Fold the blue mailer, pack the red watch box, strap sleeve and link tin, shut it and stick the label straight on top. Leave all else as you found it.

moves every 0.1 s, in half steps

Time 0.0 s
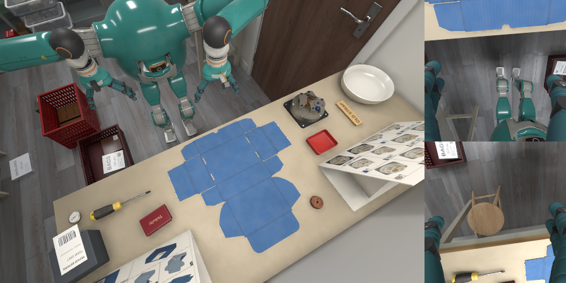C565 R408643358500600499594501534126t500425646i512574647m488574647e335598362 L503638362500600499406500466126t500575645i512426647m488426647e538594427

hold
R500496500 L500494500
R499484502e504506488 L500482500e505506494
R499468502e507502483 L499466502498500499500e510502489
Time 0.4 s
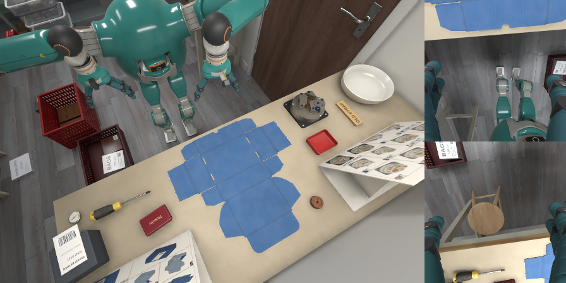C565 R408640358500600499594501533126t500425646i512574647m488574647e336599361 L503635362500600499406500466126t500575645i512426647m488426647e539594427

R500456500498500499500e507488488 L499454502e506486492
R499446502e508476493 L501444503498500499500e498476495
R499444502e509476496 L501442503e496474495
R499452502e508474497 L499454502e495472497
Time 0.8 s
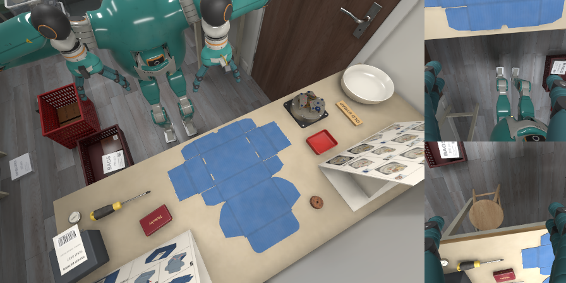C565 R408629358500600498594500533126t500425646i512574647m488574647e337595360 L502623363501600498406500466126t500575645i512426647m488426647e539590426

R500458500498500499500e504468502 L500458500e495466502
R502456501e503462506 L500454500498500499500e494462503
R499450502e503458508 L499450502e490458506
R498452504e503458511 L499450502e487456507
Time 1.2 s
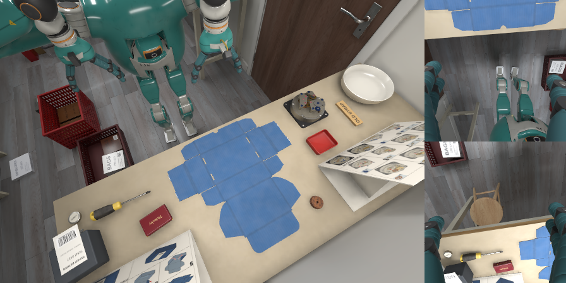C565 R408618358501600497594500533126t500425646i512574647m488574647e338587361 L502613363501600497406500466126t500575645i512426647m488426647e537582426

R499458502e504464514 L499456502e487458507
R500458500e504464514 L500460500e484460510
R501466498e503470515 L500466500e482466509
R501472498e505476516 L501474498e478472507
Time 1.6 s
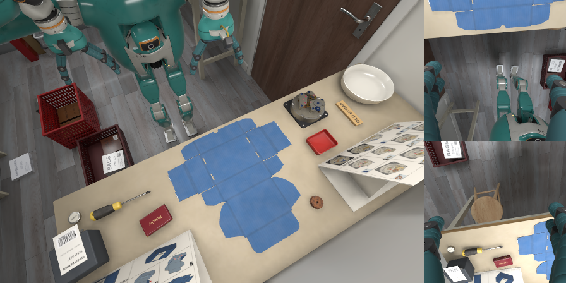C565 R408610358501600498594500533126t500425646i512574647m488574647e339579364 L502604363501600497406500466126t500575645i512426647m488426647e534573428

R502480496502500501500e505480521 L502482496502500501500e475474509
R501500494504500502500e508500511 L504504493504500502500e479492500
R501510494e507514499 L502514492504500502500e492508494
R502510496502500501500
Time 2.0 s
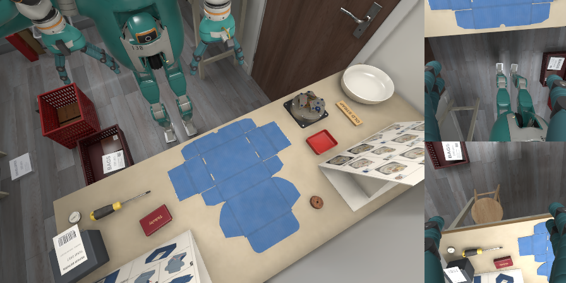C565 R408610357500600500594500533126t500425646i512574647m488574647e340579366 L503606362499600500406499466126t500575645i512426647m488426647e530571428

L500496500
hold
hold
E494506
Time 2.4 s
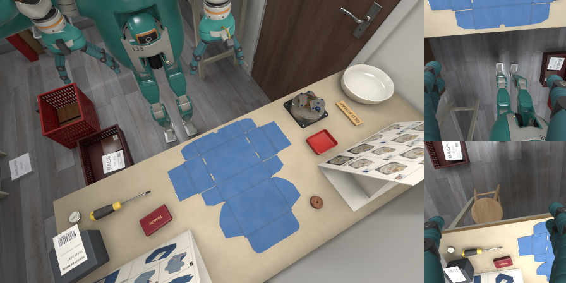C565 R408609358500600499594500533126t500425646i512574647m488574647e340579366 L503605362500600499406499466126t500575645i512426647m488426647e530571428

E481521
E469534
E469534
hold
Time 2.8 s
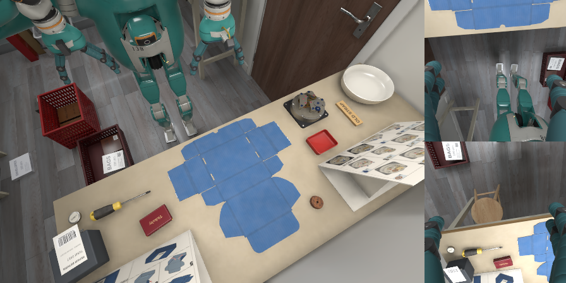C565 R408609358500600499594500533126t500425646i512574647m488574647e340579366 L503605362500600499406499466126t500575645i512426647m488426647e530571428

hold
hold
hold
hold
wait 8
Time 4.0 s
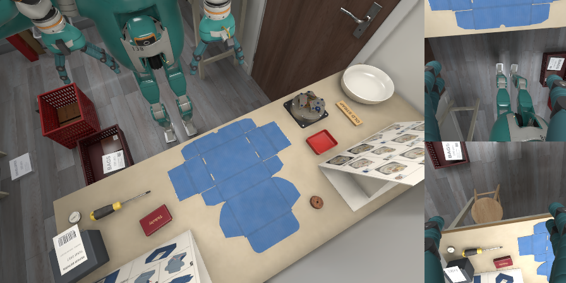C565 R408609358500600499594500533126t500425646i512574647m488574647e340579366 L503605362500600499406499466126t500575645i512426647m488426647e530571428

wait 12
R500502500
R505514498
R511534493e500500500
R517558489e497494503
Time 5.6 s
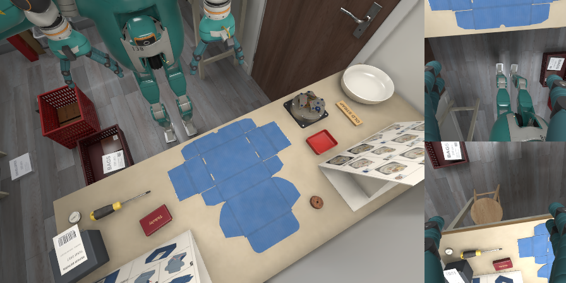C565 R410614357500600500594501533126t500425646i512574647m488574647e340579366 L503605362500600499406500466126t500575645i512426647m488426647e530571428

R517574487e497494503
R516586487e495498502
R509588488e495500502
R502578490e493498502
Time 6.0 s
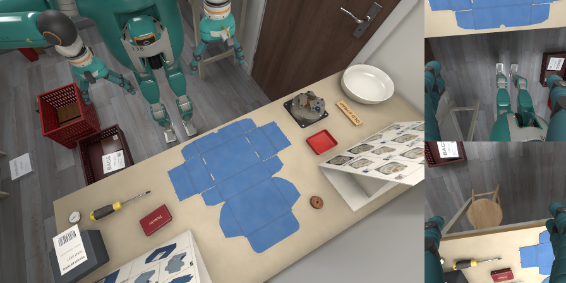C565 R412632354499600500594501534126t500425646i512574647m488574647e340579366 L503604362500600499406499466126t500575645i512426647m488426647e530571428

R498564495e493498502
R497542497e496502501
R499514497e497498503
hold
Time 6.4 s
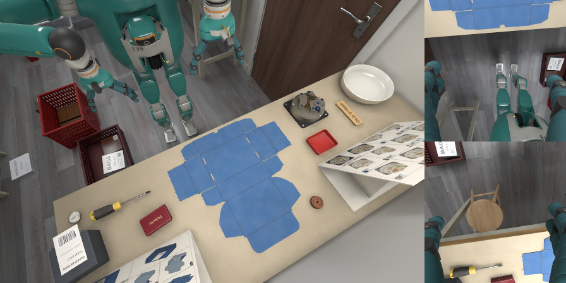C565 R412640354500600500594500534126t500425646i512574647m488574647e339578366 L503604362500600499406499466126t500575645i512426647m488426647e530571428

hold
hold
hold
hold
L496500499499500502500
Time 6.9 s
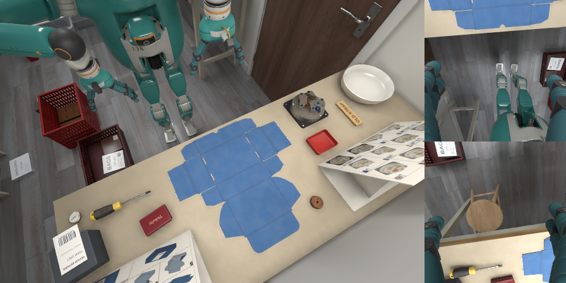C565 R412640354500600500594500534126t500425646i512574647m488574647e339578366 L503605362500600499406500466126t500575645i512426647m488426647e530571428

L491502497498502506500
L484506496495502509500
L479508494493502512500e508500507
L472508494493504514500e507498509
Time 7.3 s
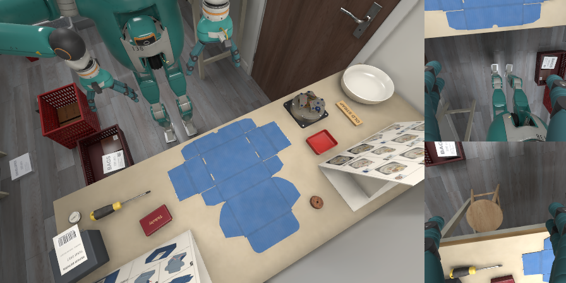C565 R412640354500600500594500534126t500425646i512574647m488574647e339578366 L499606361494600496406493468126t500575645i512426647m488426647e531572429

L466506494491504518500e509500510
L460506494491504524500e512504513
L455508494490502528500e514506514
L449504494489502530500e515504516
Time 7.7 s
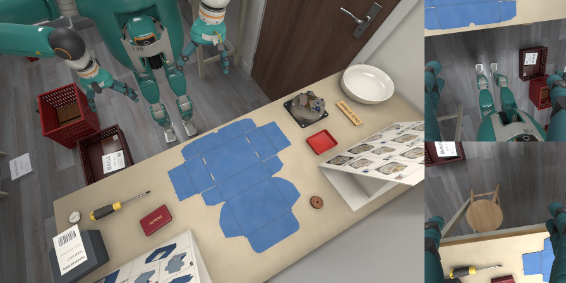C565 R412640354500600500594500534126t500425646i512574647m488574647e339578366 L490607359477597490408475471126t500575645i512426647m488426647e533572431

L442500496488500532500e515504516
L439496497489498536500e517506519
L437486498489496541500e518504521
L437482498490494545500e518506521
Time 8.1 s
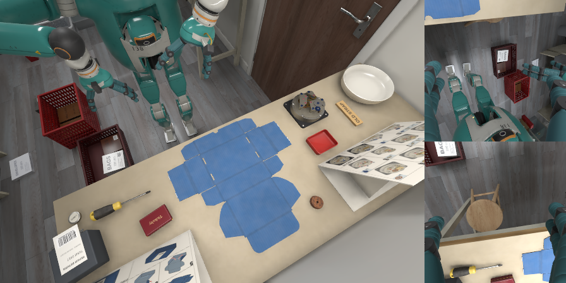C565 R412640354500600500594500534126t500425646i512574647m488574647e339578366 L477605359453586482418450473126t500575645i512426647m488426647e537573435

L437480498491492548500e520510522
L441468500490488550500e518506526
L446464497494482551500e518506526
L453456495498478552500e518506528
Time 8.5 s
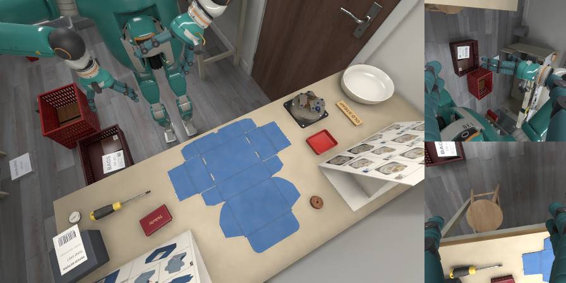C565 R412640354500600500594500534126t500425646i512574647m488574647e339578366 L463598358428563472444422471126t500575645i512426647m488426647e540574440

L465458491500474553500e518508526
L475452487501470556500e519506530
L491456484505466555500e519508530
L506458479508462554500e516506531
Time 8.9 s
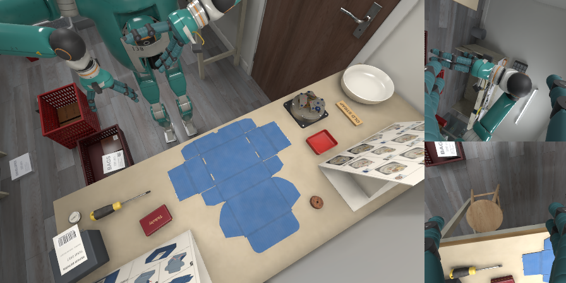C565 R412640354500600500594500534126t500425646i512574647m488574647e339579366 L457588355416532455486409461126t500575645i512426647m488426647e544575446

L522470474513456552500e515508529
L536482471518452551500e515508529
L552494468521448548500e513506528
L565506466526446546500
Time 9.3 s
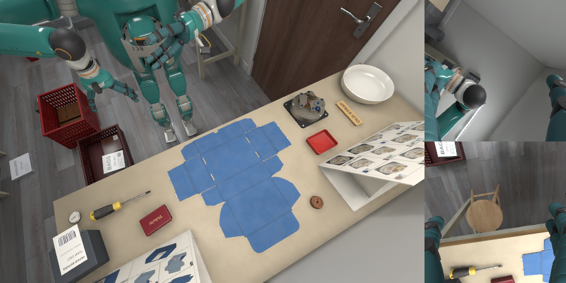C565 R412640354500600500594500534126t500425646i512574647m488574647e339579366 L465583348429510430535419454126t500575645i512426647m488426647e547576453

L575520470528444544500e509506522
L583540471535440543500e507508515
L586556474541438540500e504504508
L584568480545440540500e502502501
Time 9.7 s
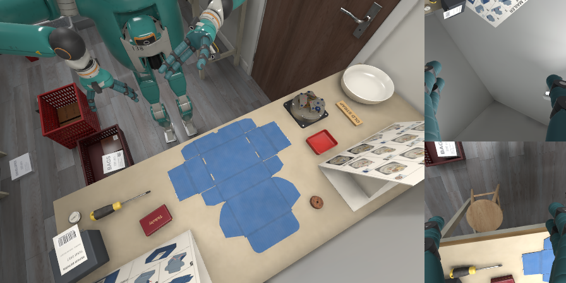C565 R412640354500600500594500534126t500425646i512574647m488574647e339578366 L483591341462513408576449461126t500575645i512426647m488426647e549577456

L577576488548442537500e499502491
L564582500550446533500e495502483
L549580512549452529500e492500480
L537580520550456527500e491500478
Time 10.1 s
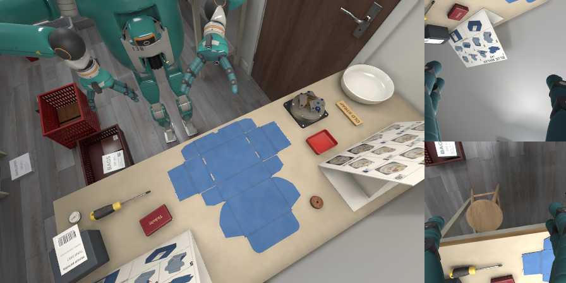C565 R412640354500600500594500534126t500425646i512574647m488574647e339578366 L498609341493541409597481484126t500575645i512426647m488426647e548578454

L524578528551460525500e490500475
L512574536551464523500e489500472
L503566544550468520500e489500472
L494560551549472518500e490500475
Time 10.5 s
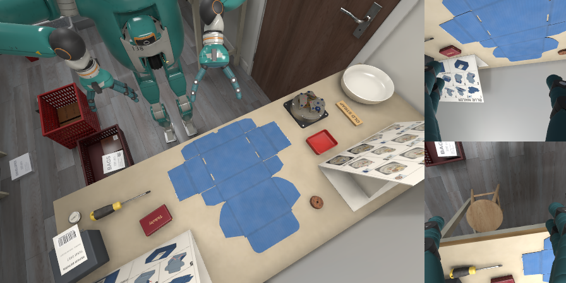C565 R412640354500600500594500534126t500425646i512574647m488574647e339578366 L502626349505571430600500508126t500575645i512426647m488426647e546579449

L488550555548478515500e489500477
L483542558546482513500e489500477
L482534560545484512500e490502479
L481528559541486511500
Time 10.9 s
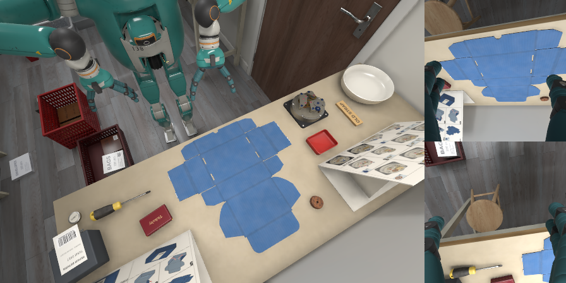C565 R412640354500600500594500534126t500425646i512574647m488574647e339579366 L499636363505591459597505523126t500575645i512426647m488426647e544579444

L480520554538488507500
L479514552534492506500
L481510546530494505500
L485506541528496506500
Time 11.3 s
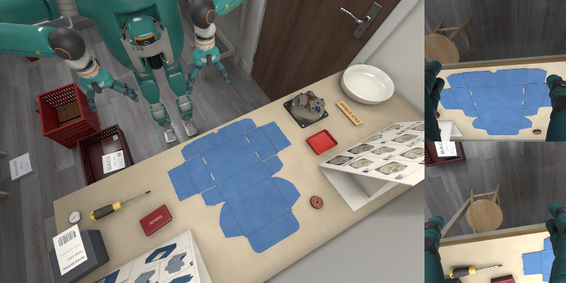C565 R412640354500600500594500534126t500425646i512574647m488574647e339578366 L495639374503599484595502531126t500575645i512426647m488426647e542579441

L487504536524496504500
L490500528518498502500
L491500520514498503500
L493500512
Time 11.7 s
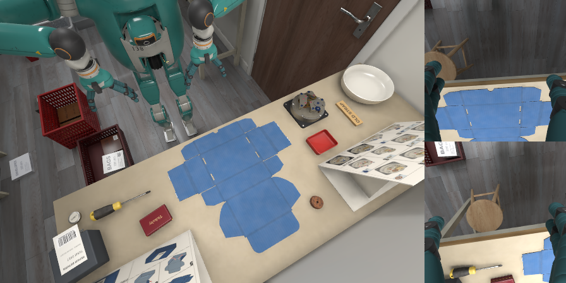C565 R412640354500600500594500534126t500425646i512574647m488574647e339578366 L492640381500600498594500533126t500575645i512426647m488426647e542579440

L497500508504500499500
hold
hold
hold
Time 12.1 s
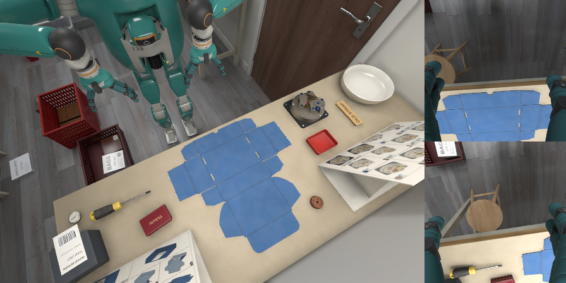C565 R412640354500600500594500534126t500425646i512574647m488574647e339578366 L492640382500600500594500533126t500575645i512426647m488426647e541579439

B505502502
B515508506
B528514512
B539520516
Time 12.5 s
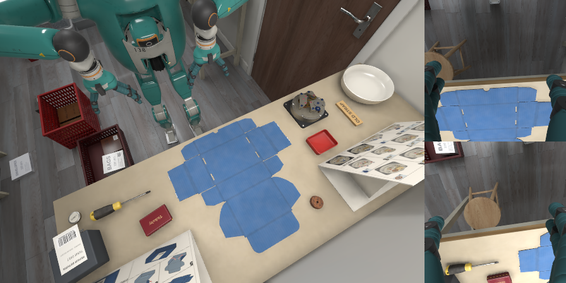C565 R418639350500600499593500536126t500425646i512574647m488574647e345578360 L497639380501600499594499535126t500575645i512426647m488426647e547579437

B547524520
B553527522
B554528522
B553527522
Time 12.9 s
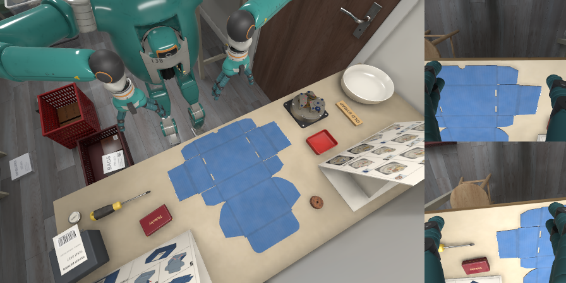C565 R444640333500600500591500541126t500425646i512574647m488574647e370578339 L522640368501600500591500541126t500575645i512426647m488426647e566579429

B548525521
B541521517
B531516513
B519510508
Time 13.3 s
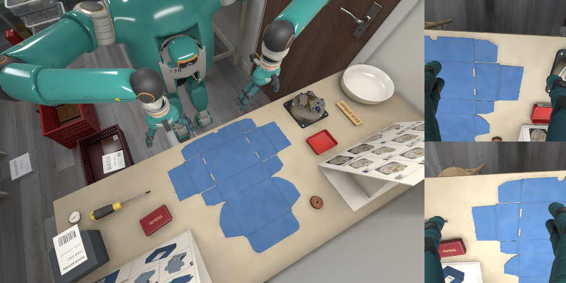C565 R466640321500600500589500546126t500425646i512574647m488574647e393578323 L541640360500600500589500545126t500575645i512426647m488426647e584579423

L495498504500500500500
hold
hold
hold
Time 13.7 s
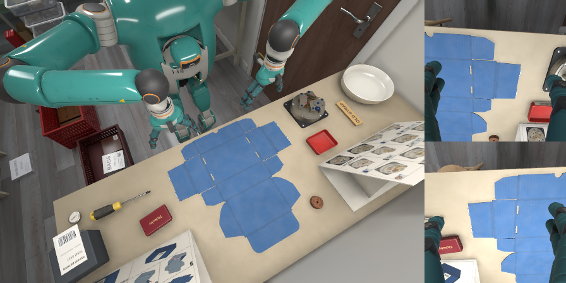C565 R468640320500600500588500547126t500425646i512574647m488574647e394578322 L544640359500600500589500546126t500575645i512426647m488426647e585579422

hold
hold
hold
hold
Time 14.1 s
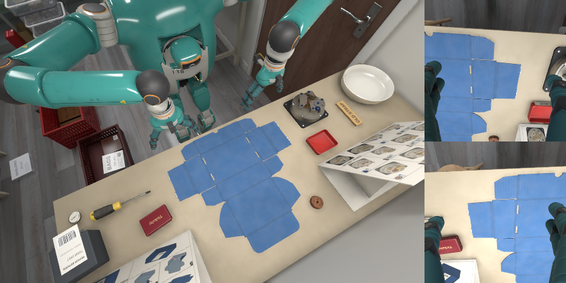C565 R469640320500600500588500547126t500425646i512574647m488574647e395579322 L544640359500600500589500546126t500575645i512426647m488426647e585579422

hold
hold
R509508509500514496500t500505500i500495500m500495500 L500514482
R515518519498528492500t500512500i500488500m500488500 L501530464498500499500
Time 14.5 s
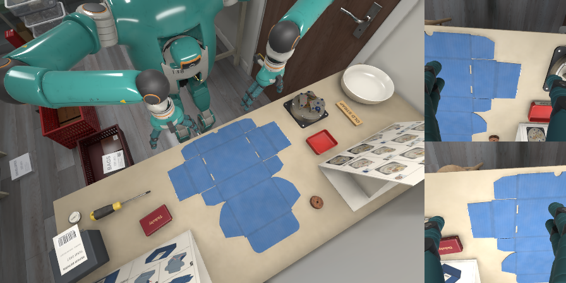C565 R470640320501600500590499543126t500426646i512572647m488572647e395579322 L544641358500600500589500546126t500575645i512426647m488426647e585579421

R517522523498532492500t500511500i500489500m500489500 L499538454
R518522521498532490500t500510499i500490499m500490499 L499536454497500496500
R517522523498534490500t500507500i500489500m500489500 L500538453
R516522525498534490500t500506500i500489500m500489500 L500542450496500498500
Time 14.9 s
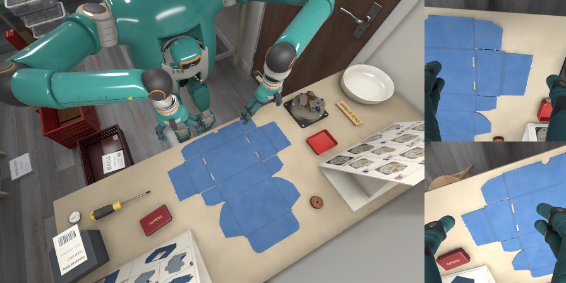C565 R474645325508600497598493520100t500440646i512557647m488557647e395580321 L544649348502600499589499546126t500575645i512426647m488426647e582584413

R517520523498532490500t500506500i500488500m500488500 L500542450496500498500
R516520522498532490500t500506500i500489498m500489498 L500540450496500498500
R514522521497534489500t500507500i500489493m500489493 L500540450496500498500
R513522523497534489500t500508500i500488487m500488487 L502542449496500498500
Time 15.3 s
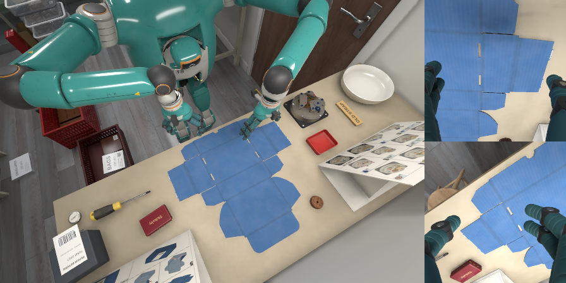C565 R477650330514599492599486495078t500448646i512542644m488542644e396582321 L544658337503600497589499546126t500575645i512426647m488426647e577590405

R515522524498534490500t500509497i500488486m500488486 L500542450496500498500e473520465
R515522524498534492500t500509494i500495493m500495493 L500542453496500498500
R513520523498534490500t500509491i500497496m500497496 L498538461496500498500
R513522523498532490500t500511487i500497498m500497498 L498540474
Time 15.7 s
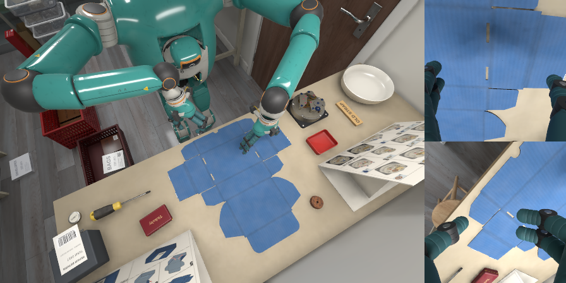C565 R480654335519597487593478471055t500460640i512532632m488532632e400584320 L544667327504600496589499546126t500575645i512426647m488426647e571596398

R512522524498532490500t500511492i500500499m500500499e522506496 L496538482
R510522524498534492500t500507500i500494498m500494498 L496536486498500499500
R510520524497534489500t500497501i500499500m500499500 L495534493
R510522524497534489500t500499497 L496528495
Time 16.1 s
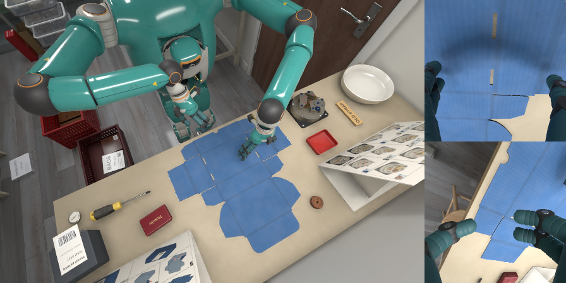C565 R483659340522596480582471450042t500469634i512528630m488528630e405587319 L543675324504600495589499546126t500575645i512426647m488426647e569600395

R509524525498534490500t500501495 L496518498
R509526525498534492500t500501499i500499500m500499500
R509526521496532491500t500506499i500494498m500494498
R508528520496530491500t500501499i500501500m500501500 L502500501
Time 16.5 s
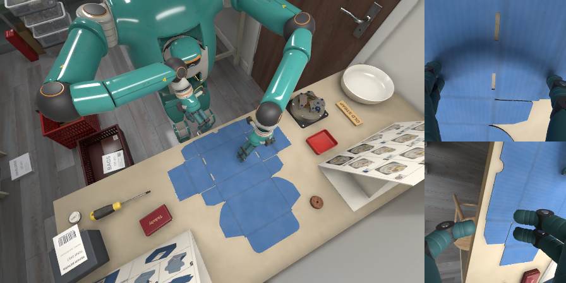C565 R485664345523594473564465432040t500470631i512527630m488527630e413592318 L543677323504600495589499546126t500575645i512426647m488426647e568602394

R506532514497528494500
R505536507496524495500
R503536504496518495500
R504534502496516495500
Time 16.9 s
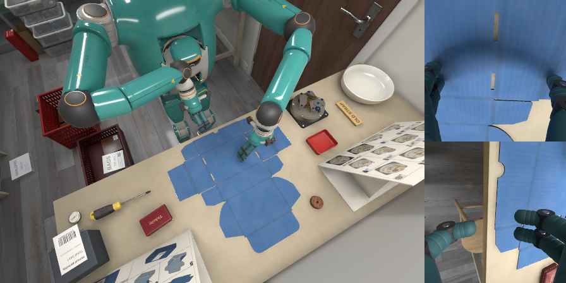C565 R486671347521592467550460423042t500470629i512529630m488529630e420600318 L543677323504600495589499546126t500575645i512426647m488426647e569602394

R502534501496516498500
R503530499496512498500
R503518499496508498500
R500506500
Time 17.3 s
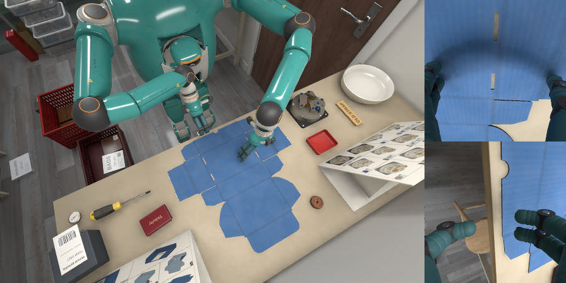C565 R487677347520591463542458420042t500470629i512529630m488529630e423606319 L543677323504600495589499546126t500575645i512426647m488426647e569602394

R500500500500500500500
hold
R500500500 L500502500
L500506500
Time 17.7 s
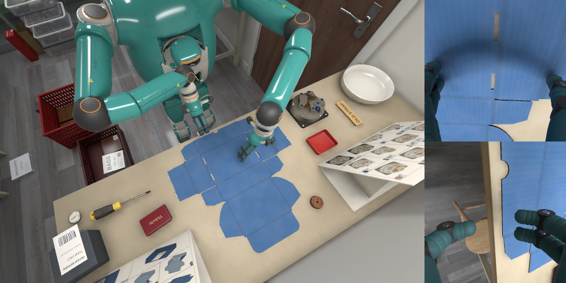C565 R487677347520591462542458420042t500470629i512529630m488529630e423606319 L543677323504600495589499546126t500575645i512426647m488426647e569602395

L500512500
L500514500
L501514498
L501520498501500498500
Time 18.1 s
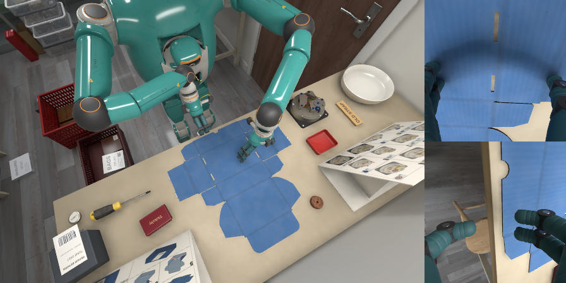C565 R487677347520591462542458420042t500470629i512529630m488529630e423606319 L543679323504600494589500546126t500575645i512425646m488426647e569603395

L500524500
hold
Li500502501
hold
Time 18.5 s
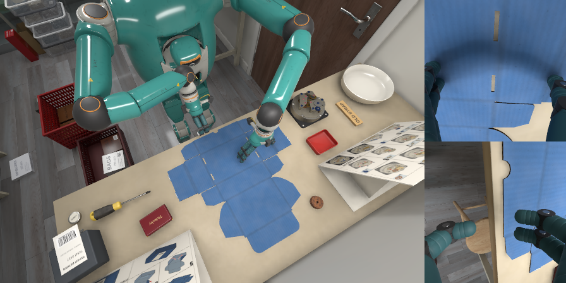C565 R487677347520591463542458420042t500470629i512529630m488529630e423606319 L543679323503600494589500546126t500576645i512425646m488426647e569603395

hold
L499524502t500498501
L494526511
L489528521
L483530532t500497501
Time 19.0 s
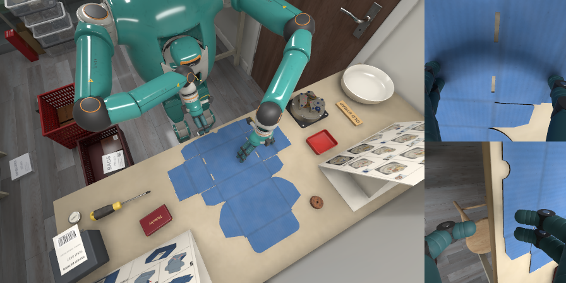C565 R487677347520591463542458419042t500470629i512529630m488529630e423606319 L542679324503600493589500546126t500577645i512424646m488426647e570603395

L481532540
L480534542i500504502
L483534541t500496502i500505503
L482536542t500496502i500506503
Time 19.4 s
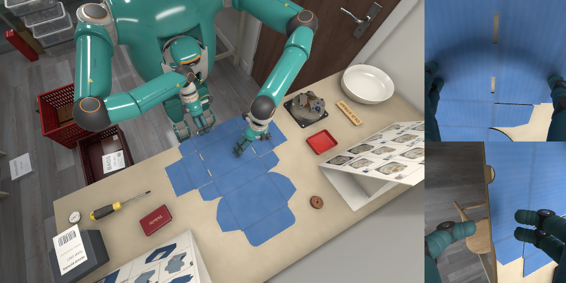C565 R487677347520591463542458419042t500470629i512529630m488529630e423606319 L539679329504600492589500546126t500576645i512423645m488425646e572602398

L483538541t500496502i500507503m500502501
L492538528
L500538513t500495502i500508503
Li500509503
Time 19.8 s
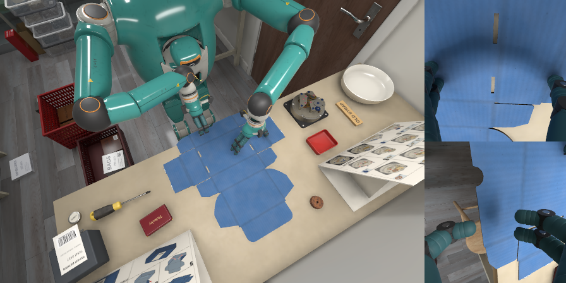C565 R486677347520591463542458419042t500470629i512529630m488529630e423606319 L538679332504600493589500546126t500576645i512423645m488425646e573602399

L501536512
Li500510504
Lt500494503
R502502496 Li500511505m500502501
R499516488 Li500512505
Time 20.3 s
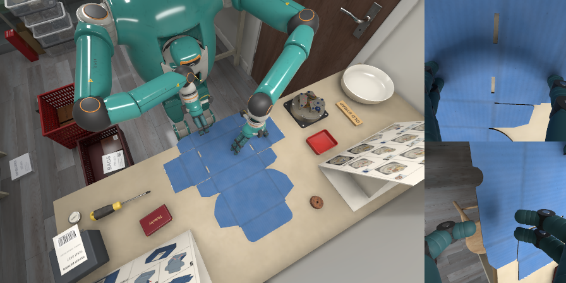C565 R487678347520591463542458420042t500470629i512529630m488529630e423606319 L538679332504600493589500546126t500576645i512423646m488425647e573602399

R499530481500498500500 Lt500493503
R500524484 Li500513505m500503501
hold
Li500514505
R503500499
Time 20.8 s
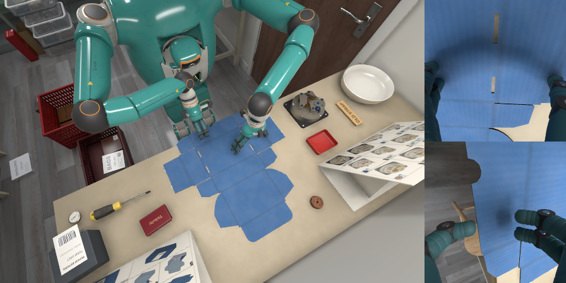C565 R486682345520591463542458420042t500470629i512529630m488529630e421608319 L537679332504600493589500546126t500577645i512424646m488426647e573602399

Li500515505
Lt500492503
Li500516505
R504500497
Re504492500 Lt500491502i500517505m500502500
hold
Lt500490503i500518506
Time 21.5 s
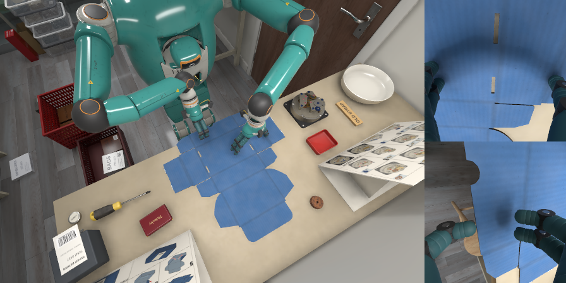C565 R486682345520591463542458420042t500470629i512529630m488529630e421607319 L537679332504600493589500546126t500577644i512423645m488426646e573602399

Lm500502501
Lt500489504i500519506
R505502496 Li500520506
hold
R503500495 Lt500488505i500521506
R504500493 Li500522506
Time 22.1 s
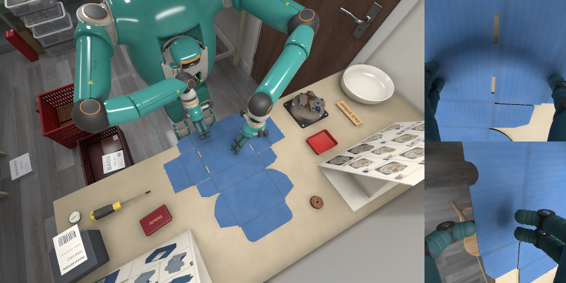C565 R487682344520591463542458420043t500469629i512529630m488529630e421607319 L537679332504600493589500546126t500577644i512423645m488426646e573602399

R505500491 Lm500502501
Rt500501500 Lt500487505i500522507
R501502498t500502500 Li500523507
Lm500502501
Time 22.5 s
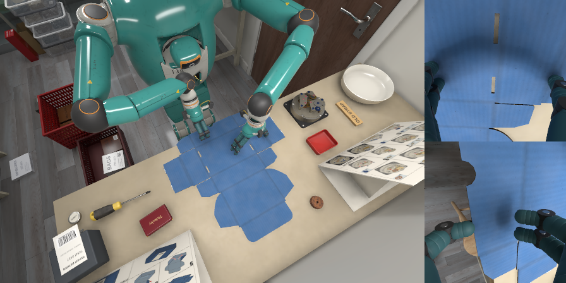C565 R487682344520591463542458420044t500468629i512529630m488529630e421607319 L537679332504600493589500546126t500577645i512423645m488426646e573602399

Rt500503500 Lt500486505i500524507
Li500525507
Li500525508
Li500526508
Lt500486505
R501508498t500502500 Lt500485505i500527507
R501516498 Lm500502501
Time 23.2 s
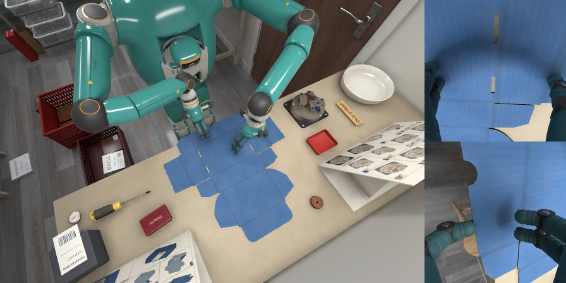C565 R487682344520591463542458420042t500470629i512529630m488529630e421608319 L537679332504600493589500546126t500576645i512424646m488426647e573602399

R504518493t500502500 Li500528507
R508512486
R508500484
R508488486 Lt500484506i500529508
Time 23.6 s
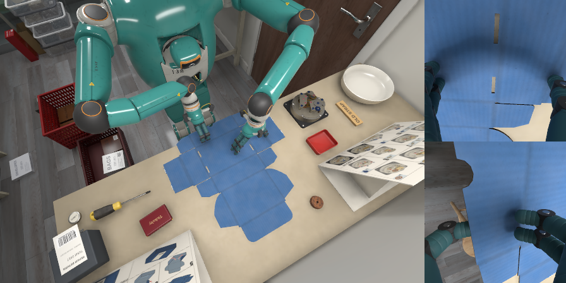C565 R488684342520591462542458420041t500471630i512529630m488529630e421609319 L537679332504600493589500546126t500576645i512424646m488426647e573602399

R506480489
R507474490502500501500
R509470482507500504500t500501499 Lt500484505i500530507
R511470474512500507500 Lt500484505
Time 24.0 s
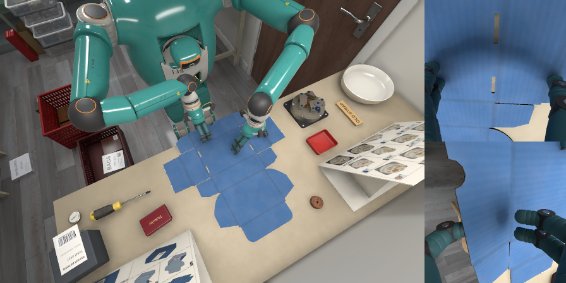C565 R489679340519592464543460419044t500468631i512529630m488529630e420605319 L537679332504600493589500546126t500576646i512424646m488426647e573602399

R512472473519500510500
R513474475526500514500 Li500530507m500501501
R517476473528502515500t500505498e500472500
R520478467527502512500t500506498 Li500531507m500501500
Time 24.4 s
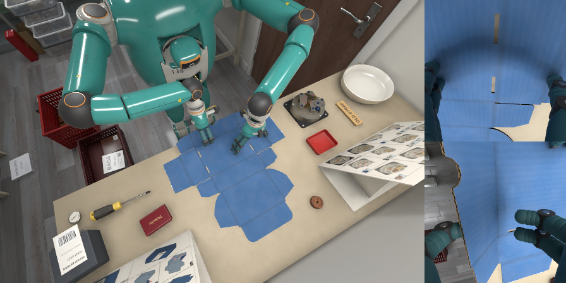C565 R490675336511597477546475415045t500467631i512529631m488529631e419600318 L537679332504600492589500546126t500576646i512425646m488426647e573602399

R524478459520500509500
R529480450512500504500t500506498 Lt500484504
R533490443t500506497
R535502439502500501500t500506497 Lt500483504i500531506
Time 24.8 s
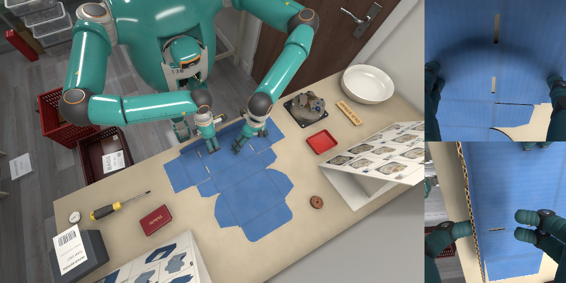C565 R495671326506599489546488412043t500469630i512529631m488529631e421598319 L537679332504600492589500546126t500576645i512425646m488427647e573602399

R532518444 Lt500483505i500532506
R525530452 Lm500501500
R517526468t500504499 Lm500500499
R508512484 Lm500500499
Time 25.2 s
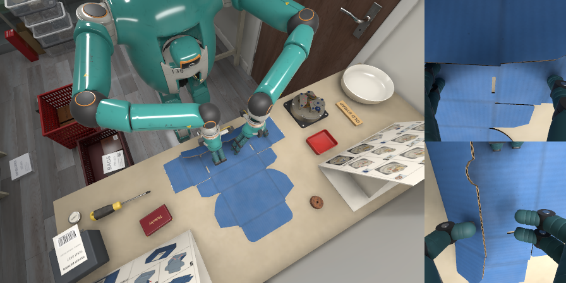C565 R500674318505599490547489412043t500469627i512529631m488529631e425601320 L537679332504600492588500547126t500576645i512425646m488427646e573602399

R497500505t500506501e495490497 L503538511t500483506i500532507m500499500
R486490526 L503540511t500483506i500532507
R476488546t500505501
R470492556t500502501 L503538511t500482505
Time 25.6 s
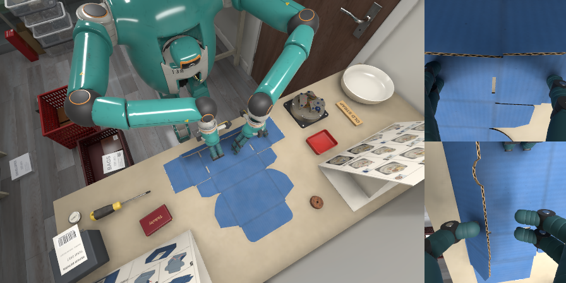C565 R497672324506599489546488412038t500474628i512529631m488529631e422599319 L537679332503600493589500547126t500575645i512426646m488425646e573602399

R467504548500494500500t500500502
R469514533500488500500t500498502 L503536511
R467522512502474501500t500497501
R463522494502460501500t500497500
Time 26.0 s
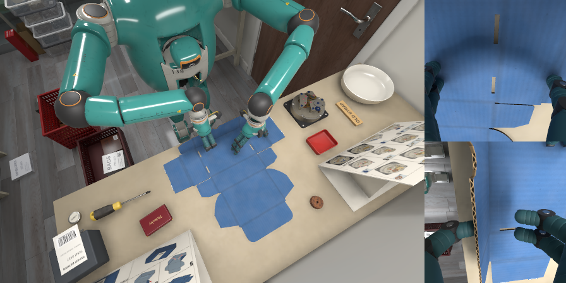C565 R490674332507599490555488417039t500473630i512529631m488529631e416599318 L537679332504600493589500547126t500575645i512425646m488425646e573602399

R458524482500452500500t500497499e449498498 Li500533508
R456524481500448500500
R456524481502450501500
R458522485502454501500t500499500
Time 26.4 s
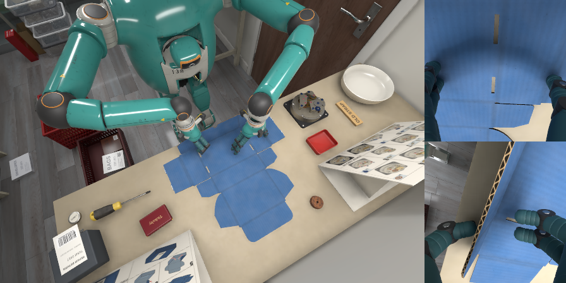C565 R480679328510599493581488443042t500470629i512529631m488529631e405600318 L537679332504600493589500547126t500575645i512425647m488425646e573602399

R472514489500470500500
R489506494500488500500 Li500534507
Lt500483505
hold
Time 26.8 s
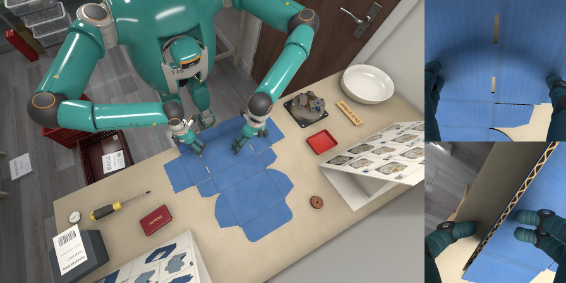C565 R476680327511599494588487455042t500470629i512529631m488529631e400600318 L537679332503600493589500547126t500575645i512426647m488425646e573602399

R504502497
R509496482500488500500
R517486464500472500500 Lt500484505
R523484460502460501500 Lt500484506
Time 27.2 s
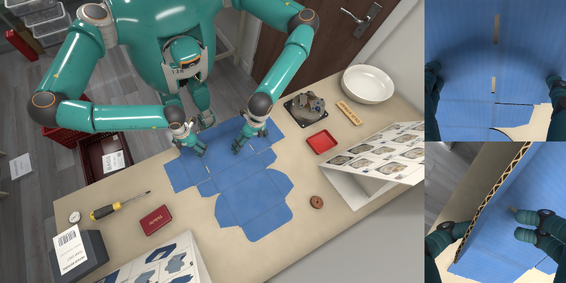C565 R478679323512599496594488467043t500469629i512529631m488529631e401599318 L537679332503600493589500547126t500575645i512426647m488425646e573602399

R528486472502452501500
R532486483500448500500e525492500 Li500534507
R535488494500446500500t500501500e528492499 Lt500484505
R535490503500446500500e530496500
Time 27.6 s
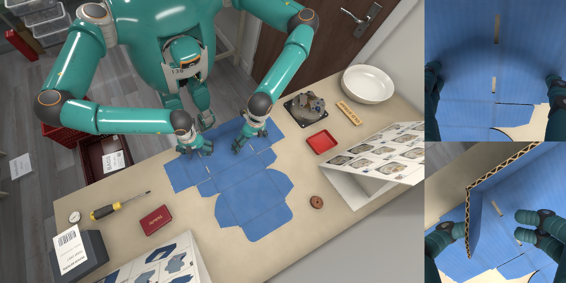C565 R485676320512599501599488505043t500469630i512529631m488529631e406598318 L537679332504600493589500547126t500575646i512426647m488426646e573602399

R535492512500446500500t500502500e530502498 Lt500485504
R534490516500448500500e532500499 L503538511
R534494525500448500500e534502500 Lt500486504
R536498535500454500500t500502499e538504502
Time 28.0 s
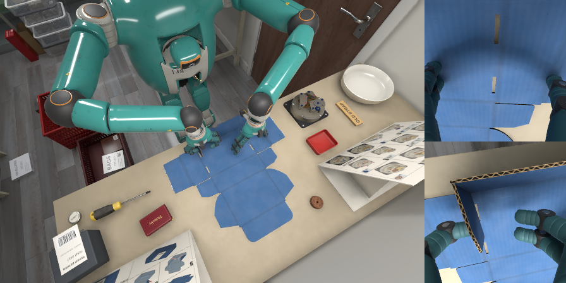C565 R492674325511599505590488542043t500469630i512529631m488529631e412598318 L537679332503600493589500547126t500575646i512426647m488426646e573602399

R537504545500462500500e541506504
R534512550500478500500 Li500533506
R526518548
R514516533 Lt500486504
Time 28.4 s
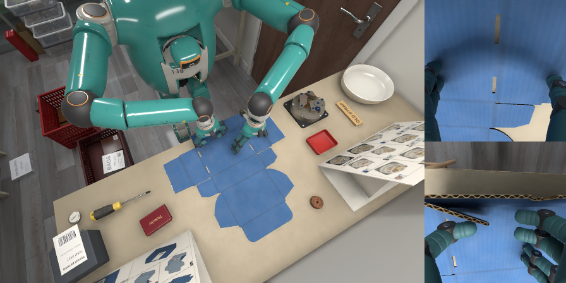C565 R498676335510599506583488554042t500471629i512529631m488529631e421600319 L537679332503600493589501547126t500575645i512427647m488426646e573602399

R505508512
Lt500486505
Lt500486505
hold
Lt500486505i500532506
hold
Rt500499500 Li500531506
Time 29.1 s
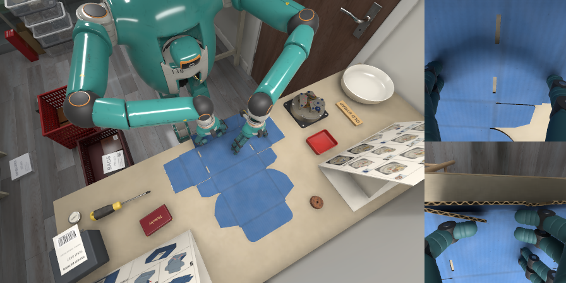C565 R498676336510599506583488554041t500471629i512529631m488529631e421600319 L537679332503600493589501547126t500575646i512427647m488426646e573602399

hold
hold
R492490473t500499501
R484476446
R482474432502502501500 Lt500487504
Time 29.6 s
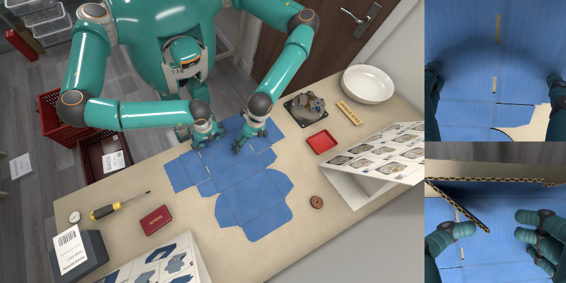C565 R495673329510599506583488554043t500470630i512529631m488529631e418599318 L537679332503600493589501547126t500575646i512427647m488426646e573602399

R483480425502504501500 Li500530506
R484492419500510500500
R482500418500512500500 Li500530507
R465504429500510500500e470496497
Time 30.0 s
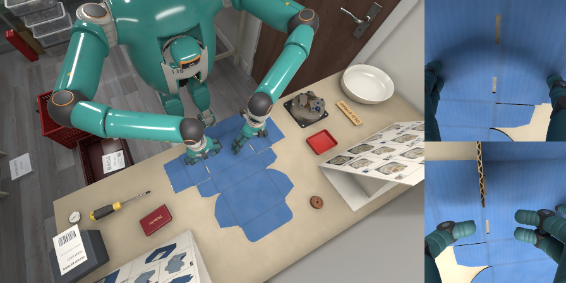C565 R491671312510599506587488548043t500469630i512529631m488529631e414599318 L537679332503600493589501547126t500575645i512427647m488426646e573602399

R449506443e454492498
R434506454 Li500530507
R426508456
R422506456
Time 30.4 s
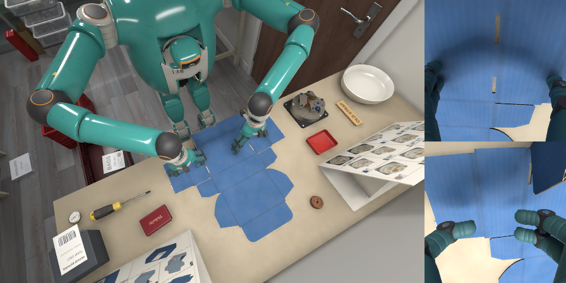C565 R478672303511599506587488547043t500469630i512529631m488529631e402598318 L537679332503600493589501547126t500575645i512427647m488426646e573602399

R425508458
R436510463 Lt500488504i500529506
R448514470
R469524481e482502504
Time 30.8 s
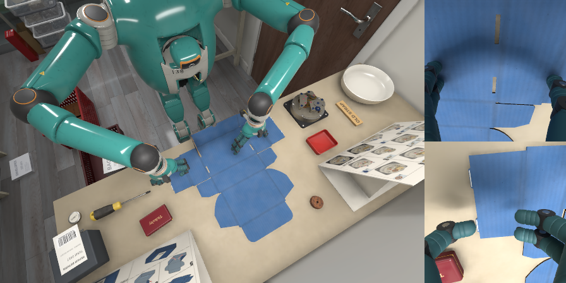C565 R462674295511599506587488547043t500469630i512529631m488529631e391598320 L537679332503600493589501547126t500575645i512427647m488426646e573602399

R489534492
R500526496
hold
hold
hold
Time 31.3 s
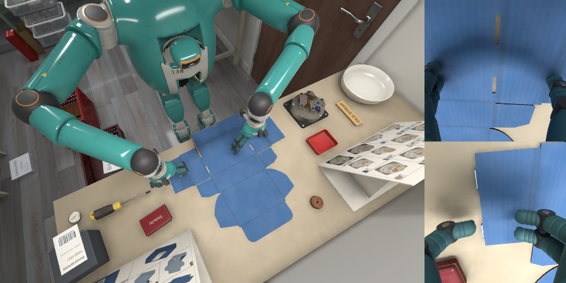C565 R462679295510599506587488547043t500469630i512529631m488529631e390599320 L537679332503600493589501547126t500575645i512427647m488426646e573602399

R503512499 Li500528506
R502520501
R500516500 Lt500489504
hold
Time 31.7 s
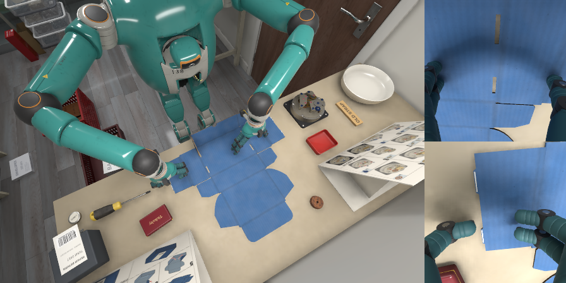C565 R461681295510599506587488547043t500469630i512529631m488529631e391601320 L537679332503600493589501547126t500576645i512427647m488426646e573602399

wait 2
R503504499 Li500527506
R503508499
R503508499
R502508496
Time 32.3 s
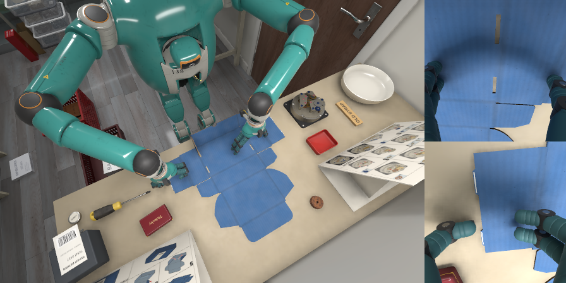C565 R462682295510599506587488547043t500469630i512529631m488529631e391601320 L537679332503600493589501546126t500575645i512427647m488426646e573602399

R502508496
R503508499 Li500526506
R503508499
R501508498
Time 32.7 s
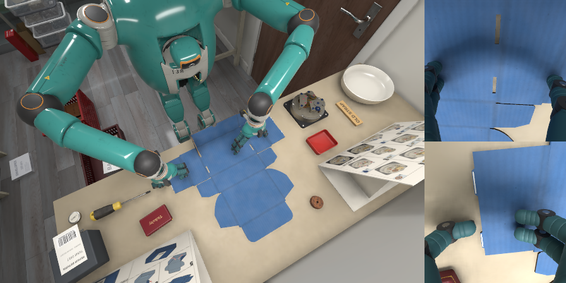C565 R462683295510599506587488547043t500469630i512529631m488529631e391602320 L537679332503600493589501547126t500575645i512427647m488426646e573602399

R501508498
R501508498
R501502498
Li500525506
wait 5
R503502499
R504502500 Li500524506
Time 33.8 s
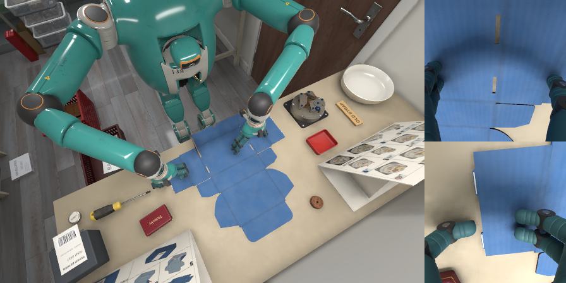C565 R462683295510599506588488547042t500470630i512529631m488529631e391602320 L537679332503600493589501547126t500575645i512427647m488426646e573602399

R506502501
R509502500
R509502500t500500499
R506502501
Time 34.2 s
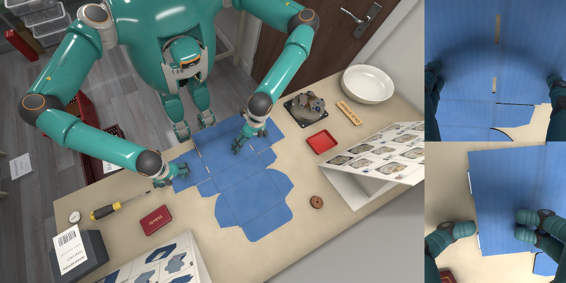C565 R463683296510599506587488547042t500470629i512529631m488529631e392602320 L537679332503600493589501547126t500575645i512427647m488426646e573602399

R506502501
R506502501
R506502501 Li500523506
R506502501t500500501
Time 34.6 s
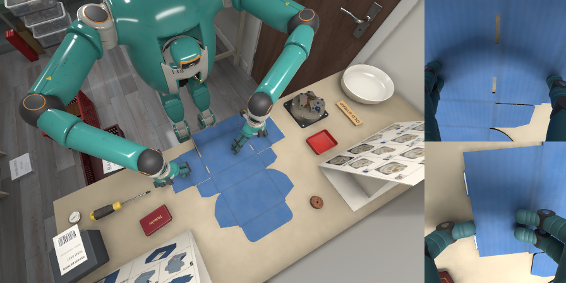C565 R464683296510599506588488547043t500469629i512529631m488529631e392602320 L537679332503600493589501547126t500575646i512427647m488426646e573602399

R508502502
R508502502
R510502503t500502500
R510504503t500503500
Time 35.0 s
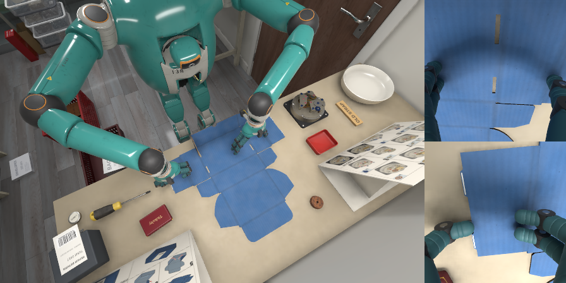C565 R464683297510599505588489547045t500467630i512529631m488529631e393602319 L537679332503600493589501547126t500575645i512427647m488426646e573602399

R501502498
Rt500505499
Rt500505499
hold
Li500522506
Rt500504498
R506504501
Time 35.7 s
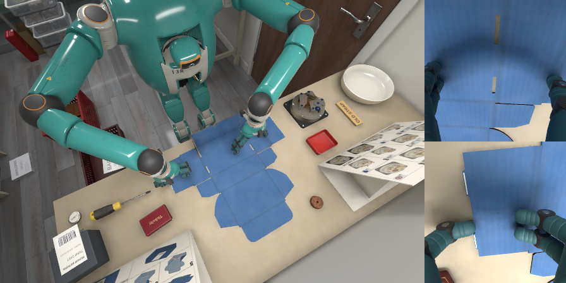C565 R464683296510599506588488547043t500469630i512529631m488529631e392602319 L537679332503600493589500547126t500575646i512426647m488426646e573602399

R512502504
R517500507t500505498
R517494507
R515486506501500498500
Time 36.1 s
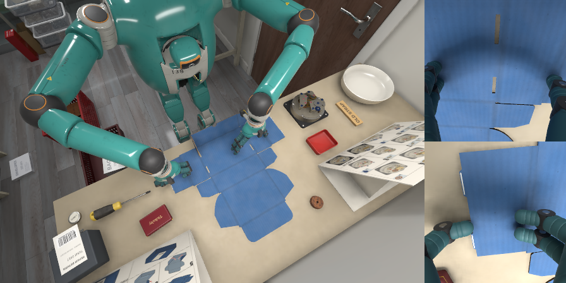C565 R464682297510599505588489547046t500466630i512529631m488529631e393602319 L537679332503600493589500546126t500575646i512426647m488426646e573602399

R515478506t500508498
R517474507t500509497
R522472510t500511497
R526470511t500512496
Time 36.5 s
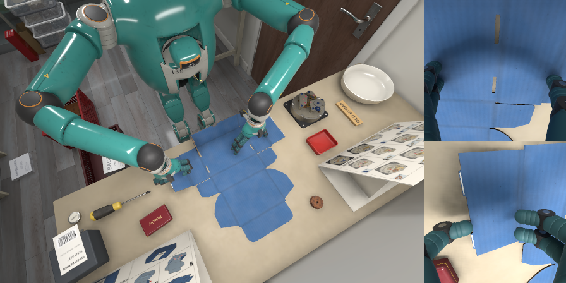C565 R466676297510599505588489546047t500466631i512529631m488529631e393600319 L537679332503600493589500546126t500575646i512426647m488426646e573602399

R529472513
R533476515t500513496
R536480517t500513496 Li500521506
R533482515
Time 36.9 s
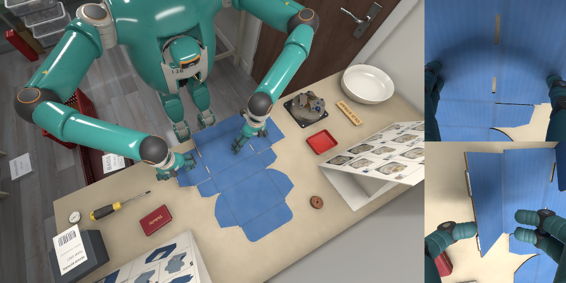C565 R470670300510599505588489546039t500474626i512529631m488529631e395597319 L537679332503600493589500547126t500575646i512426647m488426646e573602399

R513474505t500509499
R495464493t500504501
R499470481t500495503 Lt500490504
R518490475t500492503
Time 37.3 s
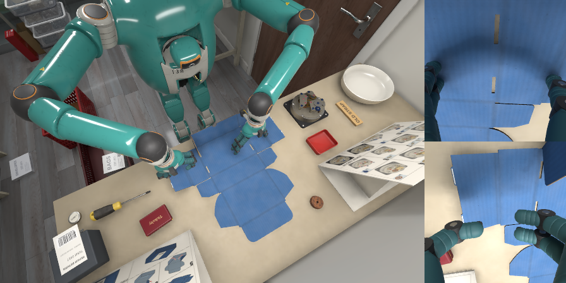C565 R471664298511599505588488547036t500477628i512529631m488529631e395594319 L537679332504600493589500547126t500574646i512426647m488426646e573602399

R547512464t500492502e556508493
R567522452t500495501e579516492 Lt500491503
R575530449500500500500e590526496 L503536511
R569540455e588532501 L503538511
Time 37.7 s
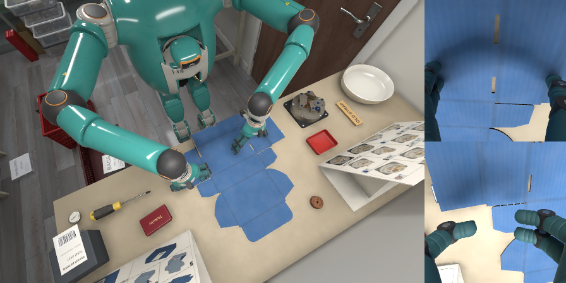C565 R484669289511599506588488547042t500470629i512529631m488529631e410598318 L537679332504600493589500547126t500574646i512426647m488426646e573602399

R551548468 Lt500492503
R534558484
R522562493
R514554499
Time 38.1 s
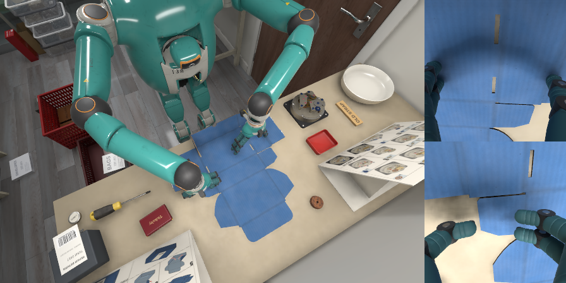C565 R491680286510599506588488547042t500470629i512529631m488529631e422606319 L537679332503600493589500547126t500575646i512426647m488426646e573602399

R507532499 Lt500493502
hold
hold
R501504498 Lt500493503
hold
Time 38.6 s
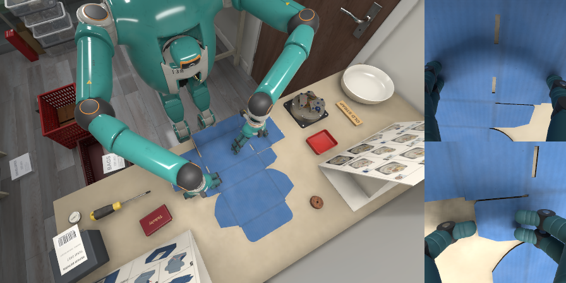C565 R491682286511599506588488547042t500470629i512529631m488529631e423608319 L537679332503600493589501546126t500575645i512426647m488426646e573602399

R501506498
R501508498
R503508499
R503508499
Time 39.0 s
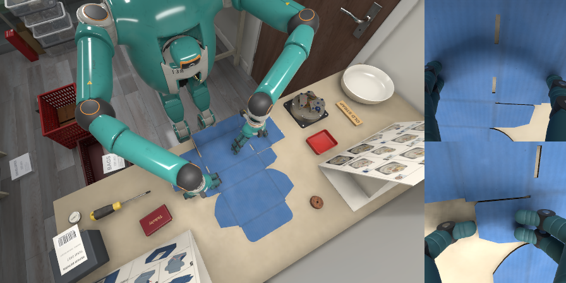C565 R491683286511599506588488547042t500470629i512529631m488529631e423608319 L537679332503600493589501546126t500575646i512426647m488426646e573602399

R502508496
R502508496
R501510498 Lt500494502
R501502498
Rt500499502
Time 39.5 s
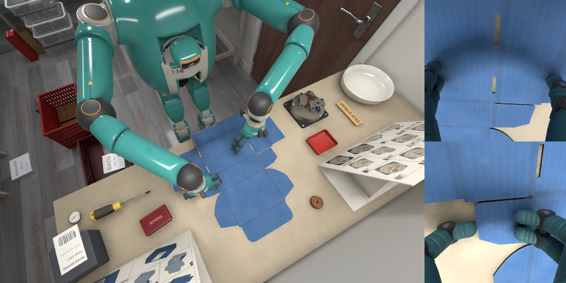C565 R491684286510599505588488547042t500471628i512529631m488529631e423609320 L537679332503600493589501546126t500575645i512426647m488426646e573602399

hold
hold
Rt500499501 Li500520505
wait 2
R504504500
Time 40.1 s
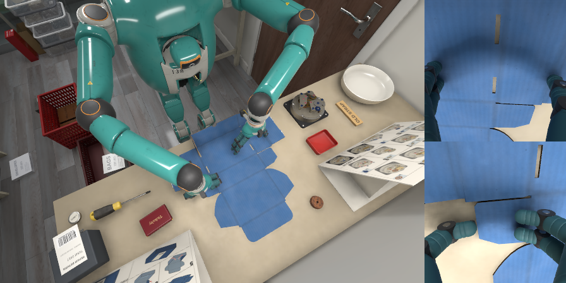C565 R491684286511599506588488547042t500470630i512529631m488529631e423609319 L537679332503600493589501546126t500576645i512427647m488426646e573602399

R506504501
R508504502501500498500t500499501
R508504502 Lt500493503i500519506
R508504502
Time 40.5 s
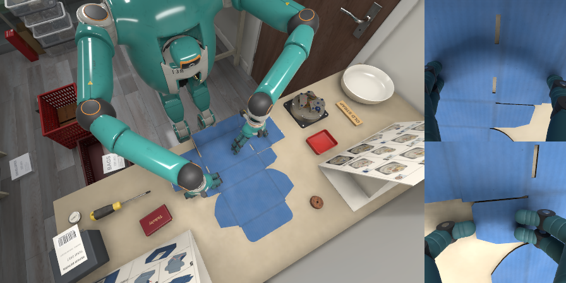C565 R492683286511599505588488546043t500469630i512529631m488529631e423609320 L537679332503600493589501546126t500575645i512427647m488426646e573602399

R510504503
R510506503
R510506503t500502500
R501502498500500500500
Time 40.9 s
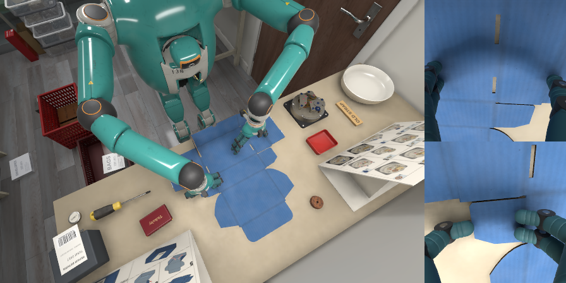C565 R492683286511599505588488546045t500467630i512529631m488529631e424609320 L537679332503600493589501546126t500575646i512427647m488426646e573602399

R501504498t500503499
Rt500503499 Li500518505
Rt500503499
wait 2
R506504501503500499500 Lt500494502
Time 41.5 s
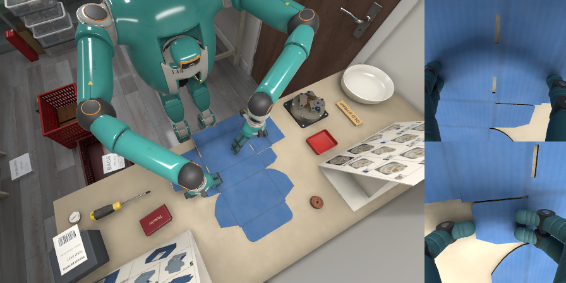C565 R492684286511599505588488546043t500469630i512529631m488529631e423609320 L537679332503600493589501546126t500575646i512427647m488426646e573602399

R508500502t500503499
R510490503
R512478504t500504499
R515470506
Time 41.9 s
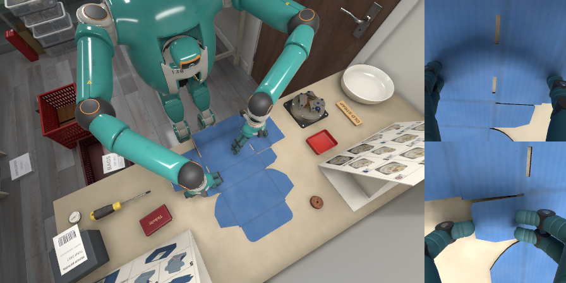C565 R492680286511599506588488546044t500468630i512529631m488529631e423608319 L537679332503600493589501546126t500576645i512427647m488426646e573602399

R519466508t500505499 Li500517505
R526464511
R531466514t500506498
R533474515
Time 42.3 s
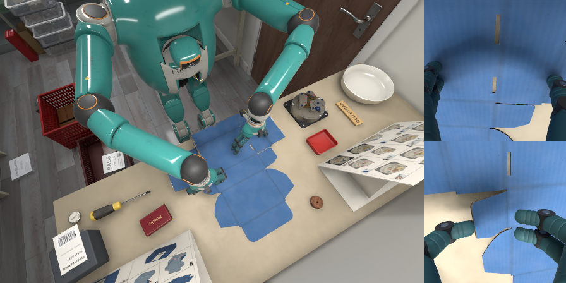C565 R496672288511599505588488546043t500469629i512529631m488529631e425604320 L537679332503600493589501546126t500575645i512427647m488426646e573602399

R529482513t500506499
R513490505t500506500 Lt500493503
R494500494t500504501
R474518484t500502501
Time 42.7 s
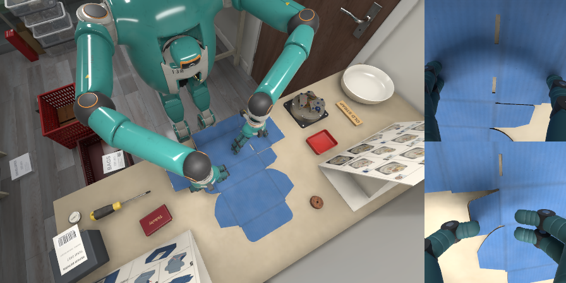C565 R497671289511599506588488546038t500474629i512529631m488529631e426602320 L537679332503600493589501547126t500575646i512426647m488426646e573602399

R467536478t500499501 Li500517505
R474550481t500496501
R484552487e493520501
R499544497t500497500
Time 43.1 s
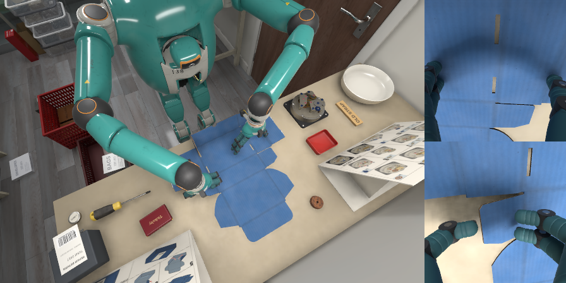C565 R491680286511599506588487546041t500471630i512529631m488529631e422607319 L537679332503600493589500547126t500575646i512426647m488426646e573602399

R512530504
R524514510
R533496515 Lt500494502
R534468516 Li500516504
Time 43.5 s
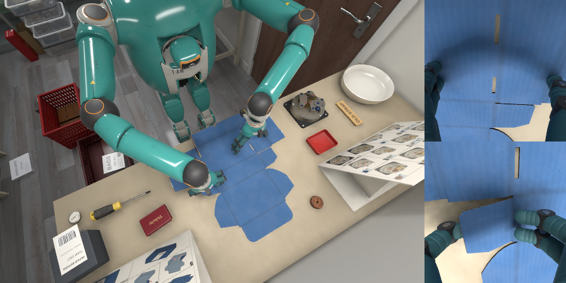C565 R496681288511599506588487546042t500470629i512529631m488529631e426608320 L537679332503600493589500547126t500575646i512426647m488426646e573602399

R536450517
R549454524
R564472532 Li500516505
R572500536
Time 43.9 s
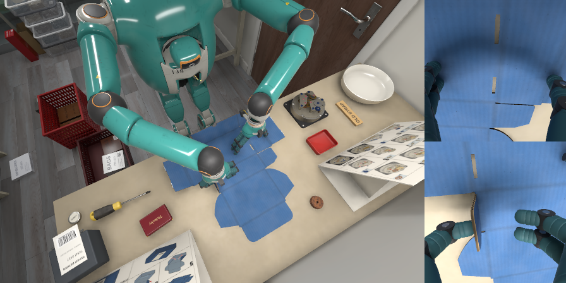C565 R507673294511599506588487546043t500469630i512529631m488529631e433604322 L537679332503600493589500547126t500575645i512426646m488426646e573602399

R568526534e562510524
R552548526
R534554516 Li500517506
R517538507
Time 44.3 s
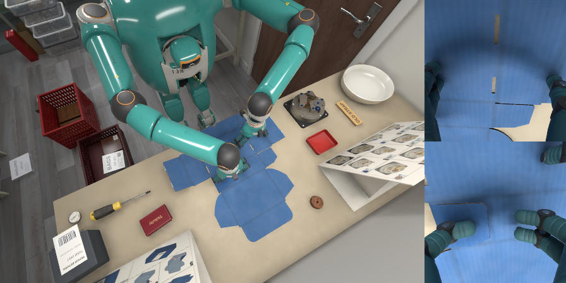C565 R517682299511599506588488546042t500470629i512529631m488529631e444609326 L537679332504600493589500547126t500575645i512426646m488425646e573602399

R506514501
hold
R501508498 Lt500493503
R499504497t500496502i500504502m500504502 Lt500492502i500513503m500505500
R489480492t500491510i500512513m500512513 Lt500487500i500514500m500513500
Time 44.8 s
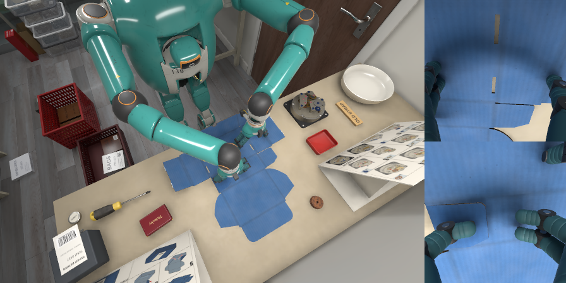C565 R517681299511599506588488546046t500469630i512531632m488531632e445609327 L537679332504600493589500547126t500575645i512426646m488429647e573602399

R474456484t500476517i500519515m500519515 Li500513500m500512500
R461450475t500469514i500523511m500523511 Lt500486501i500516501m500513500
R457464475t500467506i500525505m500525505 L503530511t500483503i500520503m500517502
R462482482t500478501i500524502m500524502 L503514511t500482504i500521504m500519503
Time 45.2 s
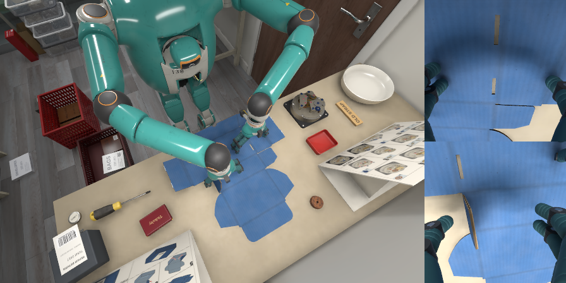C565 R510673295511599506588487546103t500437646i512557647m488557647e436604323 L537679332504600493589500546126t500572643i512427643m488432644e573603399

R473496490t500487499i500516500m500516500 L505496512t500484503i500522504m500519503
R479502493t500496499i500508499m500508499 L505480507t500487502i500520503m500517502
R480500496499500502500t500499500 L504464502i500516501m500513499
R481502501e483490498 L501454503t500496500i500513496m500512493
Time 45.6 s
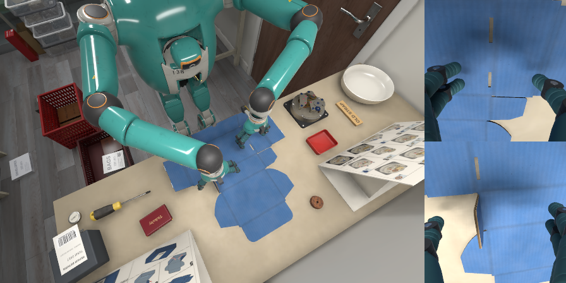C565 R504671294511599505588488546126t500425645i512573646m488573646e430603321 L538673333505600494589499546085t500556646i512452646m488455646e574600400

R483506507499500502500 L500458504t500496500i500513491m500512488
R485508510498500504500 L502464510501494503500t500494500i500515485m500513486
R488508514498500504500 L501466519500486504500t500491499i500512488m500509490
R489508517498500504500 L501470528499478506500t500488494i500503493m500504495
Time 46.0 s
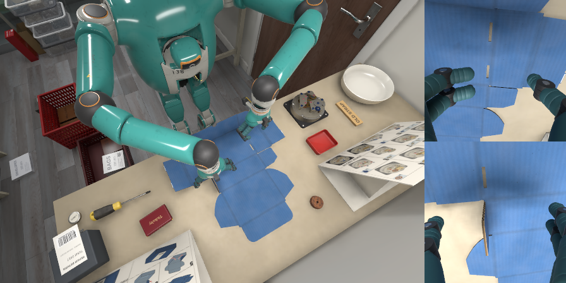C565 R501671296509600503588490546126t500425645i512574646m488574646e427601320 L538664336503600494585500552060t500548645i512470631m488470631e576595402

R487508516498500504500 L499476536500474509500t500488490i500502498m500502499
R488508518495500504500 L500482543499470511500t500490488
R491508518495500504500 L501488546499468511500t500487492i500503500m500503500e526486541
R492506519496500503500 L498490546499466511500t500488499i500509498m500508498
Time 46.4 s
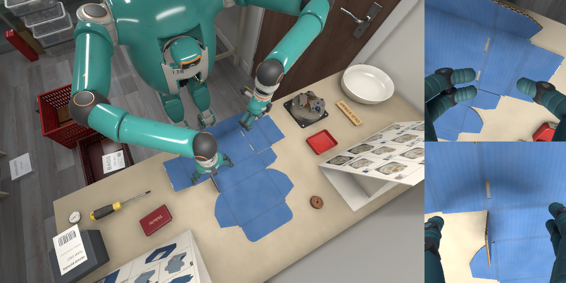C565 R499672300507600500588494547126t500425645i512574646m488574646e424600319 L538659345498600492571507570042t500531633i512471630m488472631e582591411

R491506518498500504500 L496492546500464509500t500502501i500501500m500499500
R490506519498500504500 L493498544500464509500t500502496i500498500
R491506518496500503500 L489500542499464506500t500501495i500496501m500496501
R491506518495500504500 L486502538500464504500t500498498i500501499m500502499
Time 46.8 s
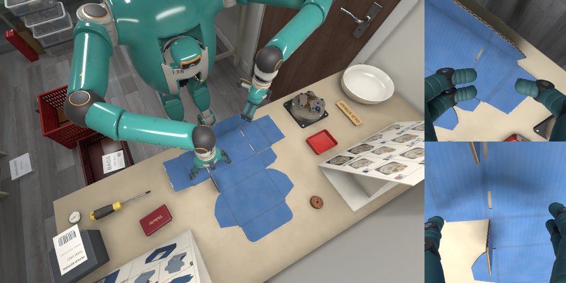C565 R497672303505600497588496547126t500425645i512574646m488574646e422599319 L537658354495599490552511585042t500531630i512472630m488471630e586590419

R491506518 L483506536501464503500t500493499i500507498m500508498
R492508516498500504500 L481512535501464503500t500500499i500499500m500499500
R493512512 L480514533502464501500t500501499i500497501
R496512512499500502500 L483520527500468500500
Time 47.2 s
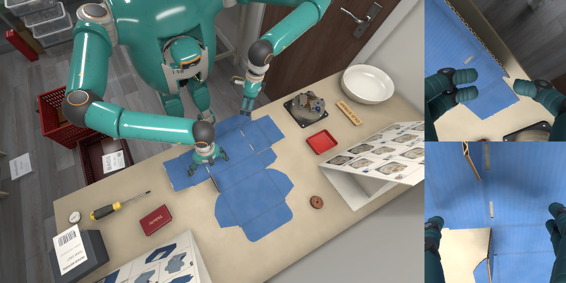C565 R495674307503600495588500547126t500425645i512574646m488574646e421599319 L533660362497599488524512596040t500529629i512472630m488472630e587590422

R494512511499500502500 L485524519500476500500
R495514509 L489532512502482501500
R496514507499500502500 L492536507502488501500e498512492
R497514505 L498540499
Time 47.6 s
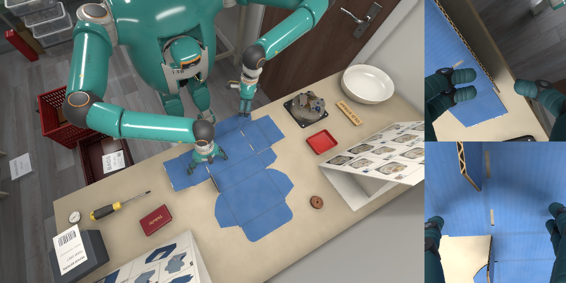C565 R494676308502600494588501547126t500425645i512574646m488574646e421600319 L531667364498599488513512598041t500530629i512471630m488471630e587593420

R499514506 L503538490
R497516505 L504540488500500500500
R498514504 L504536484
L506534485
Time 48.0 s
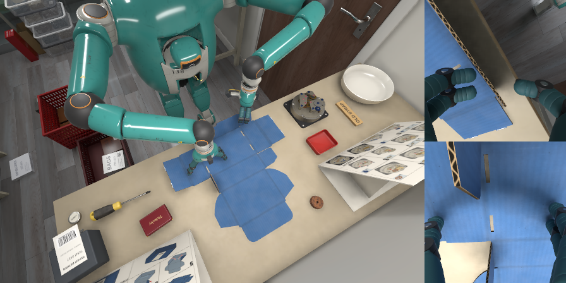C565 R494679309502600494588501547126t500425645i512574646m488574646e421601319 L532675361499599488512512599041t500530629i512471630m488471630e586597418

L506530485
R500502500 L503518490
L502506496
hold
hold
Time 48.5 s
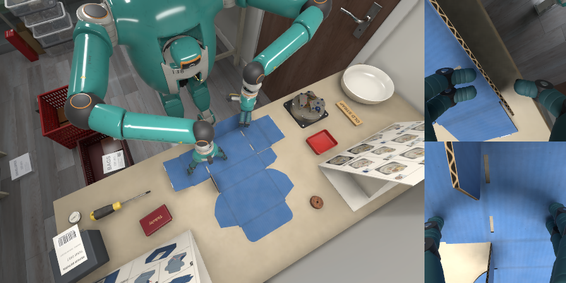C565 R494679309502600494588501547126t500425645i512574646m488574646e421601319 L532678360499599488512512598041t500530629i512471630m488471630e586600417

hold
hold
R499500502
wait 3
R500504500
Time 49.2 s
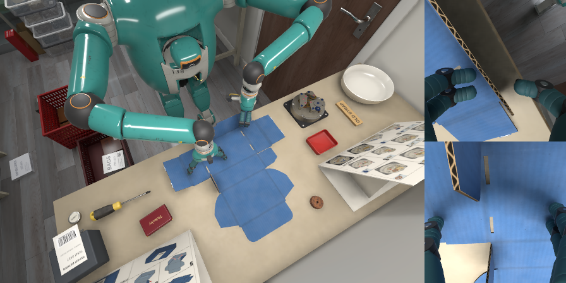C565 R494679309502600494588501547126t500425645i512574646m488574646e421601319 L532678360499599488512512598041t500530629i512471630m488471630e586600417

R500510500
R500514500
R498516499
R498520499
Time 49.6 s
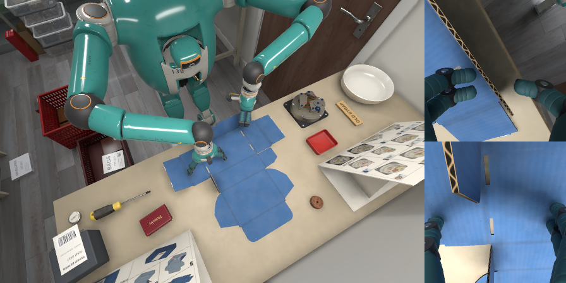C565 R494680309503600495588500547126t500424645i512575646m488574646e420602319 L532678360499599488512512598041t500530629i512471630m488471630e586600417

R500524500i500499501 L501502498
R500526500t500501500
hold
Ri500499501m500500501
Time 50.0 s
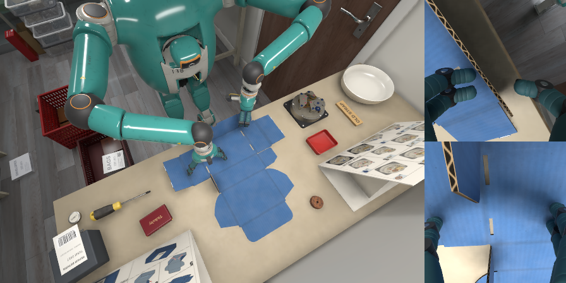C565 R494680309504600495588499547126t500423645i512574646m488574646e420603319 L532678360499599488512512598042t500530629i512471630m488471630e585600417

Rt500502501
hold
R500528500t500503502
R498530499i500499501 L506498485500506500500i500500501
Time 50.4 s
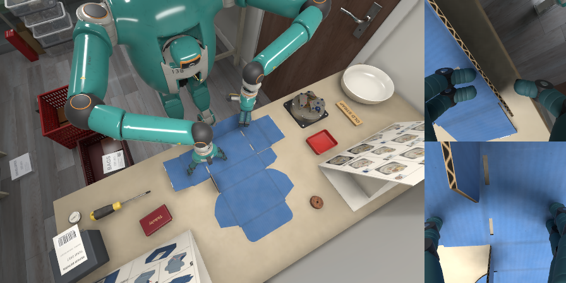C565 R494680309504600495588499547126t500423645i512574646m488574647e420603319 L532678360498599488512512598042t500530629i512471630m488471630e586600417

Rt500504502 L515500463500516500500
L517500448500528500500
L511496449500542500500
Rt500504502 L501490455498550499500
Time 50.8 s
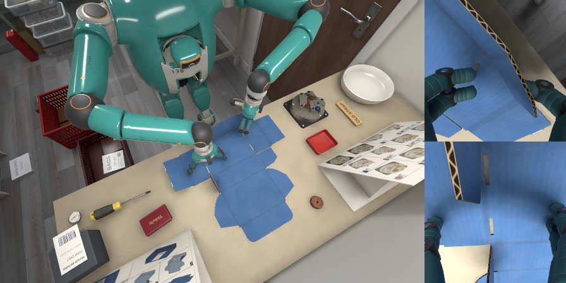C565 R494680309503600495588499547126t500424645i512575647m488574647e420603319 L534678351496599489537512592042t500531629i512471631m488471630e584601413

Rm500500499 L493486462497552501500i500500499
Rt500505502 L485484469499554502500e487490477
L477486474500554500500
Ri500498501 L471488478500554500500
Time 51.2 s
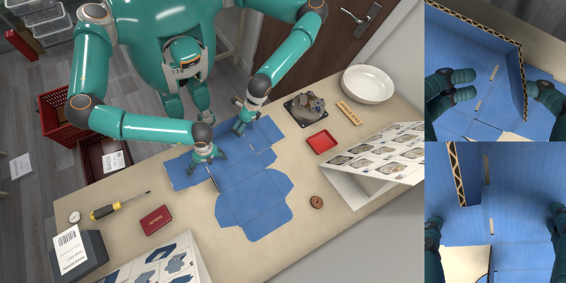C565 R494680309503600495588499547126t500424645i512575647m488574646e420603319 L530675345491599491570512571043t500531630i512471630m488471630e581599409

Rm500499500 L465490481500554500500
L456494485498550499500
Rm500500501 L447498490500542500500t500498499
Rt500505502 L442506494500530500500
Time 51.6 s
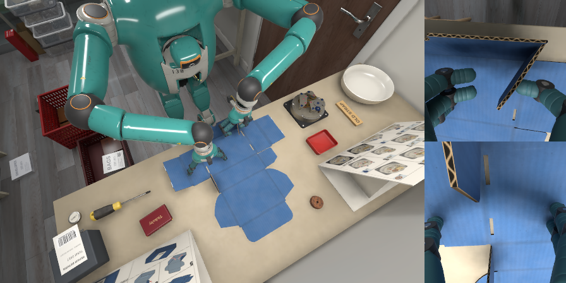C565 R494680309503600495588499547126t500424645i512575647m488575646e420603319 L519674343489599495590512543043t500531630i512471630m488471630e576600402

Ri500497501 L443516501500514500500
Rt500506502m500499500 L454520505t500498500
L478512502e490500490
R500530500
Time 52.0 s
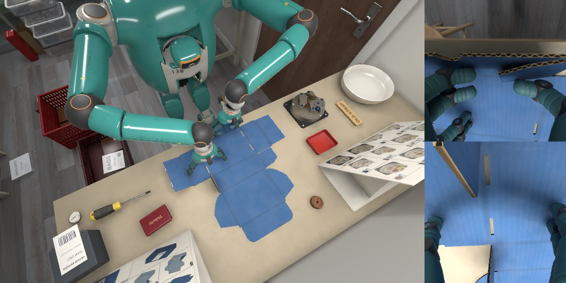C565 R494680309503600495588500547126t500424645i512575646m488575646e420603319 L512676344489599495591512540041t500529629i512471630m488471630e572602397

Rt500506502i500496501
R500532500
hold
Ri500496502
Rt500508503 L505504496t500501500
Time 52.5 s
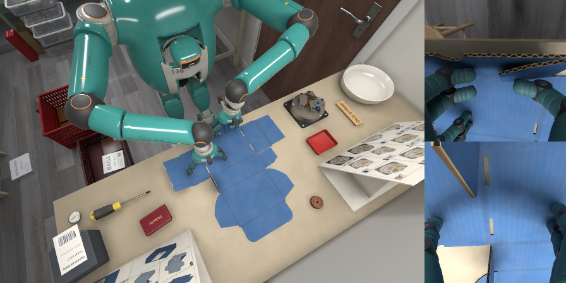C565 R494680309503600495588500547126t500424645i512575646m488574646e420603319 L512676344489599495591512540040t500529629i512471630m488471630e572602398

Ri500495503 L506504494
Rm500499501
Lt500501501
Rm500498501
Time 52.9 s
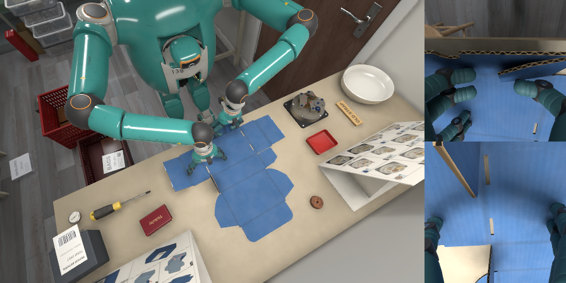C565 R494680309503600495588499547126t500424645i512575646m488574647e420603319 L512677344489599495591512540041t500530629i512471630m488471630e572602398

Rt500508503 L504500497t500501501
Ri500494502 L523490492
Rt500509504 L548476487
Ri500494503 L565472480
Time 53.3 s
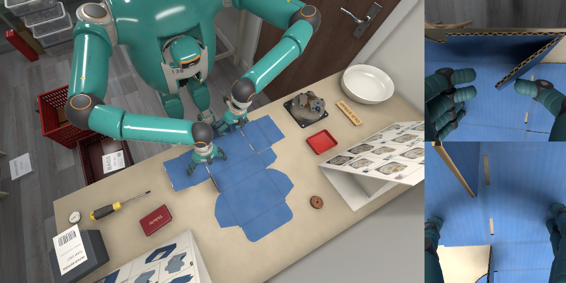C565 R494680309503600495588499547126t500424645i512575646m488574647e420603319 L518673342489599495591512540042t500530630i512471630m488471630e574600400

Ri500494503 L571478477500496500500
L576492468500492500500t500500499
Rt500510503 L579502463500488500500
L579508479502490501500
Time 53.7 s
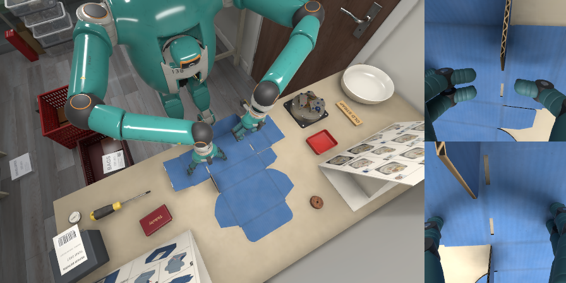C565 R494680309503600495588499547126t500424645i512575647m488574647e420603319 L534671336489599494588512545042t500530629i512471630m488471630e577600404

Rt500510504i500493503 L578508503500494500500e524496531
Rm500498500 L578508524
L580508536500498500500
L580508541
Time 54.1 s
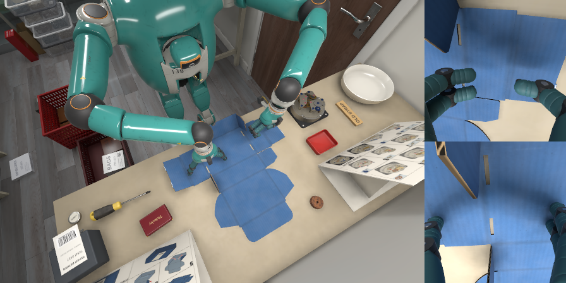C565 R494680309503600495588499547126t500424646i512575647m488573646e420603319 L551672342489599494587513547042t500530629i512471630m488471630e583599413

L579506542
Ri500492502 L572510539
L561514530e517494541
Rt500510503 L538524518
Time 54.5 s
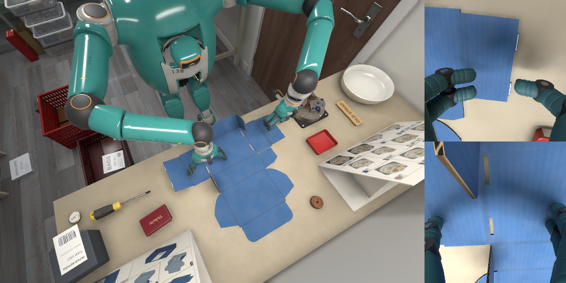C565 R494680309503600495588500547126t500424645i512575646m488573646e420603319 L565674350489599494587513547042t500530629i512471630m488471630e589599424

Rm500500501 L518532505
Rt500511503 L506530501
R500534500t500511504
Ri500491504
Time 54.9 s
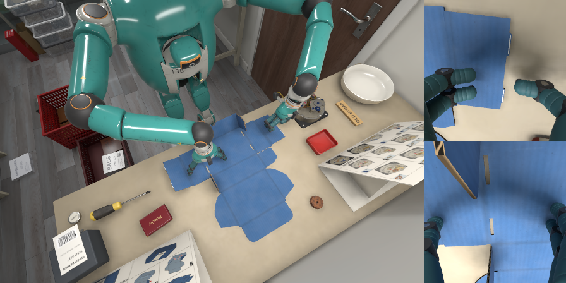C565 R494680309503600495588500547126t500424645i512575646m488574647e420603319 L566679351489599494587513547042t500530629i512471630m488471630e589601425

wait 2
R496534500i500491504
R493534501i500490504
R490534502t500512504m500500499
Rt500511504
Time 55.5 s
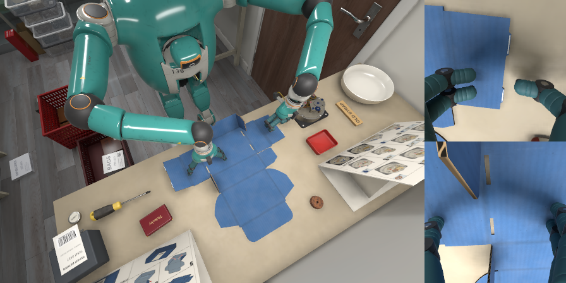C565 R493680309503600494588500547126t500425646i512576646m488574647e420603319 L566679351489599494587513547042t500530629i512471630m488471630e589601425

Ri500489504
Ri500488504
hold
Ri500487504m500499501
hold
Rt500509503i500486505 L501510498
L501518498
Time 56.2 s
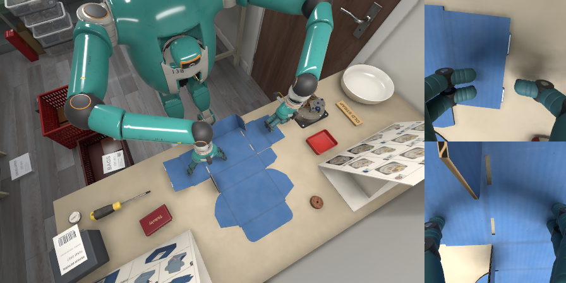C565 R493680309503600494588500547126t500426646i512576645m488575646e420603319 L566679351489599494587513547042t500530629i512471630m488471630e589601425

Ri500485505m500498501 L499518497
hold
Ri500484506
Rt500509503i500484506
Ri500483506
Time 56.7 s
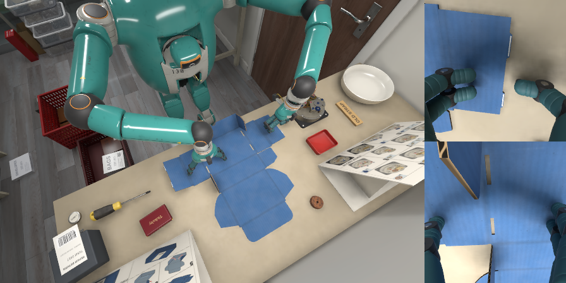C565 R493680309503600494588500547126t500425646i512576646m488574647e420603319 L566681351489599494587513547042t500530629i512471630m488471630e589602425

Rm500498501 L501502498
Rt500508503
Ri500482506
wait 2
Ri500482505
L499506497
Ri500481505 L499508497
L501508498
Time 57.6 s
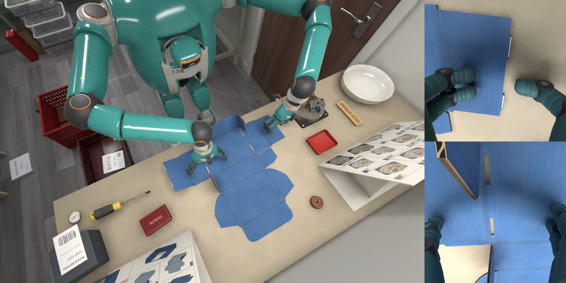C565 R494680309504600494588500547126t500425645i512575646m488574647e420603319 L566682351489599494587513547042t500530629i512471630m488471630e589602425

R493536501m500499500 L501508498
Ri500481506 L501508498
L499508497t500500501
Ri500481506 L499502497
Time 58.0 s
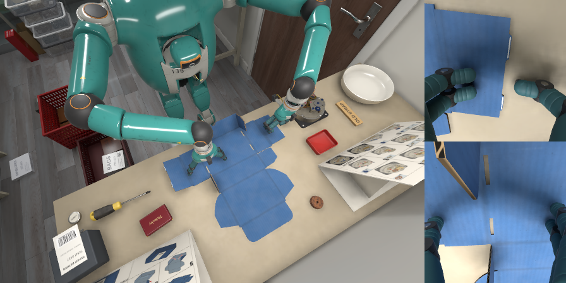C565 R494680309504600494588500547126t500424645i512575646m488573647e420603319 L566682351489599494587512547042t500530629i512471630m488471630e589603425

Rt500510503i500480506
hold
Rm500501500 L502502496
Rt500510504
hold
L499502497
Rt500511504i500479507 L497502496t500501501
L497504494
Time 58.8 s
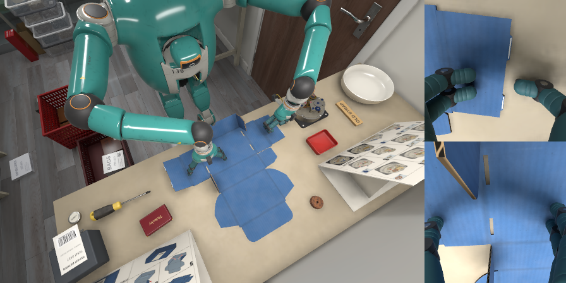C565 R494680309504600494588500547126t500424645i512575646m488574647e420603319 L566682351489599494587512547042t500530630i512471630m488471630e589603425

L497504494
Ri500479506 L497504494
L496504495
L494504494
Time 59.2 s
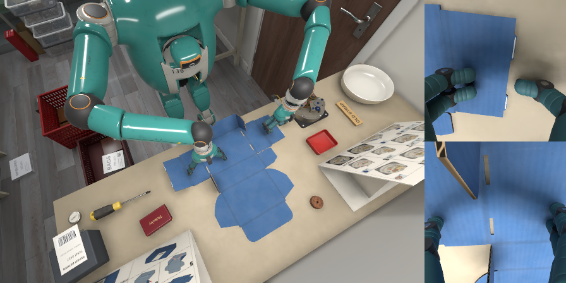C565 R494680309504600494588499547126t500424645i512575647m488574647e420603319 L565682351489599494587512547042t500531630i512471630m488471630e589603424

Ri500479506 L494504494
L497504494
L497504494
Rt500512504 L497504494500500500500t500499500
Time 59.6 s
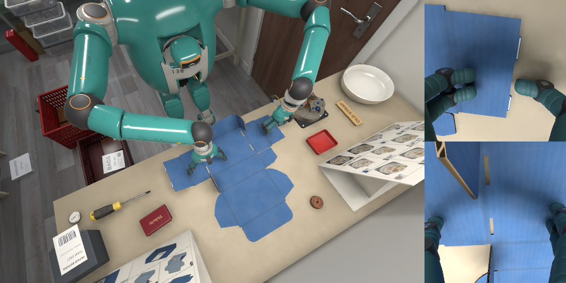C565 R494680309504600494588499547126t500424645i512575647m488574647e420603319 L564682350489599494587512547042t500531630i512471630m488471630e588603423

Ri500478505 L496504495
Rm500500499 L494504494
hold
L497504494
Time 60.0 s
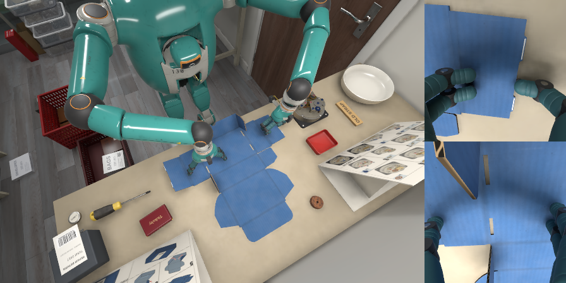C565 R494680309504600494588499547126t500424645i512575646m488574646e420603319 L563682349490599494587512547042t500530630i512471630m488471630e588603422

L495504493
L493504492
Rt500512505m500500501 L493504492
L502502496
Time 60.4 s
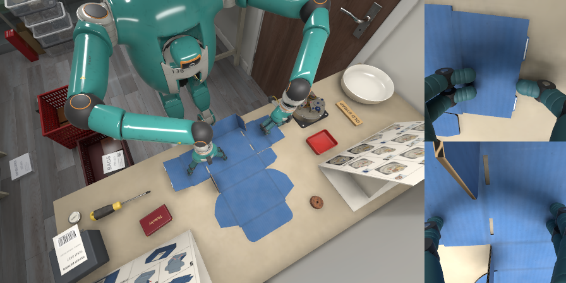C565 R494680309504600494588499547126t500424645i512575646m488574646e420603319 L563682349490599494587512547044t500532630i512471630m488471630e588603422

Ri500477507
L502504496t500497500
Lt500497500
Rt500512504
hold
L496504495t500497499
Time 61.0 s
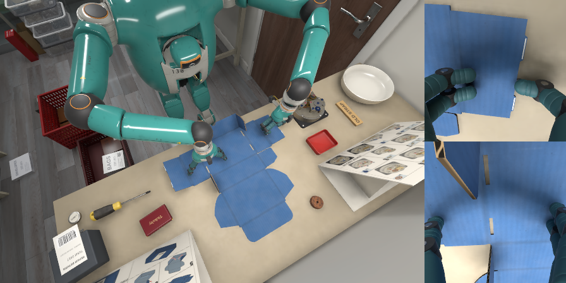C565 R494680309504600494588499547126t500424646i512575646m488574647e420603319 L563682349490599494587512547042t500531630i512471630m488471630e588603422

L490504493
L488500489
Rt500511504i500476506m500499500 L488494489
L490486490t500494499
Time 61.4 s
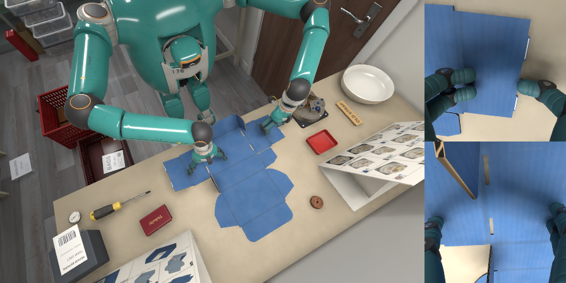C565 R494680309504600494588499547126t500424646i512574647m488574647e420603319 L562682349490599494587512548045t500534631i512471630m488471630e588603422

L489478492t500493498
L486472488t500492497
L482468486t500491497
Rt500512504i500477506 L477468483t500489496
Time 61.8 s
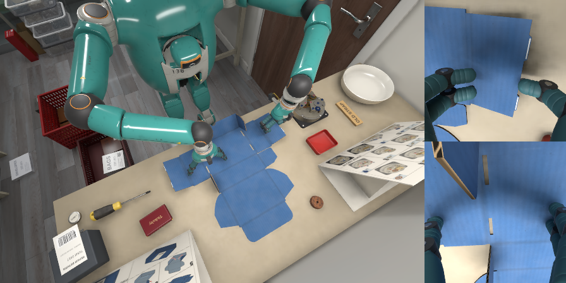C565 R494680309504600494588499547126t500424645i512574647m488574647e420603319 L561677349490599494587512548046t500535631i512471630m488471630e588600421

L474472481
L470476480t500488496
L467482478t500488496
Rt500512504 L475480482t500488497
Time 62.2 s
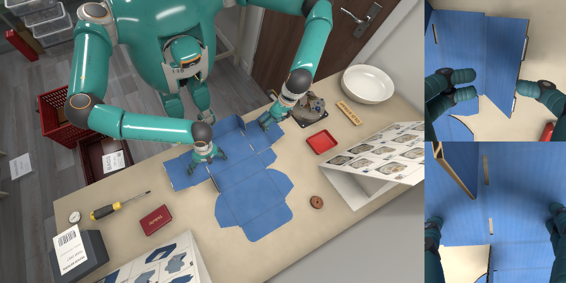C565 R494680309504600494588499547126t500424645i512574647m488574647e420603319 L557669346490599494587511548042t500530627i512471630m488471630e587598419

L495468493t500490499
L512464495t500496501
L515474485t500505503
Rm500501500 L510498460t500508503e484498471
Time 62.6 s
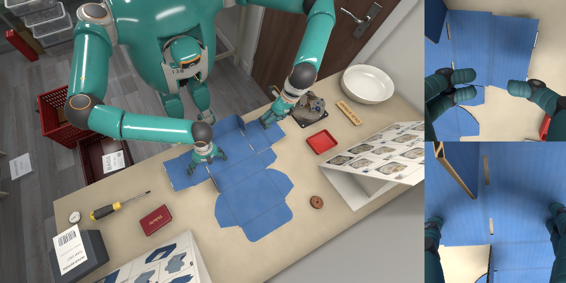C565 R494680309504600494588499547126t500424645i512574646m488574646e420603319 L557663345489599494587512547034t500523627i512471630m488471630e587595419

L505516430t500507502e469510443
L506526412
Rm500499500 L503536409
Rt500512504 L503540422
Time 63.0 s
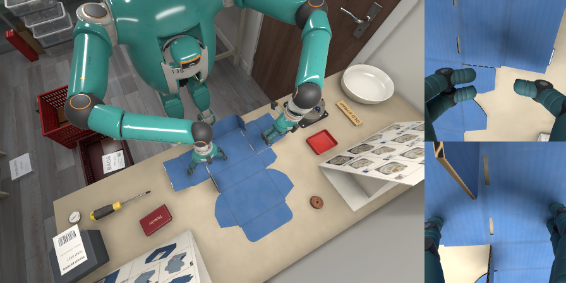C565 R494680309504600494588499547126t500424645i512574646m488575646e420603319 L558667329489599495587512547041t500529629i512471630m488471630e578600405

L497552446
L495560470
L493562483
L495548488
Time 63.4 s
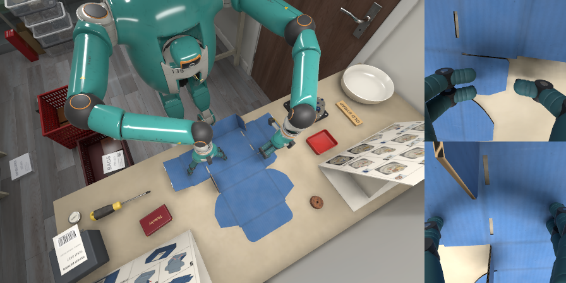C565 R494680309504600494588499547126t500424645i512574646m488574646e420603319 L557678321489599494587512547041t500530629i512471630m488471630e571607398

L497526494
L500508496
hold
hold
Rt500513504 L502504496
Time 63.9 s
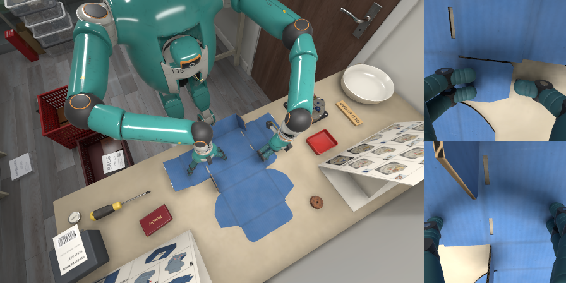C565 R494680309504600494588499547126t500424645i512574646m488574646e420603319 L557681320489599494587512547041t500530629i512471630m488471630e570609397

L502506496
L502508496
Rt500513505 L501510498
Ri500476507 L499510497
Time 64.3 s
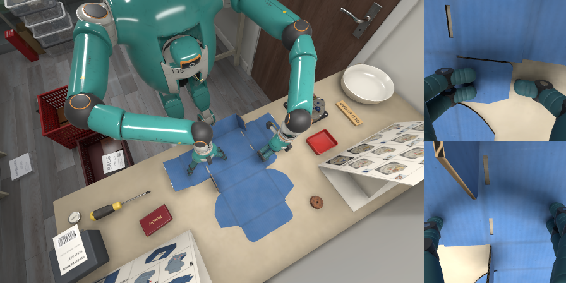C565 R494680309504600494588499547126t500424645i512574646m488574646e420603319 L557682320489599494587512547041t500529629i512471630m488471630e570609397

L499510497
L502502496t500501501
L501502498
hold
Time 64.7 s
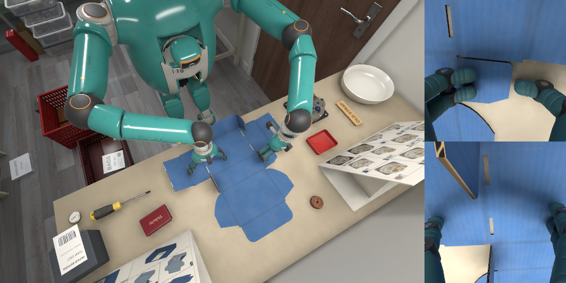C565 R494680309504600494588499547126t500425646i512574647m488574646e420603319 L557682320489599494587512547042t500530629i512471630m488471630e570609397

Ri500476506
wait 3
L497504496
L496504495
L494504494
L495504493
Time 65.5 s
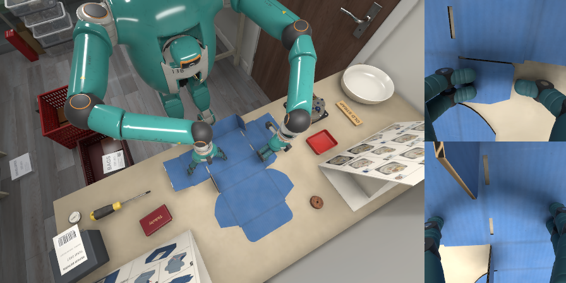C565 R494680309504600494588499547126t500424645i512574647m488574646e420603319 L556682320489599494587512547042t500530629i512471630m488471630e570609397

L495504493
L495504493t500500501
L495504493
L495504493
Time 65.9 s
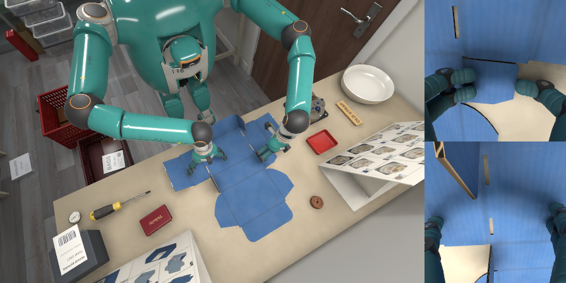C565 R494680309504600494588499547126t500424645i512574647m488574646e420603319 L555682320490599494587512547043t500531630i512471630m488471630e569609396

L495504493
L493504492
Ri500476505 L502502496500500500500t500498500
Rt500512504 L502504496t500497500
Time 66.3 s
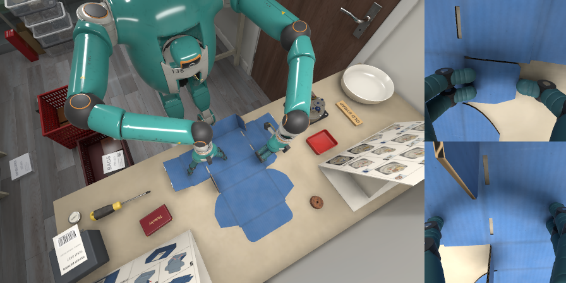C565 R494680309504600494588499547126t500424645i512574647m488574646e420603319 L555682319490599494587512548044t500532630i512471630m488471630e569609396

Lt500497499
Ri500476506 Lt500497499
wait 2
L496502495499502502500
L494500494
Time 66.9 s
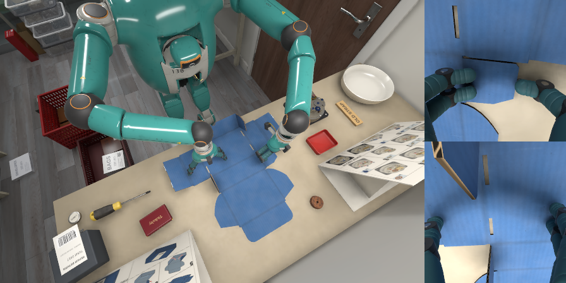C565 R494680309504600494588499547126t500424645i512574646m488574646e420603319 L555682320490599494587512547043t500531630i512471630m488471630e569609396

Ri500476507 L494490494t500497499
Rt500513504 L493480492
L490470490t500496499
Rm500500501 L484464487
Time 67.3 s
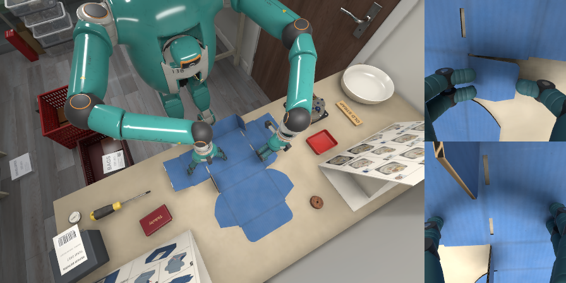C565 R494680309504600494588499547126t500424645i512574646m488574646e420603319 L555678319490599494587512547044t500532630i512471630m488471630e569608396

Ri500475507 L479464484t500495498
L475468482t500494498
L472474480
Rt500513505 L474482481t500494499
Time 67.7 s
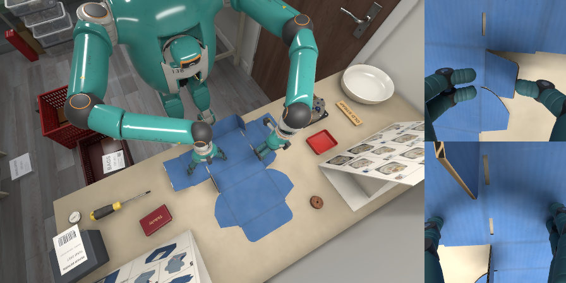C565 R494680309504600494588499547126t500424645i512574647m488574647e420603319 L551670317490599494587512547042t500531629i512471630m488471630e568604394

Rm500500499 L491490491
L511500501
L530518512
L537536515t500502501
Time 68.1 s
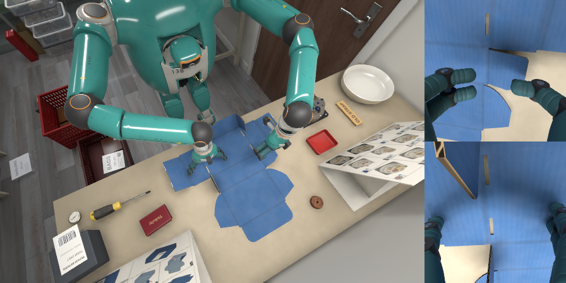C565 R494680309504600494588499547126t500424646i512574647m488574646e420603319 L552670318489599494588512547038t500526628i512471630m488471630e569604395

L531550514t500504501
Ri500475506 L519554508e503520506
L503546499
L489530492
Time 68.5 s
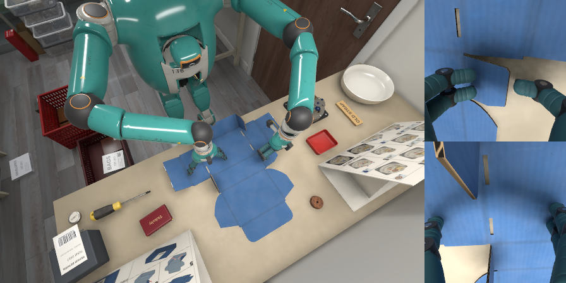C565 R494680309504600494588499547126t500424645i512574647m488574646e420603319 L556680320489599494588512547041t500529629i512471630m488471630e570608397

L479514484
L472494480
L468470479
L468452479
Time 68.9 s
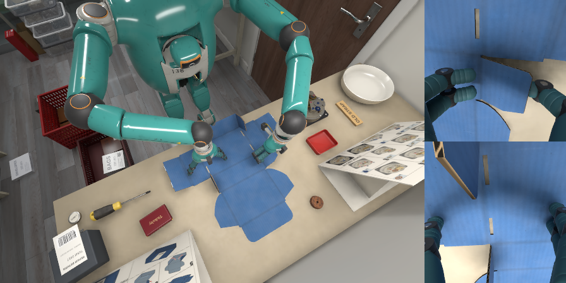C565 R494680309504600494588499547126t500424645i512574647m488574646e420603319 L550678317489599494587512547042t500530629i512471630m488471630e567608394

L452454470502500501500
L438468463
L431500459
L435528461
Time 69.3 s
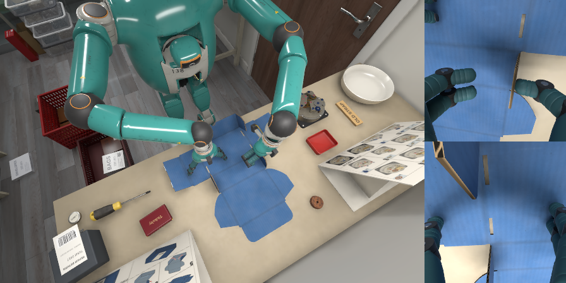C565 R494680309504600494588499547126t500424645i512574647m488574646e420603319 L538671310489599494587512547042t500531630i512471630m488471630e558605387

L450550471
L467554480e465524481
Rt500512504 L488538489e484514492
Le496504498
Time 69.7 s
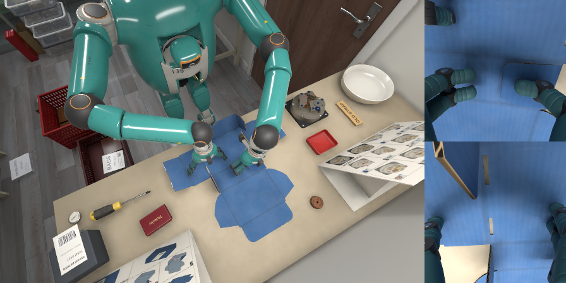C565 R494680309504600494588499547126t500424645i512574647m488574646e420603319 L530680306489599495587512547042t500530629i512471630m488471630e550610382

hold
hold
L512480504t500494501i500504500m500505500
Ri500476506 L526456511
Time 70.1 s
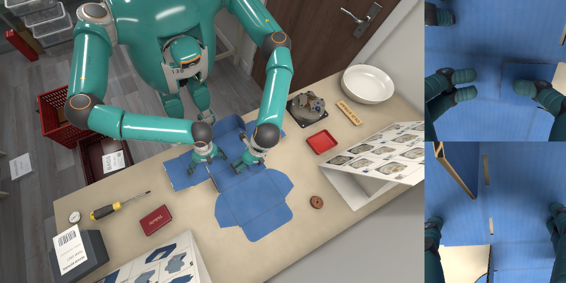C565 R494680309504600494588499547126t500424645i512574647m488574646e420603319 L532677307490599494587512547037t500527629i512473630m488473630e551609383

L542450518i500504500
L550466522500500500500i500504500m500505500
L551492516499500493500t500499500i500504500m500505500
L547516509501500485500t500498500i500504501
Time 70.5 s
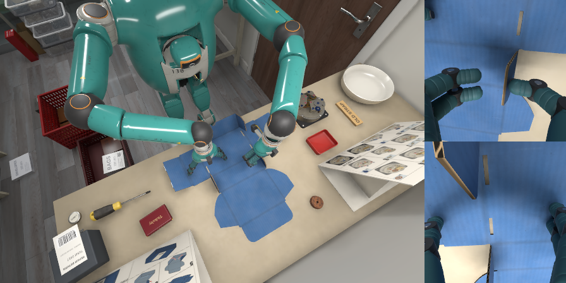C565 R494680309504600494588499547126t500424645i512574647m488574646e420603319 L542672312493600494588509547028t500524630i512478630m488479630e560605388

L540524506502500483500t500497500i500504501m500505501
L532520504501500485500t500497500i500505500m500504500
L520512501t500497500i500505500m500505500
L508506498499500497500t500496500i500505500m500505500
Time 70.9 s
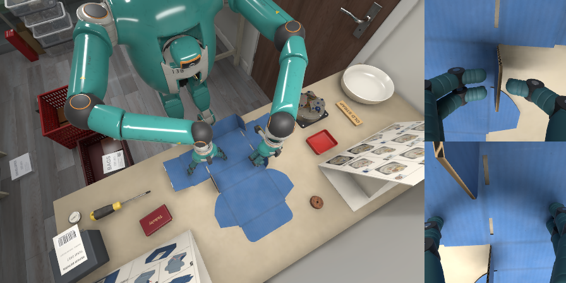C565 R494680309504600494588499547126t500424645i512574647m488574646e420603319 L548674313502600494588501547020t500520630i512483631m488484631e561605389

Lt500496500i500505500m500505500
Lt500496500i500505500m500505500
Lt500496500i500505500m500505500
Lt500496500i500505500m500505500
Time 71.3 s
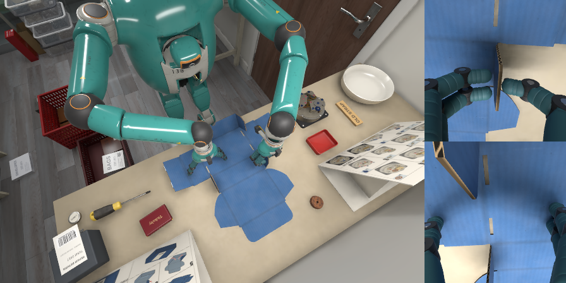C565 R494680309504600494588499547126t500424645i512574647m488574646e420603319 L548674312502600493588501547009t500515630i512489631m488490631e561605389

Lt500496500i500505500m500505500
Lt500496500i500505500m500505500
Lt500495500i500505500m500504500
L500502500t500495499
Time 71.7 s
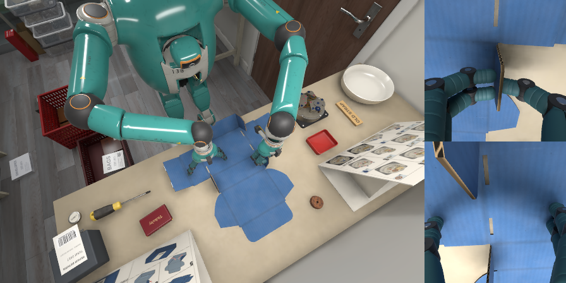C565 R494680309504600494588499547126t500424645i512574647m488574646e420603319 L548675312502600493588501547001t500512630i512494631m488494631e561605389

L495494509495500497500t500495496i500504497m500504497e518484514
L488488518491500495500t500490491i500508493m500509493e532474524
L484484526489500494500t500486488i500512491m500513491e536476530
L484486530488500493500
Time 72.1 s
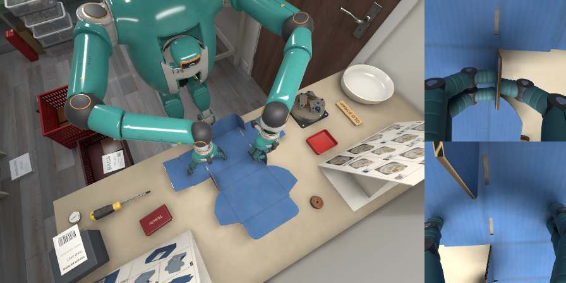C565 R494680310504600495588499548126t500424645i512574647m488574646e420603319 L546672316506599486588501547000t500510629i512495630m488495630e567601393

L483488532488500493500t500485490i500512493m500513493
L480492533489500494500t500485489
R490536497t500512504 L479498534489500494500i500512492
L478504536489500494500
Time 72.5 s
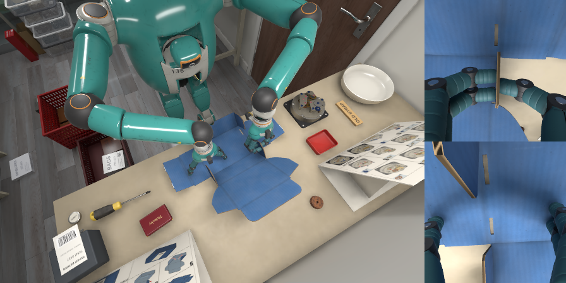C565 R494680310504600495587499549126t500425645i512574647m488574646e420603319 L543670322511597477588501547000t500510630i512495631m488495630e573598399

L479512534491500495500
L479518534491500495500
L481524531491500495500
L483528527493500496500
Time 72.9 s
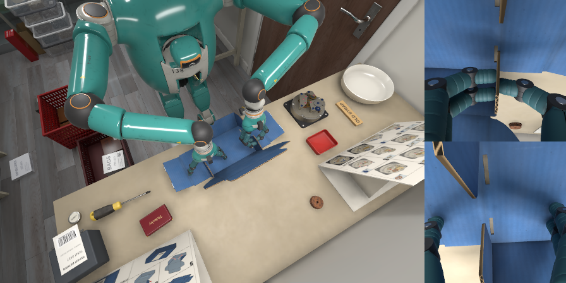C565 R494680310504600495587499549126t500425645i512574647m488574646e420603319 L539672329515593467588502547000t500510629i512495631m488495629e577598403

L487530520i500513491
L493532512503500499500
Ri500477506 L497526505
Le498502495
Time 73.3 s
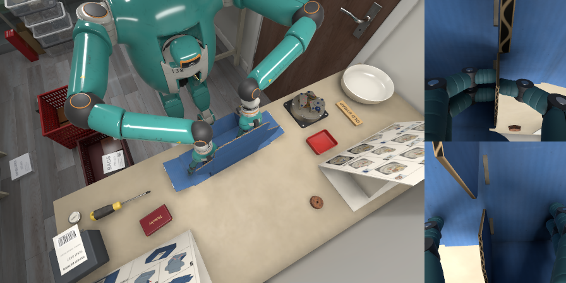C565 R494680310504600494587499549126t500425645i512574647m488574646e420603319 L538675331517593466588501547000t500510629i512495631m488495629e577600404

hold
Lt500485490i500514489m500513494
R500502496500502500500
R494494499498504504500
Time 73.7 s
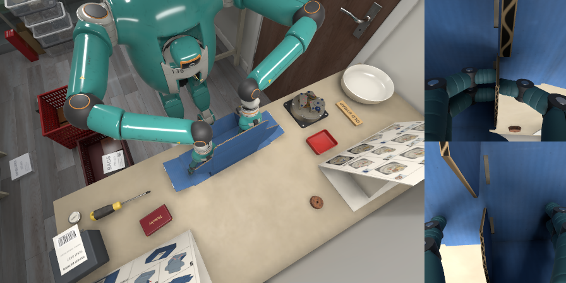C565 R494679310504600495587499549122t500431648i512565650m488574646e420603319 L538676331517593467588501547000t500510628i512495631m488495629e577600404

R487484502498506504500i500481504
R484466505t500499500i500490502
R487446507t500492497i500508498
R486438509503504499500t500490497i500518496
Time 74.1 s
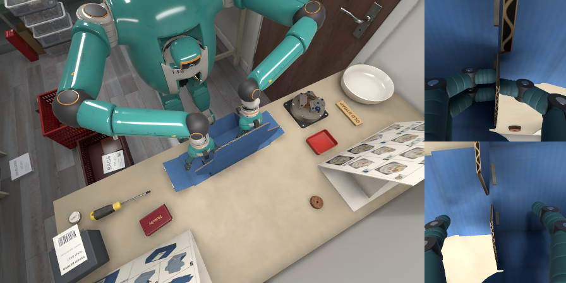C565 R490670311503600494588500547119t500430648i512558651m488574646e417598318 L538675331517593466588501547000t500510628i512495631m488495630e577599404

R477436506505512498500t500493497i500518495 L500514500
R453440502512526495500i500512496e443466501 Lt500486491i500514489
R434446501518536492500e416468505
R425450501522542489500
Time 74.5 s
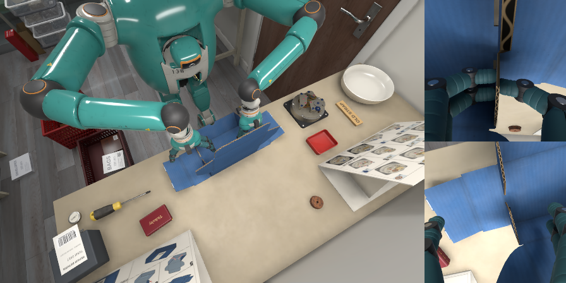C565 R480656312508600502596492527126t500425645i512573647m488574646e404590319 L538675331517593466588501547000t500510629i512495631m488495630e577599404

R428456500523546487500
R439468495525546486500 L500514500
R451484490529546484500
R462498486532544483500
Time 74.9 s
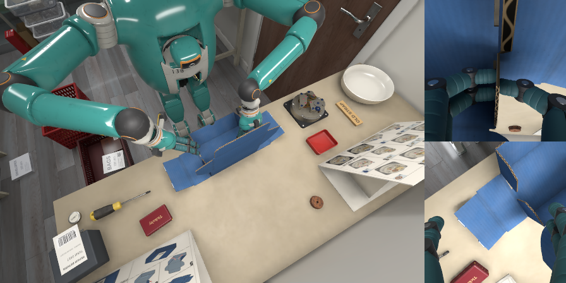C565 R467650312522596515597479490126t500425645i512573647m488574646e385589322 L538675331517593466588501547000t500510628i512495631m488495630e577599404

R467506485532544483500
R473510483532544483500
R474512484533542481500
R477514483533542481500e456512519
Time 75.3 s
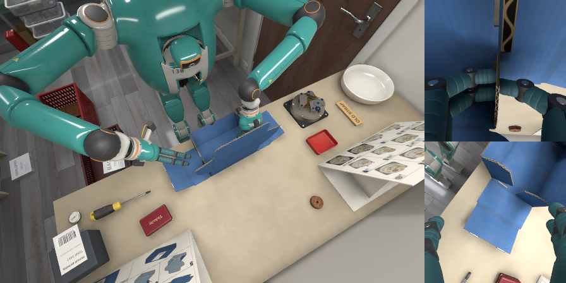C565 R462651309542587527585473454126t500425645i512573647m488574646e373592327 L538675331517593466588501547000t500510628i512495631m488495630e577599404

R479518484534542482500
R486520484537538481500
R492522482540534480500 Lt500486492i500514488m500512494
R501528480543530482500
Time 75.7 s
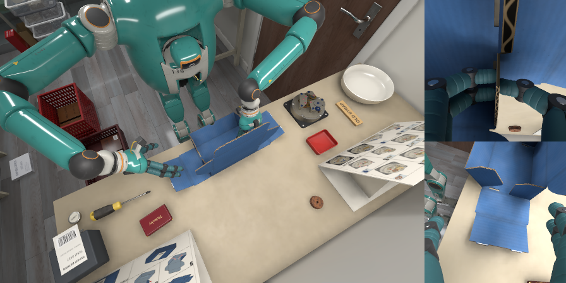C565 R459655306562571535564480426126t500425645i512573647m488574646e366597330 L538675331517593466588501547000t500510628i512495631m488495630e577599404

R511532479546526482500
R519536481548522478500e518576492
R520536484545518479500e522590496
R513526489529510488500e516564500
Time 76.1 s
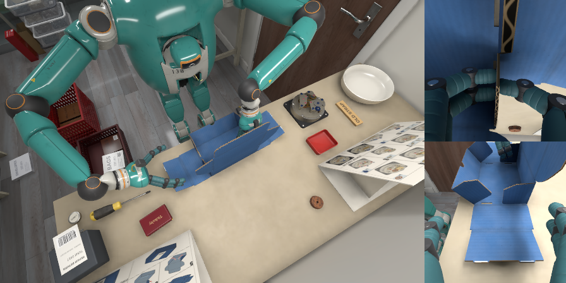C565 R463661303576547544551499414126t500425645i512573647m488574646e369612329 L538675331517593466588501547000t500510628i512495631m488495630e577599404

R505510496511504497500
hold
hold
R499502497i500501500 Li500515487
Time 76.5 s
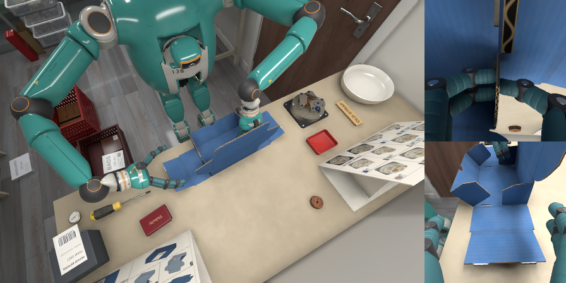C565 R464661302577546545550501413126t500425645i512573647m488574646e370615329 L538675331517593466588501547000t500510628i512495631m488495630e577599404

Rt500495498i500505498m500505498
Rt500486492i500514493m500514493
Rt500478485i500523486m500522487
Rt500479483i500523484m500523485
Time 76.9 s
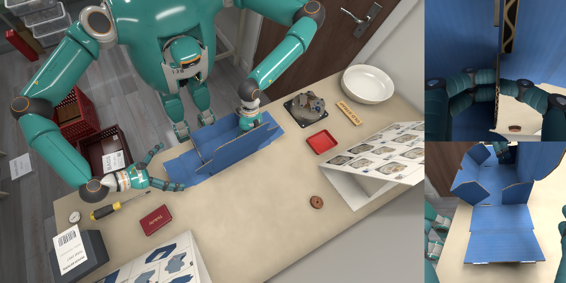C565 R463661302577546545550501413126t500408635i512591638m488591638e370615329 L538675331517593466588501547000t500510628i512495631m488495630e577599404

Rt500485487i500516488m500516488
Rt500493493
hold
Rm500501499
R504504500
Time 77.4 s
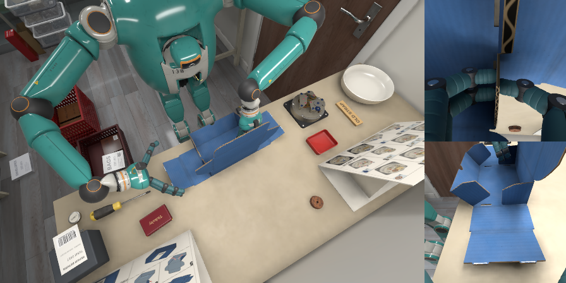C565 R463661302577546545550501413126t500398626i512602629m488602629e370615329 L538675331517593466588501547000t500510628i512495631m488495630e577599404

R518512509e506516501 Lt500487493i500515486
R534524518e511532501
R541528522e515538501
R541532522e515538501
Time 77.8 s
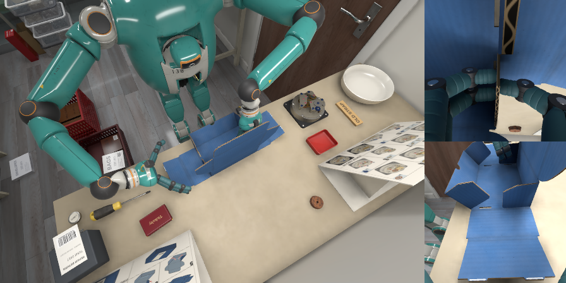C565 R469665306576546545550501413126t500399626i512602629m488602629e372620329 L538676331517593467588501547000t500510628i512495630m488495630e577599404

R541526522e518530500
R541530524e520524497
R543526521
R542530523
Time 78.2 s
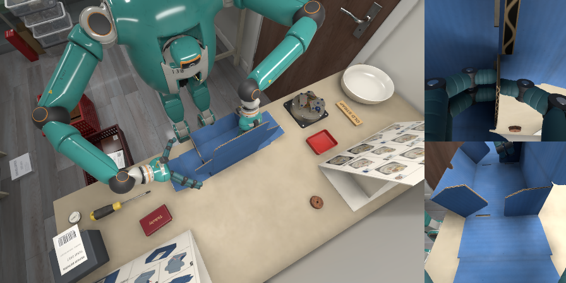C565 R477670310577546545550500413126t500399626i512602629m488602629e376626329 L538676331517593466588501547000t500510628i512495630m488495630e577599404

R542528523
R541530522
R539530521499500502500
R535526519
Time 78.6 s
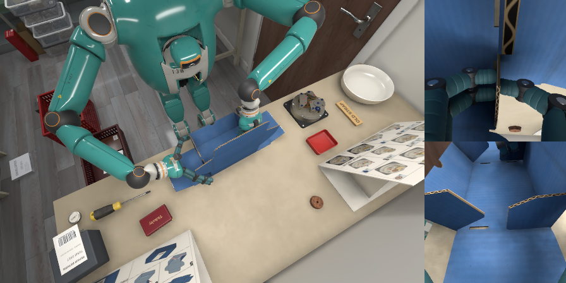C565 R486676315577546545550500413126t500399626i512602629m488602629e382630328 L538676331517593466588501547000t500510628i512495630m488495630e577599404

R523514512
hold
R501502498
hold
Rt500504504i500495503m500495503
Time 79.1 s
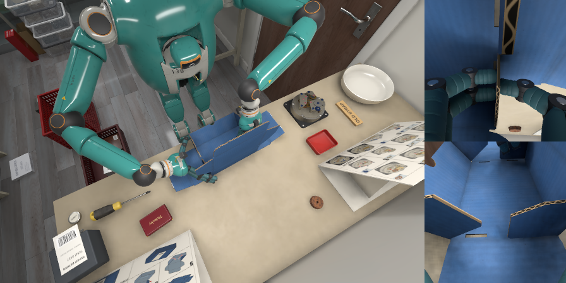C565 R490679317576547544550500413126t500399626i512602629m488602629e384632328 L538676331517593466588501547000t500510628i512495630m488495630e577599404

R501496498t500505505i500494504m500494504
R502494496i500494503m500494503
R500494496t500505505i500494503m500494503
R500498496t500506504i500494503m500494503
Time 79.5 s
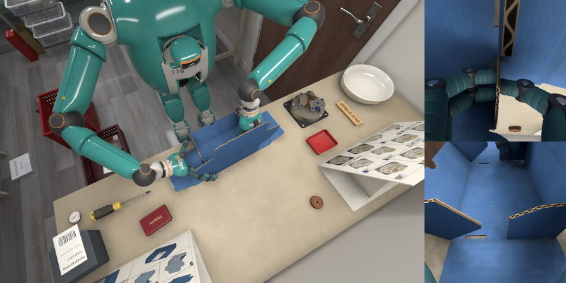C565 R490678317576547544550500413126t500404631i512594634m488594634e384631328 L538676331517593466588501547000t500510628i512495630m488495630e577599404

R502498496t500507505i500494504m500494504
R503498495t500504503i500495504m500495504
Rt500499499
R502498496i500502499m500496503
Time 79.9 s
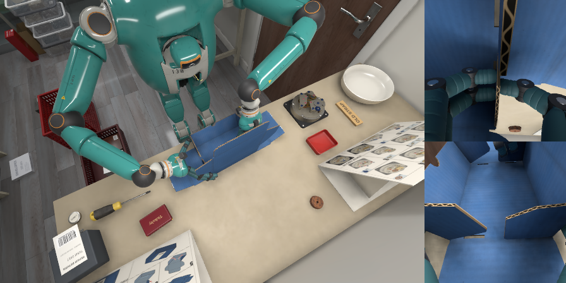C565 R490677316576547544550500413126t500408635i512589637m488588637e384631328 L538676331517593466588501547000t500510628i512495630m488495630e577599404

R502498496m500495504
Rm500495503 Lt500487494i500516485
R502500496t500499499m500495503
R502498496t500499499m500497501
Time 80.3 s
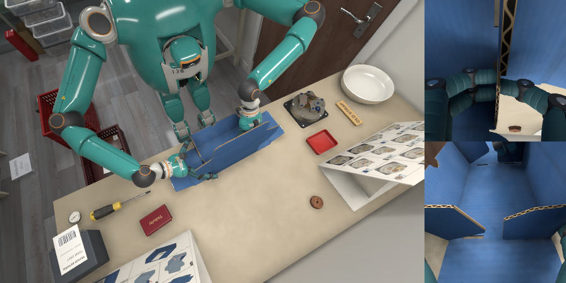C565 R490677316576547544550500413126t500406632i512591636m488584641e384631327 L538676331517593466588501547000t500510629i512495630m488495630e577599404

Rt500507505i500491505m500493504
R503498499t500518510i500483508m500485506
Rt500526512i500477509m500479507
R504500500i500483507m500480506
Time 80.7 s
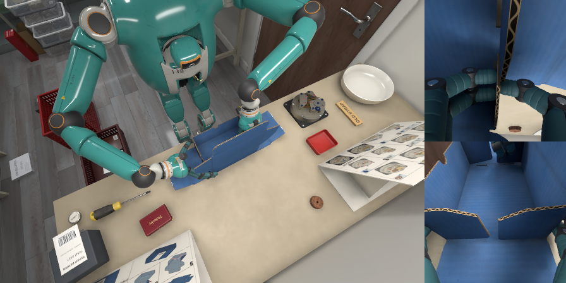C565 R490676315577547544550500413126t500418639i512576643m488575645e384631327 L538676331517593467588501547000t500510629i512495630m488495630e577599404

R506502501t500526510i500477509m500472508
R508502502t500524509m500472507
hold
Rt500526508
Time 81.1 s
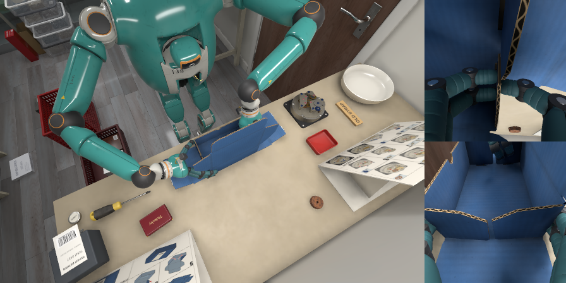C565 R491676315577547544549500413126t500419642i512571647m488570647e385630327 L538676331517593467588501547000t500511629i512496629m488496630e577600404

Rm500475505
Rt500527508
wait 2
R505506503 Lt500493497i500508494m500506497
R504506502 L499506497t500501500i500501500m500501500
Lt500502500i500499500m500499500
R503508504t500526508i500482505 L501502498t500503500i500497500m500497500
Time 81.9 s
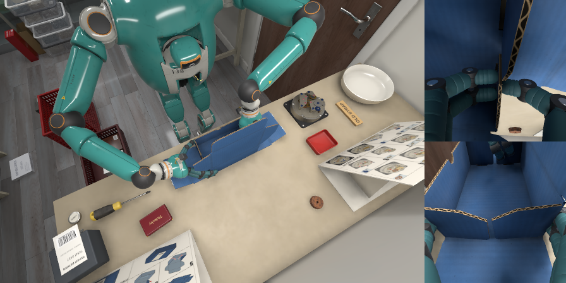C565 R491676315577546544550501413126t500419642i512571647m488570647e385631327 L538676331516593467588501547001t500513629i512495630m488495630e577600404

L501500498t500503500i500495500m500495500
L500492500t500507500i500490500m500489500
L496474507t500517500i500483501m500483501
L492452511t500517500i500482501m500482501
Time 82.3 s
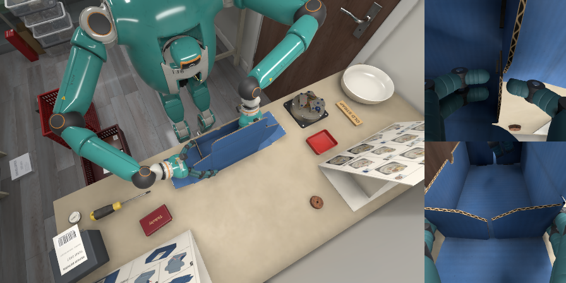C565 R491676315577546544550500413126t500419642i512571647m488570647e385631327 L538672332516593467588501547025t500525630i512482630m488482630e577598404

Rt500525508i500481505m500474505 L482436508502500501500t500509500i500486501m500486501
L473428504505500503500i500492500
L464424495507502504500m500496500
L458426482505502503500
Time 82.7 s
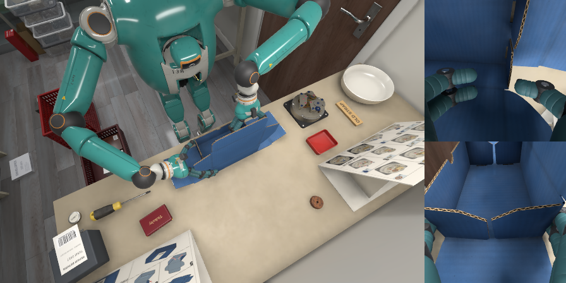C565 R491676315577546544550500413126t500419642i512570647m488570647e385631327 L531656332514594470589501546042t500530629i512472631m488472631e576590403

L452438463502502501500i500499500
L449450448496500498500e450472453
Rt500524508i500481505 L445460437493500496500e443476449
L447464433491500495500
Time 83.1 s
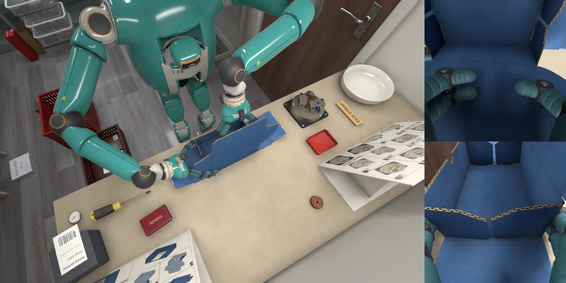C565 R491676315577546544550500413126t500418641i512570647m488570647e385631327 L520646321516593467589501546042t500530629i512471631m488471631e566584394

L461474436491500495500
L480480440493500496500
L498492444
L511498445
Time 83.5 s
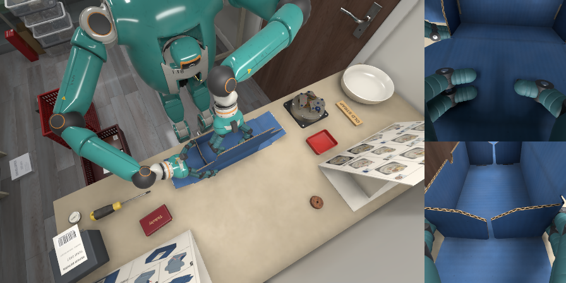C565 R491676315577546544550500413126t500418641i512570647m488569647e385631327 L516642308518592464589501546042t500530629i512471631m488472630e556584386

L519502447
Rt500523508i500481505m500474505 L518502458
L509500505
L504498556m500499500e540484531
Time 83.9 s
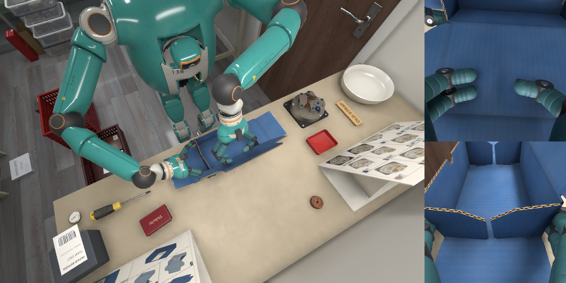C565 R491676315577546544549500413126t500418641i512569648m488569648e385631327 L518642305517592464589501545042t500530629i512471631m488471630e553585385

L510500587499500502500m500499501e560480545
L520504594501500503500
L542516588505500507500
L566518576509502509500
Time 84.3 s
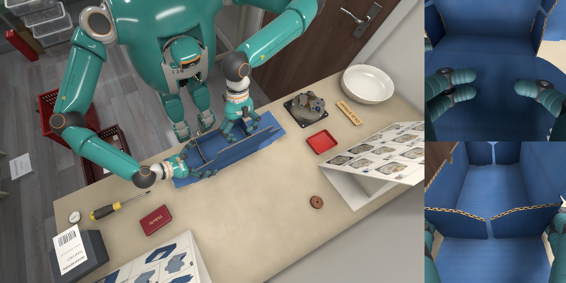C565 R491676315577546544550500413126t500417641i512569648m488568648e385631327 L525643323514592465589503545042t500530629i512471631m488470631e567583396

R499510502 L580522570510502512500m500501499
R499514502 L584524568510502512500
Rt500523507i500481504 L586524564510502512500e559508586
L585524561510502512500
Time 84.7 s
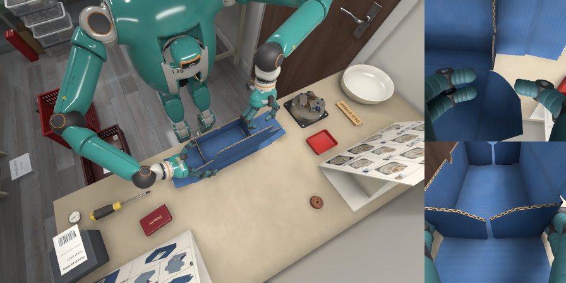C565 R491676315577546544550500413126t500417641i512568648m488568648e385631327 L543648337505595470589508544042t500530629i512471631m488471630e582586413

R499514502499500502500 L585524561508502511500
L583528560508502511500
L572542548507502508500
L557560533503502506500
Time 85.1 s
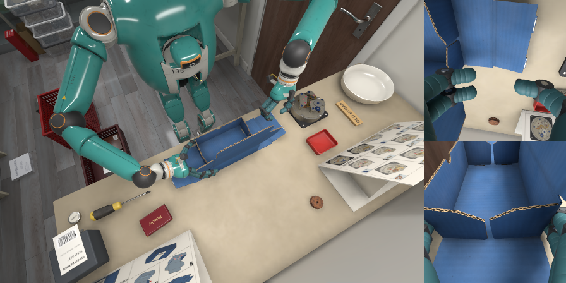C565 R491676315577546543549500413126t500416640i512568648m488567648e385631327 L560656349498597475589513543042t500530629i512471631m488471630e590589431

L540570519503500504500
L527566510e505522507
L514542503
hold
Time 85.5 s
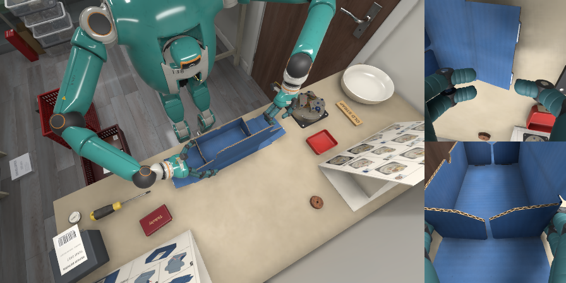C565 R491676315577546544549500413126t500416640i512568648m488567648e385631327 L565667351497597476589513543042t500530629i512471631m488471630e592594434

hold
hold
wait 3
L498500499
hold
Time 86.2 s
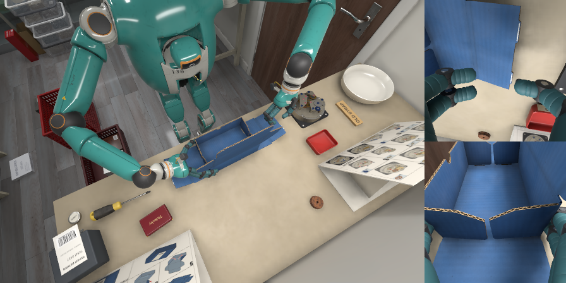C565 R491676315577546544549500413126t500416640i512568648m488567648e385631327 L564667351497597476589513543042t500530629i512471631m488471630e592593434

hold
hold
L502528505
L502556510500498500500
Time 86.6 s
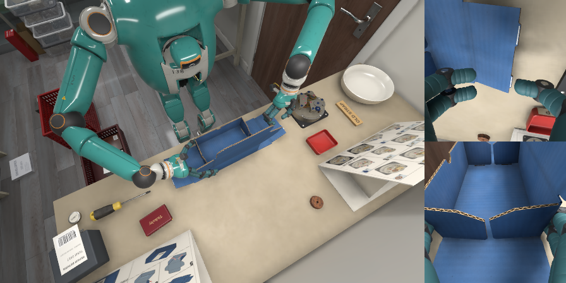C565 R491676315577546544549500413126t500416640i512568648m488567648e385631327 L564671352497597476589513543042t500530629i512471631m488471630e592594434

L501566507
L500558500
L498542499
L496524498
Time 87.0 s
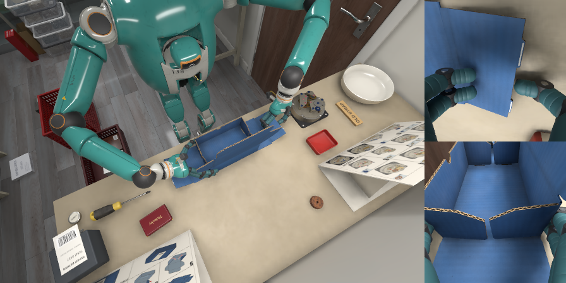C565 R491676315577546544549500413126t500416640i512568648m488567648e385631327 L564681352497597476589513544042t500530629i512471630m488471630e592601433

L491512495
L482506491
L474502486
L465498481
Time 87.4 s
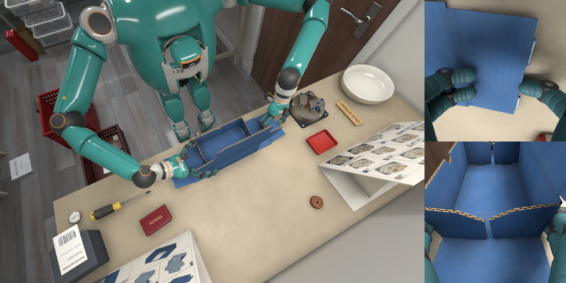C565 R491676315577546543549500413126t500416640i512567648m488567648e385631327 L562682351499597476589512544048t500536630i512471630m488471630e591601431

L456486476498502504500i500502500m500502500
L451472474496504507500t500489499i500505499m500504499
Rt500532511i500484504m500478504 L446464474491506518500t500482496i500507498m500507498
L442464473485508528500i500505498m500505498e502494505
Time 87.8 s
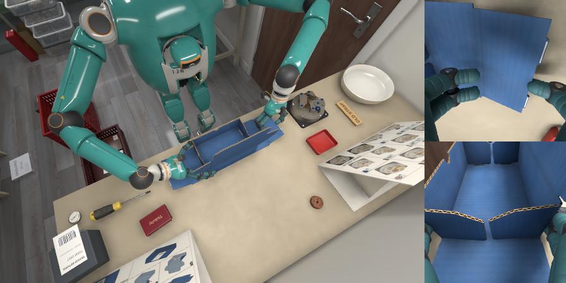C565 R489676313577547543549500413126t500415639i512567648m488567648e384630327 L557677348495597474589516543053t500546631i512475630m488475629e591600429

L441462475482510534500t500482497i500496501m500496501
L439458479480510537500t500478498i500494502
L434458479481510540500t500475498
L455448478481508535500t500483498
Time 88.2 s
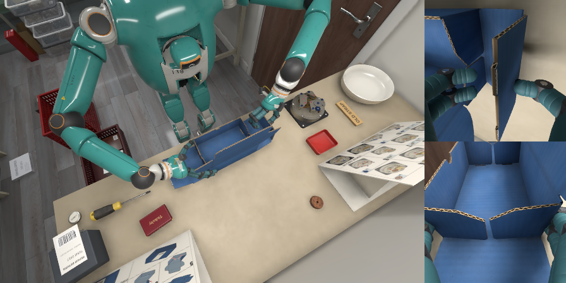C565 R490676314577546544550500413126t500417641i512568648m488568648e385631327 L545666344469588463583544534038t500527628i512472631m488472630e592600433

L450442478482506529500
L442456476489506521500
L438468472492504514500t500499501
L444478473495502509500t500502501
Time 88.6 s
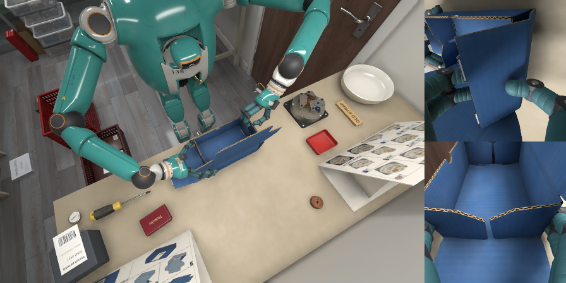C565 R491676315577546544550500413126t500417641i512568648m488568648e385631327 L533656339456579458577557527032t500520628i512471631m488471630e592601432

L466490484t500504501
Lt500506501
Lt500506501
Lt500506502
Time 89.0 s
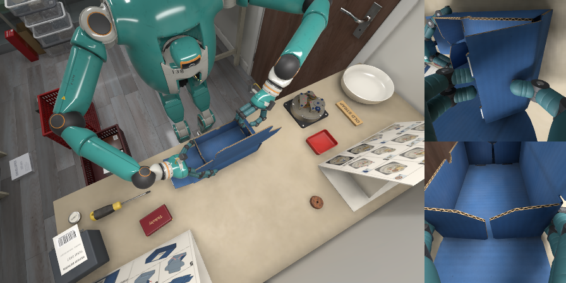C565 R491676315577547544550500413126t500417641i512568648m488568648e385631327 L530655338455579458577558526037t500526628i512471631m488471630e591601429

L501502498t500505502
Lt500504501
L501504498t500504501
hold
hold
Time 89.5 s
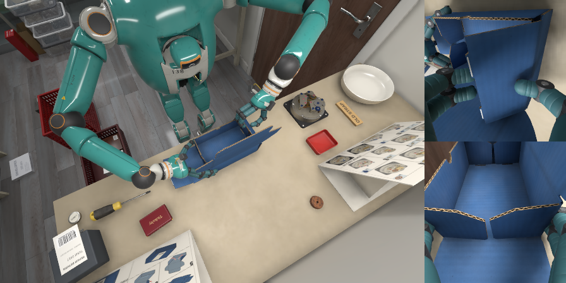C565 R491676315577547544550500413126t500417641i512568648m488568648e385631327 L530656338455579458577558526043t500531630i512471631m488471630e591601429

hold
L521490502e502488513
L544478507499500502500e507484529
L559482518496500507500t500499500e511494547
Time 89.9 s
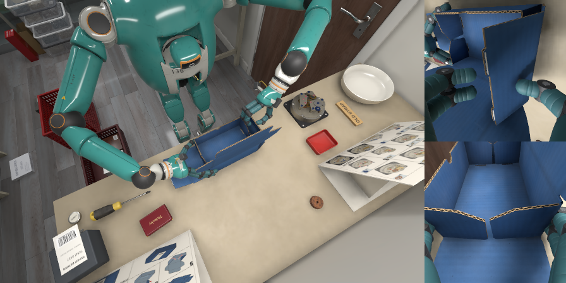C565 R491676315577546544550500413126t500417641i512568648m488568648e385631327 L536652339454578457576559526044t500532630i512471631m488471630e591599432

L564502529496502512500
L574508535493504512500
L579514540492504514500
L580522541492504516500t500499500
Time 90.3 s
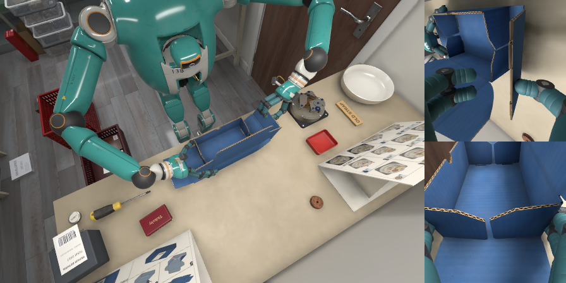C565 R491676315577546544550500413126t500417641i512568648m488568648e385631327 L551654347446571455570568521043t500531630i512471631m488471630e594603445

L579526540492504516500
L568524534492504514500e502520539
L554520526493502512500
L531512514496502507500
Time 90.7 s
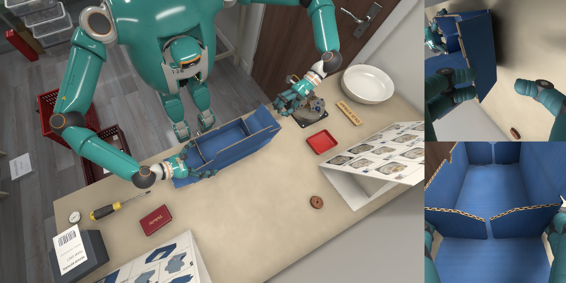C565 R491676315577546544550500413126t500417641i512568648m488568648e385631327 L565659353438562452563576516042t500530630i512471631m488471630e595608455

hold
hold
hold
L496526498
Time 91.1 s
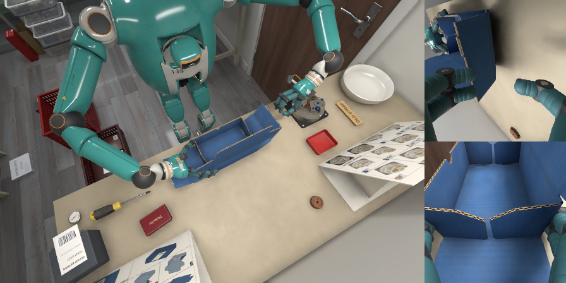C565 R491676315577546544550500413126t500417641i512568648m488568648e385631327 L565659353437562452563576515042t500530630i512471631m488471630e594608455

Rt500528509i500485504m500479504 L491550495
Rt500527509i500486504m500480504 L491556495
Rt500526509m500481504 L489546494
Rt500525509i500486504 L477528488
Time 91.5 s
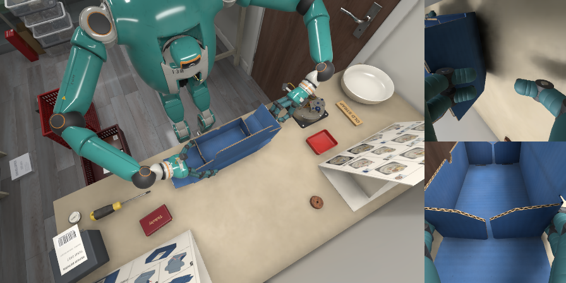C565 R491676315577546544550500413126t500417641i512569648m488568648e385631327 L562670352437562453563576515042t500530630i512471631m488471630e594614453

Rm500482504 L462512482e500502484
Rt500524508i500487503 L451500476e501496478
L444498473e498500474
L438496472499500502500e496504473
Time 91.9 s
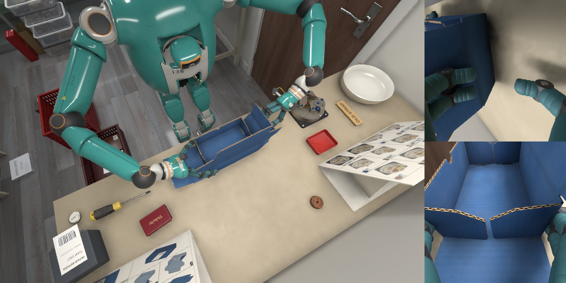C565 R491676315577547544550500413126t500417641i512569648m488568648e385631327 L551670347437562453563576515042t500530630i512471631m488471630e594615449

L435490472498500504500e496502473
L434492474e496502469
L437490473e496496466
L445490475504498493500i500499500
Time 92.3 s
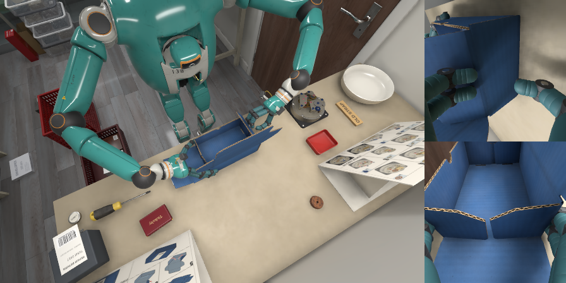C565 R491676315577547544550500413126t500417641i512569648m488568648e385631327 L538667342437561452563576515040t500530630i512475628m488471630e593615442

L456490476508496484500
L463498480516494474500i500493504m500499501
L472510485520494467500i500490506
L485516490520492463500i500491506
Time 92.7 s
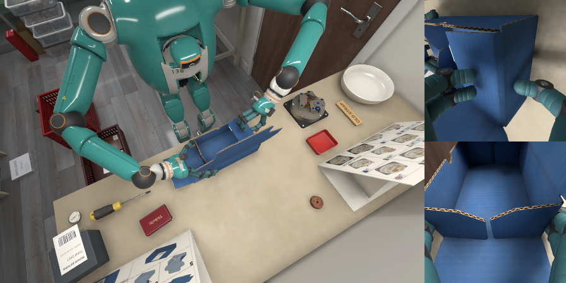C565 R491676315577546544550500413126t500417641i512569648m488568648e385631327 L531667339452577458575561525042t500530630i512470629m488471630e591605431

L493516492520490463500i500494504
L497516494520490463500i500497503
L497518494519492465500t500499499i500500502e472466438
L502520492511490463500i500502501
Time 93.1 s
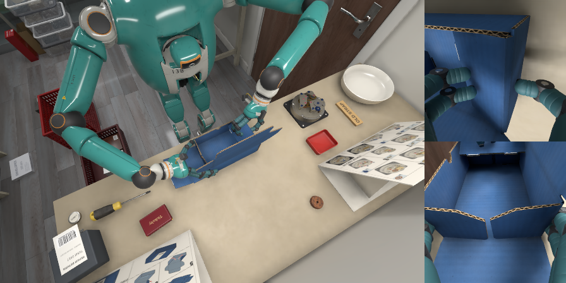C565 R491676315577546544550500413126t500417641i512569647m488569648e385631327 L531670338477591466586535537045t500531629i512465632m488471631e586596419

Rt500523508 L506522489503488461500i500504500
L507524490498488461500i500505500
L509524491497490462500i500506499
L509524491496490464500i500506499
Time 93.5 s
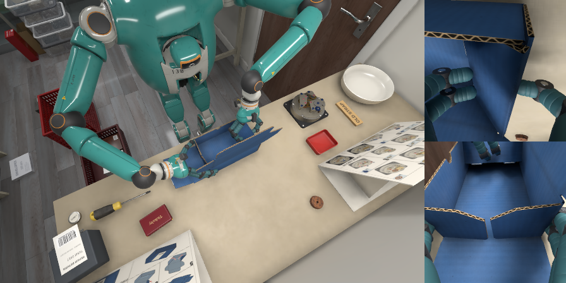C565 R491676315577546544550500413126t500417641i512569647m488569648e385631327 L533675336506593463589511544043t500530629i512468632m488471631e580594409

L507520490497490467500i500506499
L504512493498494478500
Lt500500501i500504499
hold
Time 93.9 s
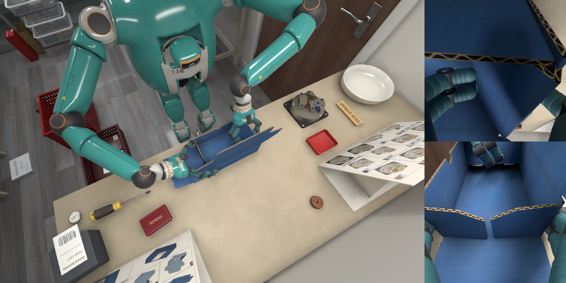C565 R491676315577546544550500413126t500417641i512569647m488569648e385631327 L533676335519591462588501547041t500530629i512472631m488471631e576595402

hold
Lt500499500i500503499m500501500
L503506499t500495500i500501499m500505500
L503508499
L502508501t500501500m500505500
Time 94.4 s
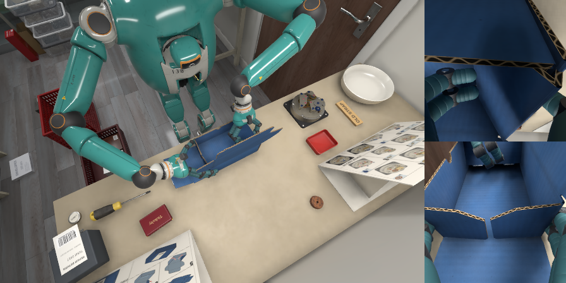C565 R491676315577547544550500413126t500417641i512569647m488569648e385631327 L534677335519591462588501547037t500527630i512472630m488475631e576596402

L500510500m500505500
L502512501t500498499i500502500m500502500
L504510502t500495498i500503499m500503499
L504508502t500497499i500502500m500501500
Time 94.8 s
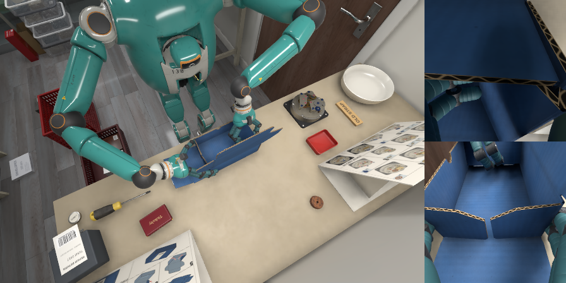C565 R491676315577546544550500413126t500417641i512569647m488569648e385631327 L534678335519591462588501547034t500526629i512473630m488477630e576597403

L504508502t500497499i500503500m500503499
L504508500i500503500
L504508500t500497500m500504499
L504506500t500496499i500503499m500504499
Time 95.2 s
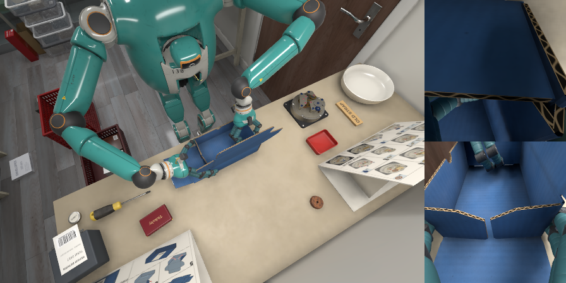C565 R491676315577546544550500413126t500417641i512569647m488569648e385631327 L535680335519591462588501547029t500524628i512476630m488479630e576597403

L504502502t500496499i500504499m500504499
L504500502t500496499i500504499m500505499
L504500500t500496499i500504499m500506498
L504498500t500495499i500505499m500506498
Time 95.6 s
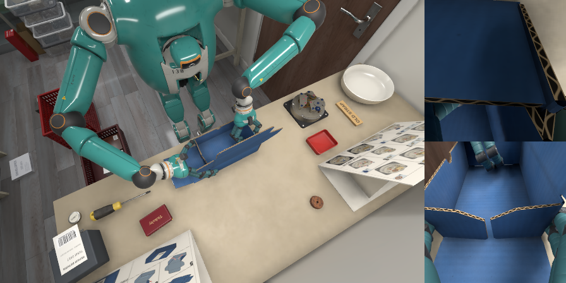C565 R491676315577546544550500413126t500417641i512569647m488569648e385631327 L535680336519591462588501547025t500521628i512478629m488481630e577597403

L506498501t500495499i500505499m500507498
Lt500495498i500506498m500508497
L506500501t500494498i500506498m500509497
Lt500494498i500507498
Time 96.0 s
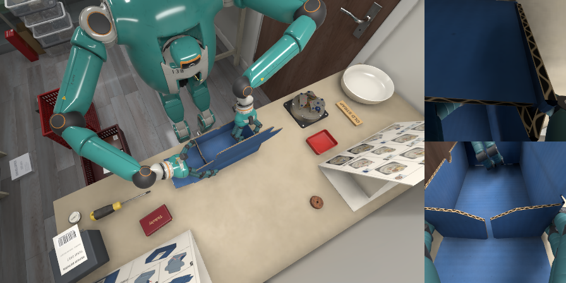C565 R491676315577546544550500413126t500417641i512569647m488569648e385631327 L536680336519591462589501546020t500518628i512481629m488482630e577597404

Rt500522508i500486504 Lt500493498m500510497
Lt500493497i500508497m500511496
Lt500492497m500511495
Lt500491496i500509496m500512494
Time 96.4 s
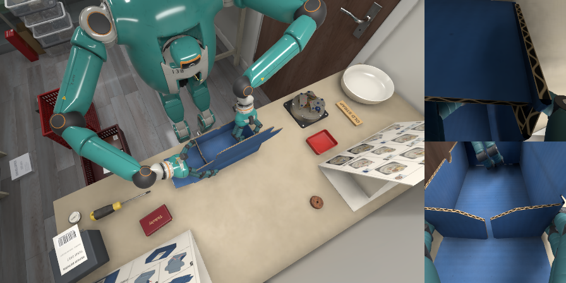C565 R491676315577546544550500413126t500417641i512569647m488569648e385631327 L536680336519591462589501546017t500517628i512482630m488483631e577597404

L501502498m500512494
L498502499t500490496i500509496m500513494
L496502498
L498502499t500489495i500510495m500513493
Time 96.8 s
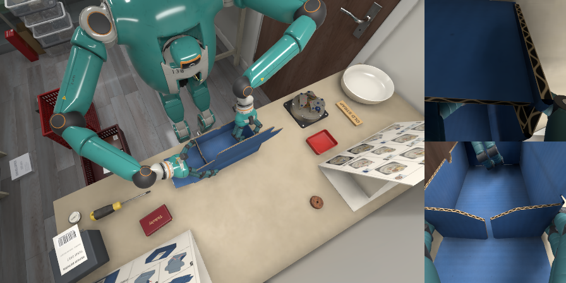C565 R491676315577546544550500413126t500417641i512569647m488569648e385631327 L536680336519591462588501547016t500517629i512483630m488484631e577597404

L501500498
Lt500488494m500514492
L503498499
Lt500488494i500511494
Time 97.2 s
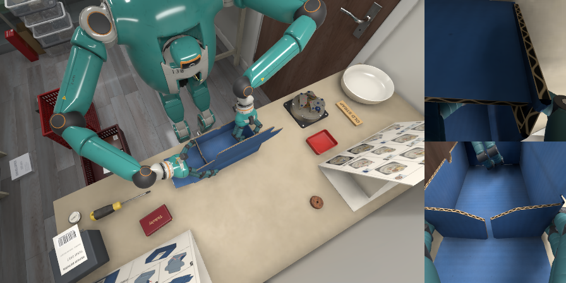C565 R491676315577546544550500413126t500417641i512569647m488569648e385631327 L536680336519591462589501546015t500516628i512483630m488484631e577597404

Lt500487494i500512494m500516491
L502500501
Lt500486493i500513493m500517490
hold
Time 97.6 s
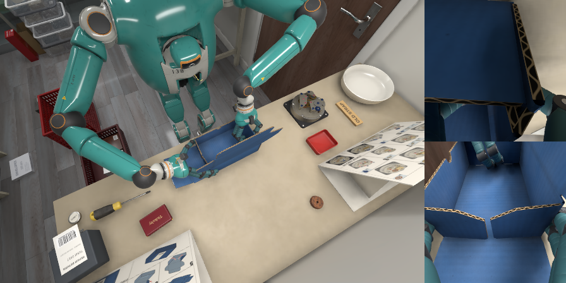C565 R491676315577546544550500413126t500417641i512569647m488569648e385631327 L536680336519591462589501546014t500516628i512484630m488484631e577597404

hold
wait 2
L502500501
L502498501
hold
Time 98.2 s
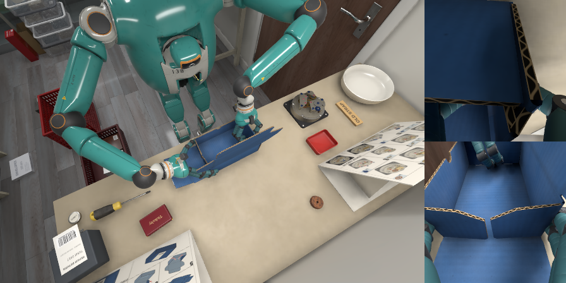C565 R491676315577546544550500413126t500417641i512569647m488569648e385631327 L536679336519591462589501546014t500515628i512484631m488484631e577597404

hold
hold
R500500500500500500500 Lt500488494i500513492m500517489
hold
hold
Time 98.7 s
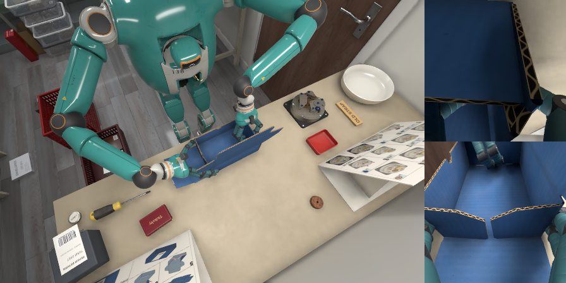C565 R491676315577546544550500413126t500417641i512569647m488569648e385631327 L537679336519591463589501547014t500515628i512484630m488485631e577597404

hold
hold
Rt500514506i500489503m500487503 L502504501488500493500
Rt500504502i500497501m500496501 L501504503474500486500
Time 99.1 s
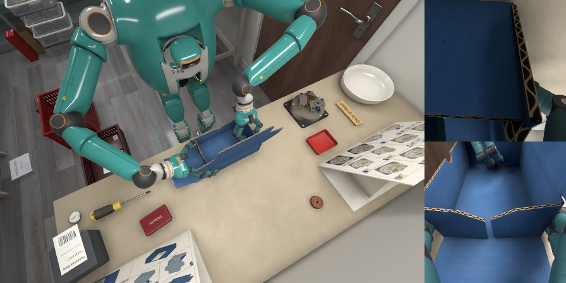C565 R491676315577546544550500413126t500416640i512570647m488569648e385631327 L537679336522588457589500546013t500515628i512484630m488485631e578597405

Rt500499500i500501500m500501500 L501504503467498485500
R498502499t500498500i500502500m500502500 L502502501467498485500
Rt500498499i500503500m500503500 L502508501475500487500
Rt500497498i500504499m500504499 L499516502486500492500
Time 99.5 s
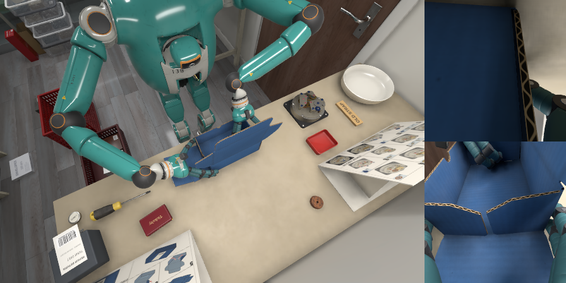C565 R491676315577546544550500413126t500413639i512573647m488573647e385631327 L537678336530575441589500546011t500515628i512486629m488487630e578602405

Rt500497498 L500526500491498495500
Rt500498498i500502499 L500532500494498494500t500487492i500509495m500512493
hold
hold
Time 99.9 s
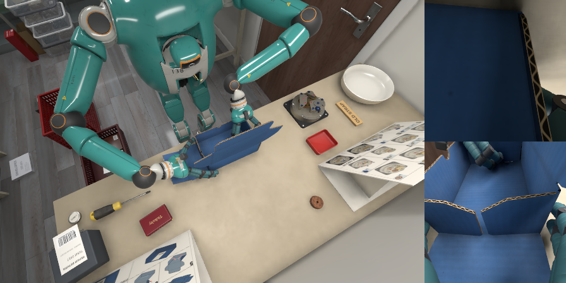C565 R491676315577546544550500413126t500411637i512575646m488575646e385631327 L536679336532575442588499547011t500515628i512487629m488487630e577603404

hold
hold
hold
Rt500501501
R504496497
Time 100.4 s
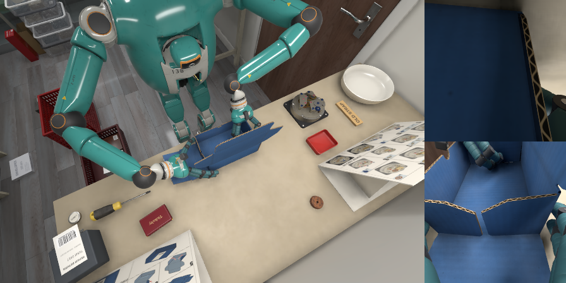C565 R491676315577546544550500413126t500410637i512575646m488575646e385631327 L536679336531576443588499547011t500515628i512487629m488487630e577603404

hold
R504496497
hold
hold
Rt500502502
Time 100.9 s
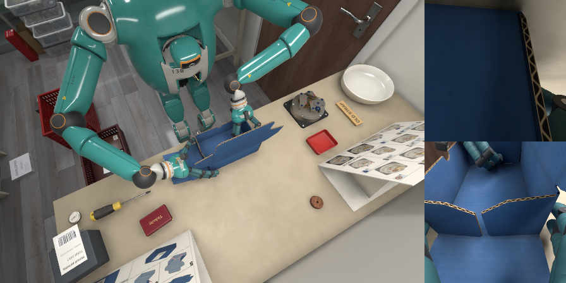C565 R491676315577546544550500413126t500410637i512575646m488575646e385631327 L537679336531576442588500547011t500515628i512487629m488488630e577603404

L503528504489498494500
L503534504490496490500
Rt500502501 L504538502490496488500
hold
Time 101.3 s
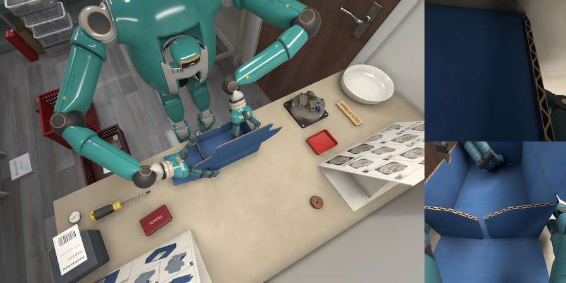C565 R491676315577546544550500413126t500411638i512575646m488575646e386631327 L536680336534575444587497549011t500516628i512488628m488488630e576604403

hold
L504534505
Rt500502501
L504534505485502494500
L504536505482506500500
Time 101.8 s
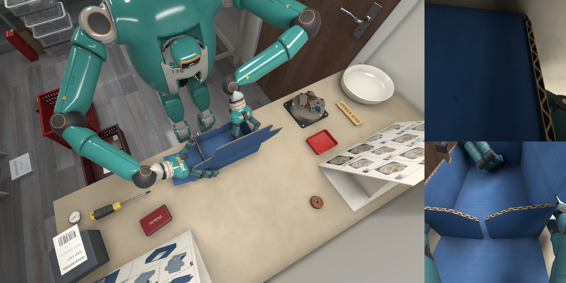C565 R491676315577546544550500413126t500411638i512575646m488575646e385631327 L536680336534575443587498549011t500516628i512488628m488488630e576604403

L504538505483510502500
Rt500503501
Rt500504502
hold
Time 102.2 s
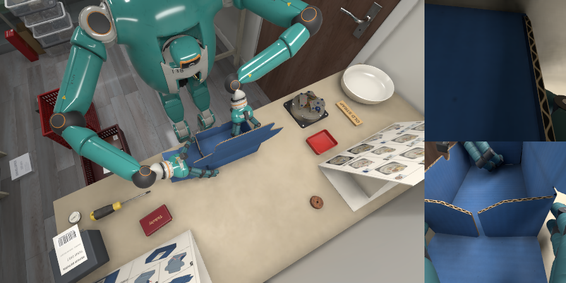C565 R491675315577546545550500413126t500410636i512575646m488575646e385631327 L536679335529575441589502546011t500516628i512488628m488488630e578604405

Rt500505503
L508540506490498493500
L508542506493492487500e483536482
Rt500505503 L506542506492490485500
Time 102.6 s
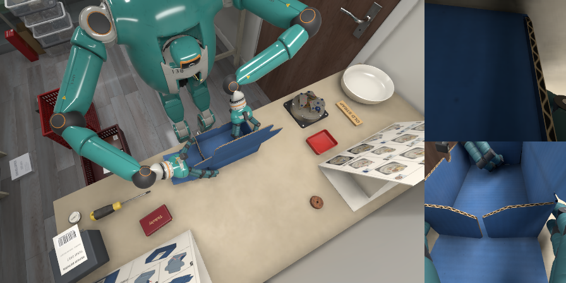C565 R491676315577546544550500414126t500411637i512575646m488575646e385631327 L536680336534575444587498549011t500516628i512488628m488488630e576604403

hold
L506540506490498490500
R504500497
hold
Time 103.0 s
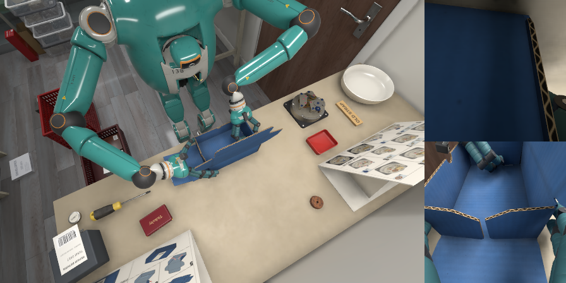C565 R491675315577546544550500414126t500412638i512575646m488575646e385631327 L536680336534576445586498550011t500516629i512488628m488488630e576604402

Rt500499499i500508495m500508495 L504532505487502491500
Rt500492493i500517488m500518488 L504514505486506497500
R503498499t500488489i500520486m500521486 L504502505485508499500
R502496501t500490490i500515490 L505500503486506497500
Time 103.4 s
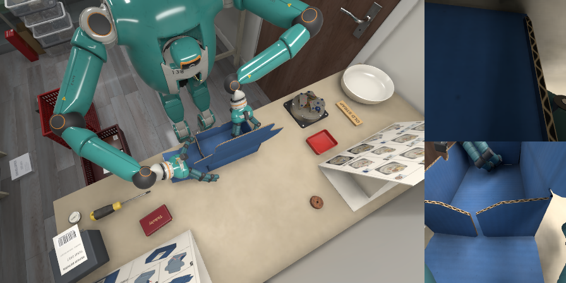C565 R491675314577546544550500413126t500403630i512592635m488592635e385631327 L536679336531575441588501547011t500516629i512488629m488488630e577603404

R499496502t500496496
R499500502t500500501 L504506502
R494500499i500502499
R478496495
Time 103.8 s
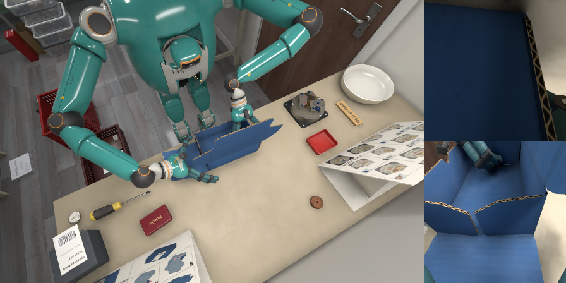C565 R490674314577546544550500413126t500401629i512597632m488596632e384630327 L536678336531573439588501547011t500516629i512488629m488488630e578604405

R462490491
R454486489
R451482485
R446476482
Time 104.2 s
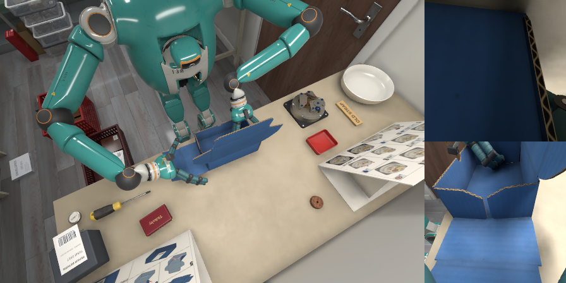C565 R482670312577547544550500413126t500402629i512598632m488596632e378627329 L536678336532573439588501547011t500516629i512488629m488488630e578604405

R444470482e464470508
R448472483
R460476486
R479492493
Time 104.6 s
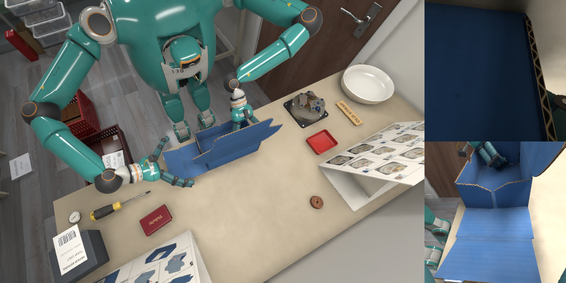C565 R470663308577547544550500413126t500402629i512598632m488597632e371622330 L536678336532573439588501547011t500516629i512488629m488488630e578604405

hold
hold
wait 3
R502506501
hold
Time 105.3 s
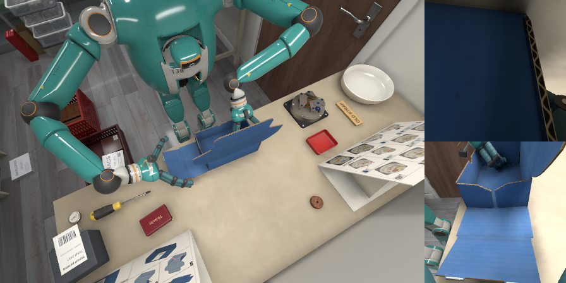C565 R470664309577547544550500413126t500402629i512598632m488596632e370621330 L536679336531573439588501547011t500516629i512488629m488488630e578604405

R500504500
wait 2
Rt500501500
Rt500504503i500496503m500497502
Rt500511509i500488509m500490508
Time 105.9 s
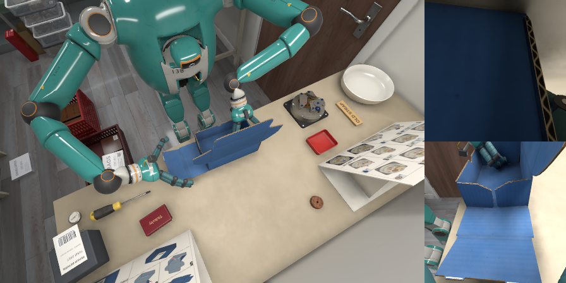C565 R470664309577547544550500413126t500404631i512596633m488595633e370622331 L536679336531573439588501547011t500516629i512488629m488488630e578604405

Rt500518513i500481512m500482512
Rt500519513i500480512m500481512
Rm500486508
hold
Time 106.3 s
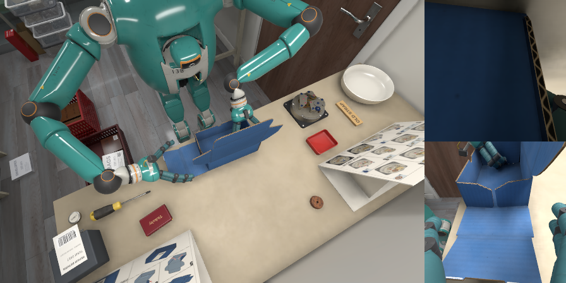C565 R470664309577547544550500413126t500423645i512576646m488576646e370622331 L536679336531573439588501547011t500516629i512488629m488488630e578604405

hold
hold
R498496504481492501500t500505500i500495500m500494500
R496490507462482503500t500512500i500488500m500488500
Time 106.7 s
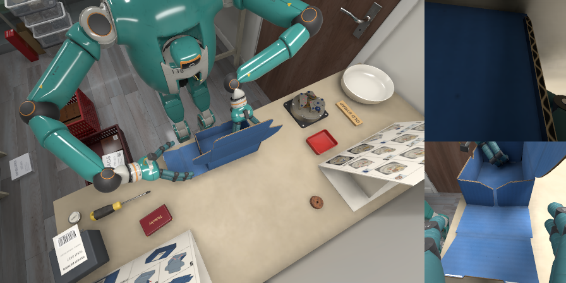C565 R469663309575551543553492416125t500428646i512571647m488570647e370621330 L536679336531573439588501547011t500516629i512488629m488488630e578604405

R494486506456478502500i500488500m500489500
R494488506458478502500t500509499i500489499m500490499
R495488504458478502500t500507500i500489500m500489500
R500486504457478504500t500506500i500489500m500489500
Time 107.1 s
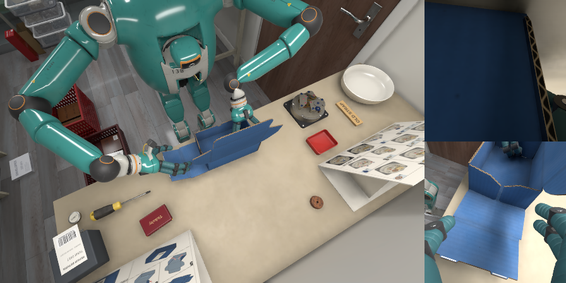C565 R468661310568563537565471430101t500440646i512557647m488557647e368615330 L536679336531573439588501547011t500516629i512488629m488488630e578604405

R503486506459476505500t500506500i500488500m500488500
R508486506460476506500t500507500i500488497m500489498e506468492
R514486508462474507500t500507499i500488492m500489493
R519486510463472510500t500508500i500487486m500488487
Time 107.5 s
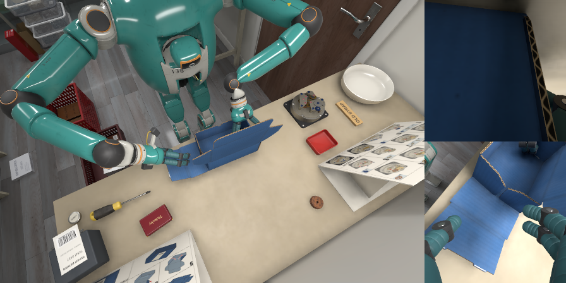C565 R470658311558577526579455458074t500449646i512539641m488540642e369609329 L536679336531573439588501547011t500516629i512488629m488488630e577604405

R528488515464470512500t500509498i500489487m500488486
R537486515466470513500t500509494i500497493m500495493
R541486517466468516500t500510491i500497497m500496496
R542486518466468516500t500510487i500498499m500497498
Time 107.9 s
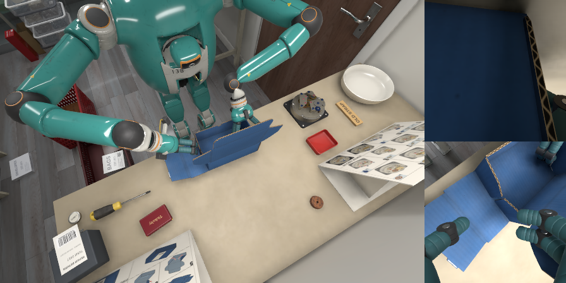C565 R477655314544588517590458490053t500461638i512531631m488531632e378605324 L536679336531573439588501547011t500516629i512488629m488488630e577604405

R545486517466468516500t500511492i500499499m500500499
R547486518468468517500t500507500i500494498m500494498 Li500509494
R553486519469470520500t500498501i500499500m500499500
R560488519470470522500t500499496
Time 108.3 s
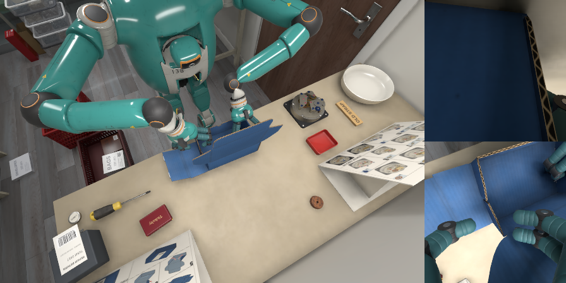C565 R488652318529596503594471520043t500468634i512528630m488528630e394601319 L536679336531573439588501547011t500516629i512488629m488488630e577604405

R568494516475472525500t500501495
R576502515478476529500t500501499i500499500m500499500
R580508516481480531500t500506499i500494498m500494498
R583510515484484530500t500503499i500499500m500499500e639478524
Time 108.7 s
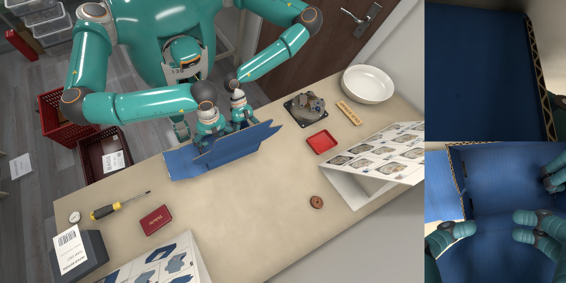C565 R501652320511599493592493538040t500470631i512527630m488527630e421597319 L536679336531573439588501547011t500516629i512488629m488488630e577604405

R583512515486486526500t500500499i500502501m500502501
R579514517490490522500i500504501m500504501
R576516518494494515500
R570518517495496509500i500501500
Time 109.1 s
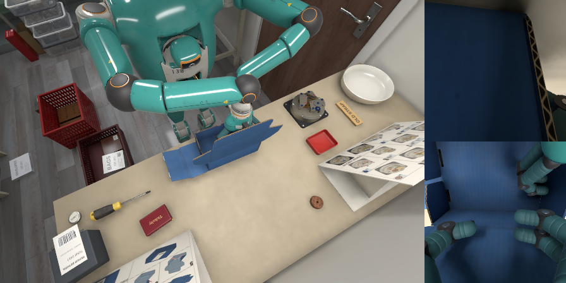C565 R520656324494599486588512545042t500470630i512529631m488529631e447596328 L536679336531573439588501547011t500516629i512488629m488488630e578604405

R561520517
R553524515
R534528509
R516528504
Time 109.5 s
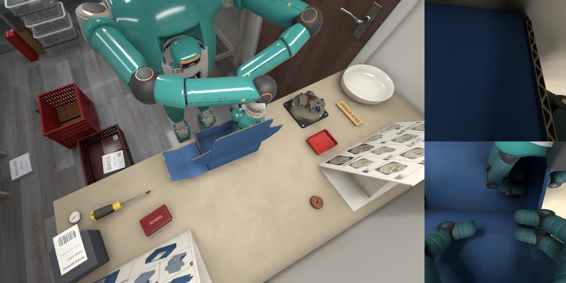C565 R529661327493599485588514546042t500470630i512529631m488529631e459599336 L537679336531573439588501547011t500516629i512488629m488488630e578604405

R504520500
hold
hold
hold
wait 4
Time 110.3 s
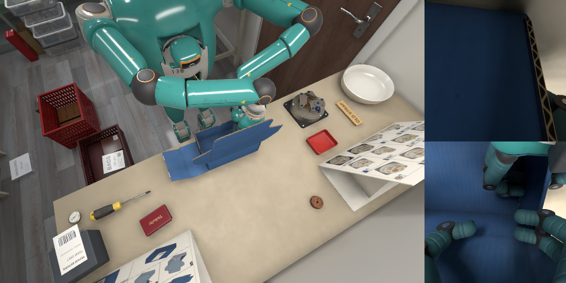C565 R530663327493599485588513546042t500470630i512529631m488529631e459600336 L536679336531573439588501547011t500516629i512488629m488488630e578604405

R501508498 L503514499
R501516498 L503518499495500497500
R500522500 L504522502
R498526499 L504526502i500508495
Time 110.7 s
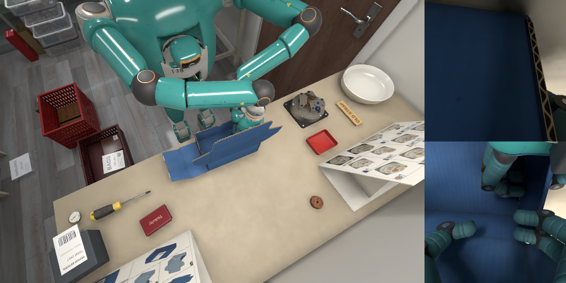C565 R530665326494599485588512545042t500470630i512528630m488529630e459601336 L536679336531574440588501547011t500516629i512488629m488488630e577604405

R496532498 L504528502
R494534499 L504528502
R493534501i500502502
R495532502i500502503
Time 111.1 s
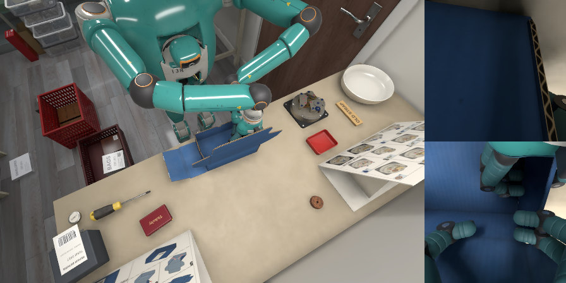C565 R529666326497599486589509545041t500470630i512528628m488528630e458603335 L536680336530576443588501547011t500516629i512488629m488488630e577603404

R495532502i500502504
Ri500503505
Rm500501502
Ri500503506
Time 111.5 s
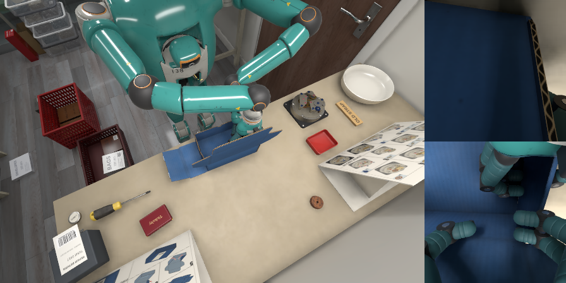C565 R529666326498599487589508545042t500470630i512528629m488529630e457603334 L536680336530576443588501547011t500516629i512488629m488488630e577603404

Rm500501502
R494534503493498512500 L505528503
R492538502i500503505m500501501e515506510 L505530503
hold
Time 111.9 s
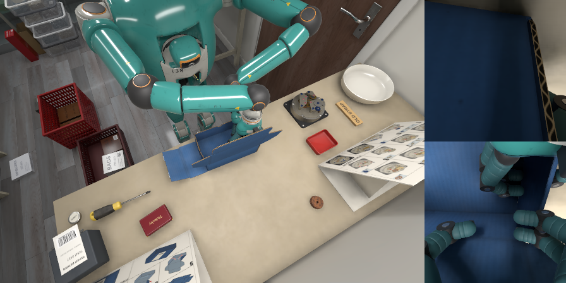C565 R529666326499599487589507545042t500470630i512528630m488529631e457602334 L536680336530576442588501547011t500516629i512489629m488488630e577604404

L507532504
Ri500503506
hold
R493540501
R491540500 L507534504487496491500
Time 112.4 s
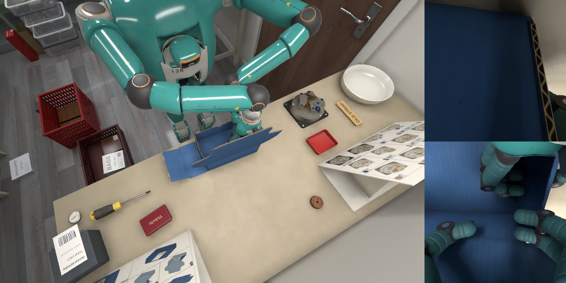C565 R529666325499599487589507545043t500470630i512529631m488530631e456602333 L536680336530576442589500546011t500516629i512489629m488489630e577604404

R489542499 L507538504488494489500
hold
Rm500500499
Ri500501504m500499499
R493542501 L507538504
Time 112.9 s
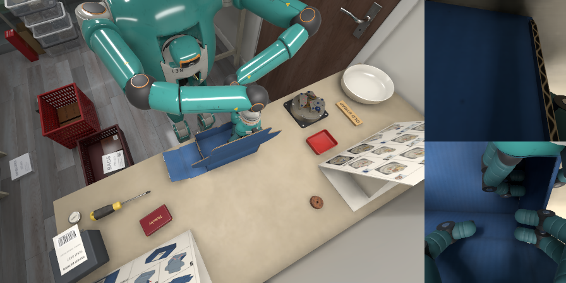C565 R529666325499599488589506545043t500470630i512530632m488529631e456602333 L536680336531576443588500547011t500516629i512489629m488488630e577604404

hold
R496542503i500500504 L507538504485502494500
R500544504i500500503 L507538504482506500500
R500544504 L507538504483504498500
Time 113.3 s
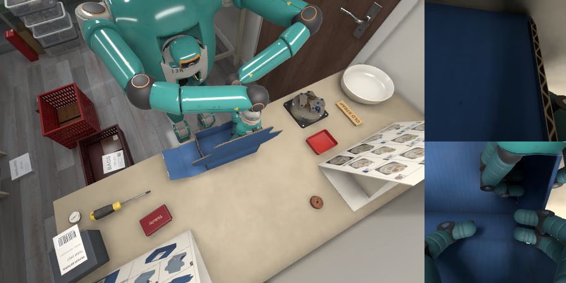C565 R529667326499599488589506545042t500470630i512529631m488529631e456602333 L536680335527576440590503544011t500517629i512489629m488489630e578604405

Ri500500504
Ri500501504
Rm500501500
hold
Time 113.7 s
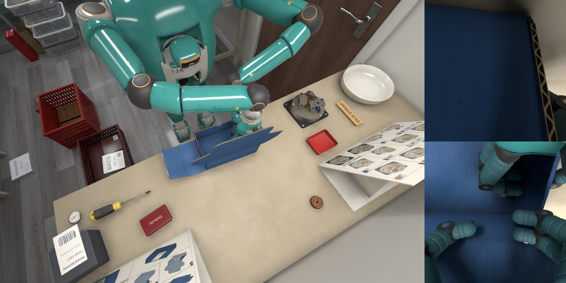C565 R529666326499599487589506545041t500470630i512527631m488528630e456602333 L535680335526576440590503543011t500517629i512489629m488489630e578603406

R491544500 L511544506489490487500
R486546497i500503505m500502501 L511548506492484482500
R488546498
R489546499 L511548506488490489500
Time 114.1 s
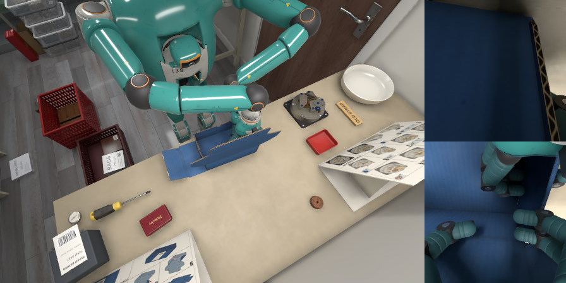C565 R529666325499599487589507545042t500470630i512528631m488529631e456602333 L536680336531576442588500547011t500516629i512489629m488488630e577604404

Ri500503504
hold
R493546501 L509546505489494487500
R498546504i500501504 L509544505486500492500e496536498
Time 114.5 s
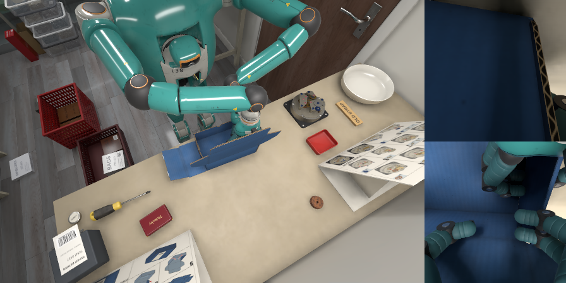C565 R528667325499599488589506545043t500470630i512529631m488530631e455602333 L536680335530576442589500546011t500516629i512489629m488488630e577604404

R502546505 L509542505483504498500e506534510
R502546505m500499500 L509542505483502498500e504538509
Ri500501504
hold
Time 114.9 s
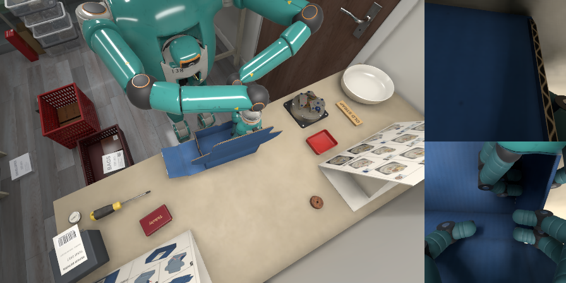C565 R529666326499599488589506545041t500470630i512527631m488527630e456603333 L535680335525575439590504542011t500517629i512490629m488489629e578603406

Rm500502500
hold
R491546500i500504505 L512548507490488488500
R486546497m500502501 L512552507493482483500
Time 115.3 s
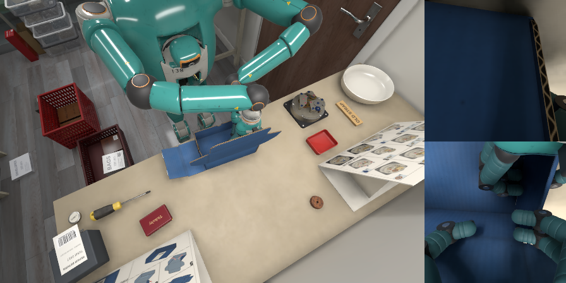C565 R529666325499599487589507545040t500470630i512526631m488528630e456602333 L535680335529576441589500545011t500517629i512490629m488489629e577603404

R486546497i500505505m500502501 L512554507491484484500
Ri500505505
Rm500500499 L511552506
Ri500503504m500499500
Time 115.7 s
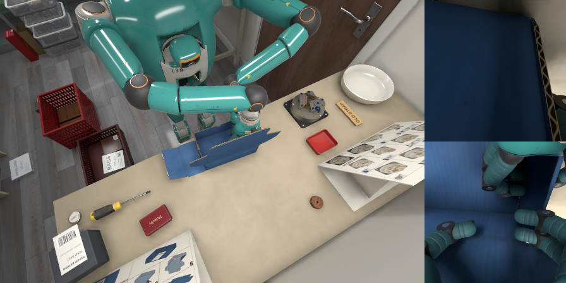C565 R528666325499599487589507545043t500470630i512529631m488529630e455602333 L535680335530576442589500547011t500516629i512489629m488488629e577604404

R495546502 L511552506489492487500
R498546504i500502504 L511550506487496491500
R503548506 L511548506486498492500
Ri500502504 L511546506486498492500
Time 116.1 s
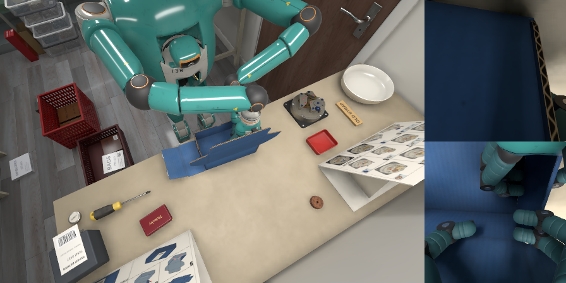C565 R529667325499599488589506545041t500470630i512527631m488527630e456603333 L535680335528575441590501545011t500517629i512489629m488489629e577603404

hold
Ri500504505m500502500
Rm500503500
Ri500506506 L512546507t500486492i500505496m500509495
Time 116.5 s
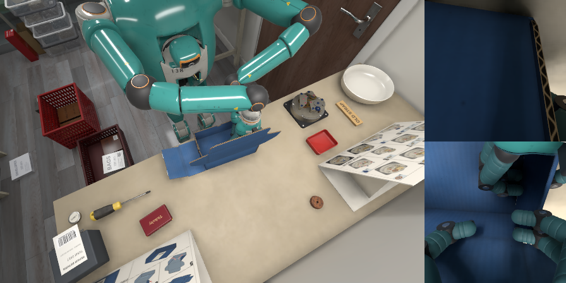C565 R529666325499599487589506545040t500470630i512526630m488527630e456603333 L535680335528575441590501544011t500517629i512489629m488489629e577603404

Rm500504501 L511532506491494495500t500489494i500502498m500506497
Ri500507506 L509518505495494497500t500491496i500500499m500504498
R496548503 L507508504496494498500t500493497i500499499m500503499
R498548504i500507506 L504500500498500499500t500496498i500499499m500503499
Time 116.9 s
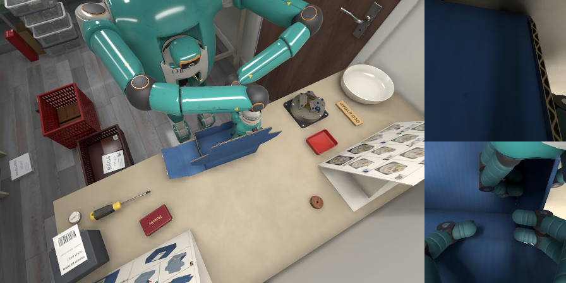C565 R529666325499599488589506546041t500470630i512527631m488529630e456602333 L536680336529578444588501547012t500516629i512487630m488487630e577603404

L503498499505500503500t500497498
Ri500507505m500502501 L501496498509500505500t500498498i500500499m500503499
R492548502m500501501 L501496498509500505500i500500499
R490548502i500503504m500499500 L499498497507500504500t500498498m500503499
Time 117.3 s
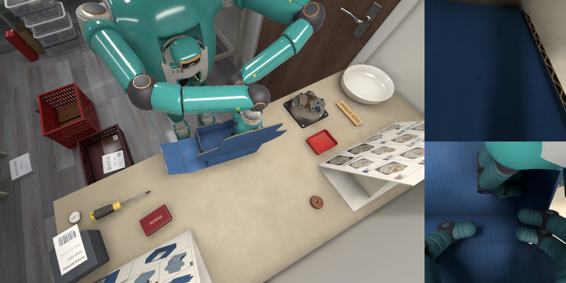C565 R530667326499599487589507546046t500470630i512534632m488531631e456603333 L536679336526582449588501547014t500517630i512485631m488486630e578600405

Ri500500504m500498500 L499500497504500502500i500500498
Ri500497504
Ri500494503
Ri500492502 Lt500498499
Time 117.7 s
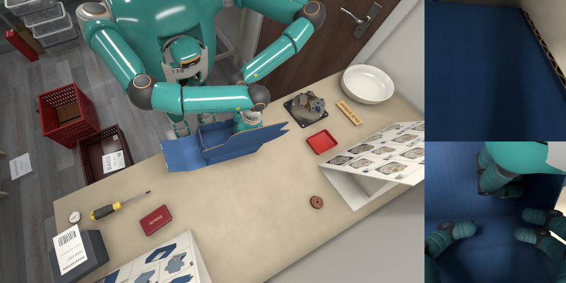C565 R530667326499599487589506545047t500470630i512538634m488529631e456603334 L536679336525583450588501547015t500518630i512485631m488486631e578600405

Ri500489501
R490542502i500488500 Lt500497498m500502499
Ri500487500 Lm500503499
R487542500i500487499 Lt500496497i500502497
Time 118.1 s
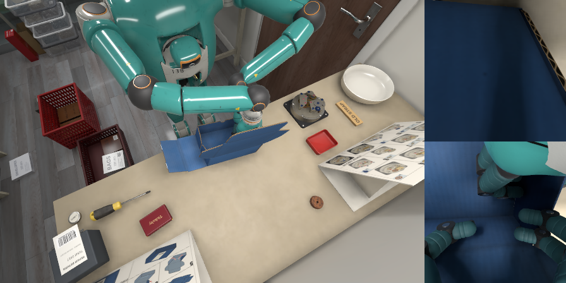C565 R530667326499599487589506545045t500470630i512534633m488529631e456603333 L536679336525583450588501547015t500518630i512485631m488486630e578600405

R483540498i500487499 Lt500496498
R480540496i500488499 L497502496
R480540494i500489500 L499502497502500501500t500497499
R488522496i500498500m500501500 L498504499
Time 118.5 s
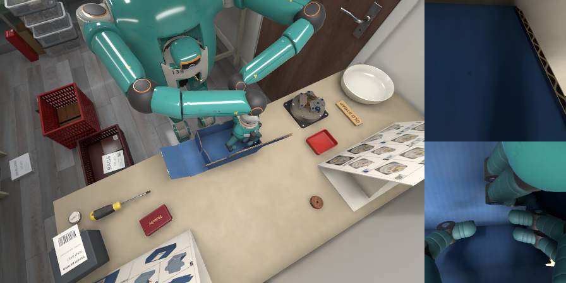C565 R527671324495599486588511545038t500470630i512522631m488528631e455605333 L536679336525583450588501547015t500517629i512485631m488486630e578600405

R492504498i500505500
R494506499i500507500 Li500504497
R494508499i500507500 L497508501
hold
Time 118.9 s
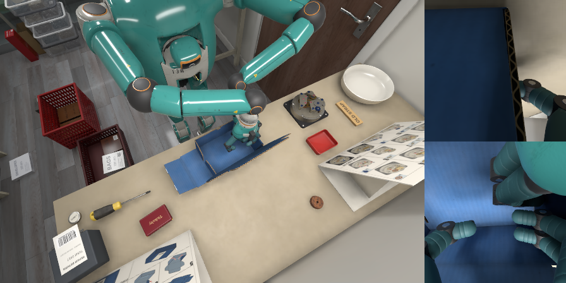C565 R525671324493599484588513546041t500470630i512527631m488529631e455604333 L536678336525583450588501547014t500517630i512485629m488488630e578599405

Ri500505499
hold
hold
Ri500503500
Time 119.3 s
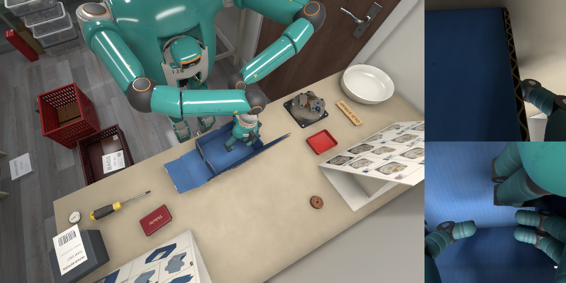C565 R525671324493599484588513546043t500470630i512529630m488529631e455604333 L536679336525583450588501547013t500517630i512485629m488488630e578600405

hold
R500504500 Lt500495498i500504498m500502499
R497500496i500502501 Lt500490495i500508496m500506497
R497492494 Lt500485491i500512493m500510495
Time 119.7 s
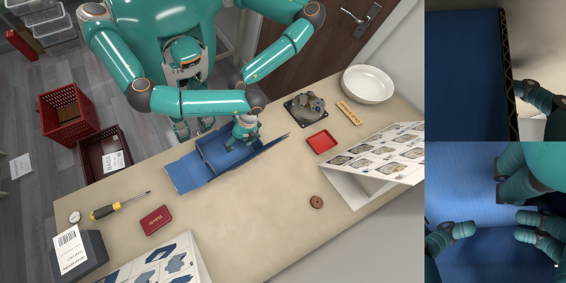C565 R525670323493599484588513546043t500470630i512530630m488529631e455604333 L536679336525583450588501547009t500515629i512487629m488490629e578600405

R496482495 Li500512493
R496476498 L499506502t500490495i500510495m500508496
R500472500 L501506503t500492497i500507497m500507497
R504472505i500499500
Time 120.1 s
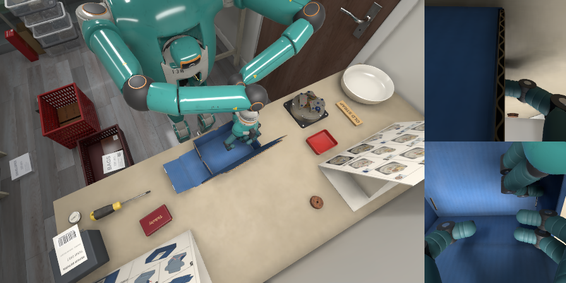C565 R525664323493599484588513546044t500470630i512531631m488529631e454601332 L536679336525583450589501547005t500512628i512490628m488491629e577600404

R513480509i500498500 L504506502i500507497m500509497
R520488513 L502508501
R521494511 Lt500491496i500508496m500510496
R516500508 Lt500489495i500509495m500511495
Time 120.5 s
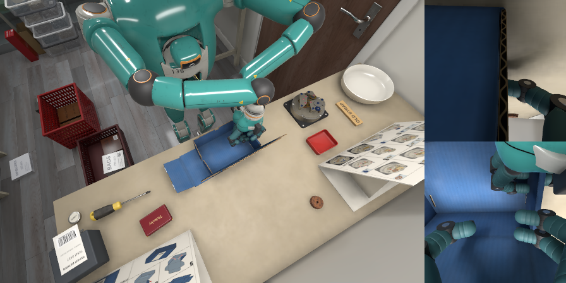C565 R528661325493598484588514546043t500470630i512530631m488529631e458599335 L536679336525583450589501547004t500512628i512490629m488491630e578600405

R509504505 Lt500488493i500510494m500512494
Lt500486492i500511493m500513493
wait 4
R499504497
hold
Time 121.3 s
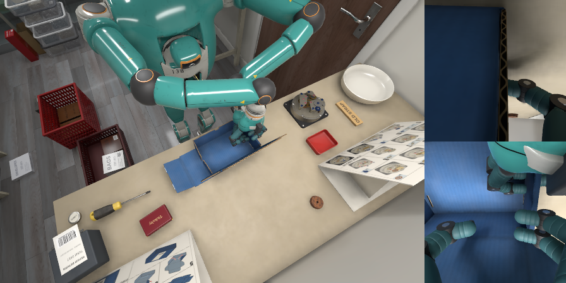C565 R529662326493599484588514546043t500470630i512529631m488529631e459599335 L536679336525583450588501547004t500512628i512490629m488491630e578600405

hold
hold
R500512500 L500506500498500499500
R500524500 L500508500
R500528500 L500510500
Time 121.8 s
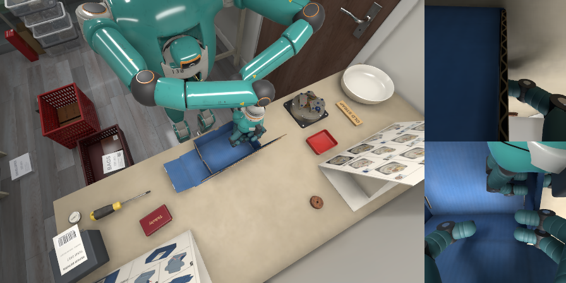C565 R529663326493599484588514545043t500470630i512529631m488529631e459601335 L536679336526582449588501547004t500512628i512490629m488491630e578601405

R498524499e500506500 L500514500500500500500
R496524498 L500516500
R493530496 L500520500
R492534494 L500524500
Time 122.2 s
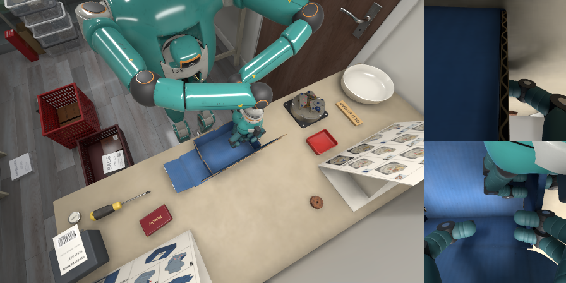C565 R529666326495599485588511545042t500470630i512528628m488529631e458601335 L536680336526581448588501547004t500512628i512490628m488491630e577601405

R492536494i500501503 L500524500t500486491i500510495
R492536494i500501505 L500524500
R489536494i500502506 L500524500
hold
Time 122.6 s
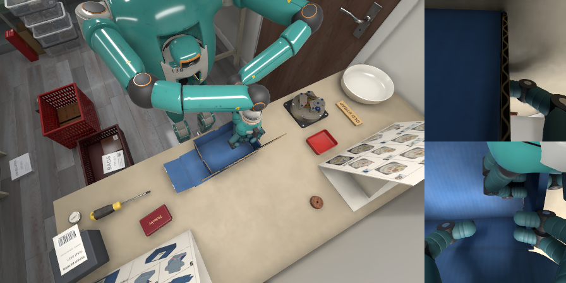C565 R529667326498599487589508546042t500470630i512528627m488529630e457602334 L536680336526581448588501547004t500512628i512490628m488491630e577602404

Ri500502507
Ri500502507
Ri500502508m500500501
hold
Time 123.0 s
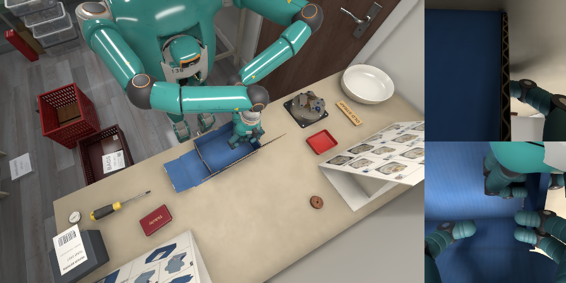C565 R529667325498599488589507546043t500470630i512529629m488529631e456603333 L536680336526581448588501547004t500512627i512491628m488491629e577602404

R492536494 L500522500501500498500
R490540493i500501507 L500522500498498492500e490510485
R489540492i500501507m500500499 L500522500498496490500
R487542491 L500522500502494492500
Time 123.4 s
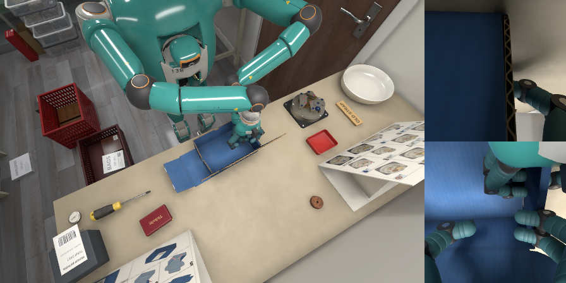C565 R528667325499599488589507546043t500470630i512530630m488529631e455603333 L536680336530579447588499548004t500512628i512490628m488491630e576602403

Ri500500507 L500522500502494492500
R489542492 L502522501503492490500
L502522501503492490500
hold
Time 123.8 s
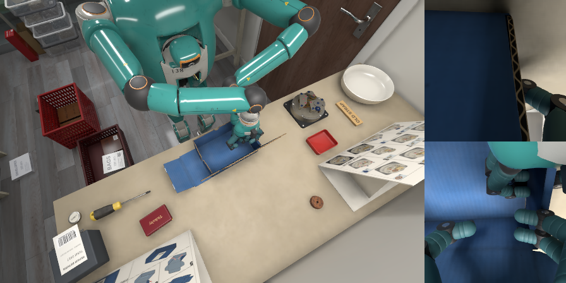C565 R528667325499599488588506546043t500470630i512530633m488529630e455603332 L536680336534580450586495551004t500512628i512491628m488491630e574602401

R491542495i500499504
Ri500498503 L502522501
hold
R495532497i500497502
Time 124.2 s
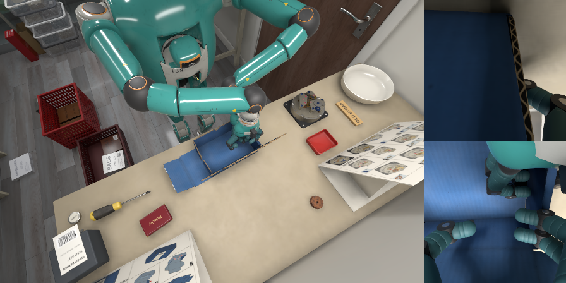C565 R528667325499599488589506546043t500470630i512530633m488529630e454603332 L536680336535579450586495551004t500512628i512491628m488491630e574602400

R498516499
R501502503i500497501 L502518501498502495500
R503488504i500497501 L499514502496510495500
R504476505i500497499 L499512502495510497500
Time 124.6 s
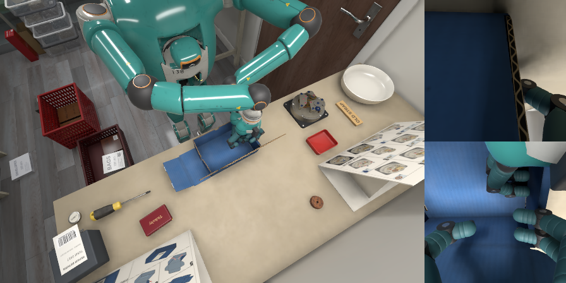C565 R528665325494599486588512546042t500470630i512528634m488529630e457602333 L536680336532579448588495547004t500512628i512491628m488491630e575602401

R506464506i500499498
R487464502i500501497
R455466492i500502498
R428468482e428474457 L502514501
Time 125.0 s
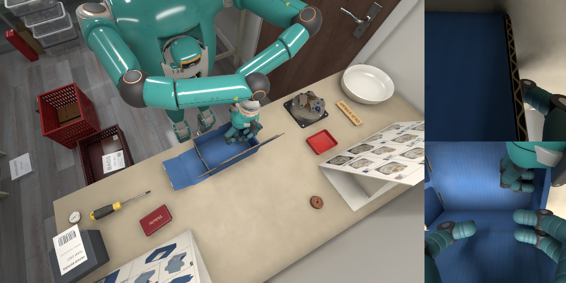C565 R522656324494598484588513545042t500470630i512528631m488529630e454597331 L536680336532579447588495547004t500512628i512490628m488491630e575601401

R413470476501498498500e412474453
R406482468503498495500i500501499e394486452
R405498461504498488500
R404512455505498487500
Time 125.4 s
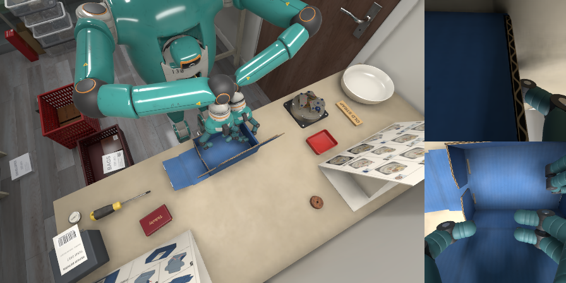C565 R502652318501599484588507547042t500470630i512529630m488529630e431593321 L535680336532579447588495547004t500512628i512490628m488491630e575601401

R405514454505498487500
R406514455503498486500
R406514455503498486500
R407514453503498486500e378504508
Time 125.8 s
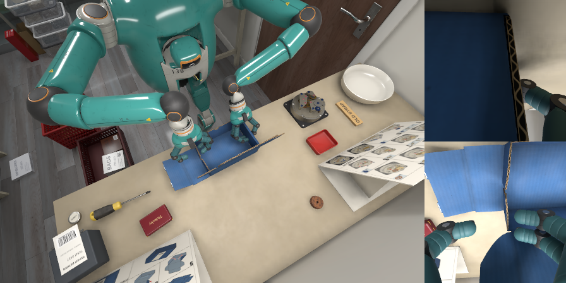C565 R482653308512598486587496548042t500470630i512529630m488529630e404595318 L535680336532579448588495547004t500512628i512490628m488491630e575601401

R409516454504498484500e384502518
R418528458502498488500e400508522
R434544462502498492500
R455560469503500495500
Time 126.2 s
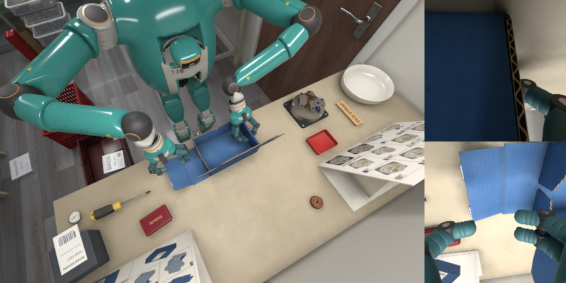C565 R465660300520597488586488550042t500470630i512529630m488529630e382597322 L535680336532579448588495547004t500512628i512490628m488491630e575601401

R470566475
R482552483
R492526494
hold
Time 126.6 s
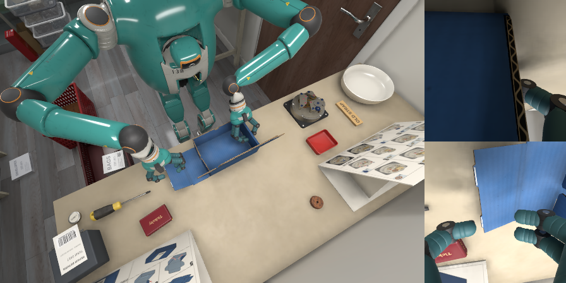C565 R462668297521597488586487549042t500470630i512529630m488529630e379601324 L535680336532579448588495547004t500512628i512490628m488491630e575601401

hold
R501508498
R500532496
R498556495
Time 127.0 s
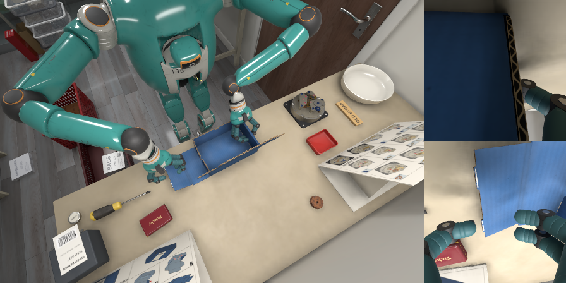C565 R462671297521597488586488549042t500470630i512529630m488529630e379602324 L535680336532579448588495547004t500512628i512490628m488491630e575601401

R498566495
R499560497
R502544501
R504524502
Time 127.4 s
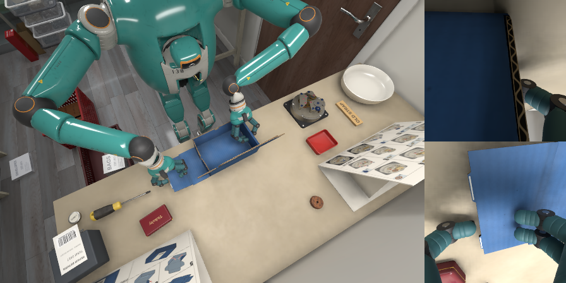C565 R462683296521597488586487549042t500470630i512528630m488529630e380608323 L535680336532579448588495547004t500512628i512490628m488491630e575601401

R509512505499500502500
R518508509i500501501
R528506515
R534502521i500502502e524500493
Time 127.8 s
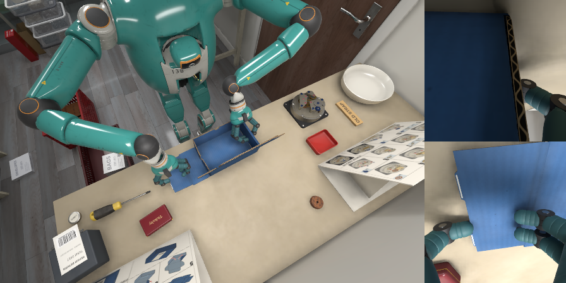C565 R465683298520597487586489549047t500465629i512529630m488529630e383609323 L536680336532579448588495547004t500512629i512491628m488491630e575601401

R540490523502498496500t500501501i500500501
R547476527505496491500t500507499i500497499m500497499
R549468531509494482500
R552464534514492474500m500498500
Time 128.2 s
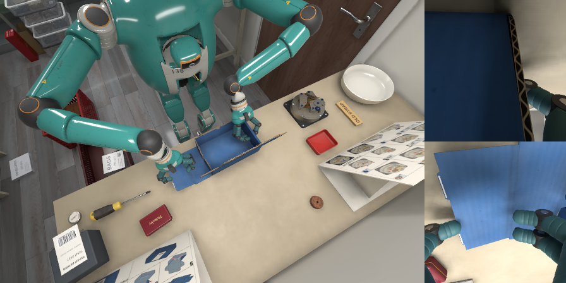C565 R470678301526596490585482550060t500450632i512527630m488527630e385608322 L537680336533579448588494547004t500514629i512492628m488493630e576601402

R549460535518492466500t500519497
R546454536522490464500t500522496m500499500
R551450541522488462500t500525496i500498500
R557454546522490462500t500522498i500499500
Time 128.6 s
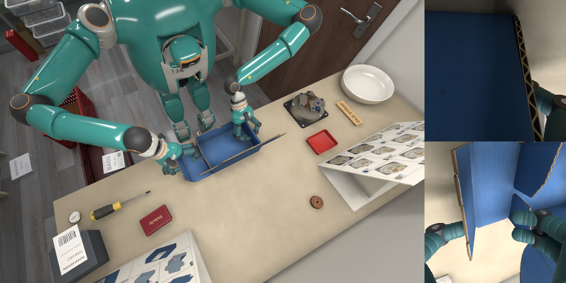C565 R479667308547588505575458551044t500465629i512526630m488526630e380607324 L537680336532578447588495547004t500515629i512493628m488494629e576601403

R556460539519492469500
R554452535513494475500t500503501i500504501m500503501
R555468536508496484500t500502501e524500493
R552482534
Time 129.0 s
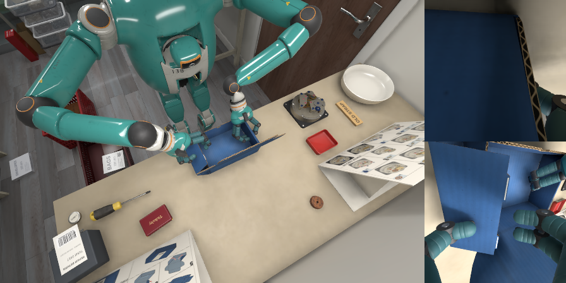C565 R489659314559580513566444550041t500470629i512528630m488528630e382609323 L536680336533578447588495547004t500515629i512493628m488493630e575601402

R533492520502500496500t500501501i500501500
R511500506
Rt500500501
hold
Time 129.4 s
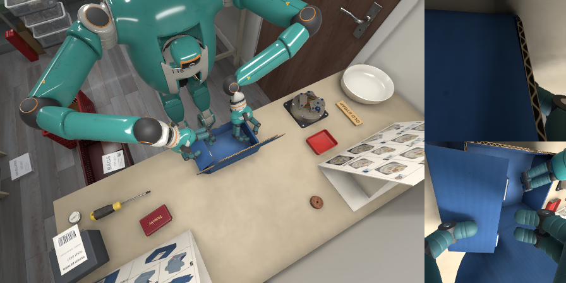C565 R493657317560579513565443549041t500471629i512529631m488529631e385609322 L536680336533578447588494547004t500514629i512493628m488493630e575601402

R497502496t500499501
R486490484
R471480469501500498500
R454484462504498493500t500498501
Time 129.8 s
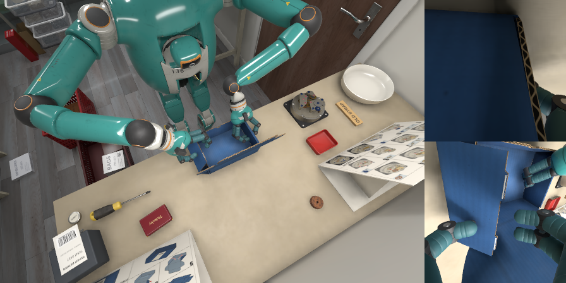C565 R489654313561578514565442549041t500470630i512529631m488529631e382607323 L536680336533578447588495547004t500514629i512493628m488493630e575601402

R442498460506498489500
R430508456507498488500
R424514455508496484500
R422520454509496482500t500500499
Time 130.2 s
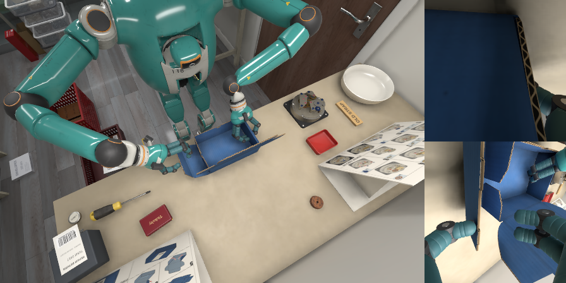C565 R474656304568571519557433547043t500469630i512529631m488529631e370610328 L536680336533578447588495546004t500514629i512493628m488493630e575601402

R426524456508496484500t500501499e460518524
R435524461508496486500e472516519
R449520468507496488500
R471512482504498493500
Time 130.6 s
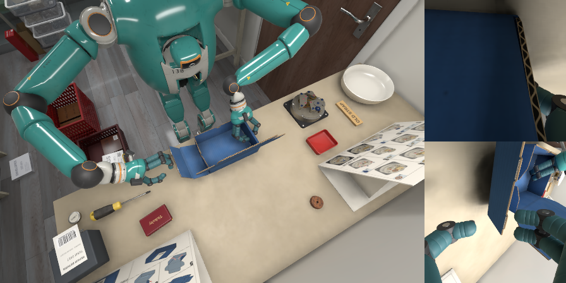C565 R461660297574563524549425545042t500470630i512529631m488529631e364614333 L536680336533578447588495546004t500514629i512493628m488493630e575601402

hold
hold
R501502498
R498506499
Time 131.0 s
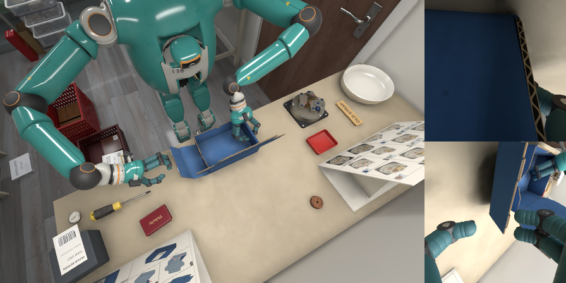C565 R461660297574563525549425545042t500470630i512529631m488529631e363615333 L536680336533578447588495546004t500514629i512493628m488493630e575601402

R492530511500504500500
R489554521500510500500
R492564519
R503558511
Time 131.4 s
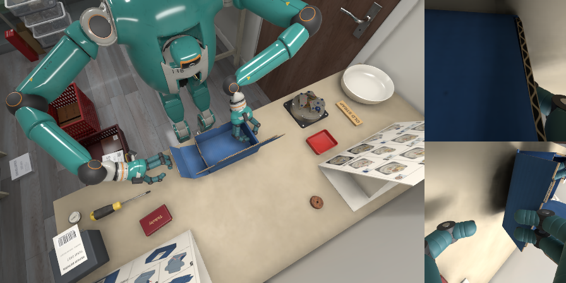C565 R459671301575563521551425543042t500470630i512529631m488529631e360618336 L536680336533578447588494546004t500514629i512493628m488493630e575601402

R523536512e512516495
R540512519e515504490
R556496527e521500486
R564492534
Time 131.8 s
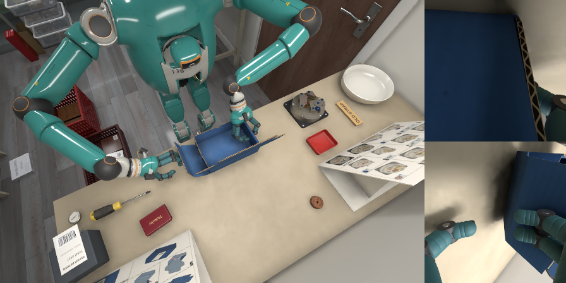C565 R467673305575563521551425543042t500470630i512529631m488529631e364620334 L536680336533578447588495546004t500514629i512493628m488493630e575601402

R561490535503500499500
R555492534
R553490533502500496500
R554490535
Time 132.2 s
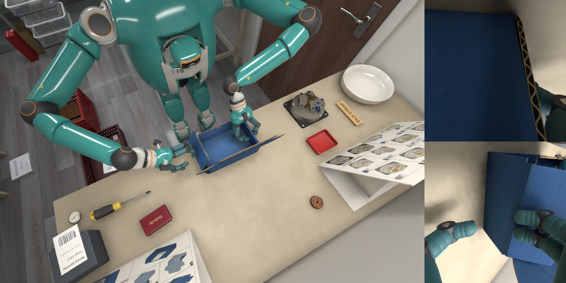C565 R480670313576561522549423541042t500470630i512528630m488529631e369622331 L536680336533578447588494547004t500514629i512493628m488493630e575601402

R553490533500500500500i500501501
R548488525497500505500e532482478
R538492518493502517500
R533500515489506526500i500508505
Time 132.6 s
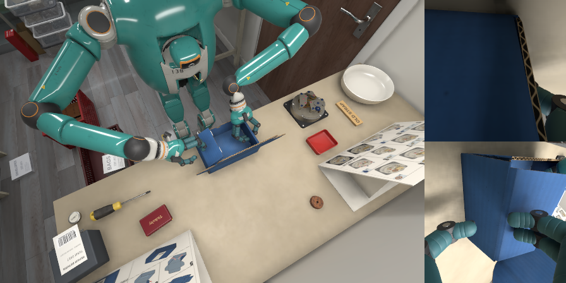C565 R488668318572567520555429544037t500470629i512519623m488529630e375618327 L536680336533578447588494547004t500514629i512493628m488493630e575601402

R529508513486508531500
R524512510485508533500i500515510
R512518502483508536500i500511507
R507514499482508534500
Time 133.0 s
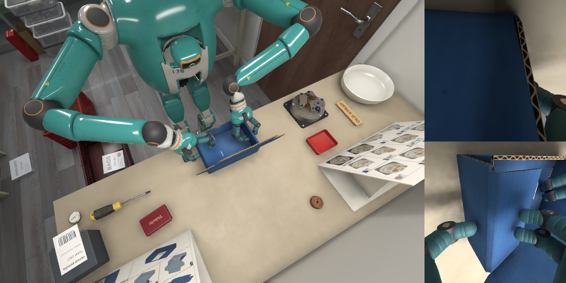C565 R492670319555583508572449547045t500470629i512535633m488529631e385610322 L536680336533578447588494547004t500514629i512493628m488493630e575602402

R505514498483508532500i500502502
R505514498483508532500i500498500
R504514493476510528500i500496499
R504518488470512522500i500495499
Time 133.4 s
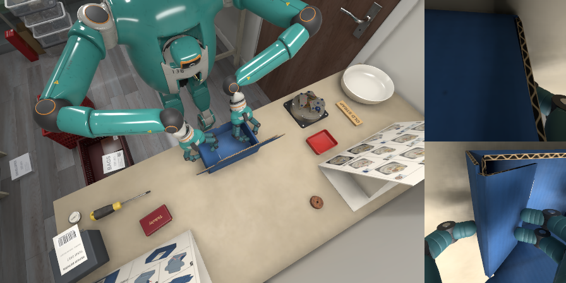C565 R492673318536593491583472548045t500470629i512535633m488529631e397607319 L536680336533578447588494547004t500514629i512493628m488493630e575602402

R504520488468510522500i500494498
R505522491466510521500i500494498
R505522491468510517500i500494498
R503520490474510515500
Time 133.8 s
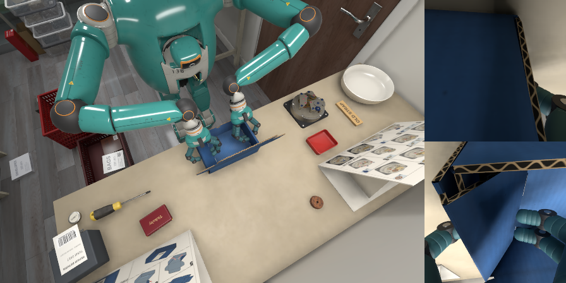C565 R493677316522592467589495545042t500470629i512530631m488529631e408607318 L536680336533578447588494547004t500514629i512493628m488493630e575602402

R502512492484506509500i500496499
hold
R499502497499500502500
hold
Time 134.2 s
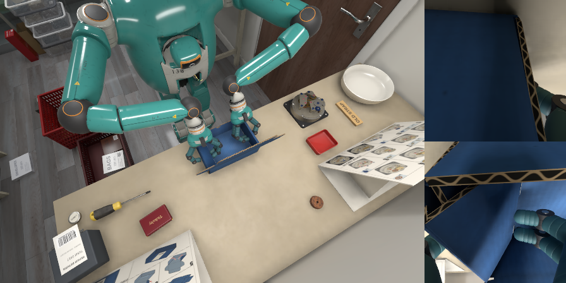C565 R493678315519591462590500543041t500470629i512528630m488529631e412607318 L536680336533578447588494547004t500514629i512493628m488493630e575602402

Rt500504500m500496500
R501504498t500505500i500499500m500495500
R501508498i500500501m500495500
R498510499t500501500m500495500
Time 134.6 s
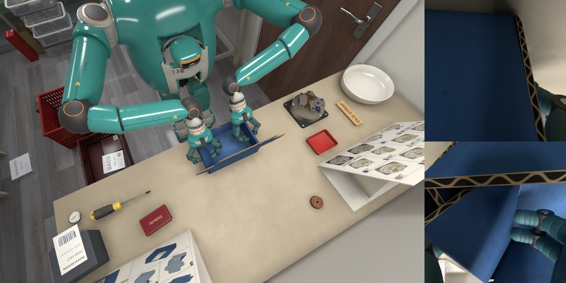C565 R493679315518591462590500543035t500474630i512528631m488524631e413608318 L536680336533578447588494547004t500514629i512493628m488493630e575602401

R498510499t500498500m500495500
R498510499t500501499i500497499m500498499
R497510496t500508496i500492496m500494497
R497510496t500514493i500487494m500490495
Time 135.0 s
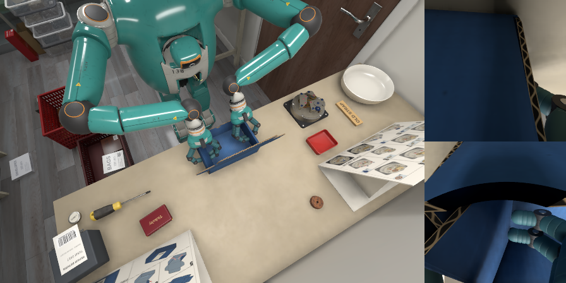C565 R493680315518591462590500543028t500477627i512524629m488521629e412609319 L536680336533578447588494547004t500514629i512493628m488493630e575602401

R496508498t500513494i500488495m500489495
R498506499t500512496i500490498m500489496
R500506500t500511497m500490497
Rt500511497i500492499m500489497
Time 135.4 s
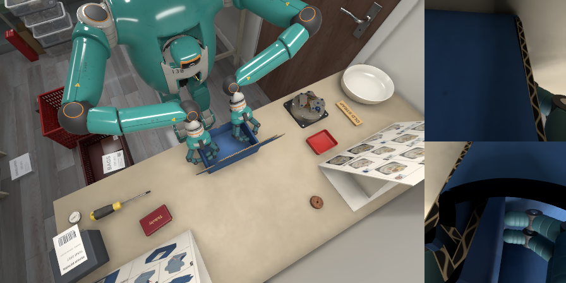C565 R492681314518591462590500543015t500483626i512516628m488515628e411609319 L536680336533578447588494547004t500514629i512493628m488493630e575601402

R502504501t500511497i500492498m500489496
R500504500t500512496i500491497m500488495
R502502501t500512496i500492497m500488495
R502500501t500511496i500492497m500488494
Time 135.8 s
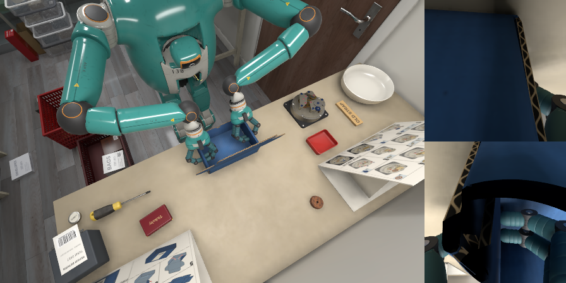C565 R491681314518591462590500543008t500487626i512512628m488512629e411609319 L536680336533578447588494547004t500514629i512493628m488493630e575602402

R502500501t500511496i500492497m500487494
R502500501t500512496i500491496m500487493
R500500500t500512495i500491495m500486492
Rt500512495i500490495
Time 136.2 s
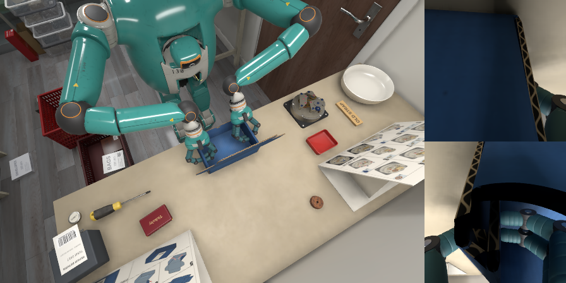C565 R491681314518591462590500544006t500488627i512512629m488511630e410609318 L536680336533578447588494547004t500514629i512493628m488493630e575602402

Rm500485491
hold
hold
R501502498486500492500
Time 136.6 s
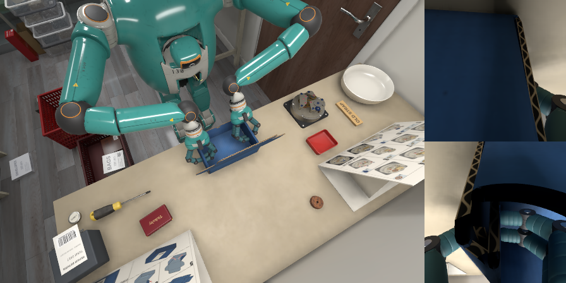C565 R491681314519590461590500544005t500488627i512511630m488511631e410609318 L536680336533578447588494547004t500514629i512493628m488493630e575602402

R499504497471500487500
R497504496466500484500
R497504496467500485500e496520503
R497510496477500488500
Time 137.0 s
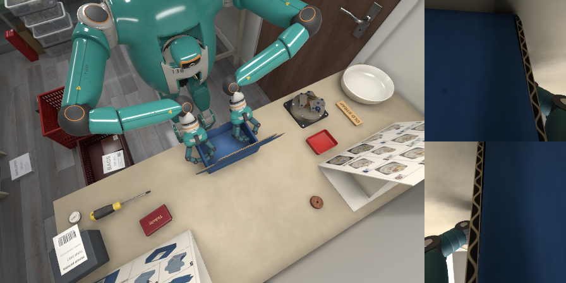C565 R491680313528577443590500544004t500489627i512510629m488510631e409612319 L536680336533578447588495547004t500514629i512493628m488493629e575601401

R497520496484502492500t500513494i500490495m500484489
R497528496485502494500t500514492i500489495m500486492
R497534496483502498500
hold
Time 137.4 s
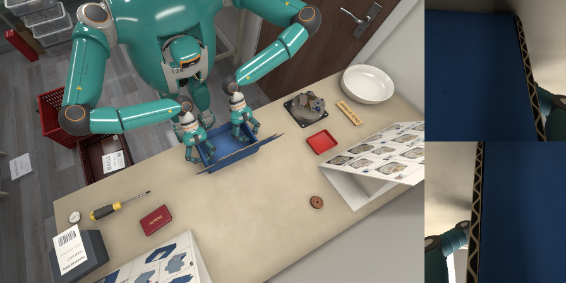C565 R491680313528577442590500544004t500489628i512510629m488510632e409613319 L536680336533578447588494547004t500514629i512493628m488493630e575601402

hold
hold
R496534498480506496500
R496536498476508498500
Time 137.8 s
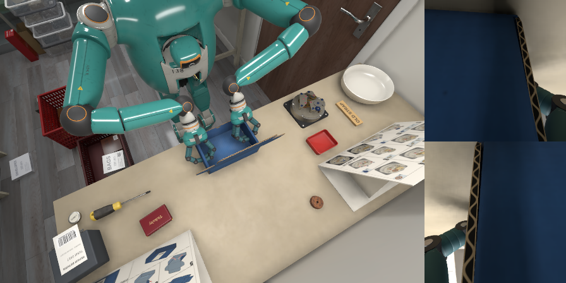C565 R491680313527576441591501542004t500489627i512511630m488511632e410613319 L536680336533578447588494547004t500514629i512493628m488493629e575602401

hold
hold
R498524499489502499500t500510494i500491495m500489493 L497510501t500487493i500505498m500509495
R501510498497500501500t500504498i500497499m500496498 L499506502499502502500t500495498i500502499m500503498
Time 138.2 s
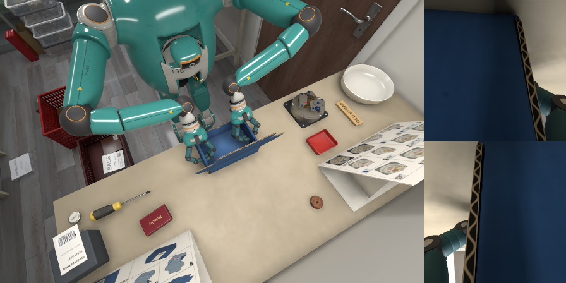C565 R491681313527578443590500543004t500489627i512511630m488510632e409613319 L536680336533578447588494547004t500514629i512493628m488493630e575602401

R501504498494500499500t500499500i500501500m500501500 L499502502t500501500i500499500m500499500
R501498498t500498500i500502500m500502500 L499500502t500502500i500498500m500498500
R501496498t500497500i500504500m500504500 L498496499t500503500i500497500m500497500
R501490498494502499500t500496501i500504500m500504500 L500490500501500503500t500504500i500496500m500496500
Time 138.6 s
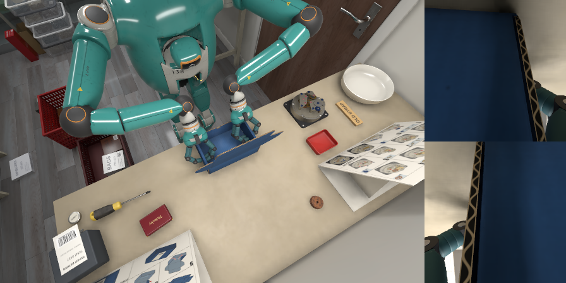C565 R491680313527577442590501543010t500486628i512514630m488513632e409613319 L536679336532578447589495546010t500518629i512490628m488490630e576601402

R500472500507502504500t500487501i500513500m500513499 L501468503509502509500t500512500i500487501m500485500
R498452504522500510500t500487502m500513499 L501448503517504516500t500512501i500486502m500485501
R497442505530498512500m500509499e493438496 L500438504522504518500t500507501i500488502
R494444508532498512500 L502438508524504519500t500501501
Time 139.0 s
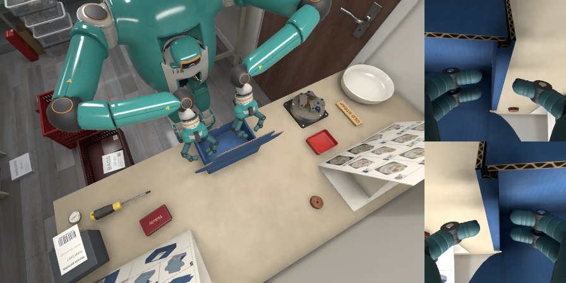C565 R490669314522587455590500544035t500473630i512525630m488525631e408604318 L536668337522587457590499544035t500528630i512476630m488476631e578592406

R484444512531500514500 L504440518526504519500t500499500m500497500
R472446519533500515500 L507446529529502518500t500499499
R459450521531500514500 L513452539528500515500m500499500
R448452517527500512500 L522454548526500514500
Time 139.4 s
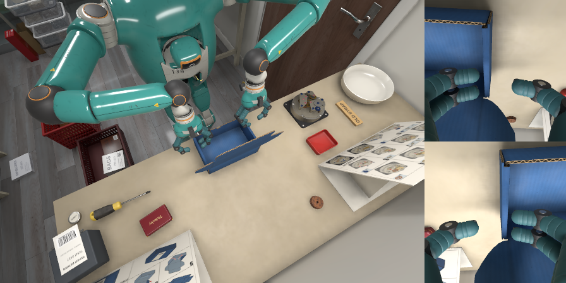C565 R483657318512596475590500544036t500472630i512526630m488526631e404594318 L538656344511596475590501543036t500527629i512475630m488474631e581582412

R434456510524500510500 L538456556524500510500e520468552
R421458499519500510500 L549460560520500509500
R423464495516500508500 L549466558517500507500
R437472498514500508500 L541474547514500508500
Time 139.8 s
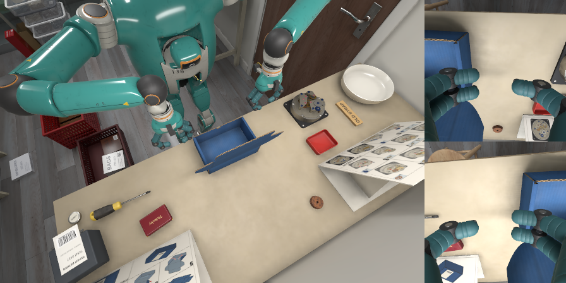C565 R467648319506599488590500544036t500472630i512526630m488526631e391588321 L548647357504599488591501542036t500527629i512475630m488474631e586577425

R464486499 L524486527
R488498498504500502500
hold
R501502498
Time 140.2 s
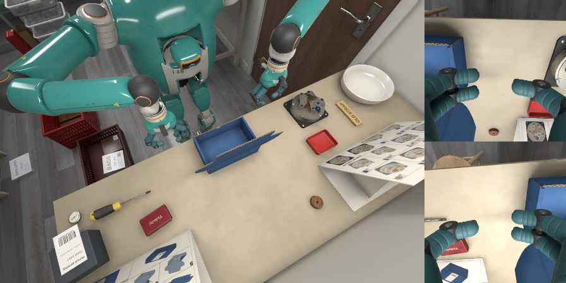C565 R464647318505599491590500544036t500472630i512526630m488526631e387587322 L550646359503599490590502543036t500527629i512475630m488474631e587576429

hold
hold
L500504500
hold
hold
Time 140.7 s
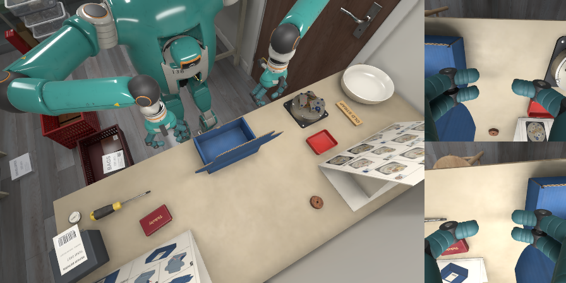C565 R464647318505599491590500544036t500472630i512526630m488526631e387587322 L550646359503599490590502543036t500527629i512475630m488474631e587576429

hold
B502502500
B507509500
B514517500
B520524500
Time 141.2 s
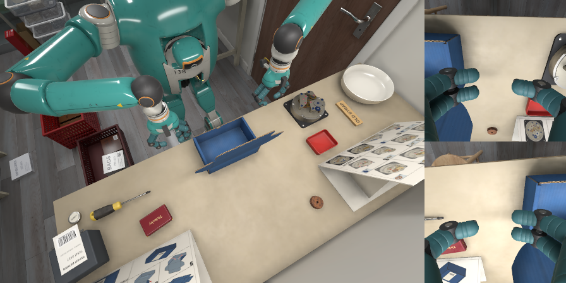C565 R467647318505599490590499544036t500472630i512526630m488526631e391587321 L553645358503599490590501543036t500527629i512475630m488474631e591576428

B523528500
B523527500
B519523500
B512515500
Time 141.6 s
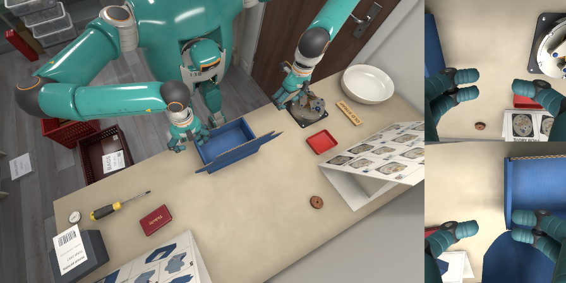C565 R483647314505599491590500544036t500472630i512526630m488526631e406587318 L569646355503599490590502543036t500527629i512475630m488474631e606576425

B505506500
hold
hold
hold
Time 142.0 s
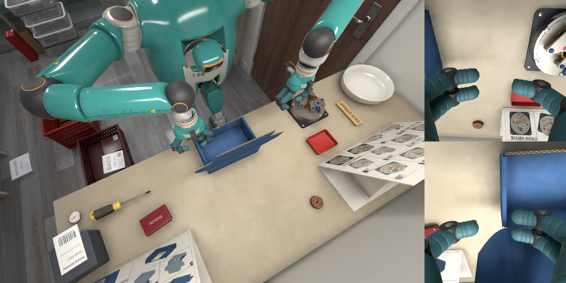C565 R484647314505599491590500544036t500472630i512526630m488526631e408587318 L570646355503599490590502543036t500527629i512475630m488474631e608576424

hold
hold
hold
hold
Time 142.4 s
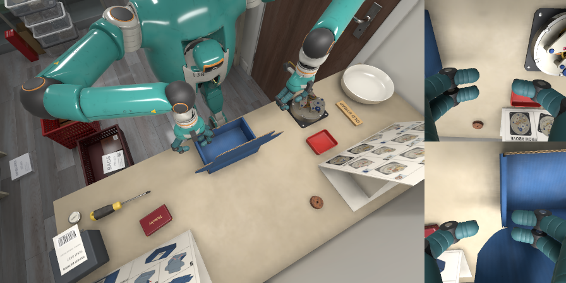C565 R485647314505599491590500544036t500472630i512526630m488526631e408587318 L571646355503599490590502543036t500527629i512475630m488474631e608576424

Li500499501
Lt500505506i500494506m500494506
Lt500518514i500479514m500480514
Lt500535517i500463516m500464516
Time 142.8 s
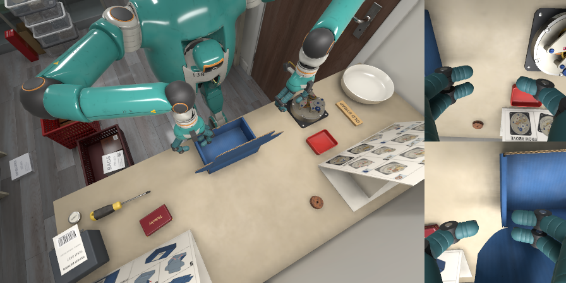C565 R485647314505599491590500544036t500472630i512526630m488526631e408587318 L571646355503599490590502543061t500539640i512460641m488460641e608576424

Lt500537510i500460509m500461509
Lt500524503i500474502
Lt500515498i500488499m500487499
hold
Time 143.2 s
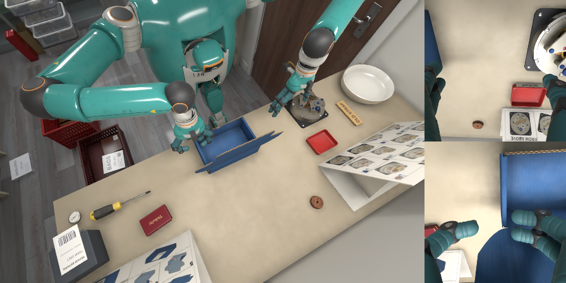C565 R485647314505599491590500544036t500472630i512526630m488526631e408587318 L571646355503599490590502543126t500572646i512426647m488426647e608576424

Lm500499500
Ri500500501
Rt500495505i500506506m500506505
Rt500483514i500520515m500520514
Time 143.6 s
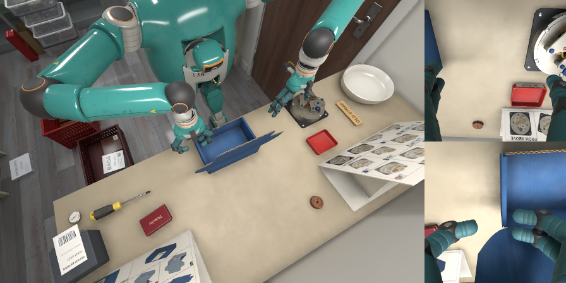C565 R485647314505599491590500544043t500469633i512530634m488529634e408587318 L571646355503599490590502543126t500575645i512426647m488426647e608576424

Rt500464516i500537516m500537516
Rt500464510i500539509m500540509
Rt500471502m500526502
Ri500512499m500512499
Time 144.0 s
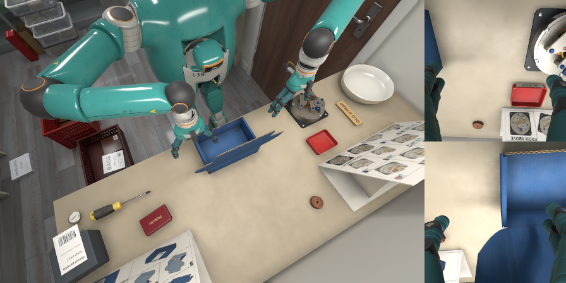C565 R485647314505599491590500544126t500428646i512572647m488572647e408587318 L571646355503599490590502543126t500575645i512426647m488426647e608576424

hold
hold
R470498484500514500500t500504500i500496500m500496500 Lt500495500i500504500m500504500
R437498469503530499500t500512500i500488500m500488500 Lt500487500i500512500m500512500
R416496458505542498500 Lt500488500i500512500m500511500
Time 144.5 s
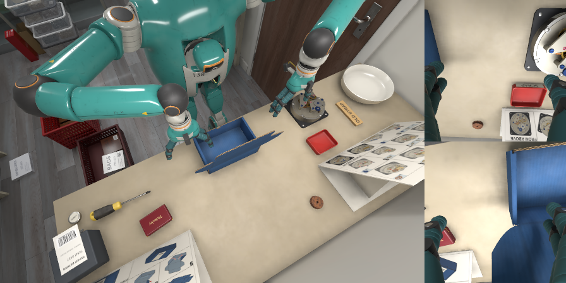C565 R479647311504600491594499534120t500431646i512568647m488568647e402587320 L571646355503599490590502543120t500569646i512432647m488432647e608576424

R407496453504546500500t500509499i500490499m500490499 Lt500490500i500511500m500510500
R406496450504546500500t500507499i500490499m500490499 Lt500493500i500511500m500510500
R408498447503548499500t500506500i500489500m500489500 Lt500495500i500511500m500510500
R420504437504552500500t500506500i500495500m500495500 Lt500495500i500511500m500510500
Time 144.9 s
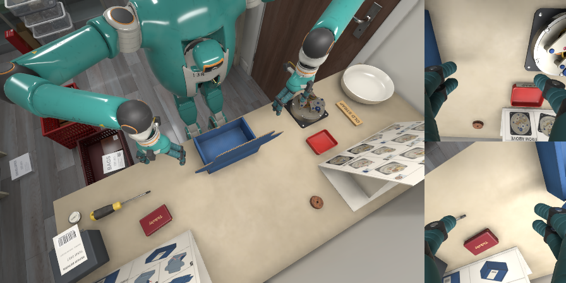C565 R458646300502600493600498499096t500442646i512554646m488554646e387585327 L571646355503599490590502543095t500558646i512446647m488445647e608576424

R436510425504556500500t500506500i500495500m500495500 Lt500494500i500511500m500510500
R464518410504560500500t500503500i500499500m500499500e512506490 Lt500493500i500511500m500511500
R490522400504560500500t500503501i500492500m500492500 Lt500492500i500504500m500510500
R511526399504558500500t500500499i500498500m500498500 Lt500492500i500504500m500504500
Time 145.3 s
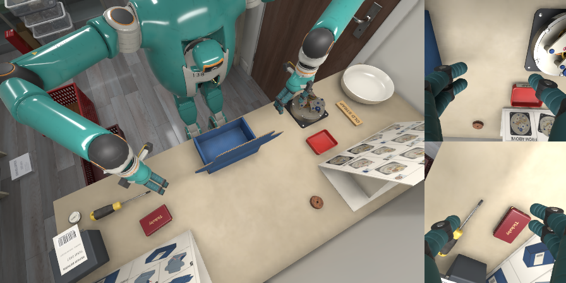C565 R449650282500600497590499457086t500446646i512550647m488550647e388587326 L570646355503599490590502543075t500550646i512458647m488457647e608577424

R519528401504556500500t500504499 Lt500491500i500503500m500504500
R519526413503548499500t500510500i500494500m500494500 Lt500501500i500502500
R518520428501538498500t500502500i500501500m500501500 Lt500492500i500510499m500511499
R513512459500522500500 Lt500496500i500501500m500501500
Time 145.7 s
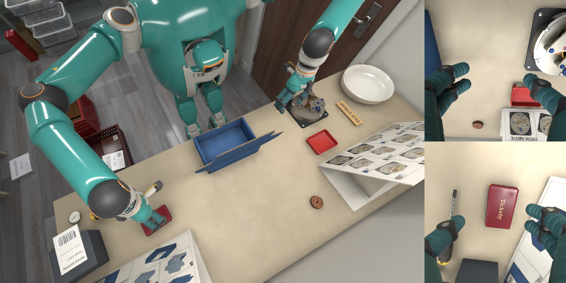C565 R452655263500600501569500428075t500453646i512545647m488545647e403593318 L571646355503599490590501543065t500544646i512462647m488463647e608577424

Lt500490499i500506499m500506499
Lt500499500i500497500m500496500
Lt500501500i500497500
hold
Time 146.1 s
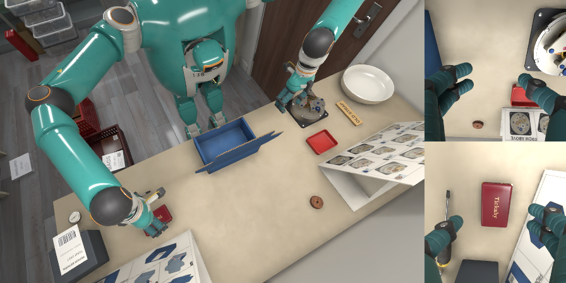C565 R453656261500600500567500425081t500450645i512549647m488549647e405594318 L571646355503599490590502543058t500539646i512463647m488463647e608577424

hold
hold
R501498498
hold
hold
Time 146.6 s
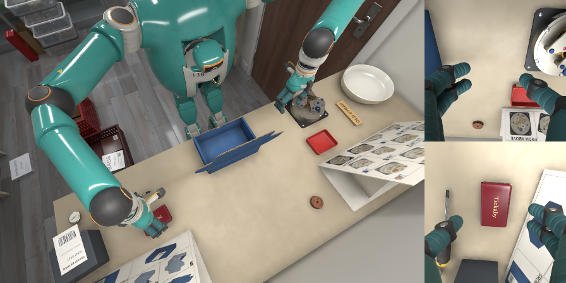C565 R453656261500600500567500425082t500450645i512549647m488549647e405594318 L571646355503599490590502543061t500540646i512461647m488462647e608577424

hold
R496526495500506500500
R491554491500512500500
R488570489500514500500e504526497
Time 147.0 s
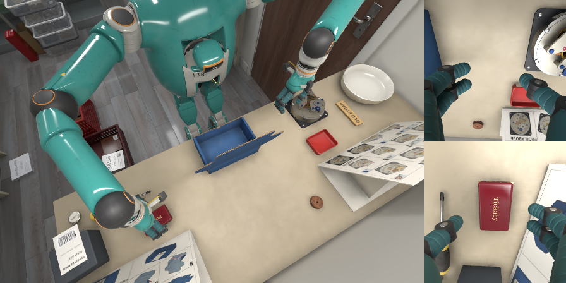C565 R452663260500600500562500422082t500450645i512549647m488549647e405596317 L571646355503599490590502543061t500540646i512461647m488462647e608577424

R489568487500514500500e505524498
R491560491498510499500
R496552495
R499542497500502500500
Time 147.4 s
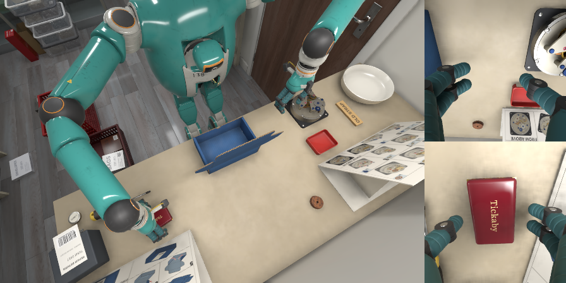C565 R450675258500600500558500418082t500450645i512549647m488549647e406602317 L571646355503599490590502543061t500540646i512461647m488462647e608577424

R498538499
R498522499
R500506500
hold
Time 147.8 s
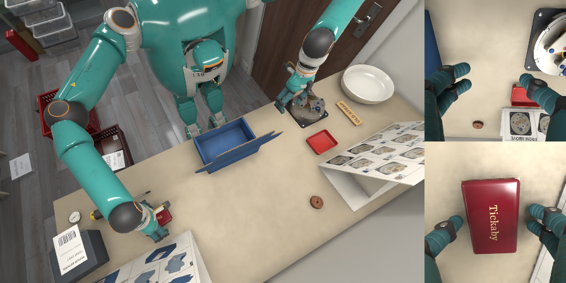C565 R450679258500600500557500418082t500450645i512549647m488549647e407604317 L571646355503599490590502543061t500540646i512461647m488462647e608577424

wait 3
Rt500505500i500495500m500495500
hold
Ri500495500m500495500
Rt500502500i500495500m500495500
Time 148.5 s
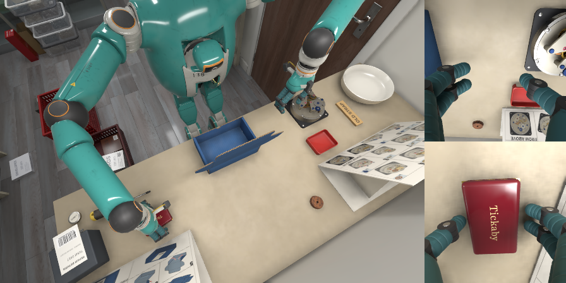C565 R450679258500600500557500418073t500454645i512544647m488544647e407604317 L571646355503599490590502543061t500540646i512461647m488462647e608577424

Rt500502500i500495500m500495500
Rt500502500i500495500m500495500
Rt500505500i500495500m500495500
Rt500505500i500495500m500495500
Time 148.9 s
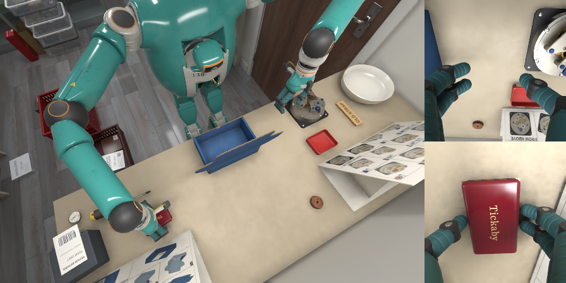C565 R450679258500600500557500418065t500457645i512539647m488539647e407604317 L571646355503599490590502543061t500540646i512461647m488462647e608577424

Rt500505500i500495500m500495500
Rt500499500i500495500m500495500
Rt500501500i500499500m500499500
Rt500507499i500496499m500496499
Rt500514498i500493499m500493499
Rt500517497i500490498m500490498
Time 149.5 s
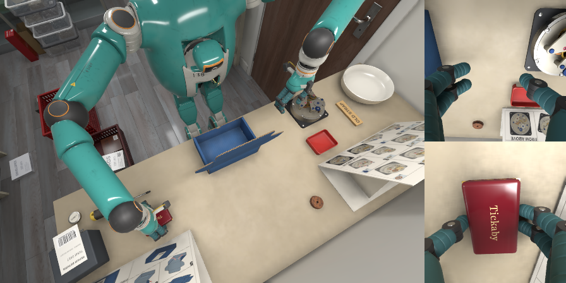C565 R450679258500600500557500418058t500461645i512535646m488535646e407604317 L571646355503599490590502543061t500540646i512461647m488462647e608577424

Rt500515498
Rt500516498i500488498m500488498
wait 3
R500466500
R499432502
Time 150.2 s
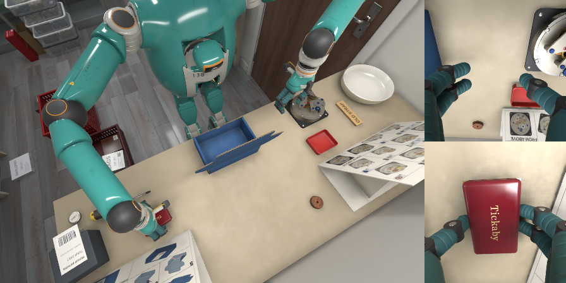C565 R450675258500600500557500418057t500461645i512535646m488535646e407603317 L571646355503599490590502543061t500540646i512461647m488462647e608577424

R502412505498496499500
R508414515500490500500
R517430536500478500500e482460508
R524450561500464500500e473464513
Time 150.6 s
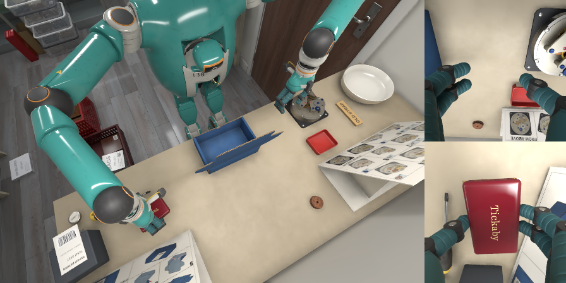C565 R453658264500600499567499426057t500461645i512535646m488535646e403595318 L571646355503599490590502543061t500540646i512461647m488462647e608577424

R533470583500450500500
R540482596502442501500
R541488601502438501500
R543488602500438500500
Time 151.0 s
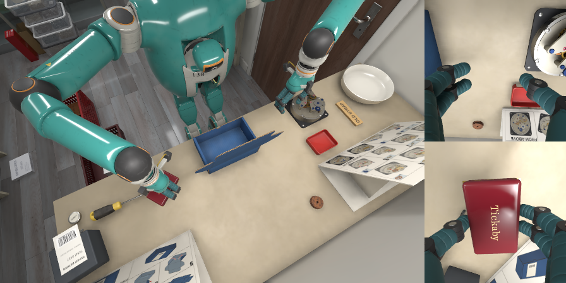C565 R461654284500600499592500460057t500461645i512535646m488535646e397591321 L571646355503599490590502543061t500540646i512461647m488462647e608576424

R543488602500438500500
R545488603502438501500e505488498
R553490596502442501500e523492492
R563494590502448501500e538500484
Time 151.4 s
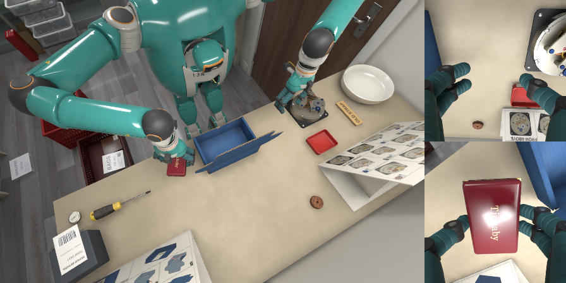C565 R472652306500600499600500504057t500461645i512535646m488535646e398589321 L571646355503599490590502543061t500540646i512461647m488462647e608577424

R577496577503454499500e561506478
R589504563503462499500e580510473
R598504550500470500500
R602508543500478500500
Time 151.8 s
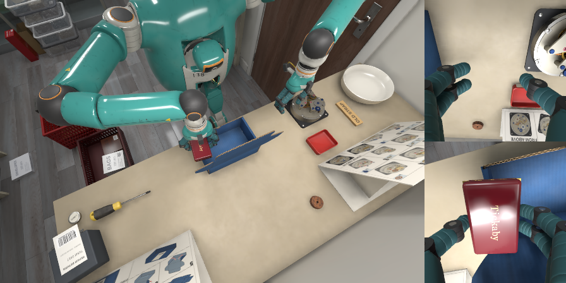C565 R492653319500600500595500530057t500461645i512535646m488535646e415591315 L571646355503599490590502543061t500540646i512461647m488462647e608577424

R602506538500480500500
R597512536500480500500
R575528529501484498500
R551544518501490498500
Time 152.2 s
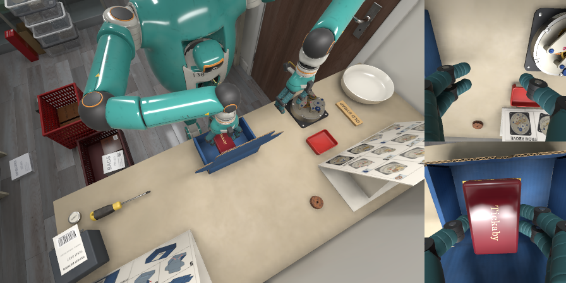C565 R510658326500600500591500542057t500461645i512535646m488535646e435595314 L571646355503599490590502543061t500540646i512461647m488462647e608577424

R525562509e529530502
R508574502e512534502
R501574498
R500564500
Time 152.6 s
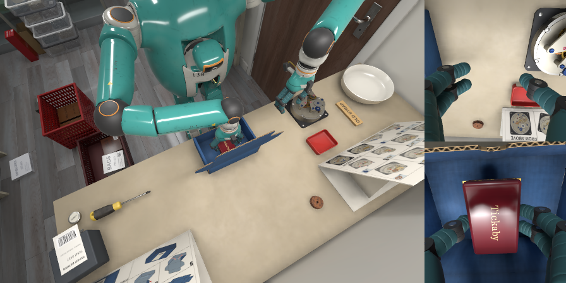C565 R512673326500600500590500543057t500461645i512535646m488535646e440602314 L571646355503599490590502543061t500540646i512461647m488462647e608576424

R500550500
R500532500
R500514500
hold
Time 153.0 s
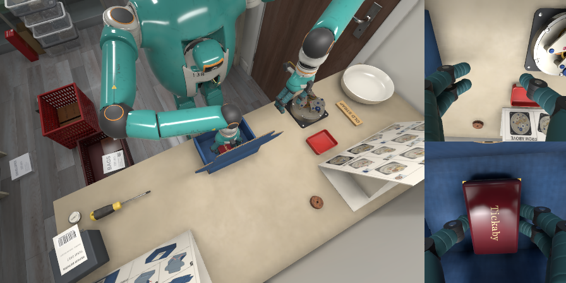C565 R512678326500600500590500543057t500461645i512535646m488535646e440607314 L571646355503599490590502543061t500540646i512461647m488462647e608576424

hold
hold
R500500500
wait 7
R500500500t500515497m500489498
Rt500507499i500494499m500495499
Rt500499500i500501500m500501500
Rt500498500i500502500m500502500
Rt500497500i500503500m500503500
Rt500497500i500504500m500504500
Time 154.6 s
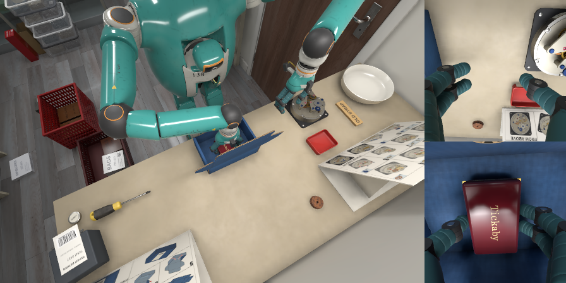C565 R512678326500600500590500543062t500459645i512537646m488537646e440607314 L571646355503599490590502543061t500540646i512461647m488462647e608576424

Rt500495500i500506500m500506500
Rt500498500
Rt500499500
hold
hold
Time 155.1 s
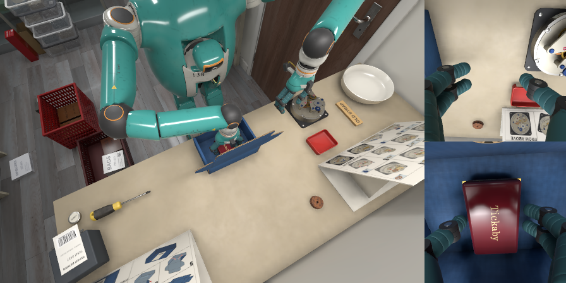C565 R512678326500600500590500543070t500455645i512543646m488543646e440607314 L571646355503599490590502543061t500540646i512461647m488462647e608576424

hold
R498470499 L528502508
R497438501 L556506514502500501500
R499420502 L574508519
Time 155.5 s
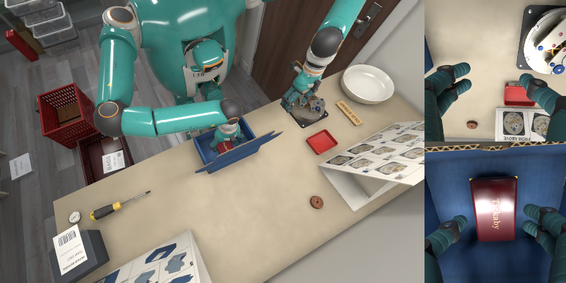C565 R512670326500600500590500543071t500455645i512543646m488543646e439603314 L578647357502600491590502543061t500540646i512461647m488462647e609577428

R496418500 L577508521504500502500
R480424496 L580508520504500500500
R462438491 L581508518
R436454484500498500500 L584510522503498499500e505502532
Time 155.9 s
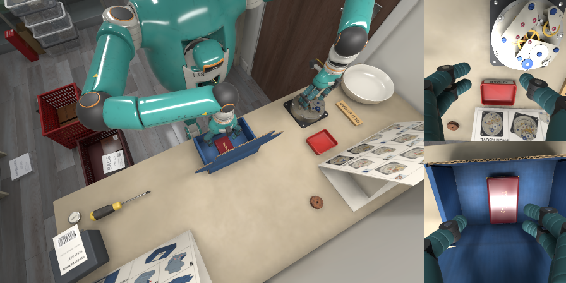C565 R506655325501600500590500543071t500455645i512543646m488543646e434595314 L596649361502600493590501543061t500540646i512461647m488462647e612579437

R416468478 L584508522504498500500
R402476475e402476509 L582508521
R400478474e398474516 L582510521503500499500
R400478474 L584508520503500499500
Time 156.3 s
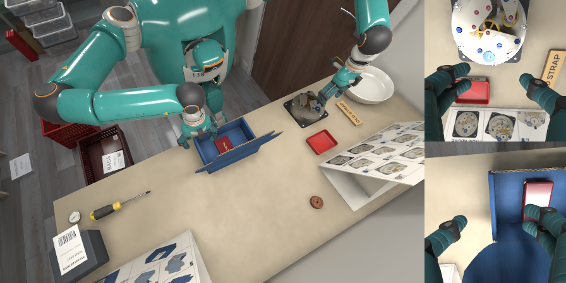C565 R485649320501600500590500544071t500455645i512543646m488543646e413589316 L614651365501600496590501543061t500540646i512461647m488462647e613580442

R401480472 L584508520504500502500
R401486465502502501500 L584508520
R402492459502504501500 L584508522503500499500
R405500454500504500500 L582508521
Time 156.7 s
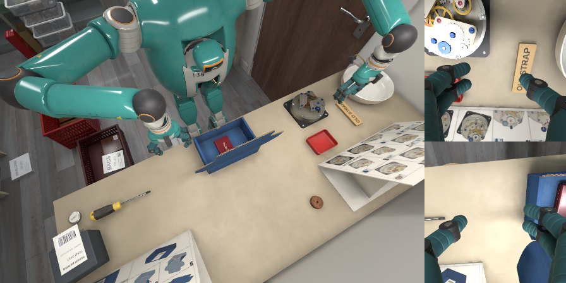C565 R464647312501600500591499542071t500455645i512543646m488543646e393586324 L632652370500600498590501543061t500540646i512461647m488462647e613583444

R406504450500506500500 L576510518503500499500e500504487
R407508448499506502500 L568508516503500499500e500506484
R407508446499506502500 L559504513503500499500e500508482
R408508447500506500500 L536504510e500508491
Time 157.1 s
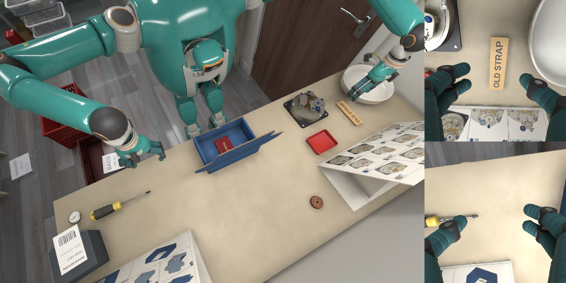C565 R446648302500600500592500539071t500455645i512543646m488543646e379584334 L645653373500600499590501543061t500540646i512461647m488462647e613585441

R408510447500506500500
R408506447497506501500
R407508448
R408508447500504500500
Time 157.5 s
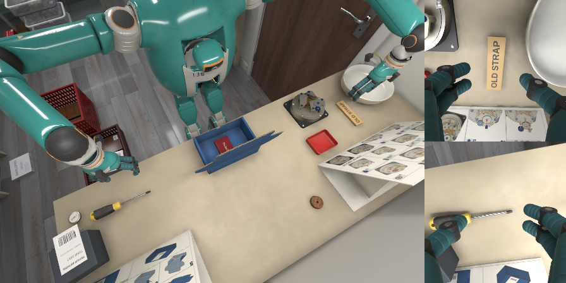C565 R426649291500600500593500536071t500455645i512543646m488543646e371582341 L646654373500600500590500543061t500540646i512461647m488462647e613585440

R408508447500506500500
R408508447498506499500
R408508447497506501500
R407508448499506502500
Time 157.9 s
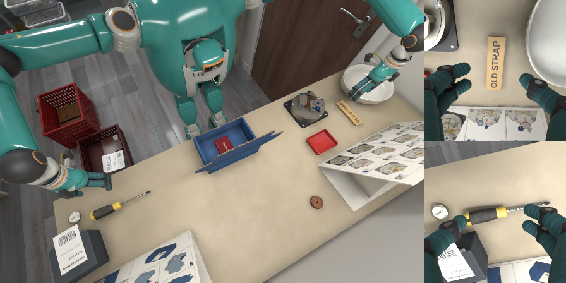C565 R406651279501600500595500532071t500455645i512543646m488543646e369582344 L646654373500600500590500543061t500540646i512461647m488462647e613585441

R407508448499506502500
R408508447499506502500e508510489
R412510448497506501500e514508482
R422508454498504499500e517514477
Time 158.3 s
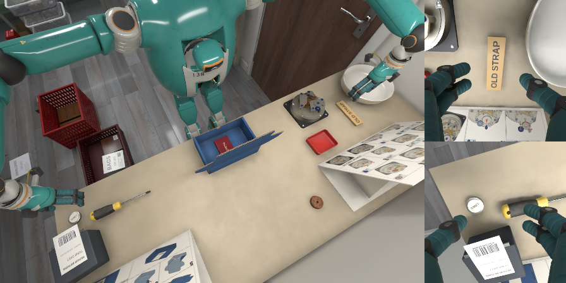C565 R384653267500600500596500527071t500455645i512543646m488543646e371585341 L646654373500600500590500543061t500540646i512461647m488462647e613585440

R437504462499504502500
R464506478499502502500
R488498493
R497498501
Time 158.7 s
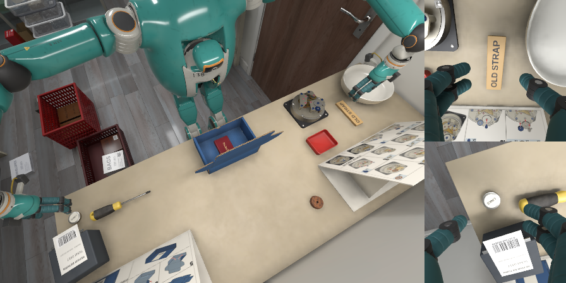C565 R377654263500600500597500526071t500455645i512543646m488543646e373587338 L647654373500600500590500543061t500540646i512461647m488462647e614585441

hold
L502506496t500496500i500504500m500503500
L505530482t500493499i500505499m500505499
L509556471t500497500i500503500m500503500
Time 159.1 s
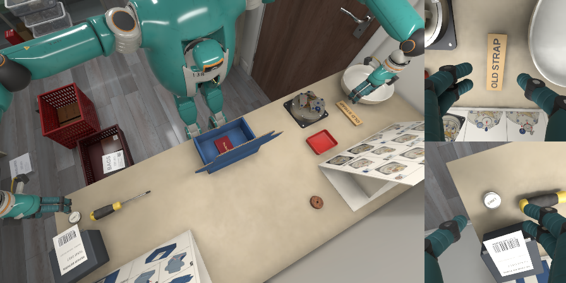C565 R377654263500600499597500526071t500455645i512543646m488543646e373587338 L647658371500600500590500543053t500535645i512465646m488465646e613587439

L509566471t500492498i500506499m500506499
L507562479500498500500t500501500i500500501m500500501
L503556490m500499500
L501552498
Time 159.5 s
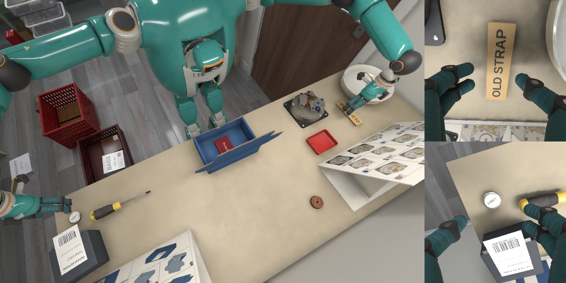C565 R377654263500600499597500526071t500455645i512543646m488543646e373587338 L648671367499600500590500544052t500535645i512465647m488466647e613595432

L502550501i500499500m500499500e499518493
L500546500e498516490
L500528500
L500508500
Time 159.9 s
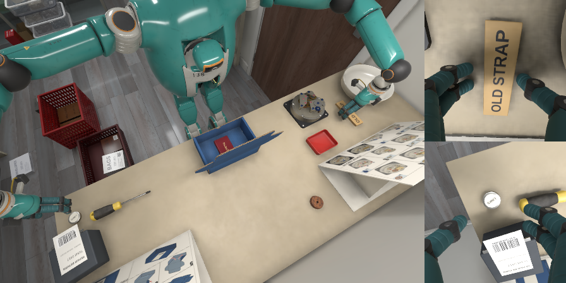C565 R377654263500600499597500526071t500455645i512543646m488543646e373587338 L648679367500600500590500544054t500536645i512465647m488465647e613598430

hold
hold
Lt500496500i500504500m500504500
Lt500495500i500505500m500505500
Li500505500m500505500
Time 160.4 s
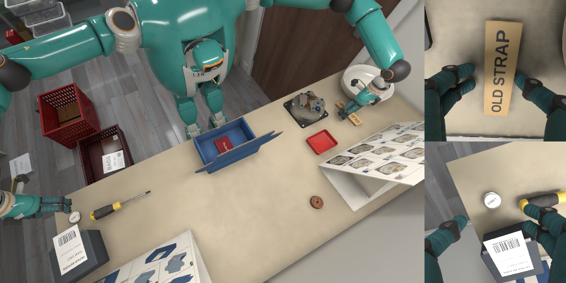C565 R377654263500600499597500526071t500455645i512543646m488543646e373587338 L648679367499600500590501544049t500533645i512467647m488467647e613598430

Lt500495500i500505500m500505500
Lt500495500i500505500m500505500
Lt500495500i500505500m500505500
Lt500495500i500505500m500505500
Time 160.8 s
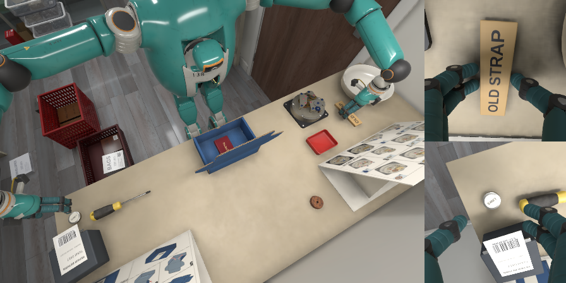C565 R377654263500600499597500526071t500455645i512543646m488543646e373587338 L648679367500600500590501544038t500527645i512472647m488473647e613598430

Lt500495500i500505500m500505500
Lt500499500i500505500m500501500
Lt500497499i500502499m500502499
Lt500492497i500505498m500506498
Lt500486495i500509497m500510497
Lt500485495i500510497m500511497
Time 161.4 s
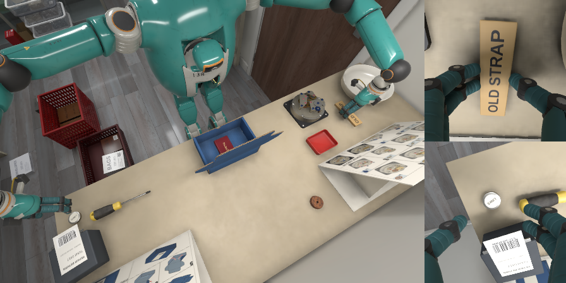C565 R377654263500600499597500526071t500455645i512543646m488543646e373587338 L648679367500600500590500544033t500525645i512475646m488475646e613598430

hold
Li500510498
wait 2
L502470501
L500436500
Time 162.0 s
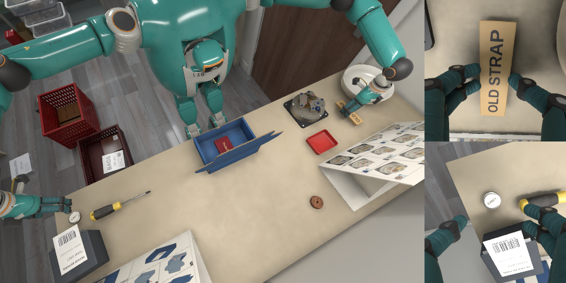C565 R377654263500600500597500526071t500455645i512543646m488543646e373587338 L648675367500600500590500544031t500523644i512475646m488476646e613597430

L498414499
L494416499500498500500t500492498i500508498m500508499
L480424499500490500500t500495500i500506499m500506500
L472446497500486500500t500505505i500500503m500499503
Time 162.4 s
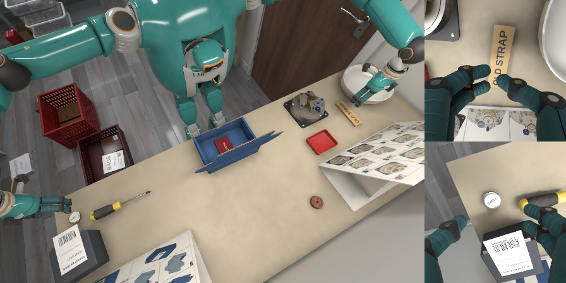C565 R377654263500600499597500526071t500455645i512543646m488543646e373587338 L645658367500600499588500548005t500510641i512487644m488487644e613589434

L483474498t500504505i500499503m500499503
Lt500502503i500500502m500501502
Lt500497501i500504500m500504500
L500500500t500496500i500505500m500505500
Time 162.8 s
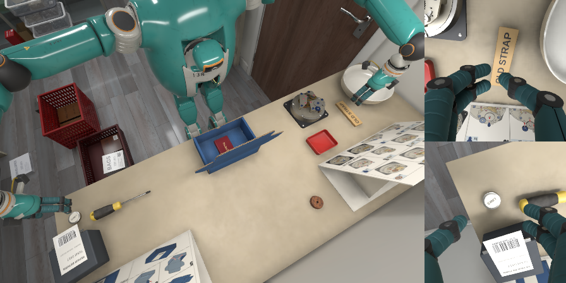C565 R377654263500600499597500526071t500455645i512543646m488543646e373587338 L644656367500600499587500550009t500513645i512487646m488487647e613587435

Lt500496500i500505500m500505500
Lt500495500i500505500m500505500
L500502500t500503500i500498500m500497500
L504514500500504500500t500513500i500488500m500487500
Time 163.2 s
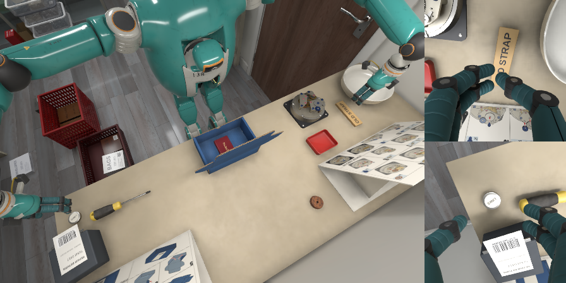C565 R377654263500600499597500526071t500455645i512543646m488543646e373587338 L644656367500600499587500550003t500511645i512490646m488490647e613587435

L511528501499508502500t500522500i500479500m500479500
L512536502498508504500t500523500i500477500m500477500
L510536503498508504500m500484500
L508532502499508502500
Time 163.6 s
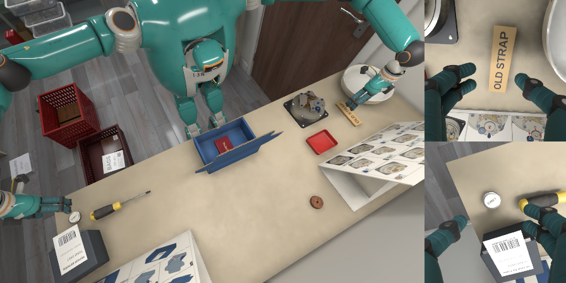C565 R377654263500600499597500526071t500455645i512543646m488543646e373587338 L646664367498600499590503544051t500535646i512467647m488467647e613591434

L506530501499506502500
L504530500499504502500
L504528500
L502524501500502500500
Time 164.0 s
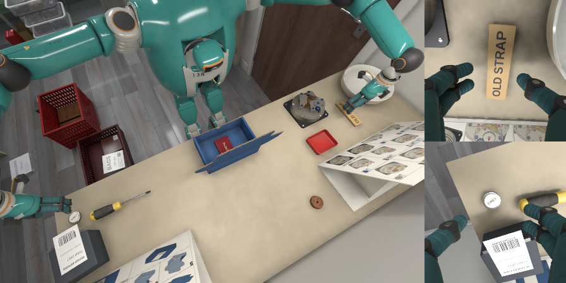C565 R377654263500600499597500526071t500455645i512543646m488543646e373587338 L647670367497600498591504542054t500536645i512465647m488465647e613595433

L500522500
L500522500
L500522500
L500524500
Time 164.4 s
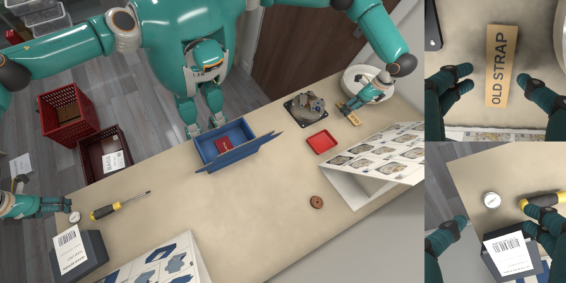C565 R377654263500600499597500526071t500455645i512543646m488543646e373587338 L647674368497600498591504541054t500536645i512465647m488465647e613597432

L500524500
L500522500
L500522500
L500514500
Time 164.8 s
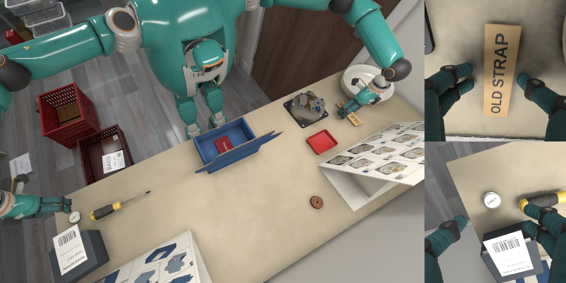C565 R377654263500600499597500526071t500455645i512543646m488543646e373587338 L647679367497600498591504541054t500536645i512465647m488465647e613600431

L500506500
hold
hold
L500504500500500500500t500495500i500505500m500505500
L500504500501500498500
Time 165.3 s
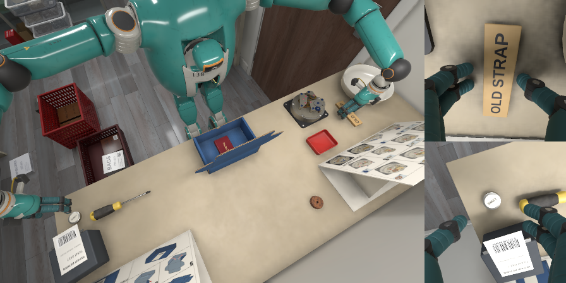C565 R377654263500600500597500526071t500455645i512543646m488543646e373587338 L648679367498600499591502542053t500535645i512466647m488466647e613600431

Li500505500m500505500
Lt500495500i500505500m500505500
Li500505500m500505500
Lt500495500i500505500m500505500
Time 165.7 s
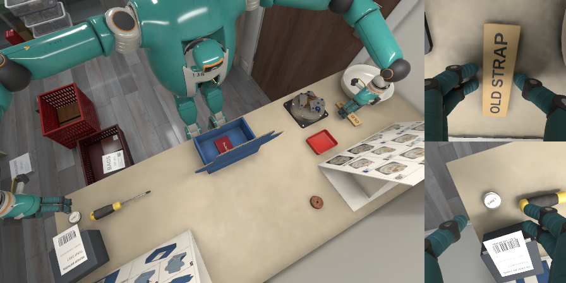C565 R377654263500600499597500526071t500455645i512543646m488543646e373587338 L648679367499600499591501542043t500532645i512472647m488472647e613600431

Li500505500m500505500
Lt500495500i500505500m500505500
Lt500495500i500505500m500505500
Lt500498500i500505500m500505500
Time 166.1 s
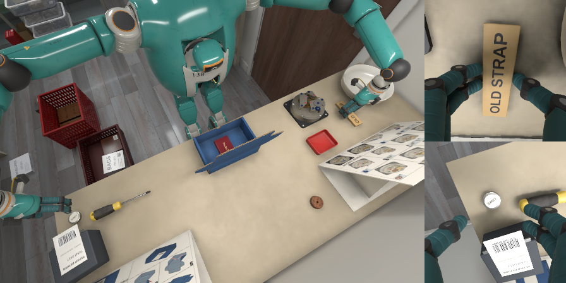C565 R377654263500600499597500526071t500455645i512543646m488543646e373587338 L648679368499600499591501542036t500530646i512477647m488477647e613600431

Lt500497499i500502499m500502499
Lt500491498i500505498m500505498
Lt500485496i500508497m500509497
Lt500484496i500509497m500510497
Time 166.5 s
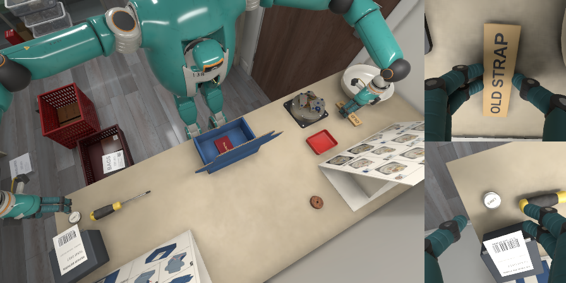C565 R377654263500600499597500526071t500455645i512543646m488543646e373587338 L648679367499600499591501542033t500529645i512479646m488478646e613600431

Li500510497
Lm500510497
L497498501
L497470501e501478503
L498438499
L499416497
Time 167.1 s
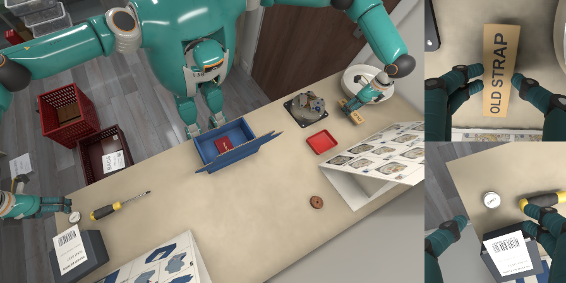C565 R377654263500600499597500526071t500455645i512543646m488543646e373587338 L647672367499600499591502542032t500528645i512479646m488478646e613596432

L496416500500498500500
L480424499502490501500
L460438494502480501500
L432460491500468500500
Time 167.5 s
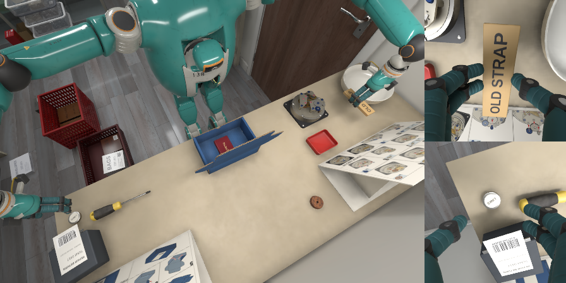C565 R377654263500600499597500526071t500455645i512543646m488543646e373587338 L643656367499600499588502548032t500528645i512479646m488478646e613588436

L413478490500456500500e498470521
L399490489502450501500e498474512
L394492486501446503500e497480505
L393498488501446503500e497488496
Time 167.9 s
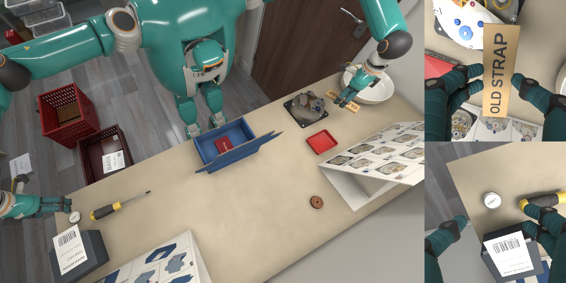C565 R377654264500600500597500526071t500455645i512543646m488543646e373587338 L622653365499600499565501576032t500528645i512479646m488478646e613583439

L394490486500446500500e495484493
L393496488502446501500e495488484
L393496488501446503500e494490477
L394496486501446503500e492490468
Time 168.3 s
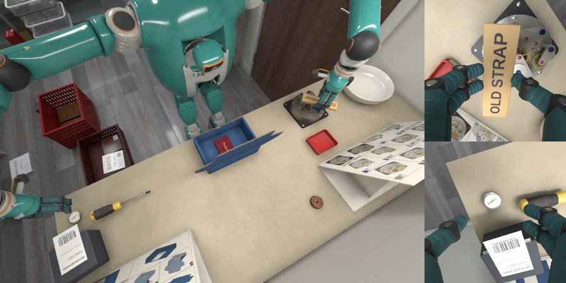C565 R377654263500600500597500526071t500455645i512543646m488543646e373587338 L599651362500600499531501595032t500528645i512479646m488478646e612580436

L396496487502448501500e489490460
L396496483502450501500e485490451
L397498477502456501500e482492440
L397498468499464502500e475492432
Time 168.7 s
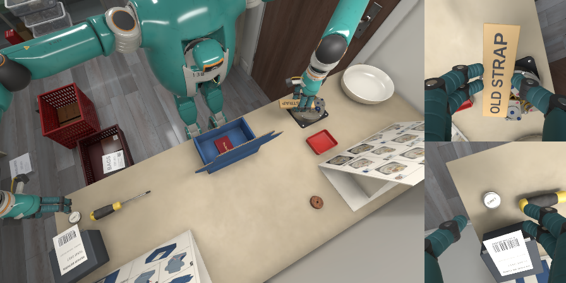C565 R377653263500600499597500526071t500455645i512543646m488543646e373587338 L577650359501600500495500600032t500528645i512479646m488478646e608577426

L399504464499470502500
L403500457500476500500
L405506454502482501500
L406506450500484500500e449500416
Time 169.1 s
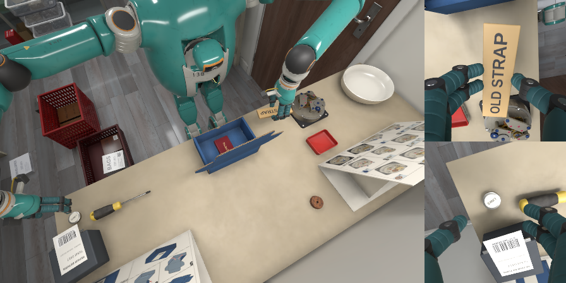C565 R377654263500600499597500526071t500455645i512543646m488543646e373587338 L555651350500600500477500597032t500528645i512479646m488478646e600578408

L406504447499486502500e441498419
L405504449499486502500
L405504449500486500500
L406506450500486500500
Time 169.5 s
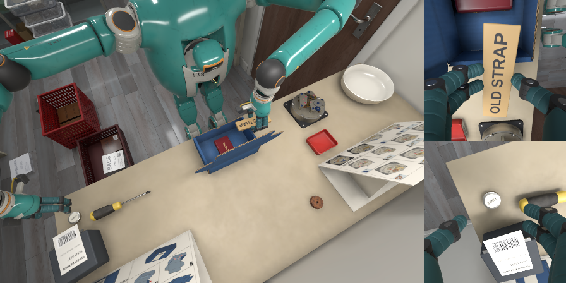C565 R377654263500600499597500526071t500455645i512543646m488543646e373587338 L534652339500600500466500594032t500528645i512479646m488478646e586578391

L406506450499486502500
L417512456499488502500e426508447
L429522462498490499500
L454542476498494499500
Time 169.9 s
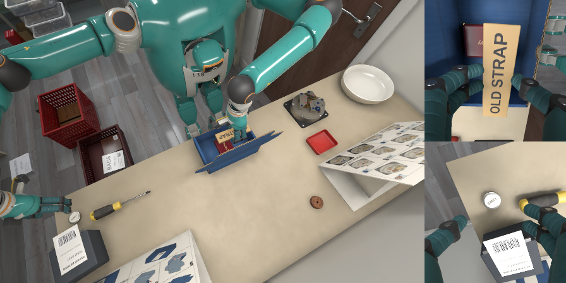C565 R377654263500600499597500526071t500455645i512543646m488543646e373587338 L516655330500600500458500591032t500528645i512479646m488478646e570581379

L477562488499496502500
L493568496499498502500
L498562499
L500546500
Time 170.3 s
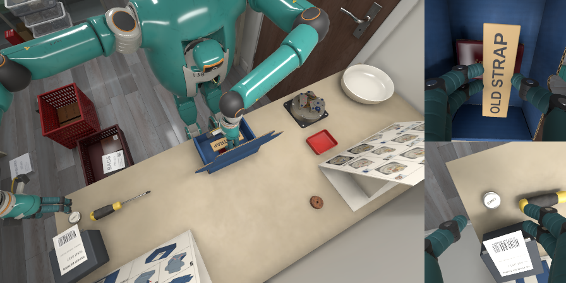C565 R377654263500600499597500526071t500455645i512543646m488543646e373587338 L513669328500600500456500590032t500528645i512479646m488478646e567589376

L502530501
L502516501
hold
hold
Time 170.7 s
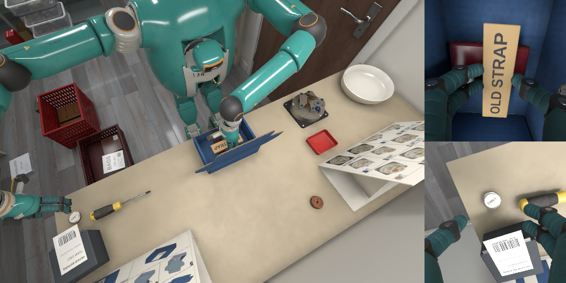C565 R377654263500600499597500526071t500455645i512543646m488543646e373587338 L513673328500600500456500590032t500528645i512479646m488478646e567592376

hold
Lt500493499i500505499m500505499
Lt500501500i500501500m500501500
Lt500501500i500498500m500498500
Lt500502500i500497500m500497500
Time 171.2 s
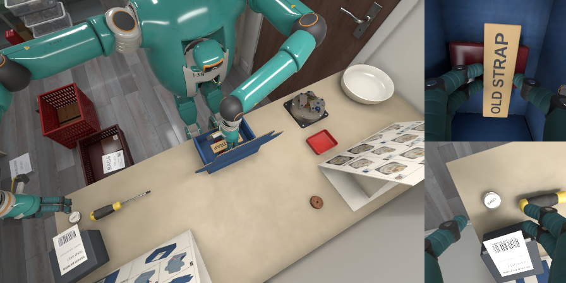C565 R377654263500600499597500526071t500455645i512543646m488543646e373587338 L513673328500600500456500590036t500531645i512478646m488478646e567592376

Lt500503500i500496500m500496500
Lt500504500i500491500m500491500
Lt500505500i500490501m500490501
Li500490501m500490501
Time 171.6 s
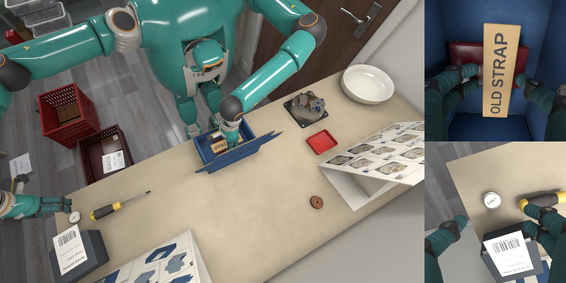C565 R377654263500600499597500526071t500455645i512543646m488543646e373587338 L513673328500600500456500590047t500535645i512470646m488470646e567592376

Lt500499500i500493500
Lt500497500i500494500m500494500
hold
Li500499500
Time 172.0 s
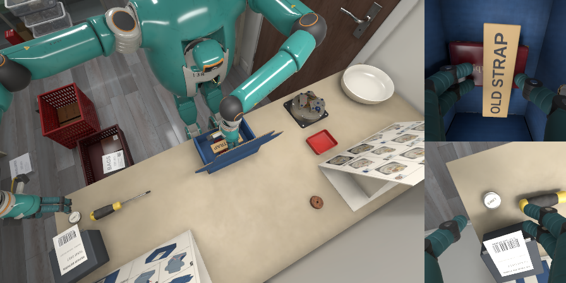C565 R377654263500600499597500526071t500455645i512543646m488543646e373587338 L513673328500600500456500590051t500533645i512465646m488465646e567591376

Lm500498500
Li500501500m500500501
hold
R499508497500494500500t500503500i500498500m500498500 L500486500i500502501m500501501
R500522496500486500500t500512499i500491500m500491500 L499458502i500503501m500502501e500470504
R500530496500480500500t500503500i500497500m500497500 L499432502i500503500m500503500e502454508
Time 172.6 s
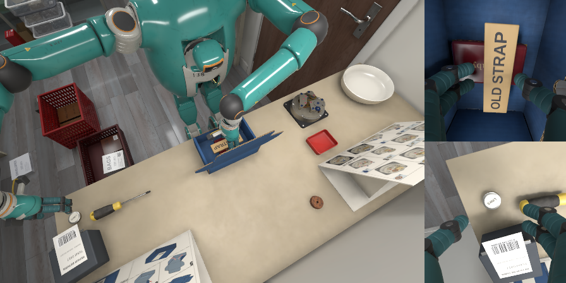C565 R377656263500600500595500531064t500459645i512540646m488540646e373588337 L513669328500600500456500590049t500533645i512466647m488466647e567589376

R498534495500476500500t500513498i500489499m500489499 L502422505500504500500
R498536495500476500500t500497500i500501500m500501500 L515432515500514500500
R498534495499476502500 L531444523500528500500
R500532496499478502500t500494501 L547460534500542500500
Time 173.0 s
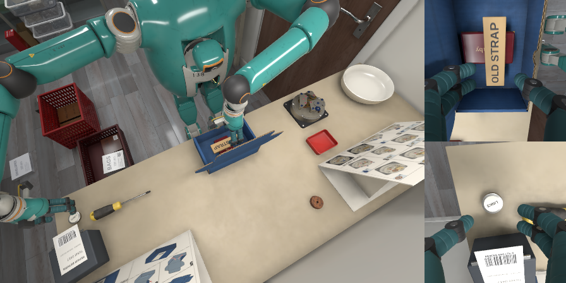C565 R377662262500600500589500545054t500464645i512536646m488535646e375591335 L515655331500600499463501593047t500533645i512468647m488468647e572580380

R500532496500480500500 L561472544500554500500
R500530496498482499500 L569480548503560499500
R500530496498486499500 L569482548503562499500e562488554
R499528497500490500500 L568482550500562500500
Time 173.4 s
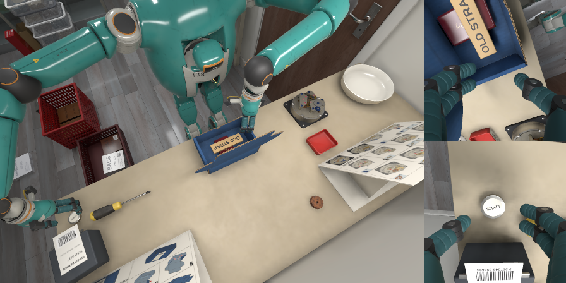C565 R377670261500600499581500559061t500460645i512538646m488538646e376595334 L530649341500600500509500600047t500533645i512468647m488468647e586578391

R499524497500494500500 L568480550500560500500
R498522499499496502500 L566482546501558498500
R500522500 L560484541501552498500
R500522500500498500500 L552486539502538501500
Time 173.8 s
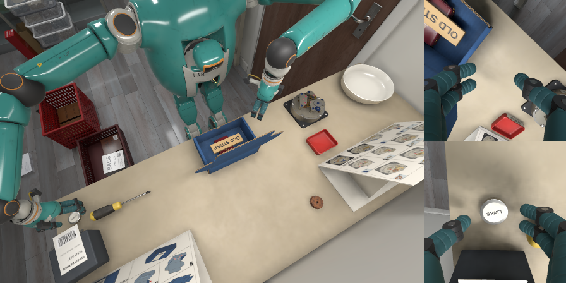C565 R376675261500600499579501561061t500460645i512539646m488538646e376597333 L545645351500600499549500587047t500533645i512468647m488468647e598577404

R500520500 L547486539502518501500
R500520500 L546490541e527488555
R501520498 L544490541
R500516500 L530492532
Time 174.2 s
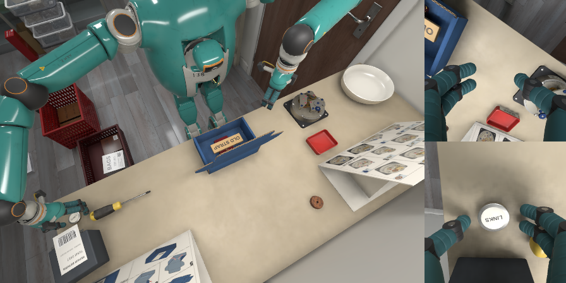C565 R377679261500600500579500562061t500460645i512539646m488538646e377600332 L554642359500600500556500583047t500533645i512468647m488468647e604575416

L513496514
R498504499 L504500502
R498504499
hold
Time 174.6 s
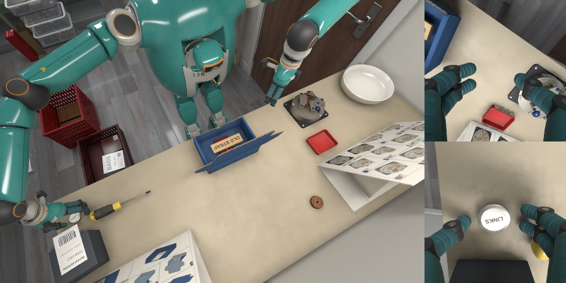C565 R376680261500600500579500562061t500461645i512539646m488538646e377600332 L557642362500600500556500583047t500533645i512468647m488468647e605575419

hold
Rt500499500i500500501
L499496497
hold
hold
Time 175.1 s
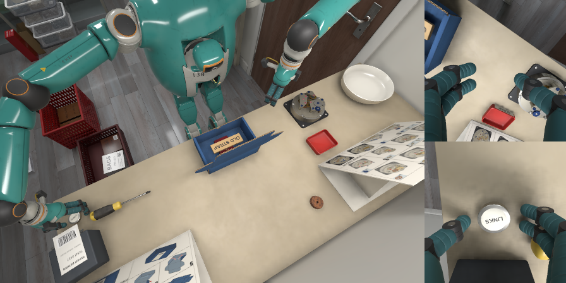C565 R376680261500600500579500562062t500460645i512539647m488538646e377600332 L557641361500600500556500583047t500533645i512468647m488468647e605575419

hold
R500504500501500498500t500505500i500495500m500495500
R500502500
R500502500501498498500i500495500m500495500
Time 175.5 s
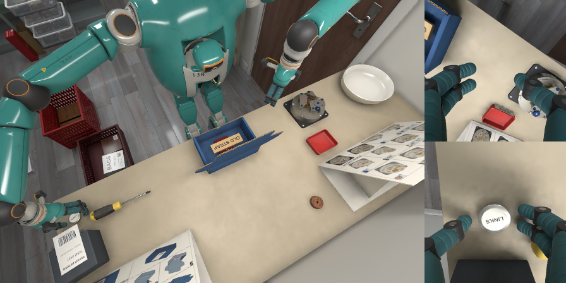C565 R376680261501600500579499562057t500461645i512536647m488535646e378600332 L557641361500600500556500583047t500533645i512468647m488468647e605575419

Rt500505500i500495500m500495500
R502504501501500498500t500505500i500495500m500495500
Rt500505500i500495500m500495500
Rt500505500i500495500m500495500
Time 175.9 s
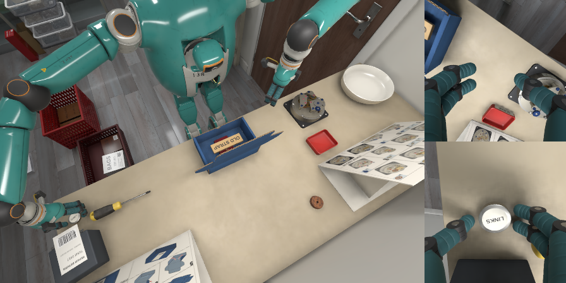C565 R376680260501600500578499562048t500465645i512531647m488530647e378601332 L557641361500600500556500583047t500533645i512468647m488468647e605575419

Rt500505500i500495500m500495500
Rt500505500i500495500m500495500
Rt500505500i500495500m500495500
Rt500505500i500495500m500495500
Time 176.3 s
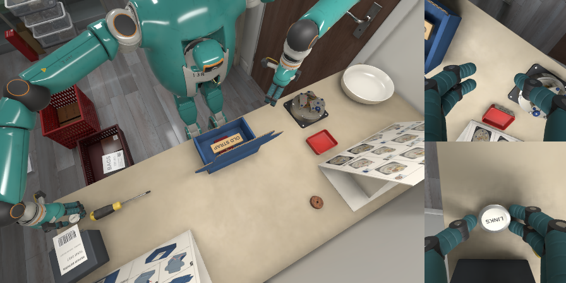C565 R376680260501600500578499562038t500469646i512524647m488524646e378601332 L557641361500600500556500583047t500533645i512468647m488468647e605575419

Rt500505500i500495500m500495500
Rt500505500i500495500m500495500
Rt500501500i500499500m500499500
Rt500507498i500496498m500497498
Rt500513496i500492497m500493497
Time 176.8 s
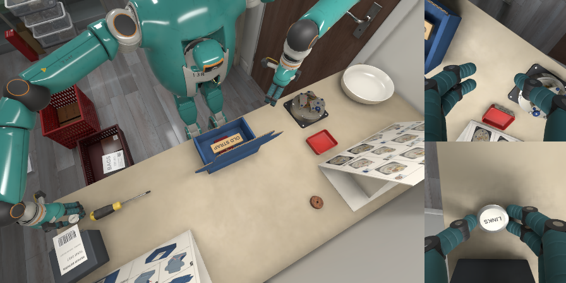C565 R376680260501600500578499562035t500469646i512522647m488521647e378601332 L557641361500600500556500583047t500533645i512468647m488468647e605575419

R502498501t500516496i500490497m500490497
R502470501t500515496i500490497
R502436501
R504414505i500489497
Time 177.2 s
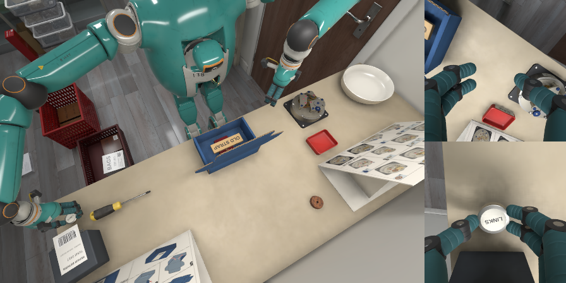C565 R377673260502600500578498562033t500471645i512521646m488521646e377597333 L556641361500600500556500583047t500533645i512468647m488468647e605575419

R511414508
R529430518500502500500e485456519
R550450529500504500500e481456526
R572470543500506500500
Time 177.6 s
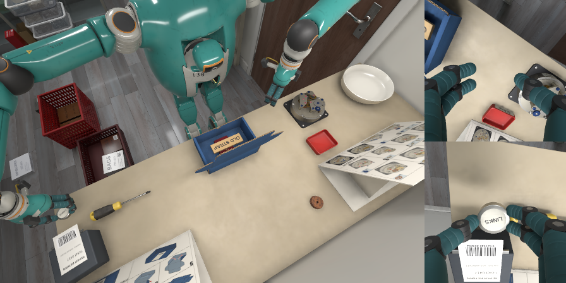C565 R383658264502600500579499561033t500471645i512521647m488521646e373588338 L556641361500600500556500583047t500533645i512468647m488468647e605575419

R588484552498506499500
R593492554499506497500
R595492555499508497500
R595492555498508499500
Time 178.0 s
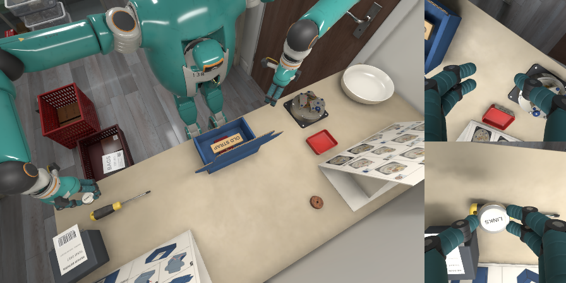C565 R403655275502600498582500557032t500471645i512521647m488521646e369583343 L556641361500600500556500583047t500533645i512468647m488468647e605575419

R597492556498508499500
R596492554499508497500
R596492554499506497500
R596492554498506499500
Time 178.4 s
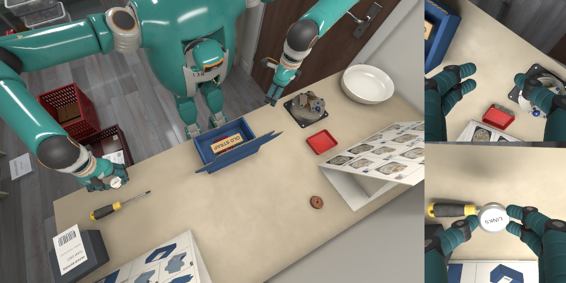C565 R424653287503600495585500552032t500471645i512521647m488521646e370583342 L556641361500600500556500583047t500533645i512468647m488468647e605575419

R596492554498506499500
R598494550500506500500e532506465
R602498547501506498500
R603500541500504500500
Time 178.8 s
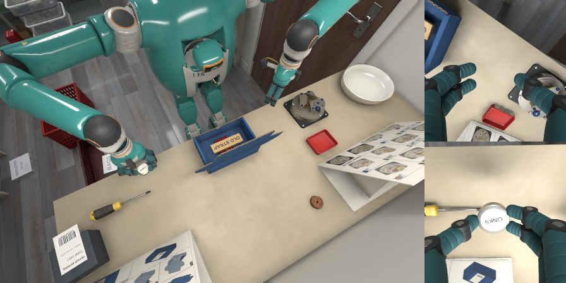C565 R445652298503600494588500548033t500471645i512521647m488521646e377585335 L556641361500600500556500583047t500533645i512468647m488468647e605575418

R602502538498502499500
R604504535
R606504534501502498500
R606506534e591514453
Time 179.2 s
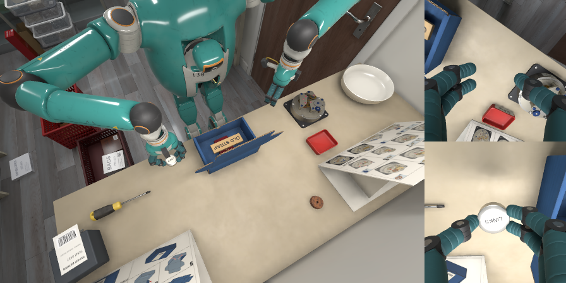C565 R468653306504600493588500547033t500471645i512521647m488521646e393590323 L556641361500600500556500583047t500533645i512468647m488468647e605575419

R606506534500502500500
R605504533
R605506533498502499500
R605506533498502499500
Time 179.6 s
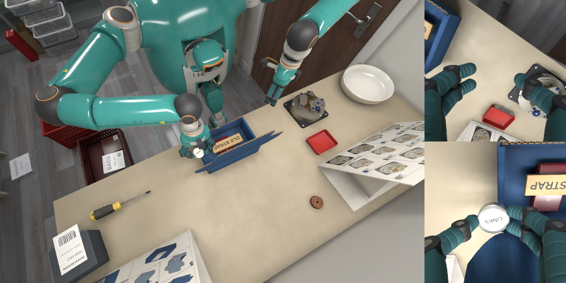C565 R488654312504600493589500546033t500471645i512521647m488521646e414593315 L557641361500600500556500583047t500533645i512468647m488468647e605575419

R603506532
R597510531500502500500
R585518527e588508501
R559538518
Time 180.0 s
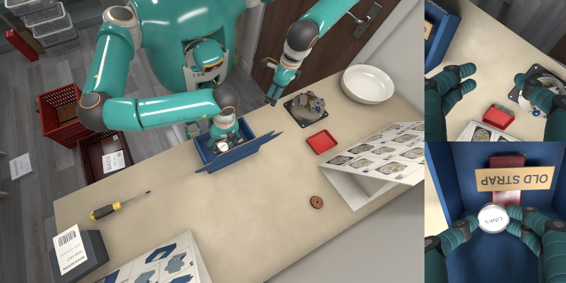C565 R512657319503600492590501544032t500471645i512521647m488521646e436595314 L557641361500600500556500583047t500533645i512468647m488468647e605575418

R532556508
R511566501499500497500
R502564501
R499550502
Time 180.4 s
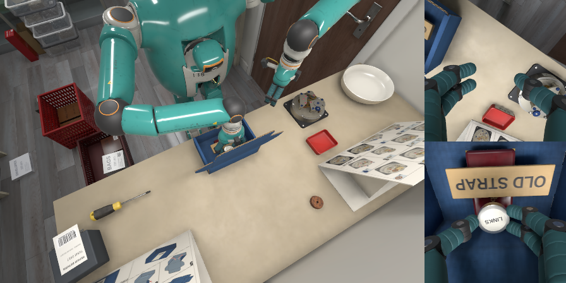C565 R516668320504600492590500544032t500471645i512521647m488521646e440603314 L556641361500600500556500583047t500533645i512468647m488468647e605575419

R500532500
R501516498
hold
R498504499
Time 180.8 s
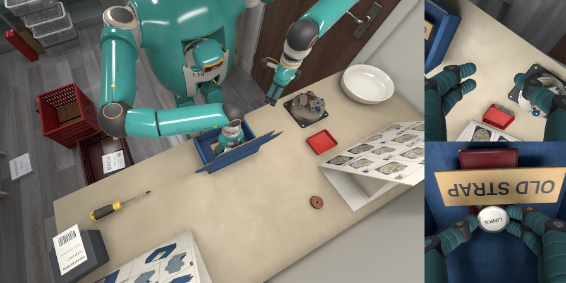C565 R516673320505600492590500545032t500471645i512521646m488521646e441605314 L556641361500600500556500583047t500533645i512468647m488468647e605575419

hold
R500500500500500500500
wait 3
Rt500511497i500491497m500491497
Rt500505499i500496499m500496499
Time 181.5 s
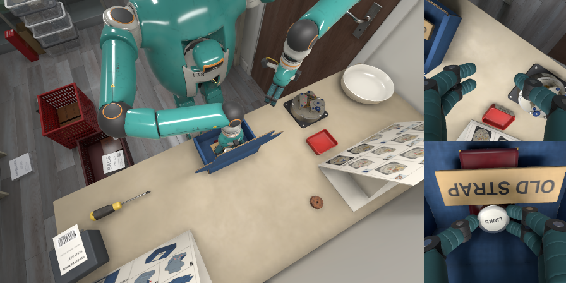C565 R516673320505600492590499545033t500471645i512521646m488521646e440605314 L556641361500600500556500583047t500533645i512468647m488468647e605575419

Rt500499500i500501500m500501500
Rt500498500i500502500m500502500
Rt500498500i500503500m500503500
Rt500497500i500504500m500504500
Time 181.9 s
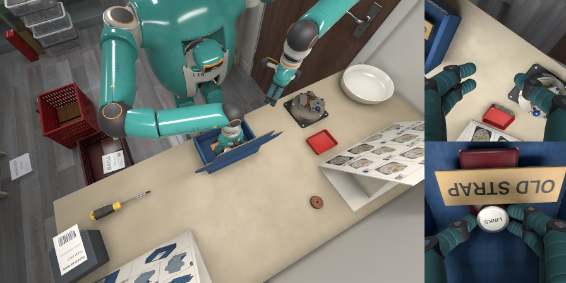C565 R516673320505600492590499545038t500468645i512523646m488523646e440605314 L556641361500600500556500583047t500533645i512468647m488468647e605575419

Rt500494500i500512500m500510500
Rt500496500i500513500
Rt500499500i500512500
Rt500502500i500504500m500503500
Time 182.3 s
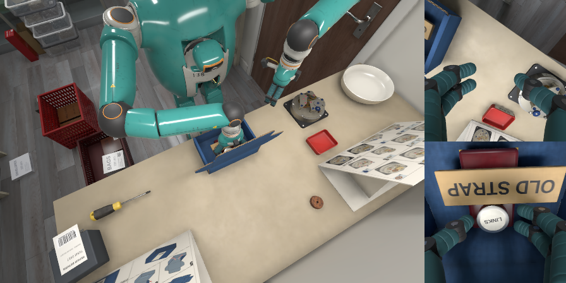C565 R516673320505600492590499545052t500464645i512536646m488532647e440605314 L557641361500600500556500583047t500533645i512468647m488468647e605575419

Ri500499500
Rt500501500i500497500
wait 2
R498474499499500502500
R494446499
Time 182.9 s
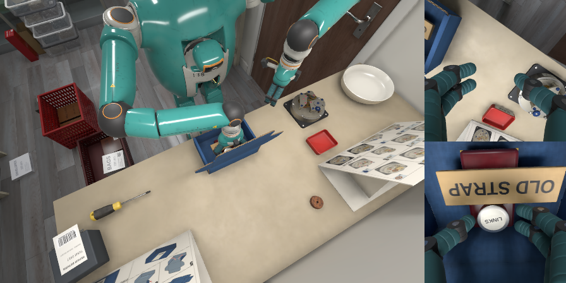C565 R516672320504600492590500545050t500466645i512533646m488533647e440604314 L557641361500600500556500583047t500533645i512468647m488468647e605575419

R492428498
R485428499
R470438497502500501500
R450454496504500502500
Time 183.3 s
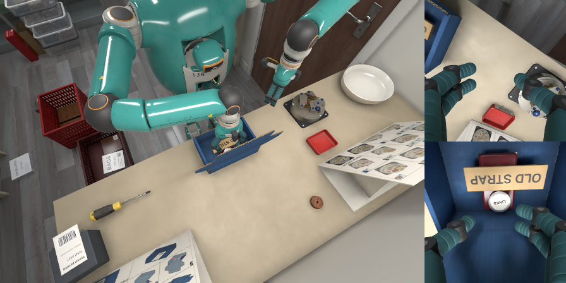C565 R512657320504600492590500545050t500466645i512533646m488533647e436596314 L557641361500600500556500583047t500533645i512468647m488468647e605575419

R430468492505500503500
R414476491505500503500
R407480491505500503500e409478508
R404480492505500503500
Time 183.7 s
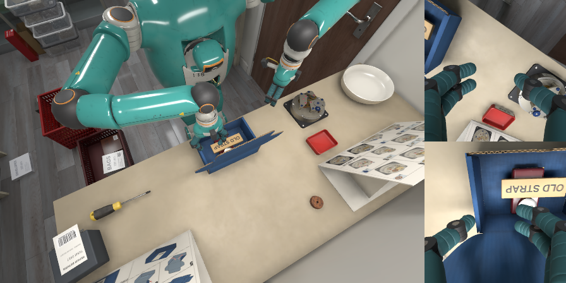C565 R495651318502600495590500545050t500466645i512533646m488533647e419592314 L556641361500600500556500583047t500533645i512468647m488468647e605575419

R406480493505500503500
R409482492505500503500
R420482493505500503500
R435486495
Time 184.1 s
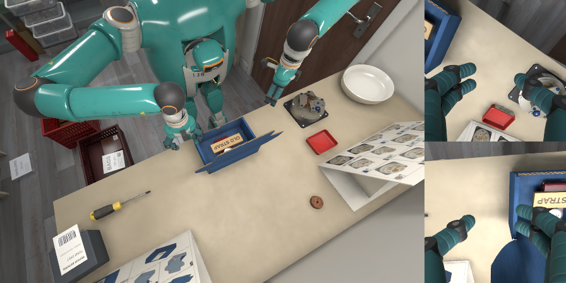C565 R475647317501600498589500545050t500466645i512533646m488533647e400588320 L556641361500600500556500583047t500533645i512468647m488468647e605575419

R463492496
hold
R500500500502500501500
hold
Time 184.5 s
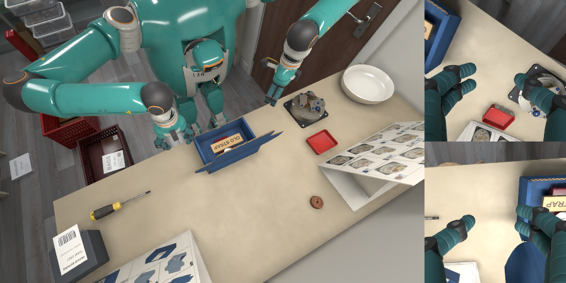C565 R470646317500600499590500545050t500466645i512533646m488533647e396587322 L557641361500600500556500583047t500533645i512468647m488468647e605575419

hold
B499499500
B492495498
B481487494
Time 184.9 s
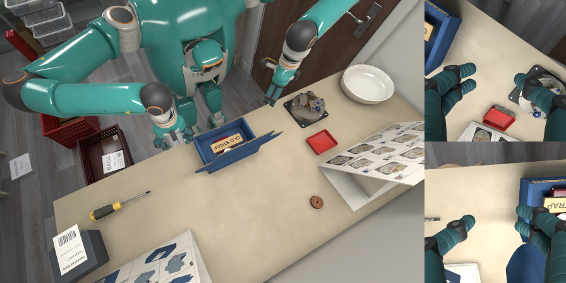C565 R469646317500600500590500544050t500466645i512533646m488533647e395587323 L555642362499600500556500583047t500533645i512468647m488468647e604575419

B469479491
R491498504 B463475489
B464476489
B472481491
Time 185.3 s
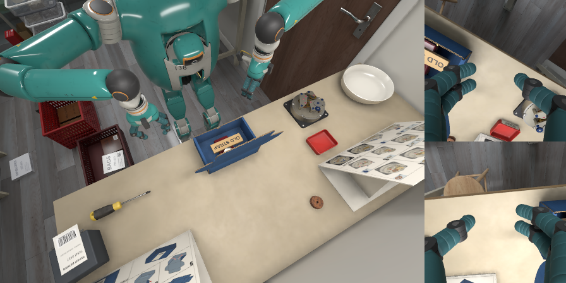C565 R448645327501600499591500541050t500466645i512533646m488533647e376587333 L535641369500600500559500581047t500533645i512468647m488468647e588575423

B485490495
hold
hold
hold
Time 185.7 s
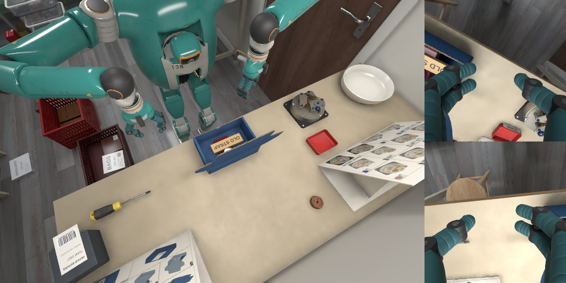C565 R446646328500600500591500541050t500466645i512533646m488533647e371587337 L534641369500600500559500581047t500533645i512468647m488468647e584575425

hold
hold
hold
hold
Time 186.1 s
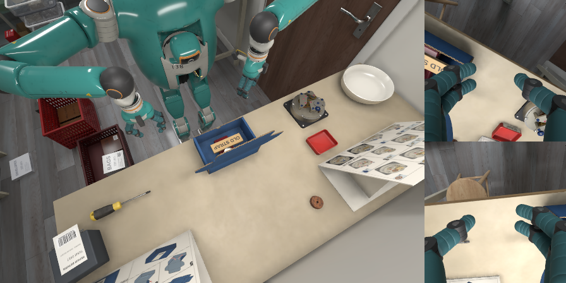C565 R446646328500600500591500541050t500466645i512533646m488533647e372587336 L533641369500600500559500581047t500533645i512468647m488468647e584575425

hold
hold
R502498496499498497500t500501500m500499500 L502498496498504499500t500499500i500501500m500502500
R516492481494484488500t500505500i500495500m500495500 L518494482487522500500t500495500i500505500m500506500
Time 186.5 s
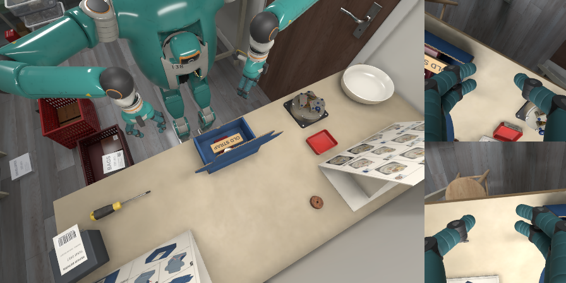C565 R446645328501600499591499541050t500466645i512533646m488533647e372587336 L534641369500600500560500580047t500533645i512469647m488468647e584575425

R530486461490470480500 L535490464474542499500
R539484452486460473500t500505500m500495500 L545488457468552498500t500495500i500505500m500505500
R541482447485456471500t500505500i500495500m500496500 L547486454465556499500t500496499m500504499
R540482444483456470500t500503500i500498500m500498500 L547486454465556499500t500490497i500508498m500508498
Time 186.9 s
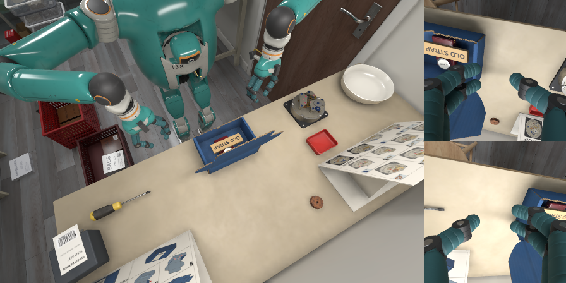C565 R455642317523597493572488568037t500473645i512527646m488526647e370589337 L543638358495597476587516547034t500526645i512474647m488475646e589578433

R543480443483456470500t500511497i500492498m500492498 L547488454466556497500t500499500i500501500m500501500
R543480443483456470500t500503500i500498500m500498500 L548488452466556497500
R543482443484456468500t500509498i500493499m500493499 L550488451465556499500m500497501e511516537
R543482443484456468500t500495501i500501501m500503501 L549488453465556499500
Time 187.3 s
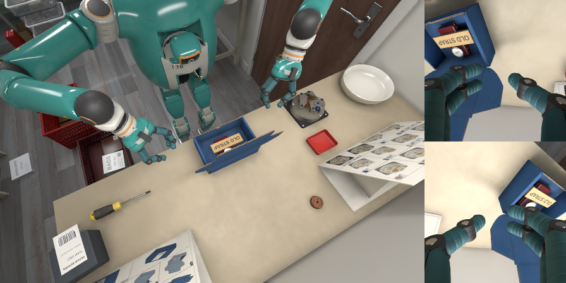C565 R465637304546589494543484589024t500480644i512522646m488521646e370593337 L553635348482588457598522503033t500525645i512476646m488476647e592582442

R543482443483454467500t500495501i500502501m500503501e514524489 L548488450466556497500
R544490450482454469500 L546492451466556497500
R544494455482456469500 L540494450466556497500
R542500463483458470500 L525496452463556498500
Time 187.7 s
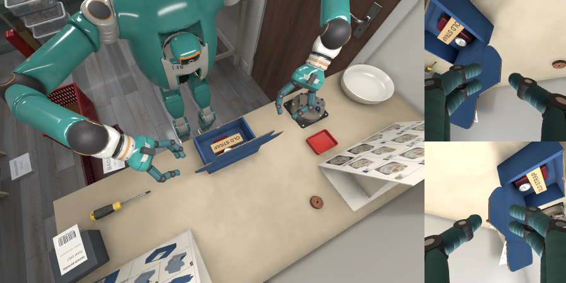C565 R475635294566576502508490599033t500474645i512525647m488525647e374600334 L562633337463577448590516459033t500526645i512475646m488475647e594589443

R542512473484460473500 L508508455465556499500
R541520484487464476500 L495516455468554498500
R540522490490472480500 L486522455470550497500e485550448
R536524499493484488500 L477528465479532497500
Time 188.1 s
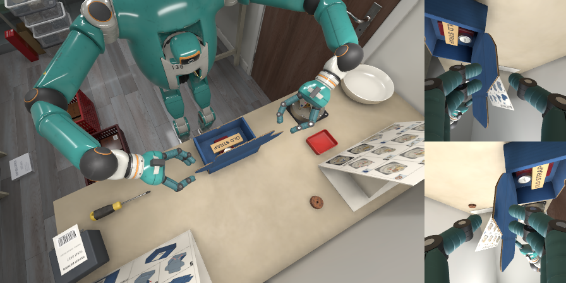C565 R483638291574566513484498599034t500474645i512525647m488525647e383610331 L560636328445566449570504428033t500526645i512475646m488475647e592601433

R530524508 L474526476490514497500
R525526512 L472530484
R523522513500500500500 L473528487
R514514507 L482516491
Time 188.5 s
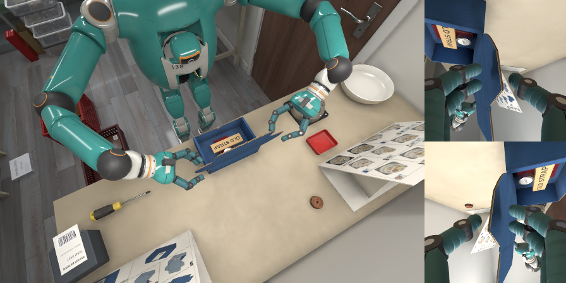C565 R489643293575564514482500598034t500474645i512525647m488525647e387614331 L554642324442565450565500424033t500526645i512475646m488475647e590605429

R505506503 L493506497
hold
hold
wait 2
Rt500505500i500495500m500495500 Lt500496500i500505500m500505500
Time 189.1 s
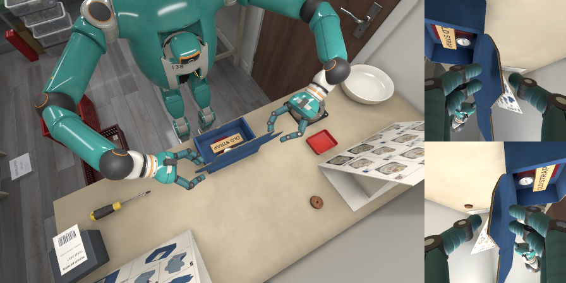C565 R489644293575564514482500598033t500474645i512525647m488525647e387614331 L553643323442565450565500424033t500526645i512475646m488475647e590606428

R499500502 L499498502
Ri500495500m500494500 Lt500495500i500505500m500505500
Rt500505500i500495500m500494500 Lt500496500i500505500m500505500
Ri500495500m500494500 Lt500496500i500505500m500505500
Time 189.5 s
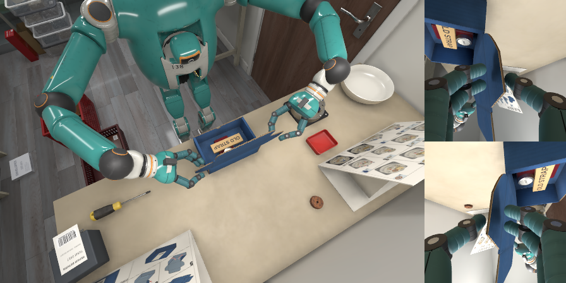C565 R489644293575564514482500598020t500481645i512518647m488518647e387614331 L553642324442565450565500424021t500520645i512482647m488482647e590606428

Rt500504500i500495500m500494500 Lt500496500i500505500m500505500
Rt500504500i500495500m500494500 Lt500496500i500505500m500506500
Rt500504500i500495500m500494500 Lt500496500i500505500m500506500
Rt500504500i500495500m500494500 Lt500496500i500505500m500506500
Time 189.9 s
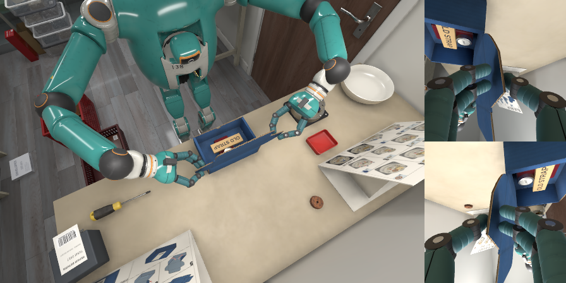C565 R489644293575564514482500598009t500485645i512513647m488511647e387614331 L553642324442565450565500424010t500515645i512488647m488488647e590606428

R500500500500502500500t500504500i500495500m500494500 L499500502500498500500t500496500i500505500m500506500
R497498507500512500500t500504500i500495500m500494500 L494500508500488500500t500496500i500505500m500506500
R494498517500524500500t500505500i500495500m500499499e457482510 L490498515500474500500t500496500i500505500m500505500
R492498525499534502500t500501500i500499500m500497499 L483496521500466500500t500499500i500501500m500501499
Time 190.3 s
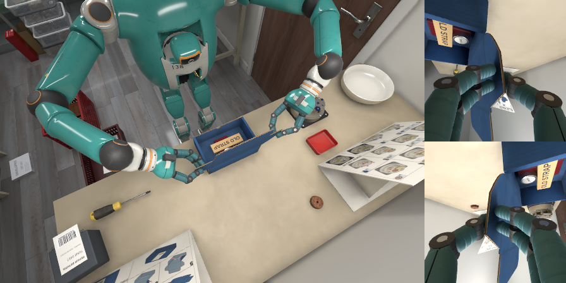C565 R489644295576564504494500600002t500488646i512507647m488508647e382613332 L552642326449565443575500434003t500513646i512493647m488493648e592604433

R495496529499538502500t500505497i500497498m500494497 L478496523500464500500t500495497i500503498m500505497
R499498530502538501500t500510495i500494497m500489496 L475496519500462500500t500490495i500506497m500508496e508448530
R503498530502538501500t500514493i500492496m500488495 L472494517499462502500t500486493i500508496m500510495
R507498532500538500500t500513494i500494497 L466494515499464502500t500487494i500506497m500509496e500468509
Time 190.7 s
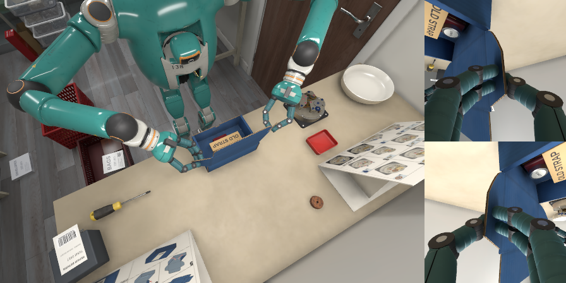C565 R488643301575565485519500598000t500488645i512504645m488506647e374606334 L549642329465565432589499454000t500512645i512496645m488494646e594594440

R512498535500536500500m500490496 L463496513501466503500i500504498e499498497
R517500535500536500500 L463498509500464500500t500488495i500505498m500507497
R520502532500538500500m500493497 L463500502500460500500i500507497m500505498
R523504531500540500500i500493497 L464500501500460500500
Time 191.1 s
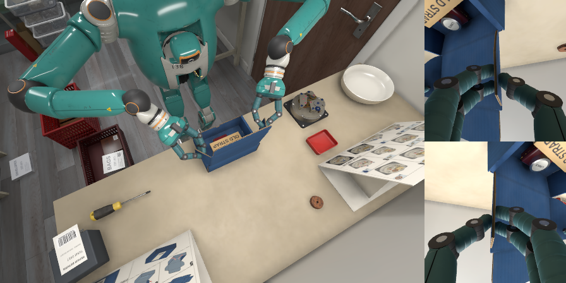C565 R490642308567564463548501588000t500490644i512506645m488504646e376605333 L541641332487565425599500484000t500511644i512494646m488497645e593595438

R525506527500540500500 L465502499500462500500
R522508524500534500500i500490496 L469504496500466500500i500510495
R518510522500524500500 L472506498500476500500
R512514521502514501500 L476510504500486500500
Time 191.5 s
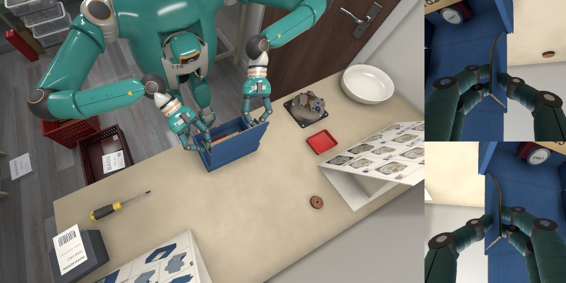C565 R493643313558563449566500575000t500490644i512508647m488503646e386610330 L536642333504564423600500505000t500510644i512492646m488497645e590599428

R505520527i500487494m500496498 L478516514t500490496i500513494m500503499
R496528531 L478522523
R491534533 L478528527i500515492m500502499
R490538531t500510497i500486493 L481532526
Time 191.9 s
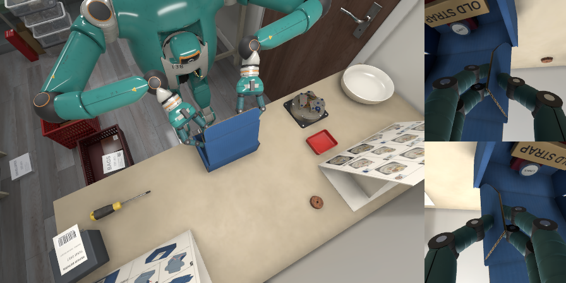C565 R492647319557563448568499574000t500491644i512510648m488503646e387613331 L532646338505564423600500507000t500510644i512491647m488497645e590603427

R491540527 L484534523
R491542522i500483491m500497499 L488536521
R491542518 L491536518
R492538512501500503500 L493532514i500517491m500501500
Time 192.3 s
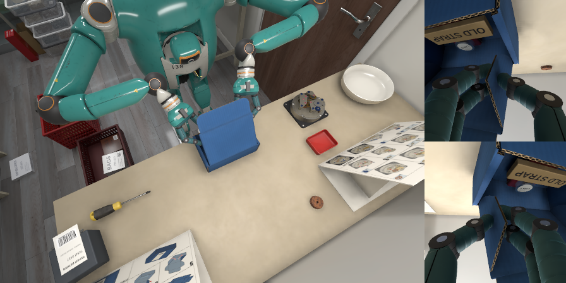C565 R489654324557563448568499574000t500490644i512509647m488503646e385618332 L530653343505564423600501507000t500510644i512491647m488497645e590608429

R494532508 L495528511
R495528506 L497524507
R496524503 L498518504
R499518502501498503500 L497512501
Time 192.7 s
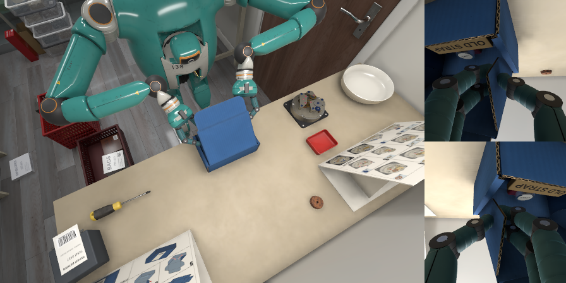C565 R488658325557563448568500574000t500490644i512509647m488503646e383621333 L530657345505564423600501507000t500510644i512491647m488497646e590611430

L497508501
R500510500 L498504499
hold
hold
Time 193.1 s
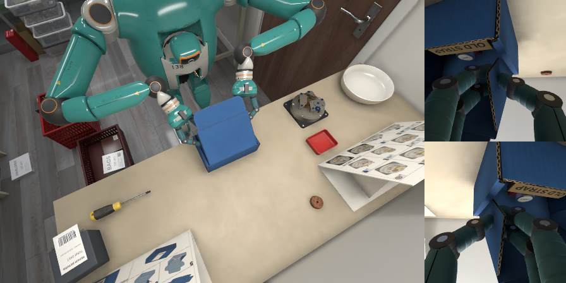C565 R488658325557563448567500574000t500490644i512508647m488503646e383622333 L530657345505564423600501507000t500510644i512491647m488497646e590611430

R500504500t500507497i500486493m500498499 Lt500491497i500517491m500501500
R498502499t500503499i500495498m500499500
R496500498t500499500i500501500m500501500
Rt500498500i500503500m500502500
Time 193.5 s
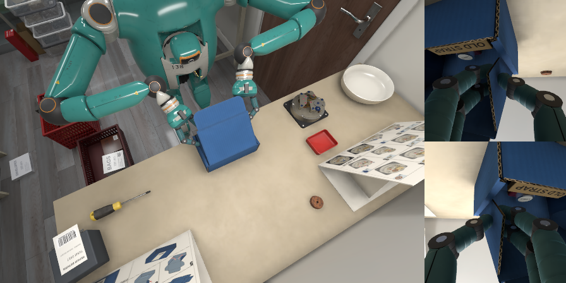C565 R487658325557564448567500574001t500488645i512509647m488504646e383621333 L530657345505564423600501507000t500510644i512492646m488497646e590611430

Rt500497500i500504500m500503500
R498502499502502501500t500497500i500504500m500505500
R494492508501508503500t500489500i500511500m500515500
R490482520501516503500t500478500i500518500m500522500
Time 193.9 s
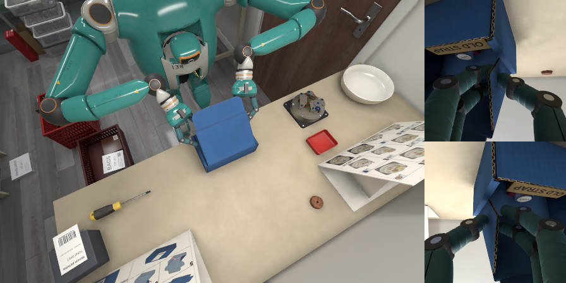C565 R486657326554565446570500571018t500480645i512517647m488513646e383621333 L530657345505564423600501506000t500510644i512493646m488496646e590611430

R489474528501522503500t500471500i500524500m500524501
R488472530503524504500t500473500i500526500m500528501
R483476527505526504500t500475500i500527499m500530500
R475482519508524506500t500483500i500522499m500525499
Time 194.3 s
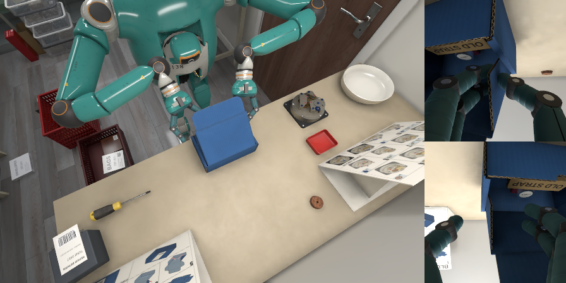C565 R482651332543567440582500557084t500447646i512548647m488547648e392622331 L530657345505564423600501506000t500510644i512493646m488496646e590611430

R462490504514522509500t500491500
R452496490519518511500
R441500476523514513500
R438498468526510515500
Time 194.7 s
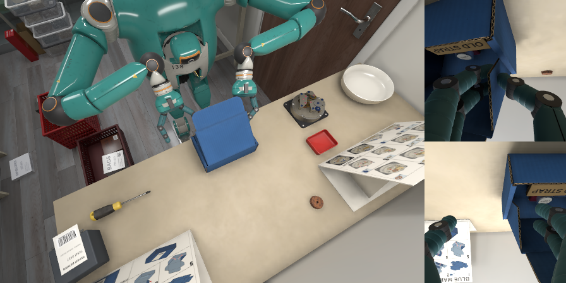C565 R471651329529579446588500547099t500441646i512557647m488557646e389618331 L530657345505564423600501506000t500510644i512493646m488496646e590611430

R448490470532510511500
R460480476537512507500
R476466486546518502500
R487454494551524500500
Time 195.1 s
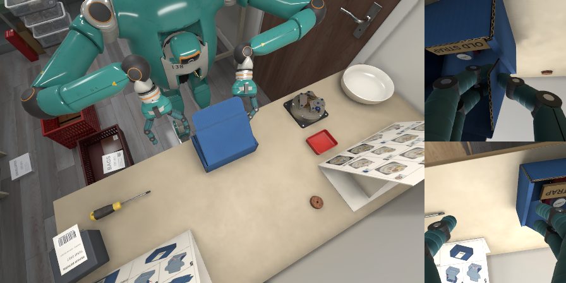C565 R463646325521593469593491535099t500441646i512557647m488557646e380611332 L530657345505564423600501506000t500510644i512493646m488496646e590611430

R498446499554528499500
R505444504552526498500e520470492
R519442511547524498500e528462489
R533444518538520499500e540462486
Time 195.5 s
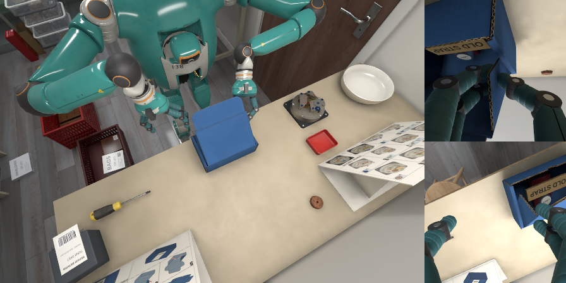C565 R465634328519598500597481511099t500441646i512557647m488557646e384604330 L529657345505564423600501507000t500510644i512493646m488496646e590611430

R551454529527514500500e552460485
R565464536518508500500e564466487
R576482536509504500500e572482488
R577502537 Lt500492497m500501499
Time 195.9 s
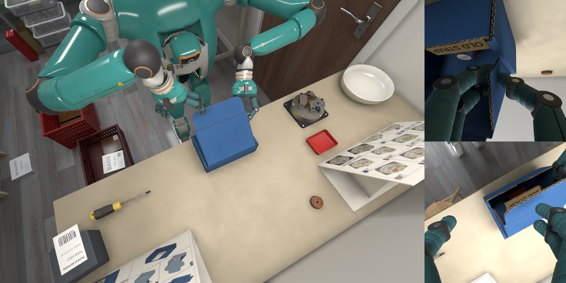C565 R480628335520597511598480504099t500441646i512557647m488558646e397598327 L530657345505564423600501507000t500510644i512492646m488496646e590611430

R572518535
R566522529
R550530522
R535532515
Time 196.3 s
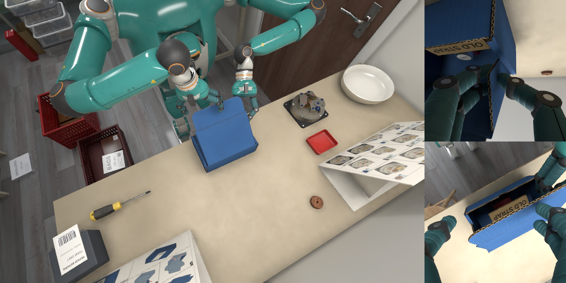C565 R492633341520597511598480504099t500441646i512557647m488558646e411600327 L530657345505564423600501507000t500510644i512492646m488496646e590611430

R517522506 L501504498501500498500
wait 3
L500500500t500495498i500512494m500501500
L501500503t500498499i500504498
Lt500501500i500499500m500499500
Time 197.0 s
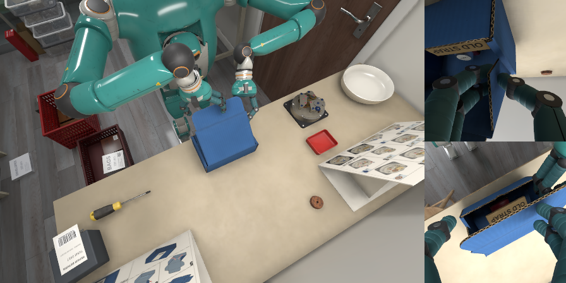C565 R494635341520597511598479504100t500441646i512558646m488558646e412601327 L530657345505564423600500507001t500511644i512491647m488495646e590611430

L502500501t500502500i500498500m500498500
Lt500503500i500497500m500496500
L504500502t500504500i500497500m500495500
Ri500500501 Lt500513501i500487500m500484500
L501498503500498500500t500517501i500483500m500480500
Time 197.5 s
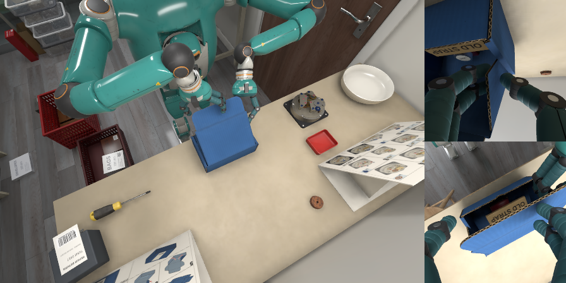C565 R494635341520597511598479504100t500441646i512559646m488558646e412601327 L530657345505564424600500507013t500517645i512486647m488488646e590611430

L494486513502490501500t500513501
Ri500499500 L486474524504480502500m500490500
L481470531504474500500
L483470532504474500500
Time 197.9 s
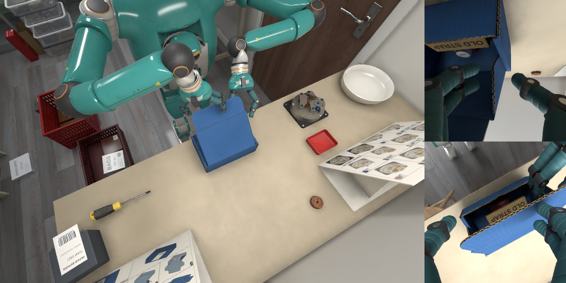C565 R494635341520597511598479504100t500441646i512559647m488558646e412601327 L528653350514566426598500519040t500529646i512472647m488472646e588611425

L494476531506476501500
L510484529510476503500e490484480
L535492533517478506500e508474511
L557500534526482510500e525466545
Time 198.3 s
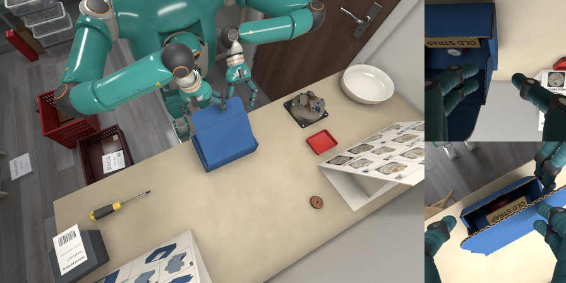C565 R494635341520597511598479504100t500441646i512559647m488558646e412601327 L530649357525572435593500536041t500530646i512471647m488471646e587607421

Ri500498500 L572502530532490513500
L574498518531496515500
Ri500499500 L565498489529498523500
L554498457528500529500
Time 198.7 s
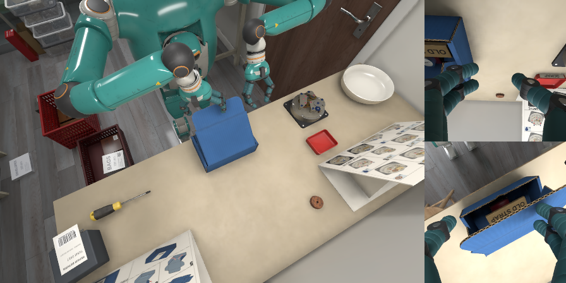C565 R494635342520597510598479504099t500441646i512558647m488558646e412601327 L545649360518587454591503541041t500530646i512471647m488471646e593600435

L552498434527500535500
L553498423530498539500
L547498421528496538500
L536500420526498535500
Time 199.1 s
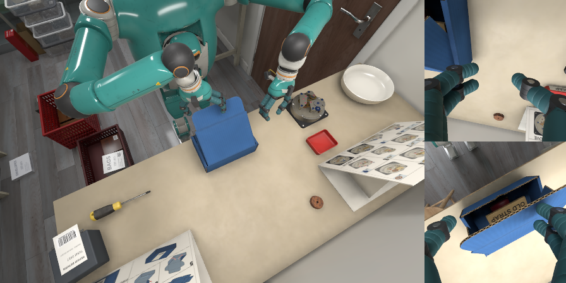C565 R494635341520597511598479504100t500441646i512558647m488558646e412601327 L555649345492596475588518544041t500530646i512471647m488471646e590601429

L522504422521498530500
L493506419515498520500
L467510417508498511500
L446512419
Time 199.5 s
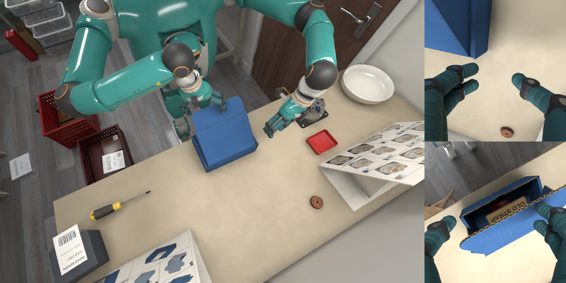C565 R494635341520597511598479504100t500441646i512558647m488558646e412601327 L553650328476596487584527547041t500530646i512471647m488471646e580604410

L435514422
L433516428498500499500
L436524438
L438532453e445506458
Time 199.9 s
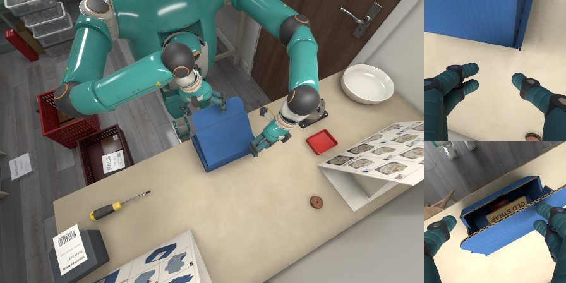C565 R494635341520597511598479504100t500441646i512558647m488558646e412601327 L539654313475596487584528547041t500530646i512471647m488471646e565605395

L443536466
L447538472
L449540478
L450538478
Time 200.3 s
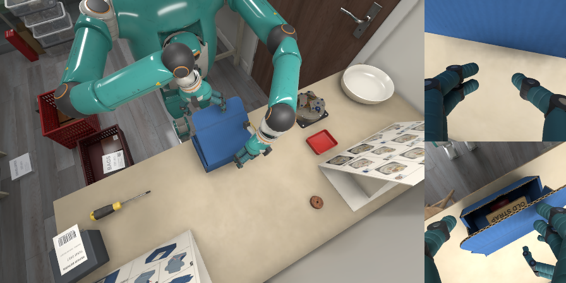C565 R494635341520597511598479504100t500441646i512558647m488558646e412601327 L528661307476596487584527547041t500530646i512471647m488471646e555608388

L458532482
L476518491
Ri500498500
hold
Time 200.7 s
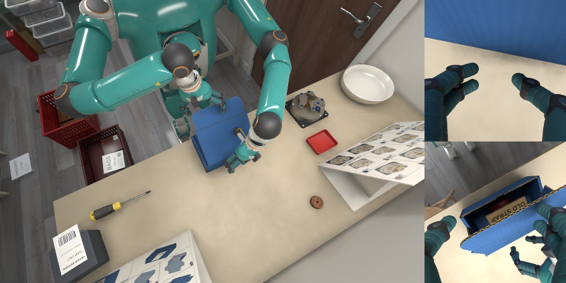C565 R494635341520597511598479504100t500441646i512558647m488558646e412601327 L521666304476596487584527547041t500530646i512471647m488471646e550610386

hold
hold
L490506506
R501504503 L481510513
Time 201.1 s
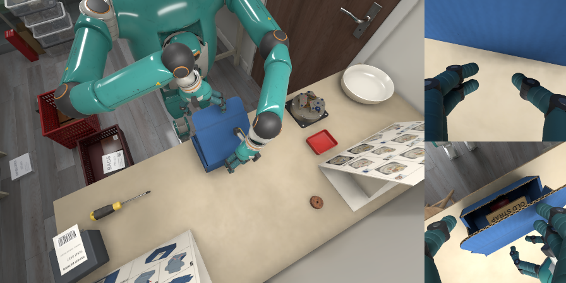C565 R494635341520597511598479504099t500441646i512558646m488558646e412601327 L521667305476596487584527547041t500530646i512471647m488471646e550611386

R504520515 L475512515
R507538532i500499501 L476510513
R508548539499500502500 L485508508
R510548540 L496502505
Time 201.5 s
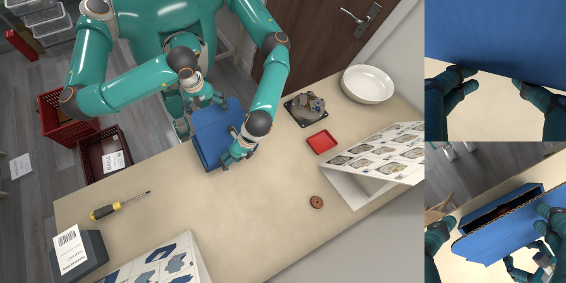C565 R495641347520597510598480504099t500441646i512558647m488558646e413605327 L516669307476596487584527547041t500530646i512471647m488471646e552613388

R510550540
R509552537
R510554534
R513556528500500500500i500500499
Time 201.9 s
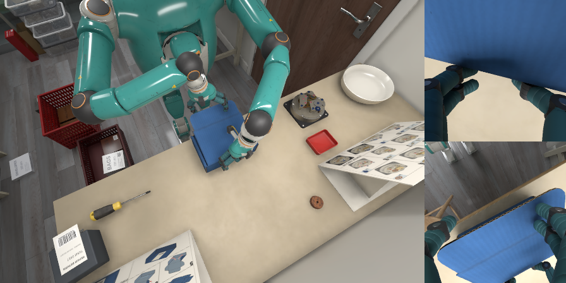C565 R497652355520597510598479504099t500441646i512557647m488558646e416612328 L516669308476596487584527547041t500530646i512471647m488471646e552613388

R513560524i500501500
R512558521i500501500
R507554519
R504550515
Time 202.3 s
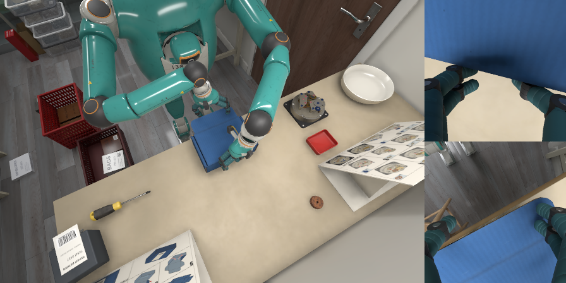C565 R500664360520597510598479504100t500441646i512558647m488558646e418619330 L516669308476596487584527547041t500530646i512471647m488471646e552613388

R501548512 Li500499499
R499548511
R500538504m500500502 Li500499500
R502514496m500497502 Li500500501
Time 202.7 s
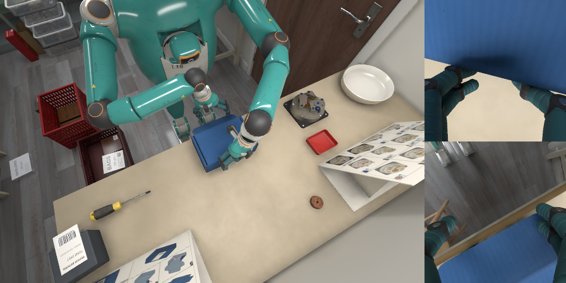C565 R500672362522597511597478504102t500441646i512558647m488561645e418624331 L516669308476596487584527547042t500530646i512470646m488471646e552613388

R504486491501502503500m500496502
R508466488500502500500m500495502
R512454488 Li500503499
R512454488501502498500m500497501
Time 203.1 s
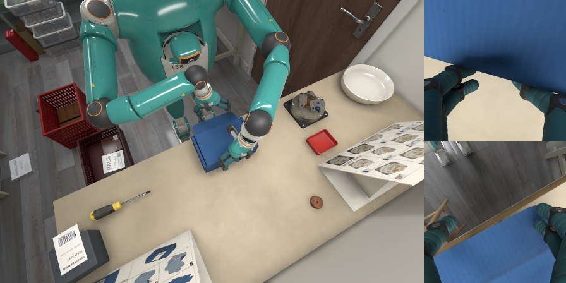C565 R501666360522597510597477504100t500441646i512558647m488557648e419621330 L516669308476596487584527547042t500530646i512470647m488471646e552612388

R507472495m500499500
R502490496m500500499
R500500500500500500500m500501499
R500500500m500502499
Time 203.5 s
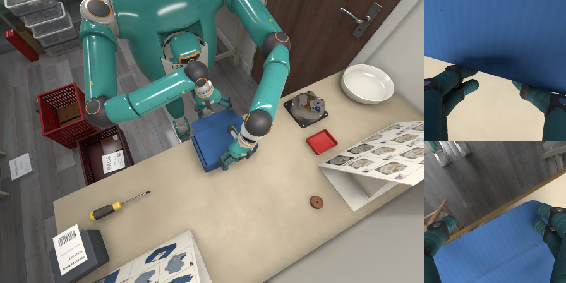C565 R502663360523597511597476503099t500441646i512558647m488556647e419619330 L516669308476596487584527547041t500530646i512471646m488471646e552612388

hold
hold
hold
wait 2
R509500491499504497500
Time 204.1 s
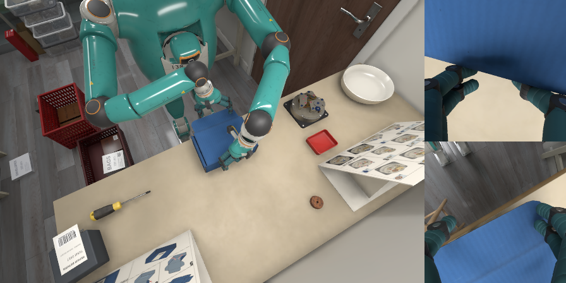C565 R502663360523597511597476503100t500441646i512558647m488558647e419619330 L516669308476596487584527547041t500530646i512471646m488471646e552612388

R515498483500506496500
R513498482500504496500
R509498482500502496500
R504496482501502489500
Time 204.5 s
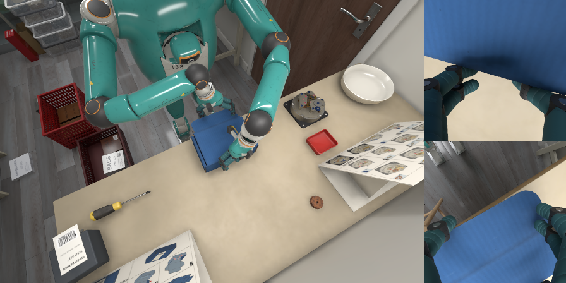C565 R505662356527596510596473500100t500441646i512558647m488558647e419619330 L516669308476596487584527547041t500530646i512471646m488471646e552612388

R502492481502502483500
R501486476501502476500 L499502502
R500484473499502471500 Lt500501500i500502500
R500482471499502466500t500503500
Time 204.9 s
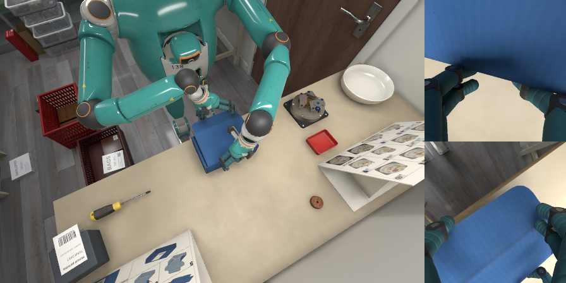C565 R505660352542590510591458498102t500439645i512558647m488558647e410622330 L517669307476596486583527548042t500530646i512471647m488471646e552612388

R500480469499502466500e436514505
R499478464500502469500
R501478465500502471500t500503501
R506480469500500482500t500503501
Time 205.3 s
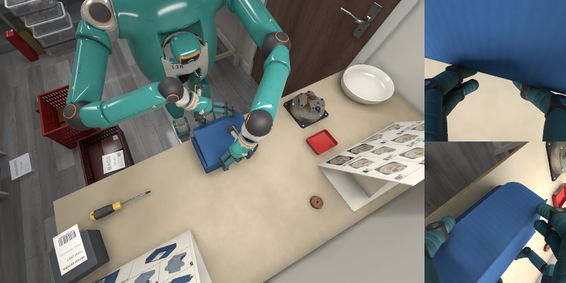C565 R505655346561579509579439495101t500440645i512558647m488558647e398625331 L517669307476596486583528548042t500530646i512471647m488471646e552613388

R510482474
R513486473497498501500
R515492478498498508500
R515502487498496517500
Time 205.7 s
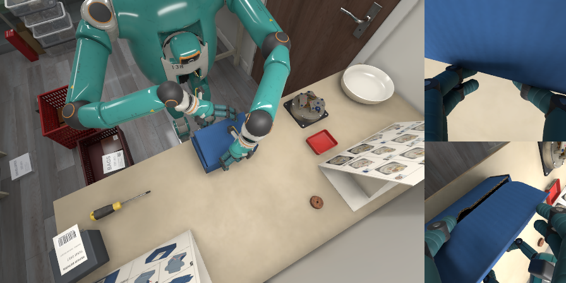C565 R508653341561579510579439495100t500441646i512559647m488558647e400624330 L517669307476596486583528548042t500530646i512471647m488471646e552613388

R514512494497496525500
R509512495497498521500
Ri500493501
Ri500492502 Li500501500
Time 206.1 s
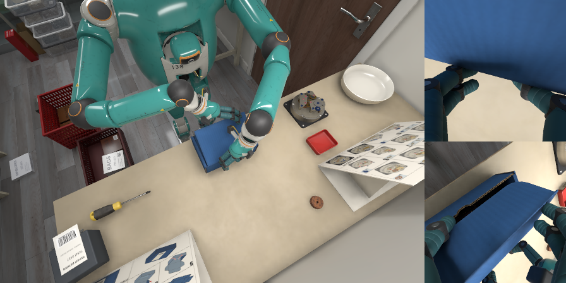C565 R509654341552585510585448496104t500440646i512564645m488558647e406620329 L517669308476596486584528548042t500530646i512471647m488471646e552613388

Rt500504500i500490502
R503504499497498505500t500503500i500493502m500499500
R506510501498496519500t500506501i500491503m500496501
R511518501497494534500i500491502m500495501
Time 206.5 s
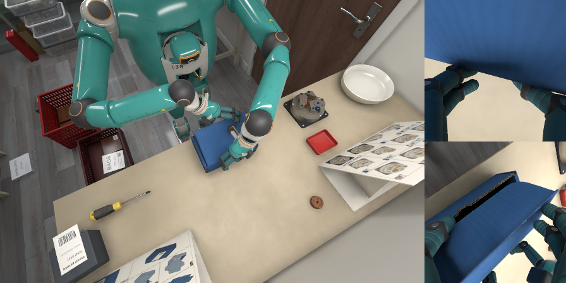C565 R509655341549587510587451497103t500440645i512563645m488557647e409620329 L516669308476596486584527548042t500530646i512471647m488471646e552613388

R513522504498494541500t500506501
R512520508498494541500
R507518512497494539500t500504500i500496501
R503516517497494539500t500505500i500495501m500498500 L499500502
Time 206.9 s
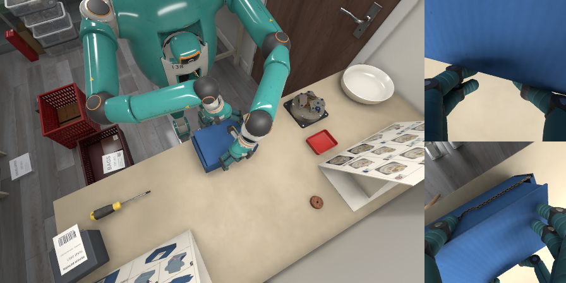C565 R511659342522597511597477500094t500444646i512557646m488553648e425613330 L516669308476596487584527548042t500530646i512471647m488471646e552613388

R500516522497496539500t500503500i500497501m500500499
R498516523497496534500t500499500m500501500
R498514519499496526500t500494499i500504499m500505499 Li500501500
R497514510499496520500 Li500501500
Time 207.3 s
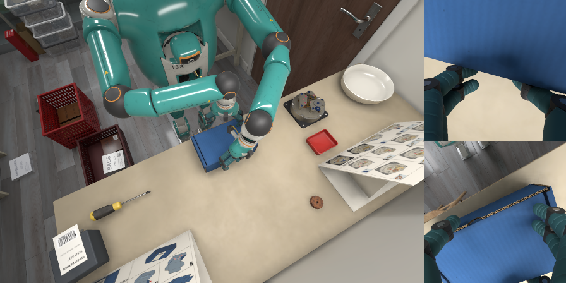C565 R510662346499600510600501502094t500445646i512555647m488556647e437610333 L516669308476596487584527547042t500530646i512471647m488471646e552613388

R500510504m500504500 Li500500499
Li500499500
R499512502t500499500
hold
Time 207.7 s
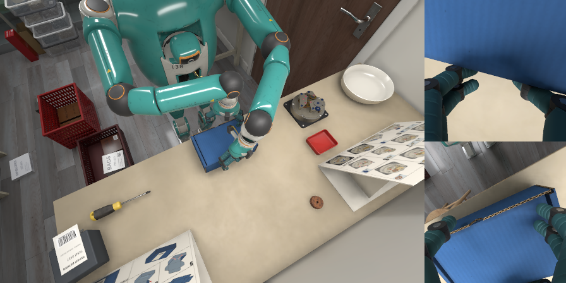C565 R510662346496600509600504503099t500441645i512558646m488557646e439610333 L516669308476596487584527547042t500530646i512471646m488471646e552613388

hold
R501512503502500505500
hold
Rm500504500
R499508502t500505500i500495500m500496500 L502496496i500499500m500499500
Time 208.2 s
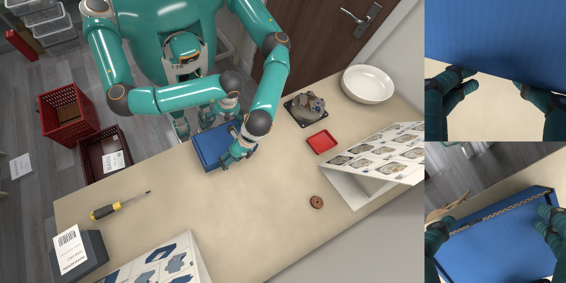C565 R510662346496600509600503503100t500441645i512558646m488557646e439610333 L516669308476596487584527547042t500530646i512471646m488471646e552613388

R497488505t500513500i500487500m500487500 L511482487
R494466508500500504500i500487500 L523464480
R481452502496504500500t500508500i500487500m500487500 L534454490
R462456491491510496500t500504500i500487500m500487500 L541456507
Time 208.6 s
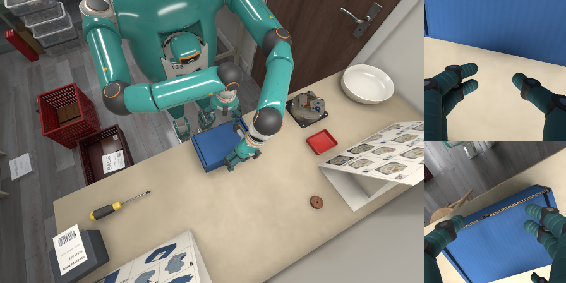C565 R507655347496600507600504501073t500453645i512543646m488543646e438607333 L522662306476596487584527547043t500530646i512470646m488470646e551609387

R437466479485516490500t500504500i500488500m500487500 L554452522e542470523
R420470468479522488500t500506500i500488500m500488500 L563442530
R411468464477524487500t500508500i500488500m500488500 L565442540502502496500
R408470465476526486500t500512500i500488500m500489500e390474485 L562454552506504492500
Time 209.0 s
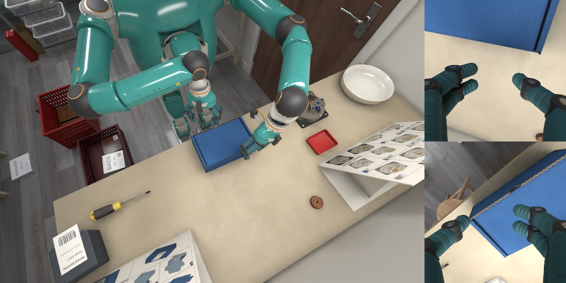C565 R490648340506599491599493485051t500460645i512528646m488528646e419603328 L535650313478597487585526547043t500530646i512470646m488470646e562603393

R406470464474526485500t500512500i500490500m500490500 L556462563509506486500
R409472463476526486500t500512500i500495500m500496500 L551472573509506482500
R418476467479522488500t500512500i500497500m500497500 L546480580512508479500
R435478473483518490500t500503499i500497499m500497499 L543482581512508479500
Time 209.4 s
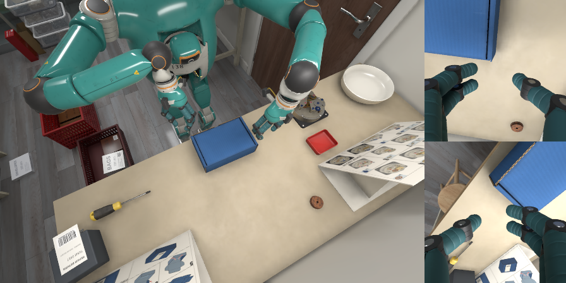C565 R472642332513595472593478470029t500475645i512521646m488521646e396598328 L546644329491599495590510543043t500530646i512470646m488470646e573598402

R463488484489512495500t500510497i500489498m500489498 L537484571511508481500e533474538
Rt500502500i500499500m500499500 L530490557510506485500
R498502499t500510498i500495499m500495499 L518494531506504492500
Rt500499501i500505501m500504501 L506498510
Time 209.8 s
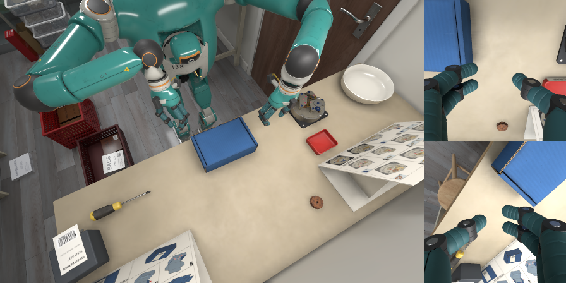C565 R469641331513594468591476467017t500482644i512516645m488516645e390597329 L552642339500600499592500540043t500530646i512470646m488470646e579594409

R500500500t500498501i500504501
hold
Rm500502501
hold
B499499499
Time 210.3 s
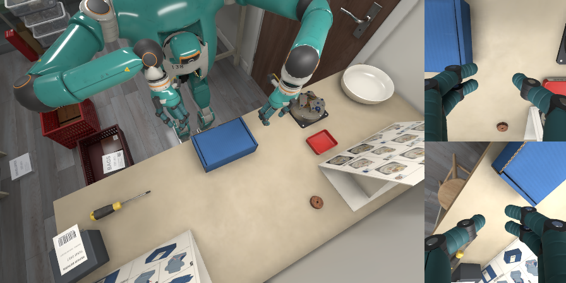C565 R469641331513594468591476467024t500479645i512520646m488520647e390597329 L552642339500600500592500540043t500530646i512470646m488470646e579594409

B495494496
B490487491
B485480486
B481474482
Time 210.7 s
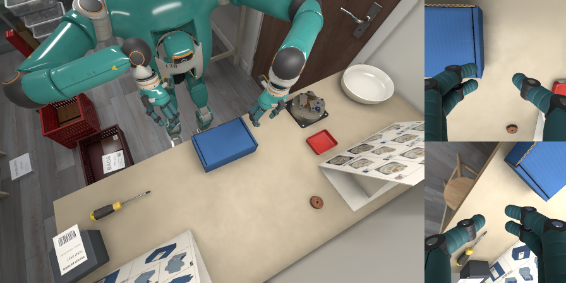C565 R458641332512594468590476465024t500479645i512520646m488520647e382597332 L541642338500600500593500537043t500530646i512470646m488470646e572594407

B477470479
B475468477
B474467477
B474467477
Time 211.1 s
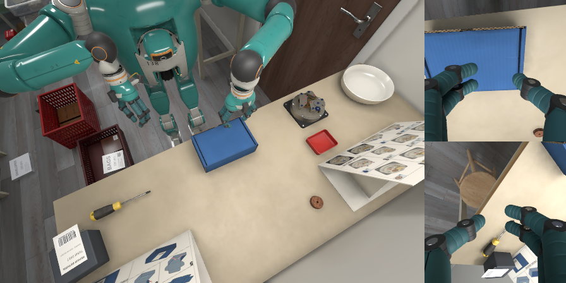C565 R433641337510594467588476459024t500479645i512520646m488520647e358597341 L517642336500600500595500531043t500530646i512470646m488470646e553594404

B475469478
B478472480
B482477483
B487482487
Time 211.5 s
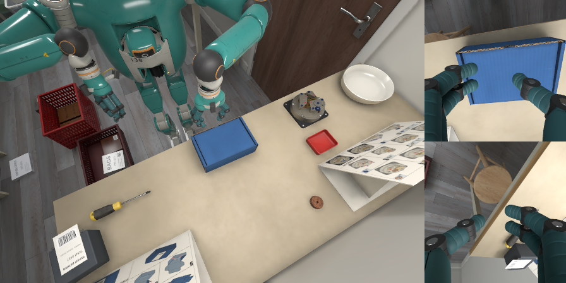C565 R412641342509594467585476454024t500479645i512520646m488520647e337597351 L496641337500600500597500525043t500530646i512470646m488470646e535594402

B492489492
hold
hold
hold
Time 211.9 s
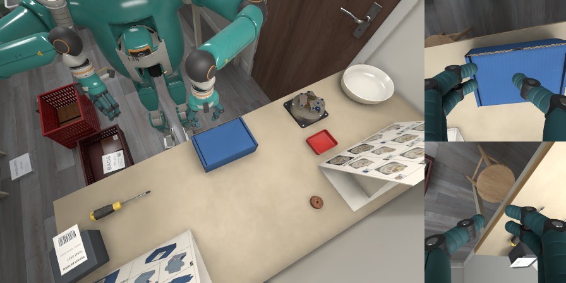C565 R410641342508594467585476453024t500479645i512520646m488520647e332597353 L493642337500600500597500524043t500530646i512470646m488470646e531594401

hold
hold
hold
hold
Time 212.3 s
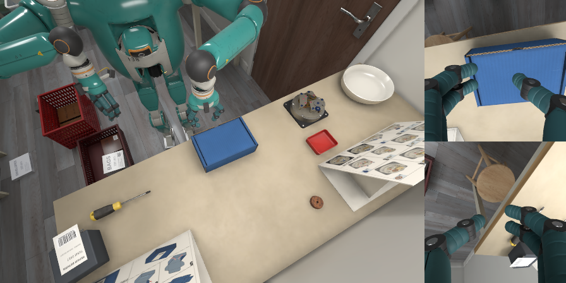C565 R410641342508594466585476453024t500479645i512520646m488520647e332597353 L493642337500600500597500524043t500530646i512470646m488470646e531594401

hold
R501500498
R504500493498498499500
R510502480494496498500e500494500
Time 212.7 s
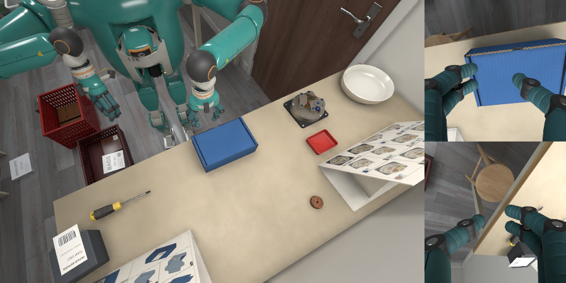C565 R410641342508594466585476453024t500479645i512520646m488520647e332597353 L493642337500600500597500524043t500530646i512470646m488470646e531594401

R517504463489492495500e499488502
R521502448483488493500e497484503
R526502433478484496500e499482502
R526498416472480496500e499476502
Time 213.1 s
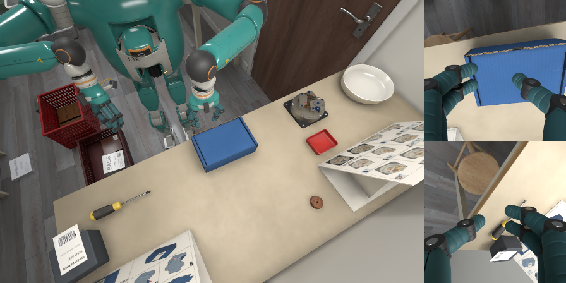C565 R416641329515588455588467466024t500479645i512520646m488520647e332594353 L493641337500600500597500524043t500530646i512470646m488470646e531594401

R524494403465476498500e497474503
R517490390460470503500e494472505
R512480381452464507500e493468508
R502476378448460514500e491468510
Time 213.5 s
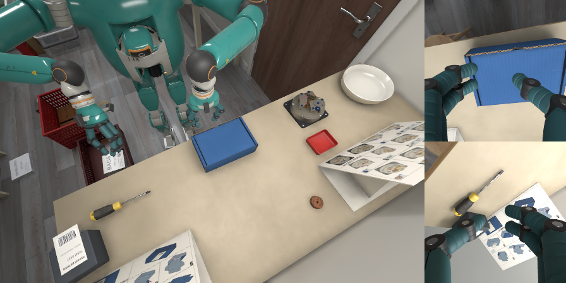C565 R419638304526571435594466499024t500479645i512520646m488520647e332587354 L493641337500600500597500524043t500530646i512470646m488470646e531594401

R492470377443456523500e491466510
R480466382439452532500e490466512
R469464391438448542500e488466513
R461464405439446551500e487466515
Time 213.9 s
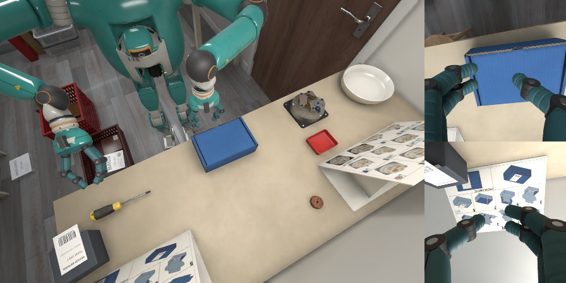C565 R415631280537548420591501542024t500479645i512520646m488520647e330580357 L493642336500600500597500524043t500530646i512470646m488470646e531594401

R452476421443446559500e487470515
R442480435448446564500e484470518
R433494449455450568500e484472518
R422506461460452572500e485476516
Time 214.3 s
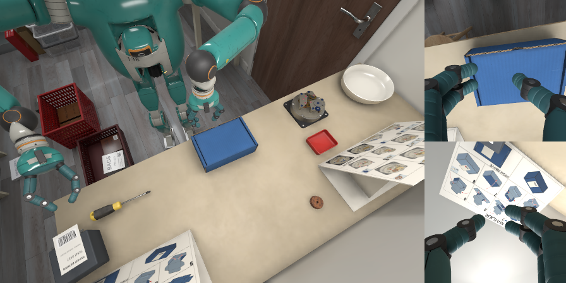C565 R402628267548540422554557562024t500479645i512520646m488520647e327573360 L493642337500600500597500524043t500530646i512470646m488470646e531594401

R418516474469454570500e487476517
R411518483476458568500
R409522492482464563500
R411528499489468559500
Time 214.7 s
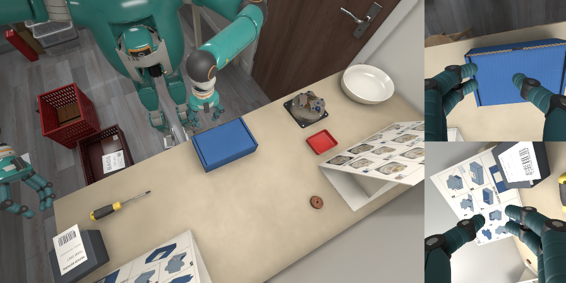C565 R385632264549550429505580559024t500479645i512520646m488520647e324569364 L493642337500600500597500524043t500530646i512470646m488470646e531594401

R416524501494474550500
R429516502497478541500
R443514504499484531500
R462510503500490521500
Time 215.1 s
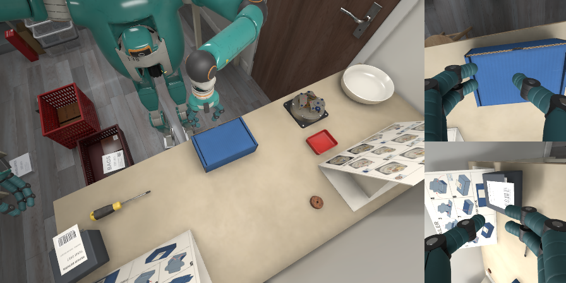C565 R369637265544562435470578555024t500479645i512520646m488520647e322567366 L493642337500600500597500524043t500530646i512470646m488470646e531594401

R480506503499496510500
R494502500499500504500
R498500499
hold
hold
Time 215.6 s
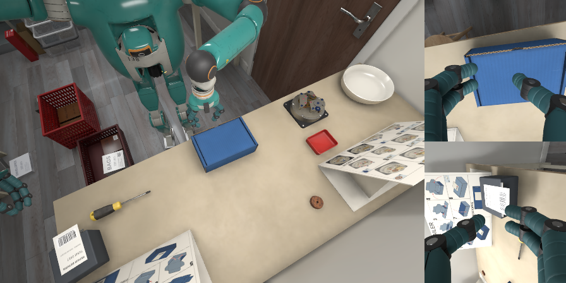C565 R367638265542564435465577554024t500479645i512520646m488520647e322566367 L493642337500600500597500524043t500530646i512470646m488470646e531594401

R509522498492500493500
R514544496482500489500
R511554497479500486500
R512546495479500486500
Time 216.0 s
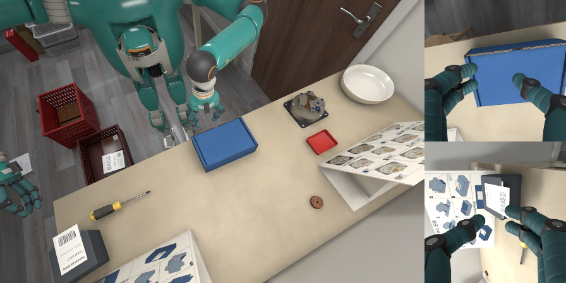C565 R369645265546554430470584546024t500479645i512520646m488520647e316577366 L493642336500600500597500524043t500530646i512470646m488470646e531594401

R511542497481500486500
R513540498481500486500
R511540497481502488500
R511540497481502488500
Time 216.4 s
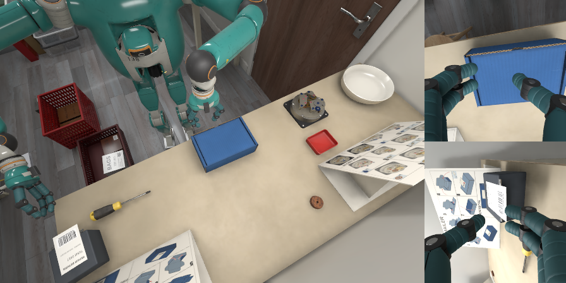C565 R372652264550541424478591535024t500479645i512520646m488520647e309599367 L493642337500600500597500524043t500530646i512470646m488470646e531594401

R516540496481500486500
R516542496479500486500
R516542494479500486500
R512542493481502486500
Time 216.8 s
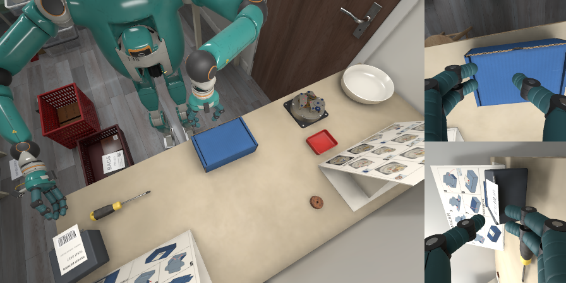C565 R376661262553523418487597519024t500479645i512520646m488520647e310627372 L493642337500600500597500524043t500530646i512470646m488470646e531594401

R514536481486502490500
R519526472492502493500
R517510478
hold
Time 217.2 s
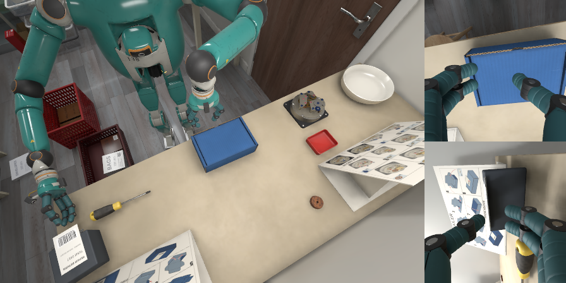C565 R379667258553515416492599512024t500479645i512520646m488520647e320646375 L493642336500600500597500524043t500530646i512470646m488470646e531594401

hold
hold
hold
hold
R502498501
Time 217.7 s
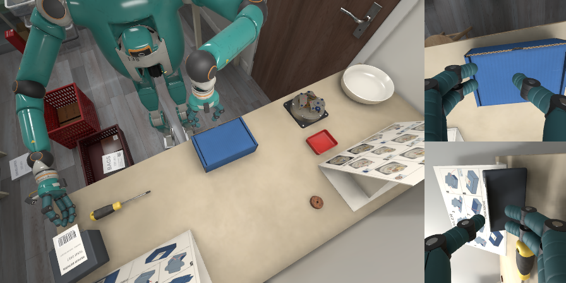C565 R379667258553514416493599512024t500479645i512520646m488520647e320646375 L493642336500600500597500524043t500530646i512470646m488470646e531594401

hold
hold
hold
R507494490
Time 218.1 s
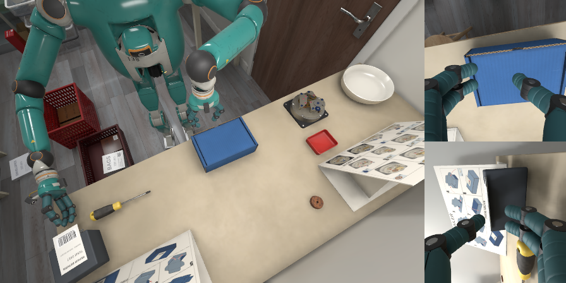C565 R379666258553514416493599512024t500479645i512520646m488520647e320645374 L493642337500600500597500524043t500530646i512470646m488470646e531594401

R514490479
R517492478
R514500481
R512498481
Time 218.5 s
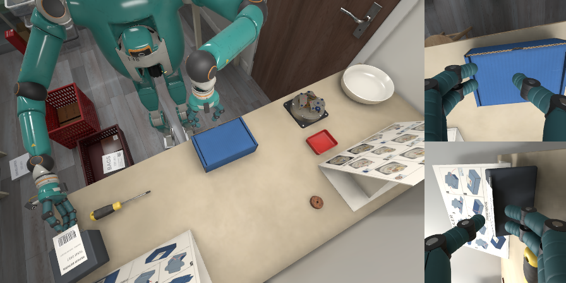C565 R382665254553514416493599512024t500479645i512520646m488520647e325645371 L493642336500600500597500524043t500530646i512470646m488470646e531594401

R511498482
R508498488
hold
R500500500
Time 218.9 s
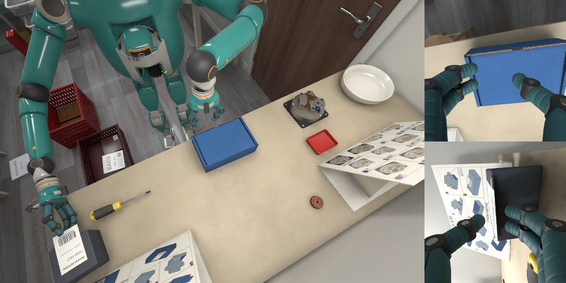C565 R384665251553514416493599512024t500479645i512520646m488520647e328645369 L493642336500600500597500524043t500530646i512470646m488470646e531594401

hold
hold
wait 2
R498502499
hold
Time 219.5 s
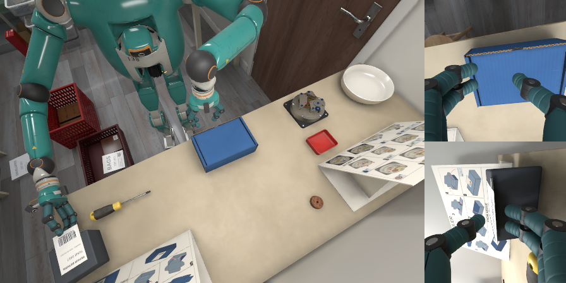C565 R383665251553514416493599512024t500479645i512520646m488520647e328645369 L493642337500600500597500524043t500530646i512470646m488470646e531594401

hold
hold
R505498491
R511498484
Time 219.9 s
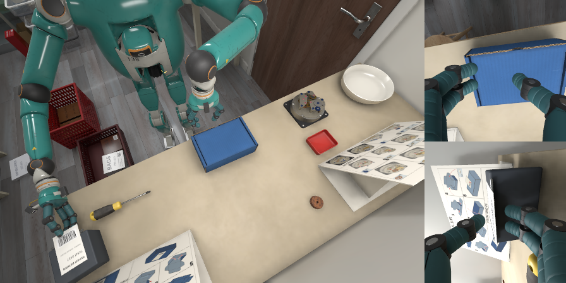C565 R384665250553514416493599512024t500479645i512520646m488520647e329645369 L493642337500600500597500524043t500530646i512470646m488470646e531594401

R510498488
hold
hold
hold
Rt500504500i500495500m500495500
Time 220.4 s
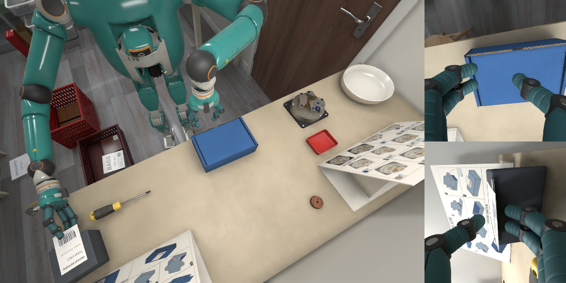C565 R385665249553514416493599512024t500479645i512520646m488520647e331645367 L493642337500600500597500524043t500530646i512470646m488470646e531594401

hold
Rt500504500m500495500
Rt500504500i500495500m500495500
Rt500504500i500495500m500495500
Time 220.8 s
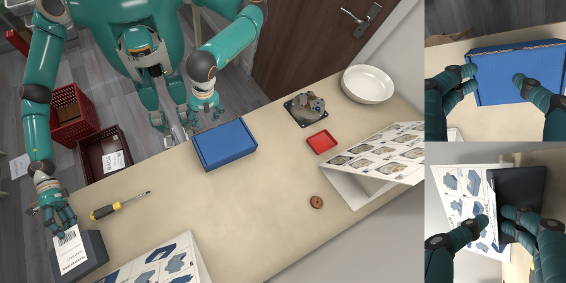C565 R385665249553514416493599512013t500484645i512514647m488514647e331645367 L493642337500600500597500524043t500530646i512470646m488470646e531594401

Rt500504500i500495500m500494500
Rt500504501i500495500m500494500
Rt500504501i500495500m500494500
Rt500505500i500495500m500495500
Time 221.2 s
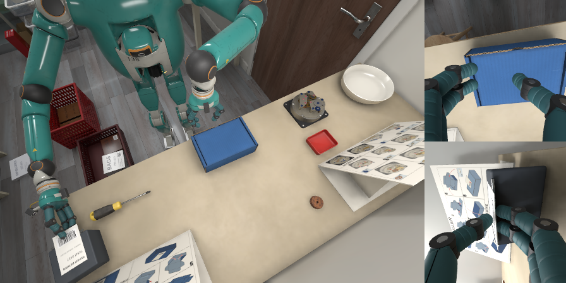C565 R385665249553514416493599512002t500489646i512508647m488507647e331645367 L493642337500600500597500524043t500530646i512470646m488470646e531594401

Rt500506500i500495500
Rt500502499i500499499m500498499
hold
hold
hold
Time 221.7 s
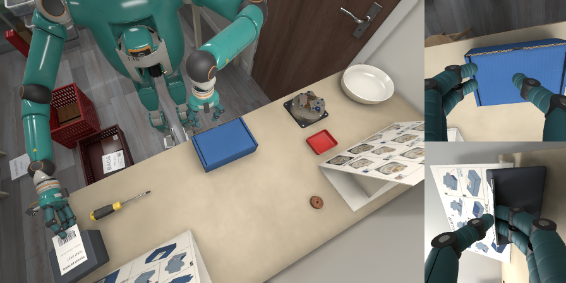C565 R385665249553514416493599512000t500490646i512506646m488506647e331645367 L493642336500600500597500524043t500530646i512470646m488470646e531594401

hold
R499490502
R499480504
R498472506
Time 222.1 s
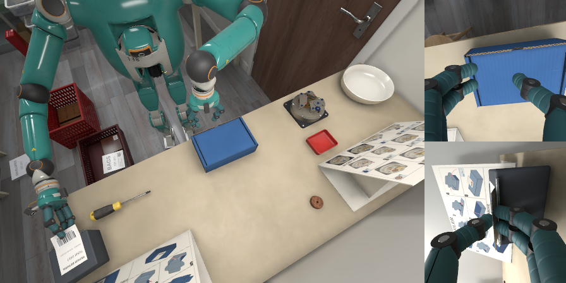C565 R385663249553514416493599512000t500490645i512507646m488507647e329643367 L493642336500600500597500524043t500530646i512470646m488470646e531594401

R495468509
R493464508m500499500
R493460510
R490454514
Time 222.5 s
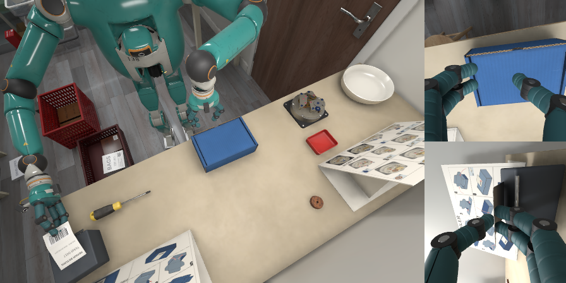C565 R384657251553514416493599512000t500491645i512507646m488506647e322634366 L493642337500600500597500524043t500530646i512470646m488470646e531594401

R486450519
R485448523
R485452523
R490470514
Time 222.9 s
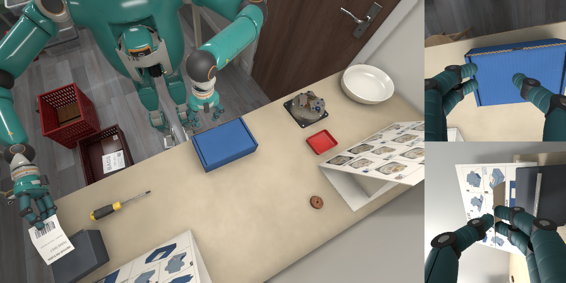C565 R381645256553514416493599512000t500491645i512507646m488506647e313621367 L493642337500600500597500524043t500530646i512470646m488470646e531594401

hold
hold
hold
R531496523502500501500 L507498492500498500500
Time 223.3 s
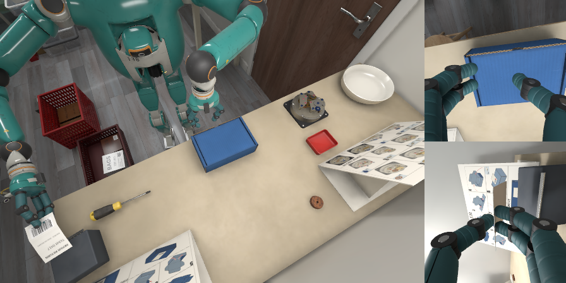C565 R380644256553515416493599513000t500491645i512507646m488506647e312620368 L493642336500600500597500524043t500530646i512470646m488470646e531594401

R561494547503502503500 L515498484500496500500
R578494560505502504500 L518500480500494500500
R585500566509502505500 L519502478
R586500569509502505500 L519500478500496500500
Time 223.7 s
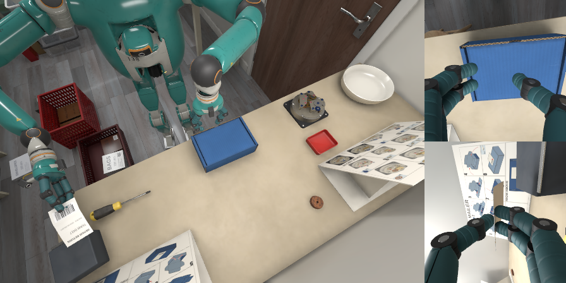C565 R396643268552519417491598517000t500491645i512507646m488506647e314606364 L497642332500600500596500528043t500530646i512470646m488470646e529594400

R586498569508504507500 L518500480500494500500
R588498569508502507500 L516500480500494500500
R590496570507502504500 L517500478498496499500
R588498569507502504500 L519500478498496499500
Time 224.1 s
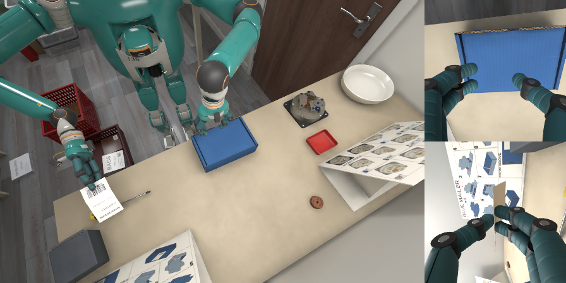C565 R414642283549525417488597522000t500491645i512507646m488506647e322600358 L500641328500600500595500531043t500530646i512470646m488470646e527594398

R590496570509502505500 L518500480500494500500
R590494570509502505500 L516500480500494500500
R588496569507502504500 L519500478501494498500
R590496570507502504500 L519500478
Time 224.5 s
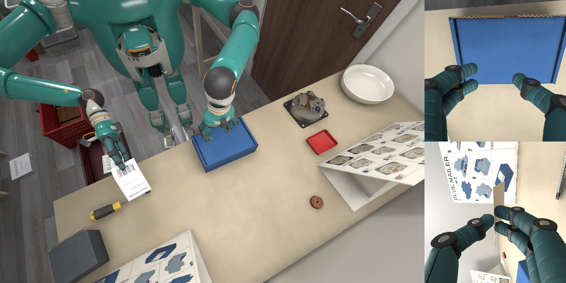C565 R431641296547531417486595527000t500491645i512507646m488506647e336600352 L504642324500600500594500535043t500530646i512470646m488470646e524594395

R588496569507502504500 L516500480498496499500
R590496570507502504500e598496478 L518500480498494499500
R590496570507502504500 L518502480500494500500
R588496569507502504500 L516502480500496500500
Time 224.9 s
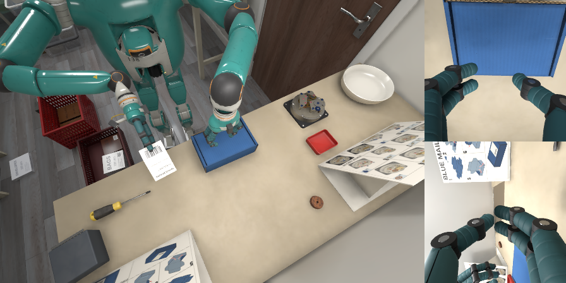C565 R453641313544537419483593533000t500491645i512507646m488506647e356600347 L508642319500600500592500539043t500530646i512470646m488470646e520594392

R588494569507502504500 L516500482498496499500
R586496569507504504500 L512506487498496499500
R589498567509504505500 L508510494
R591502560509502505500 L507514498500498500500
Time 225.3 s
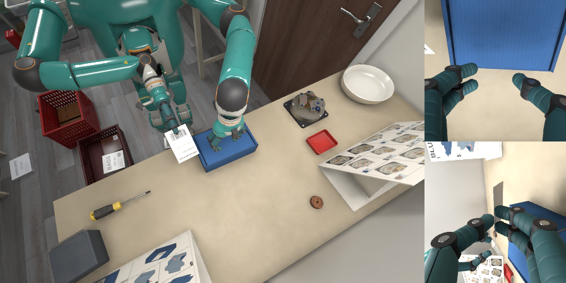C565 R472640328541543420481590539000t500491645i512507646m488506647e379600349 L511643316500600500591500541043t500530646i512470646m488470646e517594391

R592504548509502505500 L506514500
R590510534509504505500 L501514502
R588512526511504505500 L501514504
R582518520511502505500 L501514504
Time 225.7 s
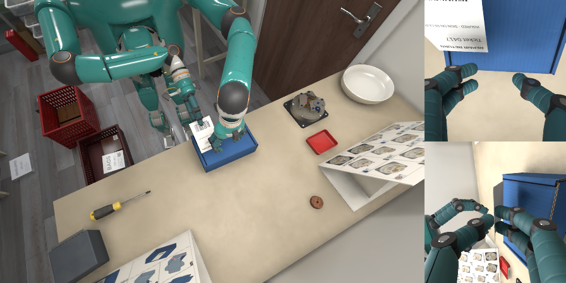C565 R489642335538549422479587545000t500491645i512507646m488506647e400602356 L511645316500600500591500541043t500530646i512470646m488470646e518596391

R573522515509500505500 L501514504
R547534510507500504500i500499500
R522544504508500502500
R506548502506500502500
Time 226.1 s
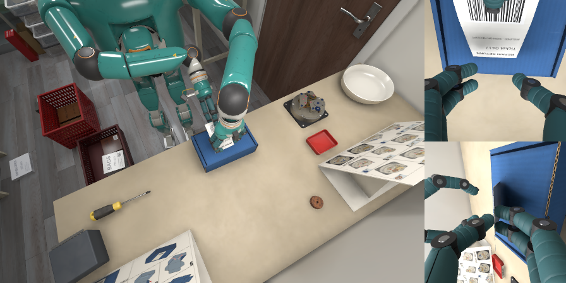C565 R502649338535557425476582551000t500491645i512507646m488506647e411606363 L512648317500600500591500541043t500530646i512470646m488470646e519597392

R499544502
R498538506 L500500500
R498534506
R499522504
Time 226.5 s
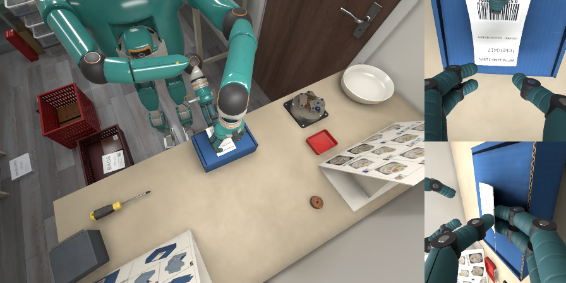C565 R502658339534558426476582552000t500491645i512507646m488506647e411610364 L511648317500600500591500541043t500530646i512470646m488470646e519597392

R498508499
hold
hold
R501500496
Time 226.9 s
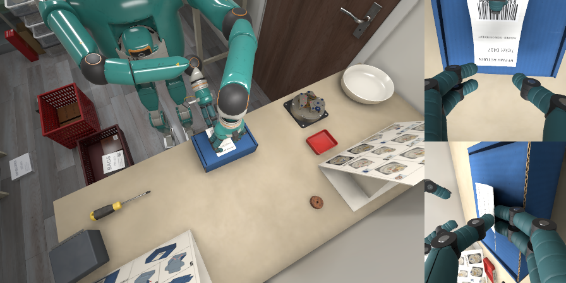C565 R502659339535557426476582552000t500491645i512507646m488506647e411611364 L511648317500600500591500541043t500530646i512470646m488470646e519597392

R504500495500502500500
R504500493
R504500495
R503500497
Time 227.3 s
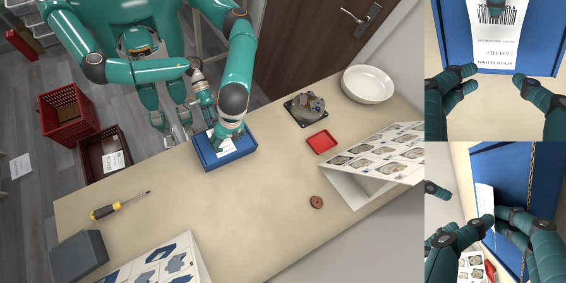C565 R503659338534557425476582552000t500491645i512507646m488506647e412611365 L511648317500600500591500541043t500530646i512470646m488470646e519597392

hold
hold
hold
L499524502
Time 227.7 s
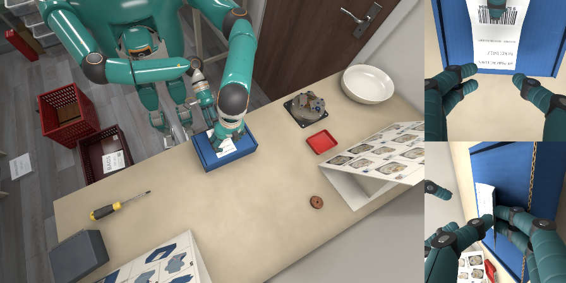C565 R503659338534557425476582552000t500491645i512507646m488506647e412611365 L511648317500600500591500541043t500530646i512470646m488470646e519597392

L497548503
L496556505
L497548503e505518504
L499538504
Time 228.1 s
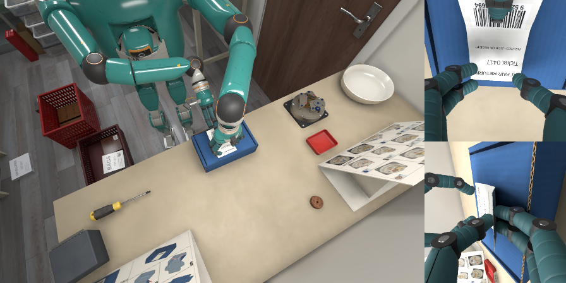C565 R503659338534557426476582552000t500491645i512507646m488506647e412611365 L511658318500600500591500541043t500530646i512470646m488470646e521602393

L499528502
L500526500
L500528500t500501500
hold
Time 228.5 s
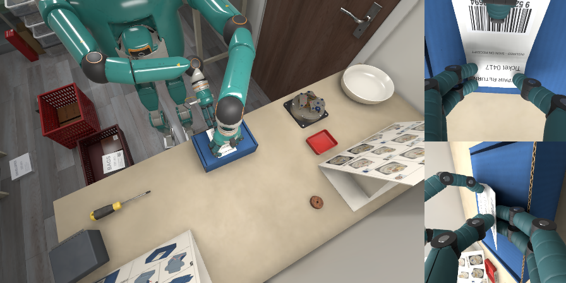C565 R503659338534557425476582552000t500491645i512507646m488506647e412611365 L511661318500600499591500542043t500531645i512471646m488471646e520603393

L502528501m500499501
hold
Lt500500501
R501496496500502500500i500499500 Li500498501m500498502
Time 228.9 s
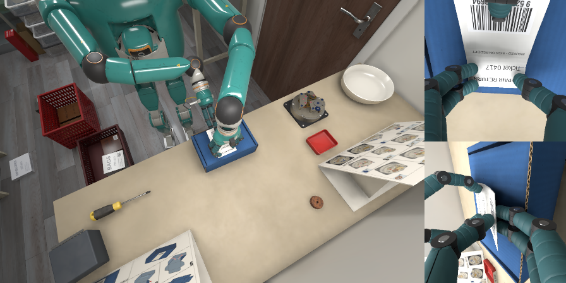C565 R503660338534558426476582553000t500491645i512507646m488506647e412611365 L510661318500600499591500542043t500531645i512471646m488471646e521603393

Rt500501500i500500501m500499500
Rt500499500i500501500m500501500
Rt500498500i500502500m500502500 Lm500497502
Rt500496500i500504500m500504500 Lt500500501
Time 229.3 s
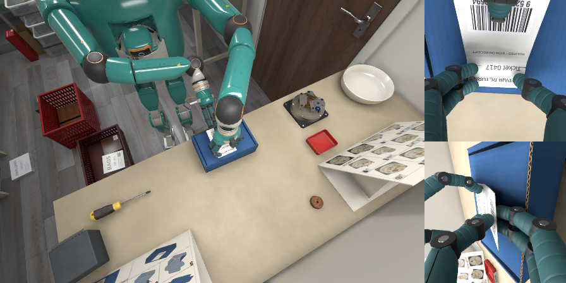C565 R503659338533558425477582553000t500490645i512508647m488507648e412611365 L510661318500600498591500542043t500531645i512471646m488471646e521603393

Rt500495500i500505500m500505500 Lt500500502i500497501
Rt500496500i500506500m500509499
Rt500497500m500509499 Lt500500502
Ri500503500m500507498 L502528501504500501500i500497501m500497502
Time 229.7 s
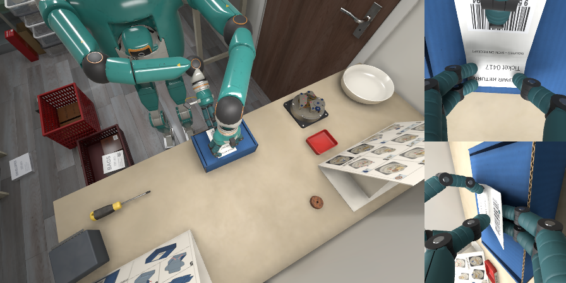C565 R503659338533557425477582553011t500485645i512513647m488513647e412611365 L511661318501600499591500542043t500531646i512470647m488471646e521603393

Ri500503500m500503499
Rm500499500 Lm500496502
Ri500504500m500498501 Li500498501
hold
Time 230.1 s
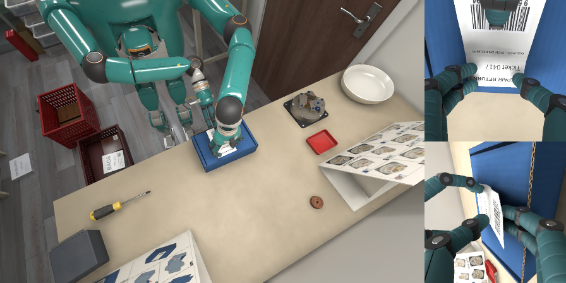C565 R503659338533557425477582553014t500484645i512514646m488517647e412611365 L511661318501600499591500542043t500530646i512470647m488471647e521603393

Rm500498500
hold
Ri500504501 Lt500501500
R500502500
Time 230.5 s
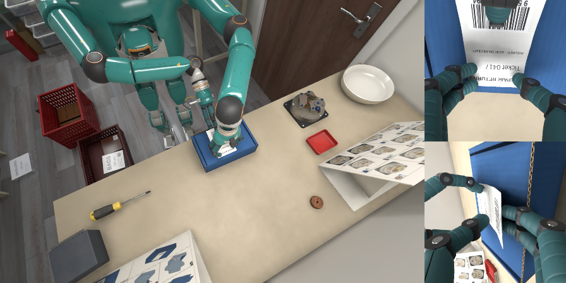C565 R502659338533557425477582553014t500484645i512514646m488515647e412611365 L511661318501600499591500542043t500530646i512470647m488471647e521603393

R498500506i500504501 Lt500502500m500495502
R495500511i500504501 Li500498500
R493500517i500501501
R489500524i500498500
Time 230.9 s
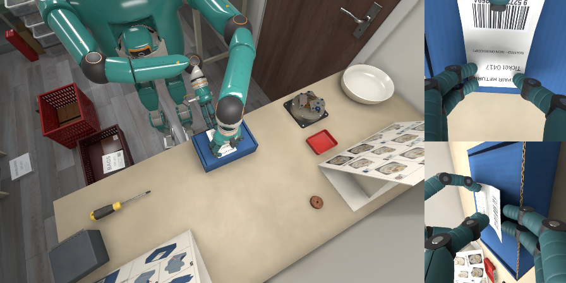C565 R501658341534557425477582553015t500484645i512518647m488515647e411611364 L510661318500600498591501542043t500531645i512470647m488471647e521603393

R484500533
R479504538
R472510538 Li500499500m500493501
R473516530500496500500 Lm500493502
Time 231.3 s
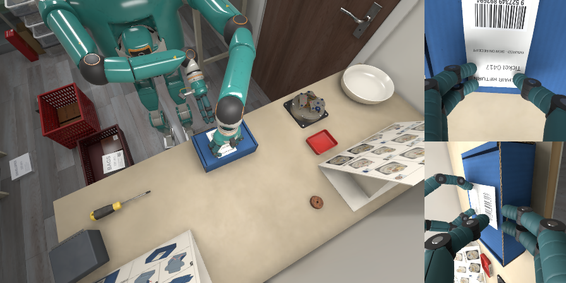C565 R496659349534557425477582553014t500484645i512516647m488515647e410612363 L511661318500600498591501542044t500531645i512469647m488471646e521603393

R480524519500490500500
R485536508499484502500
R490548499501476502500 Li500500501m500493502
R496548493502474501500
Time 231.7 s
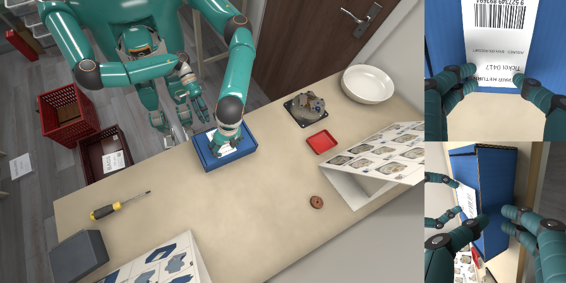C565 R493666353542557430470582549014t500484645i512516647m488515647e404615360 L511661318500600498591501542044t500531645i512469647m488471646e521603393

R498540485500480500500 Li500501500
R504528480500488500500
R508516479e495496496 Lm500492502
R508506481
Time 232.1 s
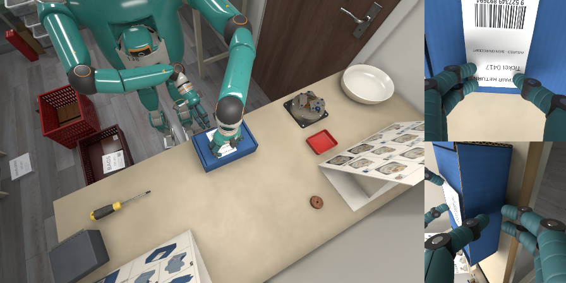C565 R493672350549557434466582546014t500484645i512516647m488515647e400616358 L511661318500600498591501542044t500531645i512469647m488471646e521603393

Li500501500
R503502497
Lm500491502
Li500502500
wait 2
R504504495 Lt500502501
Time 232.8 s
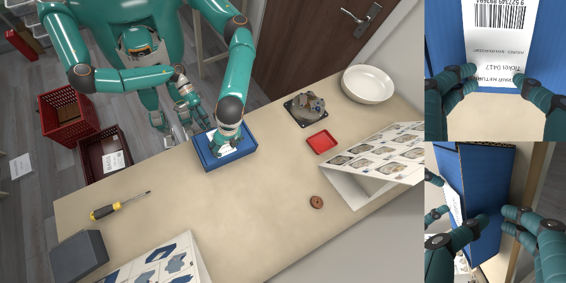C565 R493672349549557434466582546014t500484645i512516647m488515647e400615358 L511661318500600498591501542044t500531645i512469647m488471646e521603393

hold
Lm500490502
Li500503500
hold
L502526501
L502518499
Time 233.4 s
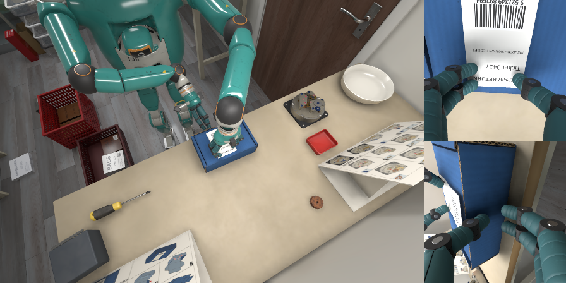C565 R494672349549557434466582546014t500484645i512516647m488515647e400616358 L511661318500600499591500542043t500531645i512471647m488470646e521603393

L500512500
R501502496 L494510515m500490502
L487512532t500503501i500499500
L482512541i500498500
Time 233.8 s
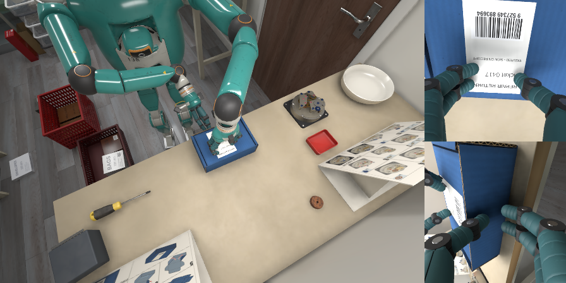C565 R494672348549557434466582546014t500484645i512516647m488515647e400616358 L509661321500600499591501542048t500533646i512472647m488464647e524603395

L479514542m500496501
L482514541t500499500m500499501
L482514541m500502501
L482514541m500504500
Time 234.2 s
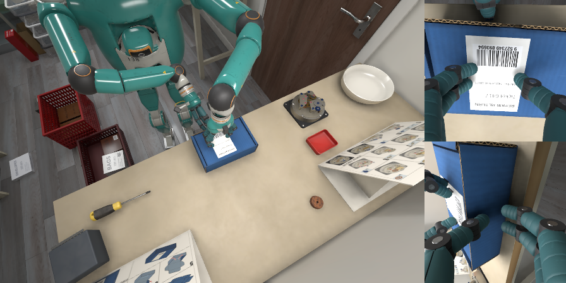C565 R494672348549557434466582546014t500484645i512516647m488515647e400616358 L505661329500600498591501542048t500532646i512470647m488463648e531604400

L481514543m500505500
L481514543m500505500e520498518
L484512539t500499499m500506499
L493512525m500507499
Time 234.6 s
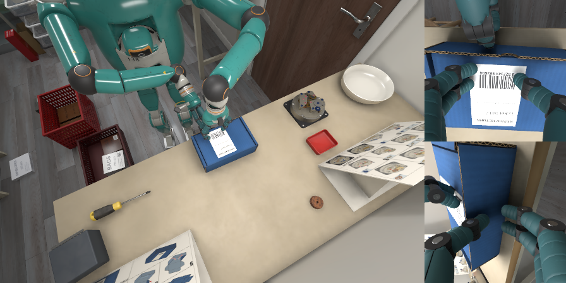C565 R494672348549557435466582546014t500484645i512516647m488515647e400616358 L502662337500600498591501542046t500531646i512470647m488465647e535603405

L499512512m500507499
Lm500508499
Lm500508499
L503506503t500495500i500505500m500503499
L506492500t500488500i500512500m500501499
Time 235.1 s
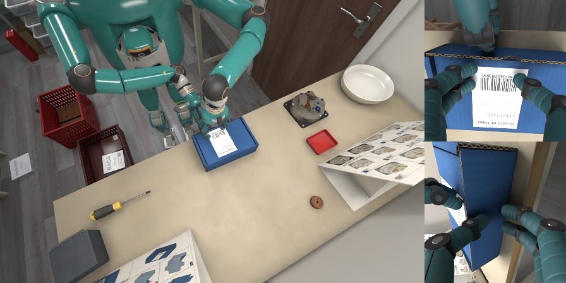C565 R494672348549557434466582546014t500484645i512516647m488515647e400616358 L501662337500600499591501542045t500531645i512471647m488467647e536603405

L509480490i500512500
L511476476t500488500i500512500
L513486468t500497499i500503499m500505500
L517496461t500489495i500509496m500514498
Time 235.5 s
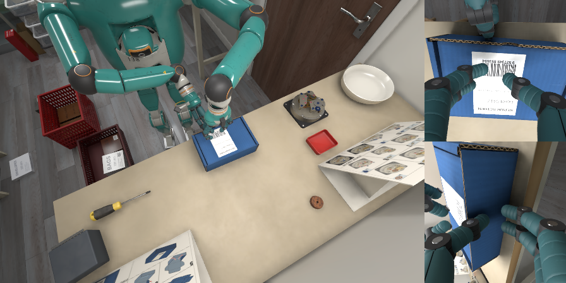C565 R494672348549557434466582546014t500484645i512516647m488515647e400616358 L504657333500600500591500542024t500517645i512484647m488468646e533601403

L521500456t500497500i500503500m500507500
L522502452m500511501
L522504452m500509501
L521506456m500505500
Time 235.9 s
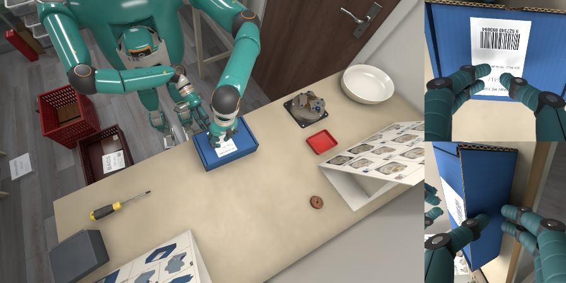C565 R494672348549557434466582546014t500484645i512516647m488515647e400616358 L508657323500600500591500542013t500514645i512487646m488481647e526602396

L517508463t500488495i500509496m500506497
L512516474t500500501i500501500m500504500
L506522485t500496499i500504499m500505499
L504522495t500492496i500507497m500509497
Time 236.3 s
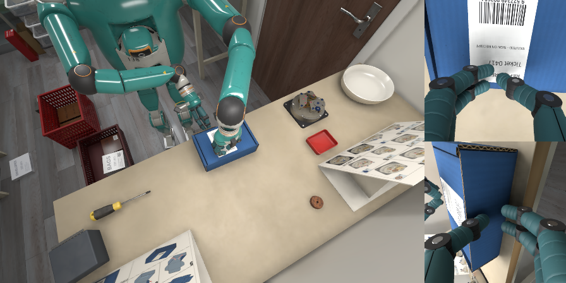C565 R494672348549557434466582546014t500484645i512516647m488515647e400616358 L511660317500600500591500542005t500510644i512490645m488487646e519603392

L499518502t500504501i500497501m500500501
L494510515
L488506528
L486508533t500506503i500496502m500495503
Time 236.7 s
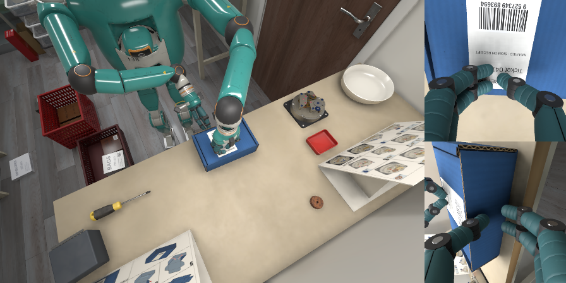C565 R494672348549557435466582546014t500484645i512516647m488515647e400616358 L510661320500600499591500542005t500511644i512489646m488489645e523604394

L486510535t500505502i500497501
L484510535i500497501e529500523
L483510537t500504502m500496502
L483510537m500495502
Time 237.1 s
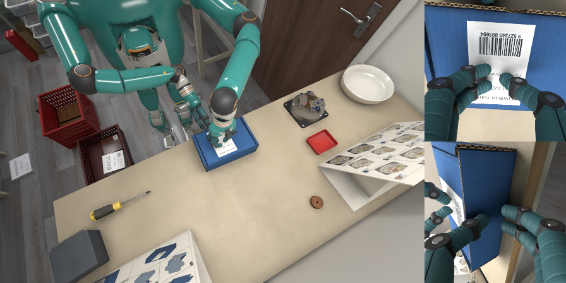C565 R494673348549558435466582546014t500484645i512516647m488515647e400616358 L507661326501600499591500542009t500514645i512487647m488489646e529603399

L484510535
L484510535i500501500
L483510537m500496501
L483510537
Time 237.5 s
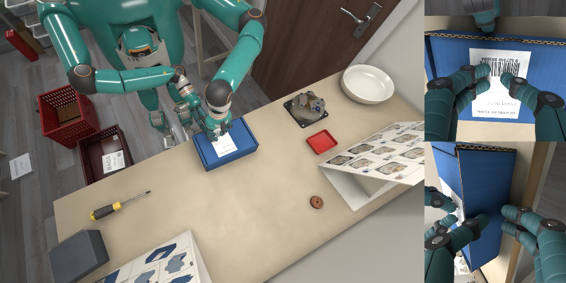C565 R494673348549558435466582546014t500484645i512516647m488515647e400616358 L504661333501600499591500542011t500515646i512486647m488486647e533604403

L486504533
L491484522t500501500
R496496501 L501460511m500499501
R476484510 L514452508t500499500m500502500
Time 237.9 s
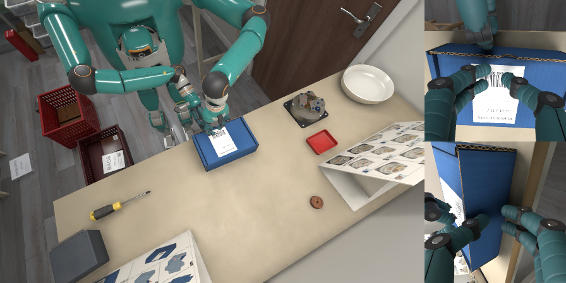C565 R493672349549558435466582546014t500484645i512516647m488515647e400616358 L502657338500600500591500542014t500516646i512487647m488484648e536602405

R455476512 L528462517t500498499m500503499
R438470499 L550470527
R429466479 L571474535e536476548
R420462466 L580476540
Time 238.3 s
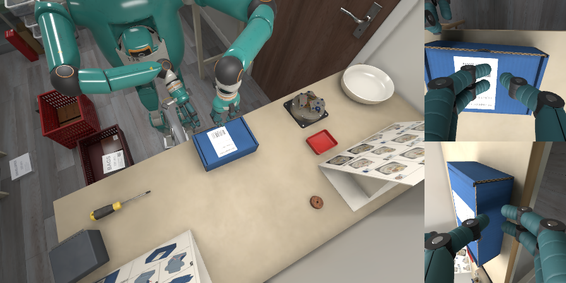C565 R481666348549557435466582546014t500484645i512516647m488515647e389611352 L512650343500600500591500542010t500514645i512487647m488486647e542597412

R416460461 L583474543
R414460460 L583476543
R414460458 L583474543
R414460458 L583474543
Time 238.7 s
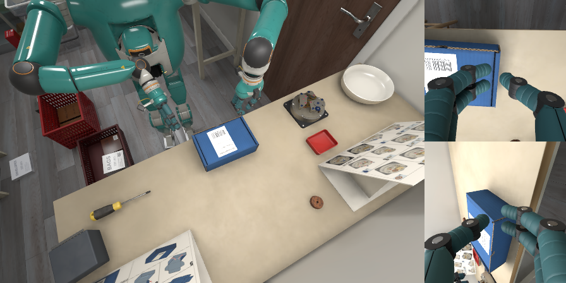C565 R462657340549557435466582546014t500484645i512516647m488515647e369602348 L531644352500600500591500542010t500514645i512487647m488486647e549594425

R416460461 L582474540
R427464466 L571478535
R441472473 L556482529
R467486484 L531492515
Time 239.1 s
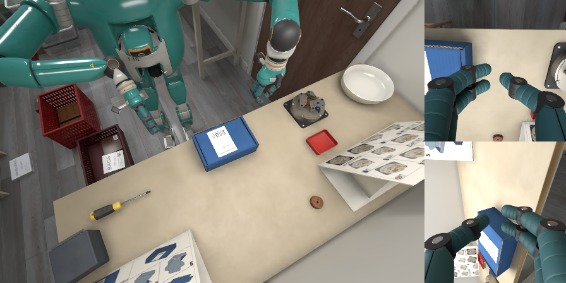C565 R446649332549557435466582546014t500484645i512516647m488515647e350594349 L546639359499600500591501542010t500514645i512487647m488486647e552591434

hold
hold
L500500500
R500500500
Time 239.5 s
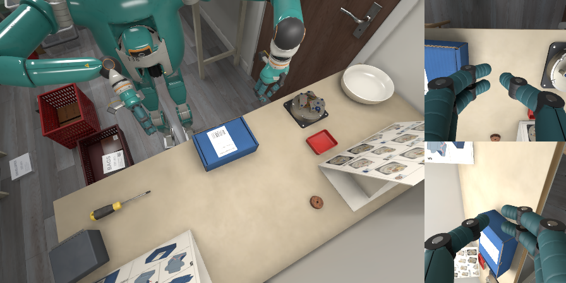C565 R445648332549558435465582546014t500484645i512516647m488515647e348594349 L547639360500600500591500542010t500514645i512487647m488486647e553591435

hold
R498498501
hold
hold
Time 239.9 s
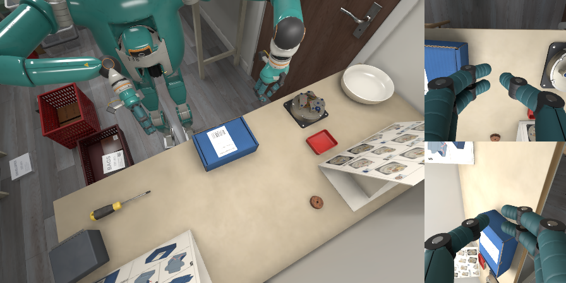C565 R445648332549557434465582546014t500484645i512516647m488515647e348594349 L547639360500600500591500542010t500514645i512487647m488486647e553591435

hold
hold
hold
hold
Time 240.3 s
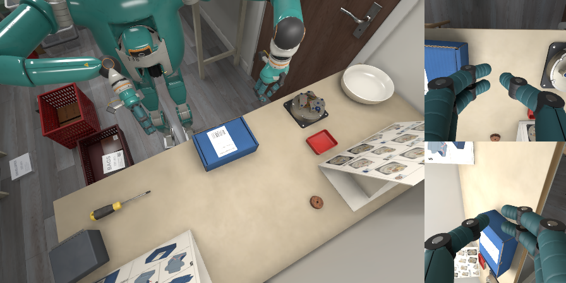C565 R445648332549557434466582546014t500484645i512516647m488515647e348594349 L547639360500600500591500542010t500514645i512487647m488486647e553591435

hold
hold
hold
hold
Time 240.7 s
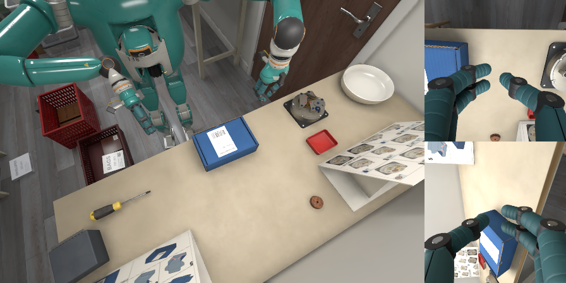C565 R445648332549557434466582546014t500484645i512516647m488515647e348594349 L547639360500600500591500542010t500514645i512487647m488486647e553591435

done
